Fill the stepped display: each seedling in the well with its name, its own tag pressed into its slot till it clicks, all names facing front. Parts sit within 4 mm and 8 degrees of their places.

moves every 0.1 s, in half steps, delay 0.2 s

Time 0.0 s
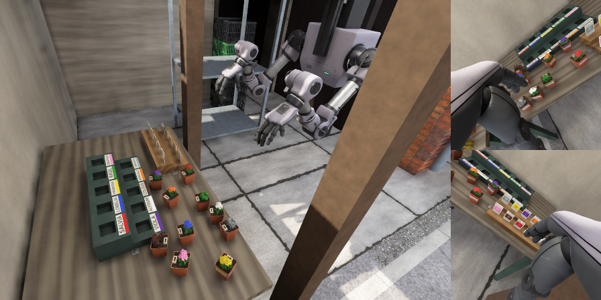C535 R520611552500600500411500454096t515488623i526605624m505606625r484606622l460602603e566624610 L556610439500600500589500546096t515512623i526395624m505394625r484394622l460398603e618620485

hold
R508500488490498501500t500503501i500497501m500496500r500496500l501497501 L506522502503494499500
R521500468477496499500t500507501i499493501m500493500r501493500l501495503 L518558505509484501500
R535500459466494497500t500510501i499490501m500490500r501491500l501493503 L529590510511476502500
R540498455460494495500t500510500i499490500m500490500r501490500l501495503 L538602511511472502500
R540494459461494493500t500505500i500495500m500495500r500495500l501495502 L543602515513472502500
R540488462462494491500t500505500i500497500m500495500r500495500l501495502 L548600515513472502500
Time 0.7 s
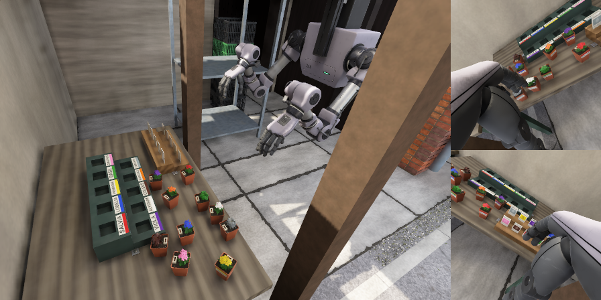C535 R525611545501598482413493452084t515497624i525596626m505597625r485597622l462596606e569626611 L560623440499600506582498557096t515512623i526395624m505394625r484394622l460398603e625626488

R541484465462496489500i500500499m500499500r500496500l501496502 L554598517511472502500
R545482470463496487500t500514500i500494500m500496500 L560596521511470502500
R544480474464496485500t500502500i500499500m500498500r500499500 L563590525511472502500
R544476474465496484500t500503500i500497500r500499500 L568588524509472501500
R542472477465496481500t500495500i500501500m500499500 L573584528509472501500
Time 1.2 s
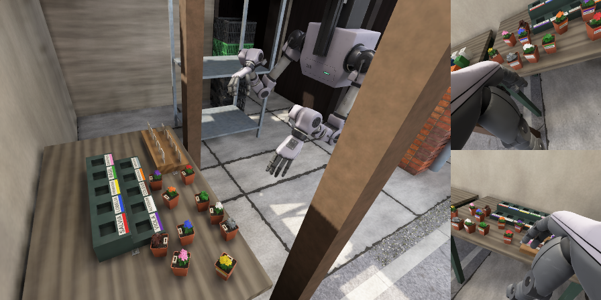C535 R536606534511587451414484452066t515509625i524589625m505591625r485590622l463589609e576630616 L573648445494599516565492576096t515512623i526395624m505394625r484394622l460398603e647636499

R541472482465496481500 L576578530508472503500
R541470486465496481500i500501500 L580572532508474503500
R541468489467496480500 L586570534508474503500
R536466493468496479500 L589562533508474503500
R533464494468498476500 L589556536508474503500
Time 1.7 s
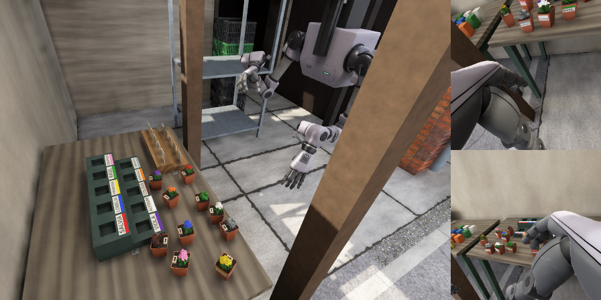C535 R548598529526564428413484454069t515505625i524589625m505589625r485589622l463589609e583632621 L593669453487597521545487588096t515512623i526395624m505394625r484394622l460398603e671639512

R533464498469498474500 L594548539508474503500
R533464501471496475500 L597544542508476503500
R530462506471496475500 L601538544507476504500
R527462506471498475500 L598530544507476504500
R523462508472498474500 L599522547508476503500
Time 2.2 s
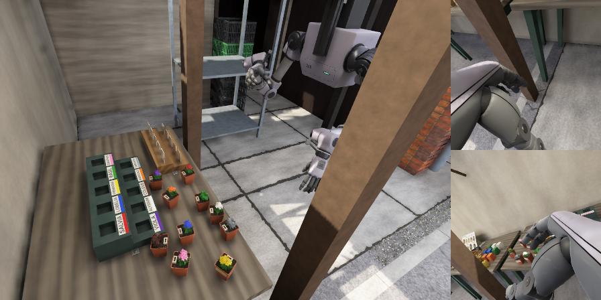C535 R557587527539535415411490455070t515505625i524589625m505589625r485589622l463589609e588633625 L617682464479595524524482595096t515512623i526395624m505394625r484394622l460398603e697632524

R522462510472498474500 L601514547508478503500
R517462514472498474500 L597508546507478504500
R516462516473496472500 L586502544507480504500
R512462518473496472500 L558500532505486503500
R511462519473496472500 L525500512
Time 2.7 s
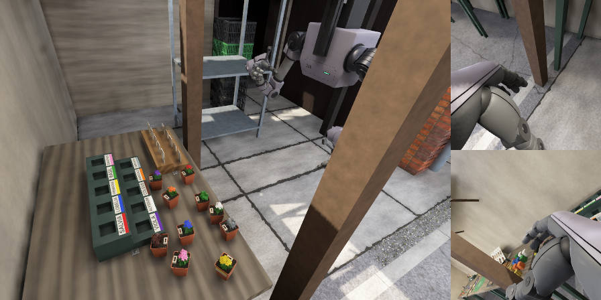C535 R563576530546503411411500454070t515505625i524589625m505589625r485589622l463589609e594634629 L643686476470592524504476597096t515512623i526395624m505394625r484394622l460398603e719616535

R508464520474498470500
R504466522474498470500 L498500499
R502466526474496470500
R499468526475496469500
R498470525477496470500
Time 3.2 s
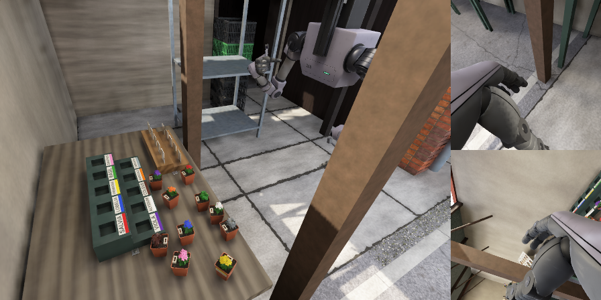C535 R565565536544470416414512450070t515505625i524589625m505589625r485589622l463589609e600634633 L648686479468592524500475597096t515512623i526395624m505394625r484394622l460398603e725609538

R495472525477496470500
R492472526478494468500
R489476527478492468500
R487478527478492468500
R486480524480492469500
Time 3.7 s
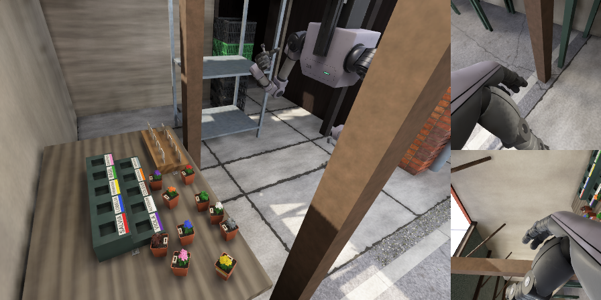C535 R564556543536442426422525443070t515505625i524589625m505589625r485589622l463589609e604634636 L648686479468592524500475597096t515512623i526395624m505394625r484394622l460398603e725609538

R483482525481492468500
R480484523481490468500
R477484523481490468500
R475486522481488468500
R472488524480490469500
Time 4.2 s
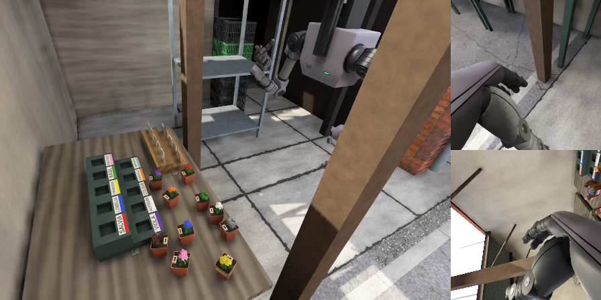C535 R559551550521422441436534431070t515505625i524589625m505589625r485589622l463589609e607634638 L648686479468592524500475597096t515512623i526395624m505394625r484394622l460398603e725609538

R465488527478496468500
R455490530478502468500
R450492534477506470500
R444496540477512473500
R443498541478520475500
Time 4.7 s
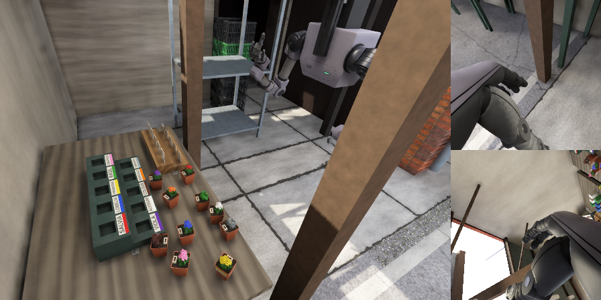C535 R548547558499409458449537422070t515505625i524589625m505589625r485589622l463589609e606633639 L648686479468592524500475597096t515512623i526395624m505394625r484394622l460398603e725609538

R441502545480526477500
R443504549480528479500
R446506551483530482500
R450510553483532482500
R451514554482530480500
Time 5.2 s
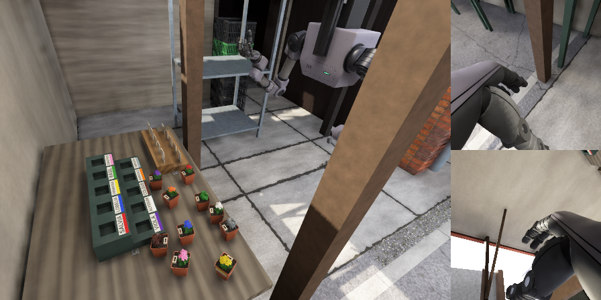C535 R532547570474406478442533426070t515505625i524589625m505589625r485589622l463589609e607633639 L648686479468592524501475597096t515512623i526395624m505394625r484394622l460398603e725609538

R453520555478526478500
R456526555477522477500
R457530553476518474500
R459534550475512473500
R463538545472508474500
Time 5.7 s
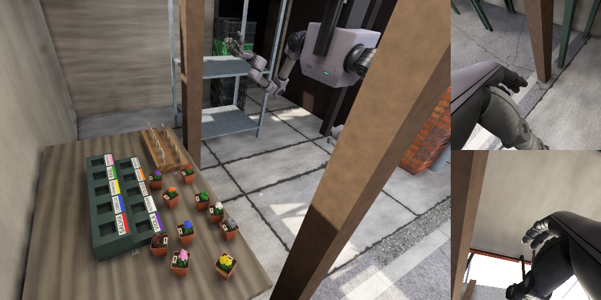C535 R519552585454411502432533435070t515505625i524589625m505589625r485589622l463589609e606633640 L648686479468592524501475597096t515512623i526395624m505394625r484394622l460398603e725609538

R464540539472504474500
R466542533470502473500
R468544526469500474500
R471546521469498474500
R472546520471496475500
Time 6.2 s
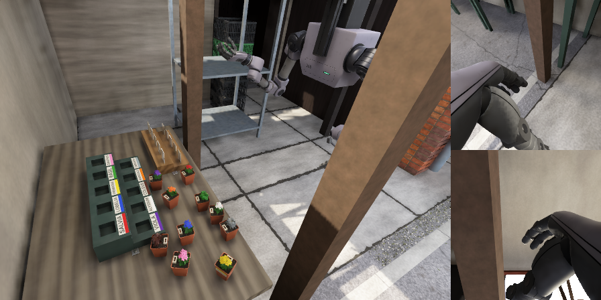C535 R509562596435428525437532430070t515505625i524589625m505589625r485589622l463589609e607633640 L648686479468592524500475597096t515512623i526395624m505394625r484394622l460398603e725609538

R474546517470494477500
R476548515471496475500
R477550513469496474500
R479552510469496474500
R482552509471498475500
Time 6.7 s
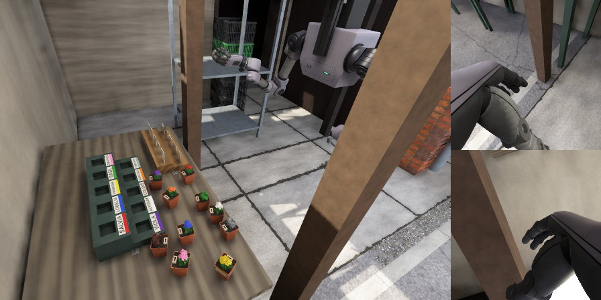C535 R501576601421453539446525420070t515505625i524589625m505589625r485589622l463589609e607633641 L648686479468592524500475597096t515512623i526395624m505394625r484394622l460398603e725609538

R483552510471498475500
R484554506469498474500
R487554505472500474500
R489554505472500474500
R491556503469500474500
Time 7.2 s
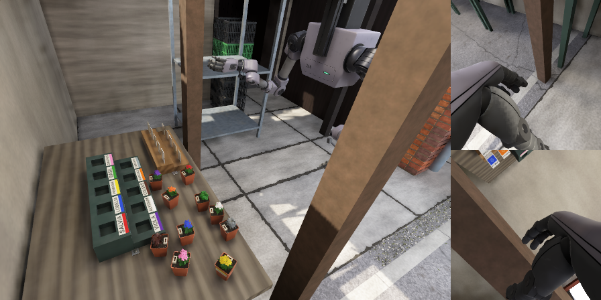C535 R496591604413483546452513413070t515505625i524589625m505589625r485589622l463589609e607632641 L648686479468592524500475597096t515512623i526395624m505394625r484394622l460398603e725609538

R493556503472502474500
R494558501472502474500
R497558498472502474500
R500556500472504474500
R502554497473504472500
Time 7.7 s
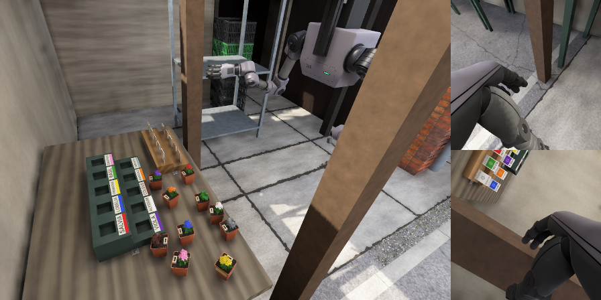C535 R494607604413517547453502412070t515505625i524589625m505589625r485589622l463589609e607632641 L648686478468592524500475597096t515512623i526395624m505394625r484394622l460398603e725609538

R502542497480502479500
R501520498491502489500
hold
hold
hold
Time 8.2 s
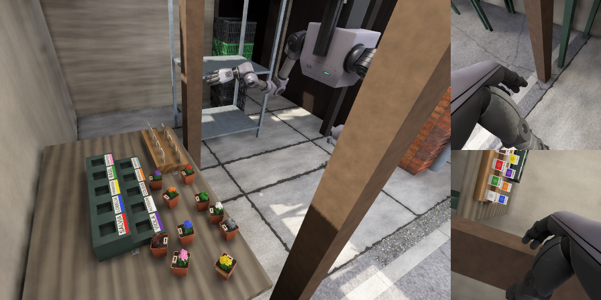C535 R495618604419538544450495413070t515505625i524589625m505589625r485589622l463589609e607632642 L648686479468592524500475597096t515512623i526395624m505394625r484394622l460398603e725609538

B502502504
R500500500 B506508514
B513517529
B519525543
B524533556
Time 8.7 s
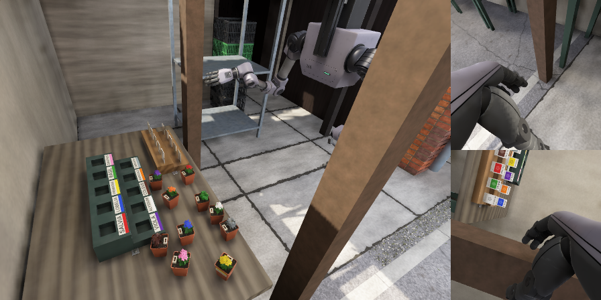C535 R493618598418538542452496412070t515505625i524589625m505589625r485589622l463589609e605632639 L650686477468592523498475597096t515512623i526395624m505394625r484394622l460398603e725609538

B527538564
B530543573
B532546577
B532546577
B531545574
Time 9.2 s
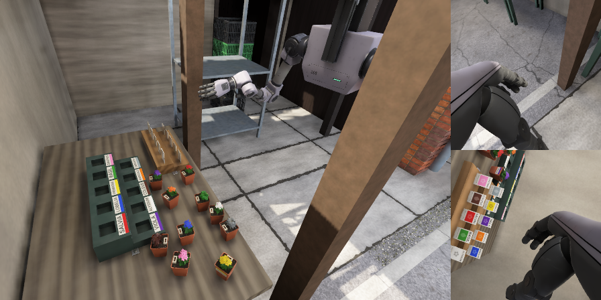C535 R488618539411538524473496404070t515505625i524589625m505589625r485589622l463589609e589632607 L667686455463592516477475594096t515512623i526395624m505394625r484394622l460398603e727609533

B529542570
B525535560
B521529551
B516522538
B510514524
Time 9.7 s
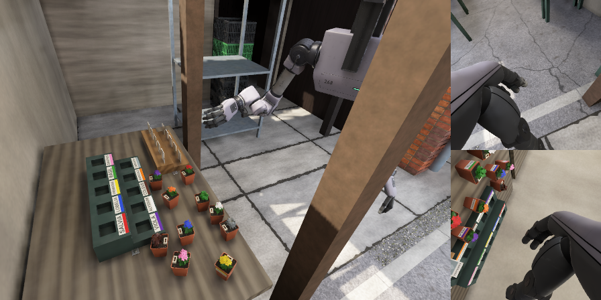C535 R497618474408538501497496400070t515505625i524589625m505589625r485589622l463589609e578632563 L691686437461592506454475585096t515512623i526395624m505394625r484394622l460398603e730609527

B505505511
B505498509
B513494518
B523492532
B533490546
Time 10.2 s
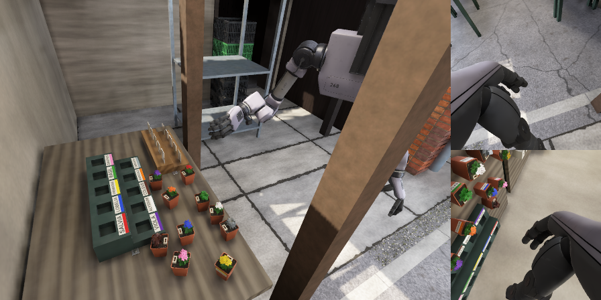C535 R501618457408538494505496400070t515505625i524589625m505589625r485589622l463589609e576632549 L698686434460592503448474582096t515512623i526395624m505394625r484394622l460398603e731609525

B541488557
B547486566
B551485572
B555484578
B557483580
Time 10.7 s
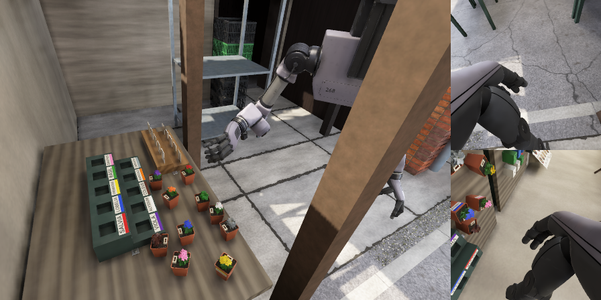C535 R499618414411538477524496403070t515505625i524589625m505589625r485589622l463589609e557632522 L696686429460592496434475570096t515512623i526395624m505394625r484394622l460398603e713609526

B555484577
B554484576
B550486571
B544487563
B537489553
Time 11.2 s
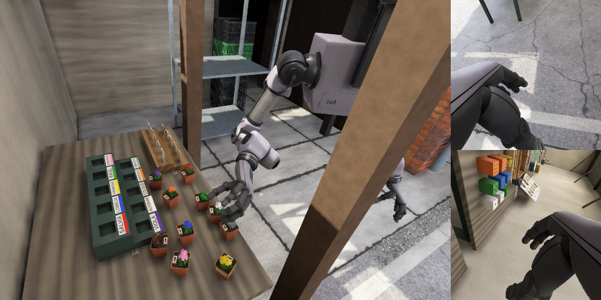C535 R510618352421538453550496413070t515505625i524589625m505589625r485589622l463589609e536632473 L696686422463592485417475549096t515512623i526395624m505394625r484394622l460398603e685609520

B528491541
B519493528
B510496514
hold
hold
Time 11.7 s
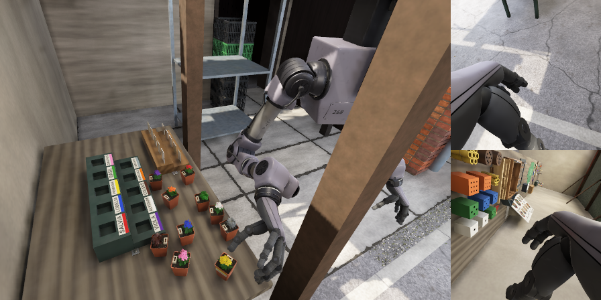C535 R525617320429538441563496422070t515505625i524589625m505589625r485589622l463589609e530632439 L697686418466592479410475535096t515512623i526395624m505394625r484394622l460398603e669609512

hold
hold
hold
hold
R499502502502500501500
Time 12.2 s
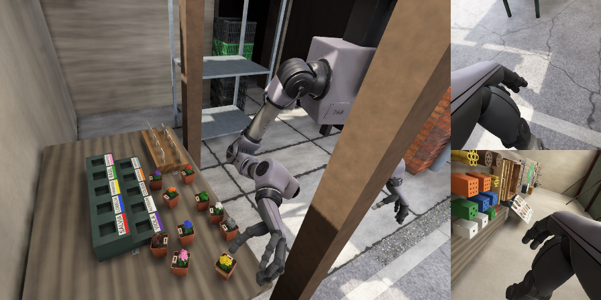C535 R525618320429538440563495422070t515505625i524589625m505589625r485589622l463589609e530632438 L697686418466592479410475535096t515512623i526395624m505394625r484394622l460398603e668609511

R499510509514496505500
R496518517529490507500
R495522521537488510500
R494522520537486510500
R497524519535486509500
R495524521535484509500
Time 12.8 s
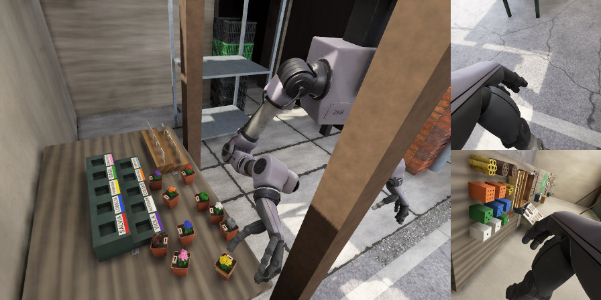C535 R524621323430544443567511427070t515505625i524589625m505589625r485589622l463589609e524630437 L697686418466592479410475535096t515512623i526395624m505394625r484394622l460398603e668609511

R495524521536482507500
R494522520534482506500
R494522520533482505500
R497522519531480504500
R497522519532478502500
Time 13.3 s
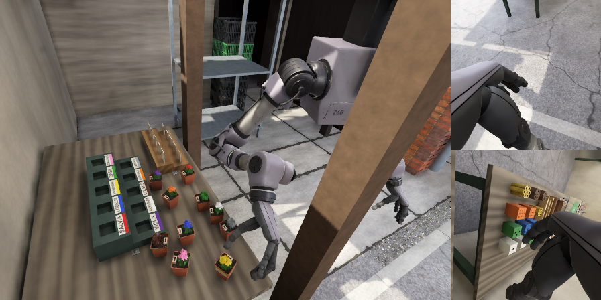C535 R523628329434556449575538445070t515505625i524589625m505589625r485589622l463589609e511622433 L697686418466592479410475535096t515512623i526395624m505394625r484394622l460398603e669609511

R494522520532476502500
R492522519531476501500
R494524520531474501500
R495524521530474498500
R495522518528472497500
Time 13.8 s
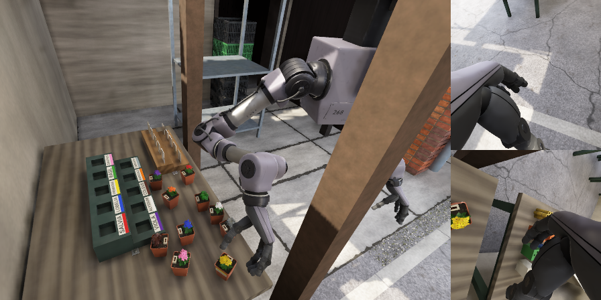C535 R522634334442567454581552474070t515505625i524589625m505589625r485589622l463589609e497607430 L697686418466592479410475535096t515512623i526395624m505394625r484394622l460398603e669609511

R492522519527472496500
R494522520526472493500
R494522520526472491500
R493522517524470490500
R493524517524470490500
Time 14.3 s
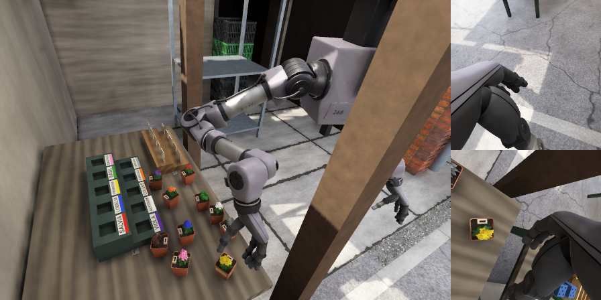C535 R521640340455579459584553509070t515505625i524589625m505589625r485589622l463589609e488594427 L697686418466592479410475535096t515512623i526395624m505394625r484394622l460398603e668609511

R494524520522470488500
R494524520521470487500
R492524519519468486500
R493524517518470483500
R493524517517470482500
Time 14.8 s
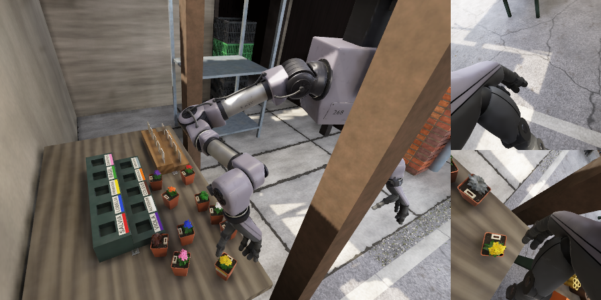C535 R520647345473590466582540541070t515505625i524589625m505589625r485589622l463589609e487592424 L697686418466592479410475535096t515512623i526395624m505394625r484394622l460398603e668609511

R492524516515470481500
R492526516515470478500
R493526514513472477500
R491528513511472476500
R492528512508472477500
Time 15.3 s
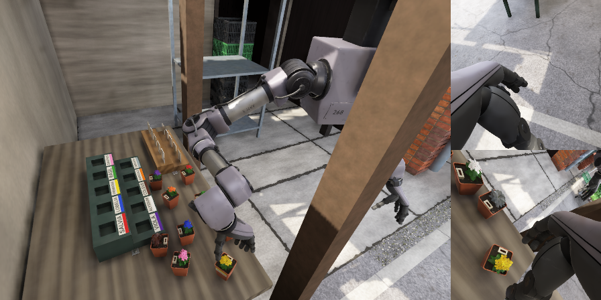C535 R519654350498597476572519567070t515505625i524589625m505589625r485589622l463589609e491599421 L697686418466592479410475535096t515512623i526395624m505394625r484394622l460398603e668609511

R494528508508474477500
R498518503505484486500
hold
hold
hold
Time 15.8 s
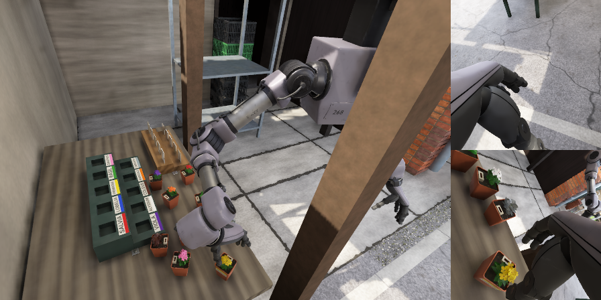C535 R518660353522597485556500583070t515505625i524589625m505589625r485589622l463589609e498606417 L697686418466592479410475535096t515512623i526395624m505394625r484394622l460398603e668609511

R499500502500500500500
hold
R498512499t500503500i500497500m500497500r500497500l501497500
R498534499t500504500i500495500m500495500r500495500l501496500
R501554498502502501500t500504500i500495500m500495500r500495500l501497500
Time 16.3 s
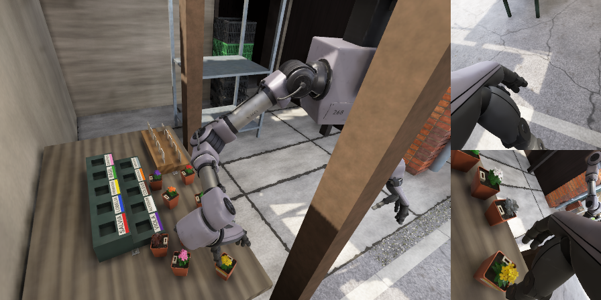C535 R518660353522597485556500583070t515505625i524589625m505589625r485589622l463589609e498606417 L697686418466592479410475535096t515512623i526395624m505394625r484394622l460398603e668609511

R500560500t500504500i500495500m500495500r500495500l500500499
R500558500t500504500i500495500m500495500r500495500l499502498
R500550500t500504500i500495500m500495500r500495500
R500534500t500499500i500495500m500495500r500495500
R500516500i500495500m500495500r500495500l500498499
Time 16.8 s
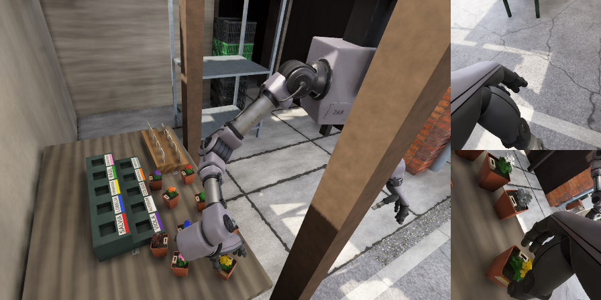C535 R518673353522597486557499582056t515510625i524582625m505582625r486582622l465581611e506614415 L697686418466592479410475535096t515512623i526395624m505394625r484394622l460398603e668609511

Ri500495500m500495500r500495500l501495500
Ri500495500m500495500r500495500l501494500
Ri500495500m500495500r500495500l501494500
Ri500495500m500495500r500495500l501495500
Ri500495500m500495500r500495500l501494500
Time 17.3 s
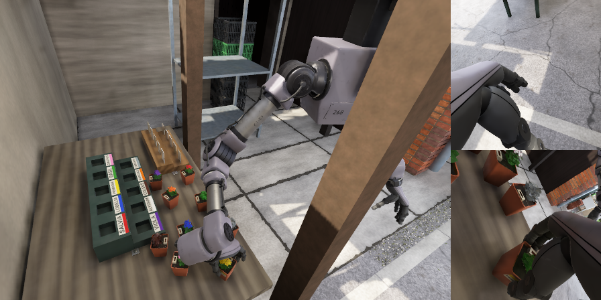C535 R518677353521597486557500582049t515509625i523574625m505574625r487574622l465578609e508617415 L697686418466592479410475535096t515512623i526395624m505394625r484394622l460398603e668609511

Rt500502500i500499500m500499500r501494500l501494500
Rt500508499i500499499r500499500l501493500
Rt500513499i500497499m500500499r500499499
Rm500498499r500498499
Rt500511500i500494499m500495499r500498499l500498500
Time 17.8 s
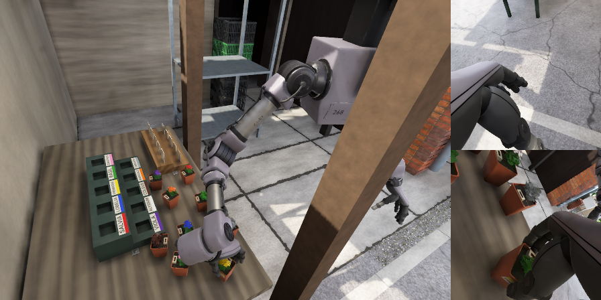C535 R518677353521597486557500582047t516508624i523570625m505570626r487569622l467569609e508617415 L697686418466592479410475535096t515512623i526395624m505394625r484394622l460398603e668609511

hold
R500488500m500496499
R500470500r500499500
R498446499
R498428499
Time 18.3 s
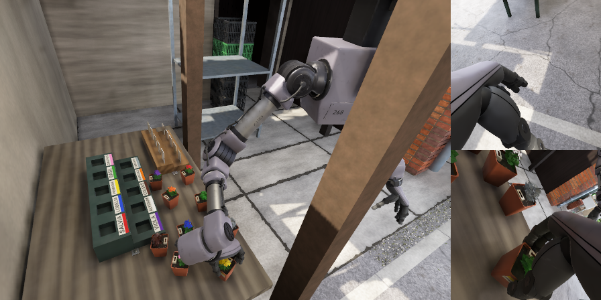C535 R518677353521597486557500582045t516509625i523570625m505570626r487570622l468565609e508616415 L697686418466592479410475535096t515512623i526395624m505394625r484394622l460398603e668609511

R498416499
R500412500
R500416500
R500428500
R500448500
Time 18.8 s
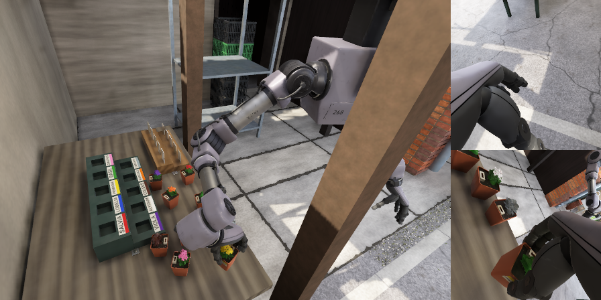C535 R518658353520597486557500582045t516510625i523570625m505570626r487570622l468565609e497605417 L697686418466592479410475535096t515512623i526395624m505394625r484394622l460398603e668609511

R500474500
hold
hold
hold
B500500497
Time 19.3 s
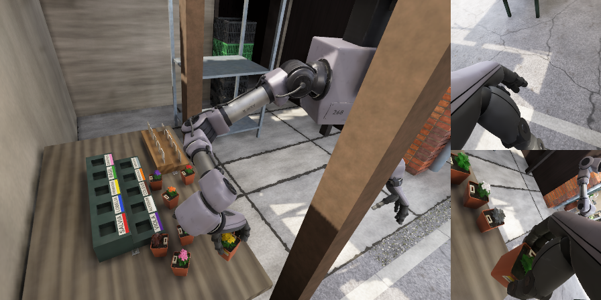C535 R518647353521597486557500582045t516510625i523570625m505570626r487570622l468565609e491596416 L697686418466592479410475535096t515512623i526395624m505394625r484394622l460398603e668609511

B500500488
B500501474
B500501460
B501502448
Rt499511499m500497499r500498499 B501502439
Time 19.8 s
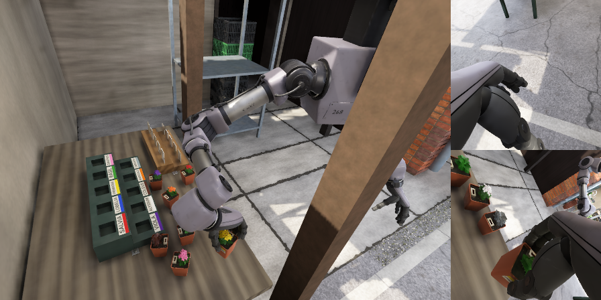C535 R515647356521597485559500580045t516510625i523570625m505570626r487570622l468565609e490596421 L696686416465592480411475538096t515512623i526395624m505394625r484394622l460398603e671609510

B501502431
B501501424
B502502421
B502502421
B501502426
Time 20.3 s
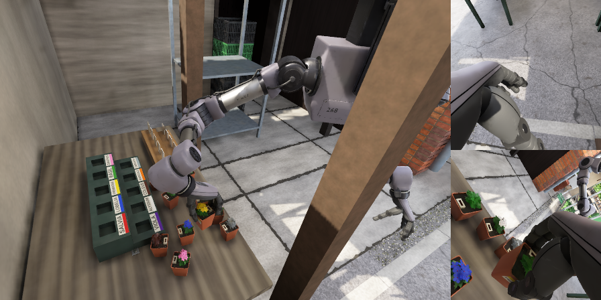C535 R497647381517597481576500565045t515510624i523570625m505570625r487570621l468565609e487596450 L687686399462592489422475557096t515512623i526395624m505394625r484394622l460398603e684609496

B501501431
B501501438
B501501448
Rt501511499r500499500 B501501459
B500501472
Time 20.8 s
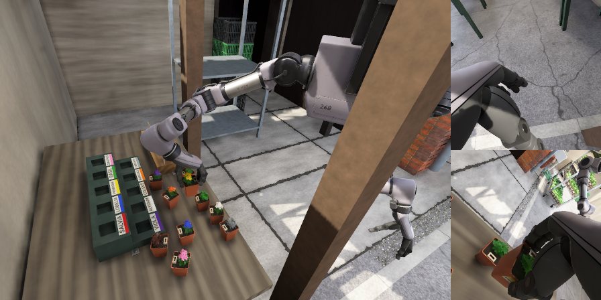C535 R484647415511597477590500543045t515510624i523570625m505570625r487570621l468565609e493596483 L672686382460592499440475576096t515512623i526395624m505394625r484394622l460398603e694609476

B500501486
hold
hold
hold
hold
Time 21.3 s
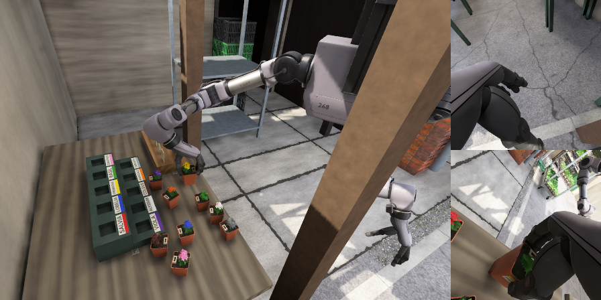C535 R482647427509597476594500535045t515510624i523570625m505570625r487571622l468565609e497596494 L666686377460592503447475581096t515512623i526395624m505394625r484394622l460398603e697609469

hold
R485500497500516500500
R469500496500532500500
R462498496500538500500
R462498496500540500500
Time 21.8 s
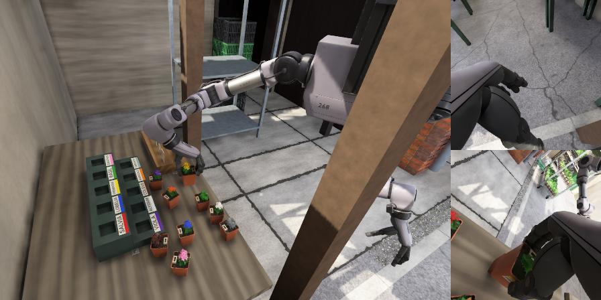C535 R481647426508597476595500531045t515510624i523570625m505570625r487571622l468565609e496596494 L666686377460592503447475581096t515512623i526395624m505394625r484394622l460398603e697609469

R463498494500540500500
R463500494500540500500
R463500494499540502500
R463500494499540502500
R463498494500538500500
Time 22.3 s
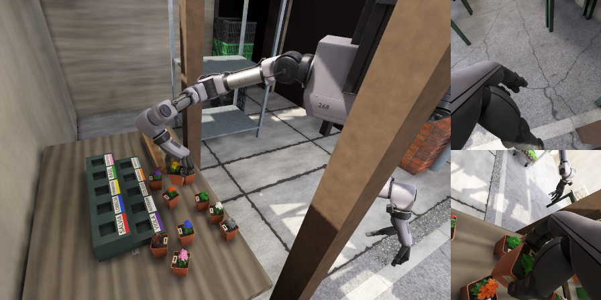C535 R471647425500597475600499496045t515510624i523570625m505570625r487571622l468565609e494589497 L666686377460592503447475581096t515512623i526395624m505394625r484394622l460398603e697609469

R461498493500538500500
R463498494499540502500
R463500494499540502500
R463500494500540500500
R462500491500540500500
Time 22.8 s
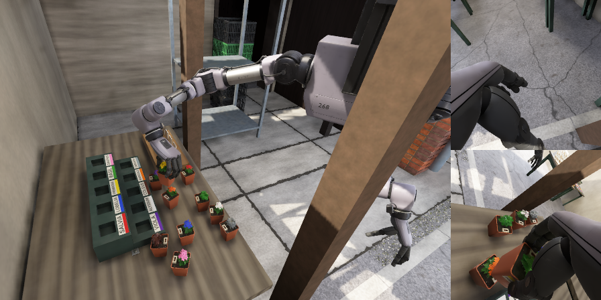C535 R461647423490597477592500461045t515510624i523570625m505570625r487571622l468565609e492582500 L666686377460592503447475581096t515512623i526395624m505394625r484394622l460398603e697609469

R463500494499538502500
R463498494499538502500
R461498493500540500500
R462500491500538500500
R464500493499538502500
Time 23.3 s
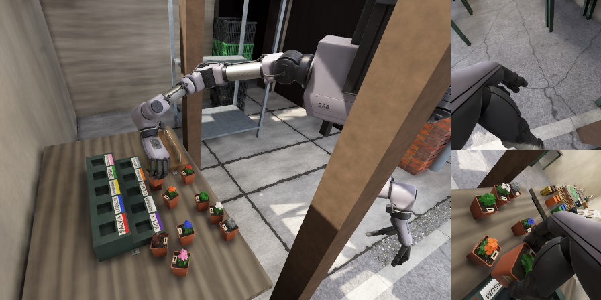C535 R451647422483597482572500431045t515510624i523570625m505570625r487571622l468565609e492577502 L666686377460592503447475581096t515512623i526395624m505394625r484394622l460398603e697609469

R463500494499540502500
R461498493499540502500
R462498491500538500500
R462500491500538500500
R462500491500540500500
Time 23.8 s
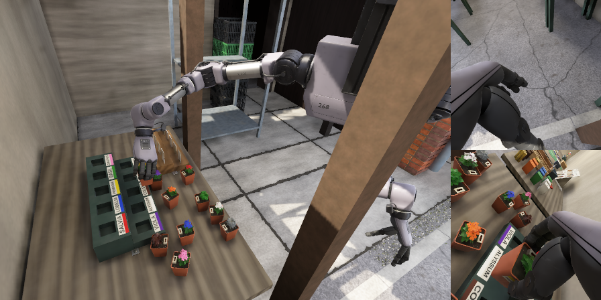C535 R441647420477597489543500410045t515510624i523570625m505570625r487571622l468565609e492577503 L666686377460592503447475581096t515512623i526395624m505394625r484394622l460398603e697609469

R462500491499540502500
R462500491499538502500
R461500493501540503500
R461498493502540501500
R461500493500540500500
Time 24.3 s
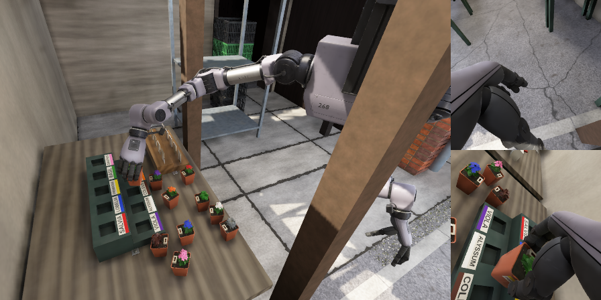C535 R431647418475597497509499400045t515510624i523570625m505570625r487571622l468565609e494585501 L666686377460592503447475581096t515512623i526395624m505394625r484394622l460398603e697609469

R462500491500538500500
R461500493502540501500
R462500491501540503500
R461500493501538503500
R460500492502540501500
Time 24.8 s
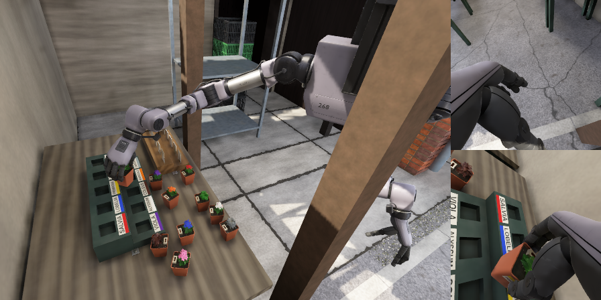C535 R421647417476597506473500404045t515510624i523570625m505570625r487571622l468565609e496596493 L666686377460592503447475581096t515512623i526395624m505394625r484394622l460398603e697609469

R460500492502540501500
R461502490500540500500
R461504493500538500500
R460504495502540501500
R460506495502540501500
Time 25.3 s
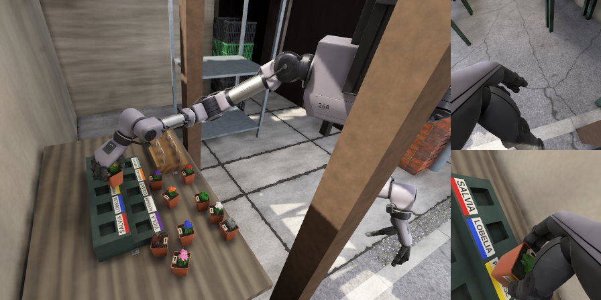C535 R411647415480597514441500419045t515510624i523570625m505570625r487571622l468565609e498605477 L666686377460592502447475581096t515512623i526395624m505394625r484394622l460398603e697609469

R463510494502538501500
R466516494502540501500
R473520494502538501500
R486514495502522501500
R494506498502508501500
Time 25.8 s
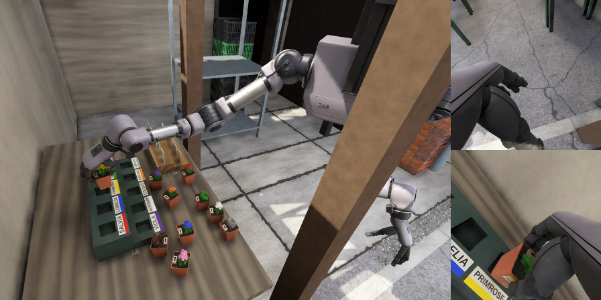C535 R401650414486597520416500445045t515510624i523570625m505570625r487571622l468565609e498606457 L666686377460592502447475581096t515512623i526395624m505394625r484394622l460398603e697609469

R499502502t502511499i500495499
hold
hold
hold
R494508501502492501500
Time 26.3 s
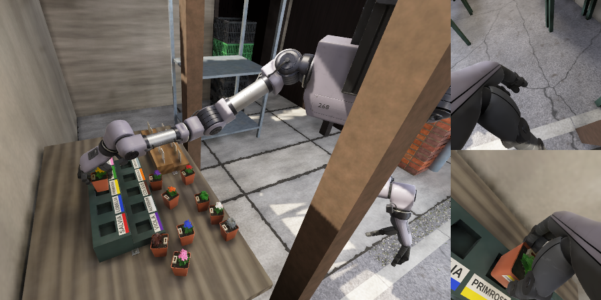C535 R399652414488597522411500454045t516510624i523570625m505570625r487570622l468565609e498604451 L666686377460592503447475581096t515512623i526395624m505394625r484394622l460398603e697609469

R491516503503486502500t499511500
R491522503502488501500
R493524503500494500500
R496526499
R498526499
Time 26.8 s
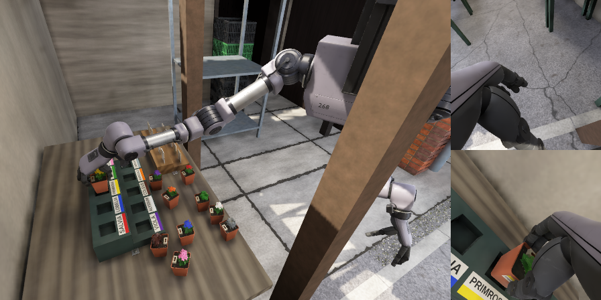C535 R397654414486596523415500448045t516510624i523570625m505570625r487570622l468565609e498604451 L666686377460592503447475581096t515512623i526395624m505394625r484394622l460398603e697609469

R500524500
R500520500
R500512500
hold
R500500500
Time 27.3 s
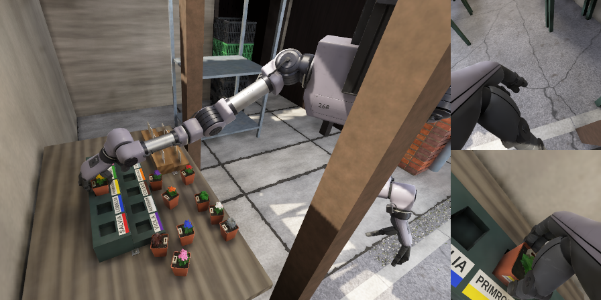C535 R397661414486596522415500447045t515510625i523570625m505570625r487570622l468565609e498603447 L666686377460592503447475581096t515512623i526395624m505394625r484394622l460398603e697609469

hold
Rt501508499i500496499m500497499
Rt500503500i500499500m500499500r500499500
R500498500t500499500i500501500m500501500r500501500
Rl500501500
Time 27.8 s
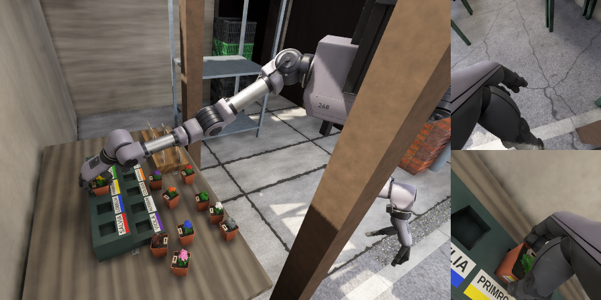C535 R397662414486596522415500447046t515509624i523570625m505570625r487571622l468565609e498603447 L666686377460592503447475581096t515512623i526395624m505394625r484394622l460398603e697609469

Ri500501500m500501500r500501500l500502500
Rt500499500i500501500m500501500r500502500
Rt500497500i500503500m500503500r500503500l499503500
Rt500495500i501508500m500508500r499508500l498508500
R500498500t500494500i501513500m500514500r499513500l497512500
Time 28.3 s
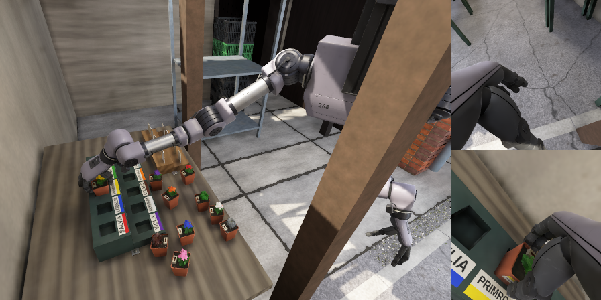C535 R397661414486596522415500447050t515507624i523572625m505572626r487573622l468567609e498603447 L666686377460592503447475581096t515512623i526395624m505394625r484394622l460398603e697609469

R500496500t500494500i501513500m500514500r499514500l496518500
R500488500t500497500i501509500l497514500
R505466496t500500499l498508499
R517448490500498500500t500502500
R540454474499488497500t500503500
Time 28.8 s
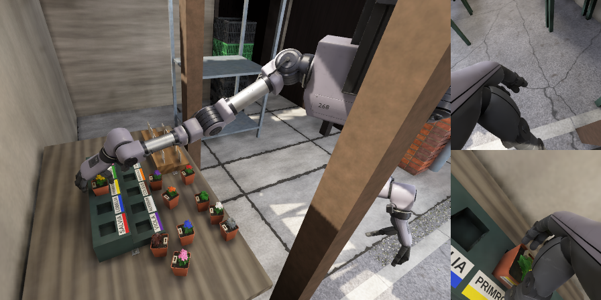C535 R397659414486596522415500447073t515500624i524589625m505589626r485589622l463588609e498603448 L666686377460592503447475581096t515512623i526395624m505394625r484394622l460398603e697609469

R564472459499478494500
R576490452497470491500t500502500
R577500450497464491500
R571504452497462491500
R571506452495464489500
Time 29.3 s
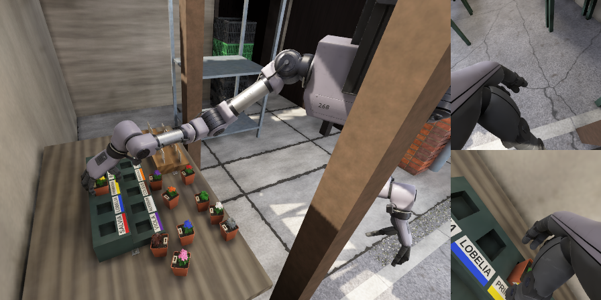C535 R411651405486597519425502434071t515504624i524589625m505589626r485589622l464586610e501609458 L666686377460592503447475581096t515512623i526395624m505394625r484394622l460398603e697609469

R574508451495462489500
R573508453495462489500
R571508452495462489500
R568508452497464491500
R570508450497464491500
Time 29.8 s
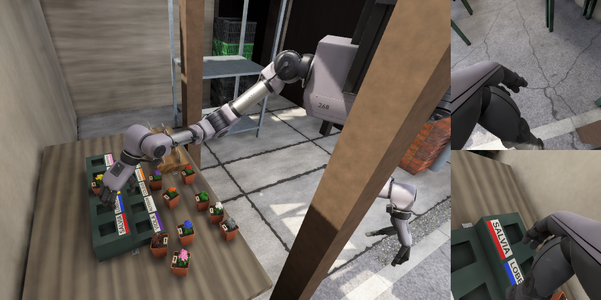C535 R430653392488599511452504412070t515504624i524589625m505589626r485589622l464586610e505614462 L666686377460592503447475581096t515512623i526395624m505394625r484394622l460398603e697609469

R571506452495464489500
R570504453495464489500
R571508452497462491500
R570510450496462492500
R568514452495464489500
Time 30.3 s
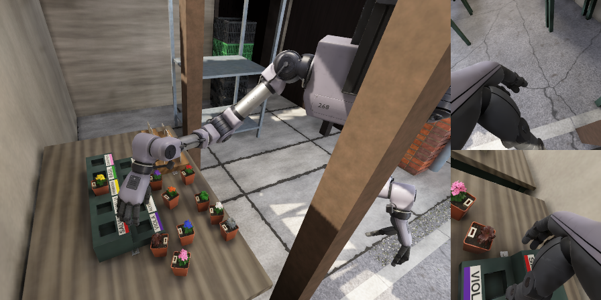C535 R448654380493600505483504401070t515504624i524589625m505589626r485589622l464586610e509617459 L666686377460592503447475581096t515512623i526395624m505394625r484394622l460398603e697609469

R562524458495464489500
R552530465496468492500
R531522480498480496500
R510508492
hold
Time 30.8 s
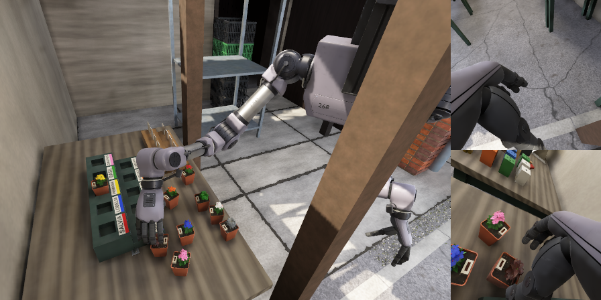C535 R465660369500600500515500401070t515504624i524589625m505589626r485589622l464586610e514620450 L666686377460592503447475581096t515512623i526395624m505394625r484394622l460398603e697609469

hold
hold
R501524498501504498500t500502500i500499500m500498500r500499500l500501499
R503548495501508498500t500506500i500495500m500495500r500496500l500498499
R503562495500508500500
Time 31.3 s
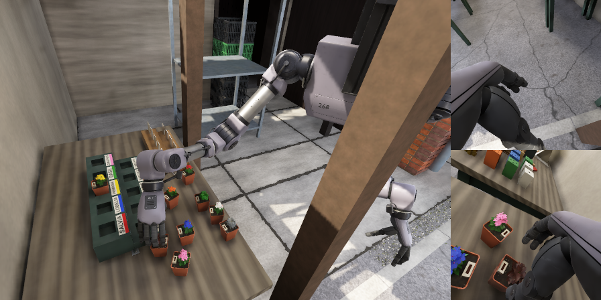C535 R465660368500600500515500401070t515504624i524589625m505589626r485589622l464585610e514620449 L666686377460592503447475581096t515512623i526395624m505394625r484394622l460398603e697609469

R502560497t500505500i500495500m500495500r500495500
R500554500t500505500i500495500m500495500r500495500l501497500
R500542500t500505500i500495500m500495500r500495500l501495500
R500522500t500504500i500495500m500494499r500495500l501495500
R500508500t500504500i500495500m500494499r500495500l501496500
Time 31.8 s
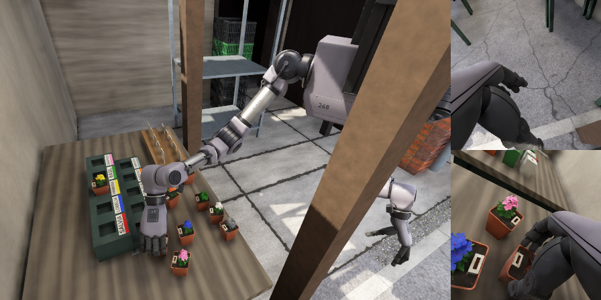C535 R465675368501600500511500401055t515512624i524582625m505581626r486582622l465581609e518622447 L666686377460592503447475581096t515512623i526395624m505394625r484394622l460398603e697609469

Rt500504500i500495500m500495500r500495500l501495500
Rt500499500i500495500m500501500r500495500l501495500
R500500500t500503500i500499500m500500499r500495500
Rt500509499i500498499m500499499
Rt500511499i500498499m500498500r500499500
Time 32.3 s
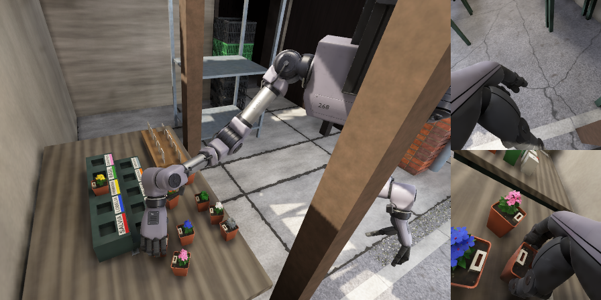C535 R465677368500600500511500401048t515513624i523576626m505577625r487575622l466573609e518622446 L666686377460592503447475581096t515512623i526395624m505394625r484394622l460398603e697609469

Ri500496499m500497500l500499500
Rr500498499
Rl500499500
hold
Rr500499500
R500494500
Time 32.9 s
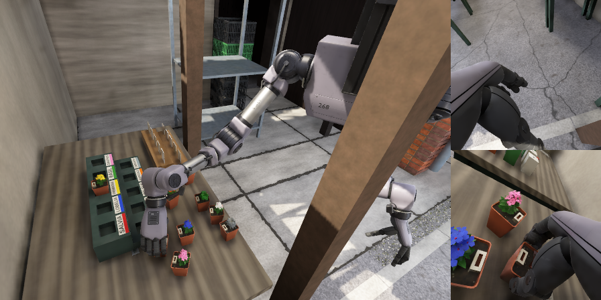C535 R465677368500600500511500401046t515515624i523576625m505576625r487575622l467572609e518622446 L666686377460592503447475581096t515512623i526395624m505394625r484394622l460398603e697609469

R498470503
R492446509500502500500
R480440523500510500500
R472450534500518500500
R474468538500528500500
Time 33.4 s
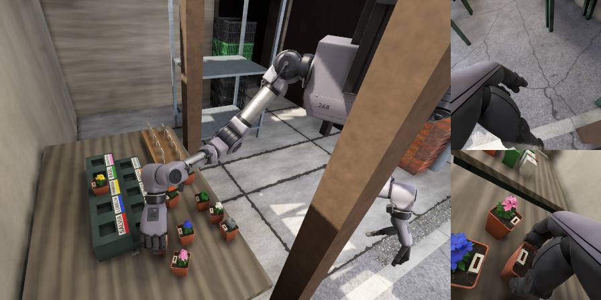C535 R465672368500600500511500401046t515515624i523576625m505576625r487576622l467572609e517622448 L666686377460592503447475581096t515512623i526395624m505394625r484394622l460398603e697609469

R477482530500536500500
R479490527501540498500
R480492525500538500500
R479494527500538500500
R481496528500538500500
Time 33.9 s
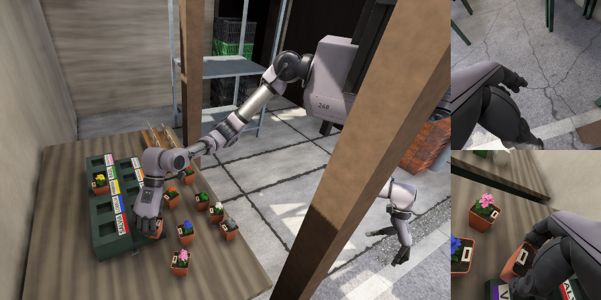C535 R458664376500600501485501401046t515515624i523576625m505576625r487576622l467572609e515622459 L666686377460592503447475581096t515512623i526395624m505394625r484394622l460398603e697609469

R478496529500540500500
R478496529500540500500
R478498529500538500500
R478498529500538500500
R479498527502538501500
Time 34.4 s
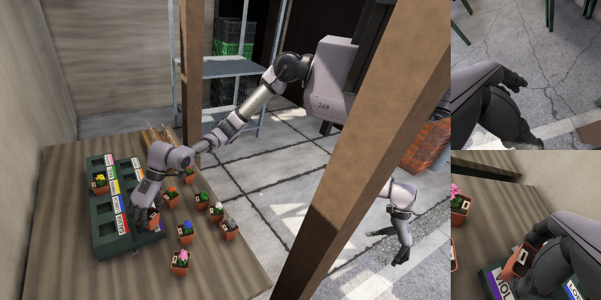C535 R453662384501600500451500413046t515515624i523576625m505576625r487576622l467572609e516624466 L666686377460592503447475581096t515512623i526395624m505394625r484394622l460398603e697609469

R479498527502540501500t501509499i500496500
R482500527500538500500
R481498528500538500500
R478496529502538501500
R477498528502540501500
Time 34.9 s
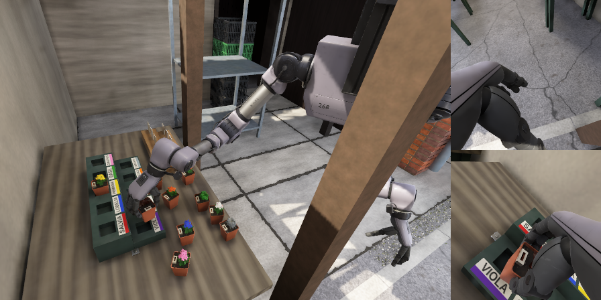C535 R448662391501600500424501435046t515515624i523576625m505576625r487576622l467572609e518625469 L666686377460592503447475581096t515512623i526395624m505394625r484394622l460398603e697609469

R479498527500538500500
R479498527500538500500
R478498529502540501500
R479498527502540501500
R479496527500538500500
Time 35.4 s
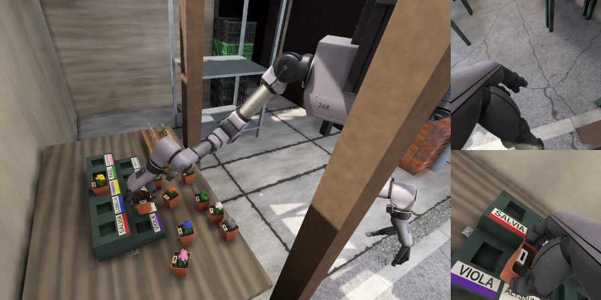C535 R442662399501600500406501465046t515515624i523576625m505576625r487576622l467572609e518625469 L666686377460592503447475581096t515512623i526395624m505394625r484394622l460398603e697609469

R478496529500538500500
R478496529502538501500
R479498527502540501500
R479498527500540500500
R478498529500538500500
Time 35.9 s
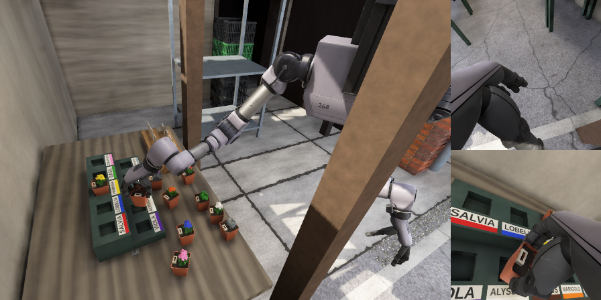C535 R437661406501600500400501500046t515515624i523576625m505576625r487576622l467572609e517624466 L666686377460592503447475581096t515512623i526395624m505394625r484394622l460398603e697609469

R478496529502538501500
R479498527503538499500
R479498527500540500500
R478498529500540500500
R480498530500538500500
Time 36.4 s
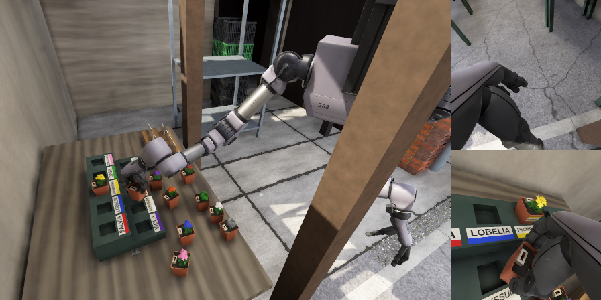C535 R431661413500600500406501534046t515515624i523576625m505576625r487576622l467572609e514622461 L666686377460592503447475581096t515512623i526395624m505394625r484394622l460398603e697609469

R479500527502538501500
R479502527503538499500
R479502527501538498500
R479502527500540500500
R479506527502540501500
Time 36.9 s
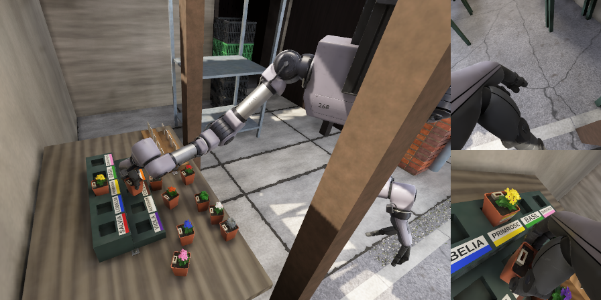C535 R426661421500600500424500565046t515515624i523576625m505576625r487576622l467572609e510618454 L666686377460592503447475581096t515512623i526395624m505394625r484394622l460398603e697609469

R482514524502540501500
R485518519500536500500
R493512510500522500500
hold
hold
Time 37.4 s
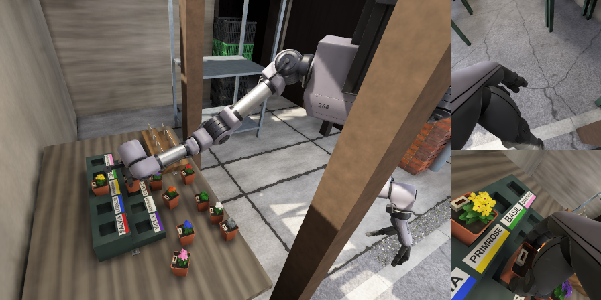C535 R421663427500600500451501587046t515515624i523576625m505576625r487576622l467572609e505610445 L666686377460592503447475581096t515512623i526395624m505394625r484394622l460398603e697609469

R500500500
hold
hold
R497510501500494500500
R497518501500490500500
R497524501500492500500
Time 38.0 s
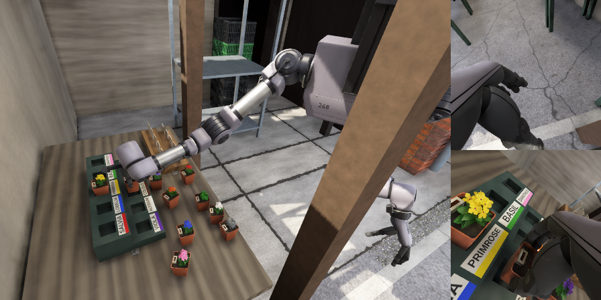C535 R421664428500600500454500589046t515515624i523576625m505576625r487576622l467572609e505610444 L666686377460592503447475581096t515512623i526395624m505394625r484394622l460398603e697609469

R499524502
R498524499
R500522500
R500522500
R500520500
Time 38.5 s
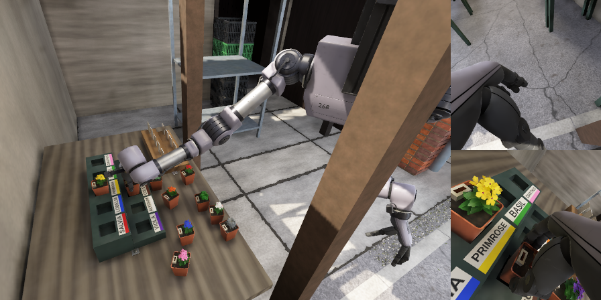C535 R420670428500600500450500586046t515515624i523576625m505576625r487576622l467572609e506610443 L666686377460592503447475581096t515512623i526395624m505394625r484394622l460398603e697609469

R499512497
hold
hold
hold
Rt500504500i500498500m500498500r500499500
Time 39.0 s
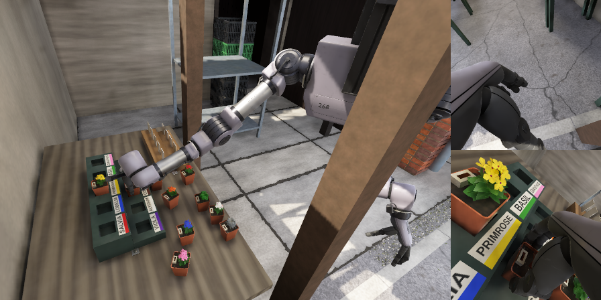C535 R420674427500600500450500586046t515515624i523576625m505576625r487576622l467572609e506609441 L666686377460592503447475581096t515512623i526395624m505394625r484394622l460398603e697609469

R499498502t499500500i500499500m500499500r500499500
Rt500499500i500501500m500501500r500501500l500501500
hold
Rt501500500i500502500m500502500r500502500l500502500
Rt500499500m500502500r500502500l500502500
R500498500t500495500i500505500m500505500r500505500l499505500
Rt500493500i501508500m500508500r499510500l498508500
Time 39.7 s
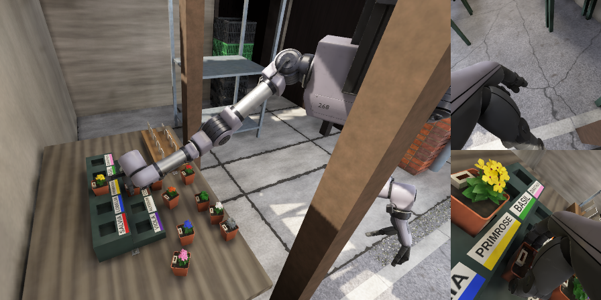C535 R420674428500600500450500586049t515513624i523578625m505577625r487577622l467573609e506609441 L666686377460592503447475581096t515512623i526395624m505394625r484394622l460398603e697609469

R500496500t500492500i501509500m500510500r499511500l497514500
R500488500
R503462499
R506438494i500501500l500501500
R520428485502496501500
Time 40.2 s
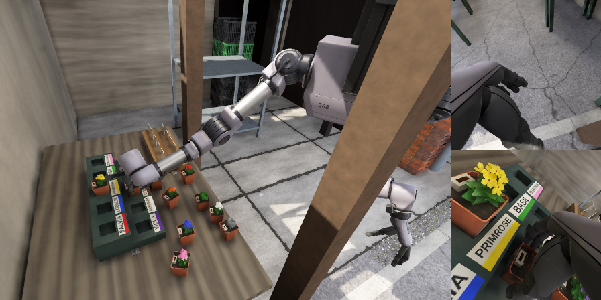C535 R420672428500600500450500586068t515505625i524588626m505589625r485589622l463588609e506609442 L666686377460592503447475581096t515512623i526395624m505394625r484394622l460398603e697609469

R531434475503490502500
R537454474506478502500
R532476478509468504500
R529488479509464504500
R527492477509464504500
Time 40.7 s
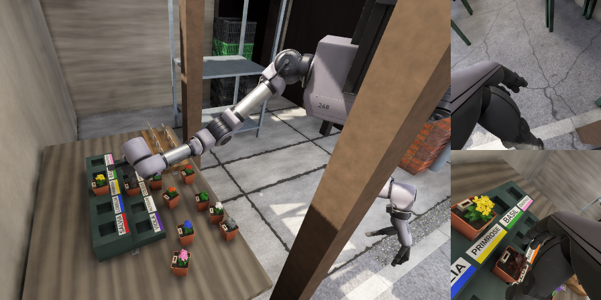C535 R425657424498600502443497582070t515504624i524589626m505589625r485590622l463589609e508615449 L666686377460592503447475581096t515512623i526395624m505394625r484394622l460398603e697609469

R527494477511462505500
R529498479511464505500
R529500479511464505500
R530502477509462504500
R529502479509462504500
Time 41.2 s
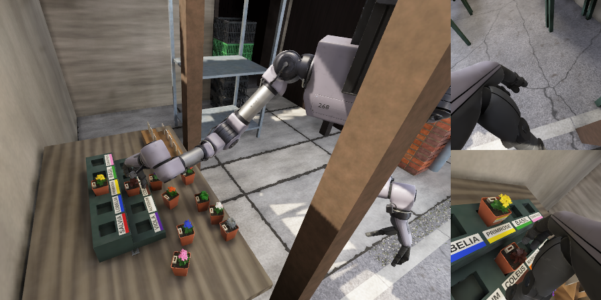C535 R433654418492599510420487559070t515504624i524589626m505589625r485590622l463589609e516622455 L666686377460592503447475581096t515512623i526395624m505394625r484394622l460398603e697609469

R529502479511464505500
R529502479511464505500
R529502479509464504500
R531502480509464504500
R531502480509464504500
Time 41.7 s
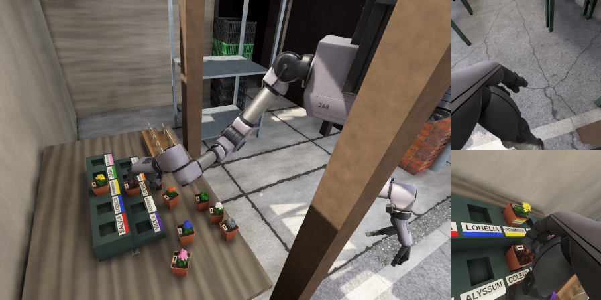C535 R440654413483597516406479527070t515504624i524589626m505589625r485590622l463589609e524628459 L666686377460592503447475581096t515512623i526395624m505394625r484394622l460398603e697609469

R529502479511464505500
R528502480510464507500
R529502481508464506500
R529502481509464504500
R529502479509462504500
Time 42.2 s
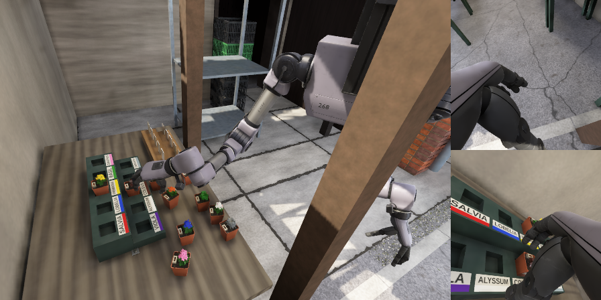C535 R447655407473594518404474493070t515504624i524589626m505589625r485590622l463589609e532632465 L666686377460592503447475581096t515512623i526395624m505394625r484394622l460398603e697609469

R529502479511462505500
R531502480511464505500
R531502480509464504500
R529502481509464504500
R527502482509464504500
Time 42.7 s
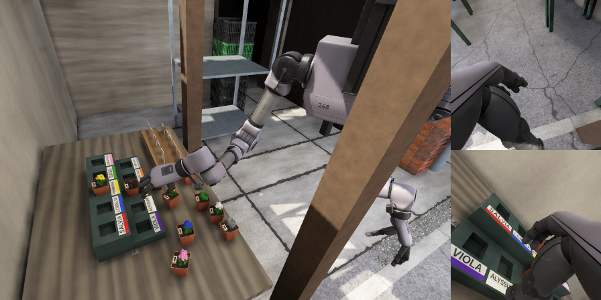C535 R455655402463591516413472459070t515504624i524589626m505589625r485590622l463589609e539635470 L666686377460592503447475581096t515512623i526395624m505394625r484394622l460398603e697609469

R528502480509464504500
R531502480509462504500
R529502481511462505500
R529502481511464505500
R528502480509464504500
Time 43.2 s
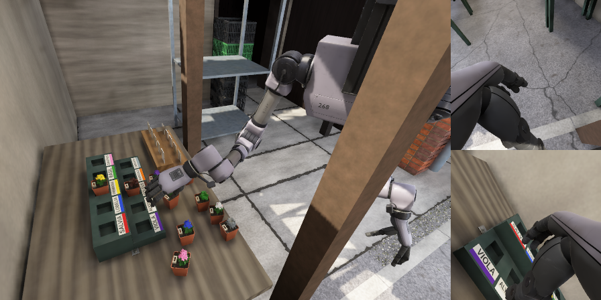C535 R462655396455588511433474431070t515504624i524589626m505589625r485590622l463589609e544636474 L666686377460592503447475581096t515512623i526395624m505394625r484394622l460398603e697609469

R528500480509464504500
R527502482511462505500
R528502483509464504500
R529504481509462504500
R528502480509464504500
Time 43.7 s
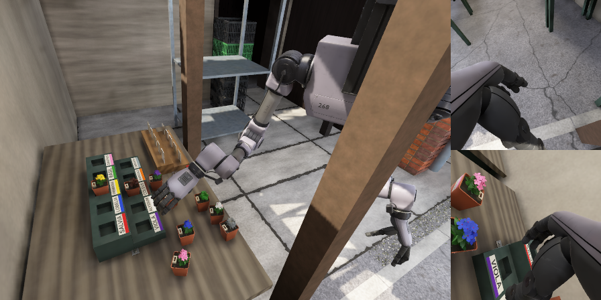C535 R469656391448585503460479410070t515504624i524589626m505589625r485590622l463589609e547636477 L666686377460592503447475581096t515512623i526395624m505394625r484394622l460398603e697609469

R528502480511464505500
R527502482509464504500
R527506482509462504500
R527506482511462505500
R527508482511462505500
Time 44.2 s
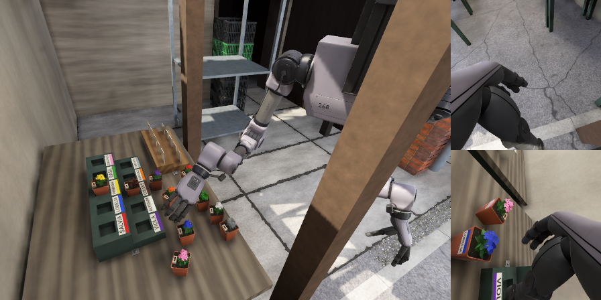C535 R477656386445583493493487401070t515504624i524589626m505589625r485590622l463589609e547636478 L666686377460592503447475581096t515512623i526395624m505394625r484394622l460398603e697609469

R527510482509464504500
R522516486509464504500
R518520488509466504500
R509514494506480502500
R504506498503492499500
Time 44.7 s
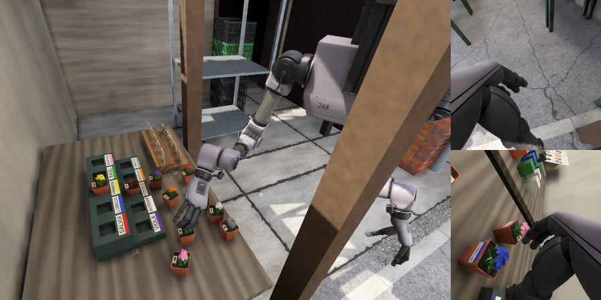C535 R484659381445581482527497404070t515504624i524589626m505589625r485590622l463589609e545636477 L666686377460592503447475581096t515512623i526395624m505394625r484394622l460398603e697609469

hold
hold
hold
R499524502t500503500i500497500m500496500r500498500l501496500
R499546502t500505500i500496500m500495500r500496500l501494500
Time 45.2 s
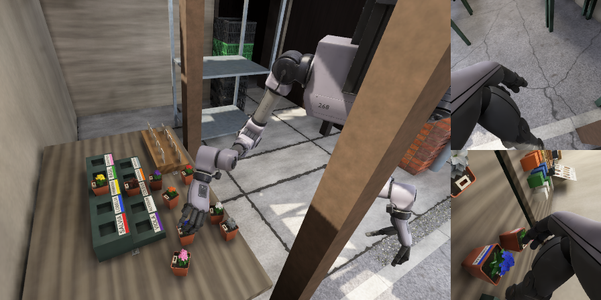C535 R485661380446582479536500407070t515504624i524589626m505589625r485590622l463589609e544636477 L666686377460592503447475581096t515512623i526395624m505394625r484394622l460398603e697609469

R499560502i500496500m500495500l501495500
R500560500t500504500i500495500m500495500r500496500l501495500
R500552500t500504500i500495500m500495500r500496500l501495500
R502542501t500504500i500495500m500495500r500495500l501495500
R502524501t500504500i500495500m500495500r500495500l501495500
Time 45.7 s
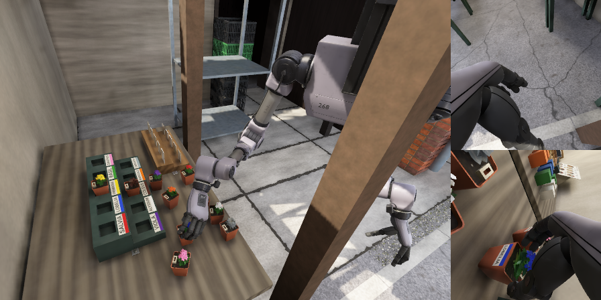C535 R485673380446582479536500407058t515509624i524583626m505582625r486585622l465581609e546636477 L666686377460592503447475581096t515512623i526395624m505394625r484394622l460398603e697609469

R500508500t500504500i500495500m500495500r500495500l501495500
Rt499504500i500495500m500495500r500495500l501495500
Rt499500500i500495500m500499500r500495500l501495500
Ri499495500r500494500l501495500
Rt501505500i500499500m500499500r501494500l500499500
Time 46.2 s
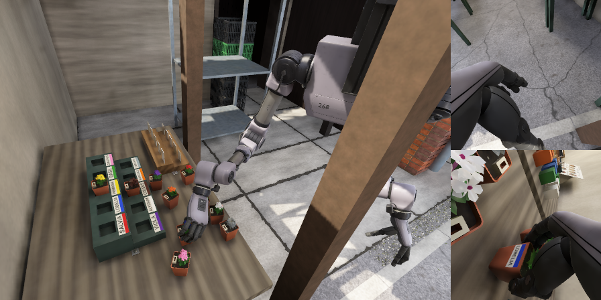C535 R485677380446582479536500407047t515513625i523575626m505576626r487577622l467573609e548637476 L666686377460592503447475581096t515512623i526395624m505394625r484394622l460398603e697609469

Rt501511499i500498499m500497499r500498499
Rt501512499r500498499l500501500
Rt500511499i500496499m500497499l500499500
Ri500495500r500499500
hold
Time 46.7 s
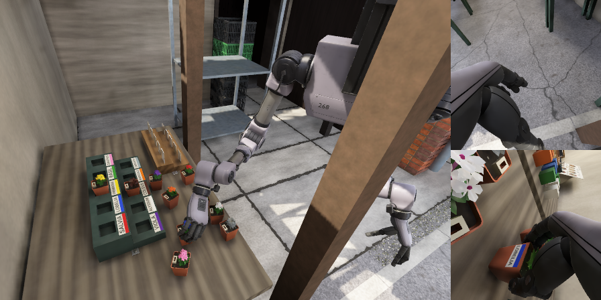C535 R485677380446582479536500407046t516514624i523575625m505576625r487574622l467571609e548637476 L666686377460592503447475581096t515512623i526395624m505394625r484394622l460398603e697609469

hold
R494470501i500495499
R485442504
R454426508500498500500
R425432515
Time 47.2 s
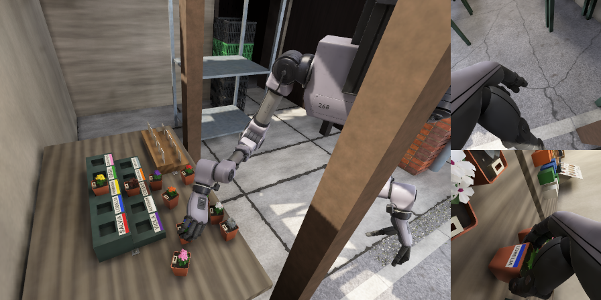C535 R484674380446582479536500407046t515514625i523574626m505576625r487575622l467570609e547637477 L666686377460592503447475581096t515512623i526395624m505394625r484394622l460398603e697609469

R403442519500496500500
R393454522500496500500
R391464523500496500500
R391468523500496500500
R391468523500496500500
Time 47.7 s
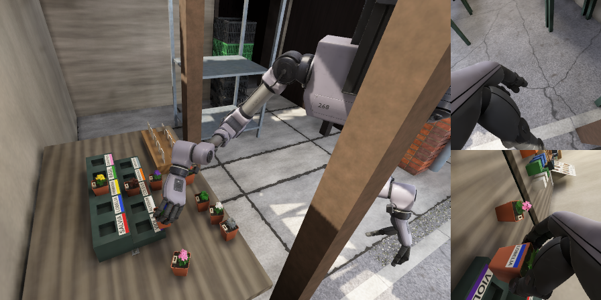C535 R462659385447582478538500408046t515514625i523574625m505576625r487575622l467570609e524626483 L666686377460592503447474581096t515512623i526395624m505394625r484394622l460398603e697609469

R388468523500496500500
R389468522500496500500
R393470522499496502500
R392474524499496502500
R392482524502496501500
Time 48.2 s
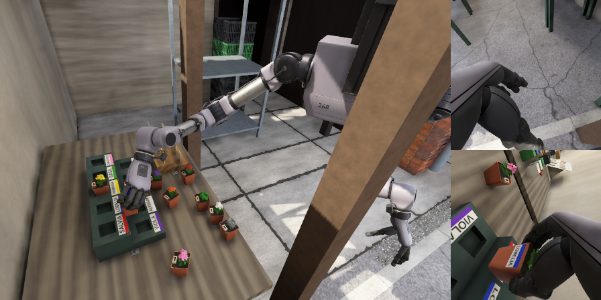C535 R434651390448582476542500409046t515514625i523574625m505576625r487575622l467570609e504611482 L666686377460592503447475581096t515512623i526395624m505394625r484394622l460398603e697609469

R406502518502496501500
R429524512
R464526507500498500500
hold
hold
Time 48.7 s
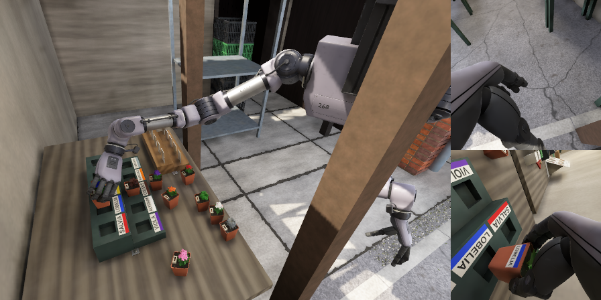C535 R410651395449582474545500411046t515514625i523574625m505576625r487575622l467570609e494601464 L666686377460592502447475581096t515512623i526395624m505394625r484394622l460398603e697609469

hold
hold
hold
R503510499501498503500
R506520499499498504500
R507526500499498504500
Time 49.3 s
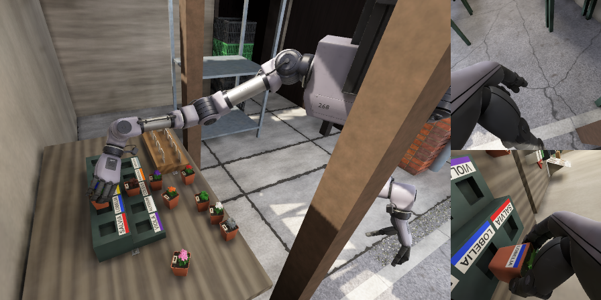C535 R410651395449582474545500411046t515514625i523574625m505576625r487575622l467570609e494600461 L666686377460592503447475581096t515512623i526395624m505394625r484394622l460398603e697609469

R504526501
R500524500
R498524499
R498522499
R500520500
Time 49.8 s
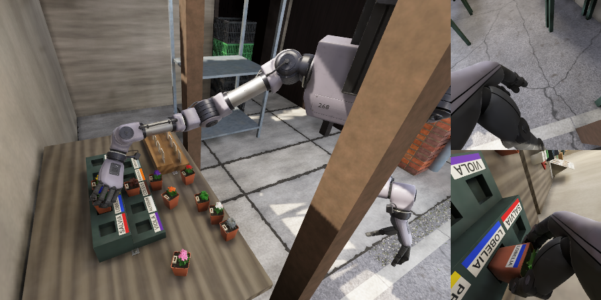C535 R411658395447580473547501412046t515514625i523574625m505576625r487575622l467570609e495601461 L666686377460592503447475581096t515512623i526395624m505394625r484394622l460398603e697609469

R500512500
hold
R500500500
hold
Rt500507499i500497499
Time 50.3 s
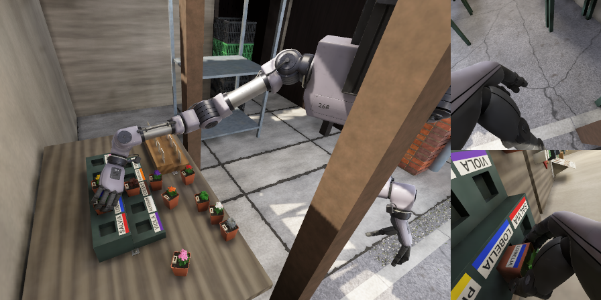C535 R410662395447580473547501412046t515514625i523574625m505576625r487575622l467570609e495601458 L666686377460592503447475581096t515512623i526395624m505394625r484394622l460398603e697609469

Rt500503500i500499500m500499500r500499500
R500498500t500499500i500501500m500501500r500501500
Rl500501500
Rt500499500i500501500m500501500r500501500l500502500
Ri500501500m500501500r500502500
Rt500497500i500503500m500503500r500504500l499504500
Rt500495500i501508500m500507500r499508500l498508500
R500498500t500492500i501511500m500510500r499511500l497513500
R500494500i501510500m500509500r499509500l497514500
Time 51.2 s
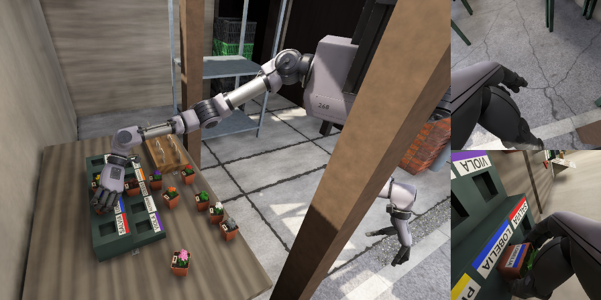C535 R411661395447580473547501412051t515511625i523577625m505578625r486578622l467572609e495601458 L666686377460592503447475581096t515512623i526395624m505394625r484394622l460398603e697609469

R500488500t500497500
R502464501
R507438500
R534426499
R568434495501500498500
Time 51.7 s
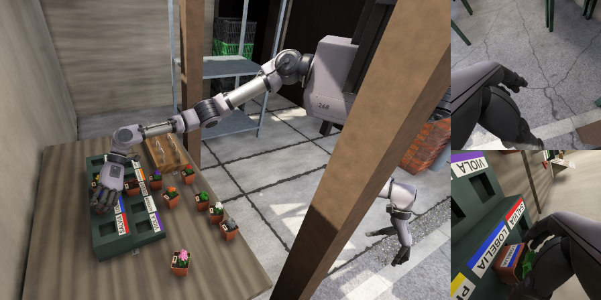C535 R411658395447580473547501412070t515504625i524589626m505589625r485589622l463589609e495601460 L666686377460592503447475581096t515512623i526395624m505394625r484394622l460398603e697609469

R598464494501498496500
R611488493502498494500
R617504492502498494500
R617512492502498494500
R614514492503498492500
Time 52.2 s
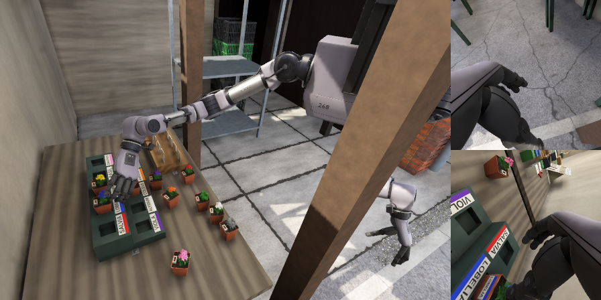C535 R429645394448582474547502412070t515504625i524589626m505589625r485589622l463589609e498604483 L666686377460592503447475581096t515512623i526395624m505394625r484394622l460398603e697609469

R614514492503498492500
R614514492502498494500
R614514492502498494500
R614512492502498494500
R612512491503498492500
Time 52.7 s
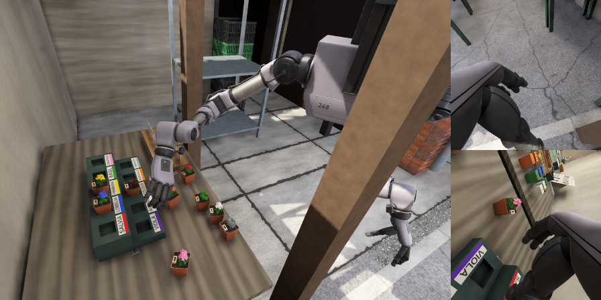C535 R459648392453585475548501412070t515504625i524589626m505589625r485589622l463589609e506608495 L666686377460592503447475581096t515512623i526395624m505394625r484394622l460398603e697609469

R614514492503498492500
R614514492502498494500
R614514492503498495500
R614514492504498493500
R615516491503498492500
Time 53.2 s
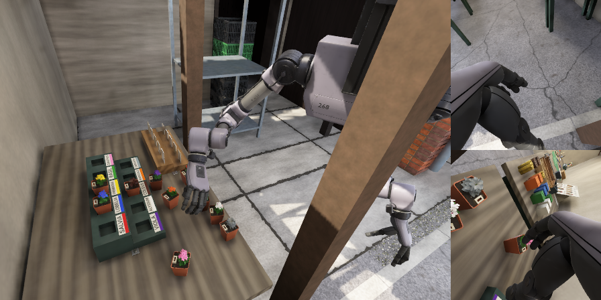C535 R489651390458587476549500413070t515504625i524589626m505589625r485589622l463589609e525623495 L666686377460592503447475581096t515512623i526395624m505394625r484394622l460398603e697609469

R609520492502498494500
R597530493503498495500
R577536494503498495500
R544526496
R516510498
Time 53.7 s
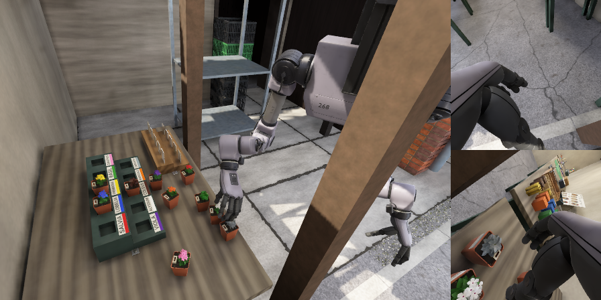C535 R517657388462590478551500414070t515504625i524589626m505589625r485589622l463589609e564638481 L666686377461592502446475581096t515512623i526395624m505394625r484394622l460398603e696609469

hold
hold
hold
R499524497t500501500i500499500m500498500r500499500l501498500
R500546493t500504500i500495500m500495500r500496500l501494500
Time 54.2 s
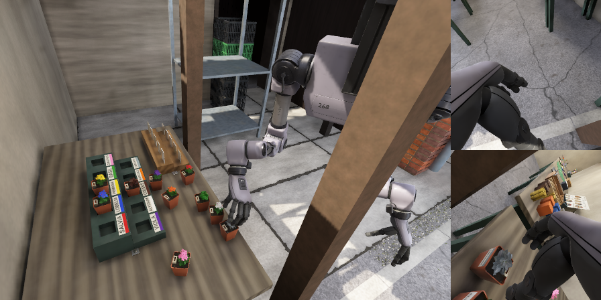C535 R523660388464591478551500414070t515504625i524589625m505589625r485589622l463589609e574638477 L666686377460592503447475581096t515512623i526395624m505394625r484394622l460398603e697609469

R503560492m500495500
R502558494t500504500i500495500m500495500r500496500l501495500
R501554498t500504500i500495500m500495500r500495500l501495500
R500544500t500504500i500495500m500495500r500495500l501494500
R500526500t500504500i500495500m500495500r500495500l501495500
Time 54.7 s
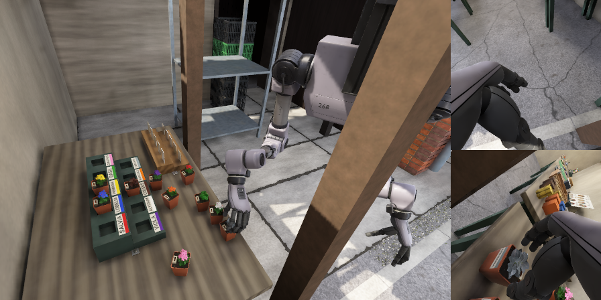C535 R523671386464591478551500414061t515508625i524584625m505584625r486585622l465582609e575638478 L666686377460592503447475581096t515512623i526395624m505394625r484394622l460398603e697609469

R500510500t500504500i500495500m500495500r500495500l501495500
Rt500504500i500495500m500495500r500495500l501495500
Rt500504500i500495500m500495500r500494500l501495500
Rt500499500i499495500m500500499r501494500l501495500
Rt500503500i500499500m500499500r500499499l500498500
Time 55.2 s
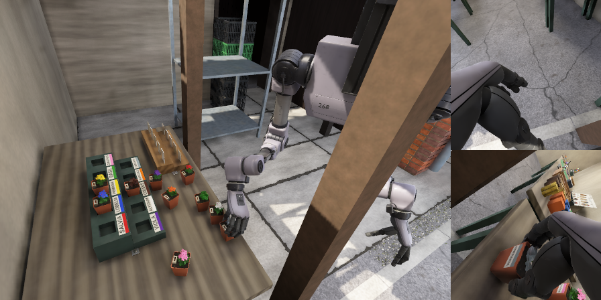C535 R523677386464591478551500414048t515513625i523576626m505576626r487577622l466573609e575638479 L666686377460592503447475581096t515512623i526395624m505394625r484394622l460398603e697609469

Rt500509499i500498499m500498499r500499499
Rt500512499
Ri500497500r500499500
Ri500495500m500496500l500499500
hold
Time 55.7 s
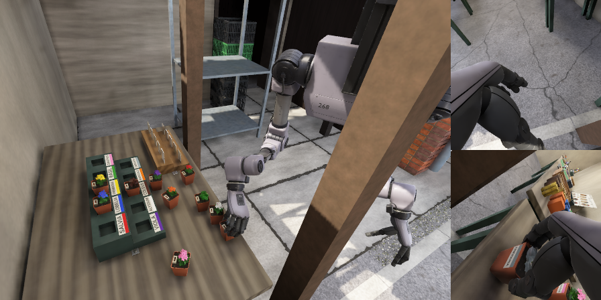C535 R523677387464591478551500414046t515513625i523575625m505575625r487575622l467570609e575638479 L666686377460592503447475581096t515512623i526395624m505394625r484394622l460398603e697609469

hold
R500480500
R500456500
R498434499
R498420499
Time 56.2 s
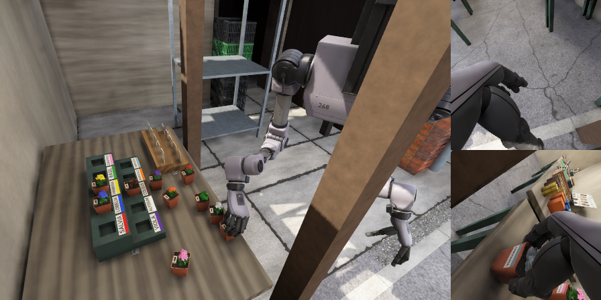C535 R523676387464591478551500414046t515514625i523574626m505575626r487576622l467569609e575638479 L666686377460592503447475581096t515512623i526395624m505394625r484394622l460398603e697609469

R498412499
R500414500
R500422500
R500436500
R500462500
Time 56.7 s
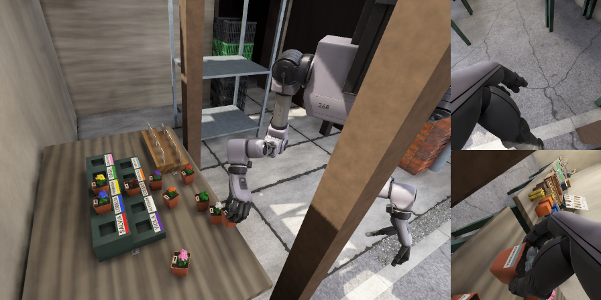C535 R523656387464591478551500414046t515514625i523574626m505575626r487576622l467569609e574639474 L666686377460592503447475581096t515512623i526395624m505394625r484394622l460398603e697609469

hold
hold
hold
hold
B500499500
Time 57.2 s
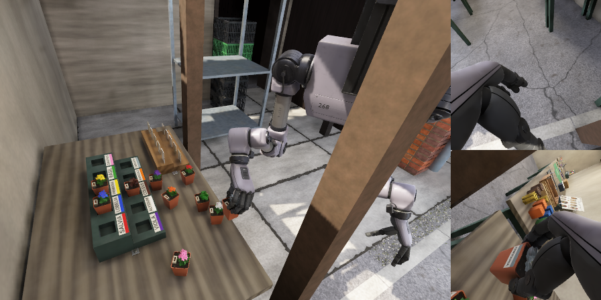C535 R523647387464591478551500414046t515514625i523574626m505575626r487576622l467569609e572639469 L666686377460592503447475581096t515512623i526395624m505394625r484394622l460398603e697609469

B496492494
B490480484
B482466472
B476456464
B473450460
B473449459
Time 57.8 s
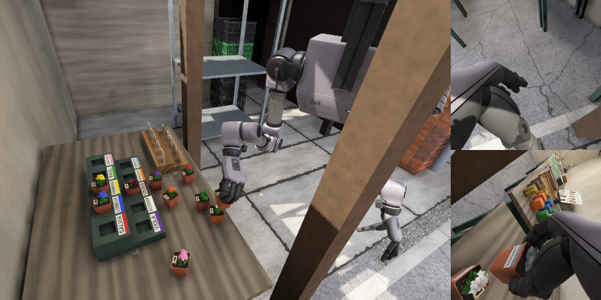C535 R514647401463591480547500411046t515514625i523574626m505575626r487576622l467569609e568639478 L656686383460592505451475583096t515512623i526395624m505394625r484394622l460398603e693609473

B476454464
B481465472
B488478482
hold
hold
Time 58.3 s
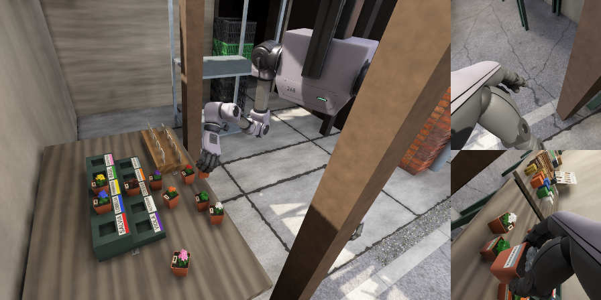C535 R495647438460591485535500406046t515514625i523574626m505575626r487576622l467569609e558639508 L634686402461592510462474589096t515512623i526395624m505394625r484394622l460398603e681609486

hold
hold
hold
hold
hold
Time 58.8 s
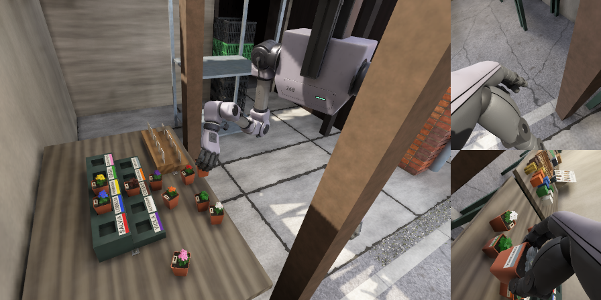C535 R495647438460591485535500406046t515514625i523574626m505575626r487576622l467569609e558639511 L634686402461592510462475589096t515512623i526395624m505394625r484394622l460398603e681609487

R468488512
R433480525500498500500
R402484535
R398500537500496500500
R395510538
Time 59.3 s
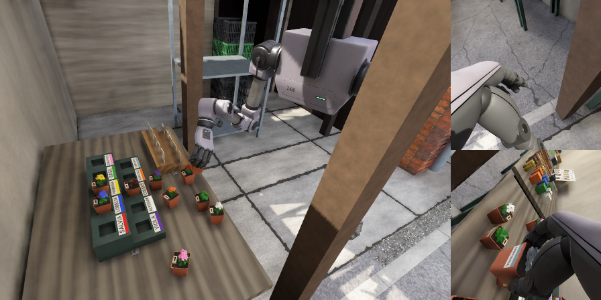C535 R486645441460591485535500406046t515514625i523574626m505575626r487576622l467569609e545638520 L633686402461592510463474589096t515512623i526395624m505394625r484394622l460398603e681609487

R394514539498496499500
R391514540498494499500
R388514541
R388512538499496502500
R388514538499496502500
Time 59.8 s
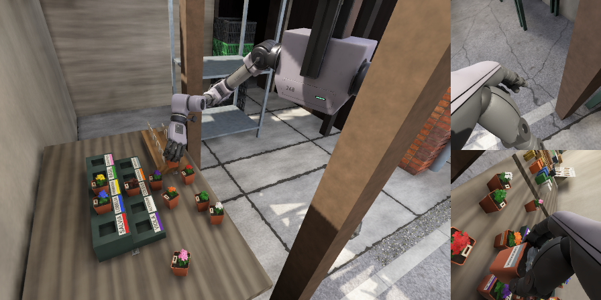C535 R458647451462591484539500408046t515514625i523574626m505575626r487576622l467569609e507615549 L633686402461592510463474589096t515512623i526395624m505394625r484394622l460398603e681609487

R388514541500496500500
R391514540500496500500
R392514538502496501500
R391516537501496503500
R391520537i500495499m500495498r500499500
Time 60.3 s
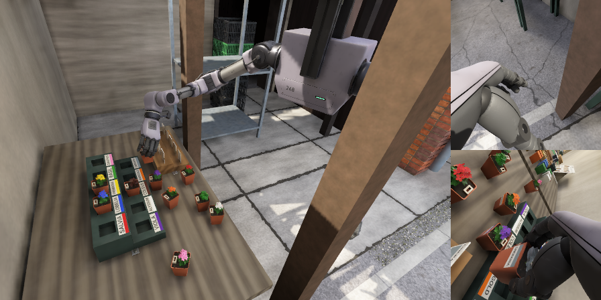C535 R430651461462591482542500409046t515514625i523574626m505575626r487576622l467569609e493602549 L633686402461592510463475589096t515512623i526395624m505394625r484394622l460398603e681609487

R395530538500496500500
R418546529
R443560520502496501500
R473548511
R491522503
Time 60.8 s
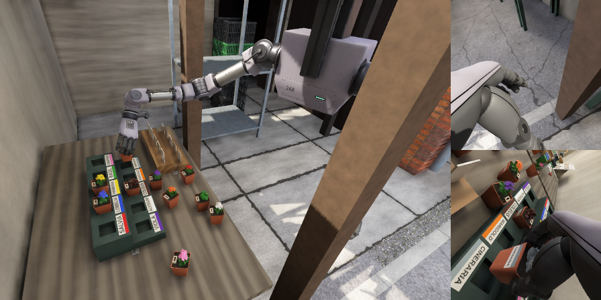C535 R404659470463591480545499411046t515513625i523574625m505575625r487576622l467569609e484603528 L633686402461592510463475589096t515512623i526395624m505394625r484394622l460398603e681609487

R498504503
hold
hold
R500510500499498504500
R503520499499494509500
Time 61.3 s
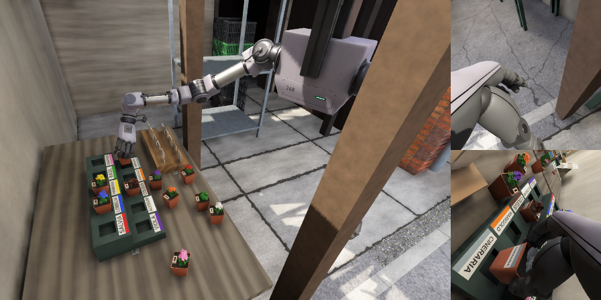C535 R402664471462591480546500411046t515513625i523574625m505575625r487576622l467569609e482603520 L633686402461592510462475589096t515512623i526395624m505394625r484394622l460398603e681609487

R503526499
R501526498
R498524499499500502500
R500524500
R502522501
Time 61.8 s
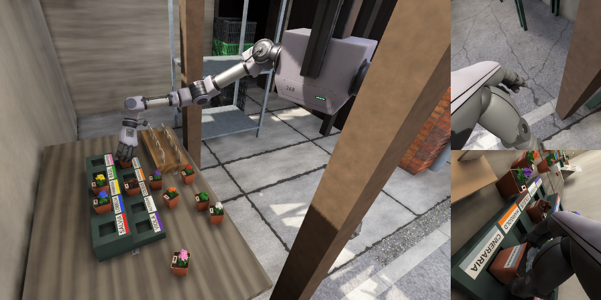C535 R402669471460589479549501413046t515513625i523574625m505575625r487576622l467569609e483604519 L633686402461592510463475589096t515512623i526395624m505394625r484394622l460398603e681609487

R500520500
R498512499
hold
hold
hold
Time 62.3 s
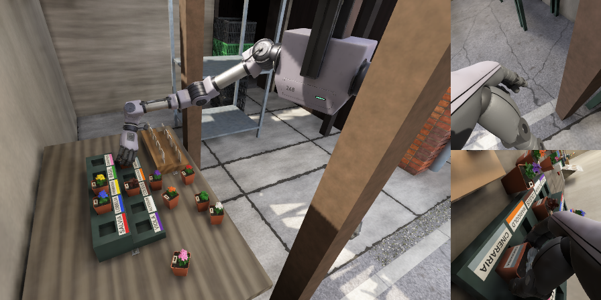C535 R402674470459589478549501413046t515513625i523574625m505575625r487576622l467569609e482604515 L633686402461592510463475589096t515512623i526395624m505394625r484394622l460398603e681609487

Rt500507499i500497499m500497499
R500498500t500503500i500499500m500499500
Rt500499500i500501500m500501500r500501500
Rl500501500
Ri500501500m500501500r500502500l500502500
Rt500499500i500501500m500501500
Rt500497500i500503500m500503500r500503500l499504500
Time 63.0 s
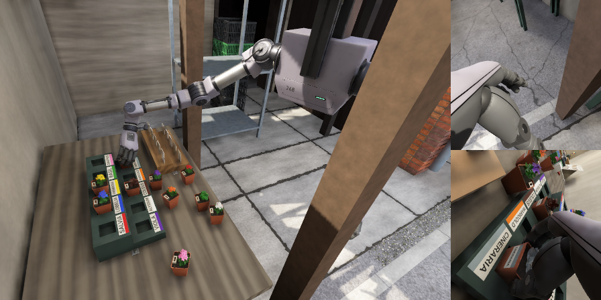C535 R402674471459589478549501413049t515512625i523575625m505576625r487576622l467569609e482604515 L633686402461592510463475589096t515512623i526395624m505394625r484394622l460398603e681609487

R500498500t500494500i501508500m500508500r499507500l498508500
R500494500t500493500i501511500m500510500r499510500l497513500
R500488500t500494500i501510500m500509500r499509500l497513500
R500466500t500497500l498508500
R502440497t500500499m500503500
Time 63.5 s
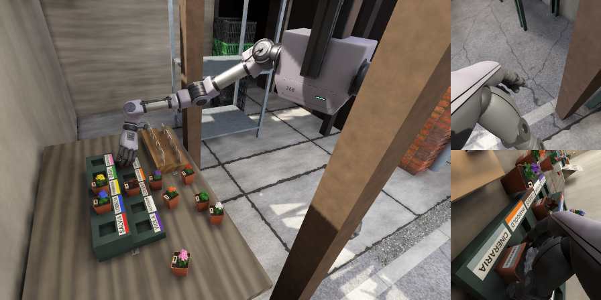C535 R402673470459589478549501413062t515506625i524583626m505584625r486584622l465579609e482604515 L633686402461592510463475589096t515512623i526395624m505394625r484394622l460398603e681609487

R515422488t500501500l500501500
R534416475l500502500
R556436456499494497500
R574458441499488497500
R582484432499486497500
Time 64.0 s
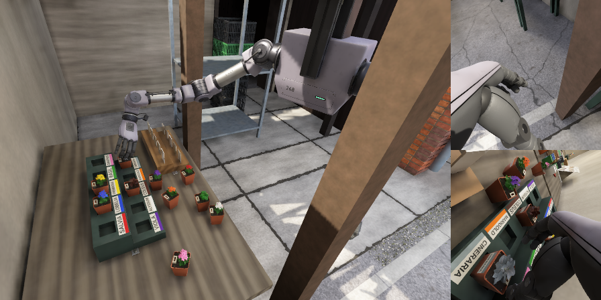C535 R405658468459589479548502413070t515504624i524589625m505589625r485589622l463589609e485604528 L633686402461592510463475589096t515512623i526395624m505394625r484394622l460398603e681609487

R584500433499486497500
R584504433499486497500
R584506433499486497500
R581506434501488498500
R584506433501486498500
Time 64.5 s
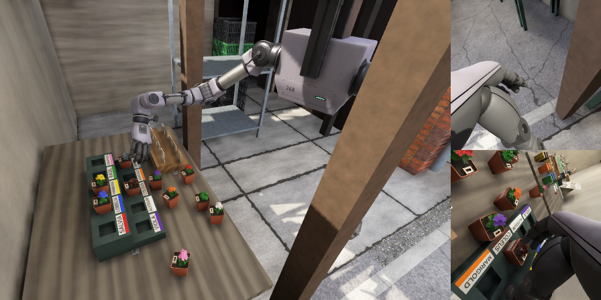C535 R426653452463589475558501419070t515504625i524589625m505589625r485589622l463587610e491611530 L633686402462592510462475589096t515512623i526395624m505394625r484394622l460398603e681609487

R585506432499486497500
R581506434499486497500
R582508432501486498500
R580512435501488498500
R570524443501490498500
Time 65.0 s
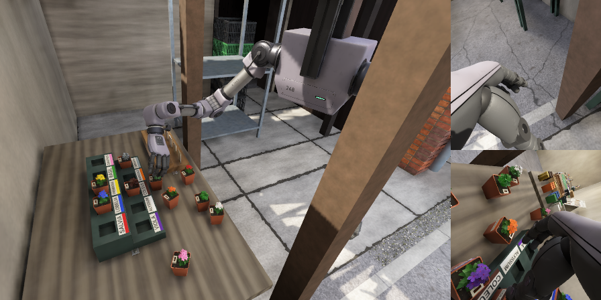C535 R448654434468590471567500426070t515504625i524589625m505589625r485589622l463587610e502623519 L633686402462592510462475589096t515512623i526395624m505394625r484394622l460398603e681609487

R556530456501490498500
R531522475
R511508491
hold
hold
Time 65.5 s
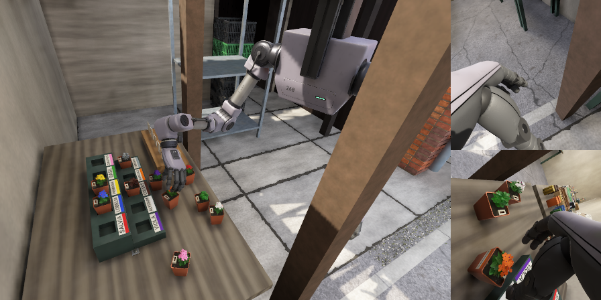C535 R464660421471591469574500432070t515504625i524589625m505589625r485589622l463587610e514631505 L634686402462592510462475589096t515512623i526395624m505394625r484394622l460398603e681609487

hold
R499524502498498499500i500499500m500498500r500499500l500499500
R499548502498496499500t500504500i500495500m500495500r500496500l501496500
R499562502l501497500
R500560500500498500500t500504500i500495500m500495500r500495500l500500499
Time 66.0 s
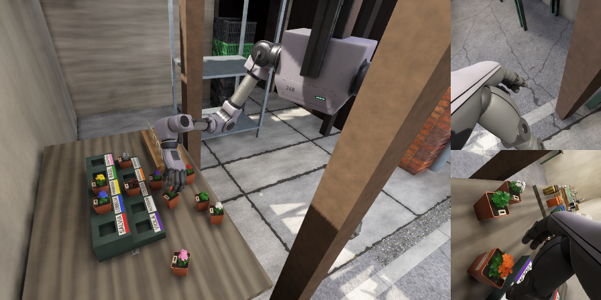C535 R464661421472591469574500433070t515504625i524589625m505589625r485589622l464586610e515631505 L633686402461592510463475589096t515512623i526395624m505394625r484394622l460398603e681609487

R500554500t500504500i500495500m500495500r500495500l499503498
R500544500i500495500m500495500r500495500l499504498
R500526500t500504500i500495500m500495500r500495500l498508498
Rt500504500i500495500m500495500r500495500
Rt500504500i500495500m500495500r500495500
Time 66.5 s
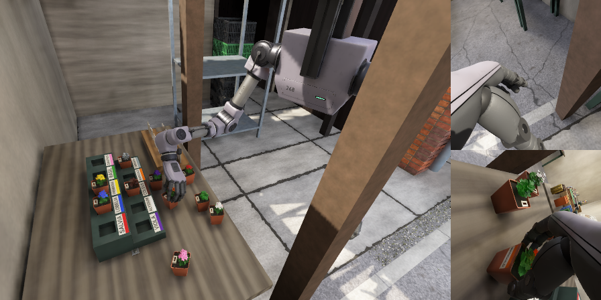C535 R464676421473591468575499434055t515510625i524581625m505581626r486581622l465580611e517632503 L633686402461592510463475589096t515512623i526395624m505394625r484394622l460398603e681609487

Rt500504500i500495500m500495500r500495500
Rt500499500i500495500m500499500r500499500
Rt500503500i500499500r500499500
Rt500509499i500498499m500499499
Rt500511499i500498499m500497499r500498499
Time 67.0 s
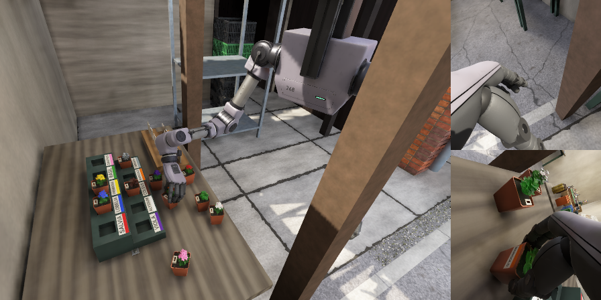C535 R464677421472591468575500434047t515512625i523574626m505575626r487576622l464587610e517632503 L633686402461592510463475589096t515512623i526395624m505394625r484394622l460398603e681609487

Ri500497499
Ri500495499m500496499
Rr500499500
hold
R500494500
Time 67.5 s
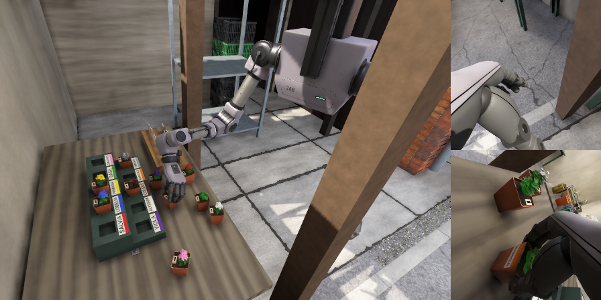C535 R464677421472591468575500434046t515514625i523574625m505575625r487576621l464587610e517632503 L633686402461592510463475589096t515512623i526395624m505394625r484394622l460398603e681609487

R499470502
R492442504
R475420512
R456410523500504500500
R435420536500510500500
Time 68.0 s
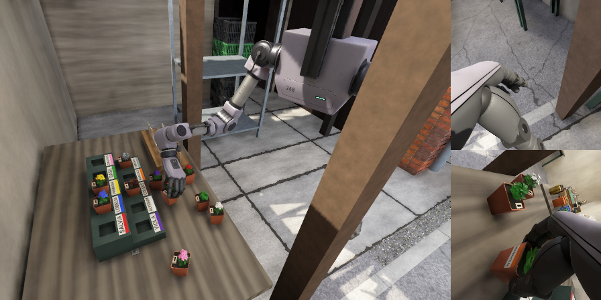C535 R463669422472591468575500434046t515514625i523574625m505575625r487576622l464587610e516631504 L634686402461592510463475589096t515512623i526395624m505394625r484394622l460398603e681609487

R421436546500514500500
R413450550500516500500
R406456550500516500500
R406464550500516500500
R405464552500518500500
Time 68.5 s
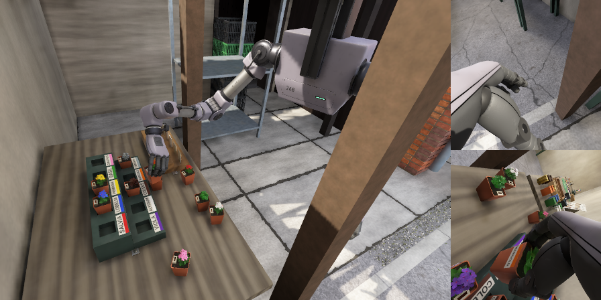C535 R444651432469591471568500427046t515514625i523574625m505575625r487576622l464587610e500622514 L633686402461592510463475589096t515512623i526395624m505394625r484394622l460398603e681609487

R405476554500518500500
R407494553500518500500
R419534545500516500500
R440570532500516500500
R468592519500516500500
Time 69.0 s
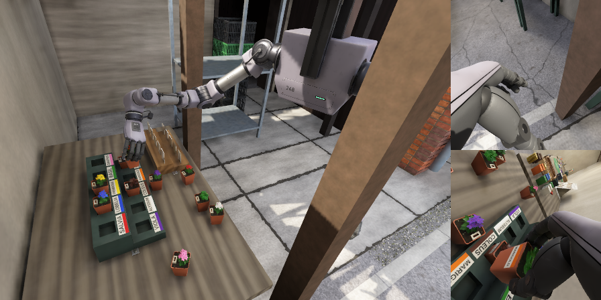C535 R420646446466591476556499417046t515514625i523574625m505575625r487576622l464587610e488610520 L633686402461592510463475589096t515512623i526395624m505394625r484394622l460398603e681609487

R487588508501514503500
R499556502501508503500
R500522500
hold
hold
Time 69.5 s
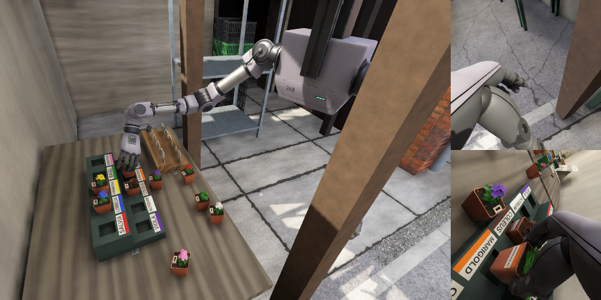C535 R413664450463591480547499412046t515514625i523574625m505575625r487576622l464587610e489611515 L634686402462592510462475589096t515512623i526395624m505394625r484394622l460398603e681609487

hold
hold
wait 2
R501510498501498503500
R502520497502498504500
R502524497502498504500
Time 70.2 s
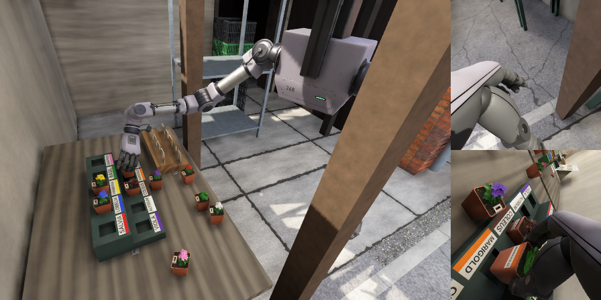C535 R413664450463591480547499412046t515514625i523574625m505575625r487576622l464587610e489612515 L633686402461592510463475589096t515512623i526395624m505394625r484394622l460398603e681609487

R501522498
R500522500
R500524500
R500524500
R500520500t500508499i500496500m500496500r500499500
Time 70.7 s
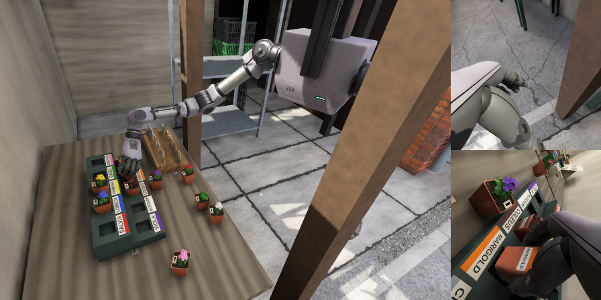C535 R413670449461590480548501412043t515516624i523573625m505574625r487576622l464587610e490613512 L633686402461592510463475589096t515512623i526395624m505394625r484394622l460398603e681609487

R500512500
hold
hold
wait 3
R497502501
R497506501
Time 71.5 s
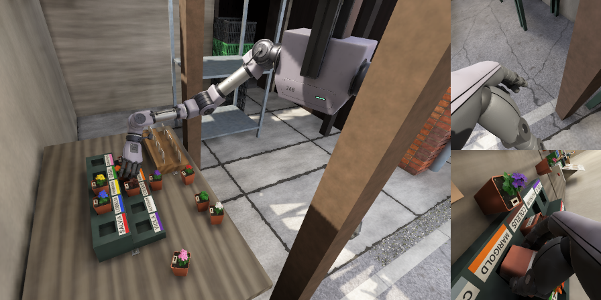C535 R413674449461590480548501412042t515516624i523572625m505574626r487575622l464587610e490613510 L633686402461592510463475589096t515512623i526395624m505394625r484394622l460398603e681609487

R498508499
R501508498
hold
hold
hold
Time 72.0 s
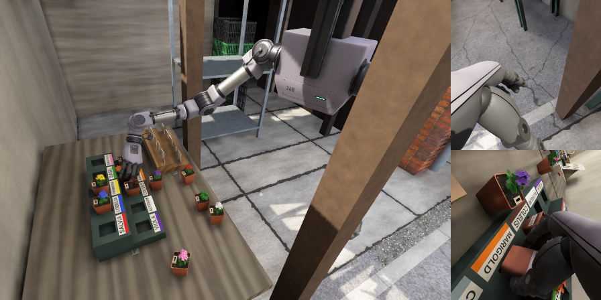C535 R413676449461590480548501412041t515516624i523572625m505573626r487575622l464587610e490613509 L633686402461592510463475589096t515512623i526395624m505394625r484394622l460398603e681609487

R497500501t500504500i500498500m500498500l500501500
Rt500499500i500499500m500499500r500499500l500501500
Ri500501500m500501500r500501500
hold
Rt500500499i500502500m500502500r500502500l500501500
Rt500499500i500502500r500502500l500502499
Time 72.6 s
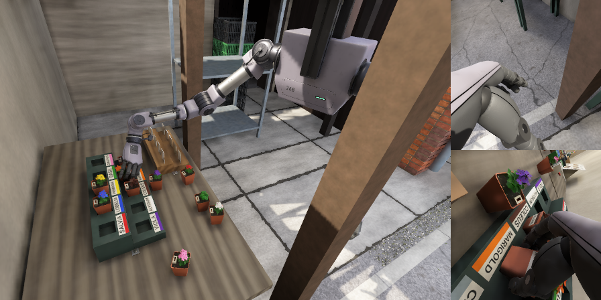C535 R413676450461590480548501412044t515514624i523573625m505574626r487575622l464587610e490613509 L633686402461592510463475589096t515512623i526395624m505394625r484394622l460398603e681609487

Rt500495500i500505500m500505500r500505500l499505498
Rt500492500i501510500m500510499r499508500l498508497
Rt500490500i501512500m500512499r499510500l498509496
Ri501510500m500509500r499508500l499507497
Rt500497500l499503499
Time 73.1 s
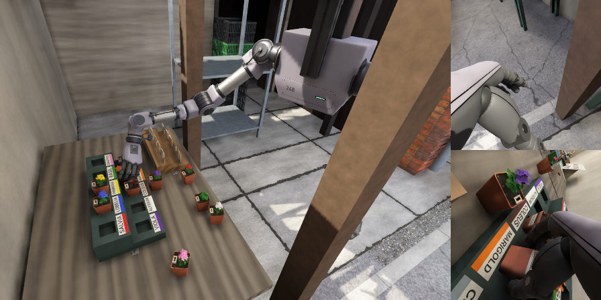C535 R413676449461590480548501412055t515510624i523579625m505580626r486582622l462592608e490613509 L633686402461592510463475589096t515512623i526395624m505394625r484394622l460398603e681609487

hold
Rt500501500l500498501
hold
Rl500499501
Rl500498501
hold
Rl500498501
Rl501498501
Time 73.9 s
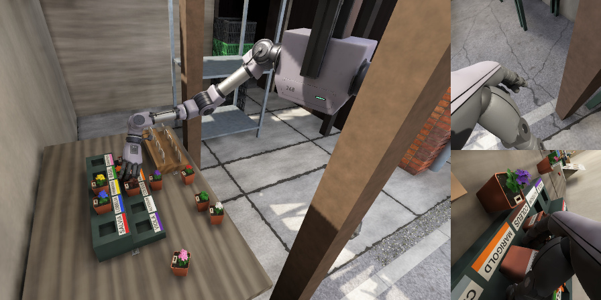C535 R413676450461590480548501412070t515504624i524589625m505589626r485589622l462596606e490613509 L633686402461592510463475589096t515512623i526395624m505394625r484394622l460398603e681609487

Rl501498501
R500492500l501498501
R500478500l501498501
R500464500l501498501
R500454500l501498501
R500452500l500498501
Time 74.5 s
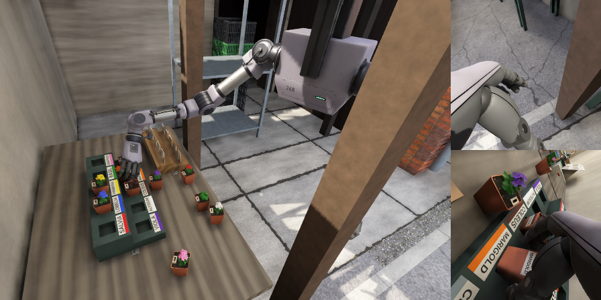C535 R413673449461590480548501412070t515504624i524589625m505589626r485589622l462592608e490613510 L633686402461592510463475589096t515512623i526395624m505394625r484394622l460398603e681609487

R500450500
R500460500
hold
R503496499
hold
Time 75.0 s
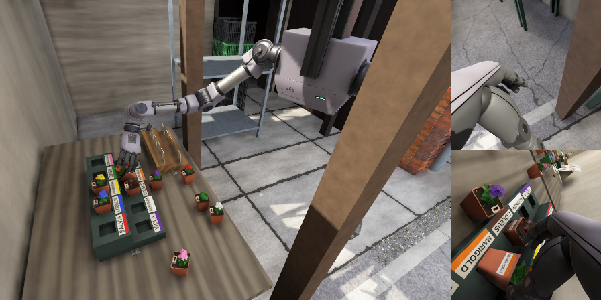C535 R413661450461590480548502412070t515504624i524589625m505589626r485589622l463590609e489612515 L633686402461592510463475589096t515512623i526395624m505394625r484394622l460398603e681609487

R500500500
R498482499
R498450499
R499420502
R499406502
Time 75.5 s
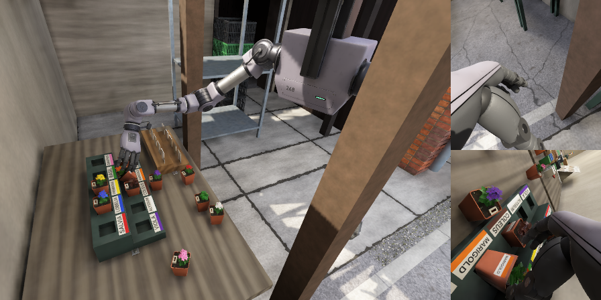C535 R413659449461590480548501412070t515504624i524589625m505589626r485589622l463590609e489612516 L634686402462592510463475589096t515512623i526395624m505394625r484394622l460398603e681609487

R500400500
R498398499
R500398500
R500398500
R500406500
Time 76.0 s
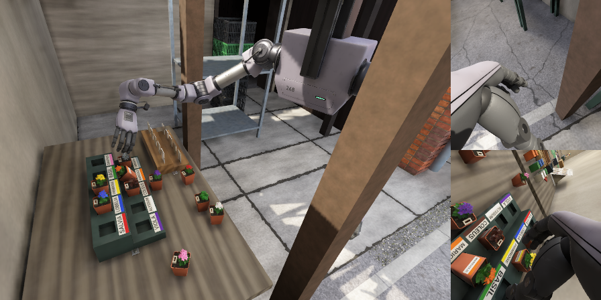C535 R413634449461590480548502412070t515504624i524589625m505589626r485589622l463590609e484605522 L633686402461592510463475589096t515512623i526395624m505394625r484394622l460398603e681609487

R498414499
R498438499
R500470500
hold
hold
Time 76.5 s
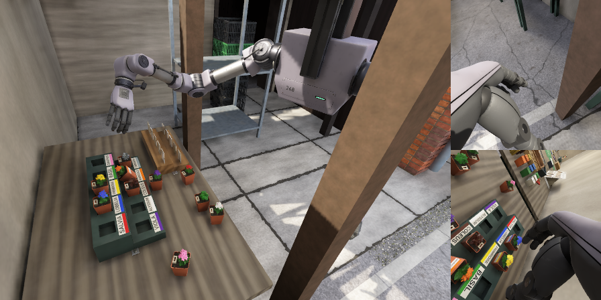C535 R413613449461590480548501412070t515504624i524589625m505589626r485589622l463590609e479597522 L633686402461592510463475589096t515512623i526395624m505394625r484394622l460398603e681609487

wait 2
R500500500
Rt500498500i500503500m500501499r500499500
Rt500493501i501508501m500505500r501484496l502492502
Rt500488500i501513500m500511500r503459479l507468498
Rt500487498i501512498m500514500r503455456l510450477
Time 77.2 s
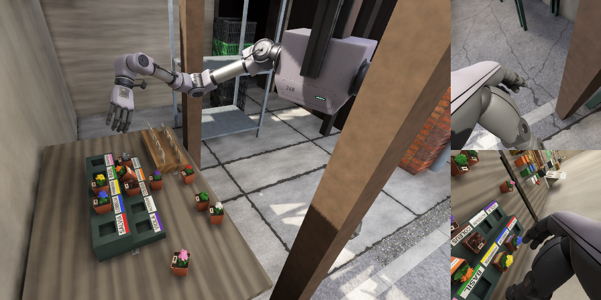C535 R413613449461590480548501412072t515503624i525591626m505590625r486588622l463589609e479597523 L633686402461592510463475589096t515512623i526395624m505394625r484394622l460398603e681609487

Rt500491498m500511500r501473453l507460453
Rr500492472l502485459
Rl499500477
Rr500500495l500501492
Rl500500496
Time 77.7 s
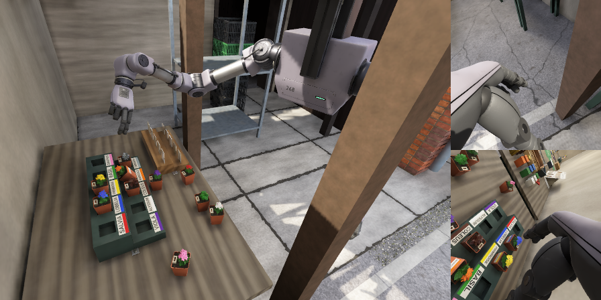C535 R413613449461590480548501412096t515488623i526601626m505606626r489540570l473537565e479597523 L633686402461592510463475589096t515512623i526395624m505394625r484394622l460398603e681609487

hold
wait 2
R500502500 L500502500
R500508500e500508500 L500508500e500508500
R500520500e500522500 L500520500e500520500
R500534500e500534500 L500532500e500534500
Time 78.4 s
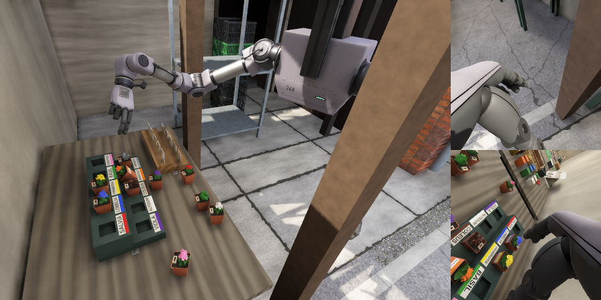C535 R413613449461590480548501412096t515488623i525601626m505606626r489540566l473537559e479597523 L633687402461592510463475589096t515512623i526395624m505394625r484394622l460398603e681609487

R500544500e500542500 L500544500e500542500
R500554500e503548499 L500554500e498546499
R500552500e503546499 L500552500e498546499
R500548500e502546501 L500548500e500544500
R500540500e500542500 L500540500e500542500
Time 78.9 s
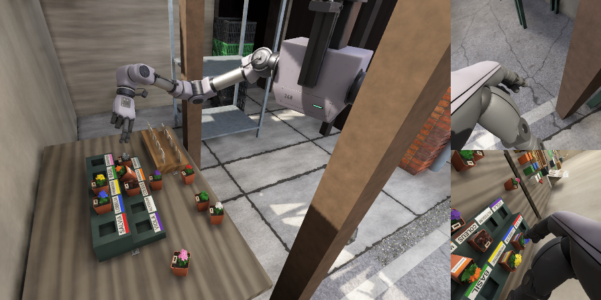C535 R413624449461590480548501412096t515488623i525601626m505606626r489540566l473537559e479605523 L633698402461592510463475589096t515512623i526395624m505394625r484394622l460398603e680618487

R500542500e500544500 L500542500e500542500
R500542500e500544500 L500542500e500542500
R500542500e500542500 L500542500e500542500
R500542500e500542500 L500542500e500542500
R500542500e500544500 L500542500e500542500
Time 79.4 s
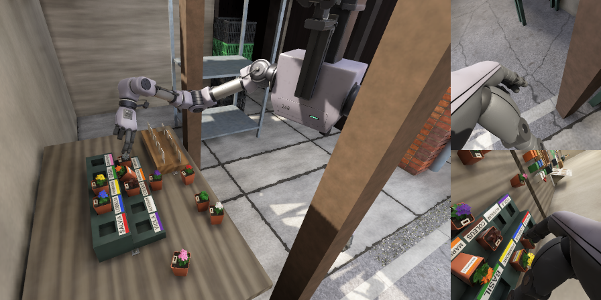C535 R413635449461590480548501412096t515488623i525601626m505606626r489540566l473537559e479617523 L633709402461592510463475589096t515512623i526395624m505394625r484394622l460398603e680629487

R502540501e500542500 L500540500e502542501
R500542500e500544500 L500544500e500544500
R500544500e500544500 L500544500e500544500
R500542500e500544500 L500542500e500542500
R500538500e500542500 L500538500e502542501
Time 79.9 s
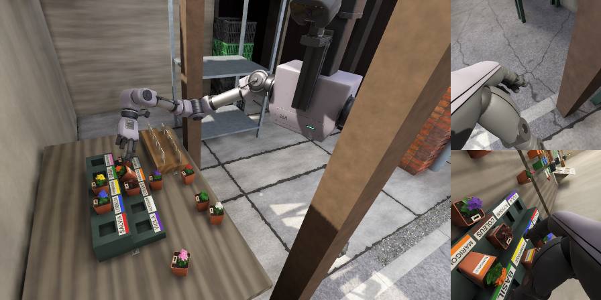C535 R413646449461590480548501412096t515488623i525601626m505606626r489540566l473537559e479628523 L633720402461592510463475589096t515512623i526395624m505394625r484394622l460398603e680641487

R500528500e497536498 L502528501e503536502
R500514500e498520499 Le503520502
R500504500 L500504500
hold
hold
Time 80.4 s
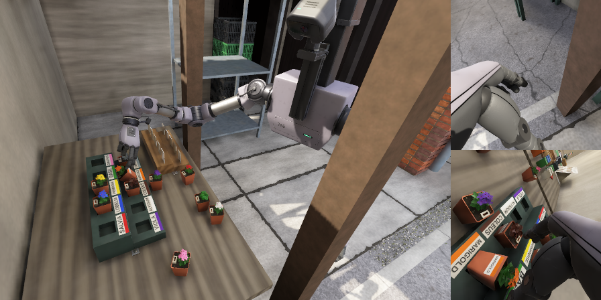C535 R413654449461590480548501412096t515488623i525601626m505606626r489540566l473537559e479638523 L634727402461592510462475589096t515512623i526395624m505394625r484394622l460398603e681650487

hold
hold
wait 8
R494504498505502489500t500508502i500499500m500498500
R489506495510502478500t500511502i500496500m500494500
R487506491513502473500t500513501i499494500m500491500
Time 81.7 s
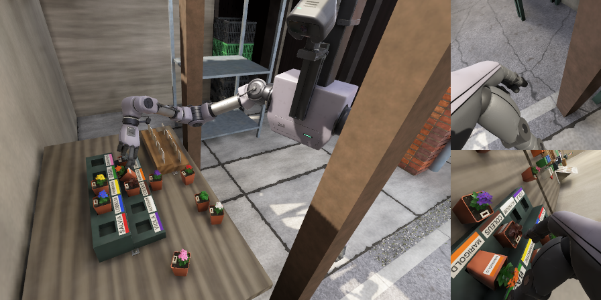C535 R413654449461590480548501412096t515488623i526602626m505606626r489540566l473537559e479637523 L633727402461592510463475589096t515512623i526395624m505394625r484394622l460398603e681650487

R487506491515502474500t500510500i500495499m500490500
R486506493515502471500t500502500i500497498m500490500
R486506493513502473500t500502500i500500499m500496500
R486506493513502473500i500499500m500496500
R490508493514502476500i500500499m500499500
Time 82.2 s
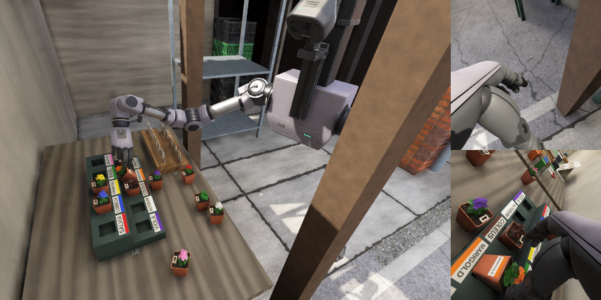C535 R411656448482598491546500411075t515503625i525592626m505593626r489540566l473537559e475632503 L634727402461592510462475589096t515512623i526395624m505394625r484394622l460398603e681650487

R496504495510500485500t500506500i500497500m500497499r500500498l500501498
Rt500501500i500499500m500499500r500500501l500501500
Rt500501500i500498500m500499500r500500501l500500501
Rt500498500
hold
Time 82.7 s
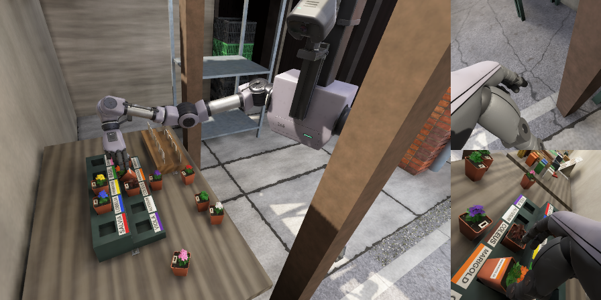C535 R409657447499600499546500411068t515507625i524590626m505589625r489540565l473538558e472619488 L633727402461592510463475589096t515512623i526395624m505394625r484394622l460398603e681650487

hold
R497522501t500502500i500497500m500497500
R494544501t500503500i500495500m500495500
R496556499499500502500t500503500i500495500m500495500
R497554498t500503500i500495500m500495500
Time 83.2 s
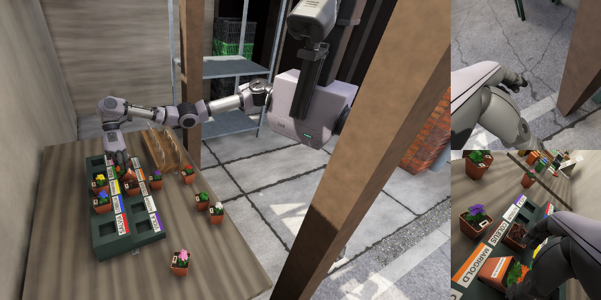C535 R409658447499600500546500411068t515505625i524588625m505588625r489540566l473538560e472619488 L633727402461592510463475589096t515512623i526395624m505394625r484394622l460398603e681650487

R500550500t500503500i500495500m500495500
R500536500t500503500i500495500m500495500
R500522500t500504500i500495500m500495500
Ri500495500m500495500
R500504500t500504500i500495500m500495500
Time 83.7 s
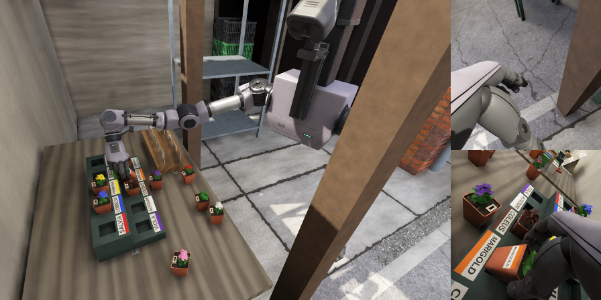C535 R409671447499600499546500411055t515510625i523580625m505580625r489540566l473538560e472620486 L634727402461592510463475589096t515512623i526395624m505394625r484394622l460398603e681650487

Rt500504500i500495500m500500499
Rt500502500i500499500m500498500
Rt500506499i500498499m500496499r500500499l500500498
Rt500509499i500497499m500494499r500500497
Rm500495499l500500497
Rt500509499i500496500m500495499r500500497
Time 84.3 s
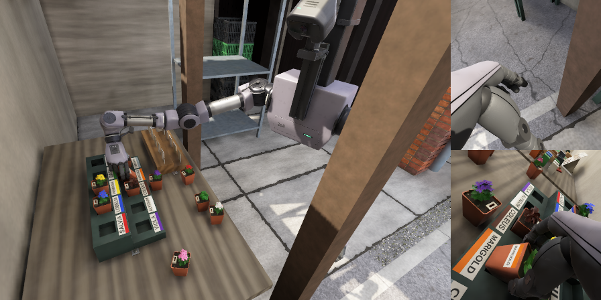C535 R408672447498600499546500411048t516513625i523575625m505576626r489540565l473538559e472619486 L633727402461592510463475589096t515512623i526395624m505394625r484394622l460398603e681650487

Rr500500497l500500498
Ri500495500l500500498
Rr500501497l500500498
R501496503
R501472503r500501497l500501498
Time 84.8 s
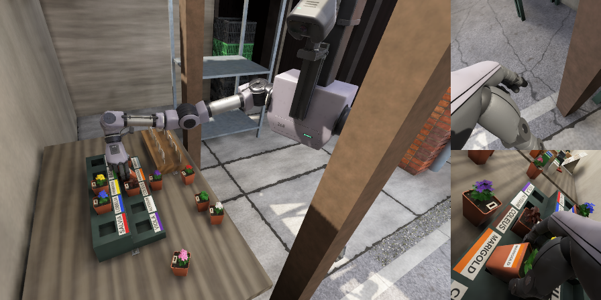C535 R408672447498600499546500411047t515514624i523575625m505576625r489540560l473538555e472619486 L633727402461592510463475589096t515512623i526395624m505394625r484394622l460398603e681650487

R501450503499500502500
R505454503495500511500
R511478505488500521500r500501499l500501498
R518496510484500528500
R516500508482500531500
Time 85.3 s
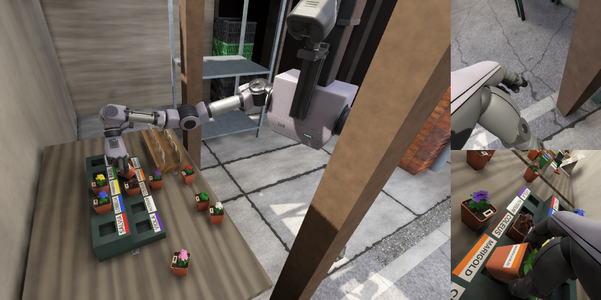C535 R408664448495600498545500411047t515513624i523574626m505576625r488541557l473539553e473624491 L633727402461592510463475589096t515512623i526395624m505394625r484394622l460398603e681650487

R513500506482500534500
R511498505482500534500
R511500505482500534500
R512500508482498534500
R510502507481498535500
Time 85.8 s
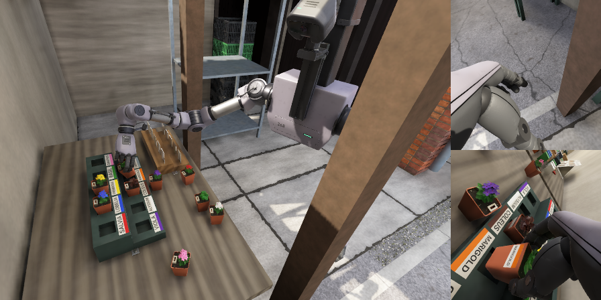C535 R411663449467593484545501411047t515513624i523574626m505576625r488542556l472539551e479640516 L633727402461592510463475589096t515512623i526395624m505394625r484394622l460398603e681650487

R510502507479500534500
R508502503487500523500
R503500502493500510500
R498498499498500503500
hold
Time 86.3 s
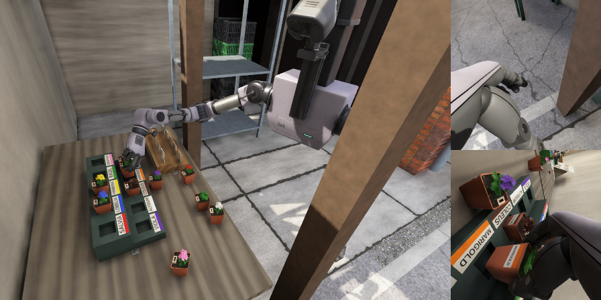C535 R413663450443577471545500411047t515513624i523574626m505576625r488542556l472539551e485640538 L634727402461592510463475589096t515512623i526395624m505394625r484394622l460398603e681650487

hold
R498510499501498496500
R497518498501498491500
R499522497
R501522498
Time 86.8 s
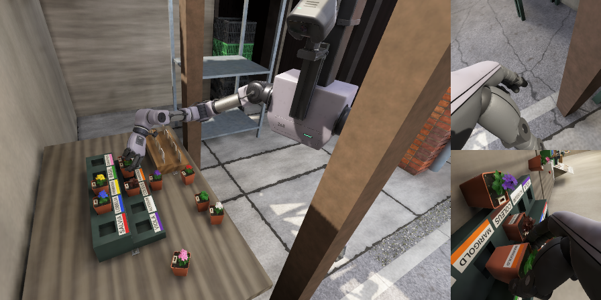C535 R413664450443577470546500411047t515513624i523574626m505576625r488542556l472539551e485640539 L634727402462592510463475589096t515512623i526395624m505394625r484394622l460398603e681650487

R502524501
R502524501
R500522500
R500520500
R500512500
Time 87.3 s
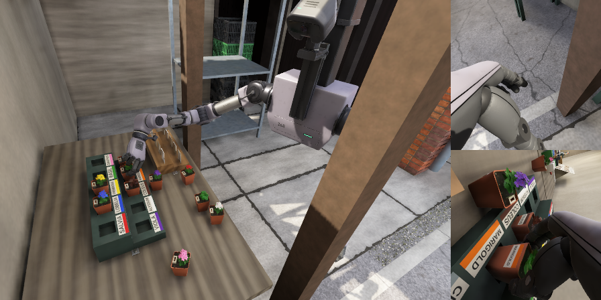C535 R413670450445578470546499411047t515513624i523574626m505576625r488542556l472539551e486643536 L634727402462592510462475589096t515512623i526395624m505394625r484394622l460398603e681650487

hold
Rt502509499r500501500l500501500
hold
R500500500t501507499i500497499m500496499
Rt499502500i500499500m500499500r500499500
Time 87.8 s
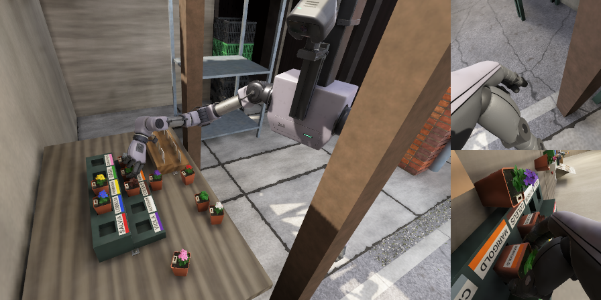C535 R413673449445578470546499411047t515513624i523574626m505576625r488543556l472540551e487644536 L633727402461592510463475589096t515512623i526395624m505394625r484394622l460398603e681650487

R500498500t499500500i500501500m500501500l500499500
Rt499499500
Ri500501500m500501500
Rt500499500i500501500m500501500
Rt500497500i500503500m500503500
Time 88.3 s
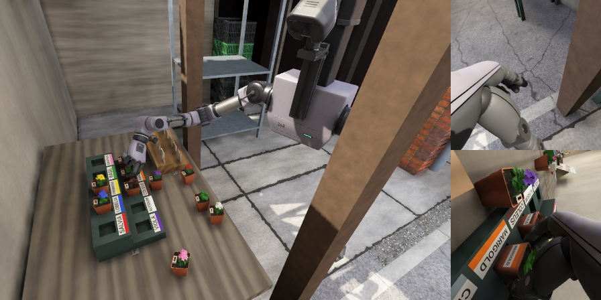C535 R413673450445578471546499411049t516512624i523576626m505577626r488542556l472539551e487644536 L634727402461592510463475589096t515512623i526395624m505394625r484394622l460398603e681650487

Rt500494500i501508500m500507500r500499503l500499502
R500498500t500492500i501511500m500510500r500499505l500499504
R500494500i501510500m500509500r500498506l500498505
R500488500t500498500m500505500r500499506l500499505
R500472500i500502500r500499505l500500504
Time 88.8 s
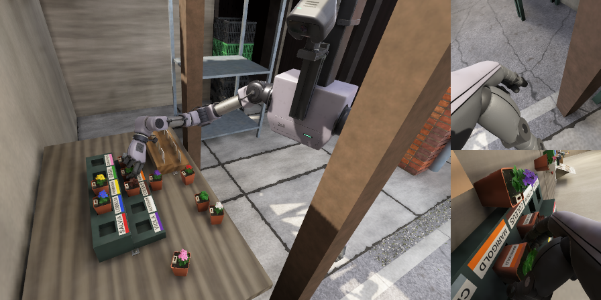C535 R413673449445578470546499411063t515506624i524584626m505585626r488541559l473538553e487644536 L633727402461592510463475589096t515512623i526395624m505394625r484394622l460398603e681650487

R500452500r500500503
R499438502
R500436500l500500501
R500460500
hold
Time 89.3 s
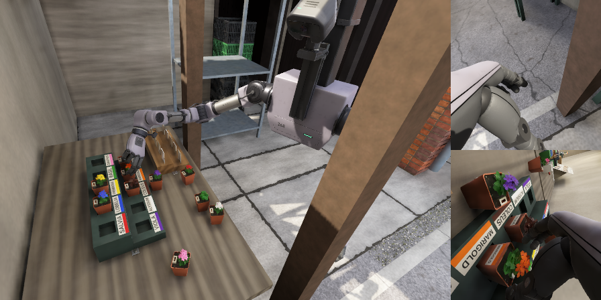C535 R413663450445578470546499411070t515504624i524589626m505589626r489540566l473538559e485640538 L633727402461592510463475589096t515512623i526395624m505394625r484394622l460398603e681650487

R500500500
R500500500
hold
Rt500499500i500502500m500501500r500500501
Rt500494500i501508500m500505500r500498513l501498505
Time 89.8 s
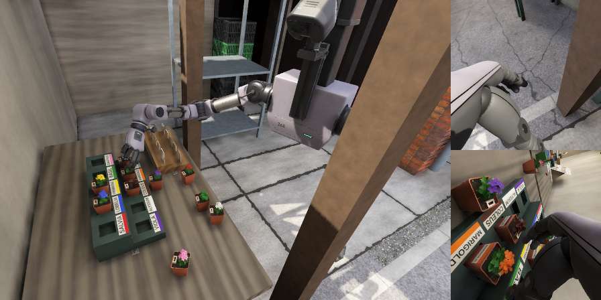C535 R413658450445578471546499411070t515504624i524589626m505589626r489540566l473538560e483637538 L633727402461592510463475589096t515512623i526395624m505394625r484394622l460398603e681650487

Rt500488500i501513500m500511500r500511539l500501526
Rt500486499i501512499m500514500r497547553l496525546
Ri501507498m500511499r495564538l489555539
Rr496545514l488557515
Rm500502500r498524499
Rr499510498l497512496
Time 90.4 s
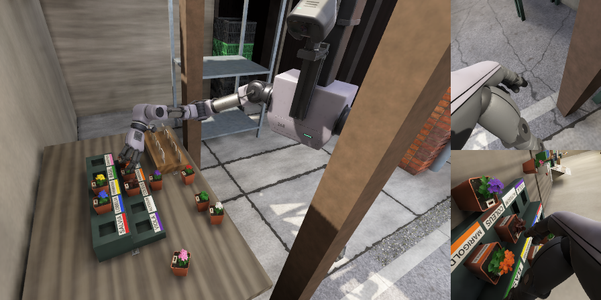C535 R413658449445578470546499411096t515489623i526605625m505604626r486581623l468563609e483637538 L633727402461592510463475589096t515512623i526395624m505394625r484394622l460398603e681650487

Rl498507497
Rl499505497
hold
R500492500e499494497 L500492500e500492500
R500480500e499480497 L500480500e500480500
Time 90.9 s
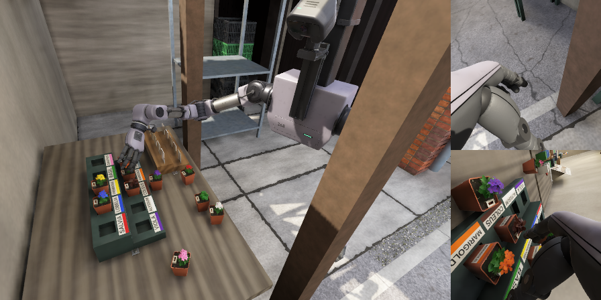C535 R413658449445578470546499411096t515488623i526601626m505606625r484606621l461600604e483637538 L633727402461592510463475589096t515512623i526395624m505394625r484394622l460398603e681650487

R500466500e500466500 L500466500e500466500
R500456500e498458499 L500456500e500458500
R500446500e497452501 L500446500e502454501
R500448500e498452499 L500448500e502454501
R500456500e498456499 L500456500e500458500
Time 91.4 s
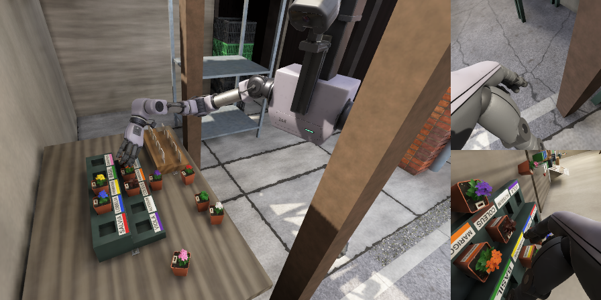C535 R413650449445578471546499411096t515488623i526601626m505606625r484606621l461599605e483631538 L634719402461592510462475589096t515512623i526395624m505394625r484394622l460398603e681644487

R500460500e501460498 L500460500e500460500
R500458500e500458500 L500458500e500458500
R500458500e500458500 L500460500e500458500
R500458500e500458500 L500460500e500458500
R500460500e500460500 L500460500e500458500
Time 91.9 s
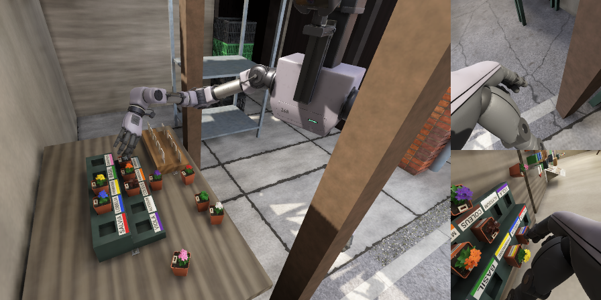C535 R413638449445578471546499411096t515488623i526601626m505606625r484606621l461599605e483619538 L633707402461592510463475589096t515512623i526395624m505394625r484394622l460398603e681632488

R500460500e501460498 L500460500e500458500
R500458500e500458500 L500458500e500458500
R500460500e500458500 L500460500e500458500
R500468500e503462499 L500468500e498460499
R500482500e504474498 L500482500e497472498
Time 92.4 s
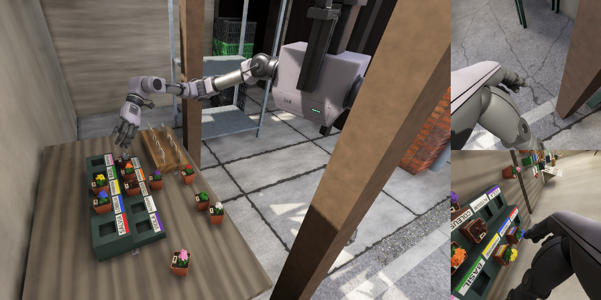C535 R413627449445578471546499411096t515488623i526601626m505606625r484606621l461599605e483608538 L633696402461592510463475589096t515512623i526395624m505394625r484394622l460398603e681621488

hold
hold
hold
hold
hold
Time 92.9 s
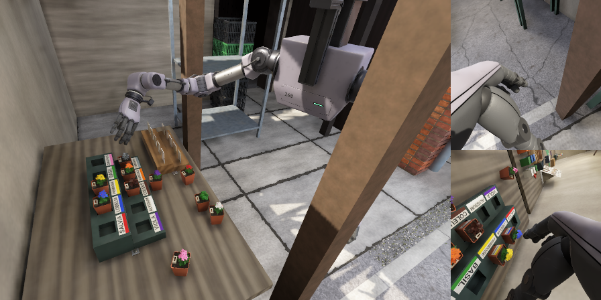C535 R413624449445578471546499411096t515488623i526601626m505606625r484606621l461599605e483603538 L633693402462592510463475589096t515512623i526395624m505394625r484394622l460398603e681616487

R524522497503504495500t500508501i500499500m500497500r500496500l501496502
R546548492506506492500t500511501i500496500m500493500r501492500l502493503
R563566489505508489500t500512501i499494499m500491500r501490500l501495502
R566568489503510488500t500506500i500496498m500490500r501490500l501496502
R567570490506510487500t500505500i500497498m500490500r501494500
R567570490506510487500i500500499m500495500r500495500
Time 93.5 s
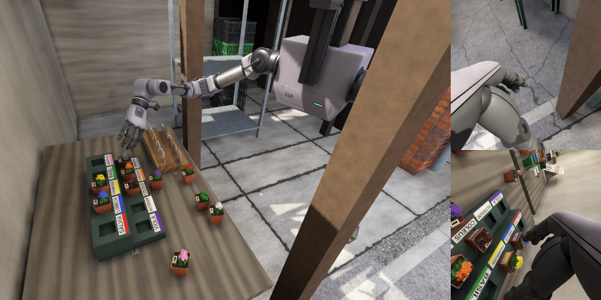C535 R421632448448582475543499410083t515499624i525595627m505599625r485598621l463590609e487607539 L634693402462592510462475589096t515512623i526395624m505394625r484394622l460398603e681616487

R567572490506510487500i500497500m500497500r500497500
R563572489506510487500t500505500m500499500
R552570491506510487500t500501500i500499500
R539564492505508489500i500499500m500499500
R521538497
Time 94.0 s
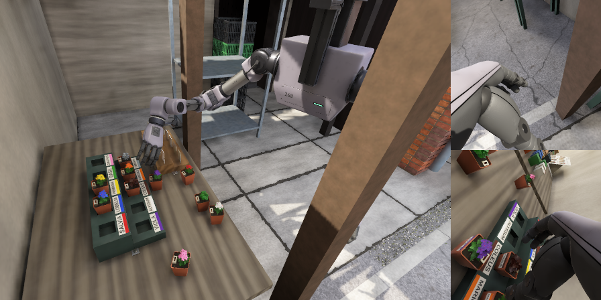C535 R438651446456588484534500406070t515505624i524590625m505590625r485590621l463590609e499622537 L633693402462592510462475589096t515512623i526395624m505394625r484394622l460398603e681616487

hold
hold
hold
hold
R500500500
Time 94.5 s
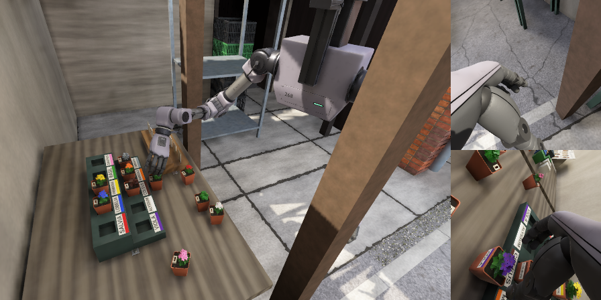C535 R444660445460591487531500405069t515505624i524589625m505589625r485590621l463590609e506628534 L633693402461592510463475589096t515512623i526395624m505394625r484394622l460398603e681616487

R500504500t500502500i500498500m500498500r500498500l501496501
R499524497t500505500i500495500m500495500r500495500l501493501
R501546496i500495500m500495500r501495500
R503560495t500505500i500495500m500495500r500495500l501497500
R502560497t500505500i500495500m500495500r500495500l501497500
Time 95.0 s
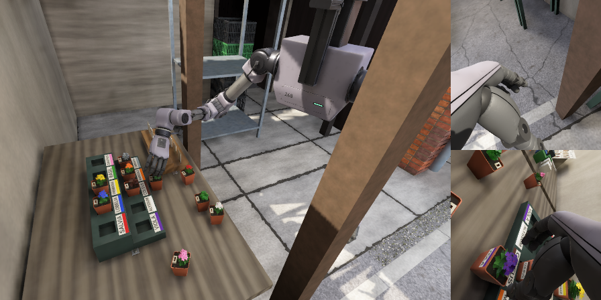C535 R443663445460591487531500405063t515508624i524586625m505586625r486587621l464584610e506628533 L633693402461592510463475589096t515512623i526395624m505394625r484394622l460398603e681616487

R500554500i500495500m500495500r500495500
R500544500t500504500i500495500m500495500r500495500l501497500
R500526500t500499500i500495500m500495500r500495500l501497500
Ri500495500m500495500r500495500
Ri500495500m500495500r500495500l501498500
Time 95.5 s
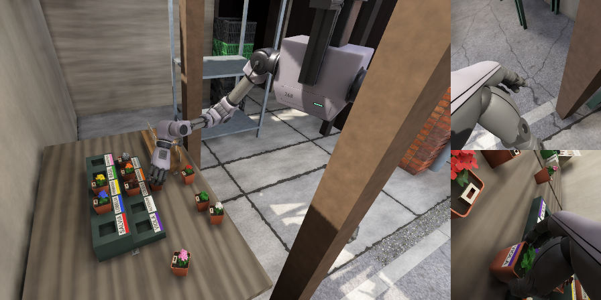C535 R444677445460591487531500405049t515514624i523578625m505579626r486579621l465579610e512633529 L633693402462592510462475589096t515512623i526395624m505394625r484394622l460398603e681616487

R500500500i500495500m500494500r500495500l501497500
Ri500495500m500494500r500495500
Rt500505500i500499500m500500499r500501500l501496500
Rt500511499i500499499m500500499r500499500l501494499
Rt500513499i500498499
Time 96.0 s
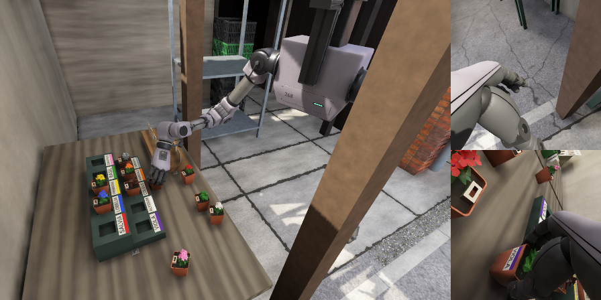C535 R444677444460591487531500405047t515509624i523572626m505572626r487572622l466575610e512634528 L633693402461592510463475589096t515512623i526395624m505394625r484394622l460398603e681616487

Rm500498499r500499500l501497500
Ri500495499m500496499l500498500
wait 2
R501474498
R500448493
R498434467
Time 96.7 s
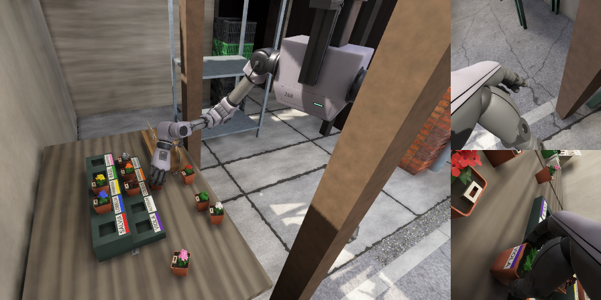C535 R444677445460591487531500405046t515512624i523573625m505574625r487574622l467568609e512634528 L633693402461592510463475589096t515512623i526395624m505394625r484394622l460398603e681616487

R501436438500498500500
R503452413498494499500
R503470403500492500500
R502484397500492500500
R504490397500492500500
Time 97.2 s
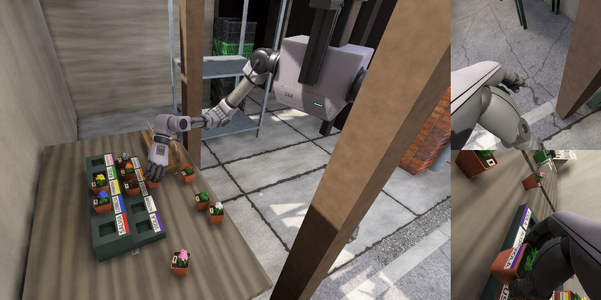C535 R444663434460591486532500405046t515512624i523573625m505574625r487574622l468568609e510634517 L633693402462592510462475589096t515512623i526395624m505394625r484394622l460398603e681616487

R504492397500492500500
R503494396500490500500
R503496396500490500500
R503500399499492502500
R503512413499492502500
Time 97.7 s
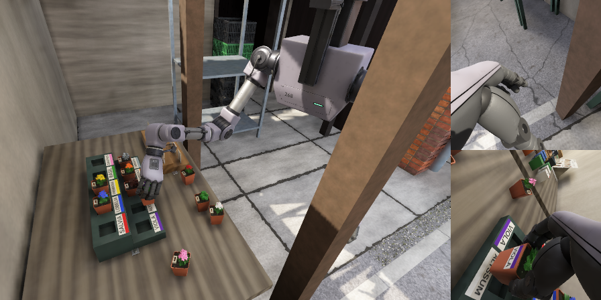C535 R445661407462591483540500408046t515512624i523573625m505574625r487574622l468568609e511632486 L634693402462592510462475589096t515512623i526395624m505394625r484394622l460398603e681616487

R503522432500494500500
R501518462502496501500
hold
hold
hold
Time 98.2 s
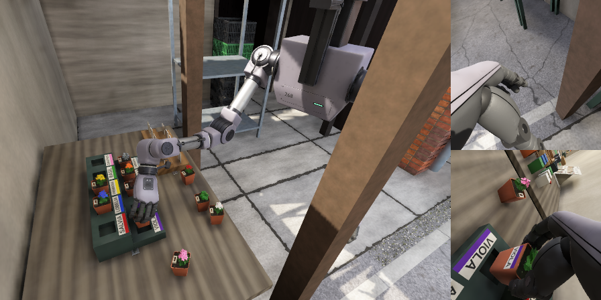C535 R446664386463591481546500411046t515512624i523573625m505574625r487574622l468568609e511623467 L633693402461592510462475589096t515512623i526395624m505394625r484394622l460398603e681616487

hold
hold
R501510498498496503500
R501520498496494507500
R501526498
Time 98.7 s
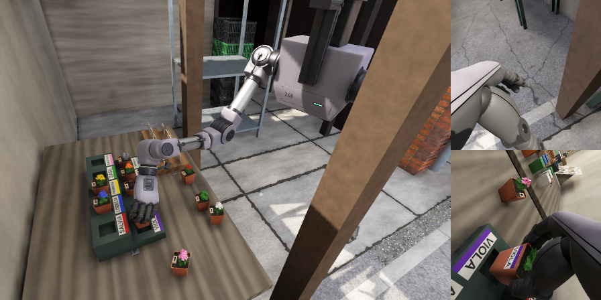C535 R446664386462591481546501411046t515512624i523573625m505574625r487574622l468568609e511624467 L633693402461592510463475589096t515512623i526395624m505394625r484394622l460398603e681616487

R503524499499498502500
R501524498
R500524500
R500522500t501510500m500497500r500497499
R502520501
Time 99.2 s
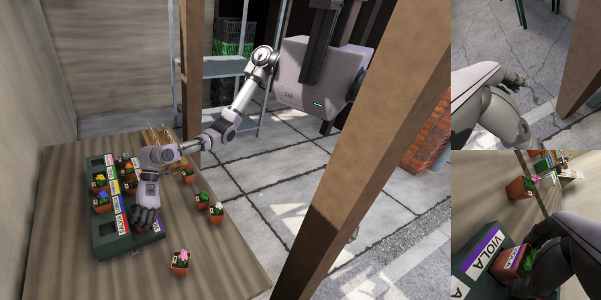C535 R446670386460589478549500413046t515512624i523573625m505574625r487574622l468568609e512624468 L633693402461592510463475589096t515512623i526395624m505394625r484394622l460398603e681616487

R502512501
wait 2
Rt500505500i500498500m500498500r500499500
R500498500t500499500i500499500m500499500r500500501
Ri500501500m500501500r500501500l500501500
hold
Rt500499500i500501500m500502500r500501499l500502500
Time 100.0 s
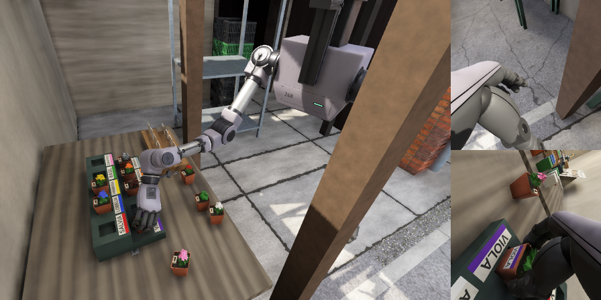C535 R446674386460589478549500413048t516510625i523573625m505574626r487574622l467568609e512625468 L633693402461592510463475589096t515512623i526395624m505394625r484394622l460398603e681616487

Ri500501500r500502500l500502500
Rt500495500i500505500m500505500r500506500l499505500
R500498500t500494499i501510500m500511499r499511500l498509500
R500496500t500492499i501513500m500513499r499512500l496517500
R500488500t499496499
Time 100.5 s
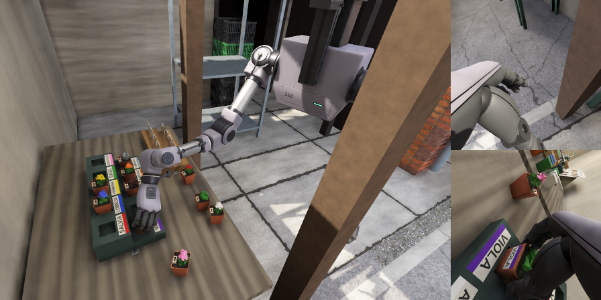C535 R446673386460589478549500413056t516507625i523578625m505578626r486579621l467573609e512625468 L633693402461592510463475589096t515512623i526395624m505394625r484394622l460398603e681616487

R501462503t499499500
R503438509t500502500m500501500
R515426534499500502500
R529434565497498505500
R541460590497498508500
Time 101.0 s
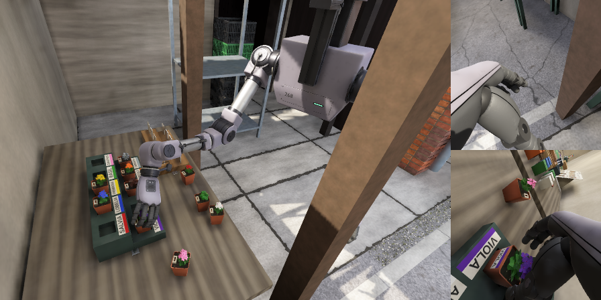C535 R447664387460589478549500413071t515503624i524589625m505590625r485589621l463588609e512625469 L633693402461592510463475589096t515512623i526395624m505394625r484394622l460398603e681616487

R544482602496496509500
R547496609493496510500
R546504608492496512500
R547506609492496512500
R547506609493496510500
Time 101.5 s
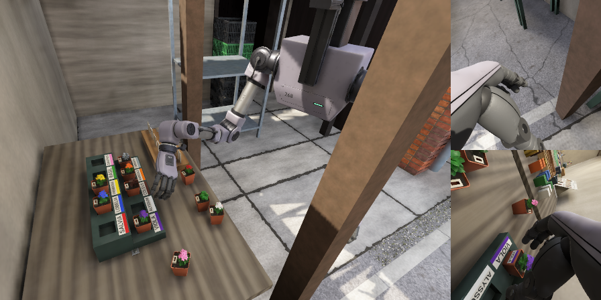C535 R457656412453584473551500414070t515504624i524589625m505590625r485589621l463588609e520638492 L633693402461592510463475589096t515512623i526395624m505394625r484394622l460398603e681616487

R547504609493496510500
R547504609492496512500
R546508608492496512500
R545512605492494512500
R539522592493494510500
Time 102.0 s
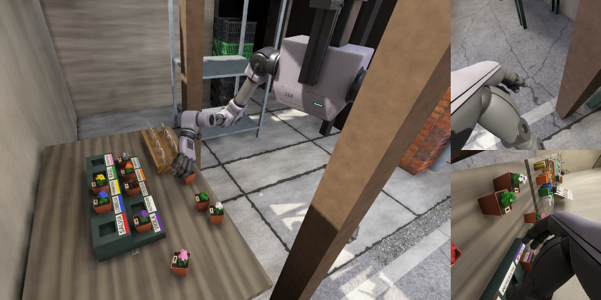C535 R469656439445576466553500415070t515504624i524589625m505590625r485589621l463588609e525637535 L633693402461592510463474589096t515512623i526395624m505394625r484394622l460398603e681616487

R533530573494496508500
R519524539497498505500
hold
hold
R498500499
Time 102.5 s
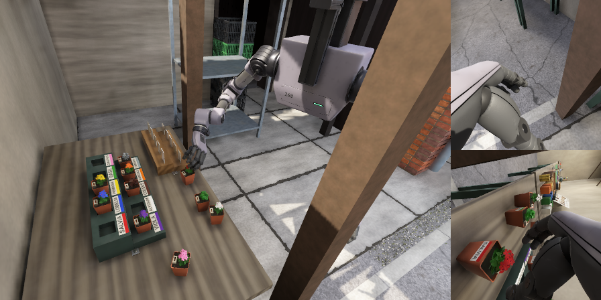C535 R477661458441571460556500417070t515504624i524589625m505590625r485589621l463588609e525616568 L634693402461592510463475589096t515512623i526395624m505394625r484394622l460398603e681616487

hold
hold
R500524500500498500500t500504500i500497500m500498500r500498500l501497500
R500548500500496500500t500507500i499494500m500495500r500495500l501494500
R502560501500496500500t500507500m500495500r500495500l501495500
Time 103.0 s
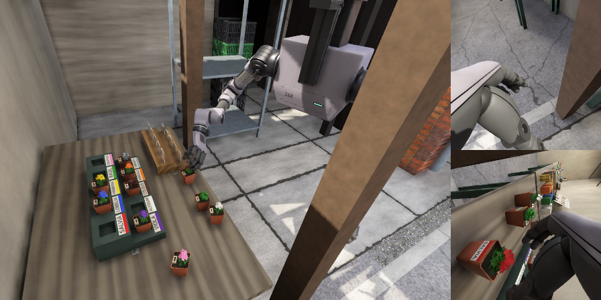C535 R477662457441571460556500417070t515504624i524589625m505590625r485589621l463588609e525616568 L633693402461592510463475589096t515512623i526395624m505394625r484394622l460398603e681616487

R502558501t500506500i499494500m500495500r500495500l501495500
R500552500500498500500t500505500i499495500m500495500r500495500l501494500
R500544500t500505500i500495500m500495500r500495500l501494500
R500526500t500499500i500495500m500495500r500495500l501495500
Ri500495500m500495500r500495500l501495500
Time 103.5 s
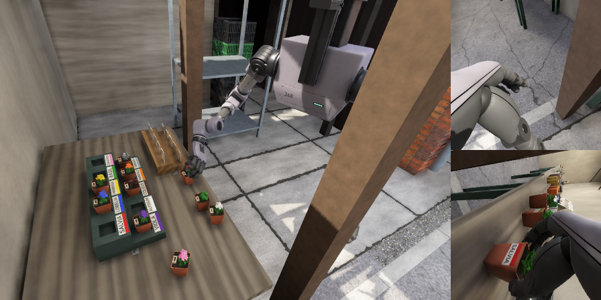C535 R477676457442570459559500419052t515513624i523580625m505582625r486581621l465578609e533624562 L633693402462592510462475589096t515512623i526395624m505394625r484394622l460398603e681616487

Ri500495500m500495500r500495500l501495500
Ri500495500m500495500r500495500l501495500
Ri500495500m500495500r500495500l501495500
Ri500501500m500495500r500495500l501495500
Rt500506500i500499500m500501500r500496500l500499500
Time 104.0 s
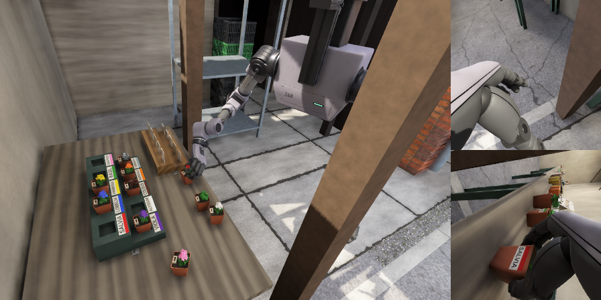C535 R477678457443571459559500419047t515511624i523573625m505574625r487573621l467570609e534626561 L633693402461592510463475589096t515512623i526395624m505394625r484394622l460398603e681616487

Rt500512500i500497500m500501500r500499500l500501500
Rt500513499i500496499m500500499
Rt500512499i500495499m500496499
Rt500510499l500499500
hold
R498496499
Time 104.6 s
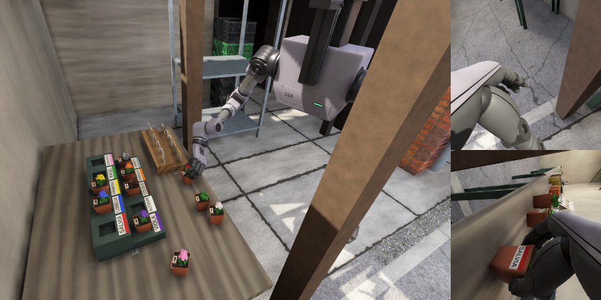C535 R477678458443571459559500419045t515513624i523573625m505574625r487572622l467568609e534626561 L633693402461592510463475589096t515512623i526395624m505394625r484394622l460398603e681616487

R494474494
R488450482
R470442455500502500500
R453448430
R444458412500504500500
R442466408500504500500
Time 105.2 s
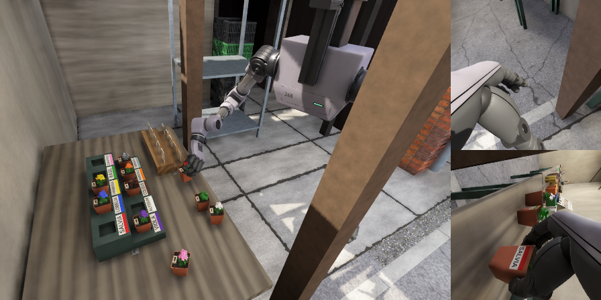C535 R475670454442571459558500419045t515513624i523572625m505574626r487572622l468568609e530626559 L633693403461592510463475589096t515512623i526395624m505394625r484394622l460398603e681616487

R441472409500506500500
R439474408499506502500
R439476408499506502500
R440474407
R439472408500504500500
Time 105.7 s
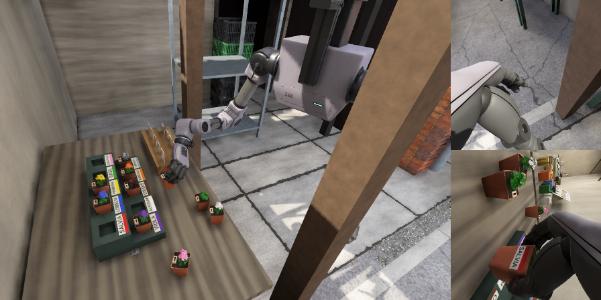C535 R459662430441571461555500416045t515513624i523572625m505574626r487572622l468568609e525639528 L633693402462592510462475589096t515512623i526395624m505394625r484394622l460398603e681616487

R439474408500506500500
R441476409500506500500
R441474409500506500500
R439474411501506503500
R438474410501506503500
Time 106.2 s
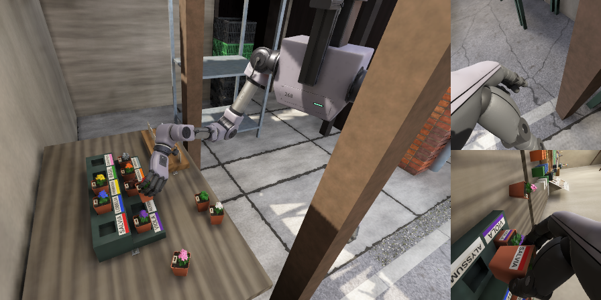C535 R443655406440571464551500414045t515513624i523572625m505574626r487572622l468568609e516637495 L633693402462592510462475589096t515512623i526395624m505394625r484394622l460398603e681616487

R441478409
R439484411500504500500
R446504423500506500500
R458520438499506502500
R476522467
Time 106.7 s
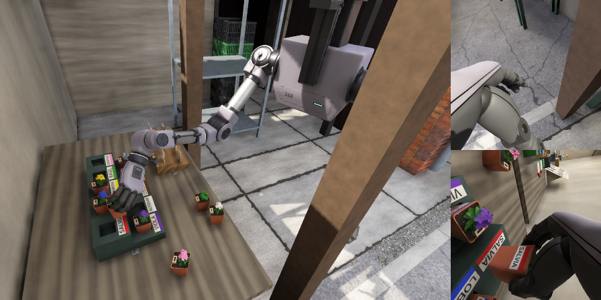C535 R427650383438571466548501412045t515513624i523572625m505574626r487572622l468568609e506621469 L633693402461592510462475589096t515512623i526395624m505394625r484394622l460398603e681616487

R491510489
hold
hold
hold
hold
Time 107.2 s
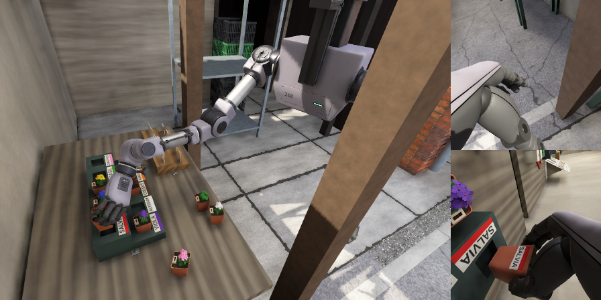C535 R422652374437570468546501411045t515513624i523572625m505574626r487572622l468568609e502610460 L633693402461592510463475589096t515512623i526395624m505394625r484394622l460398603e681616487

R499510502499498502500
R502520501497498505500
R502526501
R503526499
R501522498
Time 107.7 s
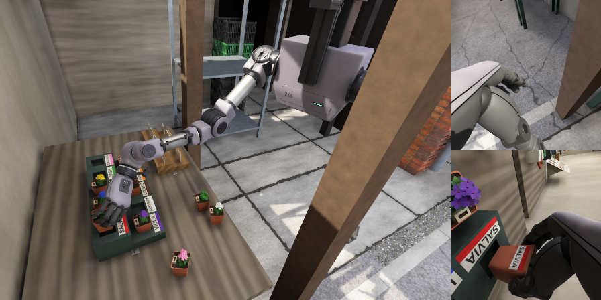C535 R422655374436569466547500412045t515513624i523572625m505574626r487572622l468568609e502611460 L633693402461592510463475589096t515512623i526395624m505394625r484394622l460398603e681616487

R500522500
R502524501
R502520501
R500512500
hold
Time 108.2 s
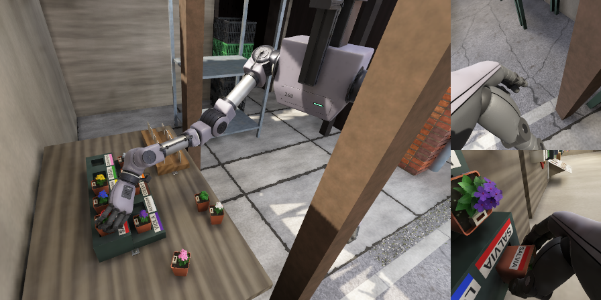C535 R422661374436569466547500412045t515513624i523572625m505574626r487572622l468568609e502610460 L634693402461592510463475589096t515512623i526395624m505394625r484394622l460398603e681616487

hold
hold
R500498500t500505500i500497500m500498500
Rt501500500i500499500m500499500r500499500
R500498500t500499500i500501500m500501500r500501500l500501500
Rr500502500
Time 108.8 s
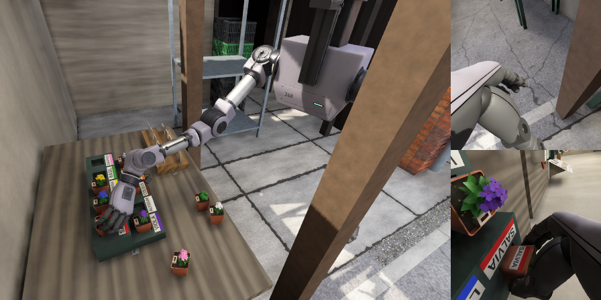C535 R422662374435568466547500412046t515512624i523573626m505574626r487572622l468568609e502610460 L633693402461592510463475589096t515512623i526395624m505394625r484394622l460398603e681616487

Rt499500500i500501500m500502500r500502500l500502500
Rt500499500i500501500r500502500l500502500
Rt500495500i500505500m500505500r500505500l499505500
R500498500t500493500i501511500m500509500r499511500l498510500
R500494500t500492500i501513500m500512500r499514500l496517500
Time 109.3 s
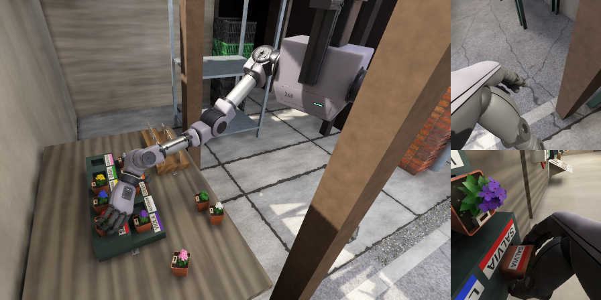C535 R422662374435568466547500412050t515511624i523575626m505577626r487574622l467570609e502610460 L633693402461592510463475589096t515512623i526395624m505394625r484394622l460398603e681616487

R500490500l497515500
R500474500t500499500m500504499
R500456500t500501500
R500434500i500501500
R500422500
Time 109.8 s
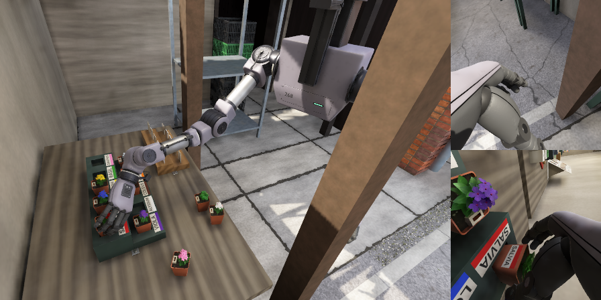C535 R422658374435569466547500412071t515503624i524588626m505589625r485589622l463589609e502611460 L633693402461592510463475589096t515512623i526395624m505394625r484394622l460398603e681616487

R500424500
R498436499
R498462499
hold
hold
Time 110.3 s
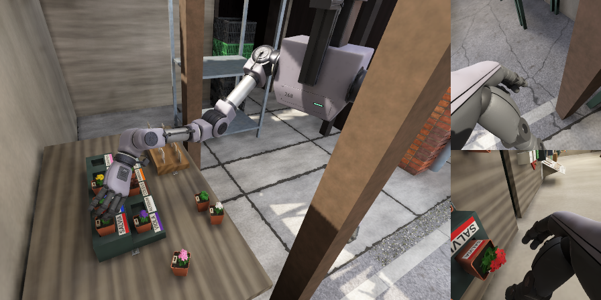C535 R422640374435568466547500412070t515504624i524589626m505589625r485589622l463589609e503612461 L633693402461592510463475589096t515512623i526395624m505394625r484394622l460398603e681616487

hold
hold
hold
R501500498
hold
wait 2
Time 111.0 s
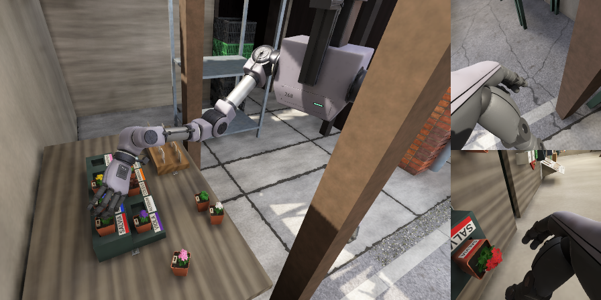C535 R422640374436569466547500412070t515504624i524589626m505589625r485589622l463589609e502611460 L633693402461592510463475589096t515512623i526395624m505394625r484394622l460398603e681616487

B500501500
B500508500
B500519500
B501534500
B501546500
B501556500
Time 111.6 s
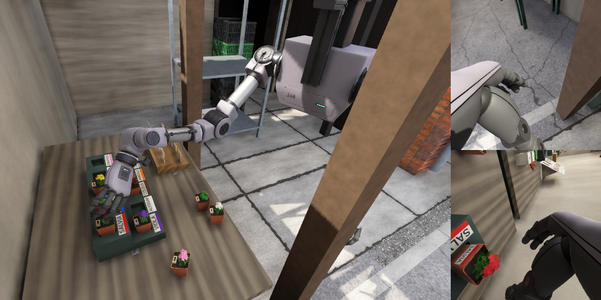C535 R425640371435568466547500412070t515504624i524589626m505589625r485589622l463589609e505611458 L637693400461592510462475589096t515512623i526395624m505394625r484394622l460398603e683616485

B501561500
B501564500
B501563500
B501560500
B501550499
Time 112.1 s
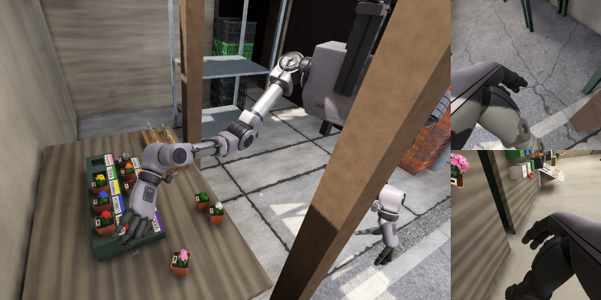C535 R449640351436569466547500412070t515504624i524589626m505589625r485589622l463589609e526611440 L660693379461592510462475589096t515512623i526395624m505394625r484394622l460398603e705616467

B501540499
B500527500
B500513500
hold
hold
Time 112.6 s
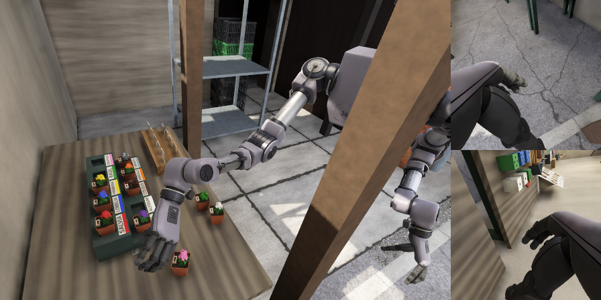C535 R466640337436569466547500411070t515504624i524589626m505589625r485589622l463589609e545611424 L677693365462592510463475589096t515512623i526395624m505394625r484394622l460398603e724616451

hold
hold
hold
hold
hold
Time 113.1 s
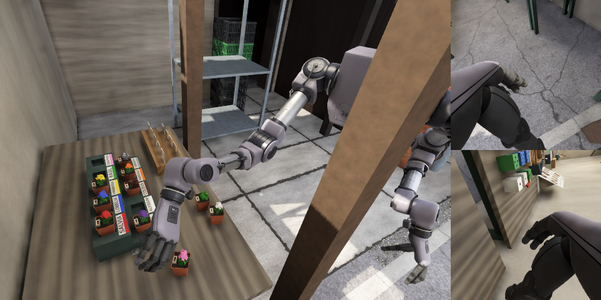C535 R465640337435569466546500411070t515504624i524589626m505589625r485589622l463589609e546611424 L677693365462592510463475589096t515512623i526395624m505394625r484394622l460398603e724616450

R500508500e500508500 L500508500e500508500
R500524500e500524500 L500524500e500524500
R500540500e500538500 L500538500e500538500
R500544500e500544500 L500544500e500544500
R500538500e500542500 L500538500e502540501
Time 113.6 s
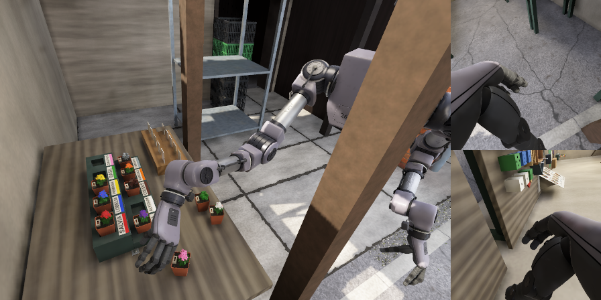C535 R465643337435569466546500411070t515504624i524589626m505589625r485589622l463589609e546613424 L677696365461592510463475589096t515512623i526395624m505394625r484394622l460398603e724618450

R500524500e500528500 L500524500e502526501
hold
hold
hold
hold
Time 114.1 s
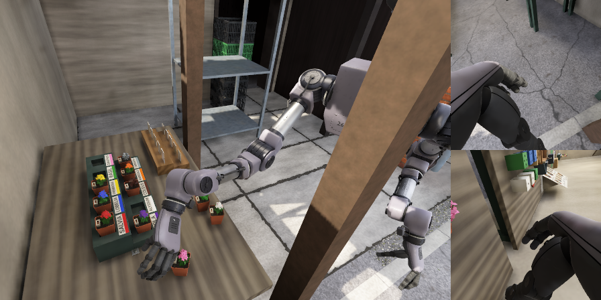C535 R465650337435568466546500411070t515504624i524589626m505589625r485589622l463589609e546622424 L677703365461592510463475589096t515512623i526395624m505394625r484394622l460398603e724626450

hold
R520502528501504498500
R541504557501508496500
R556510578503510492500
R559510583503512492500
R558508585503512492500
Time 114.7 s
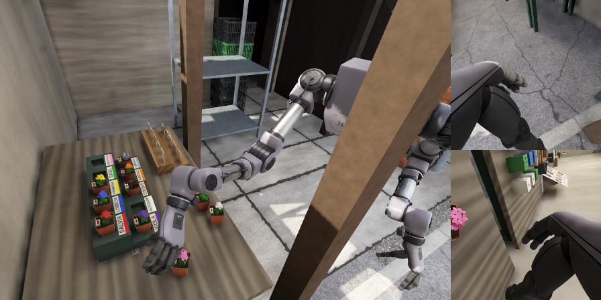C535 R469650343435569468544500410070t515504624i524589626m505589625r485589622l463589609e549628428 L676703365461592510463475589096t515512623i526395624m505394625r484394622l460398603e724626450

R559508583503512492500
R558508585503512492500
R558508585503512492500
R557508584503512492500
R559508583503512492500
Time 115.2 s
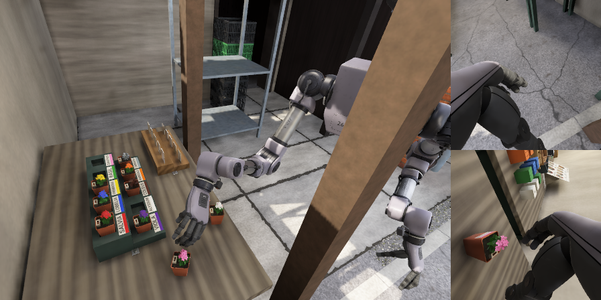C535 R485652365437574476535499406070t515504624i524589626m505589625r485589622l463589609e561645446 L677703365462592510463475589096t515512623i526395624m505394625r484394622l460398603e724626450

R559508583503512492500
R559508583503512492500
R557510584503512492500
R558516582503512492500
R550526572503512492500
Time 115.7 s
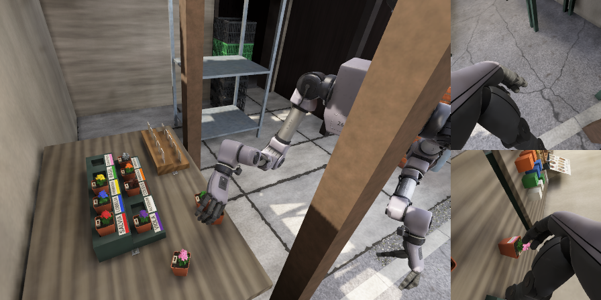C535 R500654387440578484524499403070t515504624i524589626m505589625r485589622l463589609e572653466 L677703365462592510463475589096t515512623i526395624m505394625r484394622l460398603e724626450

R540532556502510494500
R520522531
R507510512501502498500
hold
hold
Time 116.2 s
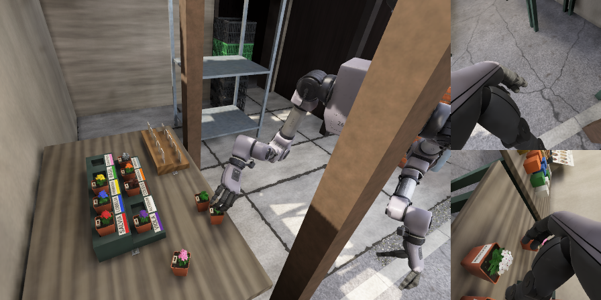C535 R512660403443582491516500401070t515504624i524589626m505589625r485589622l463589609e582654484 L677703365462592510463475589096t515512623i526395624m505394625r484394622l460398603e724626450

hold
hold
hold
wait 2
R499500502
hold
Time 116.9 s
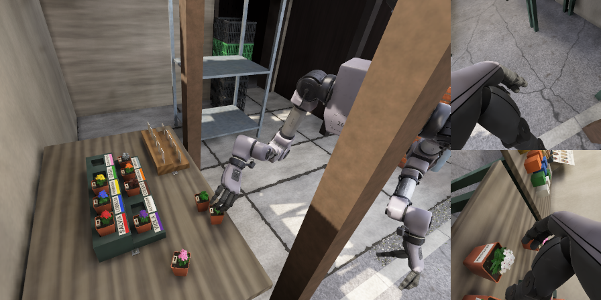C535 R512661404443582491515500401070t515504624i524589626m505589625r485589622l463589609e582654484 L677703365461592510463475589096t515512623i526395624m505394625r484394622l460398603e724626450

hold
hold
R501524496t500504500i500498500m500496500r500497500l501495500
R501548491t500505500i500496500m500495500r500496500l501494500
R502560494t500505500m500495500r500496500l501495500
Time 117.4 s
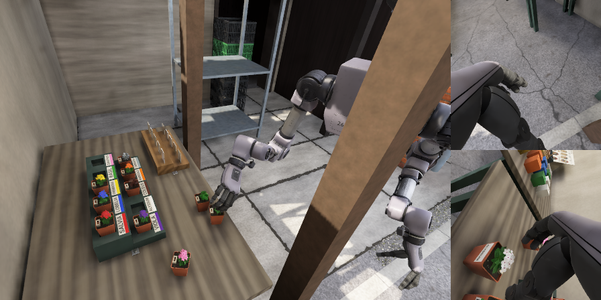C535 R511661404443582491515500401070t515504624i524589626m505589625r485589622l463589609e582654484 L677703365461592510463475589096t515512623i526395624m505394625r484394622l460398603e724626450

R502560497t499505500i500496500m500495500r500495500l501495500
R500552500t499504500i500496500m500495500r500495500l501494500
R500544500t500504500i500496500m500495500r500495500l501495500
R501526498t500504500i500495500m500495500r500495500l501495500
Rt500504500i500495500m500495500r500495500l501495500
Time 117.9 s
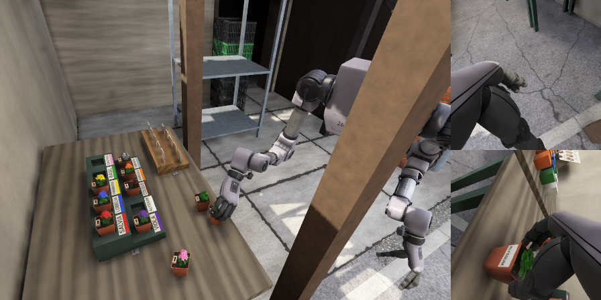C535 R511675403443582491515500401055t515511624i524583626m505580625r486582622l465578609e588655484 L677703365462592510463475589096t515512623i526395624m505394625r484394622l460398603e724626450

R500500500t500504500i500495500m500495500r500495500l501495500
Rt500499500i500495500m500501500r500495500l501495500
Ri499494500m500501500r500494500l501495500
Ri499494500r500500499l501495500
Rt500502500i500499500r500499499l500501500
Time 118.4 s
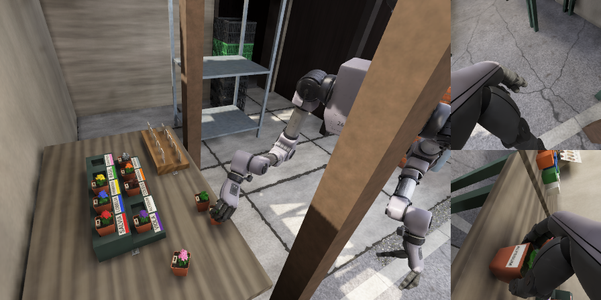C535 R512677402443582491515500401049t515512625i523575626m505577625r487575622l467570609e589655484 L677703365461592510463475589096t515512623i526395624m505394625r484394622l460398603e724626450

Rt501508499i500499499m500498499
Rt501513499i500497499m500497499
Rt501511499i500495499
Ri499493499m500497500l500499500
Rt500509499
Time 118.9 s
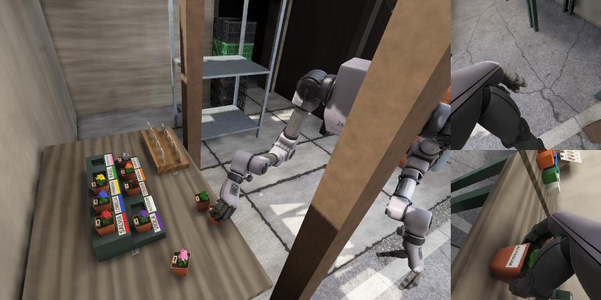C535 R512677403443582491515500401046t515514624i523574625m505576625r487574621l467570609e589655484 L677703365461592510463475589096t515512623i526395624m505394625r484394622l460398603e724626450

R500494500
R497470501m500498500
R490440501
R466422501500498500500
R438418502500496500500
R409440506500490500500
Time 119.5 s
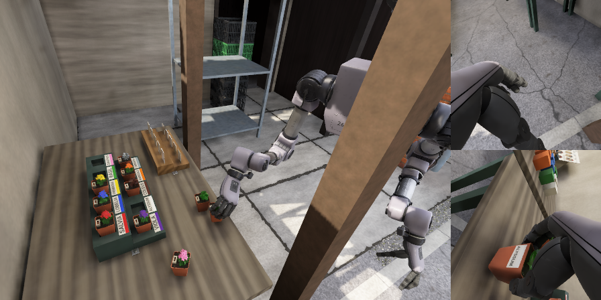C535 R511672403443582491515500401046t515514624i523574625m505576625r487574621l467569609e586654484 L677703365462592510463475589096t515512623i526395624m505394625r484394622l460398603e724626450

R393468508500486500500
R388488509500486500500
R385498509500486500500
R382502510500486500500
R383502508500486500500
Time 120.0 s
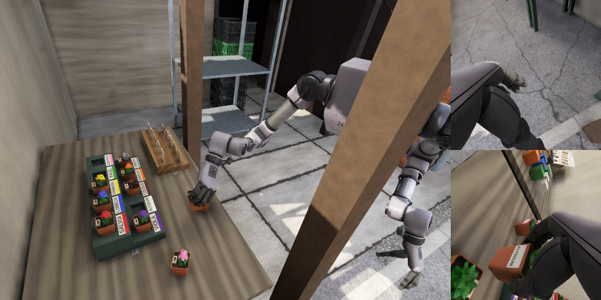C535 R489659404444582486524500403046t515514624i523574625m505576625r487574621l467569609e555643493 L677703365461592510463474589096t515512623i526395624m505394625r484394622l460398603e724626450

R383502508500486500500
R382502507499486502500
R381502509499486502500
R386508508500486500500
R403518507500486500500
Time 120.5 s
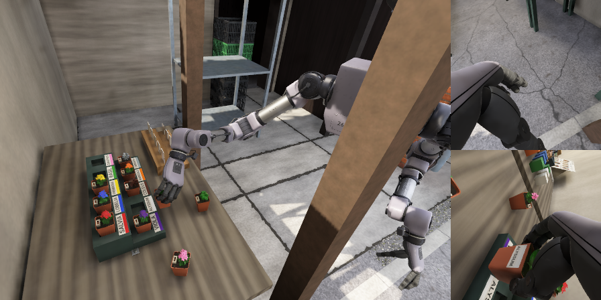C535 R458660406447582479536500407046t515514624i523574625m505576625r487574621l467569609e535630486 L677703365461592510463475589096t515512623i526395624m505394625r484394622l460398603e724626450

R426528506502488501500
R456526504502494501500
R483514500
R499506502502500501500
R502502501
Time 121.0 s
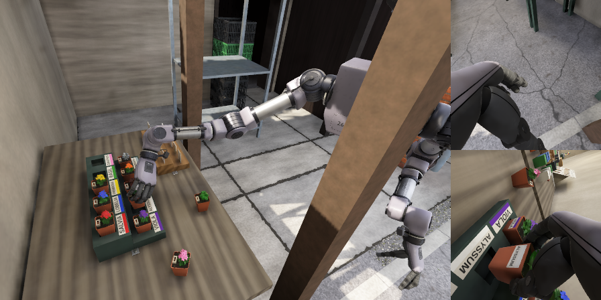C535 R435664407450582473547499411046t515514624i523574625m505576625r487574621l467569609e522615465 L676703365461592510463475589096t515512623i526395624m505394625r484394622l460398603e724626450

hold
hold
R499510502497498505500
R499520504493496510500
R501526506m500497499
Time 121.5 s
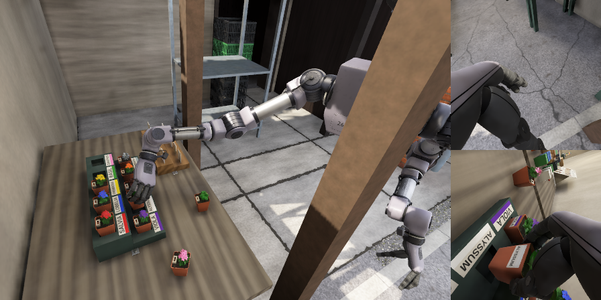C535 R435664407449582473547500412046t515514624i523574625m505576625r487574621l467569609e522615464 L677703365461592510463475589096t515512623i526395624m505394625r484394622l460398603e724626450

R501524503498498503500
R501524498497500501500
R500522500
R502524501
R502520501
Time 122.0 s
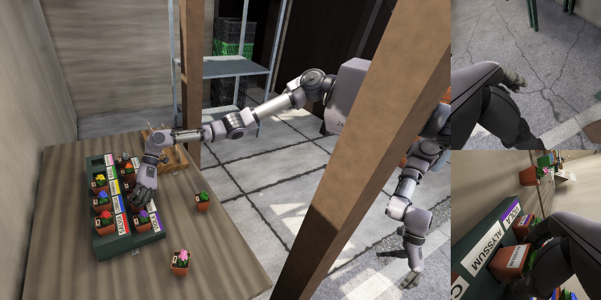C535 R435670407446578469548499412046t515514624i523574625m505576625r487574621l467569609e523616465 L677703365461592510463475589096t515512623i526395624m505394625r484394622l460398603e724626450

R501512498
hold
hold
hold
R500484500
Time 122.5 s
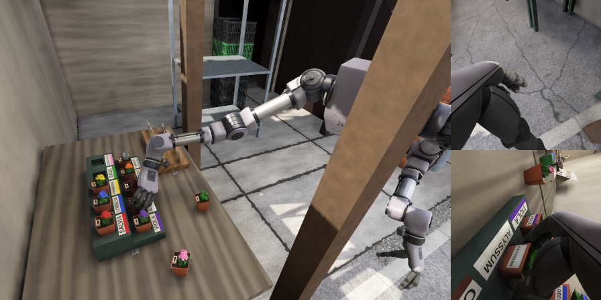C535 R435674408446578469548499412046t515514624i523574625m505576625r487574621l467569609e523616463 L677703365461592510463475589096t515512623i526395624m505394625r484394622l460398603e724626450

R500468500
R497460501
R499464502
R499476502
R500492500
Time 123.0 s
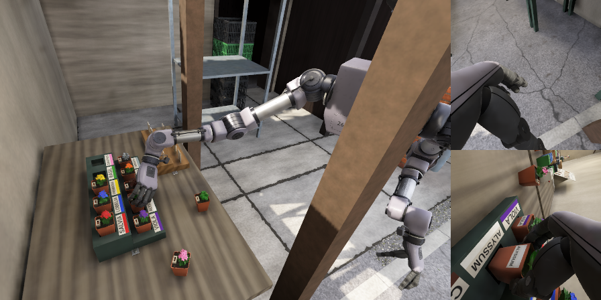C535 R435668408446578469548499412046t515514624i523574625m505576625r487574621l467569609e523617466 L677703365462592510463475589096t515512623i526395624m505394625r484394622l460398603e724626450

hold
hold
R498510499
R497520501
R500526500
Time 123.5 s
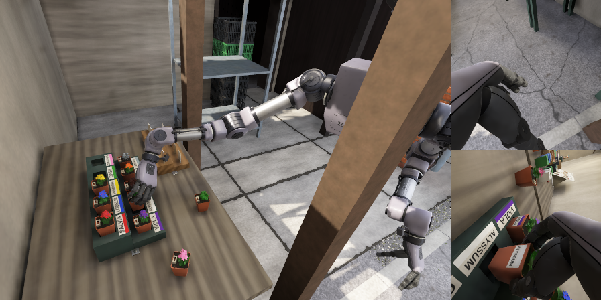C535 R435666408446578469548499412046t515514624i523574625m505576625r487574621l467569609e523617467 L677703365461592510463475589096t515512623i526395624m505394625r484394622l460398603e724626450

R500526500
R502526501
R502522501
R500514500
hold
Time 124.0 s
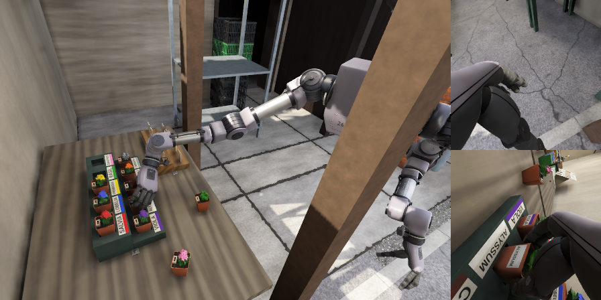C535 R435673408446578469548499412046t515514624i523574625m505576625r487574621l467569609e523616464 L677703365461592510463475589096t515512623i526395624m505394625r484394622l460398603e724626450

hold
hold
Rt501507500i500496500
R500498500t500502500i500498500m500499500
Rt500499500i500501500m500501500r500501500
Rl500501500
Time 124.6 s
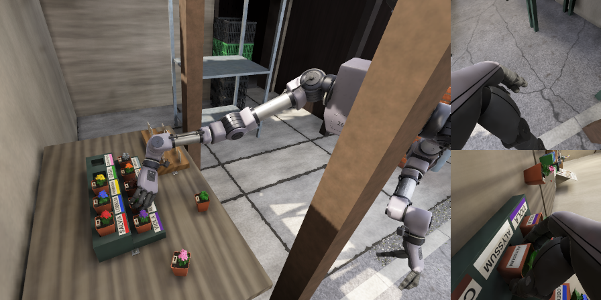C535 R435674408446578469548499412046t515514624i523574626m505576625r487574621l467569609e522615463 L677703365461592510463475589096t515512623i526395624m505394625r484394622l460398603e724626450

Ri500501500m500501500r500502500l500502500
Rt500499500i500501500m500501500r500502500
R500498500t500497500i500503500m500503500r500503500l499504500
Rt500494500i501508500m500507500r499508500l498508500
R500496500t500492500i501511500m500510500r499512500l497513500
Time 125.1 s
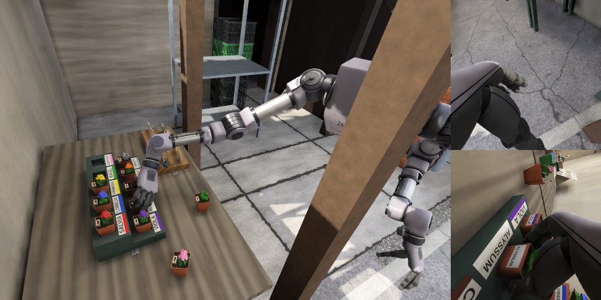C535 R435674408446578469548499412050t515512624i523576626m505577625r487576621l467571609e522615463 L677703365461592510463475589096t515512623i526395624m505394625r484394622l460398603e724626450

R500488500i501510500m500509500r499511500l497514500
R501462498t500497500
R503434495
R518416481t500501500
R534414460502504501500
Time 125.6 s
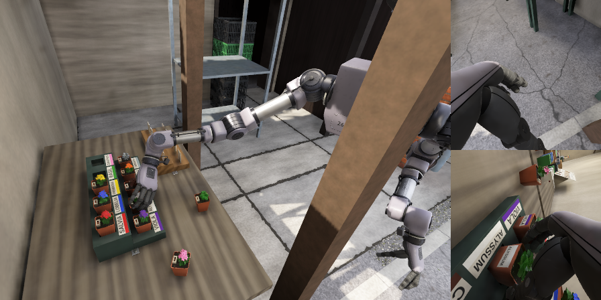C535 R435668407446578469548499412070t514503624i524589626m505589625r485589621l463589609e523616465 L677703365462592510463475589096t515512623i526395624m505394625r484394622l460398603e724626450

R555440436501512503500
R571468420499520504500
R579494411499524504500
R580504409498526506500
R578508410498526506500
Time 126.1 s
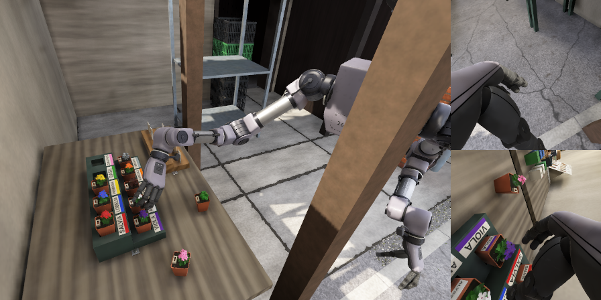C535 R448653394441577476539501408070t515504624i524589626m505589625r485590621l463589609e530626469 L677703365462592510463475589096t515512623i526395624m505394625r484394622l460398603e724626450

R579510411498526506500
R578508410498526506500
R580510409498526506500
R576512412500524507500
R575518413501524506500
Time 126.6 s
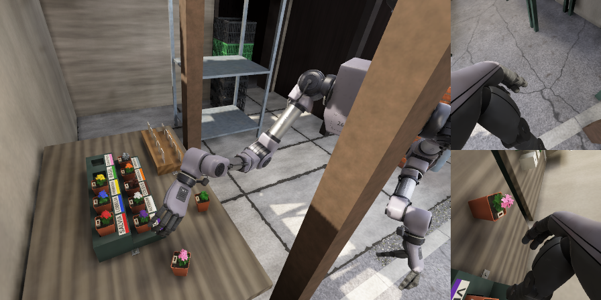C535 R468655371434574489516500401070t515504624i524589626m505589625r485590621l463589609e551640450 L677703365462592510463475589096t515512623i526395624m505394625r484394622l460398603e724626450

R566528424501524506500
R553534439501520506500
R530524467501512506500
R511510488501504503500
hold
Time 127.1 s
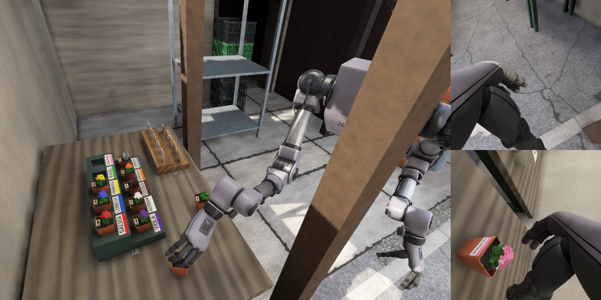C535 R485661352430571503496501400070t515504624i524589626m505589625r485590621l463589609e574641428 L677703365462592510463475589096t515512623i526395624m505394625r484394622l460398603e724626450

hold
hold
hold
R501522503t500504500i500498500m500497500r500496500l501497500
R501546503498498499500t500505500i500497500m500495500r501494500l501495500
R501560503t500505500m500495500l501496500
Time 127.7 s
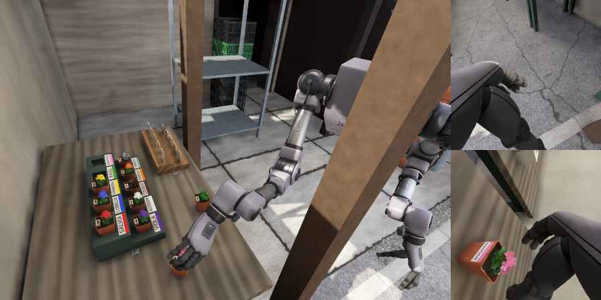C535 R485662351429571504496501400070t515504624i524589626m505589625r485590621l463589609e576641427 L677703365461592510463475589096t515512623i526395624m505394625r484394622l460398603e724626450

R499558502499498502500t500505500i500497500m500495500r500495500l500500499
R499552502t500504500i500497500m500495500r500495500l499503498
R500544500t500504500i500497500m500495500r500495500l499504498
R500524500t500504500i500496500m500495500r500495500l499504498
Rt500504500i500496500m500495500r500495500l499504498
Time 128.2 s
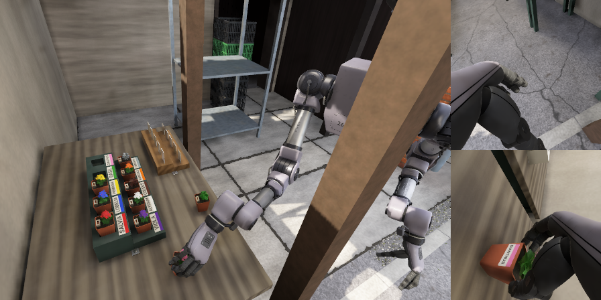C535 R485675352429571502497500400057t515511624i524585626m505582625r486581621l465580611e576643430 L677703365461592510463475589096t515512623i526395624m505394625r484394622l460398603e724626450

R500500500t500504500i500496500m500495500r500495500l498508498
Rt500499500i500495500m500500499r500495500
Ri499495500r500495500
Ri499494500r500495500
Ri499494500r500495500
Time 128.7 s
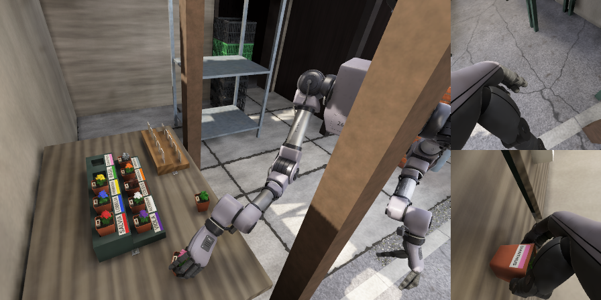C535 R485678352429570502497500400049t515514624i523579626m505577626r487574621l464586610e576643430 L677703365461592510463475589096t515512623i526395624m505394625r484394622l460398603e724626450

Ri499493500m500501501r500495500
Rt500503500i500498500r500498500
Rt501508499i500498499m500499500
Rt501512499i500496498m500498499
Rr500499500
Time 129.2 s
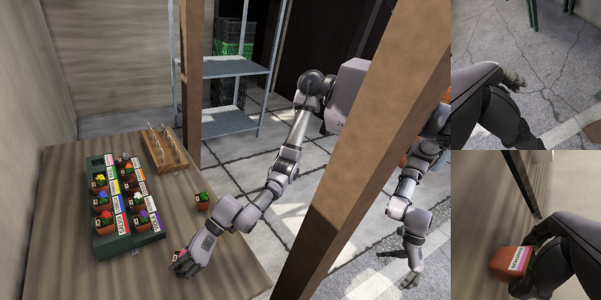C535 R485678352429570502497500400049t515511624i523572626m505578625r487570622l463588609e576643430 L677703365461592510463475589096t515512623i526395624m505394625r484394622l460398603e724626450

R500498500i500494499m500498500r500498500
R500482500r500497499
R500462500
R498446499
R499444497
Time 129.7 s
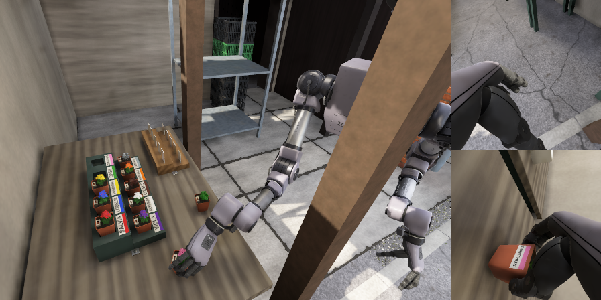C535 R485676352429570502497500400046t515514624i523573625m505576625r487571622l463588609e576643430 L677703365462592510463475589096t515512623i526395624m505394625r484394622l460398603e724626450

R498462499
R500486500
hold
hold
B500499500
B499492504
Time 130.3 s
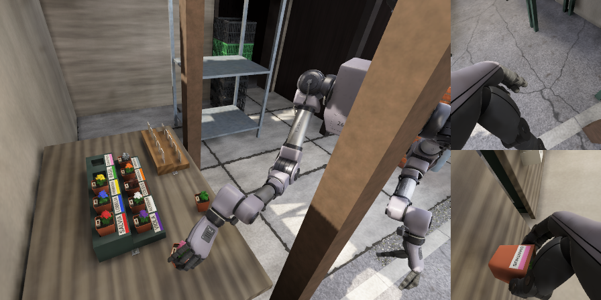C535 R485667352429571502497500400046t515514624i523573626m505576625r487571622l463588609e576642429 L677703365462592510463475589096t515512623i526395624m505394625r484394622l460398603e724626450

B498480510
B496466517
B495455523
B495445528
B495439531
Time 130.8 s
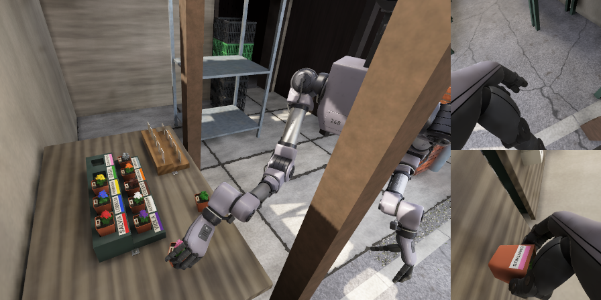C535 R482667353429570500500500400046t515513624i523573626m505576625r487571622l463588609e571642433 L673703373461592509460475588096t515512623i526395624m505394625r484394622l460398603e719626458

B494436533
Rt499509499 B494438532
B494442529
B495451525
B496463519
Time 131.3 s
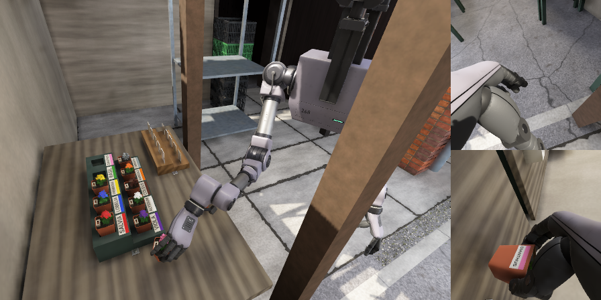C535 R470667358430570492512500401046t515514624i523573625m505576625r487571622l463588609e550642446 L657703399460592504450475583096t515512623i526395624m505394625r484394622l460398603e694626487

B498476512
hold
hold
hold
hold
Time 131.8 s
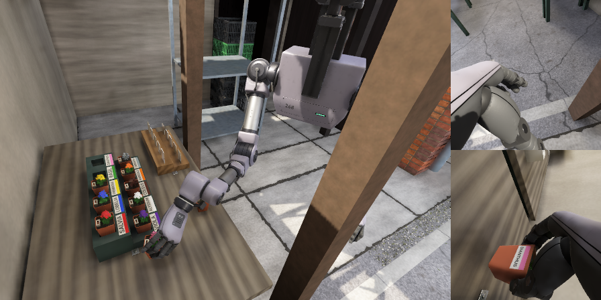C535 R463667359430570488517500401046t514513624i523573625m505576625r487571622l463588609e538642452 L648703410460592502446475580096t515512623i526395624m505394625r484394622l460398603e679626502

hold
hold
hold
hold
Rt501509499r500498499
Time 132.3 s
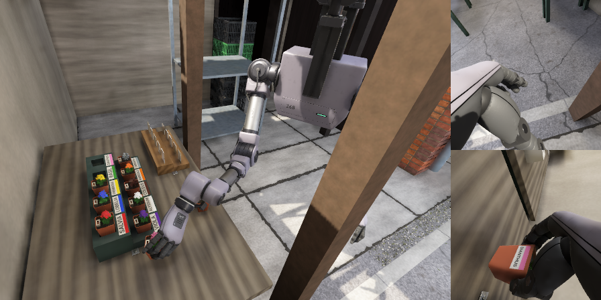C535 R464667359430570488516500401046t514513624i523573625m505576625r487571622l463588609e538642452 L649703409460592502446475580096t515512623i526395624m505394625r484394622l460398603e679626502

hold
hold
R497460501
R494420501
R488394504
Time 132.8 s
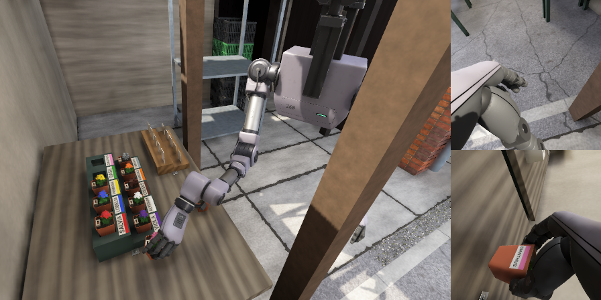C535 R464667359430571488516500401046t515514624i523573626m505576625r487571621l463588609e538642452 L649703409460592502446475580096t515512623i526395624m505394625r484394622l460398603e679626502

R477392509
R461400519500498500500
R442410526500496500500
R422438537500494500500
R406462543500494500500m500499499r500499500
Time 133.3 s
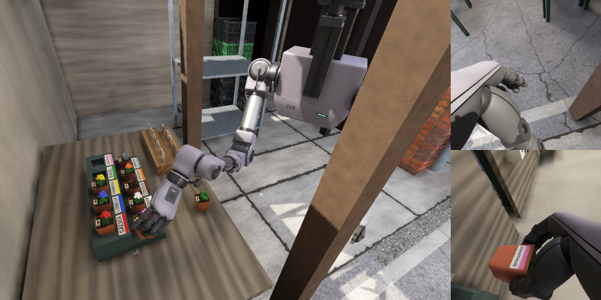C535 R458641362430570487518499402046t515514624i523573626m505576625r487571621l463588609e532638448 L649703409460592502446475580096t515512623i526395624m505394625r484394622l460398603e679626502

R400486548500494500500
R399496550500494500500
R399500553500494500500
R399498557500492500500
R405500562500492500500
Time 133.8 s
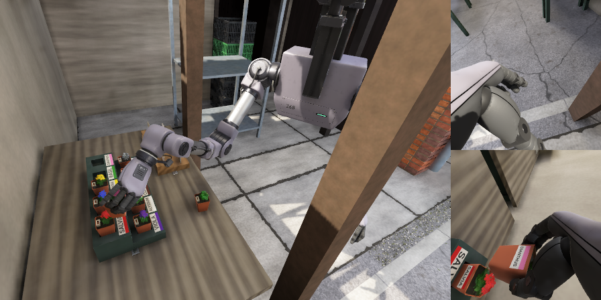C535 R433634373431570483523500403046t515514624i523573626m505576624r487571621l463588609e509634456 L649703409460592502446475580096t515512623i526395624m505394625r484394622l460398603e679626502

R406500567500494500500
R413502572500494500500
R416500578500494500500
R421500584500492500500
R427500591500492500500
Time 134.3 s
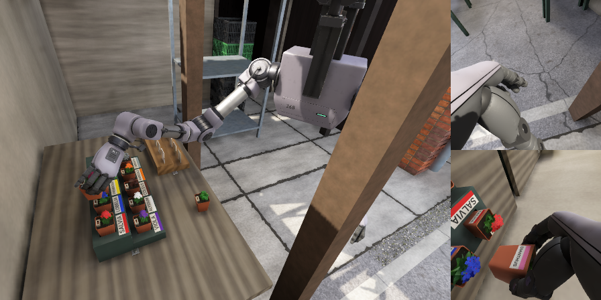C535 R409634390432571479529500404046t515514624i523573626m505576624r487571621l463588609e489626473 L649703409460592502446475580096t515512623i526395624m505394625r484394622l460398603e679626502

R437500593500494500500
R443502599500494500500
R452500603500494500500
R460500606500494500500
R466502607500492500500
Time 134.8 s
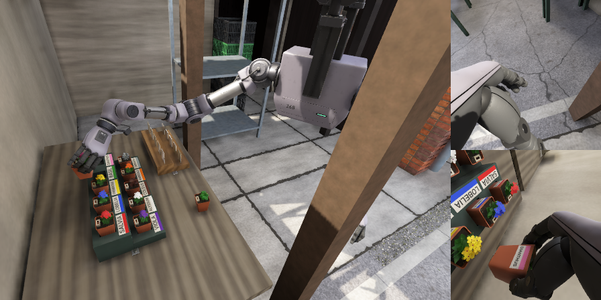C535 R392634415434570475535500406046t515514624i523573626m505576624r487571621l463588609e477617494 L649703409460592502446475580096t515512623i526395624m505394625r484394622l460398603e679626502

R468502609500492500500
R467506610500492500500
R468514609499494497500
R471536596499494497500
R477558581500494500500
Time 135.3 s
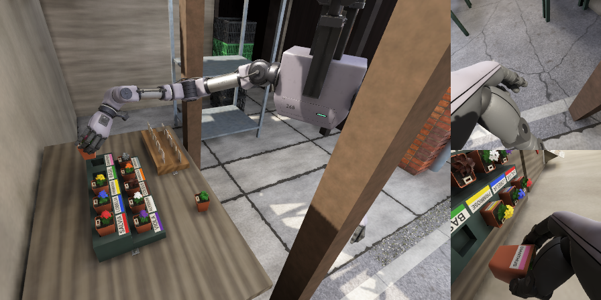C535 R382635443435570471541500409046t515514624i523573626m505576624r487571621l463588609e471602518 L649703409460592502446474580096t515512623i526395624m505394625r484394622l460398603e679626502

R485578555500494500500
R493578529501494498500
R497554508
R500520500
hold
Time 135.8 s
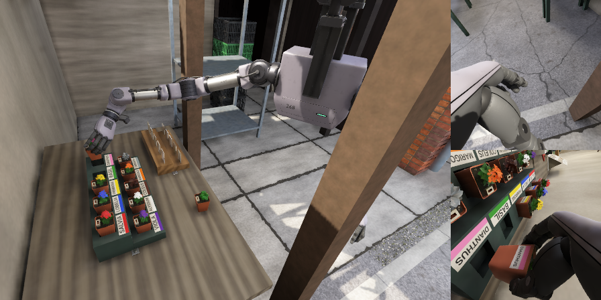C535 R378651458437571467546499411046t515514624i523573626m505576624r487571621l463588609e471601518 L649703409460592502446475580096t515512623i526395624m505394625r484394622l460398603e679626502

hold
hold
hold
R500510500494496506500
R500520500492496509500
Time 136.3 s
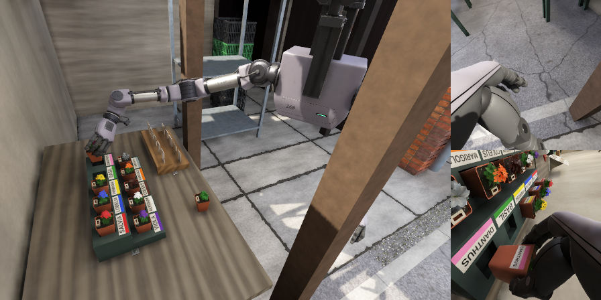C535 R378652458437571467546500411046t515514624i523573626m505576624r487571621l463588609e471602517 L649703409460592502446475580096t515512623i526395624m505394625r484394622l460398603e679626502

R502526501493498507500
R502524501
R500524500
R500524500
R501522498
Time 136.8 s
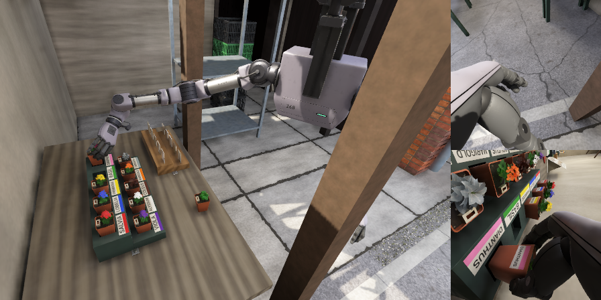C535 R378657458435566463548498412046t515514624i523573626m505576624r487571621l463588609e471604516 L649703409460592502446475580096t515512623i526395624m505394625r484394622l460398603e679626502

R500520500
R500512500
hold
hold
hold
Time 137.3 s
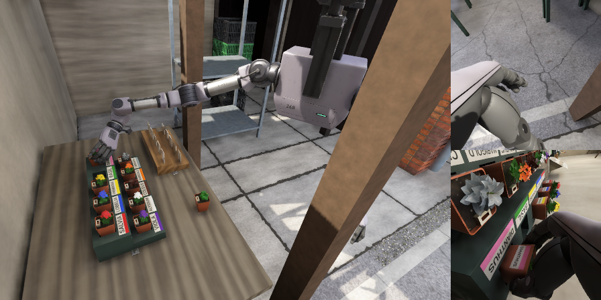C535 R378662458435566463548498412046t515514624i523573626m505576624r487571621l463588609e471605512 L649703409460592502446475580096t515512623i526395624m505394625r484394622l460398603e679626502

Rt501507500i500495499m500499500
R500498500t500502500i500498500r500499500
Rt500499500i500501500m500501500r500501500
Rl500501500
Ri500501500m500502500r500502500
Rt500499500i500501500r500502500l500502499
Rt500497500i500503500m500503500r500503500l499503499
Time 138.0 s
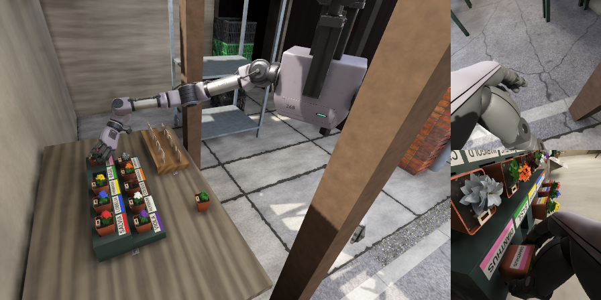C535 R378662458435566463548498412049t515512624i523575626m505577624r487572622l463588609e471605512 L649703409460592502446475580096t515512623i526395624m505394625r484394622l460398603e679626502

R500498500t500494500i501508500m500507500r499508500l499506498
R500494500t500492500i501513500m500510501r499515500l498507497
R500488500r499513500
R498470499t500497500m500505500
R498452499t501500500m500502500l500502499
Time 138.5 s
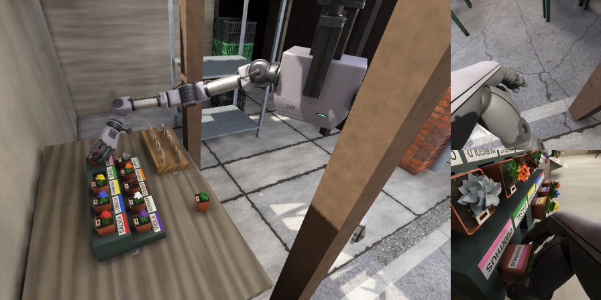C535 R378661458435566463548498412066t515505624i524586626m505586625r486585622l462595607e472605513 L649703409460592502446475580096t515512623i526395624m505394625r484394622l460398603e679626502

R500438500t500501500l500501500
R502438501
R501458498500498500500l500499500
R501484498
Rl500498501
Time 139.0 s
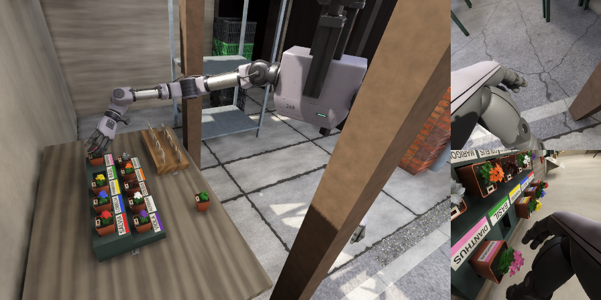C535 R378648458435566463548498412070t515504624i524589626m505589625r485589622l462595607e471600521 L649703409460592502446475580096t515512623i526395624m505394625r484394622l460398603e679626502

Rl501497502
Rl501497501
hold
R500496500l500499500 L500496500
R500482500l500499501e500482500 L500482500e500482500
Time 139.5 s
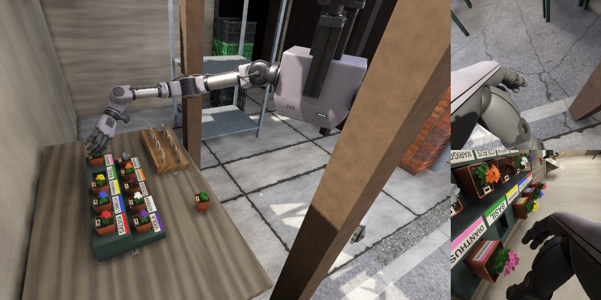C535 R378647458435566463548498412069t515504624i524589626m505589625r485589622l463591608e471599521 L649703409460592502446475580096t515512623i526395624m505394625r484394622l460398603e679626502

R500464500e500464500 L500466500e500464500
R500454500e500454500 L500456500e500454500
R500462500e501460498 L500460500e498458499
R500472500e501470498 L500470500e500470500
hold
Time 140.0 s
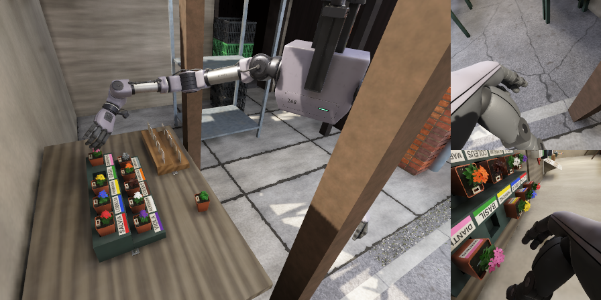C535 R378640458435566463548498412069t515504624i524589626m505589625r485589622l463590609e471593521 L649696409460592502446475580096t515512623i526395624m505394625r484394622l460398603e679620502

hold
hold
hold
L500500500
R507502493
R531506468501502498500
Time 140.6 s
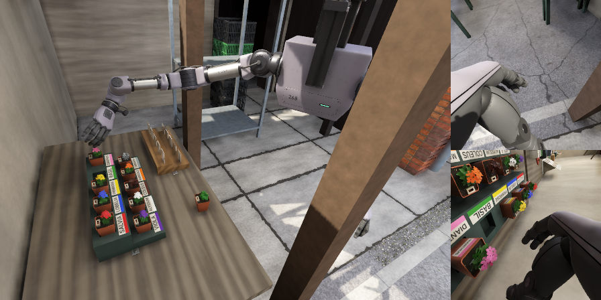C535 R378637458435566463548498412069t515504624i524589626m505589625r485589622l463590609e471589521 L649693409460592502446475580096t515512623i526395624m505394625r484394622l460398603e679616502

R557510444502504497500
R575514428503504495500
R580514424502502494500
R582514421502502494500
R583516423502504494500
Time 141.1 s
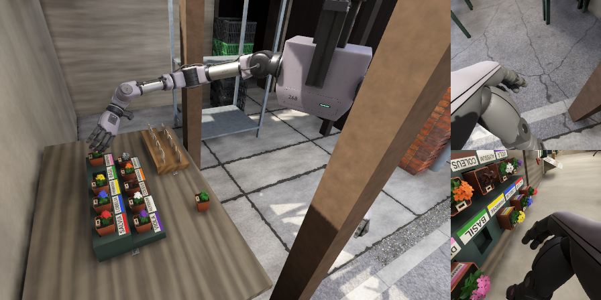C535 R388639448436568466546499411069t515504624i524589626m505589625r485589622l463590609e473589528 L649693409460592502446475580096t515512623i526395624m505394625r484394622l460398603e679616502

R587516424501504496500
R587514431501504496500
R592514434502504497500
R592514442503504495500
R598514448
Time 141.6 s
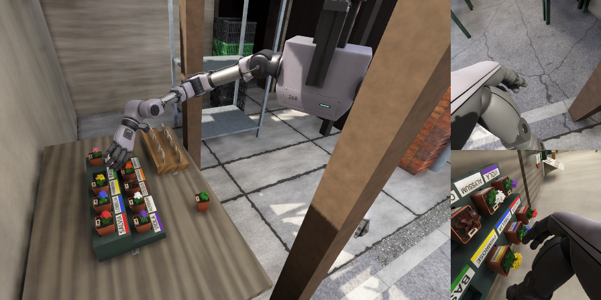C535 R411643429438572469544498410069t515504624i524589626m505589625r485589622l463590609e479601528 L649693409460592502446475580096t515512623i526395624m505394625r484394622l460398603e679616502

R598514455502502497500
R602516463503504495500
R605516469502504494500
R609516482502504494500
R609516492503504495500
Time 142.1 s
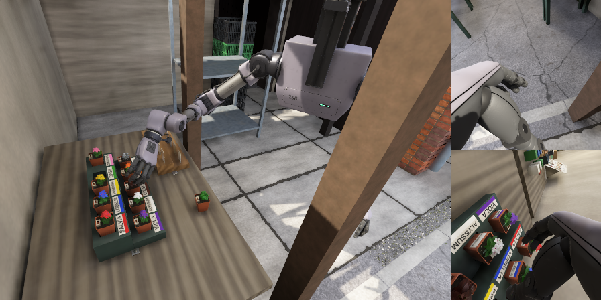C535 R436647416440575473541499409069t515504624i524589626m505589625r485589622l463590609e492621520 L649693409460592502446475580096t515512623i526395624m505394625r484394622l460398603e679616502

R611516500503504495500
R612516506503502495500
R607516509503502495500
R608516512503504495500
R608518512502504494500
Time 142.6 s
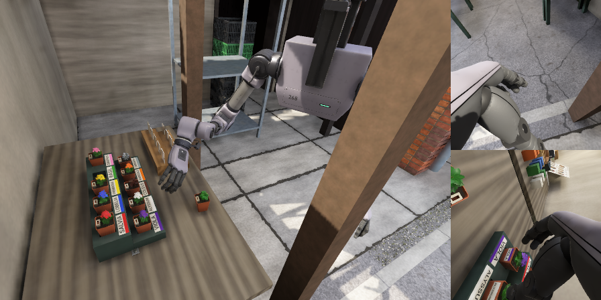C535 R466651414442578476537499407069t515504624i524589626m505589625r485589622l463590609e517638515 L649693409460592502446475580096t515512623i526395624m505394625r484394622l460398603e679616502

R603522512503504495500
R591534511503502495500
R570536506503502495500
R534522503
R507506500
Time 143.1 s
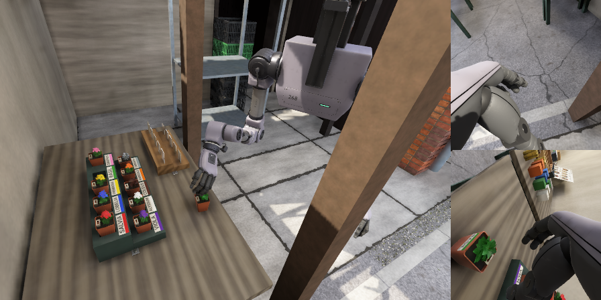C535 R493657417445581480534500406069t515504624i524589626m505589625r485589622l463590609e556645506 L649693409461592502446475580096t515512623i526395624m505394625r484394622l460398603e679616502

hold
R500500500
hold
hold
R498524499t500503500i500499500m500498500r500497500l501496501
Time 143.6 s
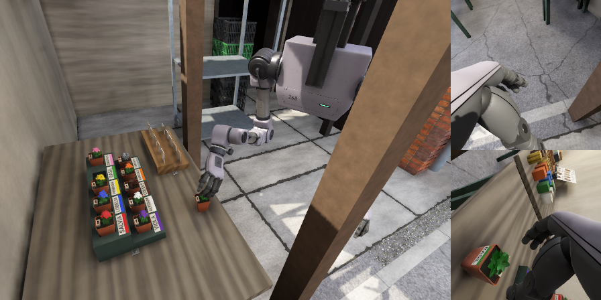C535 R497660418446582481534500406069t515504624i524589626m505589625r485589622l463590609e564644504 L649693409460592502446475580096t515512623i526395624m505394625r484394622l460398603e679616502

R497548501t500505500i500497500m500495500r500495500l501494501
R501562503t500505500i500496500m500495500r500495500l501494500
R501560503t500505500i500496500m500495500r500495500
R500554500t500505500i500496500m500495500r500495500l501497500
R500546500t500504500i500496500m500495500r500495500l501495500
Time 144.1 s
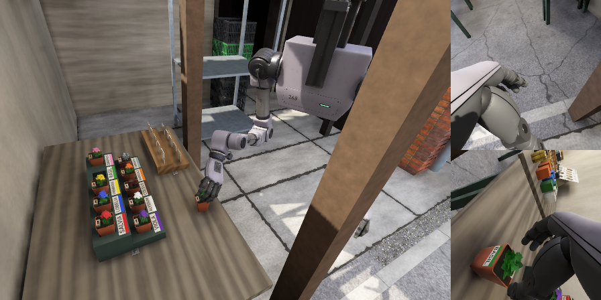C535 R497668418446582481534500406062t515509624i524586626m505585625r486585622l464583610e564644507 L649693409460592502446475580096t515512623i526395624m505394625r484394622l460398603e679616502

R500526500t500499500i500496500m500495500r500495500
Ri500496500m500495500r500495500l501496500
Ri500495500m500495500r500495500l501496500
Ri500495500m500495500r500495500l501496500
Ri499494500m500495500r500495500l501496500
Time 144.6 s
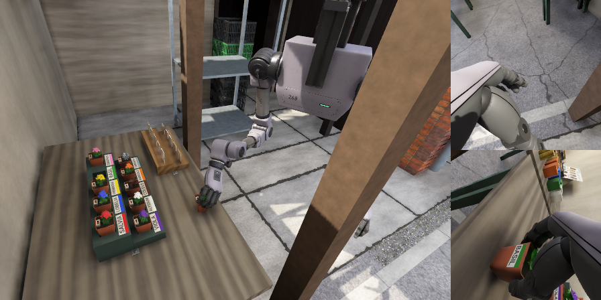C535 R497678418446582481534500406052t515511624i523580626m505578625r487577622l466577609e564644510 L649693409460592502446475580096t515512623i526395624m505394625r484394622l460398603e679616502

Ri499494500m500495500r500495500l501495500
Ri499494500m500499500r500498500
Ri499494499r500501500l501495500
Rt500503500i500498499m500499499r500499500l501495500
Rt501509500i500497499m500497499
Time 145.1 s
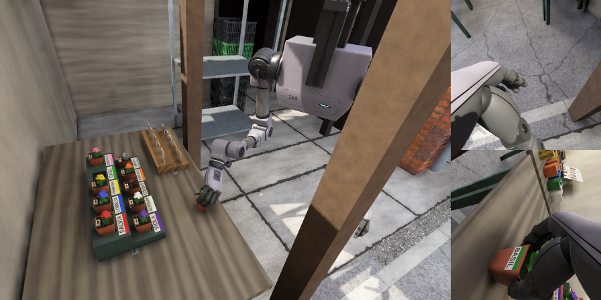C535 R497677418446582481534500406048t515509624i523571626m505572626r487571622l467570609e564644510 L649693409460592502446475580096t515512623i526395624m505394625r484394622l460398603e679616502

Rt501513499i500496499m500496499
Ri500495499
R500496500t500510499r500498499
R497472501
R492446502
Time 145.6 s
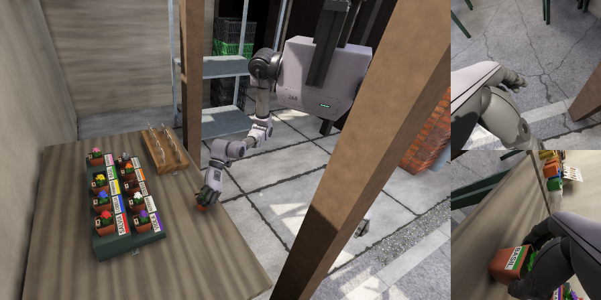C535 R497677418446582481534500406045t515510624i523571625m505571625r487571622l468565609e564644510 L649693409460592502446475580096t515512623i526395624m505394625r484394622l460398603e679616502

R468426505
R443422510
R418434515500498500500
R405452516500496500500
R398466518500496500500
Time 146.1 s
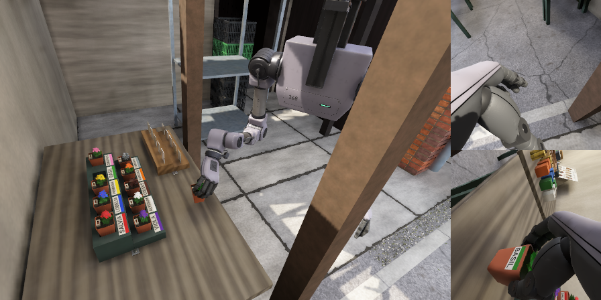C535 R491664419446582481534500406046t515510624i523570625m505571625r487571621l468565609e553645511 L650693409460592502446475580096t515512623i526395624m505394625r484394622l460398603e679616502

R396472519500496500500
R395474521
R393476519500496500500
R396476519
R396476519499496502500
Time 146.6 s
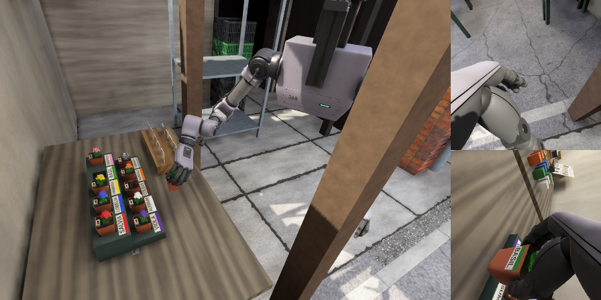C535 R465655424447582479537500407046t515510624i523570625m505571625r487571621l468565609e508629529 L649693409460592502446474580096t515512623i526395624m505394625r484394622l460398603e680616502

R396476519499496502500
R393474519499496502500
R396474519500496500500
R393474519500496500500
R396476519
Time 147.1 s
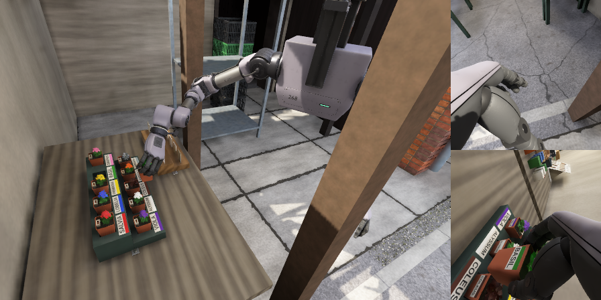C535 R438648429448582477540500408046t515510624i523570625m505571625r487571621l468565609e483602535 L649693409460592502446474580096t515512623i526395624m505394625r484394622l460398603e679616502

R396476519500498500500
R396478519500496500500
R396482519
R396500519502496501500
R402522516502496501500
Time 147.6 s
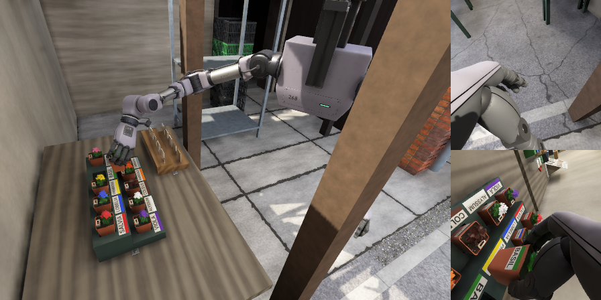C535 R410642434449582475543500410046t515510624i523570625m505571625r487571621l468565609e476596527 L649693409460592502446475580096t515512623i526395624m505394625r484394622l460398603e679616502

R434550509
R465564505502498501500
R487550505
R496520502
hold
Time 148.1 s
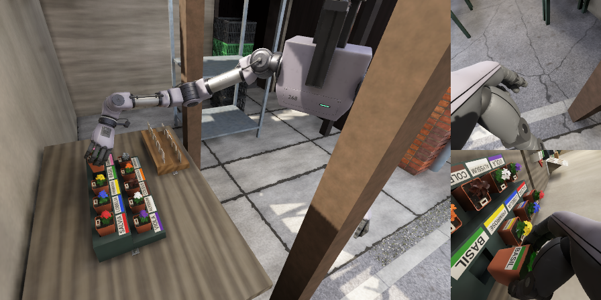C535 R389649437450582473546499411046t515510624i523570625m505571625r487571621l468565609e473601503 L649693409460592502446475580096t515512623i526395624m505394625r484394622l460398603e679616502

hold
hold
hold
hold
R499510497499496504500
R501520496498492506500
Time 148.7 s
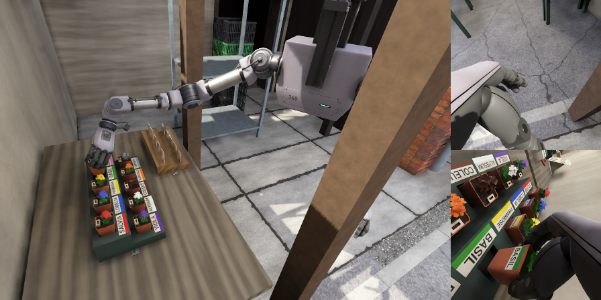C535 R389652437449582474546500411046t515510624i523570625m505571625r487571621l468565609e473602501 L649693409460592502446475580096t515512623i526395624m505394625r484394622l460398603e679616502

R502524494
R501522496
R500524500
R500524500502498501500
R500522500
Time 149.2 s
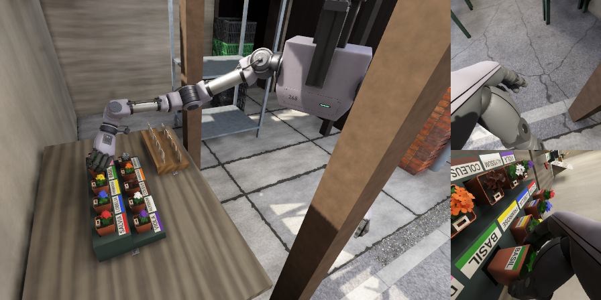C535 R389656436448581471549500413046t515510624i523570625m505571625r487571621l468565609e474603498 L649693409460592502446475580096t515512623i526395624m505394625r484394622l460398603e679616502

R500520500500500500500
hold
R500504500
hold
hold
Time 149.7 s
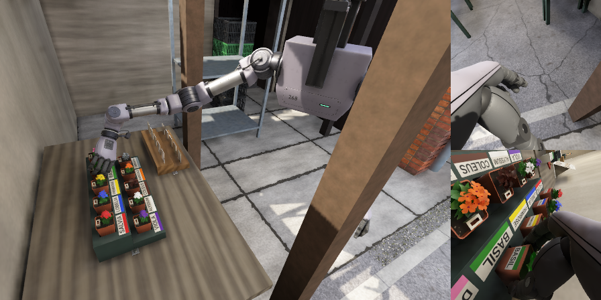C535 R389662436448581471550501413046t515510624i523570625m505571625r487571621l468565609e474603495 L649693409460592502446475580096t515512623i526395624m505394625r484394622l460398603e679616502

hold
Lr500502500
Lr502520501l502508504
Rt499510500m500496499r500499500 Lr504551487l508536505
Lr505561457l512560485
Lr502539448l510551457
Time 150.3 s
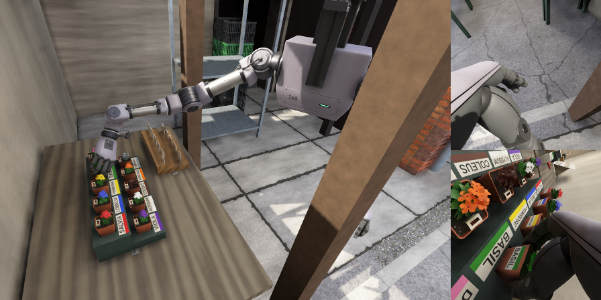C535 R389662436448581471550501413046t515510624i523570625m505571625r487571621l468565609e474603495 L649693409460592502446475580096t515512623i526395624m505394625r485409623l462404606e679616502

Lr500512463l504524456
Lr500501488
Lr500500495l500499491
Rt500508500i500497500m500497499r500499500 Lt500499501i500501501m500502500l500499496
R500498500t500503500i500499500m500499500 Lt500495501i500505501m500505500
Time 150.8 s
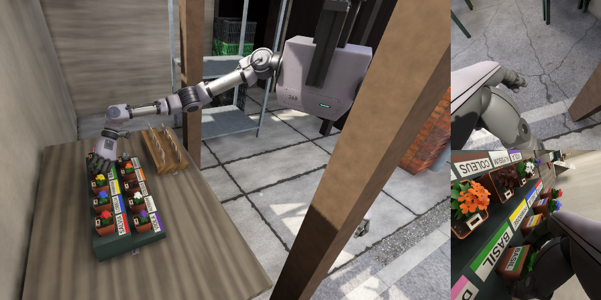C535 R389662436448581471550501413046t514510624i523570625m505571625r487571622l468565609e474603495 L649693409460592502446475580096t515512623i526395624m505394625r489460569l473463563e679616502

Rt500499500i500501500m500501500r500501500 Lt500492501i499508501m500508500
Rl500501500 Lt500491501i499508500m500510500
Rt500499500i500501500m500501500r500501500l500502500 Lt500490500i500505498m500511500
Rt500499500i500501500m500501500r500502500 Lt500490500i500503498m500511500
Rt500497500i500503500m500503500r500503500l499503500 Lt500489500i500504499m500510500
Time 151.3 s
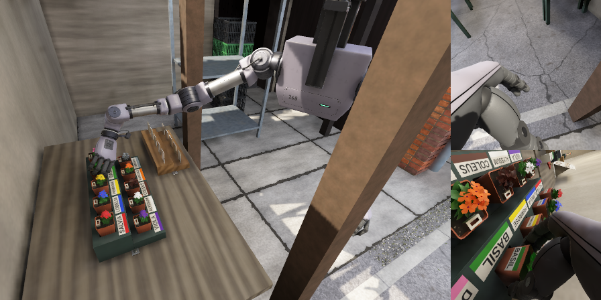C535 R389662436448581471550501413049t514508624i523572625m505573625r487572622l468566609e474603495 L649693409460592502446475580082t515502624i525407627m505404625r489460566l473462560e679616502

R500498500t500495500i501508500m500508500r499509500l498508500 Lt500489500i499507500m500510500
R500498500t501494500i501514500m500513500r499513500l497513500 Lt500489500i499510500m500510500
R500494500t501494500i501514500m500513500r499513500l497515500 Lt500489500i499510500m500511500
R500488500t501497500l498512500 Lt500490500i499510500m500511500
R500462500t501500500 Lt500491500i499510500m500511500
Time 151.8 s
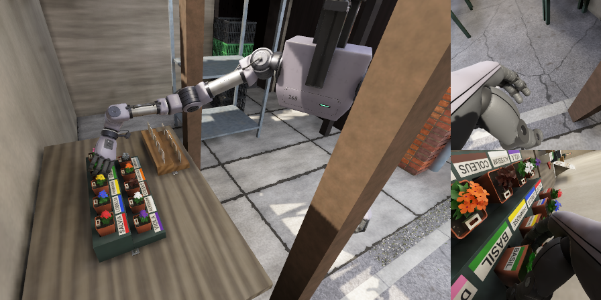C535 R389661436448581471550501413066t514502625i524583626m505584626r486584622l465578610e474603495 L649693409460592502446475580051t515485624i524417625m505421625r489460566l473462560e679616502

R506436499t500502500 Lt500491500i499511500m500505500
R521420495504498505500t500503500l500502499 Lt500497500i500505500m500504500
R539426488509494508500t500503500 Lt500497500i500505500
R553442483513490516500 Lt500497499i500503499m500503499
R554460481518486524500 Lt501484496i499509498m500508497r500500498l500500498
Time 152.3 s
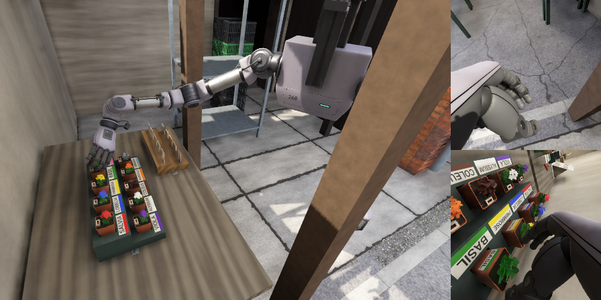C535 R392647435447580473550504414072t515502625i524589626m505589626r485589622l464587610e474603504 L649693409460592502446475580026t515474624i522431625m505433625r489460566l473462560e679616502

R556474482521484526500 Lt499500500i500501500m500501500r500499500l500500499
R556480482523484527500 Lt500493498i500504499m500503499r500500499l500500499
R557484483523484527500 Lt499507502i500498501m500496502r500500501l500500501
R558486486523482527500 Li500498501m500497501
R558486493523484527500
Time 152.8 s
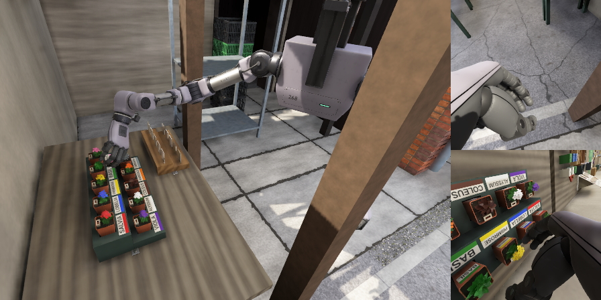C535 R406638431433571479557531423070t515504625i524589626m505589626r485589622l464586610e477603516 L649693409460592502446475580012t515465623i522437624m505438624r489460565l473462558e679616502

R558484496523484527500
R559486501524484528500
R558486507524484526500
R557486512523484527500
R554486520523484527500
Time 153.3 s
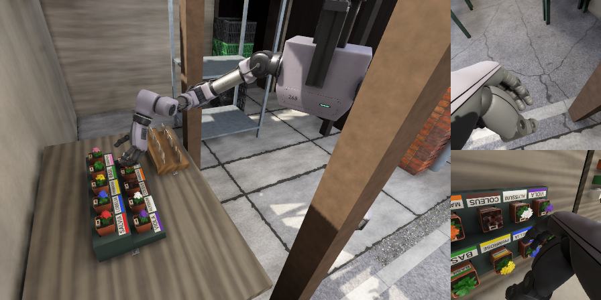C535 R420634430420556481555559441070t515504625i524589626m505589626r485589622l464586610e481609519 L649693409460592502446475580021t514471624i522435625m505435625r489460566l473462559e679616502

R551486525523486527500
R550486529524484528500
R549488531524484526500
R547490534524486526500
R546490536523486527500
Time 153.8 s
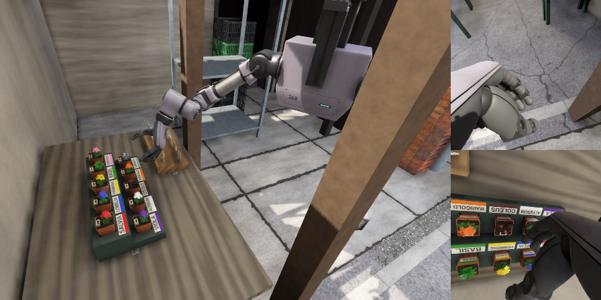C535 R434629436410539478544582464070t515504625i524589626m505589626r485589622l464586610e487615523 L649693409460592502446475580022t514471624i522435625m505435625r489460566l473462559e679616502

R547496534523484527500
R545506533524484528500
R538516530523486527500
R524514518515492517500
R509506508
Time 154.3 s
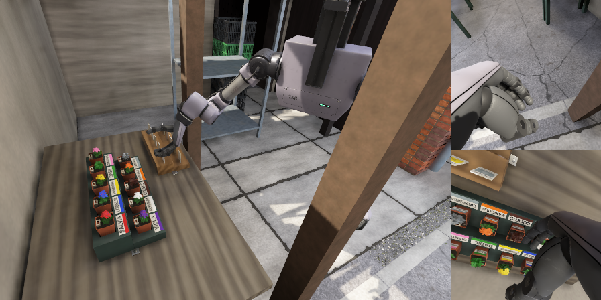C535 R446628445407521472526596488070t515504625i524589626m505589626r485589622l464586610e501625527 L649693409460592502446475580022t514471624i522435625m505435625r489460566l473462559e679616502

hold
hold
hold
hold
hold
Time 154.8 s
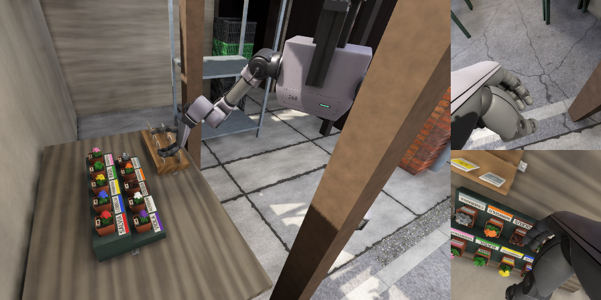C535 R448629446406518470521598493070t515504625i524589626m505589626r485589622l464586610e509631526 L649693409460592502446475580022t514471624i522435625m505435625r489460566l473462559e679616502

R501502498
R501502498
hold
hold
hold
R500498500 L500498500
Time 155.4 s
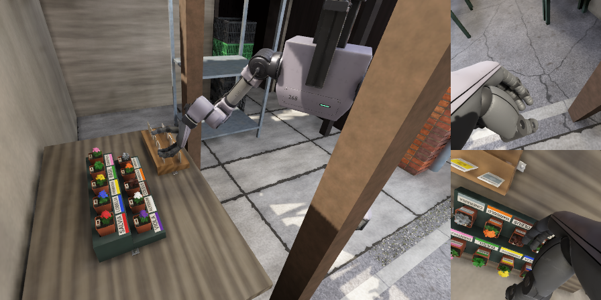C535 R448629446406518470521598492070t515504625i524589626m505589626r485589622l464586610e510632526 L649693409460592502446475580022t514471624i522435625m505435625r489460566l473462559e679616502

R500490500e499488502 L500490500e500490500
R500478500e499476502 L500478500e500478500
R500466500e502464501 L500468500e500466500
R500460500e500458500 L500460500e500460500
R500450500e494452501 L500450500e502454501
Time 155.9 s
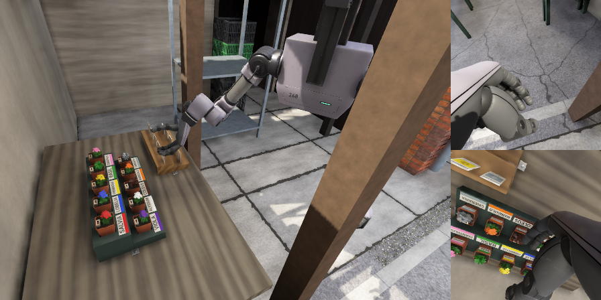C535 R448626446406518470521598492070t515504625i524589626m505589626r485589622l464586610e510629526 L649690409460592502446475580022t514471624i522435625m505435625r489460566l473462559e679614502

R500448500e493452500 L500446500e501454503
R500454500e496456499 L500452500e502456501
R500458500e500458500 L500458500e500458500
R500458500e500458500 L500460500e500458500
R500456500e500456500 L500456500e500458500
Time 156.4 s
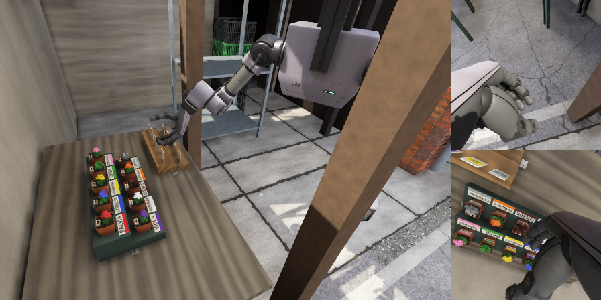C535 R448613446406518470521597492070t515504625i524589626m505589626r485589622l464586610e508618526 L649677409460592502446475580022t514471624i522435625m505435625r489460566l473462559e679602502

R500454500e499456502 L500454500e500456500
R500458500e502456501 L500458500e500456500
R500460500e502458501 L500460500e500458500
R500456500e500456500 L500456500e500456500
R500456500e500456500 L500456500e500456500
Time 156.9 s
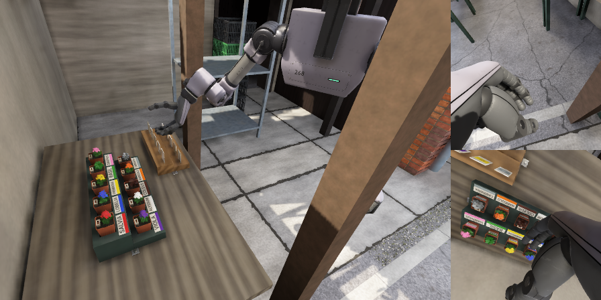C535 R448602446406518470521597492070t515504625i524589626m505589626r485589622l464586610e508606526 L649666409460592502446475580022t514471624i522435625m505435625r489460566l473462559e679591502

R500456500e500456500 L500456500e500456500
R500458500e502458501 L500458500e500458500
R500458500e500458500 L500458500e500458500
R500456500e500458500 L500458500e500458500
R500458500e502458501 L500460500e500458500
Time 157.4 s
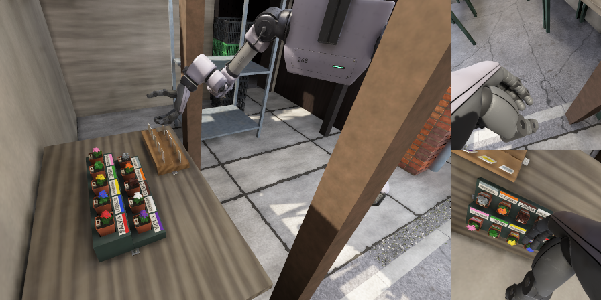C535 R448591446406518470521598492070t515504625i524589626m505589626r485589622l464586610e508595526 L649655409460592502446475580022t514471624i522435625m505435625r489460566l473462559e679580502

R500460500e502458501 L500460500e500458500
R500462500e503458502 L500460500e500458500
R500468500e509462501 L500466500e499460497
R500476500e509470501 L500476500e499468497
R500488500e506484502 L500488500e498484499
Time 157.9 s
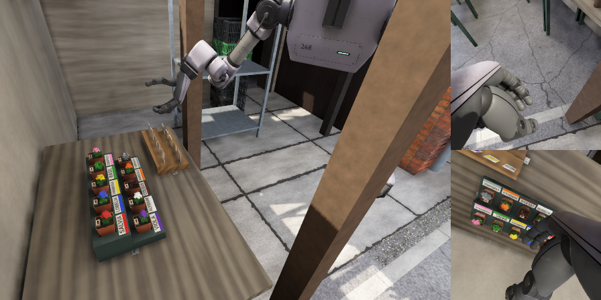C535 R448580446406518470521598492070t515504625i524589626m505589626r485589622l464586610e509584526 L649644409460592502446475580022t514471624i522435625m505435625r489460566l473462559e679569502

hold
hold
hold
B496502496
B487506486
B476513473
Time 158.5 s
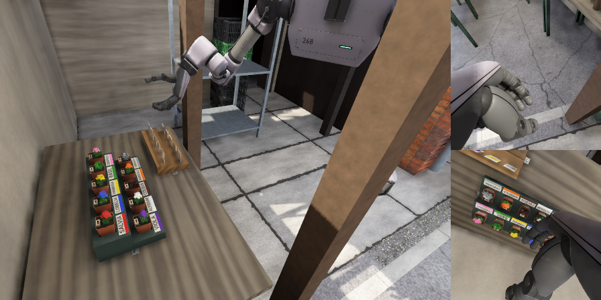C535 R448578446406518470521598492070t515504625i524589626m505589626r485589622l464586610e510580526 L649642409460592502446475580022t514471624i522435625m505435625r489460566l473462559e679564502

B465519460
B455525449
B448529441
B445531436
B442533433
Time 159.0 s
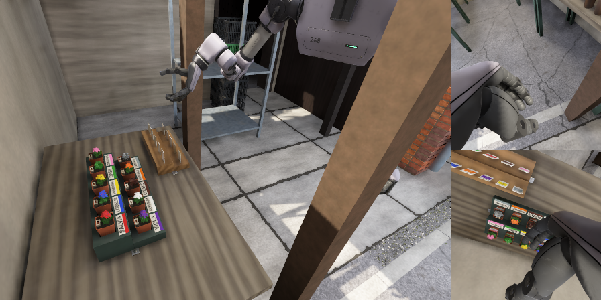C535 R458578471403518481520598490070t515504625i524589626m505589626r485589622l464586610e528580544 L654642413461592507455475586022t515471624i522435625m505435625r489460566l473462559e694565502

B443532434
B446530437
B452527444
B460522454
B468518463
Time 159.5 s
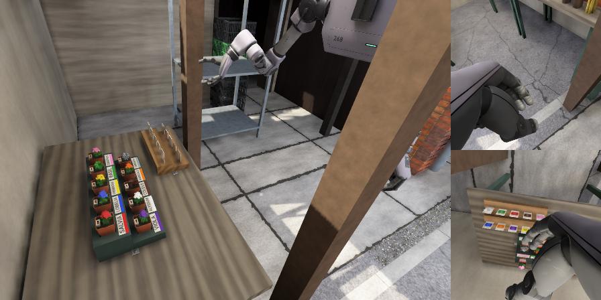C535 R490578522402518503517597486070t515504625i524589626m505589626r485589622l464586610e575580577 L667642419464592516476475594022t514471624i522435625m505435625r489460566l473462559e726564496

B479511476
B491504489
B499496494
B504487489
B505477478
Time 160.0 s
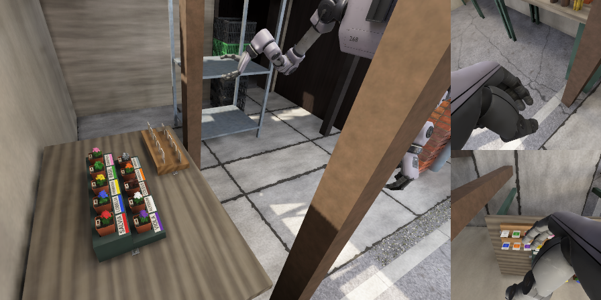C535 R510578543403518515515597484070t515504625i524589626m505589626r485589622l464586610e600580588 L674642421466592520487475596022t514471624i522435625m505435625r489460566l473462559e741564490

B506468467
B507459457
B508451450
B509443443
B510438437
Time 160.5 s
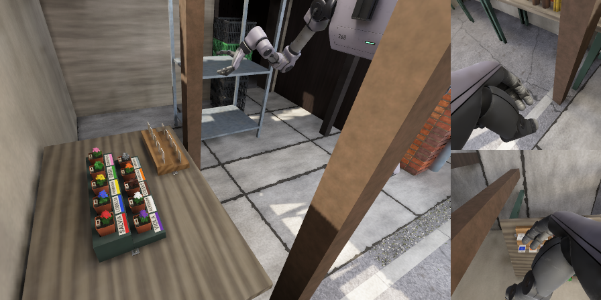C535 R504578566405518524514597483070t515504625i524589626m505589626r485589622l464586610e598580602 L656642429467592523496475597022t515471624i522435625m505435625r489460566l473462559e730564492

B510433432
B510432431
B511430428
B511430428
B511431430
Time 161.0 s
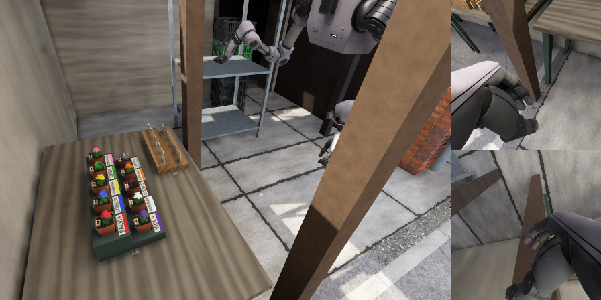C535 R500578625412518545509597480070t515504625i524589626m505589626r485589622l464586610e601580639 L617642457474592530518475595022t515471624i522435625m505435625r489460566l473462559e704564502

B510434434
B509439438
B509445444
B508453452
B507461460
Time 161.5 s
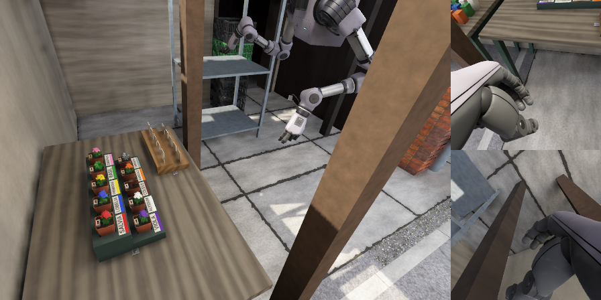C535 R512578688426518565504598478070t515504625i524589626m505589626r485589622l464586610e612580677 L584642497482592535541475588022t515471624i522435625m505435625r489460566l473462559e679564519

B506471470
B504481480
B502490489
B503501493
B508512486
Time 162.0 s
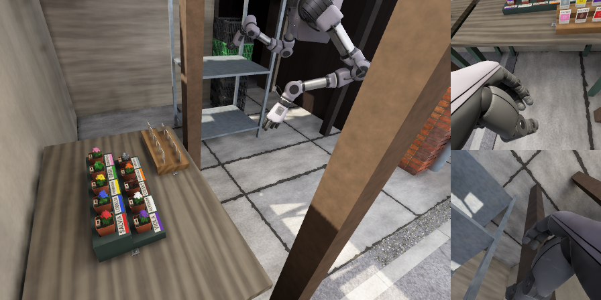C535 R524578720435518574501598478070t515504625i524589626m505589626r485589622l464586610e622580696 L570642521486592537552475581022t515471624i522435625m505435625r489460566l473462559e667564531

B515524472
B522534459
B528542448
B533548439
B536551434
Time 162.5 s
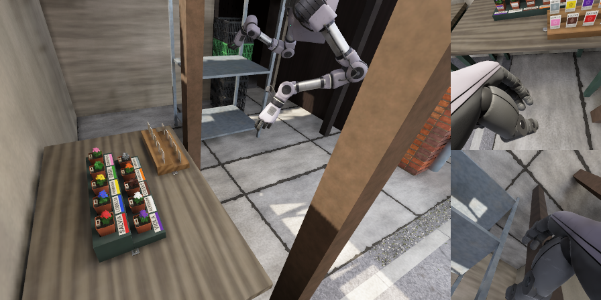C535 R528578720441518579500598478070t515504625i524589626m505589626r485589622l464586610e624580688 L559642518489592538558475577022t515471624i522435625m505435625r489460566l473462559e656564520

B537553432
B538554431
B536552435
B531546443
B526539451
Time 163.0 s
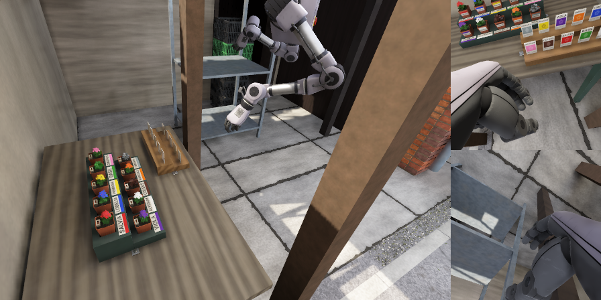C535 R538578713461518591494597478070t515504625i524589626m505589626r485589622l464586610e624580660 L520642510499592540575475561022t515471624i522435625m505435625r489460566l473462559e615564489

B520530462
B513520474
B505508489
hold
R502500501
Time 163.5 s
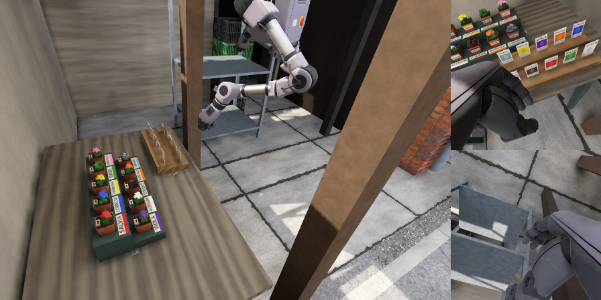C535 R543578707477518596491597480070t515504625i524589626m505589626r485589622l464586610e620580640 L493642509505592539584475548022t515471624i522435625m505435625r489460566l473462559e583564473

hold
hold
hold
L467508514493504503500
L432514529486508503500
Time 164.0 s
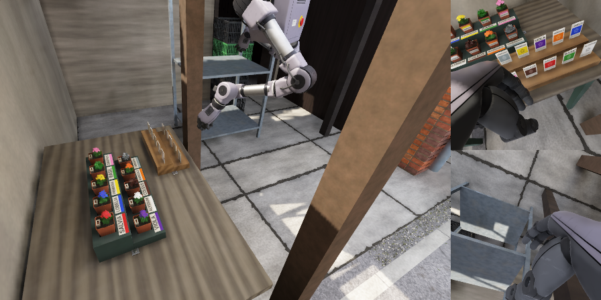C535 R544578707477518596491598480070t515504625i524589626m505589626r485589622l464586610e619580640 L493642510505592539584475548022t515471624i522435625m505435625r489460566l473462559e583564473

L406518543482510505500
L403520543481510504500
L403522543481510504500
L402520542479510505500
L402520542479510505500
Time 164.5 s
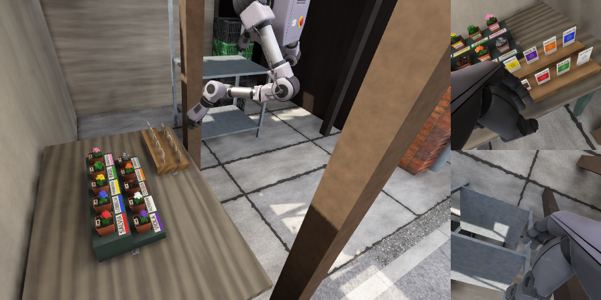C535 R544578707477518596491598480070t515504625i524589626m505589626r485589622l464586610e619580640 L476646516505596529588482545022t514471624i522435625m505435625r489460566l473462559e570579482

L403522543479510505500
L403524543481510507500
L406528543481510507500
L419536535482510505500
L439540526485508504500
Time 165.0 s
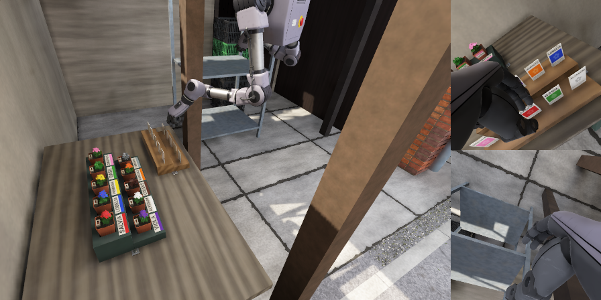C535 R544578707477518596491598480070t515504625i524589626m505589626r485589622l464586610e619580640 L451652527503599511592494539022t514471624i522435625m505435625r489460566l473462559e547592499

L467528514491506503500
hold
L501502498500500500500
hold
hold
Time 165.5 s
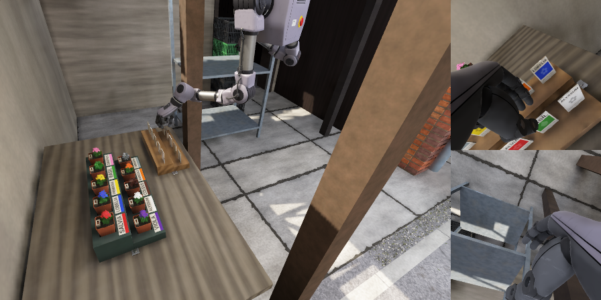C535 R544578707477518596491598480070t515504625i524589626m505589626r485589622l464586610e619580640 L437659532500600500594500533022t514471624i522435625m505435625r489460566l473462559e533594508

L503524499t501497500i500502500m500502500
L503546499t501494500i499505500m500505500
L503554499t500494500i499506500
L500544500t500495500i499506500m500505500
L498524499t500495500i499506500m500505500
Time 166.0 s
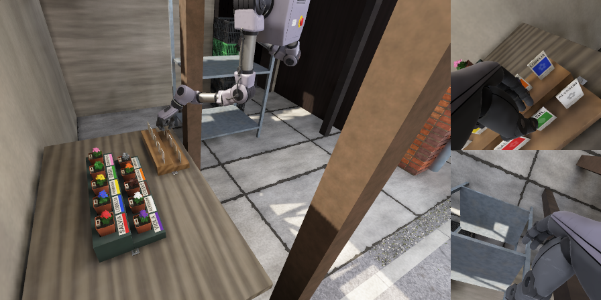C535 R544578707477518596491598480070t515504625i524589626m505589626r485589622l464586610e619580640 L437664532500600500594500533017t515469625i522437626m505437625r489460566l473462559e533594508

Lt500495500i499506500m500505500
L500500500t500495500i499506500m500505500
Lt500495500i500505500m500505500
Lt500498499i500503499m500501500
Lt502483493i499510496m500507496r500500498l500500499
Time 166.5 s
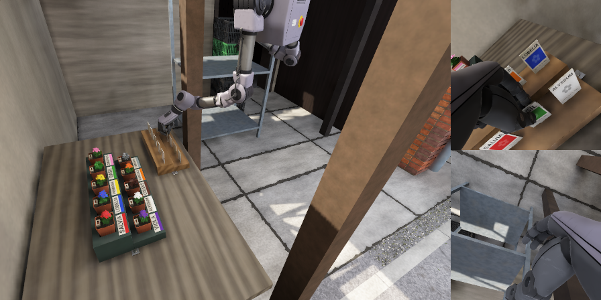C535 R544578707477518596491598480070t515504625i524589626m505589626r485589622l464586610e619580640 L437670532500600500594500533001t515461625i521446626m505445625r489460566l473462559e531595508

Lt504468483i499517491m500513491r500500497l500500497
Lt507458475i498521489m500517489r500500497
Lt507460476i498522488r500500497l500500498
Li498523488m500517490r500500497l500500498
Lr500500497l500500498
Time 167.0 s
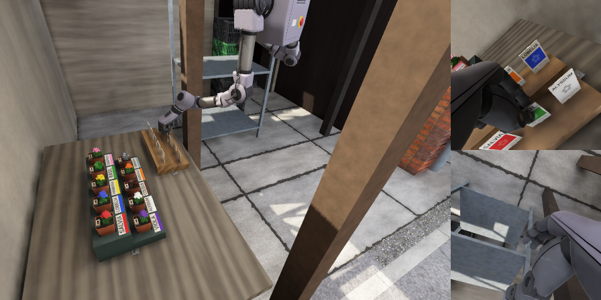C535 R544578707477518596491598480070t515504625i524589626m505589626r485589622l464586610e619580640 L437670532500600500594500533000t514459624i521448626m505448624r489460563l473462557e531595508

Lr500500497l500500498
L500496500
L500472500r500499497l500499498
L500444500
L496418492
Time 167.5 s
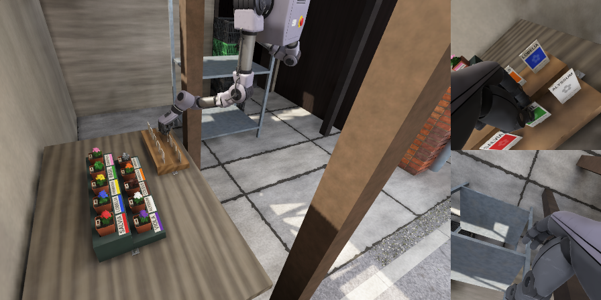C535 R544578707477518596491598480070t515504625i524589626m505589626r485589622l464586610e619580640 L437669532500600500594500533000t514458624i521448626m505448624r489460559l473462554e531595508

L489404481500500500500r500499499l500499498
L476404460
L467418442
L458438426499500502500
L452456414
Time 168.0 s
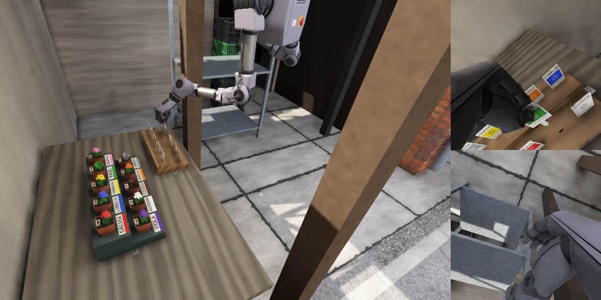C535 R544578708477518596491598480070t515504625i524589626m505589626r485589622l464586610e619580640 L435649528500600500594500534000t514458624i521448626m505448624r488458556l472461551e533594503

L448470409497502501500
L446474405
L446478405499500502500
L447478407498500503500
L446478405
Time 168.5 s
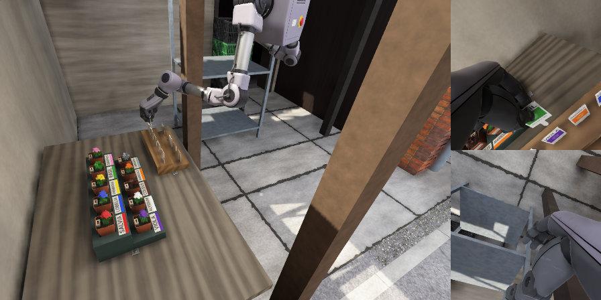C535 R544578707477518596491597480070t515504625i524589626m505589626r485589622l464586610e620580640 L423637506499600499595501532000t514458624i521448626m505448624r488458556l472461551e520588478

L449478408
L447478407499500502500
L447478404t508461476i498524487r500499500l500499500
L447476404499500502500
L447476404498500503500
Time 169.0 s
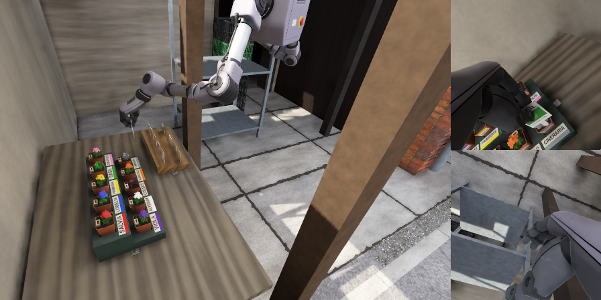C535 R544578707477518596491597480070t515504625i524589626m505589626r485589622l464586610e620580640 L409632482498600498595503532000t514458624i521448626m505448624r488458556l472461551e507572455

L447478407
L449480408499502502500
L447480407499502502500
L446486405
L450510413498500503500
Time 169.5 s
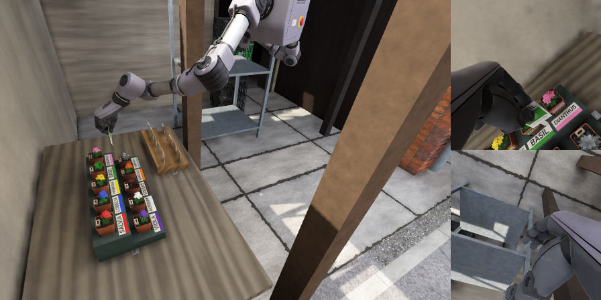C535 R544578707477518596491598480070t515504625i524589626m505589626r485589622l464586610e620580640 L395626457496600497595504532000t514458624i521448626m505448624r488457556l472460551e497556445

L456538422
L473566448
L485574476
L497554498
L501524503
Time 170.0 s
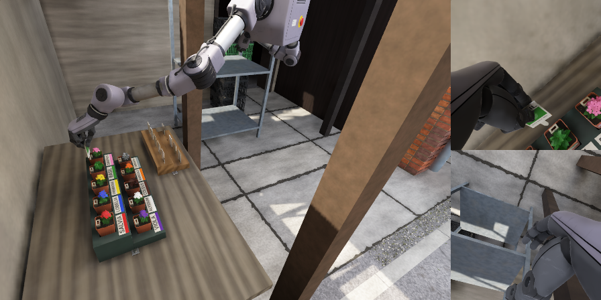C535 R544578707477518596491598480070t515504625i524589626m505589626r485589622l464586610e619580640 L383631435495600497595506531000t514458624i521448626m505448624r488457556l472460551e487560455

hold
Lm500516491
hold
hold
hold
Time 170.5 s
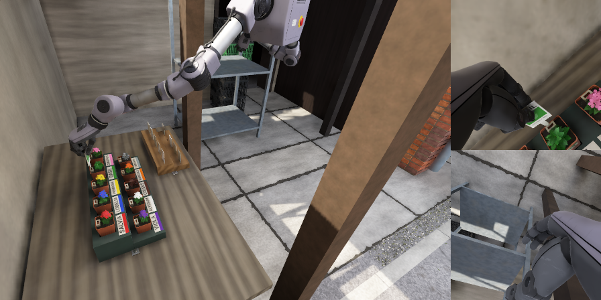C535 R544578707477518596491598480070t515504625i524589626m505589626r485589622l464586610e619580640 L383638435495600496595506531000t514458624i521448626m505448624r488457556l472460551e484564461

hold
hold
L502500501
hold
hold
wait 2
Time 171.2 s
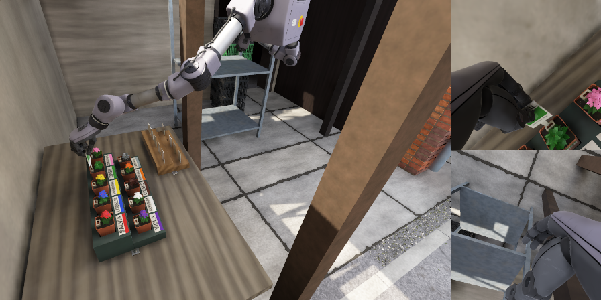C535 R544578707477518596491598480070t515504625i524589626m505589626r485589622l464586610e619580640 L383638435495600496595506531000t514458624i521448626m505448624r488457556l472460551e484564461

L500502500500494500500
L498504499502488501500
L499504502502486501500
L500504500502484501500
L498504499500484500500
L498506499500486500500
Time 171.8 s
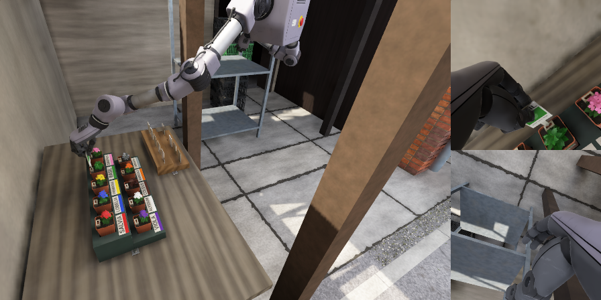C535 R544578707477518596491598480070t515504625i524589626m505589626r485589622l464586610e619580640 L383639435494600497592506539000t514458624i521448626m505448624r488457556l472460551e483565462

L499508502
L500510500t509461477i498525487
L500510500
L501512498
L500512500
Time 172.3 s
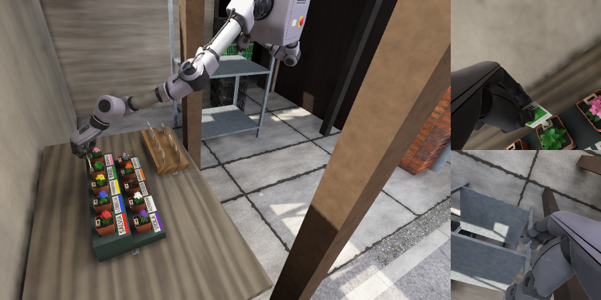C535 R544578707477518596491598480070t515504625i524589626m505589626r485589622l464586610e619580640 L382641435495600497589506546000t515458624i521448626m505448624r488457556l472460551e482566466

L500512500
L500512500
L500512500
L499512502t508462477i498526486
L500510500
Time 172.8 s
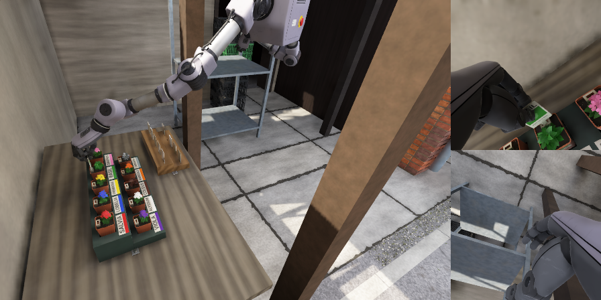C535 R544578707477518596491598480070t515504625i524589626m505589626r485589622l464586610e619580640 L383644435495600497589506546000t515458624i521447626m505448624r488457556l472460551e480567469

L500510500
L502510501
L502510501500498500500
L506514502
L506516502
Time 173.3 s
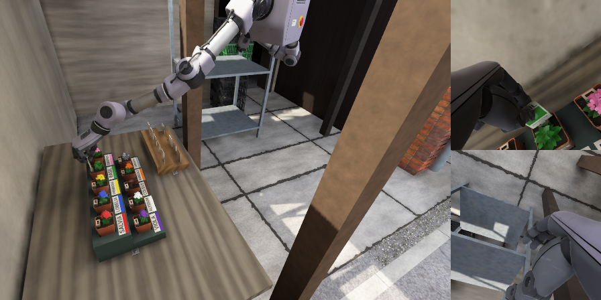C535 R544578707477518596491598480070t515504625i524589626m505589626r485589622l464586610e619580640 L382646435494600496589507546000t515458624i521447626m505448624r488457556l472460551e478567472

L508520503
L503502502500500500500
L508502503
hold
L502502501
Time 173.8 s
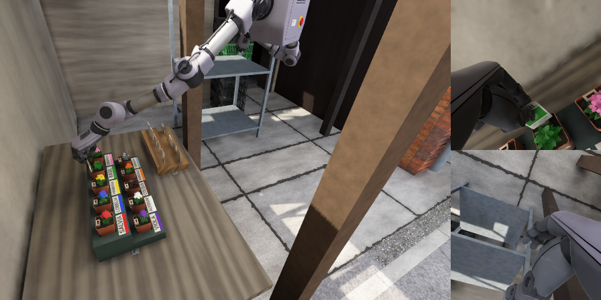C535 R544578707477518596491598480070t515504625i524589626m505589626r485589622l464586610e619580640 L382646434494600496589507546000t515458624i521448626m505448624r488457556l472460551e477567473

hold
hold
L504502501t506466481i498524487m500514492
L504500501501500498500t503483493i499511495m500507497
Lt501500500i500499500m500501500
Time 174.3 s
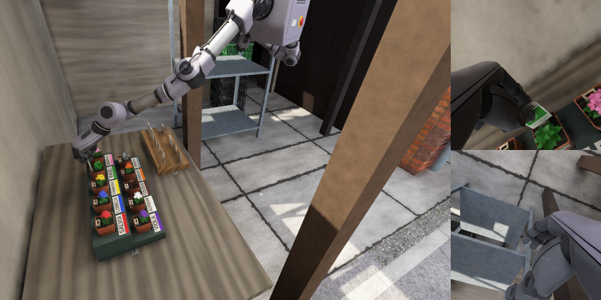C535 R544578707477518596491598480070t515504625i524589626m505589626r485589622l464586610e619580640 L382646435494600496588507546000t515458624i521448626m505448624r488457556l472460551e478567472

Lt500501500m500499500
hold
Lt500500499i500500499m500499500
Lt500501500i500499500m500498500
L500498500t500505500i501494500m500494500r500501501l500501501
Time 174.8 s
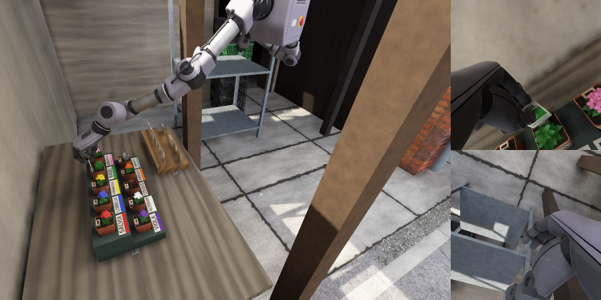C535 R544578707477518596491598480070t515504625i524589626m505589626r485589622l464586610e619580640 L383646435494600497589507546000t515461624i521445626m505446625r488457556l472460551e478567471

L500494500t500510500i501488499m500491500r500501505l500501504
L500488500t500510500i501490499m500491500r500503506l501502505
L502466504t500506500i501495499r500502506l501502506
L506446516i500499500r500501505
L519454547498502499500l500500503
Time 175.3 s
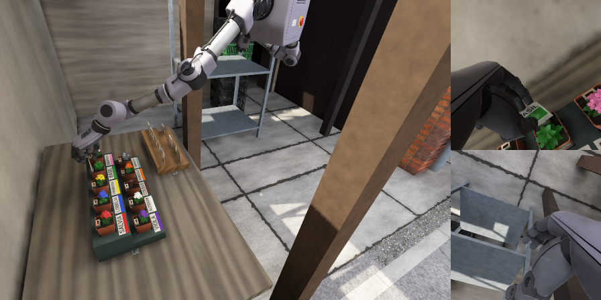C535 R544578707477518596491598480070t515504625i524589626m505589626r485589622l464586610e619580640 L383644435494600497588506546020t515471624i522434625m505436625r489460561l473462555e480567470

L533480583498502496500r500500502
L543502604496502495500l500500501
L542512606496504495500
L541518604496504495500
L540518602497504493500
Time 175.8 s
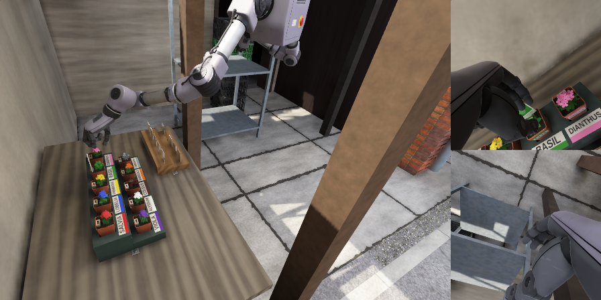C535 R544578707477518596491598480070t515504625i524589626m505589626r485589622l464586610e619580640 L390637452496600493589506545022t515472624i522434625m505435625r489460566l473462559e492568459

L542520603497504493500
L540518602496504495500
L542520603494504494500
L542520603494504494500
L540518602496504495500
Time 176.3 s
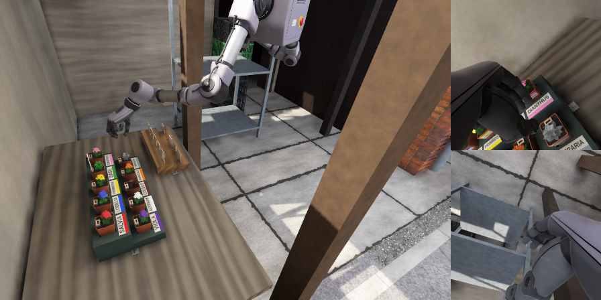C535 R544578707477518596491598480070t515504625i524589626m505589626r485589622l464586610e619580640 L401642478501599490591504542022t515472624i522434625m505435625r489460566l473462560e500579469

L542518603496504495500
L541518604494504494500
L542520603496502492500
L540520602497502493500
L541520600496504495500
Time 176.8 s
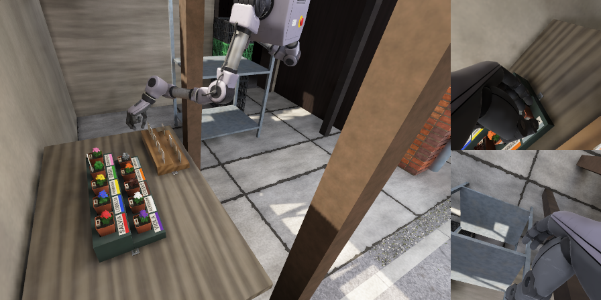C535 R544578707477518596491598480070t515504625i524589626m505589626r485589622l464586610e619580640 L412646505505599485592501539022t515472624i522434625m505435625r489460566l473462560e508590490

L541518600494504494500
L543520601494504494500
L540520602496504495500
L539526599496504495500
L534534586496502495500
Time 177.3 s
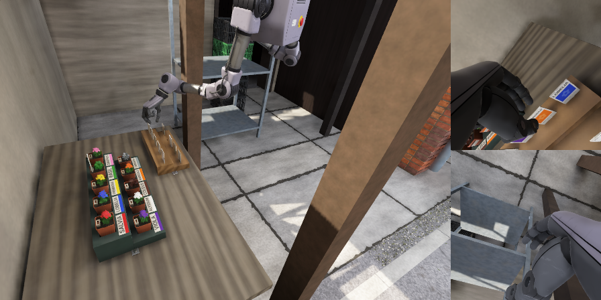C535 R544578707477518596491598480070t515504625i524589626m505589626r485589622l464586610e619580640 L423651531510598480593498536022t515472624i522434625m505435625r489460566l473462560e515593514

L527540567496502495500
L516528537
hold
hold
hold
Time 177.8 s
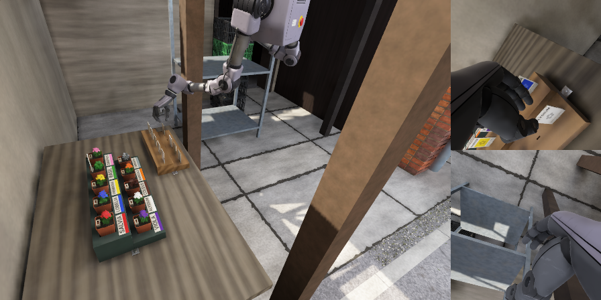C535 R544578708477518596491598480070t515504625i524589626m505589626r485589622l464586610e619580640 L430659548513596477594496534022t515472624i522434625m505435625r489460566l473462560e517591530

L500500500
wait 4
L498500499
hold
hold
hold
L498524499t500499500i500501500m500501500
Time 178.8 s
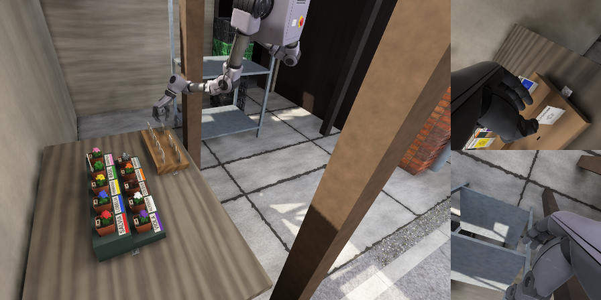C535 R544578707477518596491598480070t515504625i524589626m505589626r485589622l464586610e619580640 L429659548513597477594496534022t515472624i522434625m505435625r489460566l473462560e517591530

L499548497499502502500t500496500i500504500m500504500
L499556497
L500546500t500496500i500504500m500504500
L497526501t500497500i500504500m500504500
Lt500497500i500504500m500504500
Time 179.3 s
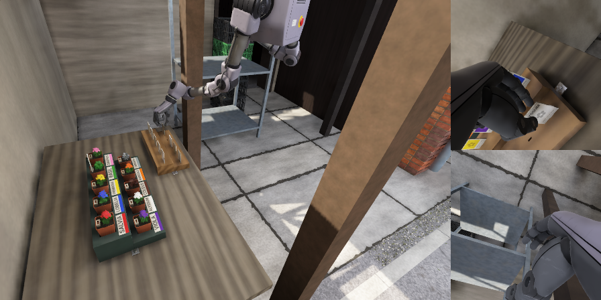C535 R544578707477518596491598480070t515504625i524589626m505589626r485589622l464586610e619580640 L429667548512596477594496533015t515468624i522438625m505438625r489460566l473462560e514591530

Lt500497500i500504500m500504500
Lt500497500i500504500m500504500
Lt500497500i500504500m500504500
Lt500497500i500505500m500505500
Lt500496500i500505500m500504500
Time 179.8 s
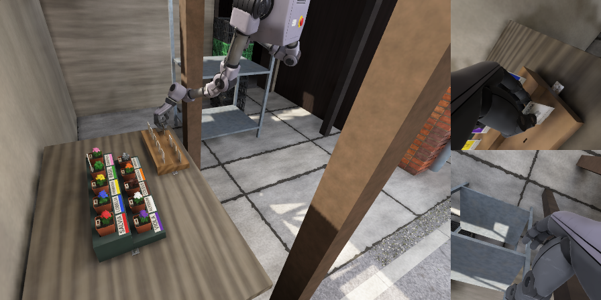C535 R544578707477518596491598480070t515504625i524589626m505589626r485589622l464586610e619580640 L429670548512597477594496533004t515464624i521444625m505445625r489460566l473462560e513590530

hold
Lt501486495i499507497m500506497r500500499l500500499
Lt503471486i499514493m500513492r500500497l500500497
Lt506461476i498520489m500518487
Lt506463477m500518488r500500497l500500497
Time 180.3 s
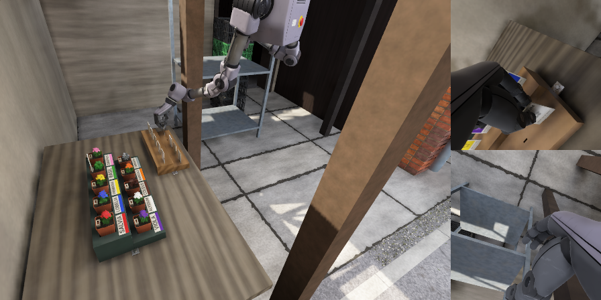C535 R544578707477518596491598480070t515504625i524589626m505589626r485589622l464586610e619580640 L429670548512597477594496533000t515460624i521448625m505449625r489460565l473462559e513590530

L500494500t506463478i498522489m500519489r500500497
L500470500l500500498
L501440498m500519488r500500497l500500498
L502412494
L501396484r500499497l500499498
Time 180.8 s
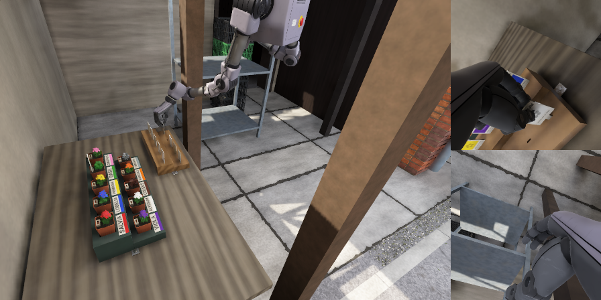C535 R544578707477518596491598480070t515504625i524589626m505589626r485589622l464586610e619580640 L429666548512597477594497533000t515459623i521447625m505450625r489460560l473462555e514591530

L500398461
L499408437
L499436412497500501500r500499499l500499499
L498460395
L499484386497500501500
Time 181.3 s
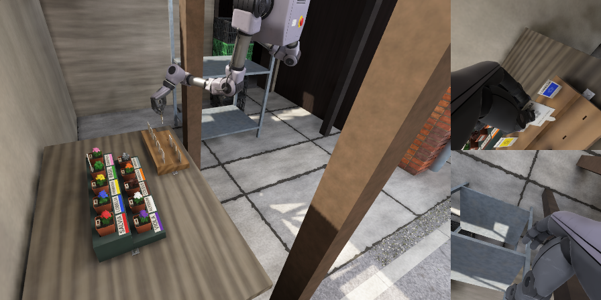C535 R544578708477518596491598480070t515504625i524589626m505589626r485589622l464586610e619580640 L429641538511597477594497533000t515459623i521448625m505450625r488459557l473461552e520593524

L499492384499500502500i498523488r500499499l500499499
L499496384498500503500
L501498385
L499498386
L498498381497500501500
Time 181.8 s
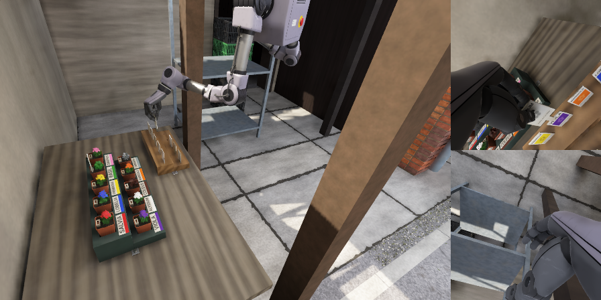C535 R544578707477518596491597480070t515504625i524589626m505589626r485589622l464586610e620580640 L429637508509597476594499533000t515459623i521448625m505450625r488457556l472460551e522593496

L498496385498500503500
L499498386
L501498385
L499496386499500502500
L499496384
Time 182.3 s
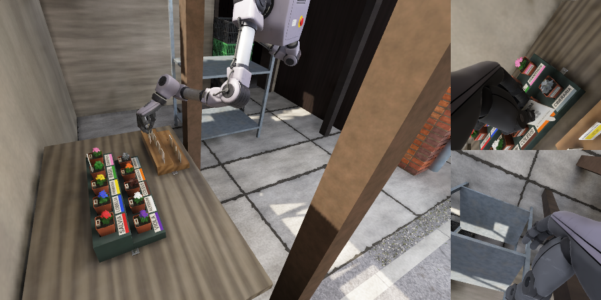C535 R544578707477518596491597480070t515504625i524589626m505589626r485589622l464586610e620580640 L429637478508596475594501533000t515459623i521448625m505450625r488457555l472460551e520580462

L499496384499502502500
L499496384499502502500
L501498385498500503500
L499498386
L499498386499500502500
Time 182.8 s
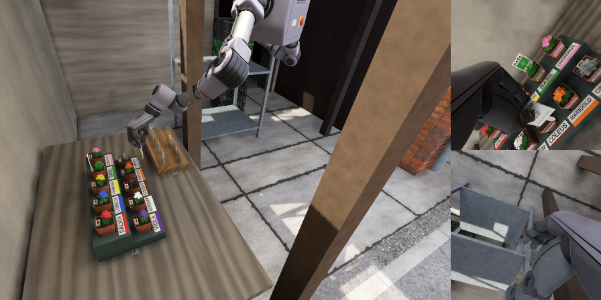C535 R544578707477518596491597480070t515504625i524589626m505589626r485589622l464586610e620580640 L429636448506596474595502532000t515459623i521448625m505450625r488457555l472460551e512550436

L497498387499500502500
L499504384499500502500
L498520388499500502500
L500542399499500502500
L503568432
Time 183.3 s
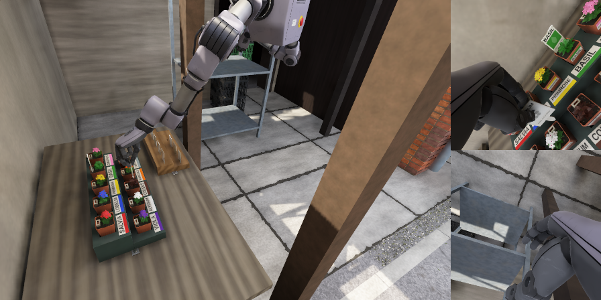C535 R544578707477518596491597480070t515504625i524589626m505589626r485589622l464586610e619580640 L428636418505596473595504532000t515459623i521448625m505450625r488457555l472460551e502529430

L502578468
L500560493
hold
hold
hold
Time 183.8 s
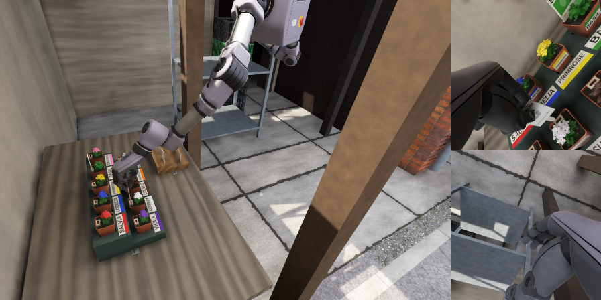C535 R544578708477518596491598480070t515504625i524589626m505589626r485589622l464586610e619580640 L429651405504596473595505532000t515459623i521448625m505450625r488457555l472460551e512554438

hold
hold
hold
L502502501503502502500
L506502502505502503500
L506506499503502502500
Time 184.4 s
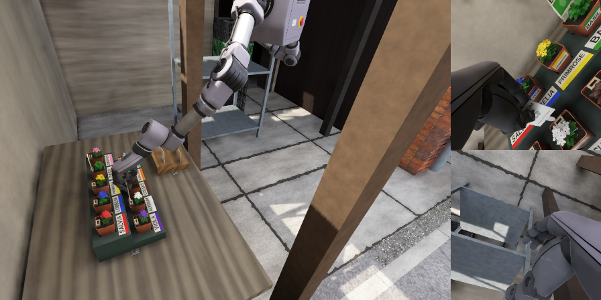C535 R544578707477518596491598480070t515504625i524589626m505589626r485589622l464586610e619580640 L428651405504596472595505532000t515459623i521448625m505450625r488457555l472460551e512555439

L502508501
L499512502
L500512500
L500512500
L500512500
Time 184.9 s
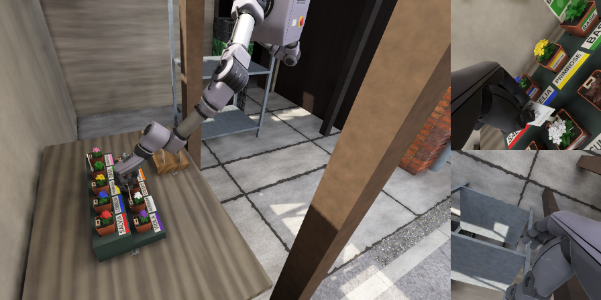C535 R544578707477518596491598480070t515504625i524589626m505589626r485589622l464586610e619580640 L429652406502597474595506530000t515459623i521448625m505450625r488457555l472460551e513557440

L501512498
L500512500
L500510500
L500512500
L500512500
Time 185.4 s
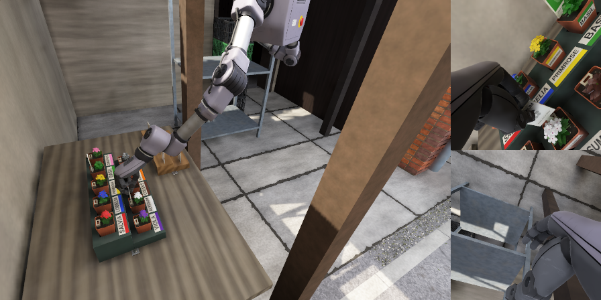C535 R544578707477518596491598480070t515504625i524589626m505589626r485589622l464586610e619580640 L429656405502597474595506530000t515459623i521448625m505450625r488457555l472460551e513560442

L500510500
L499508502
L502510501
L502510501
L503514502
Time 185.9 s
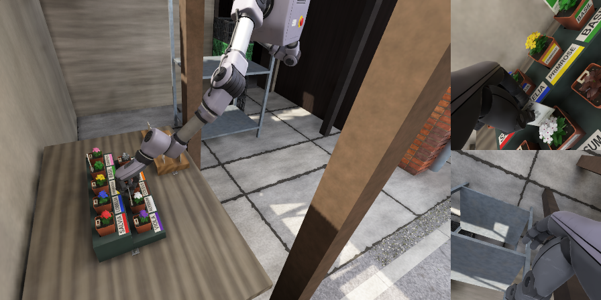C535 R544578707477518596491598480070t515504625i524589626m505589626r485589622l464586610e619580640 L429658405502597474595506530000t515459623i521448625m505450625r488457555l472460551e512563445

L506518502
L503502502500500500500
Li498522489
hold
L500500500
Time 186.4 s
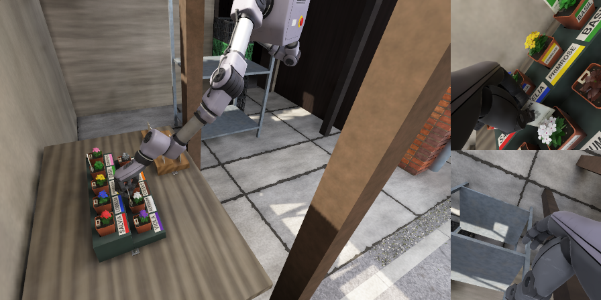C535 R544578707477518596491597480070t515504625i524589626m505589626r485589622l464586610e619580640 L428659405502597474595506530000t515459623i521448625m505450625r488457555l472460551e512564446

hold
hold
L502500501503500499500t505467482i498519491m500516490
L502498501t502485494i499508496m500507496
Lt500501500i500500499m500501500
Li500499500m500499500
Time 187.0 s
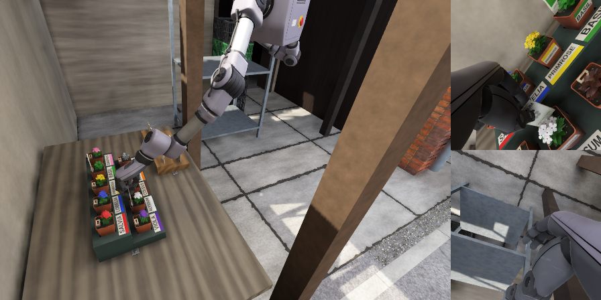C535 R544578707477518596491598480070t515504625i524589626m505589626r485589622l464586610e619580640 L429659406502597475595506530000t515459623i521447625m505450625r488457555l472460551e512564445

hold
Lt500500499i500499500m500499499
Lt500501500i500498500m500498500
L500498500t500506500i501493500m500492500r500501502l500501502
L500494500t500510500i501491499m500489500r500501505l500501504
L500488500t500509501i501492500m500490501r500501505l500501504
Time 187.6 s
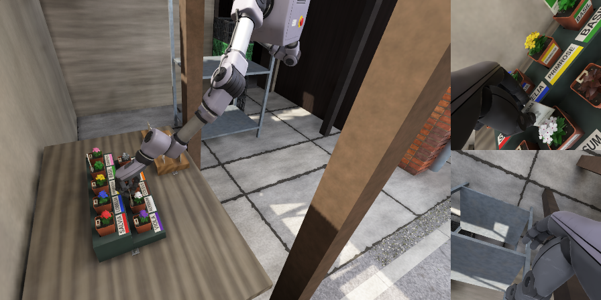C535 R544578707477518596491598480070t515504625i524589626m505589626r485589622l464586610e619580640 L429658406502597475595506530001t515462623i521445626m505447625r488457555l472460551e512563445

L499464504m500494500r500501506l500501505
L498442518m500498500r500501505l500501504
L496446553503500499500r500501504l500501503
L493466589504498501500l500501502
L492486613507498500500r500500501
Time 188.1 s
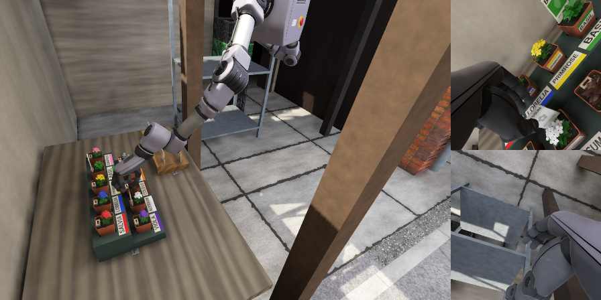C535 R544578707477518596491598480070t515504625i524589626m505589626r485589622l464586610e619580640 L429651407502597475595506530022t515472625i522435625m505435625r489459563l473462558e513555438

L492494613507500500500r500500501
L491500614507500500500
L491500614507500500500
L491502617510500499500
L491500614509500501500
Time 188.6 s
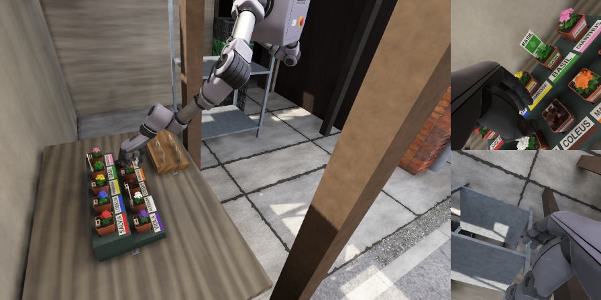C535 R544578707477518596491598480070t515504625i524589626m505589626r485589622l464586610e619580640 L427646434502598480595505531022t515472625i522435626m505435625r489460566l473463559e514552437

L490500611507498500500
L492502613507498500500
L489502616509500501500
L492502613509500501500
L490500611507500500500
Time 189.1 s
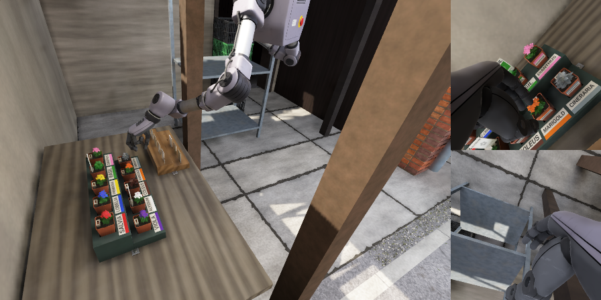C535 R544578707477518596491598480070t515504625i524589626m505589626r485589622l464586610e619580640 L424647464501599487594503533022t515472625i522435626m505435625r489460566l473463559e518569449

L491500614507500500500
L491500614507500500500
L492502613509500501500
L490504611509498501500
L492508613507498500500
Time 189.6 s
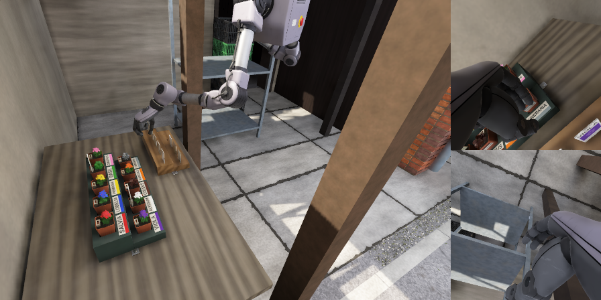C535 R544578707477518596491598480070t515504625i524589626m505589626r485589622l464586610e619580640 L422647494501600494594501533022t515472625i522435626m505435625r489460566l473463559e519586473

L492520601507500500500
L494530580506500502500
L497522544504500501500
hold
hold
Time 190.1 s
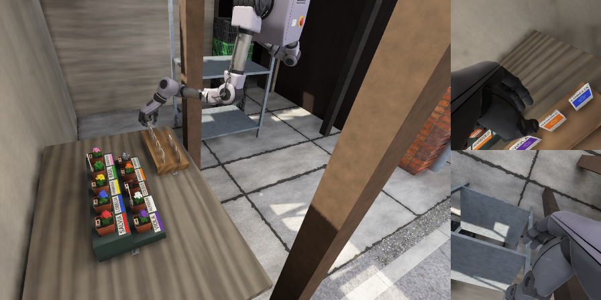C535 R544578708477518596491598480070t515504625i524589626m505589626r485589622l464586610e619580640 L420651521500600500594500534022t515472625i522435626m505435625r489460566l473463559e518593498

hold
hold
L500524500t500497500i500502500m500501500
L500546500t500494500i499506500m500505500
L502554501
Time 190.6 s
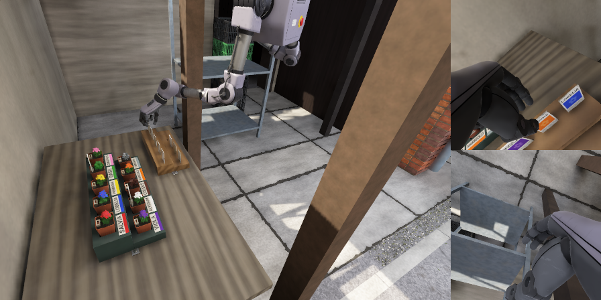C535 R544578707477518596491598480070t515504625i524589626m505589626r485589622l464586610e619580640 L419652523500600501594499534022t515472625i522435626m505435625r489460566l473463559e518593500

L500544500t500495500i499506500m500505500
L501526498t500495500i499506500m500505500
Lt500495500i499506500m500505500
Lt500495500i499507500m500505500
Lt500495500m500505500
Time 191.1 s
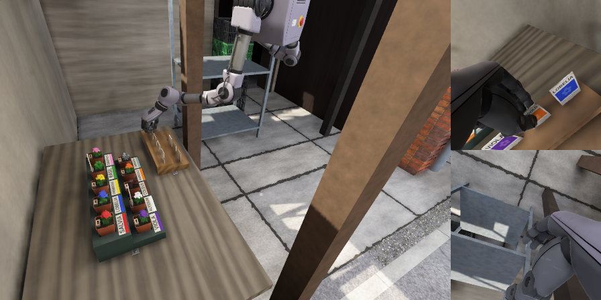C535 R544578707477518596491598480070t515504625i524589626m505589626r485589622l464586610e619580640 L420662523501600501594499534008t515465625i521443626m505441625r489460566l473463559e517593502

Li500503499m500505500
Lt502484494i499510496m500506497r500500499l500500499
Lt504469484i499517492m500512492r500500497l500500497
Lt506459475i498523488m500517488
Lt506461476r500500497l500500497
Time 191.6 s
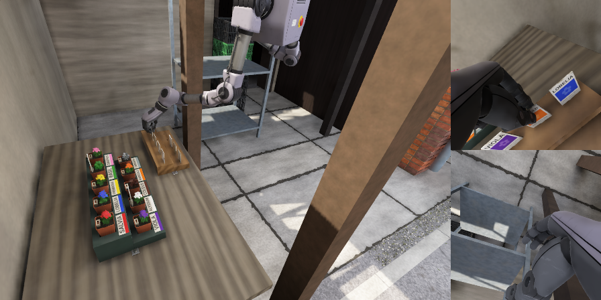C535 R544578707477518596491598480070t515504625i524589626m505589626r485589622l464586610e619580640 L420662523500600501594499534000t515461625i521448626m505448625r489460566l473463559e517593502

Lt507461476i498525488m500518489r500500497
Lr500500497l500500498
L500500500r500500497l500500498
L500496500
L500472500i498525487r500499497l500499498
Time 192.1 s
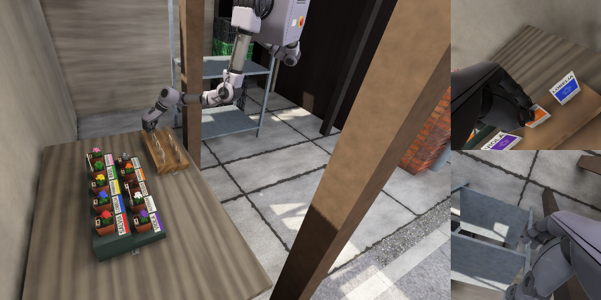C535 R544578707477518596491598480070t515504625i524589626m505589626r485589622l464586610e619580640 L420662523500600501594499534000t515458624i521448626m505448624r489460561l473463555e517593502

L500446493
L495434465
L489436434m500517489r500499499l500499499
L484448410499500502500
L482464401499502502500
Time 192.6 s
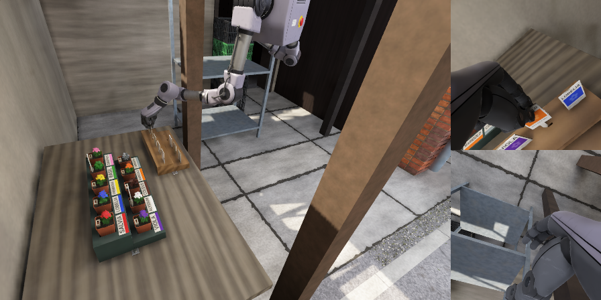C535 R544578708477518596491598480070t515504625i524589626m505589626r485589622l464586610e619580640 L419653521500600501594499534000t515459624i521448626m505448624r488459557l473462552e518593498

L483474397499502502500r500499499l500499499
L482476394
L483478397499500502500
L482478394498500503500
L482478394
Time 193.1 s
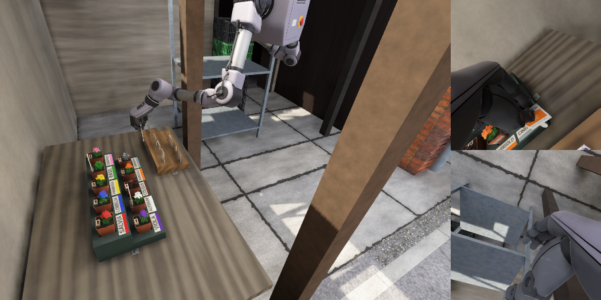C535 R544578707477518596491597480070t515504625i524589626m505589626r485589622l464586610e620580640 L415643495499600501595501533000t515459624i521448626m505448624r488457556l472460551e514584471

L483478392499502502500
L481482396499502502500
L481486393
L483506397499500502500
L485528408498500503500
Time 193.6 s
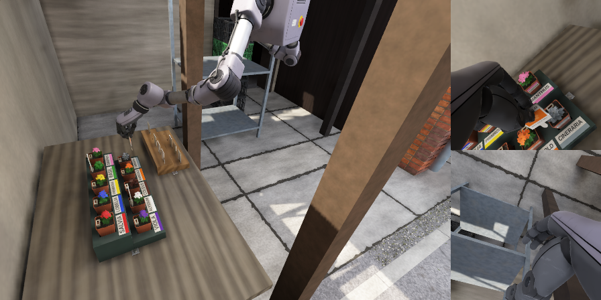C535 R544578707477518596491597480070t515504625i524589626m505589626r485589622l464586610e620580640 L410638468497600499595503532000t515459624i521448626m505448624r488457556l472460551e508564447

L492556437
L496568466
L500550493500500500500
hold
L498502499
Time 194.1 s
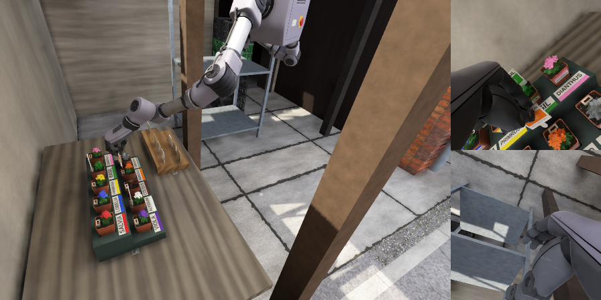C535 R544578707477518596491598480070t515504625i524589626m505589626r485589622l464586610e619580640 L407647447496600499595504532000t515459624i521448626m505448624r488457556l472460551e506564448

hold
hold
hold
hold
L500500500502496501500
L500500500503492502500
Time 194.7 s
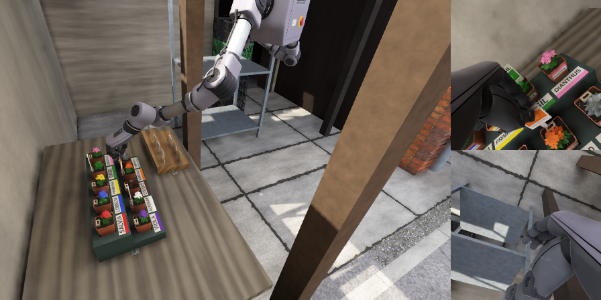C535 R544578707477518596491598480070t515504625i524589626m505589626r485589622l464586610e619580640 L407649447496600499595504531000t515459624i521448626m505448624r488457556l472460551e506566450

L500502500503488502500
L500502500503488502500
L500500500503488502500
L500500500503490502500
L500504500502494501500
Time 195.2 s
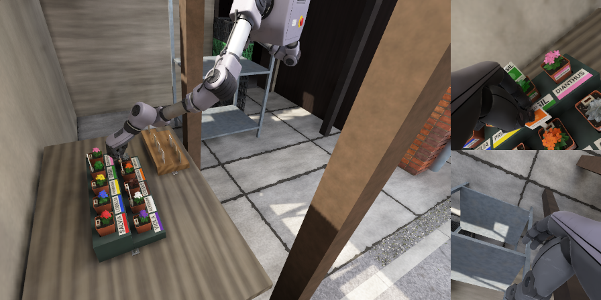C535 R544578707477518596491598480070t515504625i524589626m505589626r485589622l464586610e619580640 L407649447494600501592505539000t515459624i521448626m505448624r488457556l472460551e506567450

L500510500t508461476i498526486m500517490
L500512500
L502512501
L500512500
L500512500
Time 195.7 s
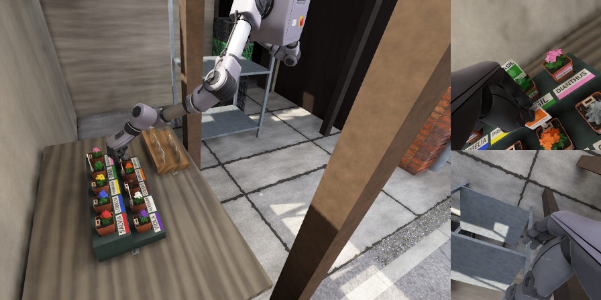C535 R544578707477518596491598480070t515504625i524589626m505589626r485589622l464586610e619580640 L407651447493600502590505543000t515459624i521448626m505448625r488457556l472460551e506569452

L500512500
L500512500
L499512502
L500512500
L500512500
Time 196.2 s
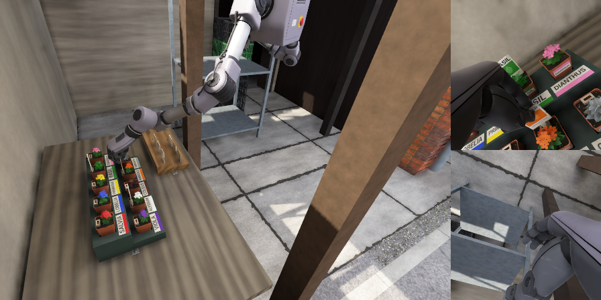C535 R544578707477518596491598480070t515504625i524589626m505589626r485589622l464586610e619580640 L407654448493600502590505543000t515459624i521448626m505448625r488457556l472460551e506571455

L500510500
L502510501
L502510501
L502510501
L504514501
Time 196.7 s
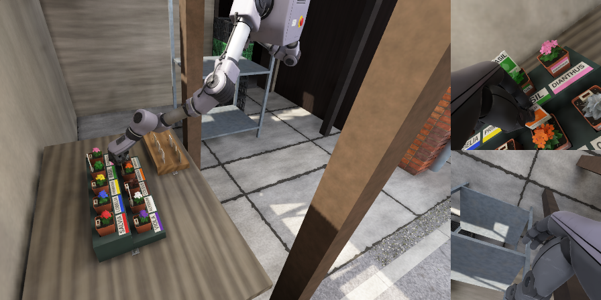C535 R544578707477518596491598480070t515504625i524589626m505589626r485589622l464586610e619580640 L407657448493600502590505543000t515459624i521448626m505448624r488457556l472460551e505573457

L506518502
L508520503
L503502502
Lt506461476i498524488m500517489
hold
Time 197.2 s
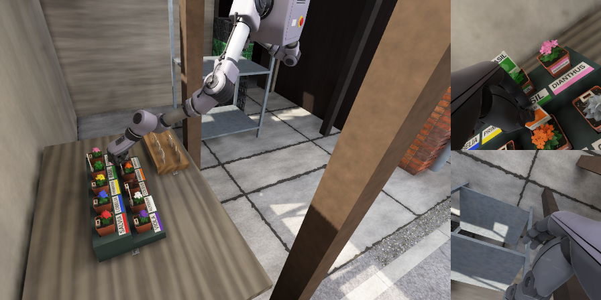C535 R544578707477518596491597480070t515504625i524589626m505589626r485589622l464586610e619580640 L406657447493600501590506542000t515458624i521448626m505448624r488457556l472460551e505574458

hold
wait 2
L503502499t504473487i499517493m500512493
L503500499t501493498i500504499m500503499
Lt500501500i500499500m500499500
hold
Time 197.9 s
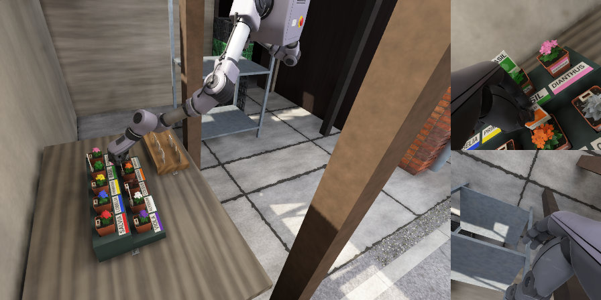C535 R544578707477518596491598480070t515504625i524589626m505589626r485589622l464586610e619580640 L406657448493600502590506543000t514458624i521448626m505448625r488457556l472460551e505573458

Lt500500499i500497500
Lt500499499i501494501m500499500
Lt500501499i501493500m500496500
L502498501t500505499i501487499m500493500r500501504l500501503
L500494500t500509500i501487499m500490500r500501505l501502505
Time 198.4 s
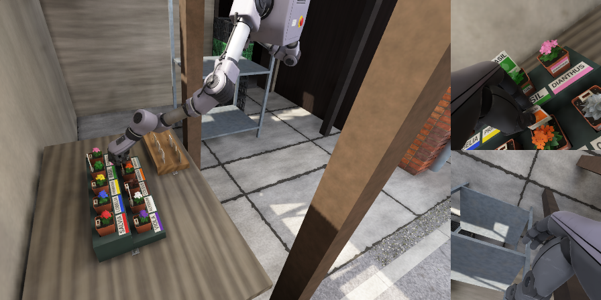C535 R544578707477518596491598480070t515504625i524589626m505589626r485589622l464586610e619580640 L407657448493600502590505543000t514462624i521448626m505447625r488457556l472460551e505573457

L500488500t501509500i501492499m500491500r500501505l501502506
L502466504t501505501m500495501r500501505l500501505
L509446516r500501505
L526452547495500497500r500501504l500500502
L543474582488502492500
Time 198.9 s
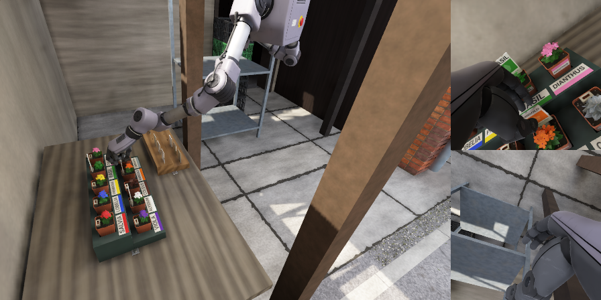C535 R544578708477518596491598480070t515504625i524589626m505589626r485589622l464586610e619580640 L407654448493600502590505543022t515471624i522434625m505435625r489459562l473463557e506571454

L553496603485502487500i500501500
L553506603483504486500
L552512602483504486500
L553516601483504486500
L553516601483504486500
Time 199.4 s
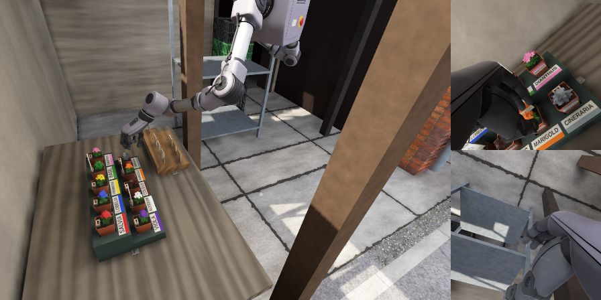C535 R544578707477518596491598480070t515504625i524589626m505589626r485589622l464586610e619580640 L418648467500600491591503541022t515472624i522435625m505434626r489460566l473463559e514574455

L551514600481504485500
L553514603481504485500
L550516601482504488500
L553518601480504487500
L554522599481504485500
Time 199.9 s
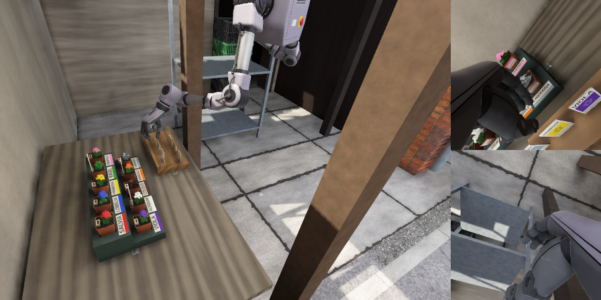C535 R544578707477518596491598480070t515504625i524589626m505589626r485589622l464586610e619580640 L432651493512596475593499538022t515472624i522435625m505434626r489460566l473463559e524590482

L546532586483504486500
L536540568486504488500
L520528538492502494500
L507510514
hold
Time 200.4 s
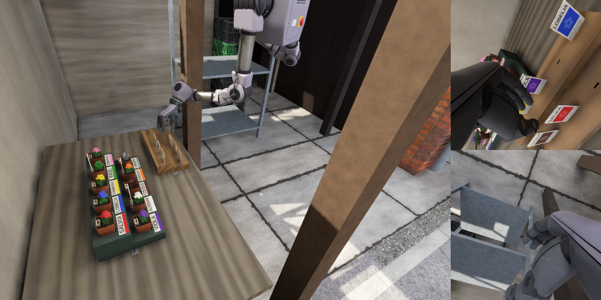C535 R544578708477518596491598480070t515504625i524589626m505589626r485589622l464586610e619580640 L445658515521589459593494535022t515472624i522435625m505434626r489460566l473463559e529595510

hold
hold
L499526497t500498500m500502500
L499548494501500498500t500495500i500504500m500506500
L499554497t500495500
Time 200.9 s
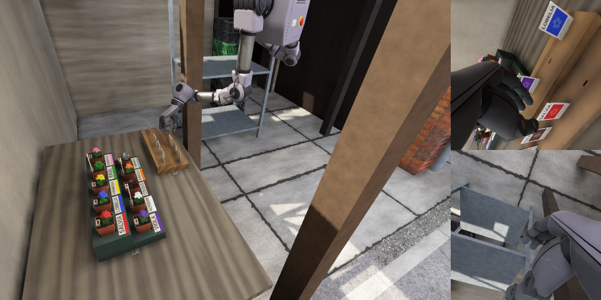C535 R544578707477518596491598480070t515504625i524589626m505589626r485589622l464586610e619580640 L445659517522588458593494535022t515472624i522435625m505434626r489460566l473463559e530594512

L498544499t500495500i500504500m500506500
L500526500t500495500i500504500m500506500
Lt500496500i500504500m500506500
L500500500t500495500i500504500m500506499
Lt500495500i500504500m500505499
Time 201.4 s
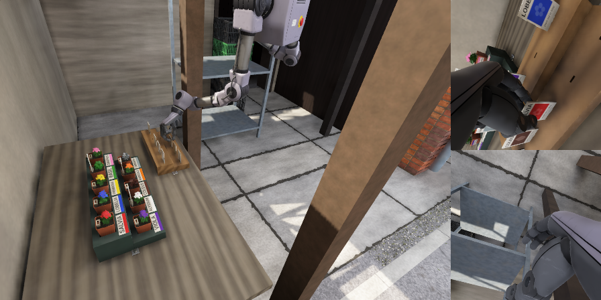C535 R544578707477518596491598480070t515504625i524589626m505589626r485589622l464586610e619580640 L445670517522588459593493535009t515465625i522440625m505443626r489460566l473463559e526594513

Lt500495500i500504500m500503500
Lt499500500i500505500m500501500
Lt500491497i500503499m500504498
Lt503475489i499510495m500511493r500500498l500500498
Lt506461478i499517491m500518488r500500497
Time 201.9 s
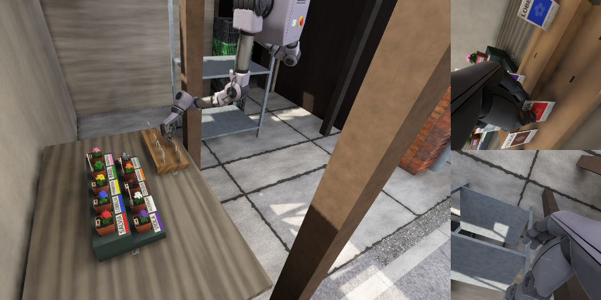C535 R544578707477518596491598480070t515504625i524589626m505589626r485589622l464586610e619580640 L445670517522588459593493535000t515461625i521445626m505448626r489460566l473463559e526594513

Lt507459475i498520490m500520487r500500497l500500497
Lt506461476r500500497
Lr500500497l500500498
L500496500r500500497l500500498
L500472500r500499497l500500498
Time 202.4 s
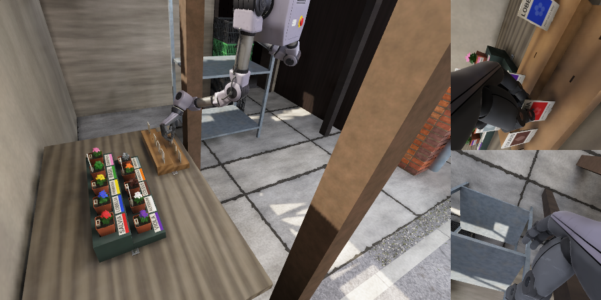C535 R544578707477518596491598480070t515504625i524589626m505589626r485589622l464586610e619580640 L445670517522588459593493535000t515458624i521446625m505449625r489460562l473462556e526594513

L497442498
L486418486r500499497l500499498
L472408469498502499500
L460406456497504501500
L455412448499504502500r500499499l500499499
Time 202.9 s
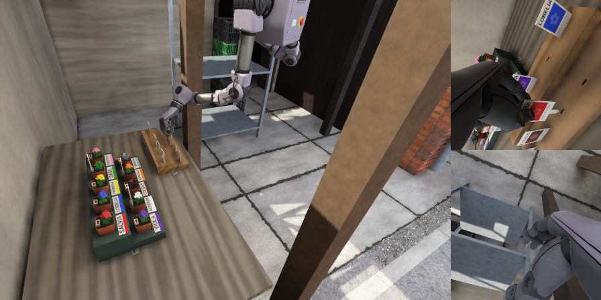C535 R544578708477518596491598480070t515504625i524589626m505589626r485589622l464586610e619580640 L444659516522589459593493535000t515458624i521446625m505449625r488459558l473462553e528595510

L453416444499506502500
L449416444499506502500
L449416444499506502500i498520490l500499499
L450418445499506502500
L450418442497506501500
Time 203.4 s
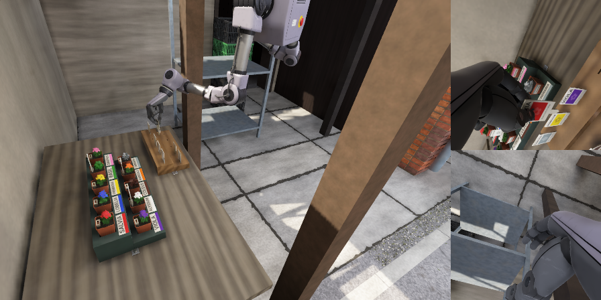C535 R544578707477518596491598480070t515504625i524589626m505589626r485589622l464586610e620580640 L433636502519588457595494531000t515458624i521446625m505449625r488457556l472461552e521593496

L449422444497504501500
L449436446499504502500
L458458452499504502500
L477480470
L491494489
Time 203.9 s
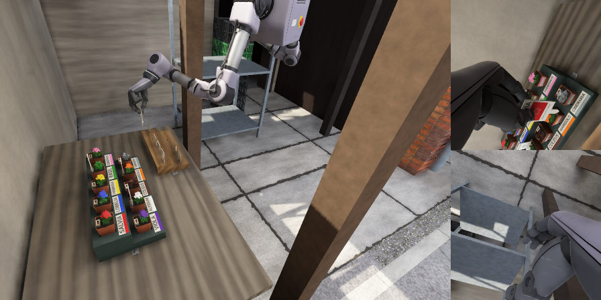C535 R544578707477518596491597480070t515504625i524589626m505589626r485589622l464586610e620580640 L419616488516588456596496526000t515458624i521446625m505449625r488457556l472460551e506585477

hold
hold
B500500501
B499499510
B497497526
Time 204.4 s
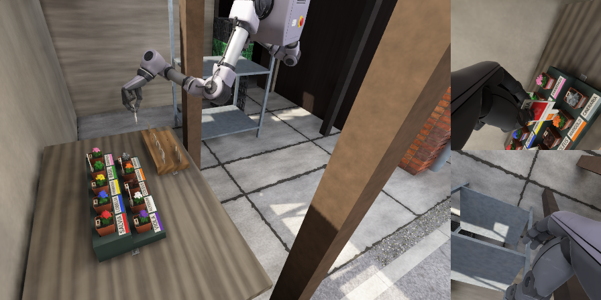C535 R544578707477518596491598480070t515504625i524589626m505589626r485589622l464586610e619580640 L416614484515588455597496525000t515458624i521446625m505449625r488457556l472460551e503582472

B495494544
B494492558
B494491566
B494491565
Lt507462477i498521489 B495492556
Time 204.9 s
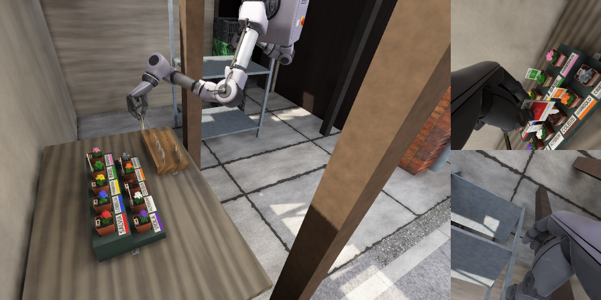C535 R526578704465518592494598479070t515504625i524589626m505589626r485589622l464586610e612580646 L430614465521588458592496538000t515458624i521446625m505449625r488457556l472460551e515582466

B496494543
B497497526
hold
hold
hold
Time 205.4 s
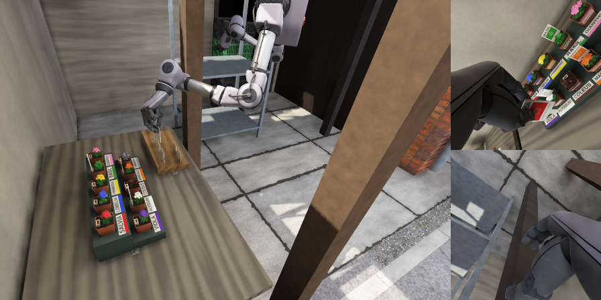C535 R506578697450518585497598478070t515504625i524589626m505589626r485589622l464586610e597580654 L449614446527588462585496552000t515458624i521446625m505449625r488457556l472460551e535582460

hold
hold
hold
R500504500 L500504500
R500514500e500514500 L500514500e500514500
R500526500e499528502 L500526500e500528500
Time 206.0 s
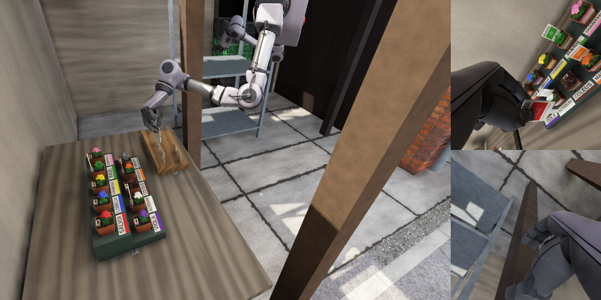C535 R506578697450518585497598478070t515504625i524589626m505589626r485589622l464586610e598580654 L448614446527588461585496552000t515458624i521446625m505449625r488457556l472460551e535582460

R500538500e499540502 L500538500e499540497
R500544500e501544498 L500544500e500544500
R500554500e503548492 L500552500e502546504
R500552500e503546492 L500552500e502546504
R500546500e501544496 L500548500e502544501
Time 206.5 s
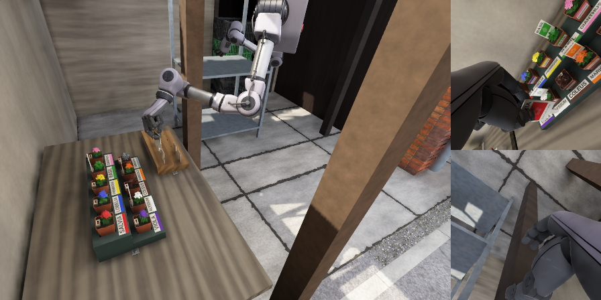C535 R506587697450518585497598478070t515504625i524589626m505589626r485589622l464586610e598588654 L448623446527588461585496552000t515458624i521446625m505449625r488457556l472460551e535589460

R500542500e500542500 L500544500e500542500
R500540500e499542502 L500540500e501542498
R500540500e500542500 L500540500e500542500
R500540500e499542502 L500540500e500542500
R500544500e500544500 L500544500e500544500
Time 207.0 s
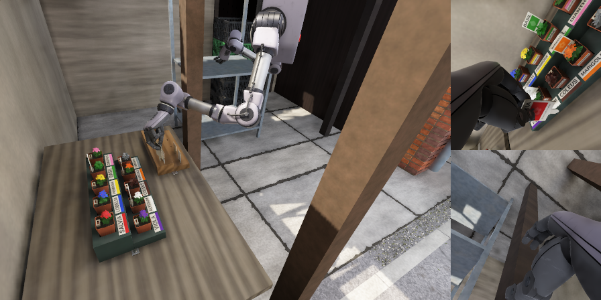C535 R506599697451518585497598478070t515504625i524589626m505589626r485589622l464586610e598599653 L449635446528588461585496552000t515458624i521446625m505449625r488457556l472460551e535601461

R500544500e500544500 L500544500e500544500
R500546500e501544498 L500544500e500544500
R500540500e500542500 L500540500e500542500
R500540500e499542502 L500540500e500542500
R500542500e500544500 L500544500e500544500
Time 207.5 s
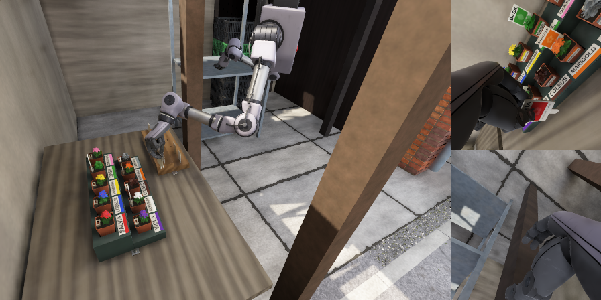C535 R506611697451518585497598478070t515504625i524589626m505589626r485589622l464586610e598610653 L449646446528588461585496552000t515458624i521446625m505449625r488457556l472460551e535612461

R500542500e500542500 L500542500e500542500
R500542500e500542500 L500542500e500542500
R500542500e500542500 L500540500e500542500
R500542500e500544500 L500542500e500542500
R500538500e498542503 L500538500e499542497
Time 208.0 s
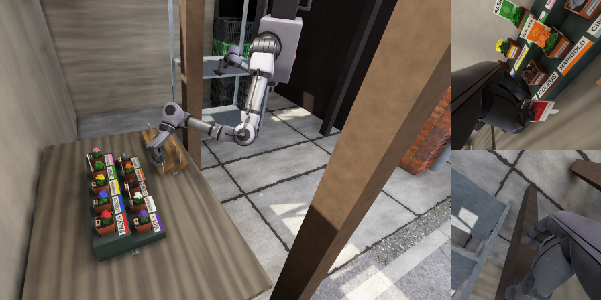C535 R506621697450518585497598478070t515504625i524589626m505589626r485589622l464586610e598621653 L448657446528588461585496552000t515458624i521446625m505449625r488457556l472460551e535623461

R500532500e496540509 L500532500e499540494
R500520500e497528508 L500520500e498530496
R500508500 L500510500
hold
hold
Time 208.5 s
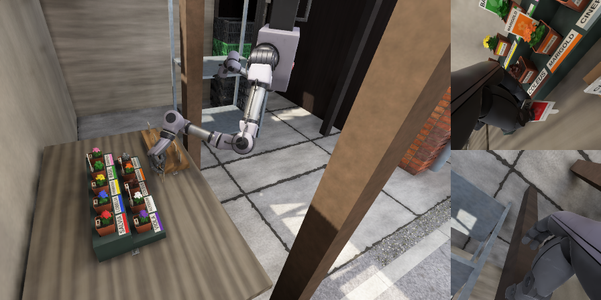C535 R506629697450518585497598478070t515504625i524589626m505589626r485589622l464586610e598631654 L449665446528588461585496552000t515458624i521446625m505449625r488457556l472460551e535633460

hold
hold
R500502500 L491468492
L481434482
L462420463499502502500
L448430448499504502500
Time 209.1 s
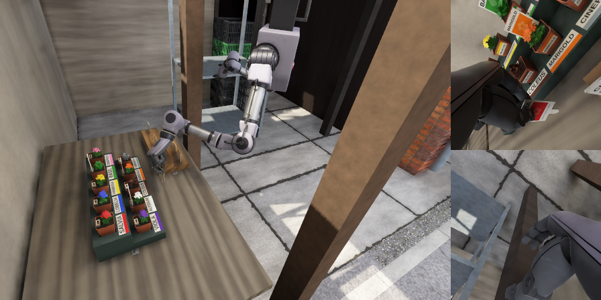C535 R506629697450518585497598478070t515504625i524589626m505589626r485589622l464586610e598631654 L448663446528588461585496552000t515458624i521446625m505449625r488457556l472460551e534632459

L440444438499506502500
L437454433499508502500
L435458428499508502500t507463478m500520486
L438462424498508503500
L444462422498508503500
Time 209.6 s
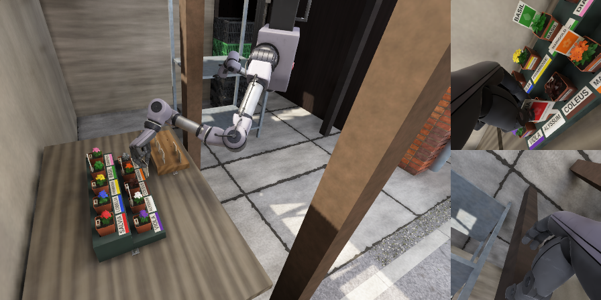C535 R506629697450518585497598478070t515504625i524589626m505589626r485589622l464586610e598631654 L435646432525588460587497549000t515458624i521446625m505449625r488457556l472460551e523620447

L449462418498508503500
L457462413498508503500
L465462409498508503500
L476462404496508502500
L483464404496508502500
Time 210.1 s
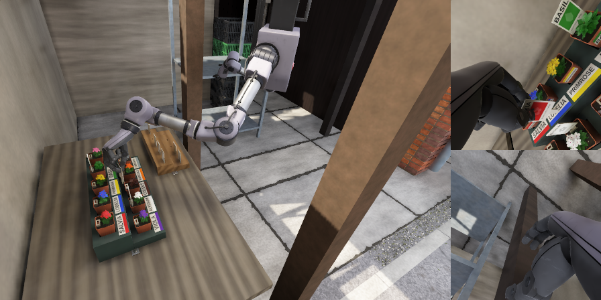C535 R506629697450518585497598478070t515504625i524589626m505589626r485589622l464586610e598631654 L421636411521588457590499543000t516458624i521446625m505449624r488457556l472460551e513609442

L488468403498508503500
L491474402498508503500
L493498403498506503500
L493528413496506502500
L497560440
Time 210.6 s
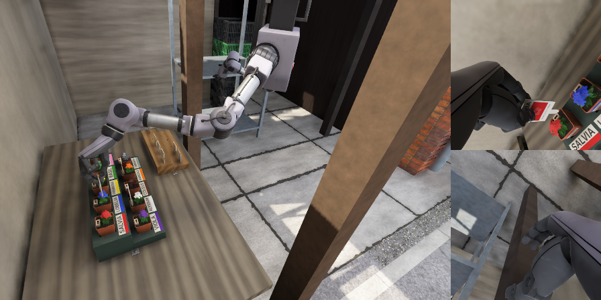C535 R506629697450518585497598478070t515504625i524589626m505589626r485589622l464586610e598631654 L416627385517588455593501537000t516458624i521446625m505449624r488457556l472460551e508597437

L497572472
L500554493
hold
hold
L500502500500500500500
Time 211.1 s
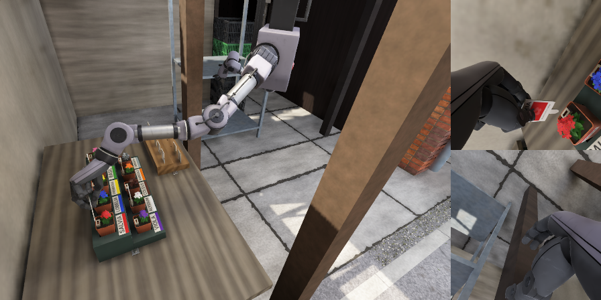C535 R506629697450518585497598478070t515504625i524589626m505589626r485589622l464586610e598631654 L415638372515587453594503534000t516458624i521446625m505449624r488457556l472460551e501599442

L499502502
hold
hold
L500500500504506498500
L503500499506510494500
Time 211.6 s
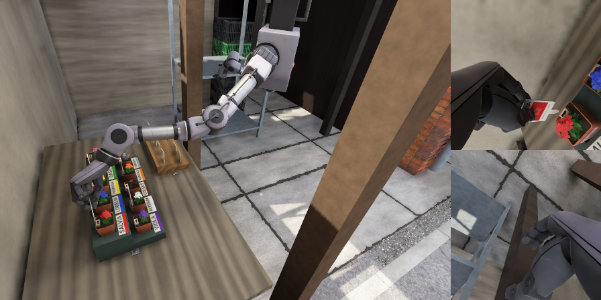C535 R506629697450518585497598478070t515504625i524589626m505589626r485589622l464586610e598631654 L415638372514587453594503534000t516458624i521446625m505449624r488457556l472460551e502599442

L501500498507512493500
L501500498507512493500
L500504500
L500508500
L502512501
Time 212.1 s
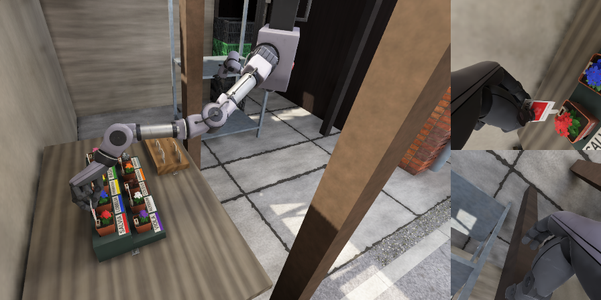C535 R506629697450518585497598478070t515504625i524589626m505589626r485589622l464586610e598631654 L415639372515589456596497527000t516458624i521446625m505449624r488457556l472460551e500596442

L500512500
L500512500
L499512502
L500512500
L500512500
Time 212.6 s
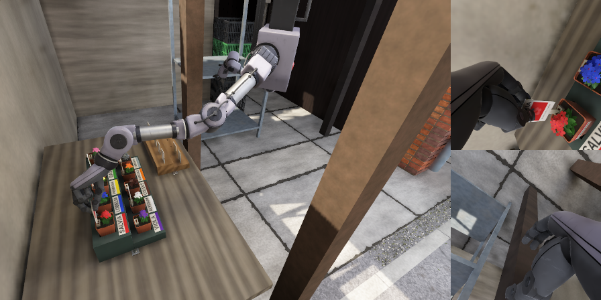C535 R506629697450518585497598478070t515504625i524589626m505589626r485589622l464586610e598631654 L415641372515589457597496526000t516458624i521446625m505449624r488457556l472460551e499597443

L500512500
L500512500
L500512500
L500510500
L500510500
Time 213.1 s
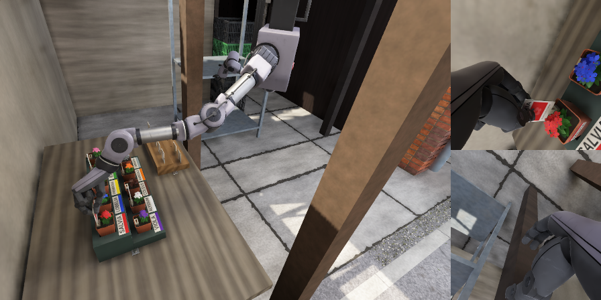C535 R506629697450518585497598478070t515504625i524589626m505589626r485589622l464586610e598631654 L416645372515589456597496526000t516458624i521446625m505449624r488457556l472460551e498598444

L502510501
L502510501
L503514502
L505518503
L505520503
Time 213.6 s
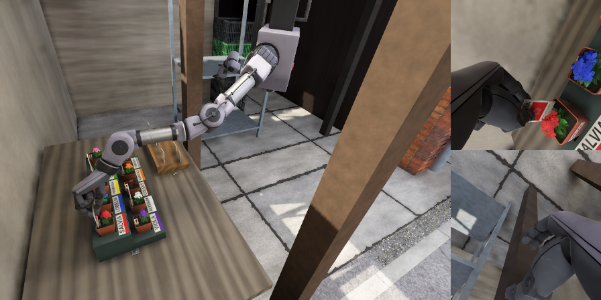C535 R506629697450518585497598478070t515504625i524589626m505589626r485589622l464586610e598631654 L415646372515589456597497526000t515458624i521446625m505449624r488457556l472460551e498598445

L507524504
L503502502
Lt506461476i498519491m500519489
hold
L502504501500500500500
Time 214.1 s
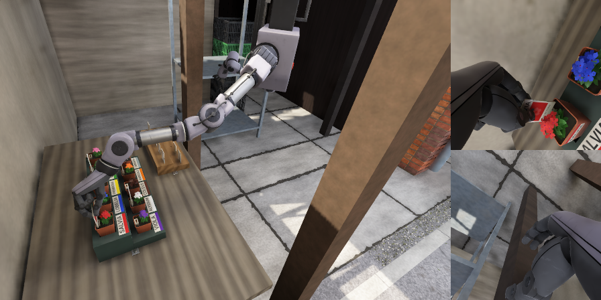C535 R506629697450518585497597478070t515504625i524589626m505589626r485589622l464586610e598631654 L415646372515589456597497526000t515458624i521446625m505449624r488457556l472460551e498598445

L502504501
hold
Lt503477489i499512495m500512493
L501502503t500498499i500501499m500501499
Lt500501500i500499500m500499500
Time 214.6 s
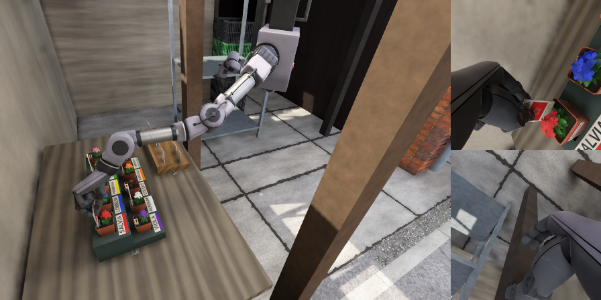C535 R506629697450518585497598478070t515504625i524589626m505589626r485589622l464586610e598631654 L415646372514589456597497526000t515458624i521446625m505449625r488457556l472460551e498598445

hold
Li500499500m500499500
Lt500500499i500499500
L500500500t500504500i500496500m500496500
Lt500509500i501491500m500490500r500502504l500501504
L500496500t500512500i501489500m500488500r500503506l501502505
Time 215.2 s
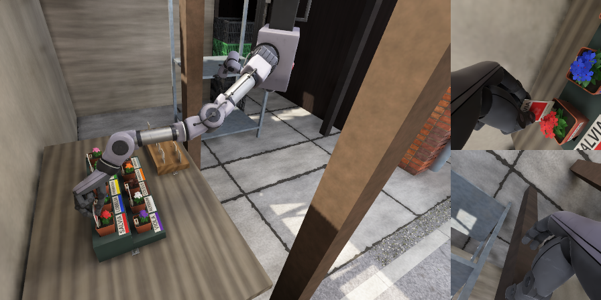C535 R506629697450518585497598478070t515504625i524589626m505589626r485589622l464586610e598631654 L416647372515589456597497526001t515460624i521443625m505446625r488457556l472460551e498598445

L500492500t500508500i501493500m500492500r500502506l501502506
L502478501i500499500r500500506l500501504
L501454506i500502500l500500503
L505442525502500501500r500500503
L509456562506500502500l500500501
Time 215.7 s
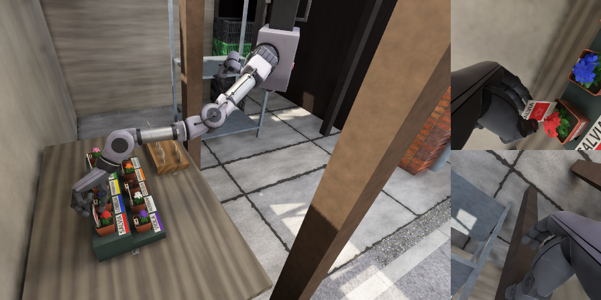C535 R506629697450518585497598478070t515504625i524589626m505589626r485589622l464586610e598631654 L416643373515589456597497525023t515472624i522433625m505434625r489460564l473462558e499598444

L516480595508498503500
L517502610511498502500
L518514613512498503500
L519520612515498503500
L523520609515498503500
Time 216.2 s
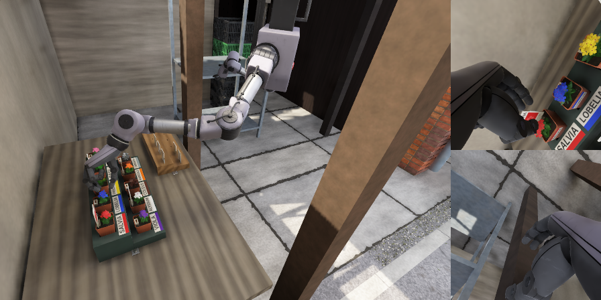C535 R506629697450518585497598478070t515504625i524589626m505589626r485589622l464586610e598631654 L418636393513591461596497526023t515472624i522434625m505434625r489460566l473462559e515596433

L524520611516498506500
L528520608514496505500
L532520606514496505500
L535520606514498505500
L539520603514498505500
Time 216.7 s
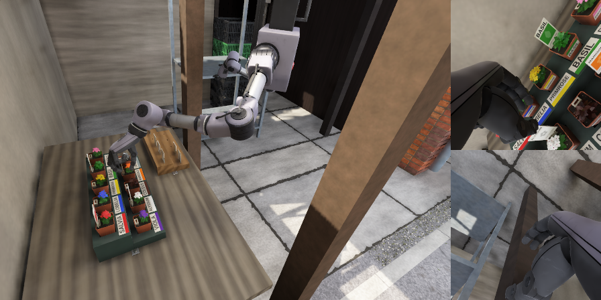C535 R506629697451518585497598478070t515504625i524589626m505589626r485589622l464586610e598631654 L425641421510595471596498528023t515472624i522434625m505434625r489460566l473462559e524591427

L544520602515498503500
L550520601515498503500
L555518597514498505500
L557520594512498503500
L561520592512498503500
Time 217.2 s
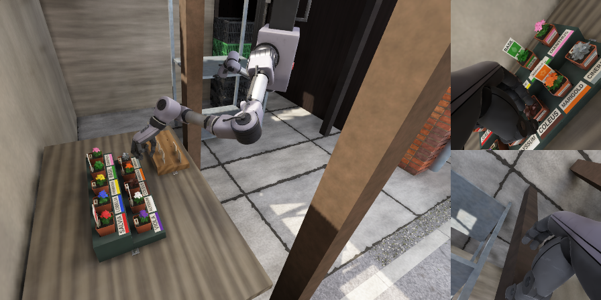C535 R506629697451518585497598478070t515504625i524589626m505589626r485589622l464586610e598631654 L436646449506598483595499530023t515472624i522434625m505434625r489460566l473462559e530595427

L564520591512498503500
L566520588512496503500
L566524588512496503500
L561530585512498503500
L553540572512498503500
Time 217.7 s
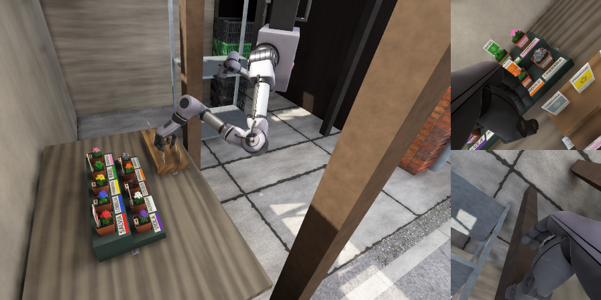C535 R506629697451518585497598478070t515504625i524589626m505589626r485589622l464586610e597632654 L452651472502600493595500532023t515472624i522434625m505434625r489460566l473462559e543620441

L537536549
L519522522504500501500
hold
hold
hold
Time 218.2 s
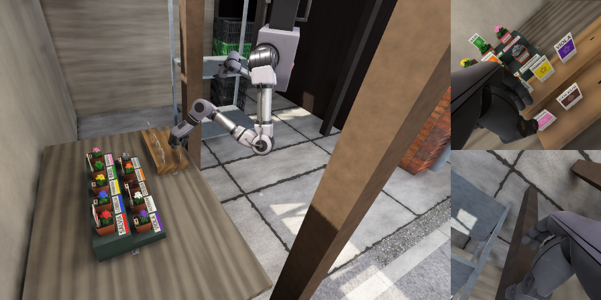C535 R506629697451518585497598478070t515504625i524589626m505589626r485589622l464586610e598632654 L462659486500600501594500533023t515472624i522434625m505434625r489460566l473462559e558638469

hold
hold
L497524498t500498500i500502500m500503500
L497548498498500499500t500496500i500504500m500505500
L498554499i500504500m500505500
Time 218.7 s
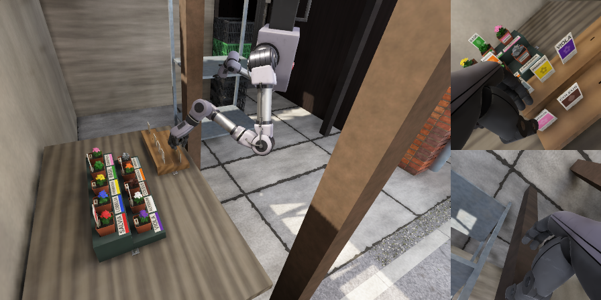C535 R506629697450518585497598478070t515504625i524589626m505589626r485589622l464586610e598631654 L462659486500600501594500533022t515472624i522435625m505434625r489460566l473462559e558638468

L500546500t500497500i500504500m500505500
L501526498t500497500i500504500m500505500
L500510500t500497500i500505500m500505500
Lt500497500i500505500m500505500
Lt500497500i500505500m500505500
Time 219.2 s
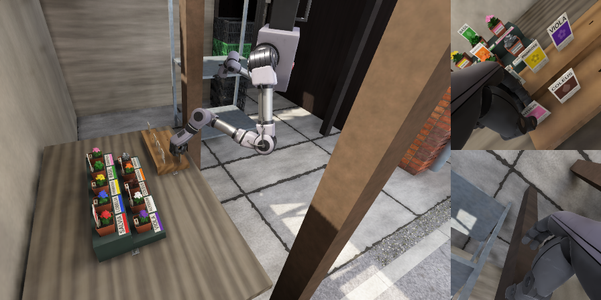C535 R506629697450518585497598478070t515504625i524589626m505589626r485589622l464586610e598631654 L462670485501600500594499533010t515467624i522441625m505443625r489460566l473462559e562639472

Lt500497501i500505500m500505500
Lt500497501i500505500
Lt500495500
Lt501492497i500504498m500504498
Lt503476489i499512494m500511493r500499498l500500498
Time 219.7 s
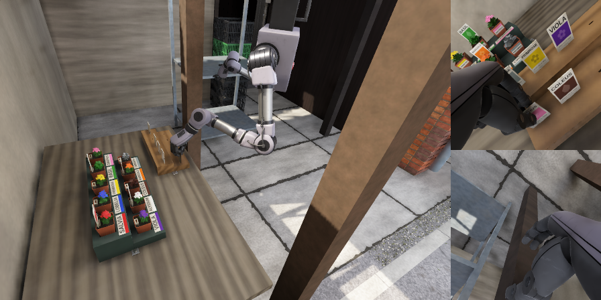C535 R506629697450518585497598478070t515504625i524589626m505589626r485589622l464586610e598631654 L462670486501600500594499533000t515463625i521448626m505449626r489460566l473462559e562639472

Lt505464480i498519490m500518488r500500497
Lt506461477i498521489m500519487r500500497l500500497
Li498522489m500519488r500500497
L501496498r500500497l500500498
L501472498r500500497l500500498
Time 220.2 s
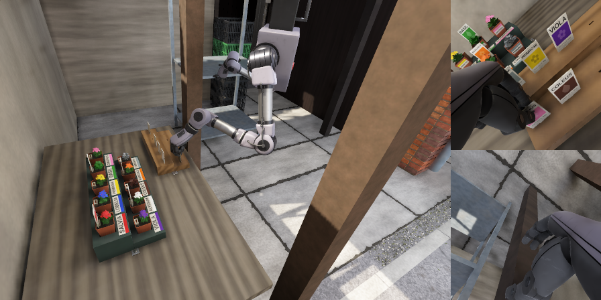C535 R506629697450518585497598478070t515504625i524589626m505589626r485589622l464586610e598631654 L461670486501600500594500533000t515460624i521448625m505450625r489460563l473462556e562639472

L500444500r500500497l500500498
L491418499
L480404494500500500500r500499498l500499498
L460402485
L441412480
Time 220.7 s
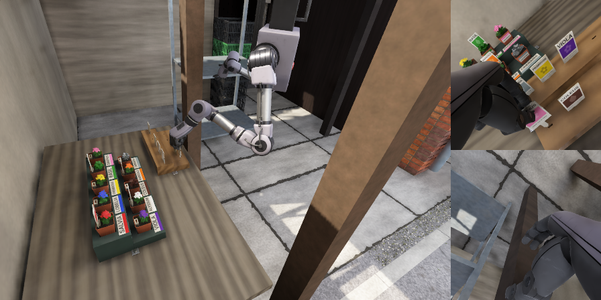C535 R506629697450518585497598478070t515504625i524589626m505589626r485589622l464586610e598631654 L461657485500600500594500533000t515460623i521448625m505450625r489460558l473462554e558638468

L423430475499500502500t506463478i498522488r500499498l500499499
L411450471
L405464470499502502500
L401470467
L403472468498500503500
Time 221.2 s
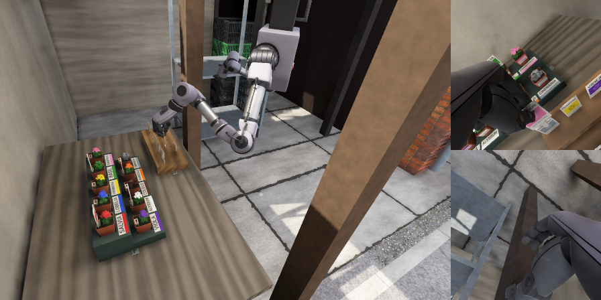C535 R506629697450518585497598478070t515504625i524589626m505589626r485589622l464586610e598631654 L442639479500600500594500533000t515460624i521449625m505451625r488458556l472461552e533629454

L403474468498500503500
L402474470
L400474469498502503500
L399474468
L399476468
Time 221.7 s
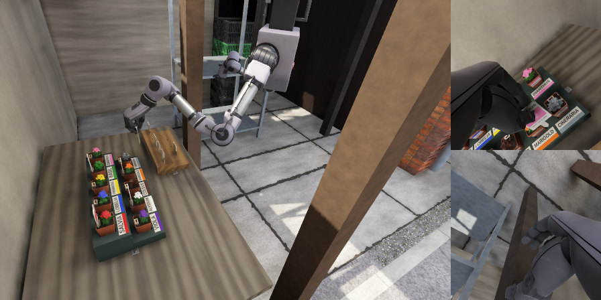C535 R506629697450518585497598478070t515504625i524589626m505589626r485589622l464586610e598631654 L417631470499600499595501532000t515460624i521449625m505451625r488458556l472460552e512624460

L400474469498500503500
L399474468
L400482469497502505500
L400492469
L408522472
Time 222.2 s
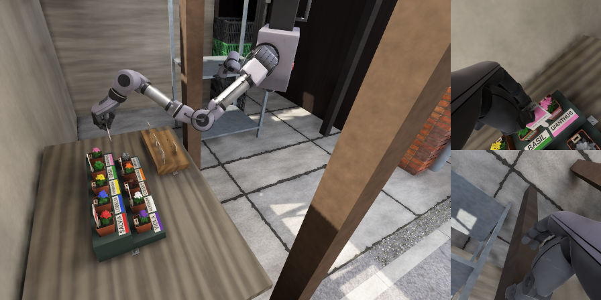C535 R506629697450518585497598478070t515504625i524589626m505589626r485589622l464586610e598631654 L391624462497600498595503532000t515460624i521449625m505451625r488458556l472460552e490614472

L422550479496500502500
L453574488
L478578497
L493556500
hold
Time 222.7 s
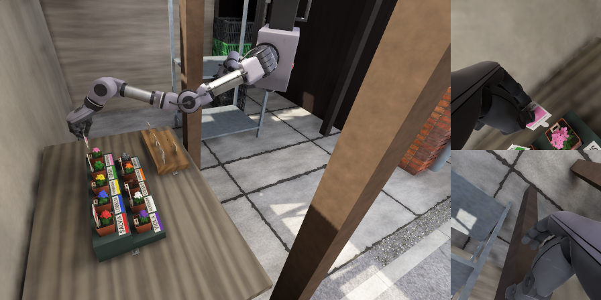C535 R506629697450518585497598478070t515504625i524589626m505589626r485589622l464586610e598631654 L372633455496600497595504531000t515460624i521449625m505451625r488458556l472460552e475599482

L499504502
hold
hold
hold
hold
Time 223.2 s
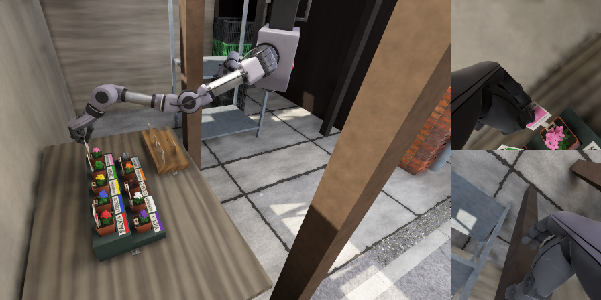C535 R506629697450518585497598478070t515504625i524589626m505589626r485589622l464586610e598631654 L371638455496600497595505531000t515460624i521449625m505451625r488458556l472460552e475600484

L502500501502498504500
L504502501504496505500
L504506501504496505500
L500510500
L500512500
L500512500
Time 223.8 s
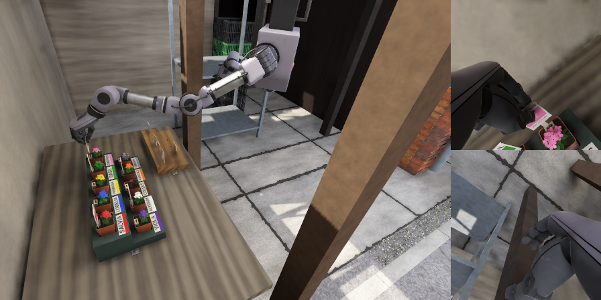C535 R506629697450518585497598478070t515504625i524589626m505589626r485589622l464586610e598631654 L372639456493600498594507533000t515460624i521449625m505451625r488458556l472460552e477602483

L500512500
L499512502
L499510502
L500512500
L501512498
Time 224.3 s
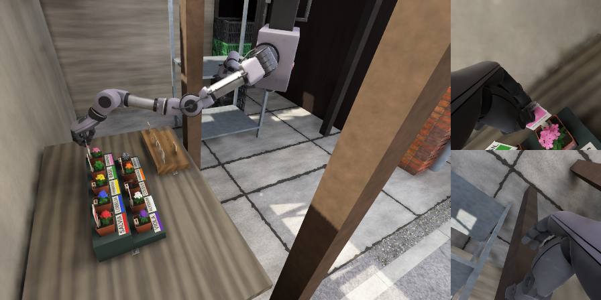C535 R506629697450518585497598478070t515504625i524589626m505589626r485589622l464586610e598631654 L372642456492600499594508533000t515460624i521449625m505451625r488458556l472460552e477603483

L500512500
L500512500
L500510500
L500510500
L502510501
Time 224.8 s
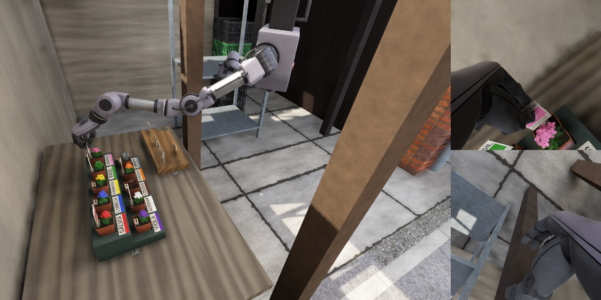C535 R506629697450518585497598478070t515504625i524589626m505589626r485589622l464586610e598631654 L371645456492600499594508533000t515460624i521449625m505451625r488458556l472460552e477604483

L502510501
L504514501
L506518502
L506522502
L508524503
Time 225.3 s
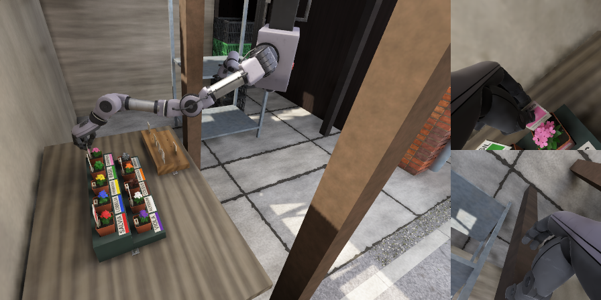C535 R506629697450518585497598478070t515504625i524589626m505589626r485589622l464586610e598631654 L371646456492600498594508533000t515460623i521449625m505451625r488458556l472460552e477604483

L503502502500500500500
L505502503499500497500t505464479i498523487r500499500l500499499
hold
hold
hold
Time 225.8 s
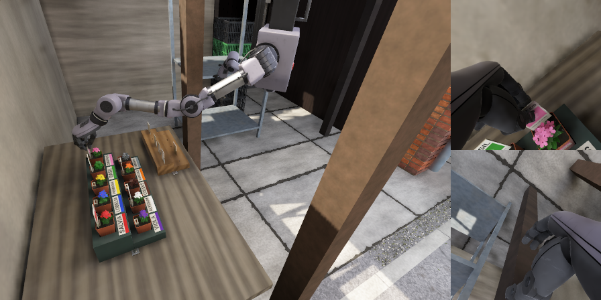C535 R506629697451518585497598478070t515504625i524589626m505589626r485589622l464586610e598632654 L372646456492600498594508533000t515460623i521449625m505450625r488458556l472460551e477604483

hold
L500502500t504470485i498519491m500515491
L500500500t501488496i499507497m500506497
Lt500501500i500499500m500500499
Lm500499500
hold
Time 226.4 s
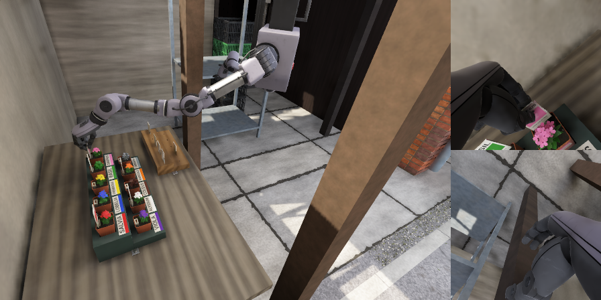C535 R506629697450518585497598478070t515504625i524589626m505589626r485589622l464586610e598631654 L371646456493600498594508533000t515460624i521448625m505450625r488457556l472460551e477604484

Lt500500499i500499500m500499500
Lt500502500i500498500m500498500
L500498500t500506500i501493500m500492500r500501502l500501502
L500494500t500510501i501490500m500488500r500502506l500501504
L502488501i501491500m500489500r500503507l500501504
L504466505t500504500r500502506l500501505
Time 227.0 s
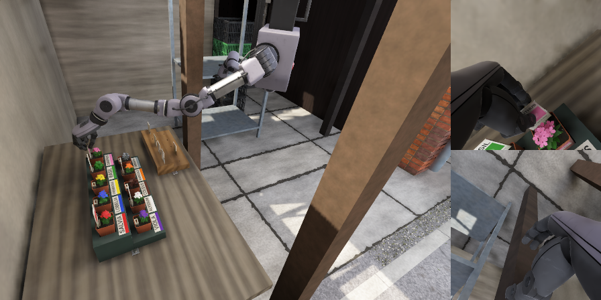C535 R506629697450518585497598478070t515504625i524589626m505589626r485589622l464586610e598631654 L372646456493600498594508533005t515465624i521444625m505446625r488457556l472460551e477604484

L508448517r500500504l500501504
L521454551495500497500i500499500r500500503l500501503
L540478585491500492500l500501502
L549502606488500489500
L549512606486500488500
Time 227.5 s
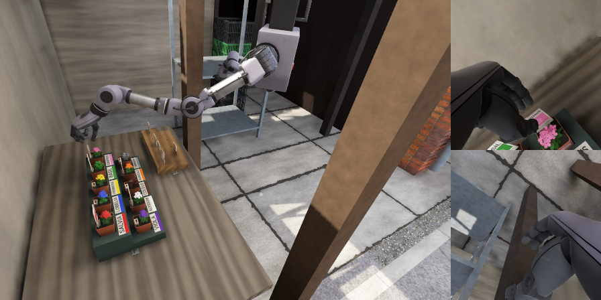C535 R506629697450518585497597478070t515504625i524589626m505589626r485589622l464586610e598631654 L374637460493600497594508533022t515472624i522435625m505435625r489460565l473462558e479606484

L547516606486500488500
L547518606486500488500
L548522607485498487500
L548520605485498487500
L548518605485500487500
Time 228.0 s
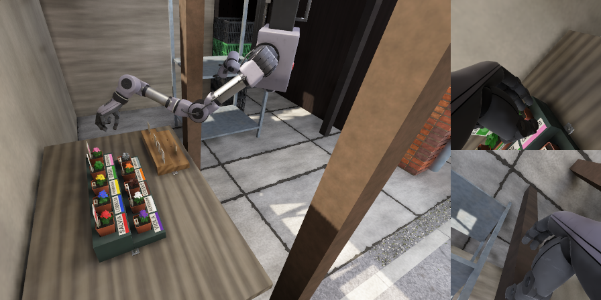C535 R506629697451518585497598478070t515504625i524589626m505589626r485589622l464586610e597632654 L387639487502599485594503533022t515472624i522435625m505435625r489460566l473462559e486618501

L546518603485500487500
L548520605486500488500
L548520605486500488500
L547522602485500487500
L544524600483500489500
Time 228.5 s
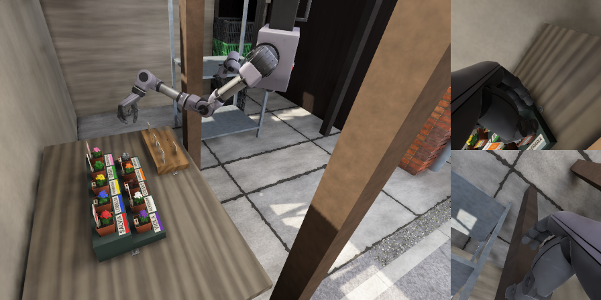C535 R506629697451518585497598478070t515504625i524589626m505589626r485589622l464586610e597632654 L400644514512595471594498534022t515472624i522435625m505435625r489460566l473462559e493622524

L541534590485500490500
L532540570490500491500
L519530539494500494500
hold
hold
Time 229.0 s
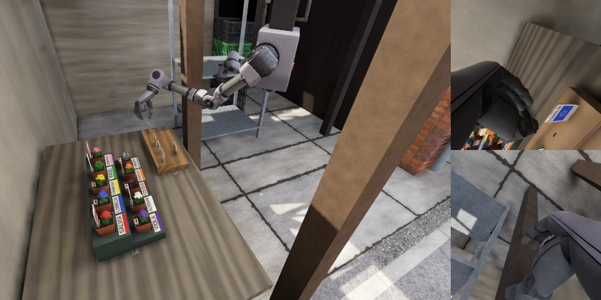C535 R506629697451518585497598478070t515504625i524589626m505589626r485589622l464586610e597632654 L411651537521589459594493534022t515472624i522435625m505435625r489460566l473462559e500619542

hold
hold
L499524497t500499500i500502500m500501500
L498548496499498502500t500496500i500505500m500505500
L501558496
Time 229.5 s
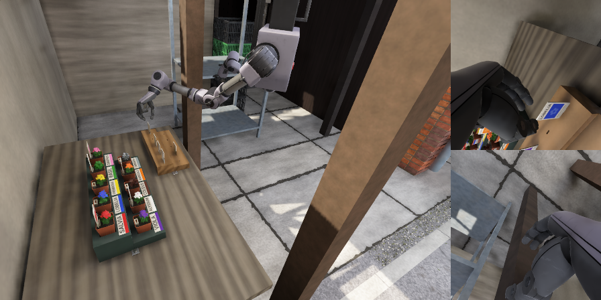C535 R506629697450518585497598478070t515504625i524589626m505589626r485589622l464586610e598631654 L412653539522588459594493534022t515472624i522435625m505435625r489460566l473462559e500619542

L500546500500500500500t500497500i500505500m500505500
L500526500t500497500i500505500m500505500
Lt500497500i500505500m500505500
Lt500497500i499506500m500505500
Lt500497500i499506500m500505500
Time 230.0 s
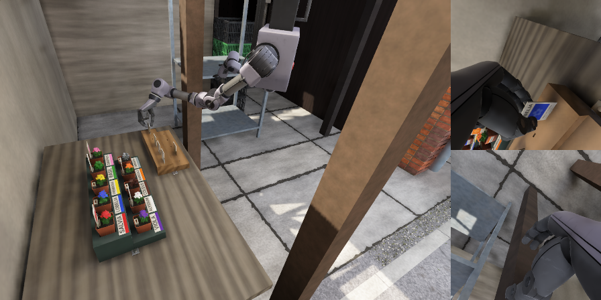C535 R506629697450518585497598478070t515504625i524589626m505589626r485589622l464586610e598631654 L411663538522588458593493535011t515468624i521441626m505441625r489460566l473462559e500620541

Lt500497501m500505500
Lt500496500
Lt500495500
Lt502485494i499510496m500506496r500500499l500500499
Lt504471486i499518492m500514491r500500497l500500497
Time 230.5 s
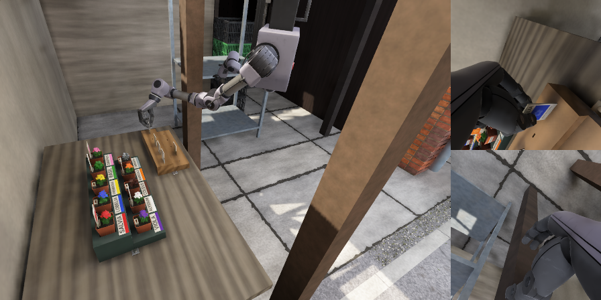C535 R506629697450518585497598478070t515504625i524589626m505589626r485589622l464586610e598631654 L411664538522588458593493535000t515464625i521448626m505449625r489460566l473462559e500620541

Lt506461477i498524488m500519487
Lt506463478r500500497l500500498
Lt506463478i498525488m500518489r500500497l500500498
L500496500i498525487l500500498
L500472500r500500497l500500498
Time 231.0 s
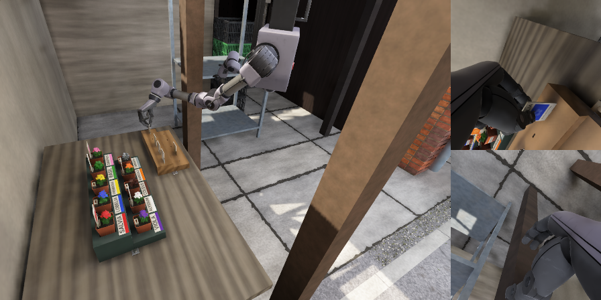C535 R506629697450518585497598478070t515504625i524589626m505589626r485589622l464586610e598631654 L411664538522588459593493535000t515460624i521449626m505450624r489460563l473462556e500620541

L499444497
L498424474r500499497l500499498
L499422448
L497436418497500501500
L495456400r500499499l500499499
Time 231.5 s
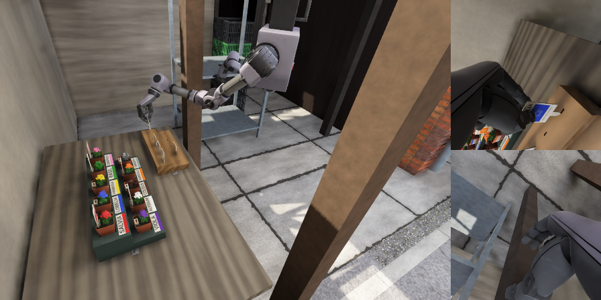C535 R506629697450518585497598478070t515504625i524589626m505589626r485589622l464586610e598631654 L411654537522589459593494535000t515460624i521449626m505451624r489460558l473462553e500620541

L495472393
L494478390499500502500
L494482390498500503500r500499499l500499499
L494482390
L494482390497500501500
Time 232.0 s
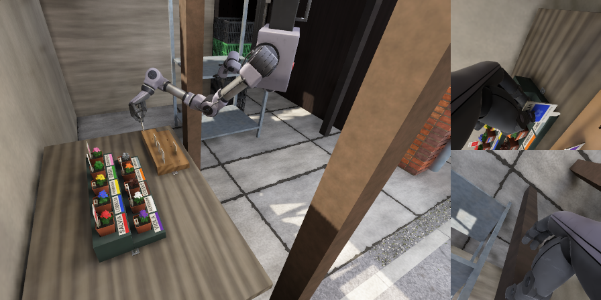C535 R506629697450518585497598478070t515504625i524589626m505589626r485589622l464586610e598631654 L410642512521588458594495535000t515460624i521449626m505451624r488458556l472461552e497625527

L494480390497500501500
L495480393498500503500
L495482393
L494482390498500503500
L494480387
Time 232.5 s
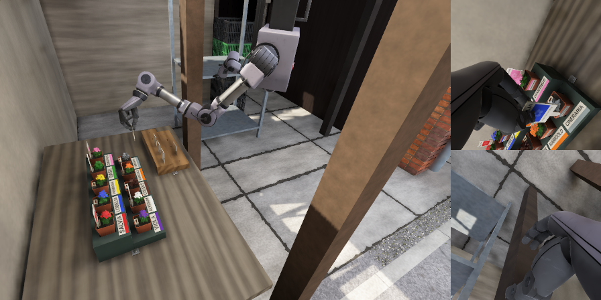C535 R506629697450518585497597478070t515504625i524589626m505589626r485589622l464586610e598631654 L409637483519588456594497535000t515460624i521449626m505451624r488457556l472460551e495627505

L494480390
L496482391499500502500
L496482391498500503500
L495482393
L495482393
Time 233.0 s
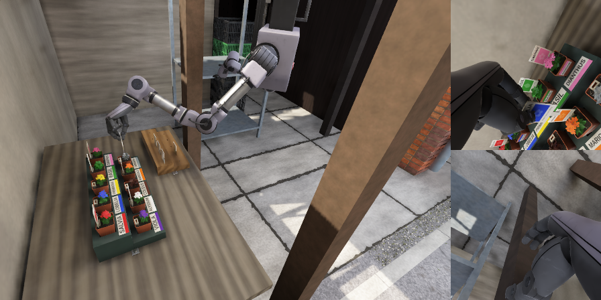C535 R506629697450518585497597478070t515504625i524589626m505589626r485589622l464586610e598631654 L407633454518588455594499535000t515460624i521449626m505451624r488457556l472460551e495623481

L495482393498500503500
L494482390
L494482390
L493482389498500503500
L494488390
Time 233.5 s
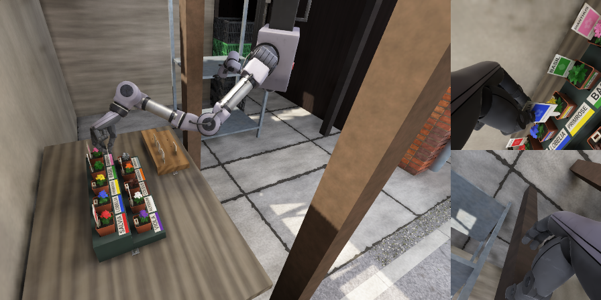C535 R506629697450518585497597478070t515504625i524589626m505589626r485589622l464586610e598631654 L406628425516587454594501535000t515460624i521449626m505451624r488457556l472460551e497614461

L496510396
L496532406498502503500
L498558436
L499572466
L498554492
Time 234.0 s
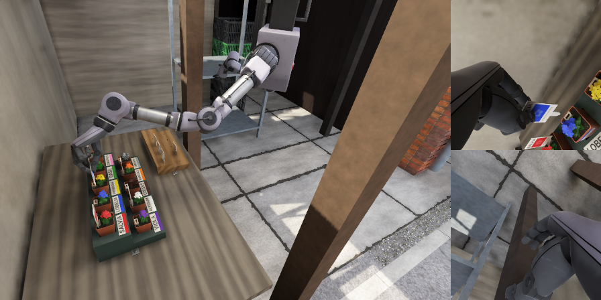C535 R506629697450518585497597478070t515504625i524589626m505589626r485589622l464586610e598631654 L404628398515587453594503535000t515460624i521449626m505451624r488457556l472460551e496604451

hold
hold
Lt505463478i498525487m500517490
L499502502
hold
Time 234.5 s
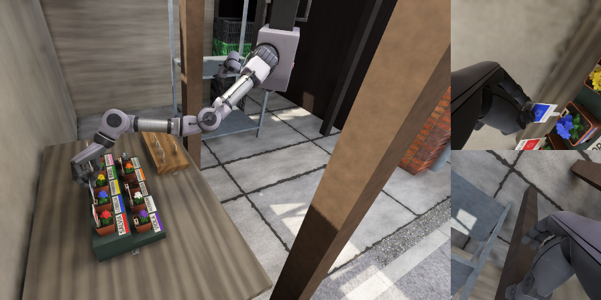C535 R506629697450518585497598478070t515504625i524589626m505589626r485589622l464586610e598631654 L404638393514587453594504534000t515460624i521449626m505451624r488457556l472460551e496605452

hold
L501502498503500499500
L499506497506498499500
L501506496507498500500
L499506497506500502500
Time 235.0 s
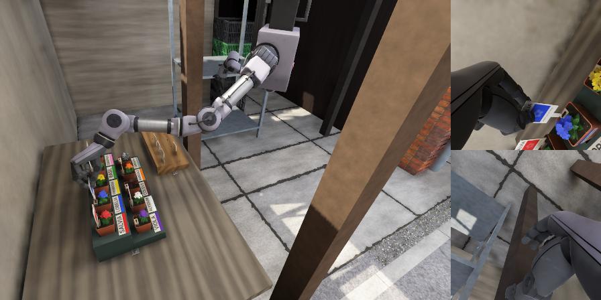C535 R506629697450518585497598478070t515504625i524589626m505589626r485589622l464586610e598631654 L404639393514587453594503534000t514460623i521449626m505450625r488457556l472460551e496605452

L499508497
L501512498
L500512500
L500514500
L500514500
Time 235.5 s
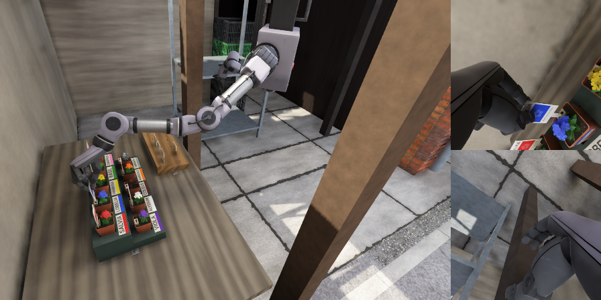C535 R506629697450518585497598478070t515504625i524589626m505589626r485589622l464586610e598631654 L404641392514589457594502535000t514460623i521449626m505450625r488457556l472460551e495604452

L500512500
L500512500
L500512500
L500512500
L500510500
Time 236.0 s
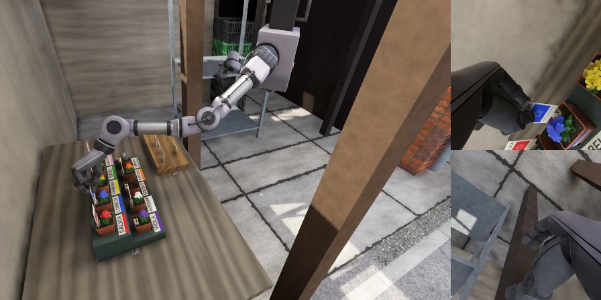C535 R506629697450518585497598478070t515504625i524589626m505589626r485589622l464586610e598631654 L404644392514589457594502535000t514460623i521449626m505450625r488457556l472460551e495605453

L502510501
L502510501
L502512501
L503514502
L505516503t507464479i498525486m500518488
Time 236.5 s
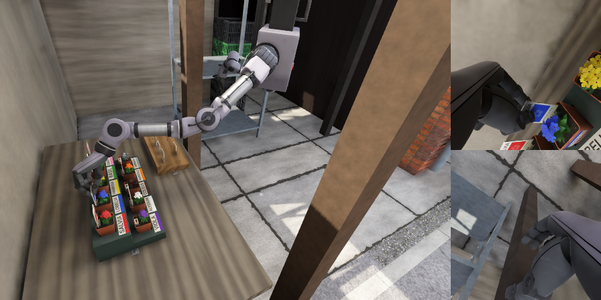C535 R506629697450518585497598478070t515504625i524589626m505589626r485589622l464586610e598631654 L404646392513589456594503535000t514460623i521449626m505450625r488457556l472460551e495606454

L507520504
L507524504
L503502502
Lt507462477i498523488m500518488
hold
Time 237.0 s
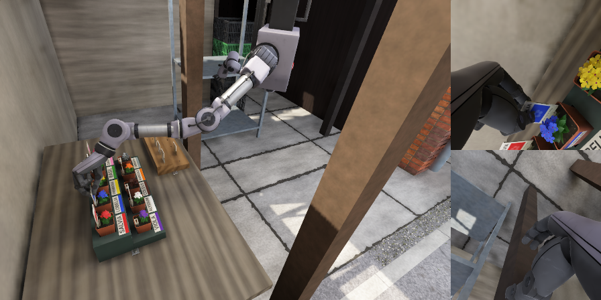C535 R506629697450518585497597478070t515504625i524589626m505589626r485589622l464586610e598631654 L404646392513589456594504535000t514460623i521450625m505451624r488457556l472460551e495606454

hold
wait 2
Lt504472486i499517492m500513492
L502502501t501491497i500505498m500504498
Lt500501500i500499500m500499500
hold
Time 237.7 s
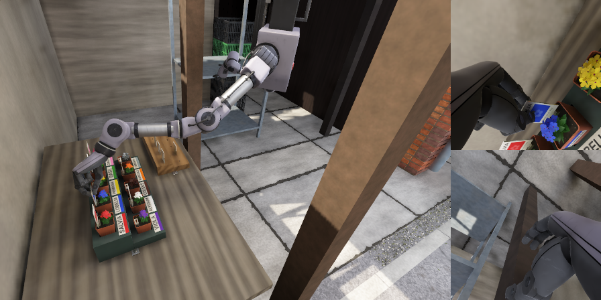C535 R506629697450518585497598478070t515504625i524589626m505589626r485589622l464586610e598631654 L404646393514589456594503535000t515460623i521449626m505450625r488457556l472460551e495606454

hold
L501500498t500500499i500499500m500499500
Lt500502500i500497500m500497500
L500498500t500507500i501490499m500490500r500501503l500501503
L500494500t500511500i501488499m500488500r500501505l501502505
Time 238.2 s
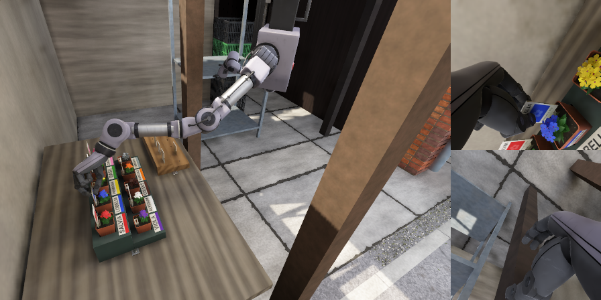C535 R506629697450518585497598478070t515504625i524589626m505589626r485589622l464586610e598631654 L404646393514589457594502535001t515463623i521447626m505448625r488457556l472460551e495606454

L500486500t500509501m500490501r500501505l501502506
L501464506t500504501r500501506
L504444515t500499500m500498500r500501505l500500503
L515448549504500501500t501498500r500501504l500500502
L528468584509500501500
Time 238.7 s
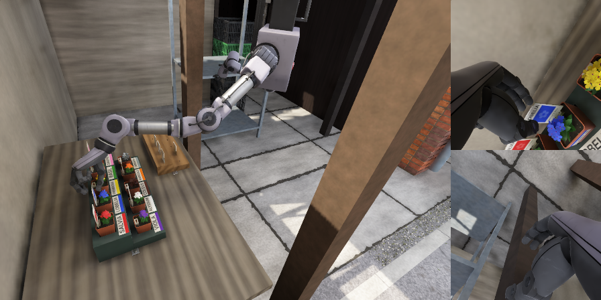C535 R506629697450518585497598478070t515504625i524589626m505589626r485589622l464586610e598631654 L405641393514589457594503535024t514474624i522435625m505435626r489459563l473462558e496605453

L537492607513500502500
L537508609515500503500
L534516607517500504500
L536518608517500504500
L536518611517500504500
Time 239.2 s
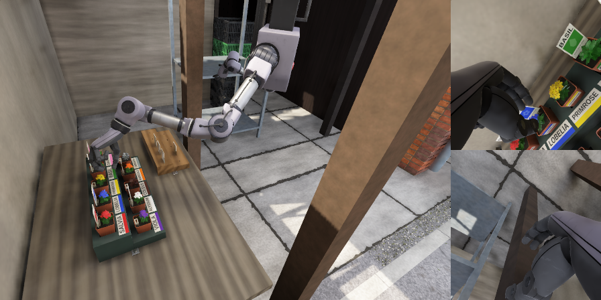C535 R506629697451518585497598478070t515504625i524589626m505589626r485589622l464586610e598631654 L412636416511593464594502535022t515472624i522434625m505435625r489460566l473462559e508609445

L536518608517500504500
L534518607517500504500
L534518610518502502500
L534518607518502502500
L534518607517500504500
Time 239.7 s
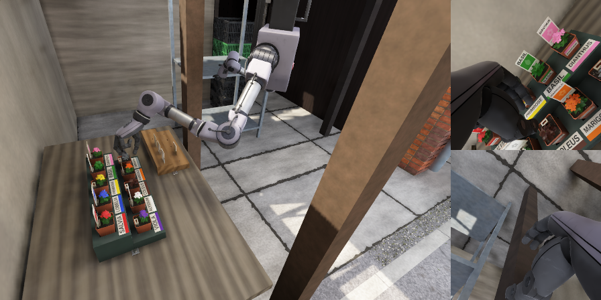C535 R506629697451518585497598478070t515504625i524589626m505589626r485589622l464586610e598632654 L421641445507597477594502535022t515472624i522434625m505435625r489460566l473462559e517617447

L536518608517500504500
L536518608517500504500
L534520607515500503500
L533524604515500503500
L530534592514502505500
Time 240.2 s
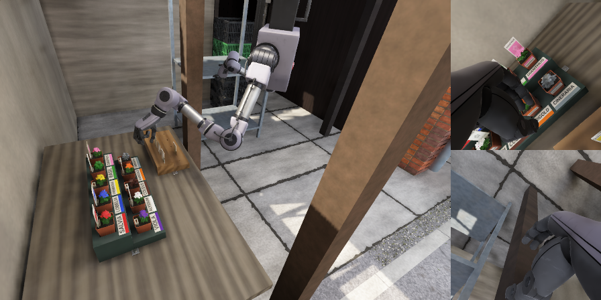C535 R506629697451518585497598478070t515504625i524589626m505589626r485589622l464586610e597632654 L430645474503600491594500534022t515472624i522434625m505435625r489460566l473462559e522631463

L526540573512502503500
L514528541
L504510515
hold
hold
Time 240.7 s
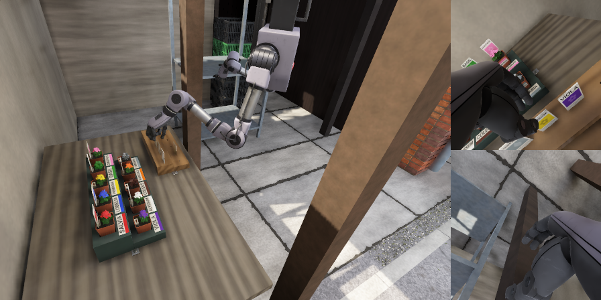C535 R506629697451518585497598478070t515504625i524589626m505589626r485589622l464586610e597632654 L436653492500600500594500533022t515472624i522434625m505435625r489460566l473462559e530642486

hold
hold
L498524499t500499500m500501500
L499548497t500495500i500503500m500505500
L501556498
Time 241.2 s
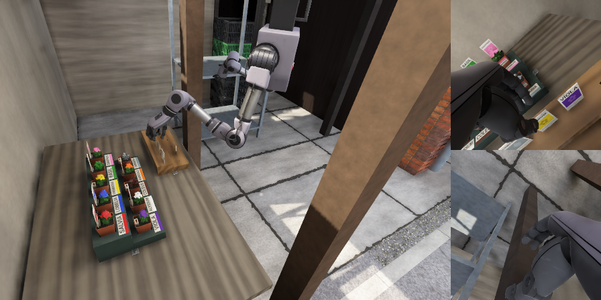C535 R506629697450518585497598478070t515504625i524589626m505589626r485589622l464586610e598631654 L436653492500600500594500533022t515472624i522434625m505435625r489460566l473462559e530642486

L500546500t500496500i500503500m500505500
L498524499t500496500i500504500m500505500
Lt500496500m500505500
Lt500496500i500504500m500505500
Lt500496500i500504500m500505500
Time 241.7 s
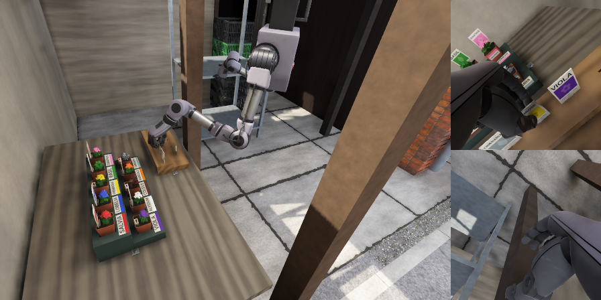C535 R506629697450518585497598478070t515504625i524589626m505589626r485589622l464586610e598631654 L436663492501600500594499533010t515465624i522439625m505442625r489460566l473462559e534643486

Lt500496500i500504500m500505500
L500500500t500496500i500504500
Lt500499500i500504500
Lt500498499i500501500
Lt501483493i499507497m500508495r500500499l500500499
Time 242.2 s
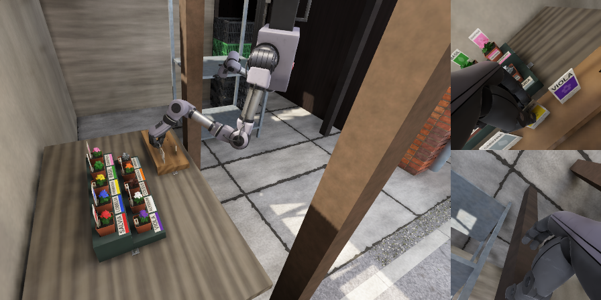C535 R506629697450518585497598478070t515504625i524589626m505589626r485589622l464586610e598631654 L436663492500600500594500533000t515461625i521444625m505448626r489460566l473462559e534643486

Lt504468484i499514493m500515491r500500497l500500497
Lt506459476i498520490m500520487
Lr500500497l500500498
L500496500t506462477r500500497l500500498
L500470500l500500498
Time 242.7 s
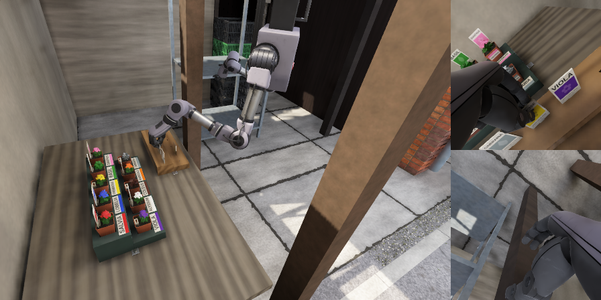C535 R506629697450518585497598478070t515504625i524589626m505589626r485589622l464586610e598631654 L436663492500600500594500533000t515458624i521446625m505449625r489460563l473462556e534643486

L496442495r500500497l500500498
L482426469
L468428440500500500500r500499497l500499498
L457436418
L452450407499500502500
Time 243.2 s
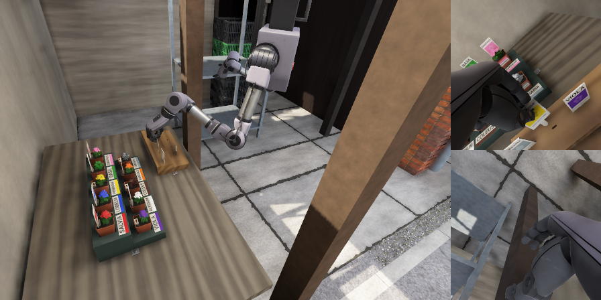C535 R506629697450518585497598478070t515504625i524589626m505589626r485589622l464586610e598631654 L434652488500600500594500533000t515458624i521446625m505449625r489460559l473462554e529641482

L450460406r500499499l500499499
L450464406499500502500
L450462406498500503500
L448462405r500499499l500499499
L449464408
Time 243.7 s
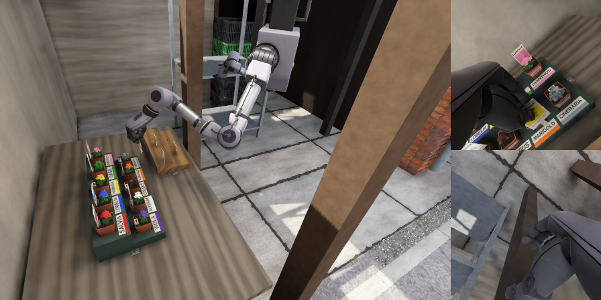C535 R506629697450518585497598478070t515504625i524589626m505589626r485589622l464586610e598631654 L421640464499600499594501533000t515458624i521446625m505449625r488458556l472461552e519623452

L448462405498498503500
L448462405
L448464405498500503500
L448466405
L448474405498500503500
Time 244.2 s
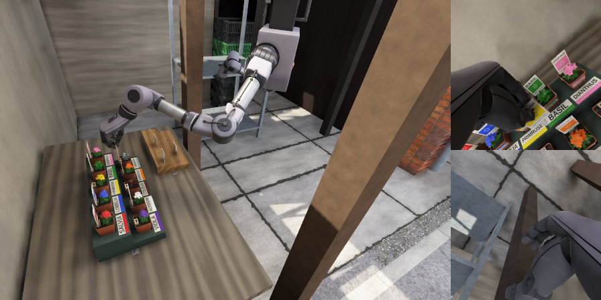C535 R506629697450518585497598478070t515504625i524589626m505589626r485589622l464586610e598631654 L407630439498600498594503534000t515458624i521446625m505449625r488457556l472460551e511607441

L449500408
L454532418496500502500
L470562448
L484576477
L494558494
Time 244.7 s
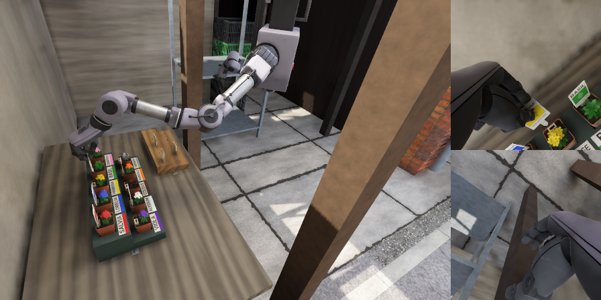C535 R506629697450518585497598478070t515504625i524589626m505589626r485589622l464586610e598631654 L395629415496600498594505534000t515458624i521446625m505449625r488457556l472460551e497600448

hold
hold
hold
hold
hold
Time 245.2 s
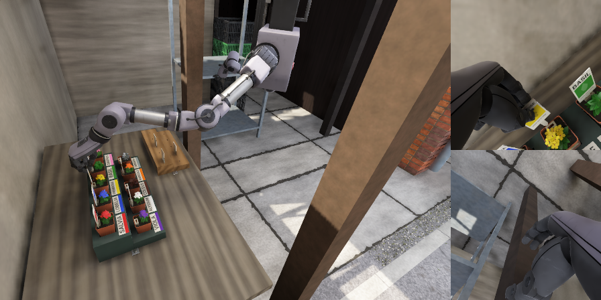C535 R506629697450518585497598478070t515504625i524589626m505589626r485589622l464586610e598631654 L393638413496600497594505533000t515458624i521446625m505449625r488457556l472460551e494602452

hold
L502500501502502501500
L503500502502506501500
L503500502503508502500
L502498501503508502500
L502500501503506502500t506463478i498521489
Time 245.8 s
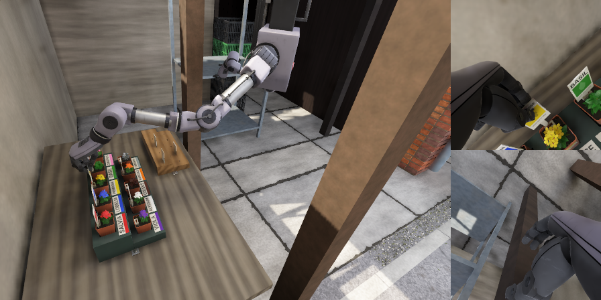C535 R506629697450518585497598478070t515504625i524589626m505589626r485589622l464586610e598631654 L394639414495600498595505531000t515458624i521446625m505449625r488457556l472460551e495602451

L503506499
L501512498
L500512500
L499512502
L500512500
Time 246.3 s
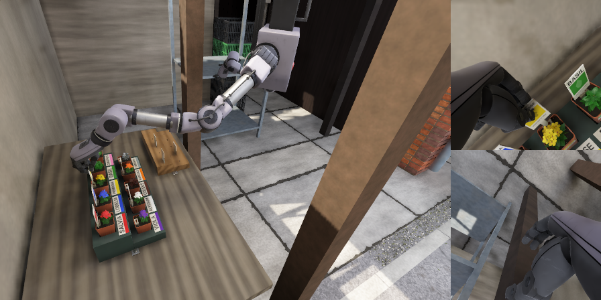C535 R506629697450518585497598478070t515504625i524589626m505589626r485589622l464586610e598631654 L394640414494600500596506528000t515458624i521446625m505449625r488457556l472460551e496602449

L500512500
L500512500
L500512500
L500512500
L500512500
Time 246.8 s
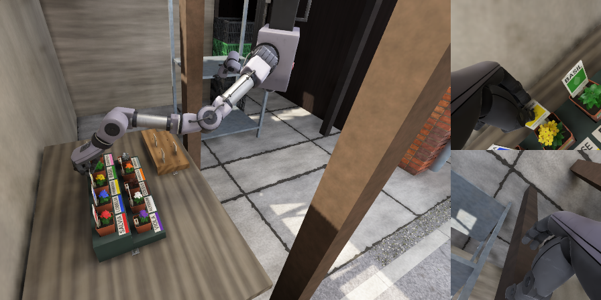C535 R506629697450518585497598478070t515504625i524589626m505589626r485589622l464586610e598631654 L394643414494600500596506528000t515458624i521446625m505449625r488457556l472460551e496603450

L499510502
L500510500
L502510501
L502510501
L503514502
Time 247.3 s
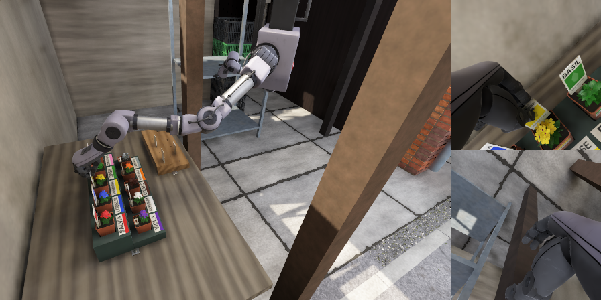C535 R506629697450518585497598478070t515504625i524589626m505589626r485589622l464586610e598631654 L394646414494600500596506528000t515458624i521446625m505449625r488457556l472460551e496604451

L503518502
L506520502
L508524503
L503500502
hold
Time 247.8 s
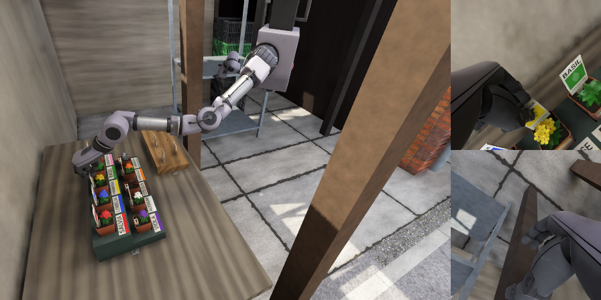C535 R506629697450518585497597478070t515504625i524589626m505589626r485589622l464586610e598631654 L394646414493600499596507528000t515458624i521446625m505449625r488457556l472460551e496604451

L502502501500500500500
hold
hold
hold
L502500501t503478490i499512495m500511494
Lt500498500i500501500m500501500
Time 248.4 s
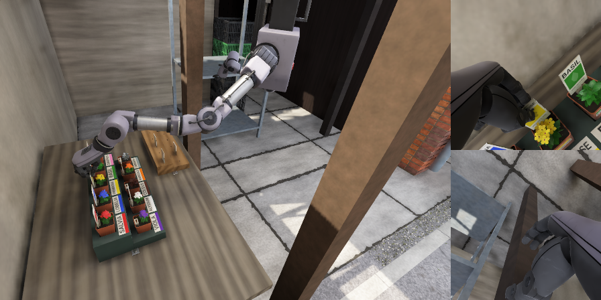C535 R506629697450518585497598478070t515504625i524589626m505589626r485589622l464586610e598631654 L394646414493600499596507528000t515458624i521446625m505449625r488457556l472460551e496604451

Lt500501500i500499500m500499500
L500500500
Lt500500499i500500499m500500499
Lt500500499i500499499m500499499
Lt500504500i500496500m500496500
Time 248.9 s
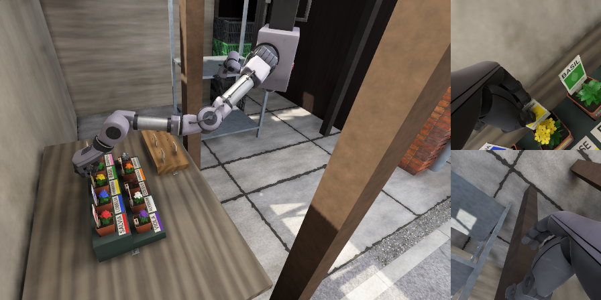C535 R506629697450518585497598478070t515504625i524589626m505589626r485589622l464586610e598631654 L394646414493600499596507528000t516460624i521444625m505447625r488457556l472460551e496604451

L500498500t499509500i501491500m500488500r500502504l500502504
L500494500t499511500i501490500m500488500r500503506l500501504
L501488498t500507500i501494500m500493500r500502508l500501505
L500476500i500499501l500501504
L500464500t500501501r500500504l500501504
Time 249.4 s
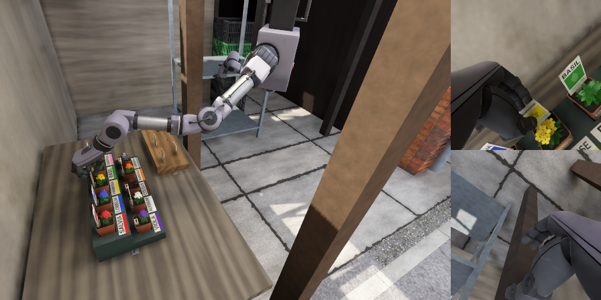C535 R506629697450518585497598478070t515504625i524589626m505589626r485589622l464586610e598631654 L394645414493600499596507528020t515470624i522434625m505436625r489460560l473461554e496604451

L498456499
L498454499
L500468500
hold
hold
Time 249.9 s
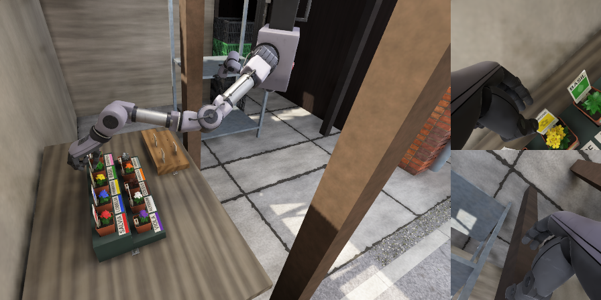C535 R506629697450518585497598478070t515504625i524589626m505589626r485589622l464586610e598631654 L394635414493600499596507528022t515472625i522434626m505435625r489460566l473462559e496601448

hold
hold
R500494500e500492500 L500494500e496492502
R500482500e500480500 L500482500e496480502
R500466500e500466500 L500466500e499466502
R500456500e499458502 L500456500e499458502
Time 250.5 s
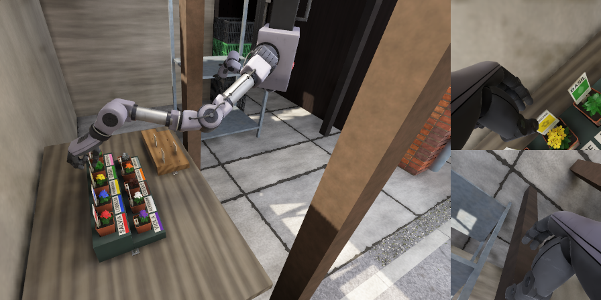C535 R506628697451518585497598478070t515504625i524589626m505589626r485589622l464586610e598631654 L394634414494600499596506528022t515472625i522434626m505435625r489460566l473462559e496600448

R500446500e497452508 L500446500e498452499
R500446500e497452508 L500446500e498452499
R500454500e498456503 L500454500e497456501
R500458500e500458500 L500458500e499458502
R500458500e500458500 L500458500e499458502
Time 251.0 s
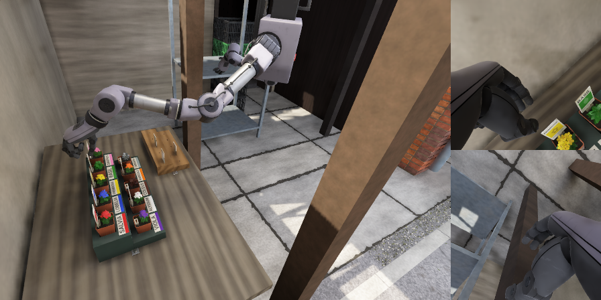C535 R506616697450518585497598478070t515504625i524589626m505589626r485589622l464586610e597620656 L394622414494600499596506528022t515472625i522434626m505435625r489460566l473462559e496590448

R500458500e500458500 L500456500e499458502
R500460500e501458498 L500460500e499458502
R500458500e501458498 L500458500e499456502
R500458500e501458498 L500458500e499456502
R500456500e501456498 L500456500e500456500
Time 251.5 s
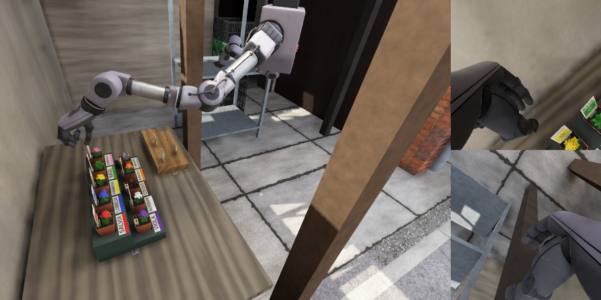C535 R506605697450518585497598478070t515504625i524589626m505589626r485589622l464586610e597609656 L394611414493600499596506528022t515472625i522434626m505435625r489460566l473462559e496578448

R500458500e501458498 L500458500e499456502
R500458500e501456498 L500458500e499456502
R500466500e503460492 L500466500e501458503
R500480500e504472491 L500480500e501472503
hold
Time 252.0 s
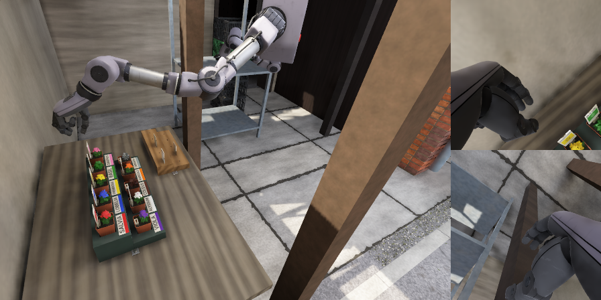C535 R506594697450518585497598478070t515504625i524589626m505589626r485589622l464586610e597598655 L394599414493600499596507528022t515472625i522434626m505435625r489460566l473462559e496567448

hold
hold
L500496500
hold
L503504509498500499500
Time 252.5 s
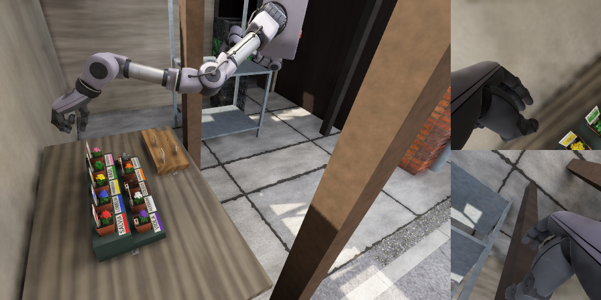C535 R506592697450518585497598478070t515504625i524589626m505589626r485589622l464586610e598594654 L394598414493600499596506528022t515472625i522434626m505435625r489460566l473462559e496563448

L515522539498498496500
L525538570496498495500
L533548590493498496500
L533550594493498496500
L533552597494498494500
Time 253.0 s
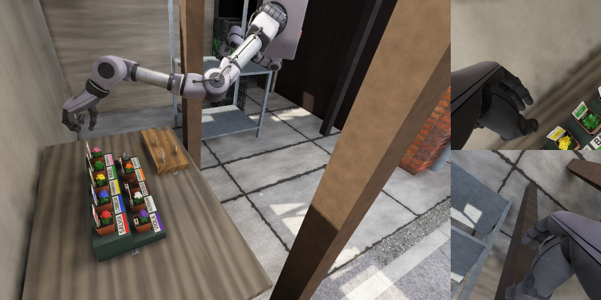C535 R506592697451518585497598478070t515504625i524589626m505589626r485589622l464586610e598594654 L397603424496600497596505529022t515472625i522434626m505435625r489460566l473462559e501568448

L533552597494500494500
L533552597494500494500
L533550594494498494500
L533550597494498494500
L534550596494498494500
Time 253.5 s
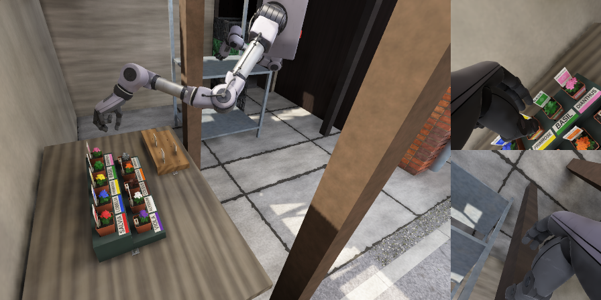C535 R506592697451518585497598478070t515504625i524589626m505589626r485589622l464586610e597594654 L407616449500600491595503530022t515472625i522434626m505435625r489460566l473462559e510584457

L534552596494498494500
L533552597493498496500
L532552599493500496500
L533554597494500494500
L534554596494498494500
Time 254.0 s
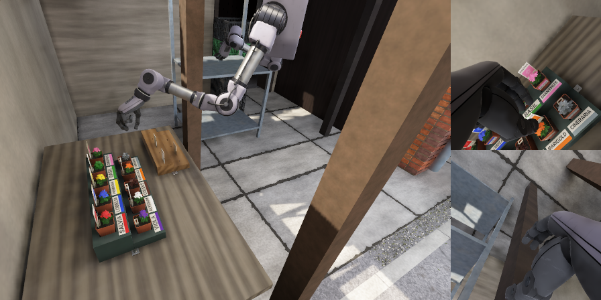C535 R506592697451518585497598478070t515504625i524589626m505589626r485589622l464586610e597594654 L415629473505599485595500532022t515472625i522434626m505435625r489460566l473462559e515598478

L534554596494498494500
L534554596493498496500
L532556589493498496500
L526562576494498494500
L517554553496500495500
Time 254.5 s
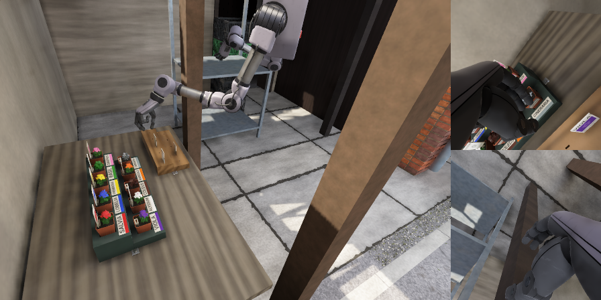C535 R506592697451518585497598478070t515504625i524589626m505589626r485589622l464586610e597594654 L425643498510597480594498533022t515472625i522434626m505435625r489460566l473462559e522604504

L508532527497500498500
L503512509
hold
hold
L498524499502500501500t500498500i500501500
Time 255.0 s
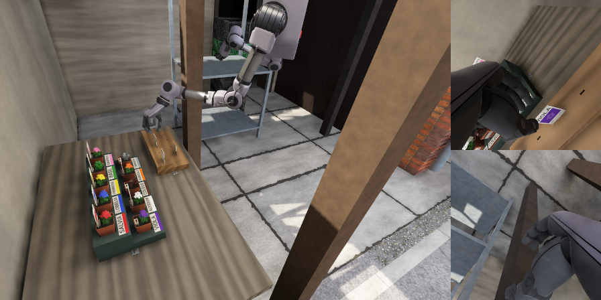C535 R506592697450518585497598478070t515504625i524589626m505589626r485589622l464586610e598594654 L428652508512596476594496534022t515472625i522434626m505435625r489460566l473462559e525604515

L498548496t500495500i500505500m500504501
L499554497t500494500i499506500
L498544499t500494500i499506500m500505500
L500524500t500494500i499506500m500506500
L501510498t500495500i499506500m500506500
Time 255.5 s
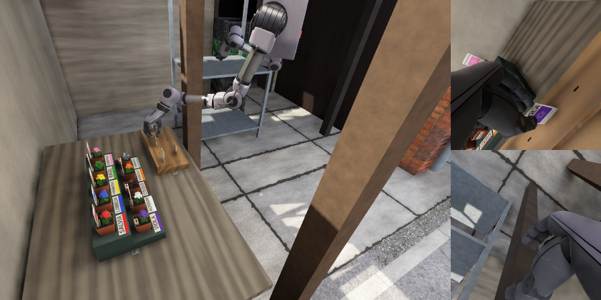C535 R506592697450518585497598478070t515504625i524589626m505589626r485589622l464586610e598594654 L428661507512597477594496534012t515467625i522439626m505438626r489460566l473462559e525604514

Lt500494500i499507500m500506500
Lt500494499m500506499
Lt502484494i499509496m500508496r500500499l500500499
Lt504470485i499516492m500514492r500500497l500500498
Lt507459475i498522488m500519488l500500497
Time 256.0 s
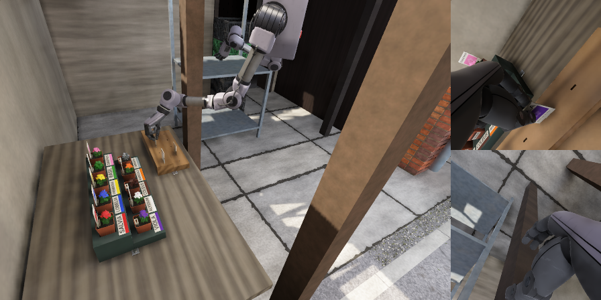C535 R506592697450518585497598478070t515504625i524589626m505589626r485589622l464586610e598594654 L428663507512597477594496534000t515460625i521447626m505447626r489460566l473462559e524604514

Lt506461476m500518488r500500497
Li498524488m500519488r500500497l500500498
Ll500500498
Lr500500497l500500498
hold
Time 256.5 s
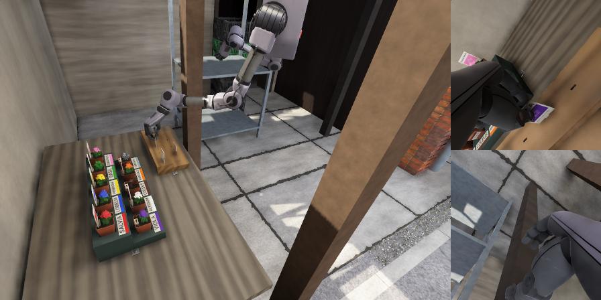C535 R506592697450518585497598478070t515504625i524589626m505589626r485589622l464586610e598594654 L428663507512597477594496534000t514457624i521447626m505448625r489460561l473462555e525604514

L500496500r500499497l500499498
L500472500
L501446496
L503436466r500499499l500499498
L507442432
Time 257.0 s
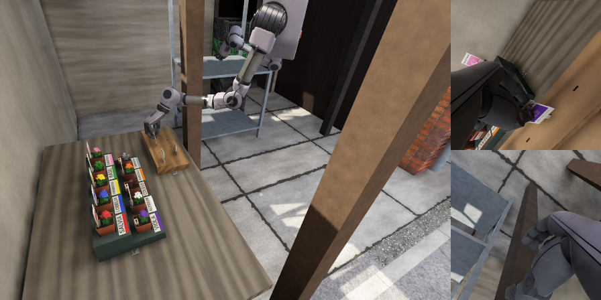C535 R506592697450518585497598478070t515504625i524589626m505589626r485589622l464586610e598594654 L428660507512597477594497534000t514457624i521447626m505448625r488459557l473461553e525604514

L509458405
L509474397499500502500t507462477r500498499
L511484391
L512486390499500502500
L511486391499500502500
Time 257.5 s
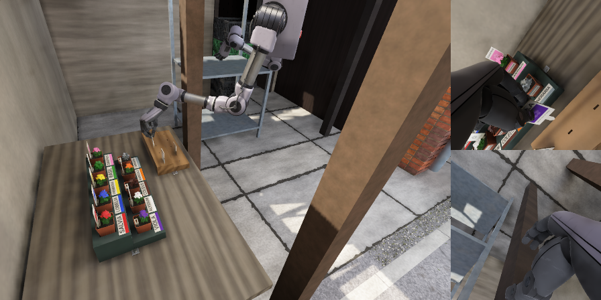C535 R506592697450518585497598478070t515504625i524589626m505589626r485589622l464586610e598594654 L429648487511597477594497534000t514457624i521447626m505448625r488457556l472460551e528606500

L509488393496500502500
L509488393
L511488391
L511488391499500502500
L512488390498500503500
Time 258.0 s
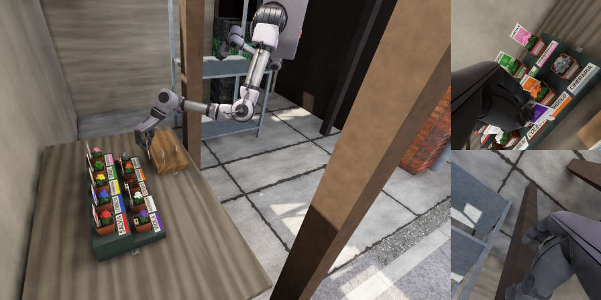C535 R506592697450518585497597478070t515504625i524589626m505589626r485589622l464586610e598594654 L432645459510596475594499534000t514457624i521447626m505448625r488457555l472460551e532601472

L511488394
L511488394499502502500
L511486391
L512486390499500502500
L509488393498500503500
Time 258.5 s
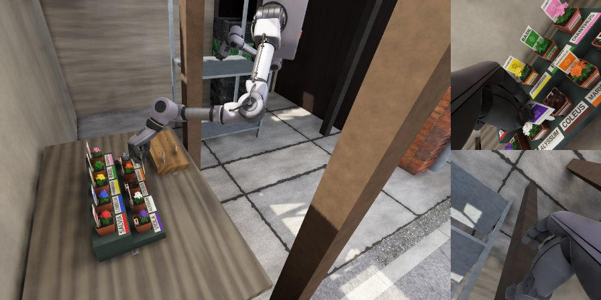C535 R506592697450518585497597478070t515504625i524589626m505589626r485589622l464586610e598594654 L435642430508596474595501533000t514457624i521447626m505448625r488457555l472460551e535586447

L511490394
L511490391
L511494391499500502500
L510512396498500503500t508462477i498525487m500518489
L510532406
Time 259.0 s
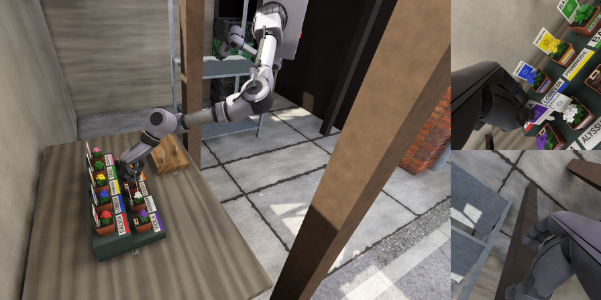C535 R506592697450518585497597478070t515504625i524589626m505589626r485589622l464586610e598594654 L438639402507596473595503532000t514457624i521447626m505448625r488457555l472460551e536569432

L508556435
L503568463
L501552491
L499522502
hold
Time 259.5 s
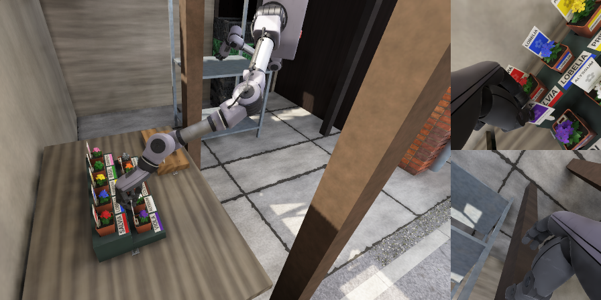C535 R506592697450518585497598478070t515504625i524589626m505589626r485589622l464586610e598594654 L440650383505596473594504533000t515457624i521447626m505448625r488457555l472460551e529574437

hold
hold
hold
hold
L502500501500496500500
L503498502502494501500
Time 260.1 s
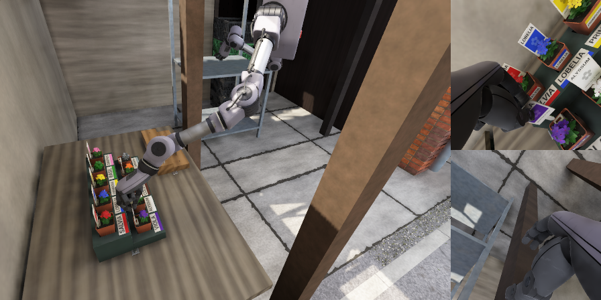C535 R506592697450518585497598478070t515504625i524589626m505589626r485589622l464586610e598594654 L439651384505596472594504532000t515457624i521447626m505448625r488457555l472460551e528576439

L505498503503492502500
L503498502503492502500
L501504503503494502500
L499508502
L500512500
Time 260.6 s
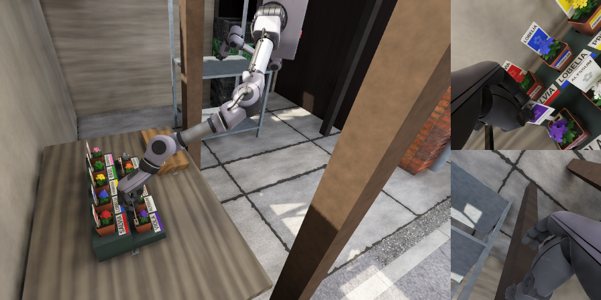C535 R506592697450518585497598478070t515504625i524589626m505589626r485589622l464586610e598594654 L440651384506597475592505538000t515457624i521447626m505448625r488457555l472460551e529576438

L500512500
L500512500
L500512500
L500512500
L500512500
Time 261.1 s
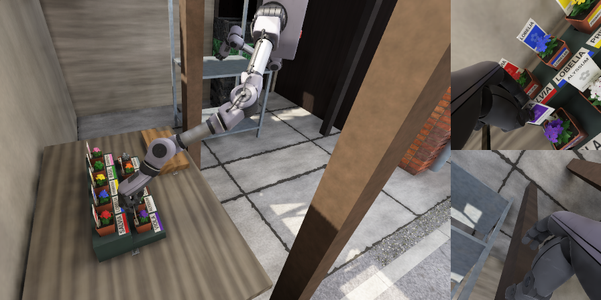C535 R506592697450518585497598478070t515504625i524589626m505589626r485589622l464586610e598594654 L440654384505597475592505538000t515457624i521447626m505448625r488457555l472460551e527577440

L500512500
L500512500
L500512500
L500510500
L500508500
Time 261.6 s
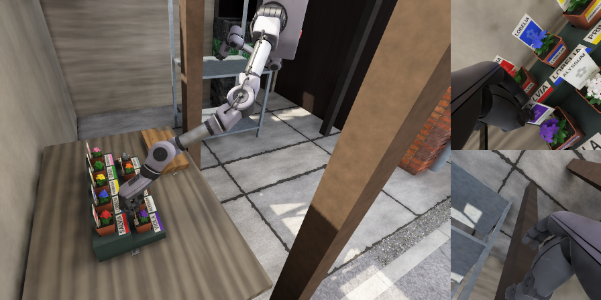C535 R506592697450518585497598478070t515504625i524589626m505589626r485589622l464586610e598594654 L440657384505597475592505538000t515457624i521447626m505448625r488457555l472460551e525579443

L502510501
L502510501
L503512502
L506516502
L508520503
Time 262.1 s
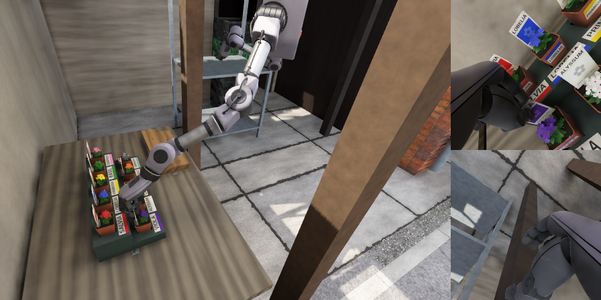C535 R506592697450518585497598478070t515504625i524589626m505589626r485589622l464586610e598594654 L440659384505597475592505538000t515457624i521447626m505448625r488457555l472460551e523580445

L509522504
L505500503
Lt507461476i498523488m500519488
L503502502500500500500
L500502500
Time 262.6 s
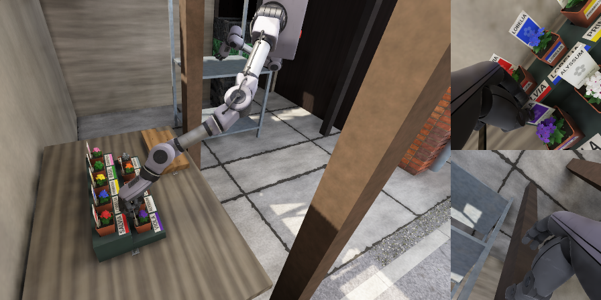C535 R506592697450518585497598478070t515504625i524589626m505589626r485589622l464586610e598594654 L440659384505597475592505538000t515457624i521447626m505448625r488457555l472460551e523580445

hold
hold
L503500502t503477489i499513494m500511494
Lt500498499i500501499m500501499
L503500499t500501500i500499500m500499500
hold
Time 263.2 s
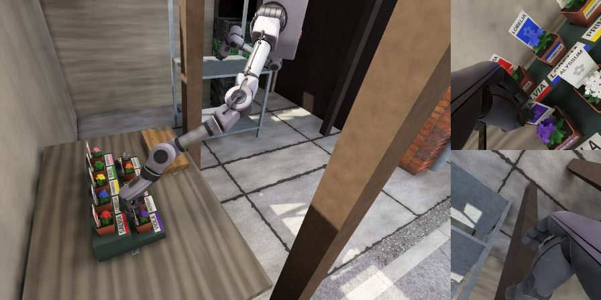C535 R506592697450518585497598478070t515504625i524589626m505589626r485589622l464586610e598594654 L440659384505597475592505538000t515457624i521446626m505447625r488457555l472460551e524580444

Lt500500499
Li500499500m500499500
Lt500503500i500496500m500496500
L500498500t500508500i501492499m500491500r500502504l500501504
L500494500t500512500i501491499m500489500r500501505
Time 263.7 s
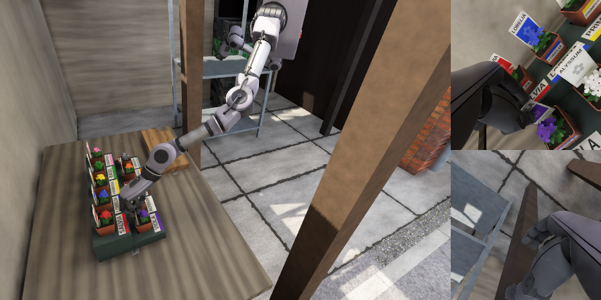C535 R506592697450518585497598478070t515504625i524589626m505589626r485589622l464586610e598594654 L440659384505597475592505538000t515460624i521444626m505446625r488457555l472460551e524580444

L499486502t500509501m500493500r500501505l500501505
L498464506r500501505l500501504
L499444516r500501505l500501504
L503448550503500499500t501500500r500501504
L505466590507502500500r500501502
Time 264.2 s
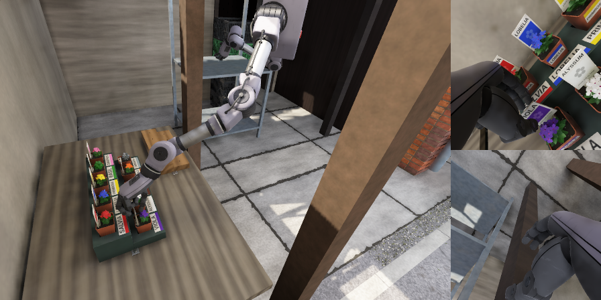C535 R506592697450518585497598478070t515504625i524589626m505589626r485589622l464586610e598594654 L440655385505597475592505538022t514472624i522434625m505435625r488458562l473462557e527579441

L506486613509502501500l500500501
L506496613509502501500
L505500614512502501500
L505502614512502501500
L504504612511502502500
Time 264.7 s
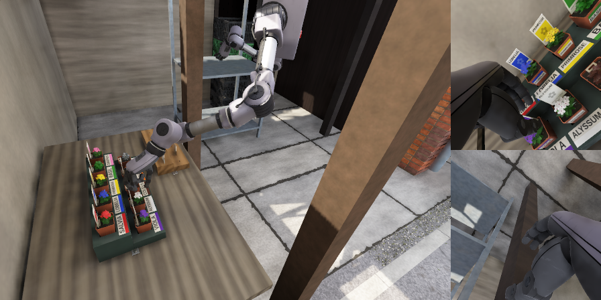C535 R506592697451518585497598478070t515504625i524589626m505589626r485589622l464586610e598594654 L441647406504598479593504538023t515472625i522434625m505434625r489460566l473462559e539573434

L505504614511502502500
L505502614512502501500
L504502612510504499500
L504504612509504501500
L503504613511502502500
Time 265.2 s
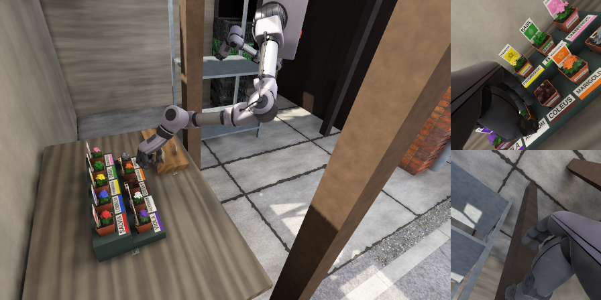C535 R506592697451518585497598478070t515504625i524589626m505589626r485589622l464586610e597594654 L443648437502599488593502536023t515472625i522434625m505434625r489460566l473462560e544582441

L505506614512502501500
L504508612510502499500
L504520594509502501500
L504530577509502501500
L503524546
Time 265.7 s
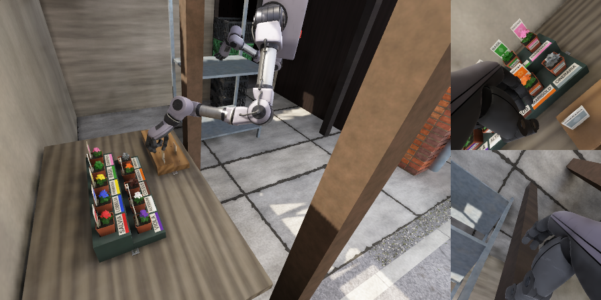C535 R506592697451518585497598478070t515504625i524589626m505589626r485589622l464586610e597594654 L444649466501600496594500534023t515472625i522434625m505434625r489460566l473462560e547598461

hold
hold
hold
hold
hold
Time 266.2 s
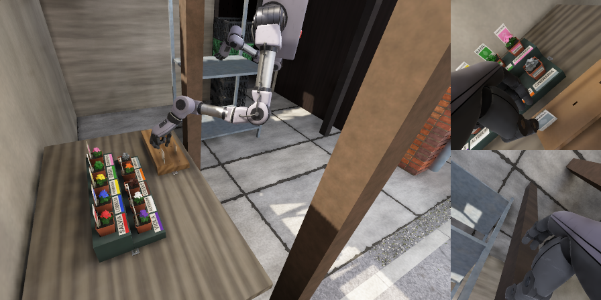C535 R506592697450518585497598478070t515504625i524589626m505589626r485589622l464586610e598594654 L444653477501600500594499534023t515472625i522434625m505434625r489460566l473462560e548603472

L499524497499500502500t500498500m500501500
L499546497t500495500i500504500m500505500
L500552500t500495500
L498542499t500495500i500504500m500505500
L499524497t500495500i500504500m500505500
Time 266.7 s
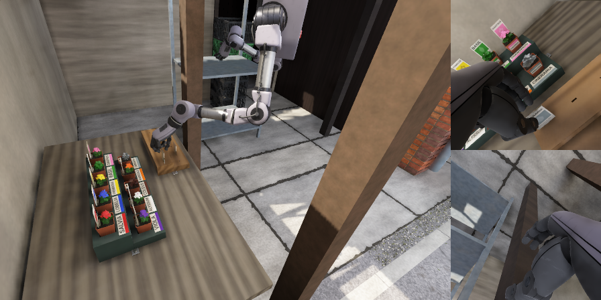C535 R506592697450518585497598478070t515504625i524589626m505589626r485589622l464586610e598594654 L444659476500600500594500534017t515469625i522436625m505437625r489460566l473462560e548603474

Lt500495500i500504500m500505500
L500500500t500495500i500504500m500505500
Lt500495500i500504500m500505500
Lt500495500i500504500m500505500
Li500504500
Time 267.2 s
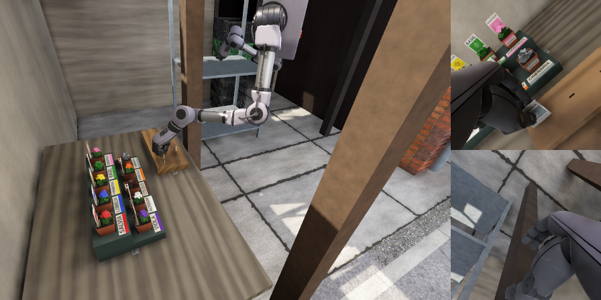C535 R506592697450518585497598478070t515504625i524589626m505589626r485589622l464586610e598594654 L444663476500600500594500534003t515461625i521442625m505445625r489460566l473462560e548604476

Li500501500m500501499
Lt502482493i499507497m500508496r500500499l500500499
Lt504467483i499514493m500515491r500500497l500500497
Lt506459474i498521489m500520487
Lt506461476r500500497l500500498
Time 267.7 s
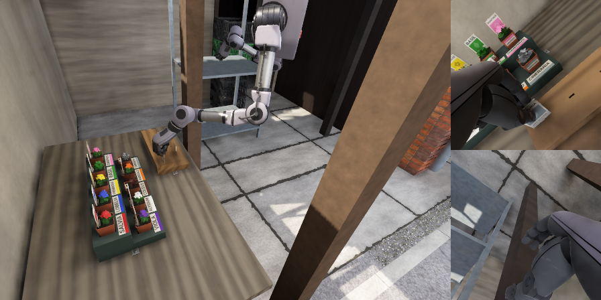C535 R506592697450518585497598478070t515504625i524589626m505589626r485589622l464586610e598594654 L444663476500600500594500534000t515458625i521445625m505448625r489460565l473462559e548604476

Lm500521487r500500497l500500498
L500496500l500500498
L500474500r500500497l500500498
L496448499
L473432494r500499497l500499498
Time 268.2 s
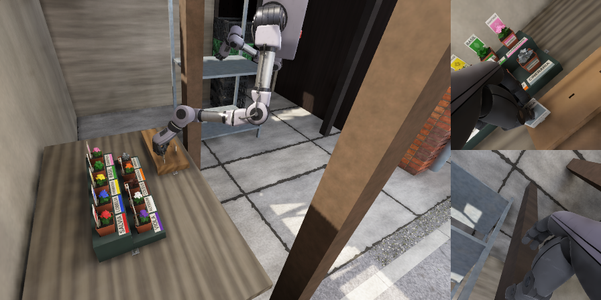C535 R506592697450518585497598478070t515504625i524589626m505589626r485589622l464586610e598594654 L444663476500600500594500534000t515457624i521445625m505448625r489460560l473462555e548604476

L446430490500502500500
L420436490499502502500
L410448487498502503500r500499499l500499498
L405460484498500503500
L403464483496500502500
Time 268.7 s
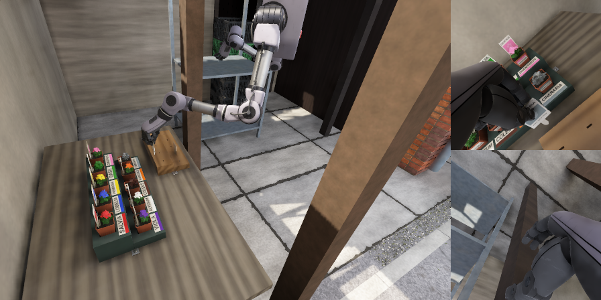C535 R506592697450518585497598478070t515504625i524589626m505589626r485589622l464586610e598594654 L432646474499600499595501533000t515457624i521445625m505448625r488459557l473461553e539602471

L399468485495500504500
L402476487497502505500
L408502486
L415530486498500503500
L444558494
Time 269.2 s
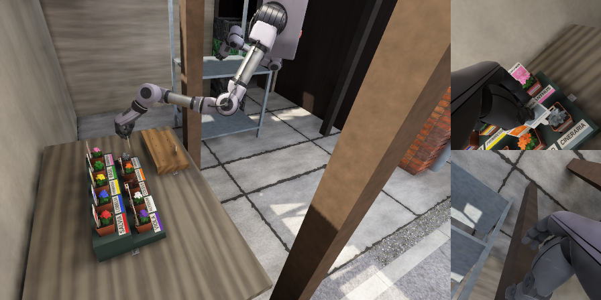C535 R506592697450518585497598478070t515504625i524589626m505589626r485589622l464586610e598594654 L406639470496600497595505532000t515457624i521445625m505448625r488458556l472461551e515597477

L475568498
L496550499
hold
hold
hold
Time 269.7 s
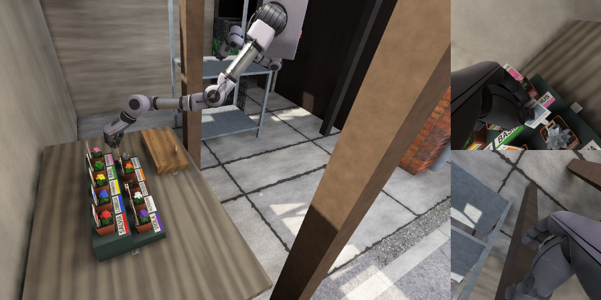C535 R506592697450518585497598478070t515504625i524589626m505589626r485589622l464586610e598594654 L396651468496600496595505532000t515457624i521445625m505448625r488458556l472461551e502592485

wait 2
L500502500500502500500
L500504500
L501504498502504501500
L503504499502506501500
L504506498502506501500
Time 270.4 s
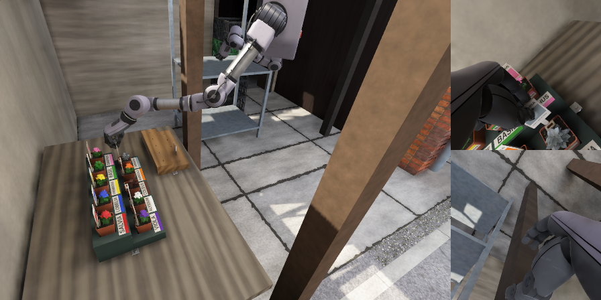C535 R506592697450518585497598478070t515504625i524589626m505589626r485589622l464586610e598594654 L396651468495600496595506531000t515457624i521445625m505448625r488458556l472461551e502592486

L503510499
L500512500
L500512500
L500512500
L500512500
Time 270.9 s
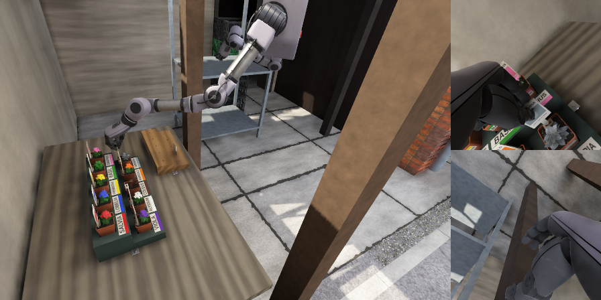C535 R506592697450518585497598478070t515504625i524589626m505589626r485589622l464586610e598594654 L397653468494600497596506528000t515457624i521445625m505448625r488458556l472461551e502593485

L499512502
L500512500
L500512500
L500510500
L500510500
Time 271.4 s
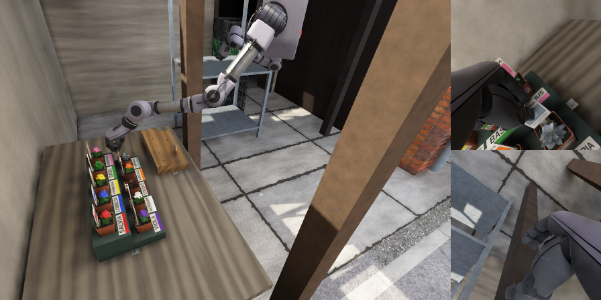C535 R506592697450518585497598478070t515504625i524589626m505589626r485589622l464586610e598594654 L397656468494600497596506528000t515457624i521445625m505448625r488458556l472461551e502592486

L500510500
L500510500
L502512501
L506516502
L508518503
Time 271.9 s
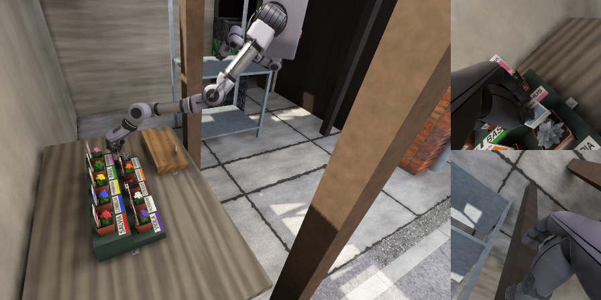C535 R506592697450518585497598478070t515504625i524589626m505589626r485589622l464586610e598594654 L396658468494600497596506528000t515457624i521445625m505448625r488458556l472461551e501592487

L508520503
L502502501500500500500
L505500503
hold
hold
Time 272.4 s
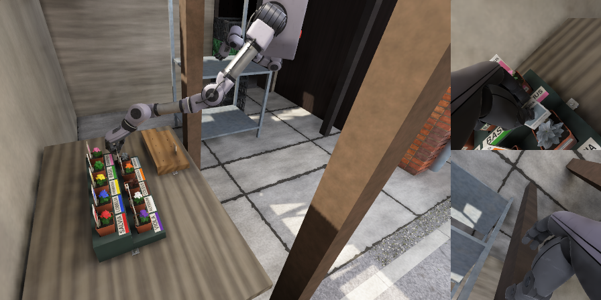C535 R506592697450518585497597478070t515504625i524589626m505589626r485589622l464586610e598594654 L396659468493600497596507528000t515456624i521445625m505448625r488458556l472461551e500592487

hold
hold
L503502499501500498500t506464479m500520487r500499499l500499500
Lt502481492i499510496m500510495
L503500499t499500500i500499500m500501500r500501500l500501500
Lt500501500m500499500r500501501l500501500
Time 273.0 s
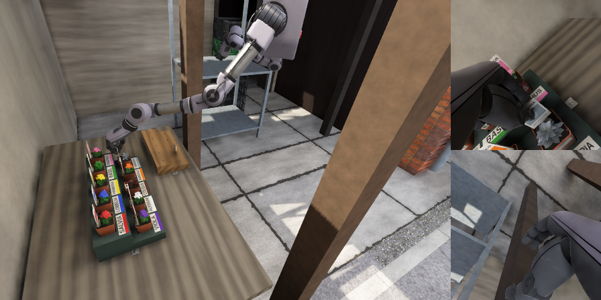C535 R506592697450518585497598478070t515504625i524589626m505589626r485589622l464586610e598594654 L396658468494600497596507528000t515457624i521445625m505448625r488457556l472460551e501592487

L500500500
Lt500500499i500500499m500499499
Lt500500499i500499500m500499500
Lt500505499i501495500m500494500r500500501l500500501
L500498500t499511500i501490500m500491500r500501505l500501504
L500494500t499512500i501490500m500490500r500502506l500501505
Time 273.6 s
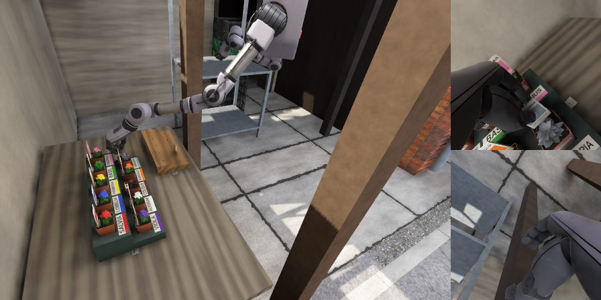C535 R506592697450518585497598478070t515504625i524589626m505589626r485589622l464586610e598594654 L397659468494600498596506528001t516460624i521442625m505446625r488458556l472461551e501592487

L500488500t500508501i501494501m500494500r500501506l500501505
L505466503i500499500r500500504l500501504
L515446510i500502500r500500503
L545452526i500503500l500500502
L576474541499498497500
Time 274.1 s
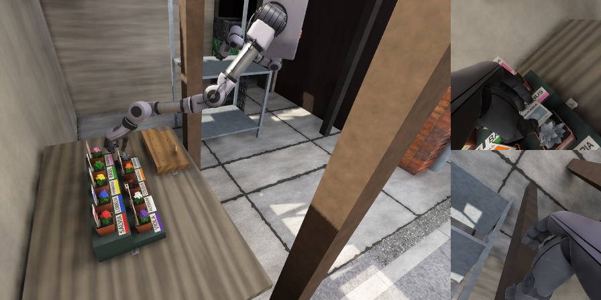C535 R506592697450518585497598478070t515504625i524589626m505589626r485589622l464586610e598594654 L397655469494600498596506528024t515472624i522432625m505435625r489460564l473462558e502593485

L595498552501496496500
L597508556503496495500
L597514556
L597514556502498497500
L599516557502498494500
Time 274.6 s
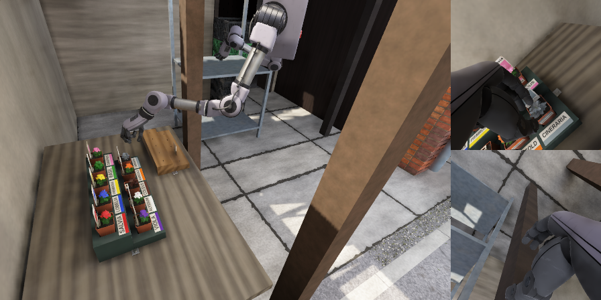C535 R506592697451518585497598478070t515504625i524589626m505589626r485589622l464586610e598594654 L415649479496600498595505530023t515472625i522435625m505435625r489460566l473462559e522602483

L595516556503498495500
L595516556502498497500
L594522554502498497500
L580532546502498497500
L563536535501498496500
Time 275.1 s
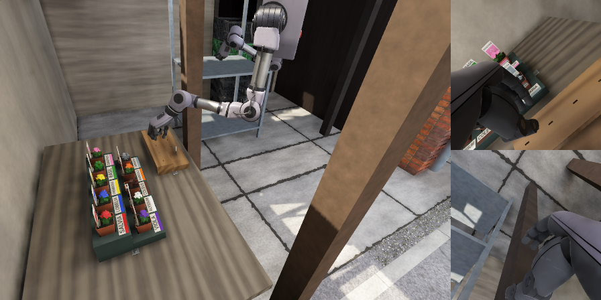C535 R506592697451518585497598478070t515504625i524589626m505589626r485589622l464586610e597594654 L440652494498600499595502532022t515472625i522435625m505435625r489460566l473462560e546608491

L535526519
L512510508501500498500
hold
hold
hold
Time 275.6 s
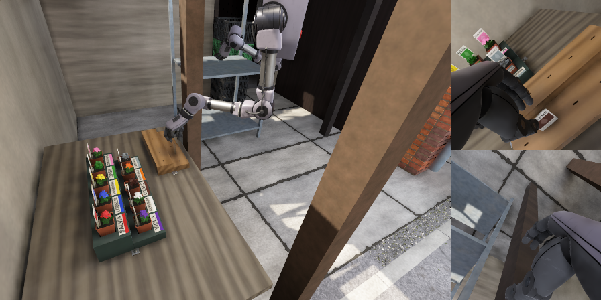C535 R506592697451518585497598478070t515504625i524589626m505589626r485589622l464586610e598594654 L454659501501600500594500533022t515472625i522435625m505435625r489460566l473462560e558608499

L497524498t500496500i500504500m500504500
L497548498499498502500t500494500i500505500m500505500
L499556497i499506500m500505500
L500546500502500501500t500495500i499506500m500505500
L498528499t500495500i499506500m500505500
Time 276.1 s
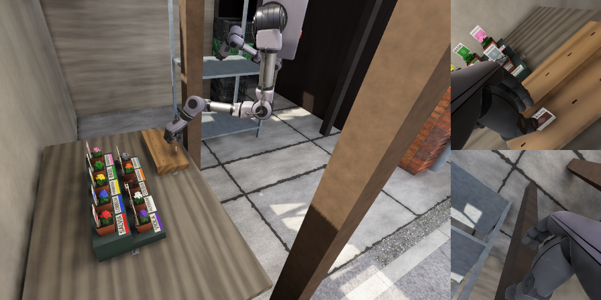C535 R506592697450518585497598478070t515504625i524589626m505589626r485589622l464586610e598594654 L454663501501600500594499534016t515469625i522438626m505438625r489460566l473462560e557608499

Lt500495500i499506500m500505500
Lt500495500i499506500m500505500
Lt500494500m500505500
Lt501492497i500505498m500503498
Lt503477489i499513494m500509494r500500498l500500498
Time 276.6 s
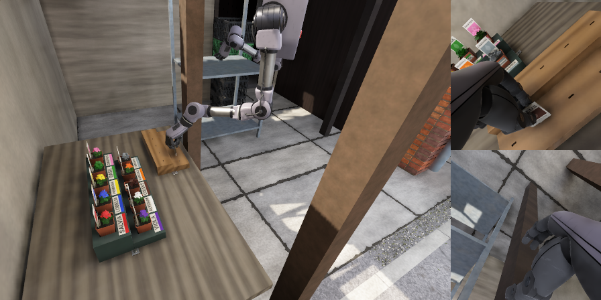C535 R506592697450518585497598478070t515504625i524589626m505589626r485589622l464586610e598594654 L453670501500600500594500534001t515462625i521446626m505446626r489460566l473462560e556608499

Lt505464479i498520489m500516489r500500497
Lt506461476i498523488m500517489r500500497l500500497
Lt506462477m500518489r500500497
Lr500500497l500500498
Lr500500497l500500498
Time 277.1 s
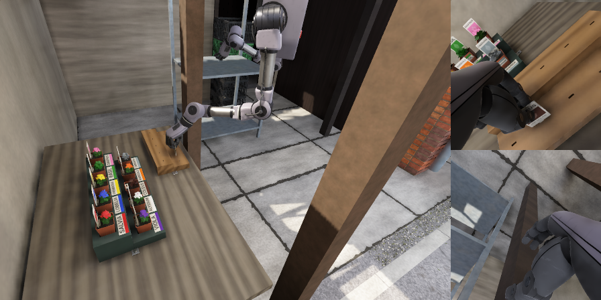C535 R506592697450518585497598478070t515504625i524589626m505589626r485589622l464586610e598594654 L453670501500600500594500534000t515458623i521448625m505448624r489460563l473462557e556608499

Li498524488r500499497l500500498
L502496501
L500474500m500517490r500499498l500499498
L499448494
L487434472
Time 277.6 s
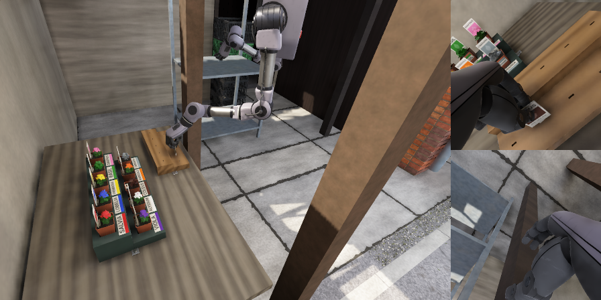C535 R506592697450518585497598478070t515504625i524589626m505589626r485589622l464586610e598594654 L453669501500600500594500534000t515458623i521448626m505448624r488459558l473462554e556608499

L475432447t508463478i498524487m500518489r500499499l500499498
L462442424499500502500
L457456413
L456466408497500501500
L456468408
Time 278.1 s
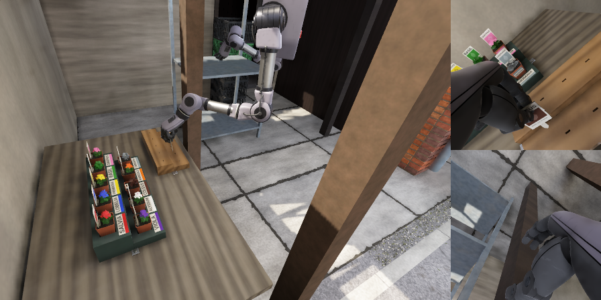C535 R506592697450518585497598478070t515504625i524589626m505589626r485589622l464586610e598594654 L449655492499600500594500533000t513458623i521448626m505447625r488458556l472461551e553607488

L456470405498500503500
L456472405
L456472408
L455472409499502502500
L454470407498502503500t510463478r500499499l500499500
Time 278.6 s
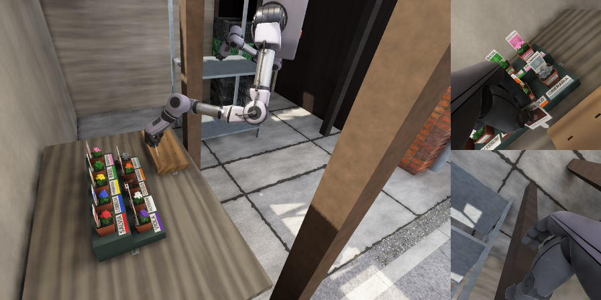C535 R506592697450518585497597478070t515504625i524589626m505589626r485589622l464586610e598594654 L438647467498600499594502533000t513458623i521448626m505447625r488458556l472460551e543598462

L456472408
L458476409498500503500
L456482408
L458506412
L463532422499500502500
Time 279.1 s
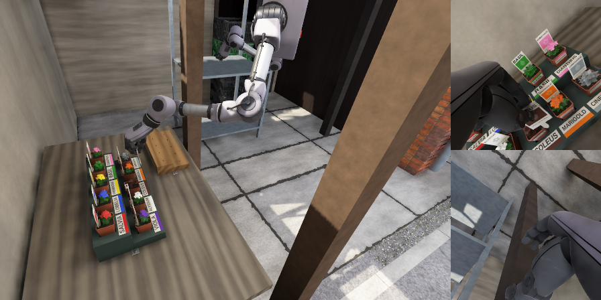C535 R506592697450518585497598478070t515504625i524589626m505589626r485589622l464586610e598594654 L426639443496600498595504532000t514458623i521448626m505448625r488457555l472460551e533585446

L475558444
L487570472
L496552495
L501522503
hold
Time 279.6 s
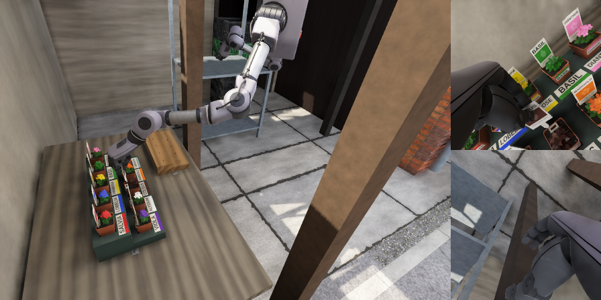C535 R506592697450518585497598478070t515504625i524589626m505589626r485589622l464586610e598594654 L418648426495600498595505532000t514458623i521448626m505448625r488457555l472460551e522585450

hold
hold
hold
hold
L500500500499494502500
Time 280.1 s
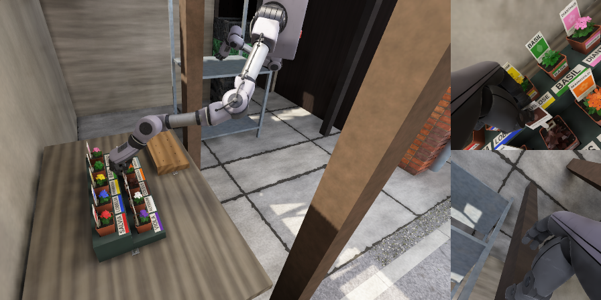C535 R506592697450518585497598478070t515504625i524589626m505589626r485589622l464586610e598594654 L418651426495600497595505532000t514458623i521448626m505448625r488457555l472460551e521586452

L499498502499490504500
L501498503500486507500
L502498501498486506500
L502500501499488504500
L499500502499488504500
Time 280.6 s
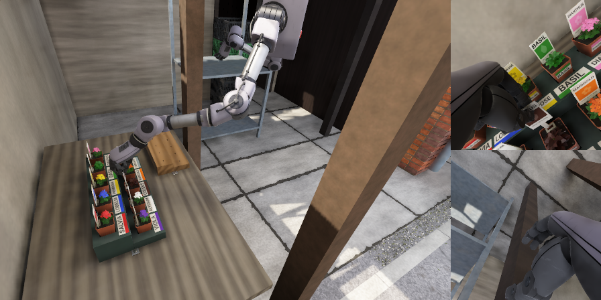C535 R506592697450518585497598478070t515504625i524589626m505589626r485589622l464586610e598594654 L418651426492600496592509539000t514458623i521448626m505448625r488457555l472460551e522587453

L500504500
L500510500
L500512500
L500512500
L500512500t510463478i498525487
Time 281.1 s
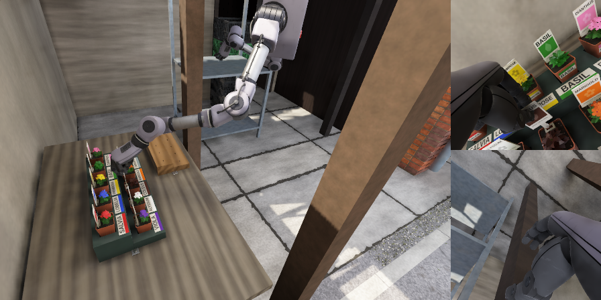C535 R506592697450518585497598478070t515504625i524589626m505589626r485589622l464586610e598594654 L418652426490599495589511545000t514458623i521448626m505448625r488457555l472460551e523588454

L500512500
L500512500
L500512500
L500512500
L498512499
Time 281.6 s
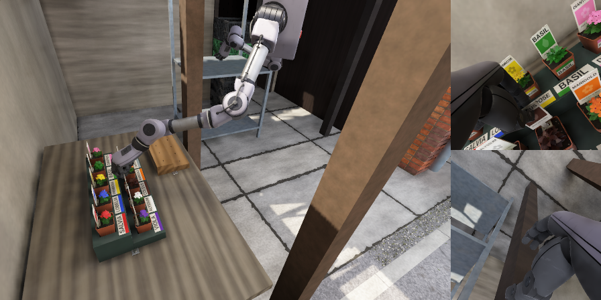C535 R506592697450518585497598478070t515504625i524589626m505589626r485589622l464586610e598594654 L418655426490599495589511545000t515458623i521448626m505448624r488457555l472460551e522589456

L500512500
L500510500
L503510499
L502510501
L502512501500498500500
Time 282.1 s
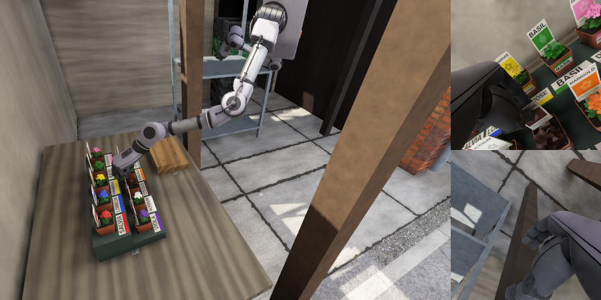C535 R506592697450518585497598478070t515504625i524589626m505589626r485589622l464586610e598594654 L418658426490599495589511545000t515458623i521448626m505448624r488457555l472460551e521590458

L503516502
L506518502
L508522503
L503502502
L505500503501500498500t506463477i498523488
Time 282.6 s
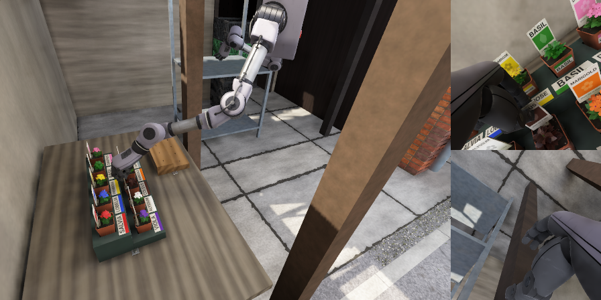C535 R506592697450518585497597478070t515504625i524589626m505589626r485589622l464586610e598594654 L417658426489599495588512545000t515458623i521448626m505448624r488457555l472460551e520591459

hold
hold
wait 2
L503500499t505474487i499516493m500512493
Lt501494498i500504499m500503499
Lt500501500i500499500m500499500
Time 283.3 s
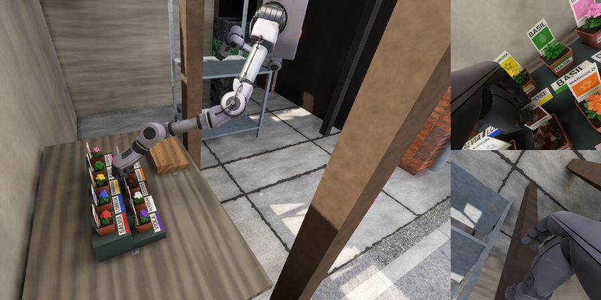C535 R506592697450518585497598478070t515504625i524589626m505589626r485589622l464586610e598594654 L417658426490599495588511545000t513458623i521447626m505448625r488457555l472460551e520590459

hold
Li500499499
Lt500500499m500499500
L500500500t500503500i500497500m500497500
L500498500t501508501i501490500m500492500r500502504l500501503
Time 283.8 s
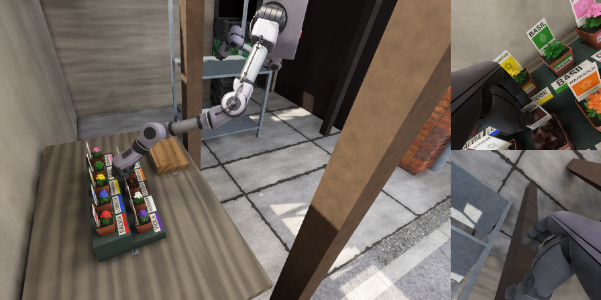C535 R506592697450518585497598478070t515504625i524589626m505589626r485589622l464586610e598594654 L418658426490599495588511545000t513460624i521445626m505446625r488457555l472460551e521590458

L500494500t501512501i501489500m500490500r500501505l500501504
L500486500t501513500i501489499m500489500r500501505l500501504
L502466504t501512500i501491500m500489500r500501505l500501504
L504446512t500511500i501490500m500489500r500501505l500501504
L513438538501500498500t500511500i501490500m500489500r500501504l500501503
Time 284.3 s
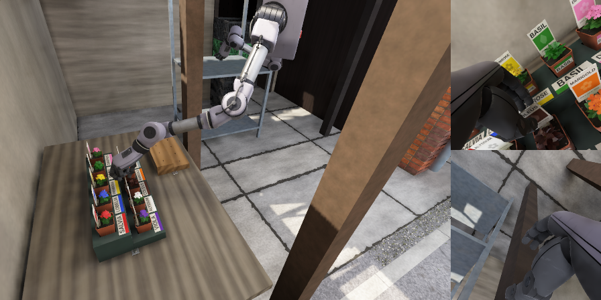C535 R506592697450518585497598478070t515504625i524589626m505589626r485589622l464586610e598594654 L418657426490599495588511545023t514472624i522434625m505435625r488458560l473461555e521590458

L525444570502502497500t500511500i501489500m500489500l500501502
L533458590502504497500t500512500i501490500m500489500
L534470596502506497500t500511500i501490500m500490500
L535476598502506497500t500506500m500494500
L536476601503506495500
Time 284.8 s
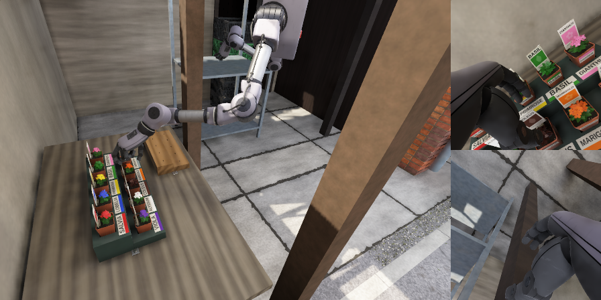C535 R506592697450518585497598478070t515504625i524589626m505589626r485589622l464586610e598594654 L422643439491599496589510544058t515490624i524417625m505417625r489460566l473462559e531589451

L534478600503504495500
L534476600502506494500
L536478601502506494500
L537478599503506495500
L536478601503506495500
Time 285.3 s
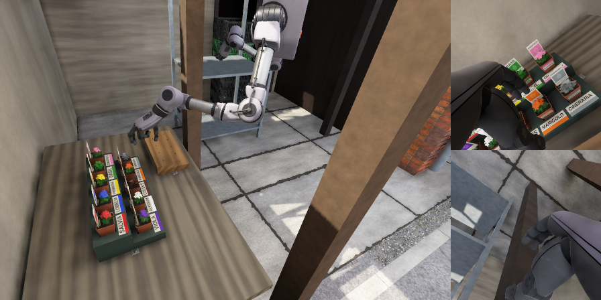C535 R506592697451518585497598478070t515504625i524589626m505589626r485589622l464586610e597594654 L432637464494600497591507540070t515496624i524411625m505411625r489460566l473462559e538596460

L533476597
L533478602501504496500
L535484598502506494500
L532498589503506495500
L526510573502504497500
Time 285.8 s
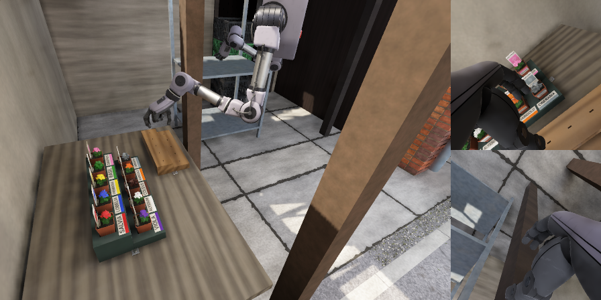C535 R506592697451518585497598478070t515504625i524589626m505589626r485589622l464586610e597594654 L441631490497600499593503536070t515496624i524411625m505411625r489460566l473462559e542606485

L514512541
L504506515
hold
hold
hold
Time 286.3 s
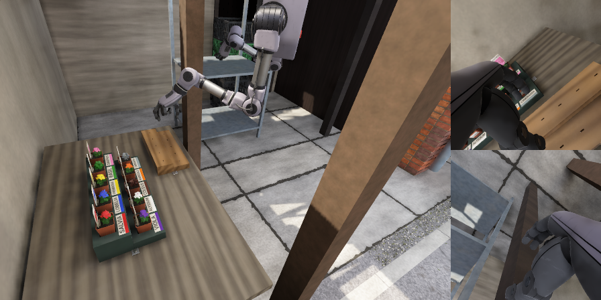C535 R506592697451518585497598478070t515504625i524589626m505589626r485589622l464586610e597594654 L446631505500600500594500534070t515496624i524411625m505411625r489460566l473462559e547608506

hold
hold
hold
hold
hold
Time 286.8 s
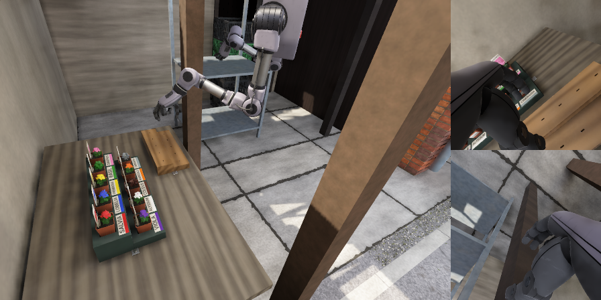C535 R506592697450518585497598478070t515504625i524589626m505589626r485589622l464586610e598594654 L446631505500600500594500534070t515496624i524411625m505411625r489460566l473462559e546608505

hold
hold
hold
hold
hold
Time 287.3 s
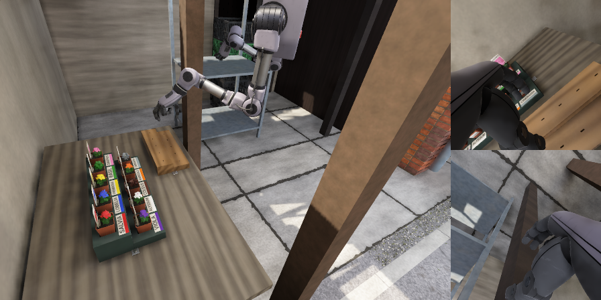C535 R506592697450518585497598478070t515504625i524589626m505589626r485589622l464586610e598594654 L446631505500600500594500534070t515496624i524411625m505411625r489460566l473462559e546608505

done
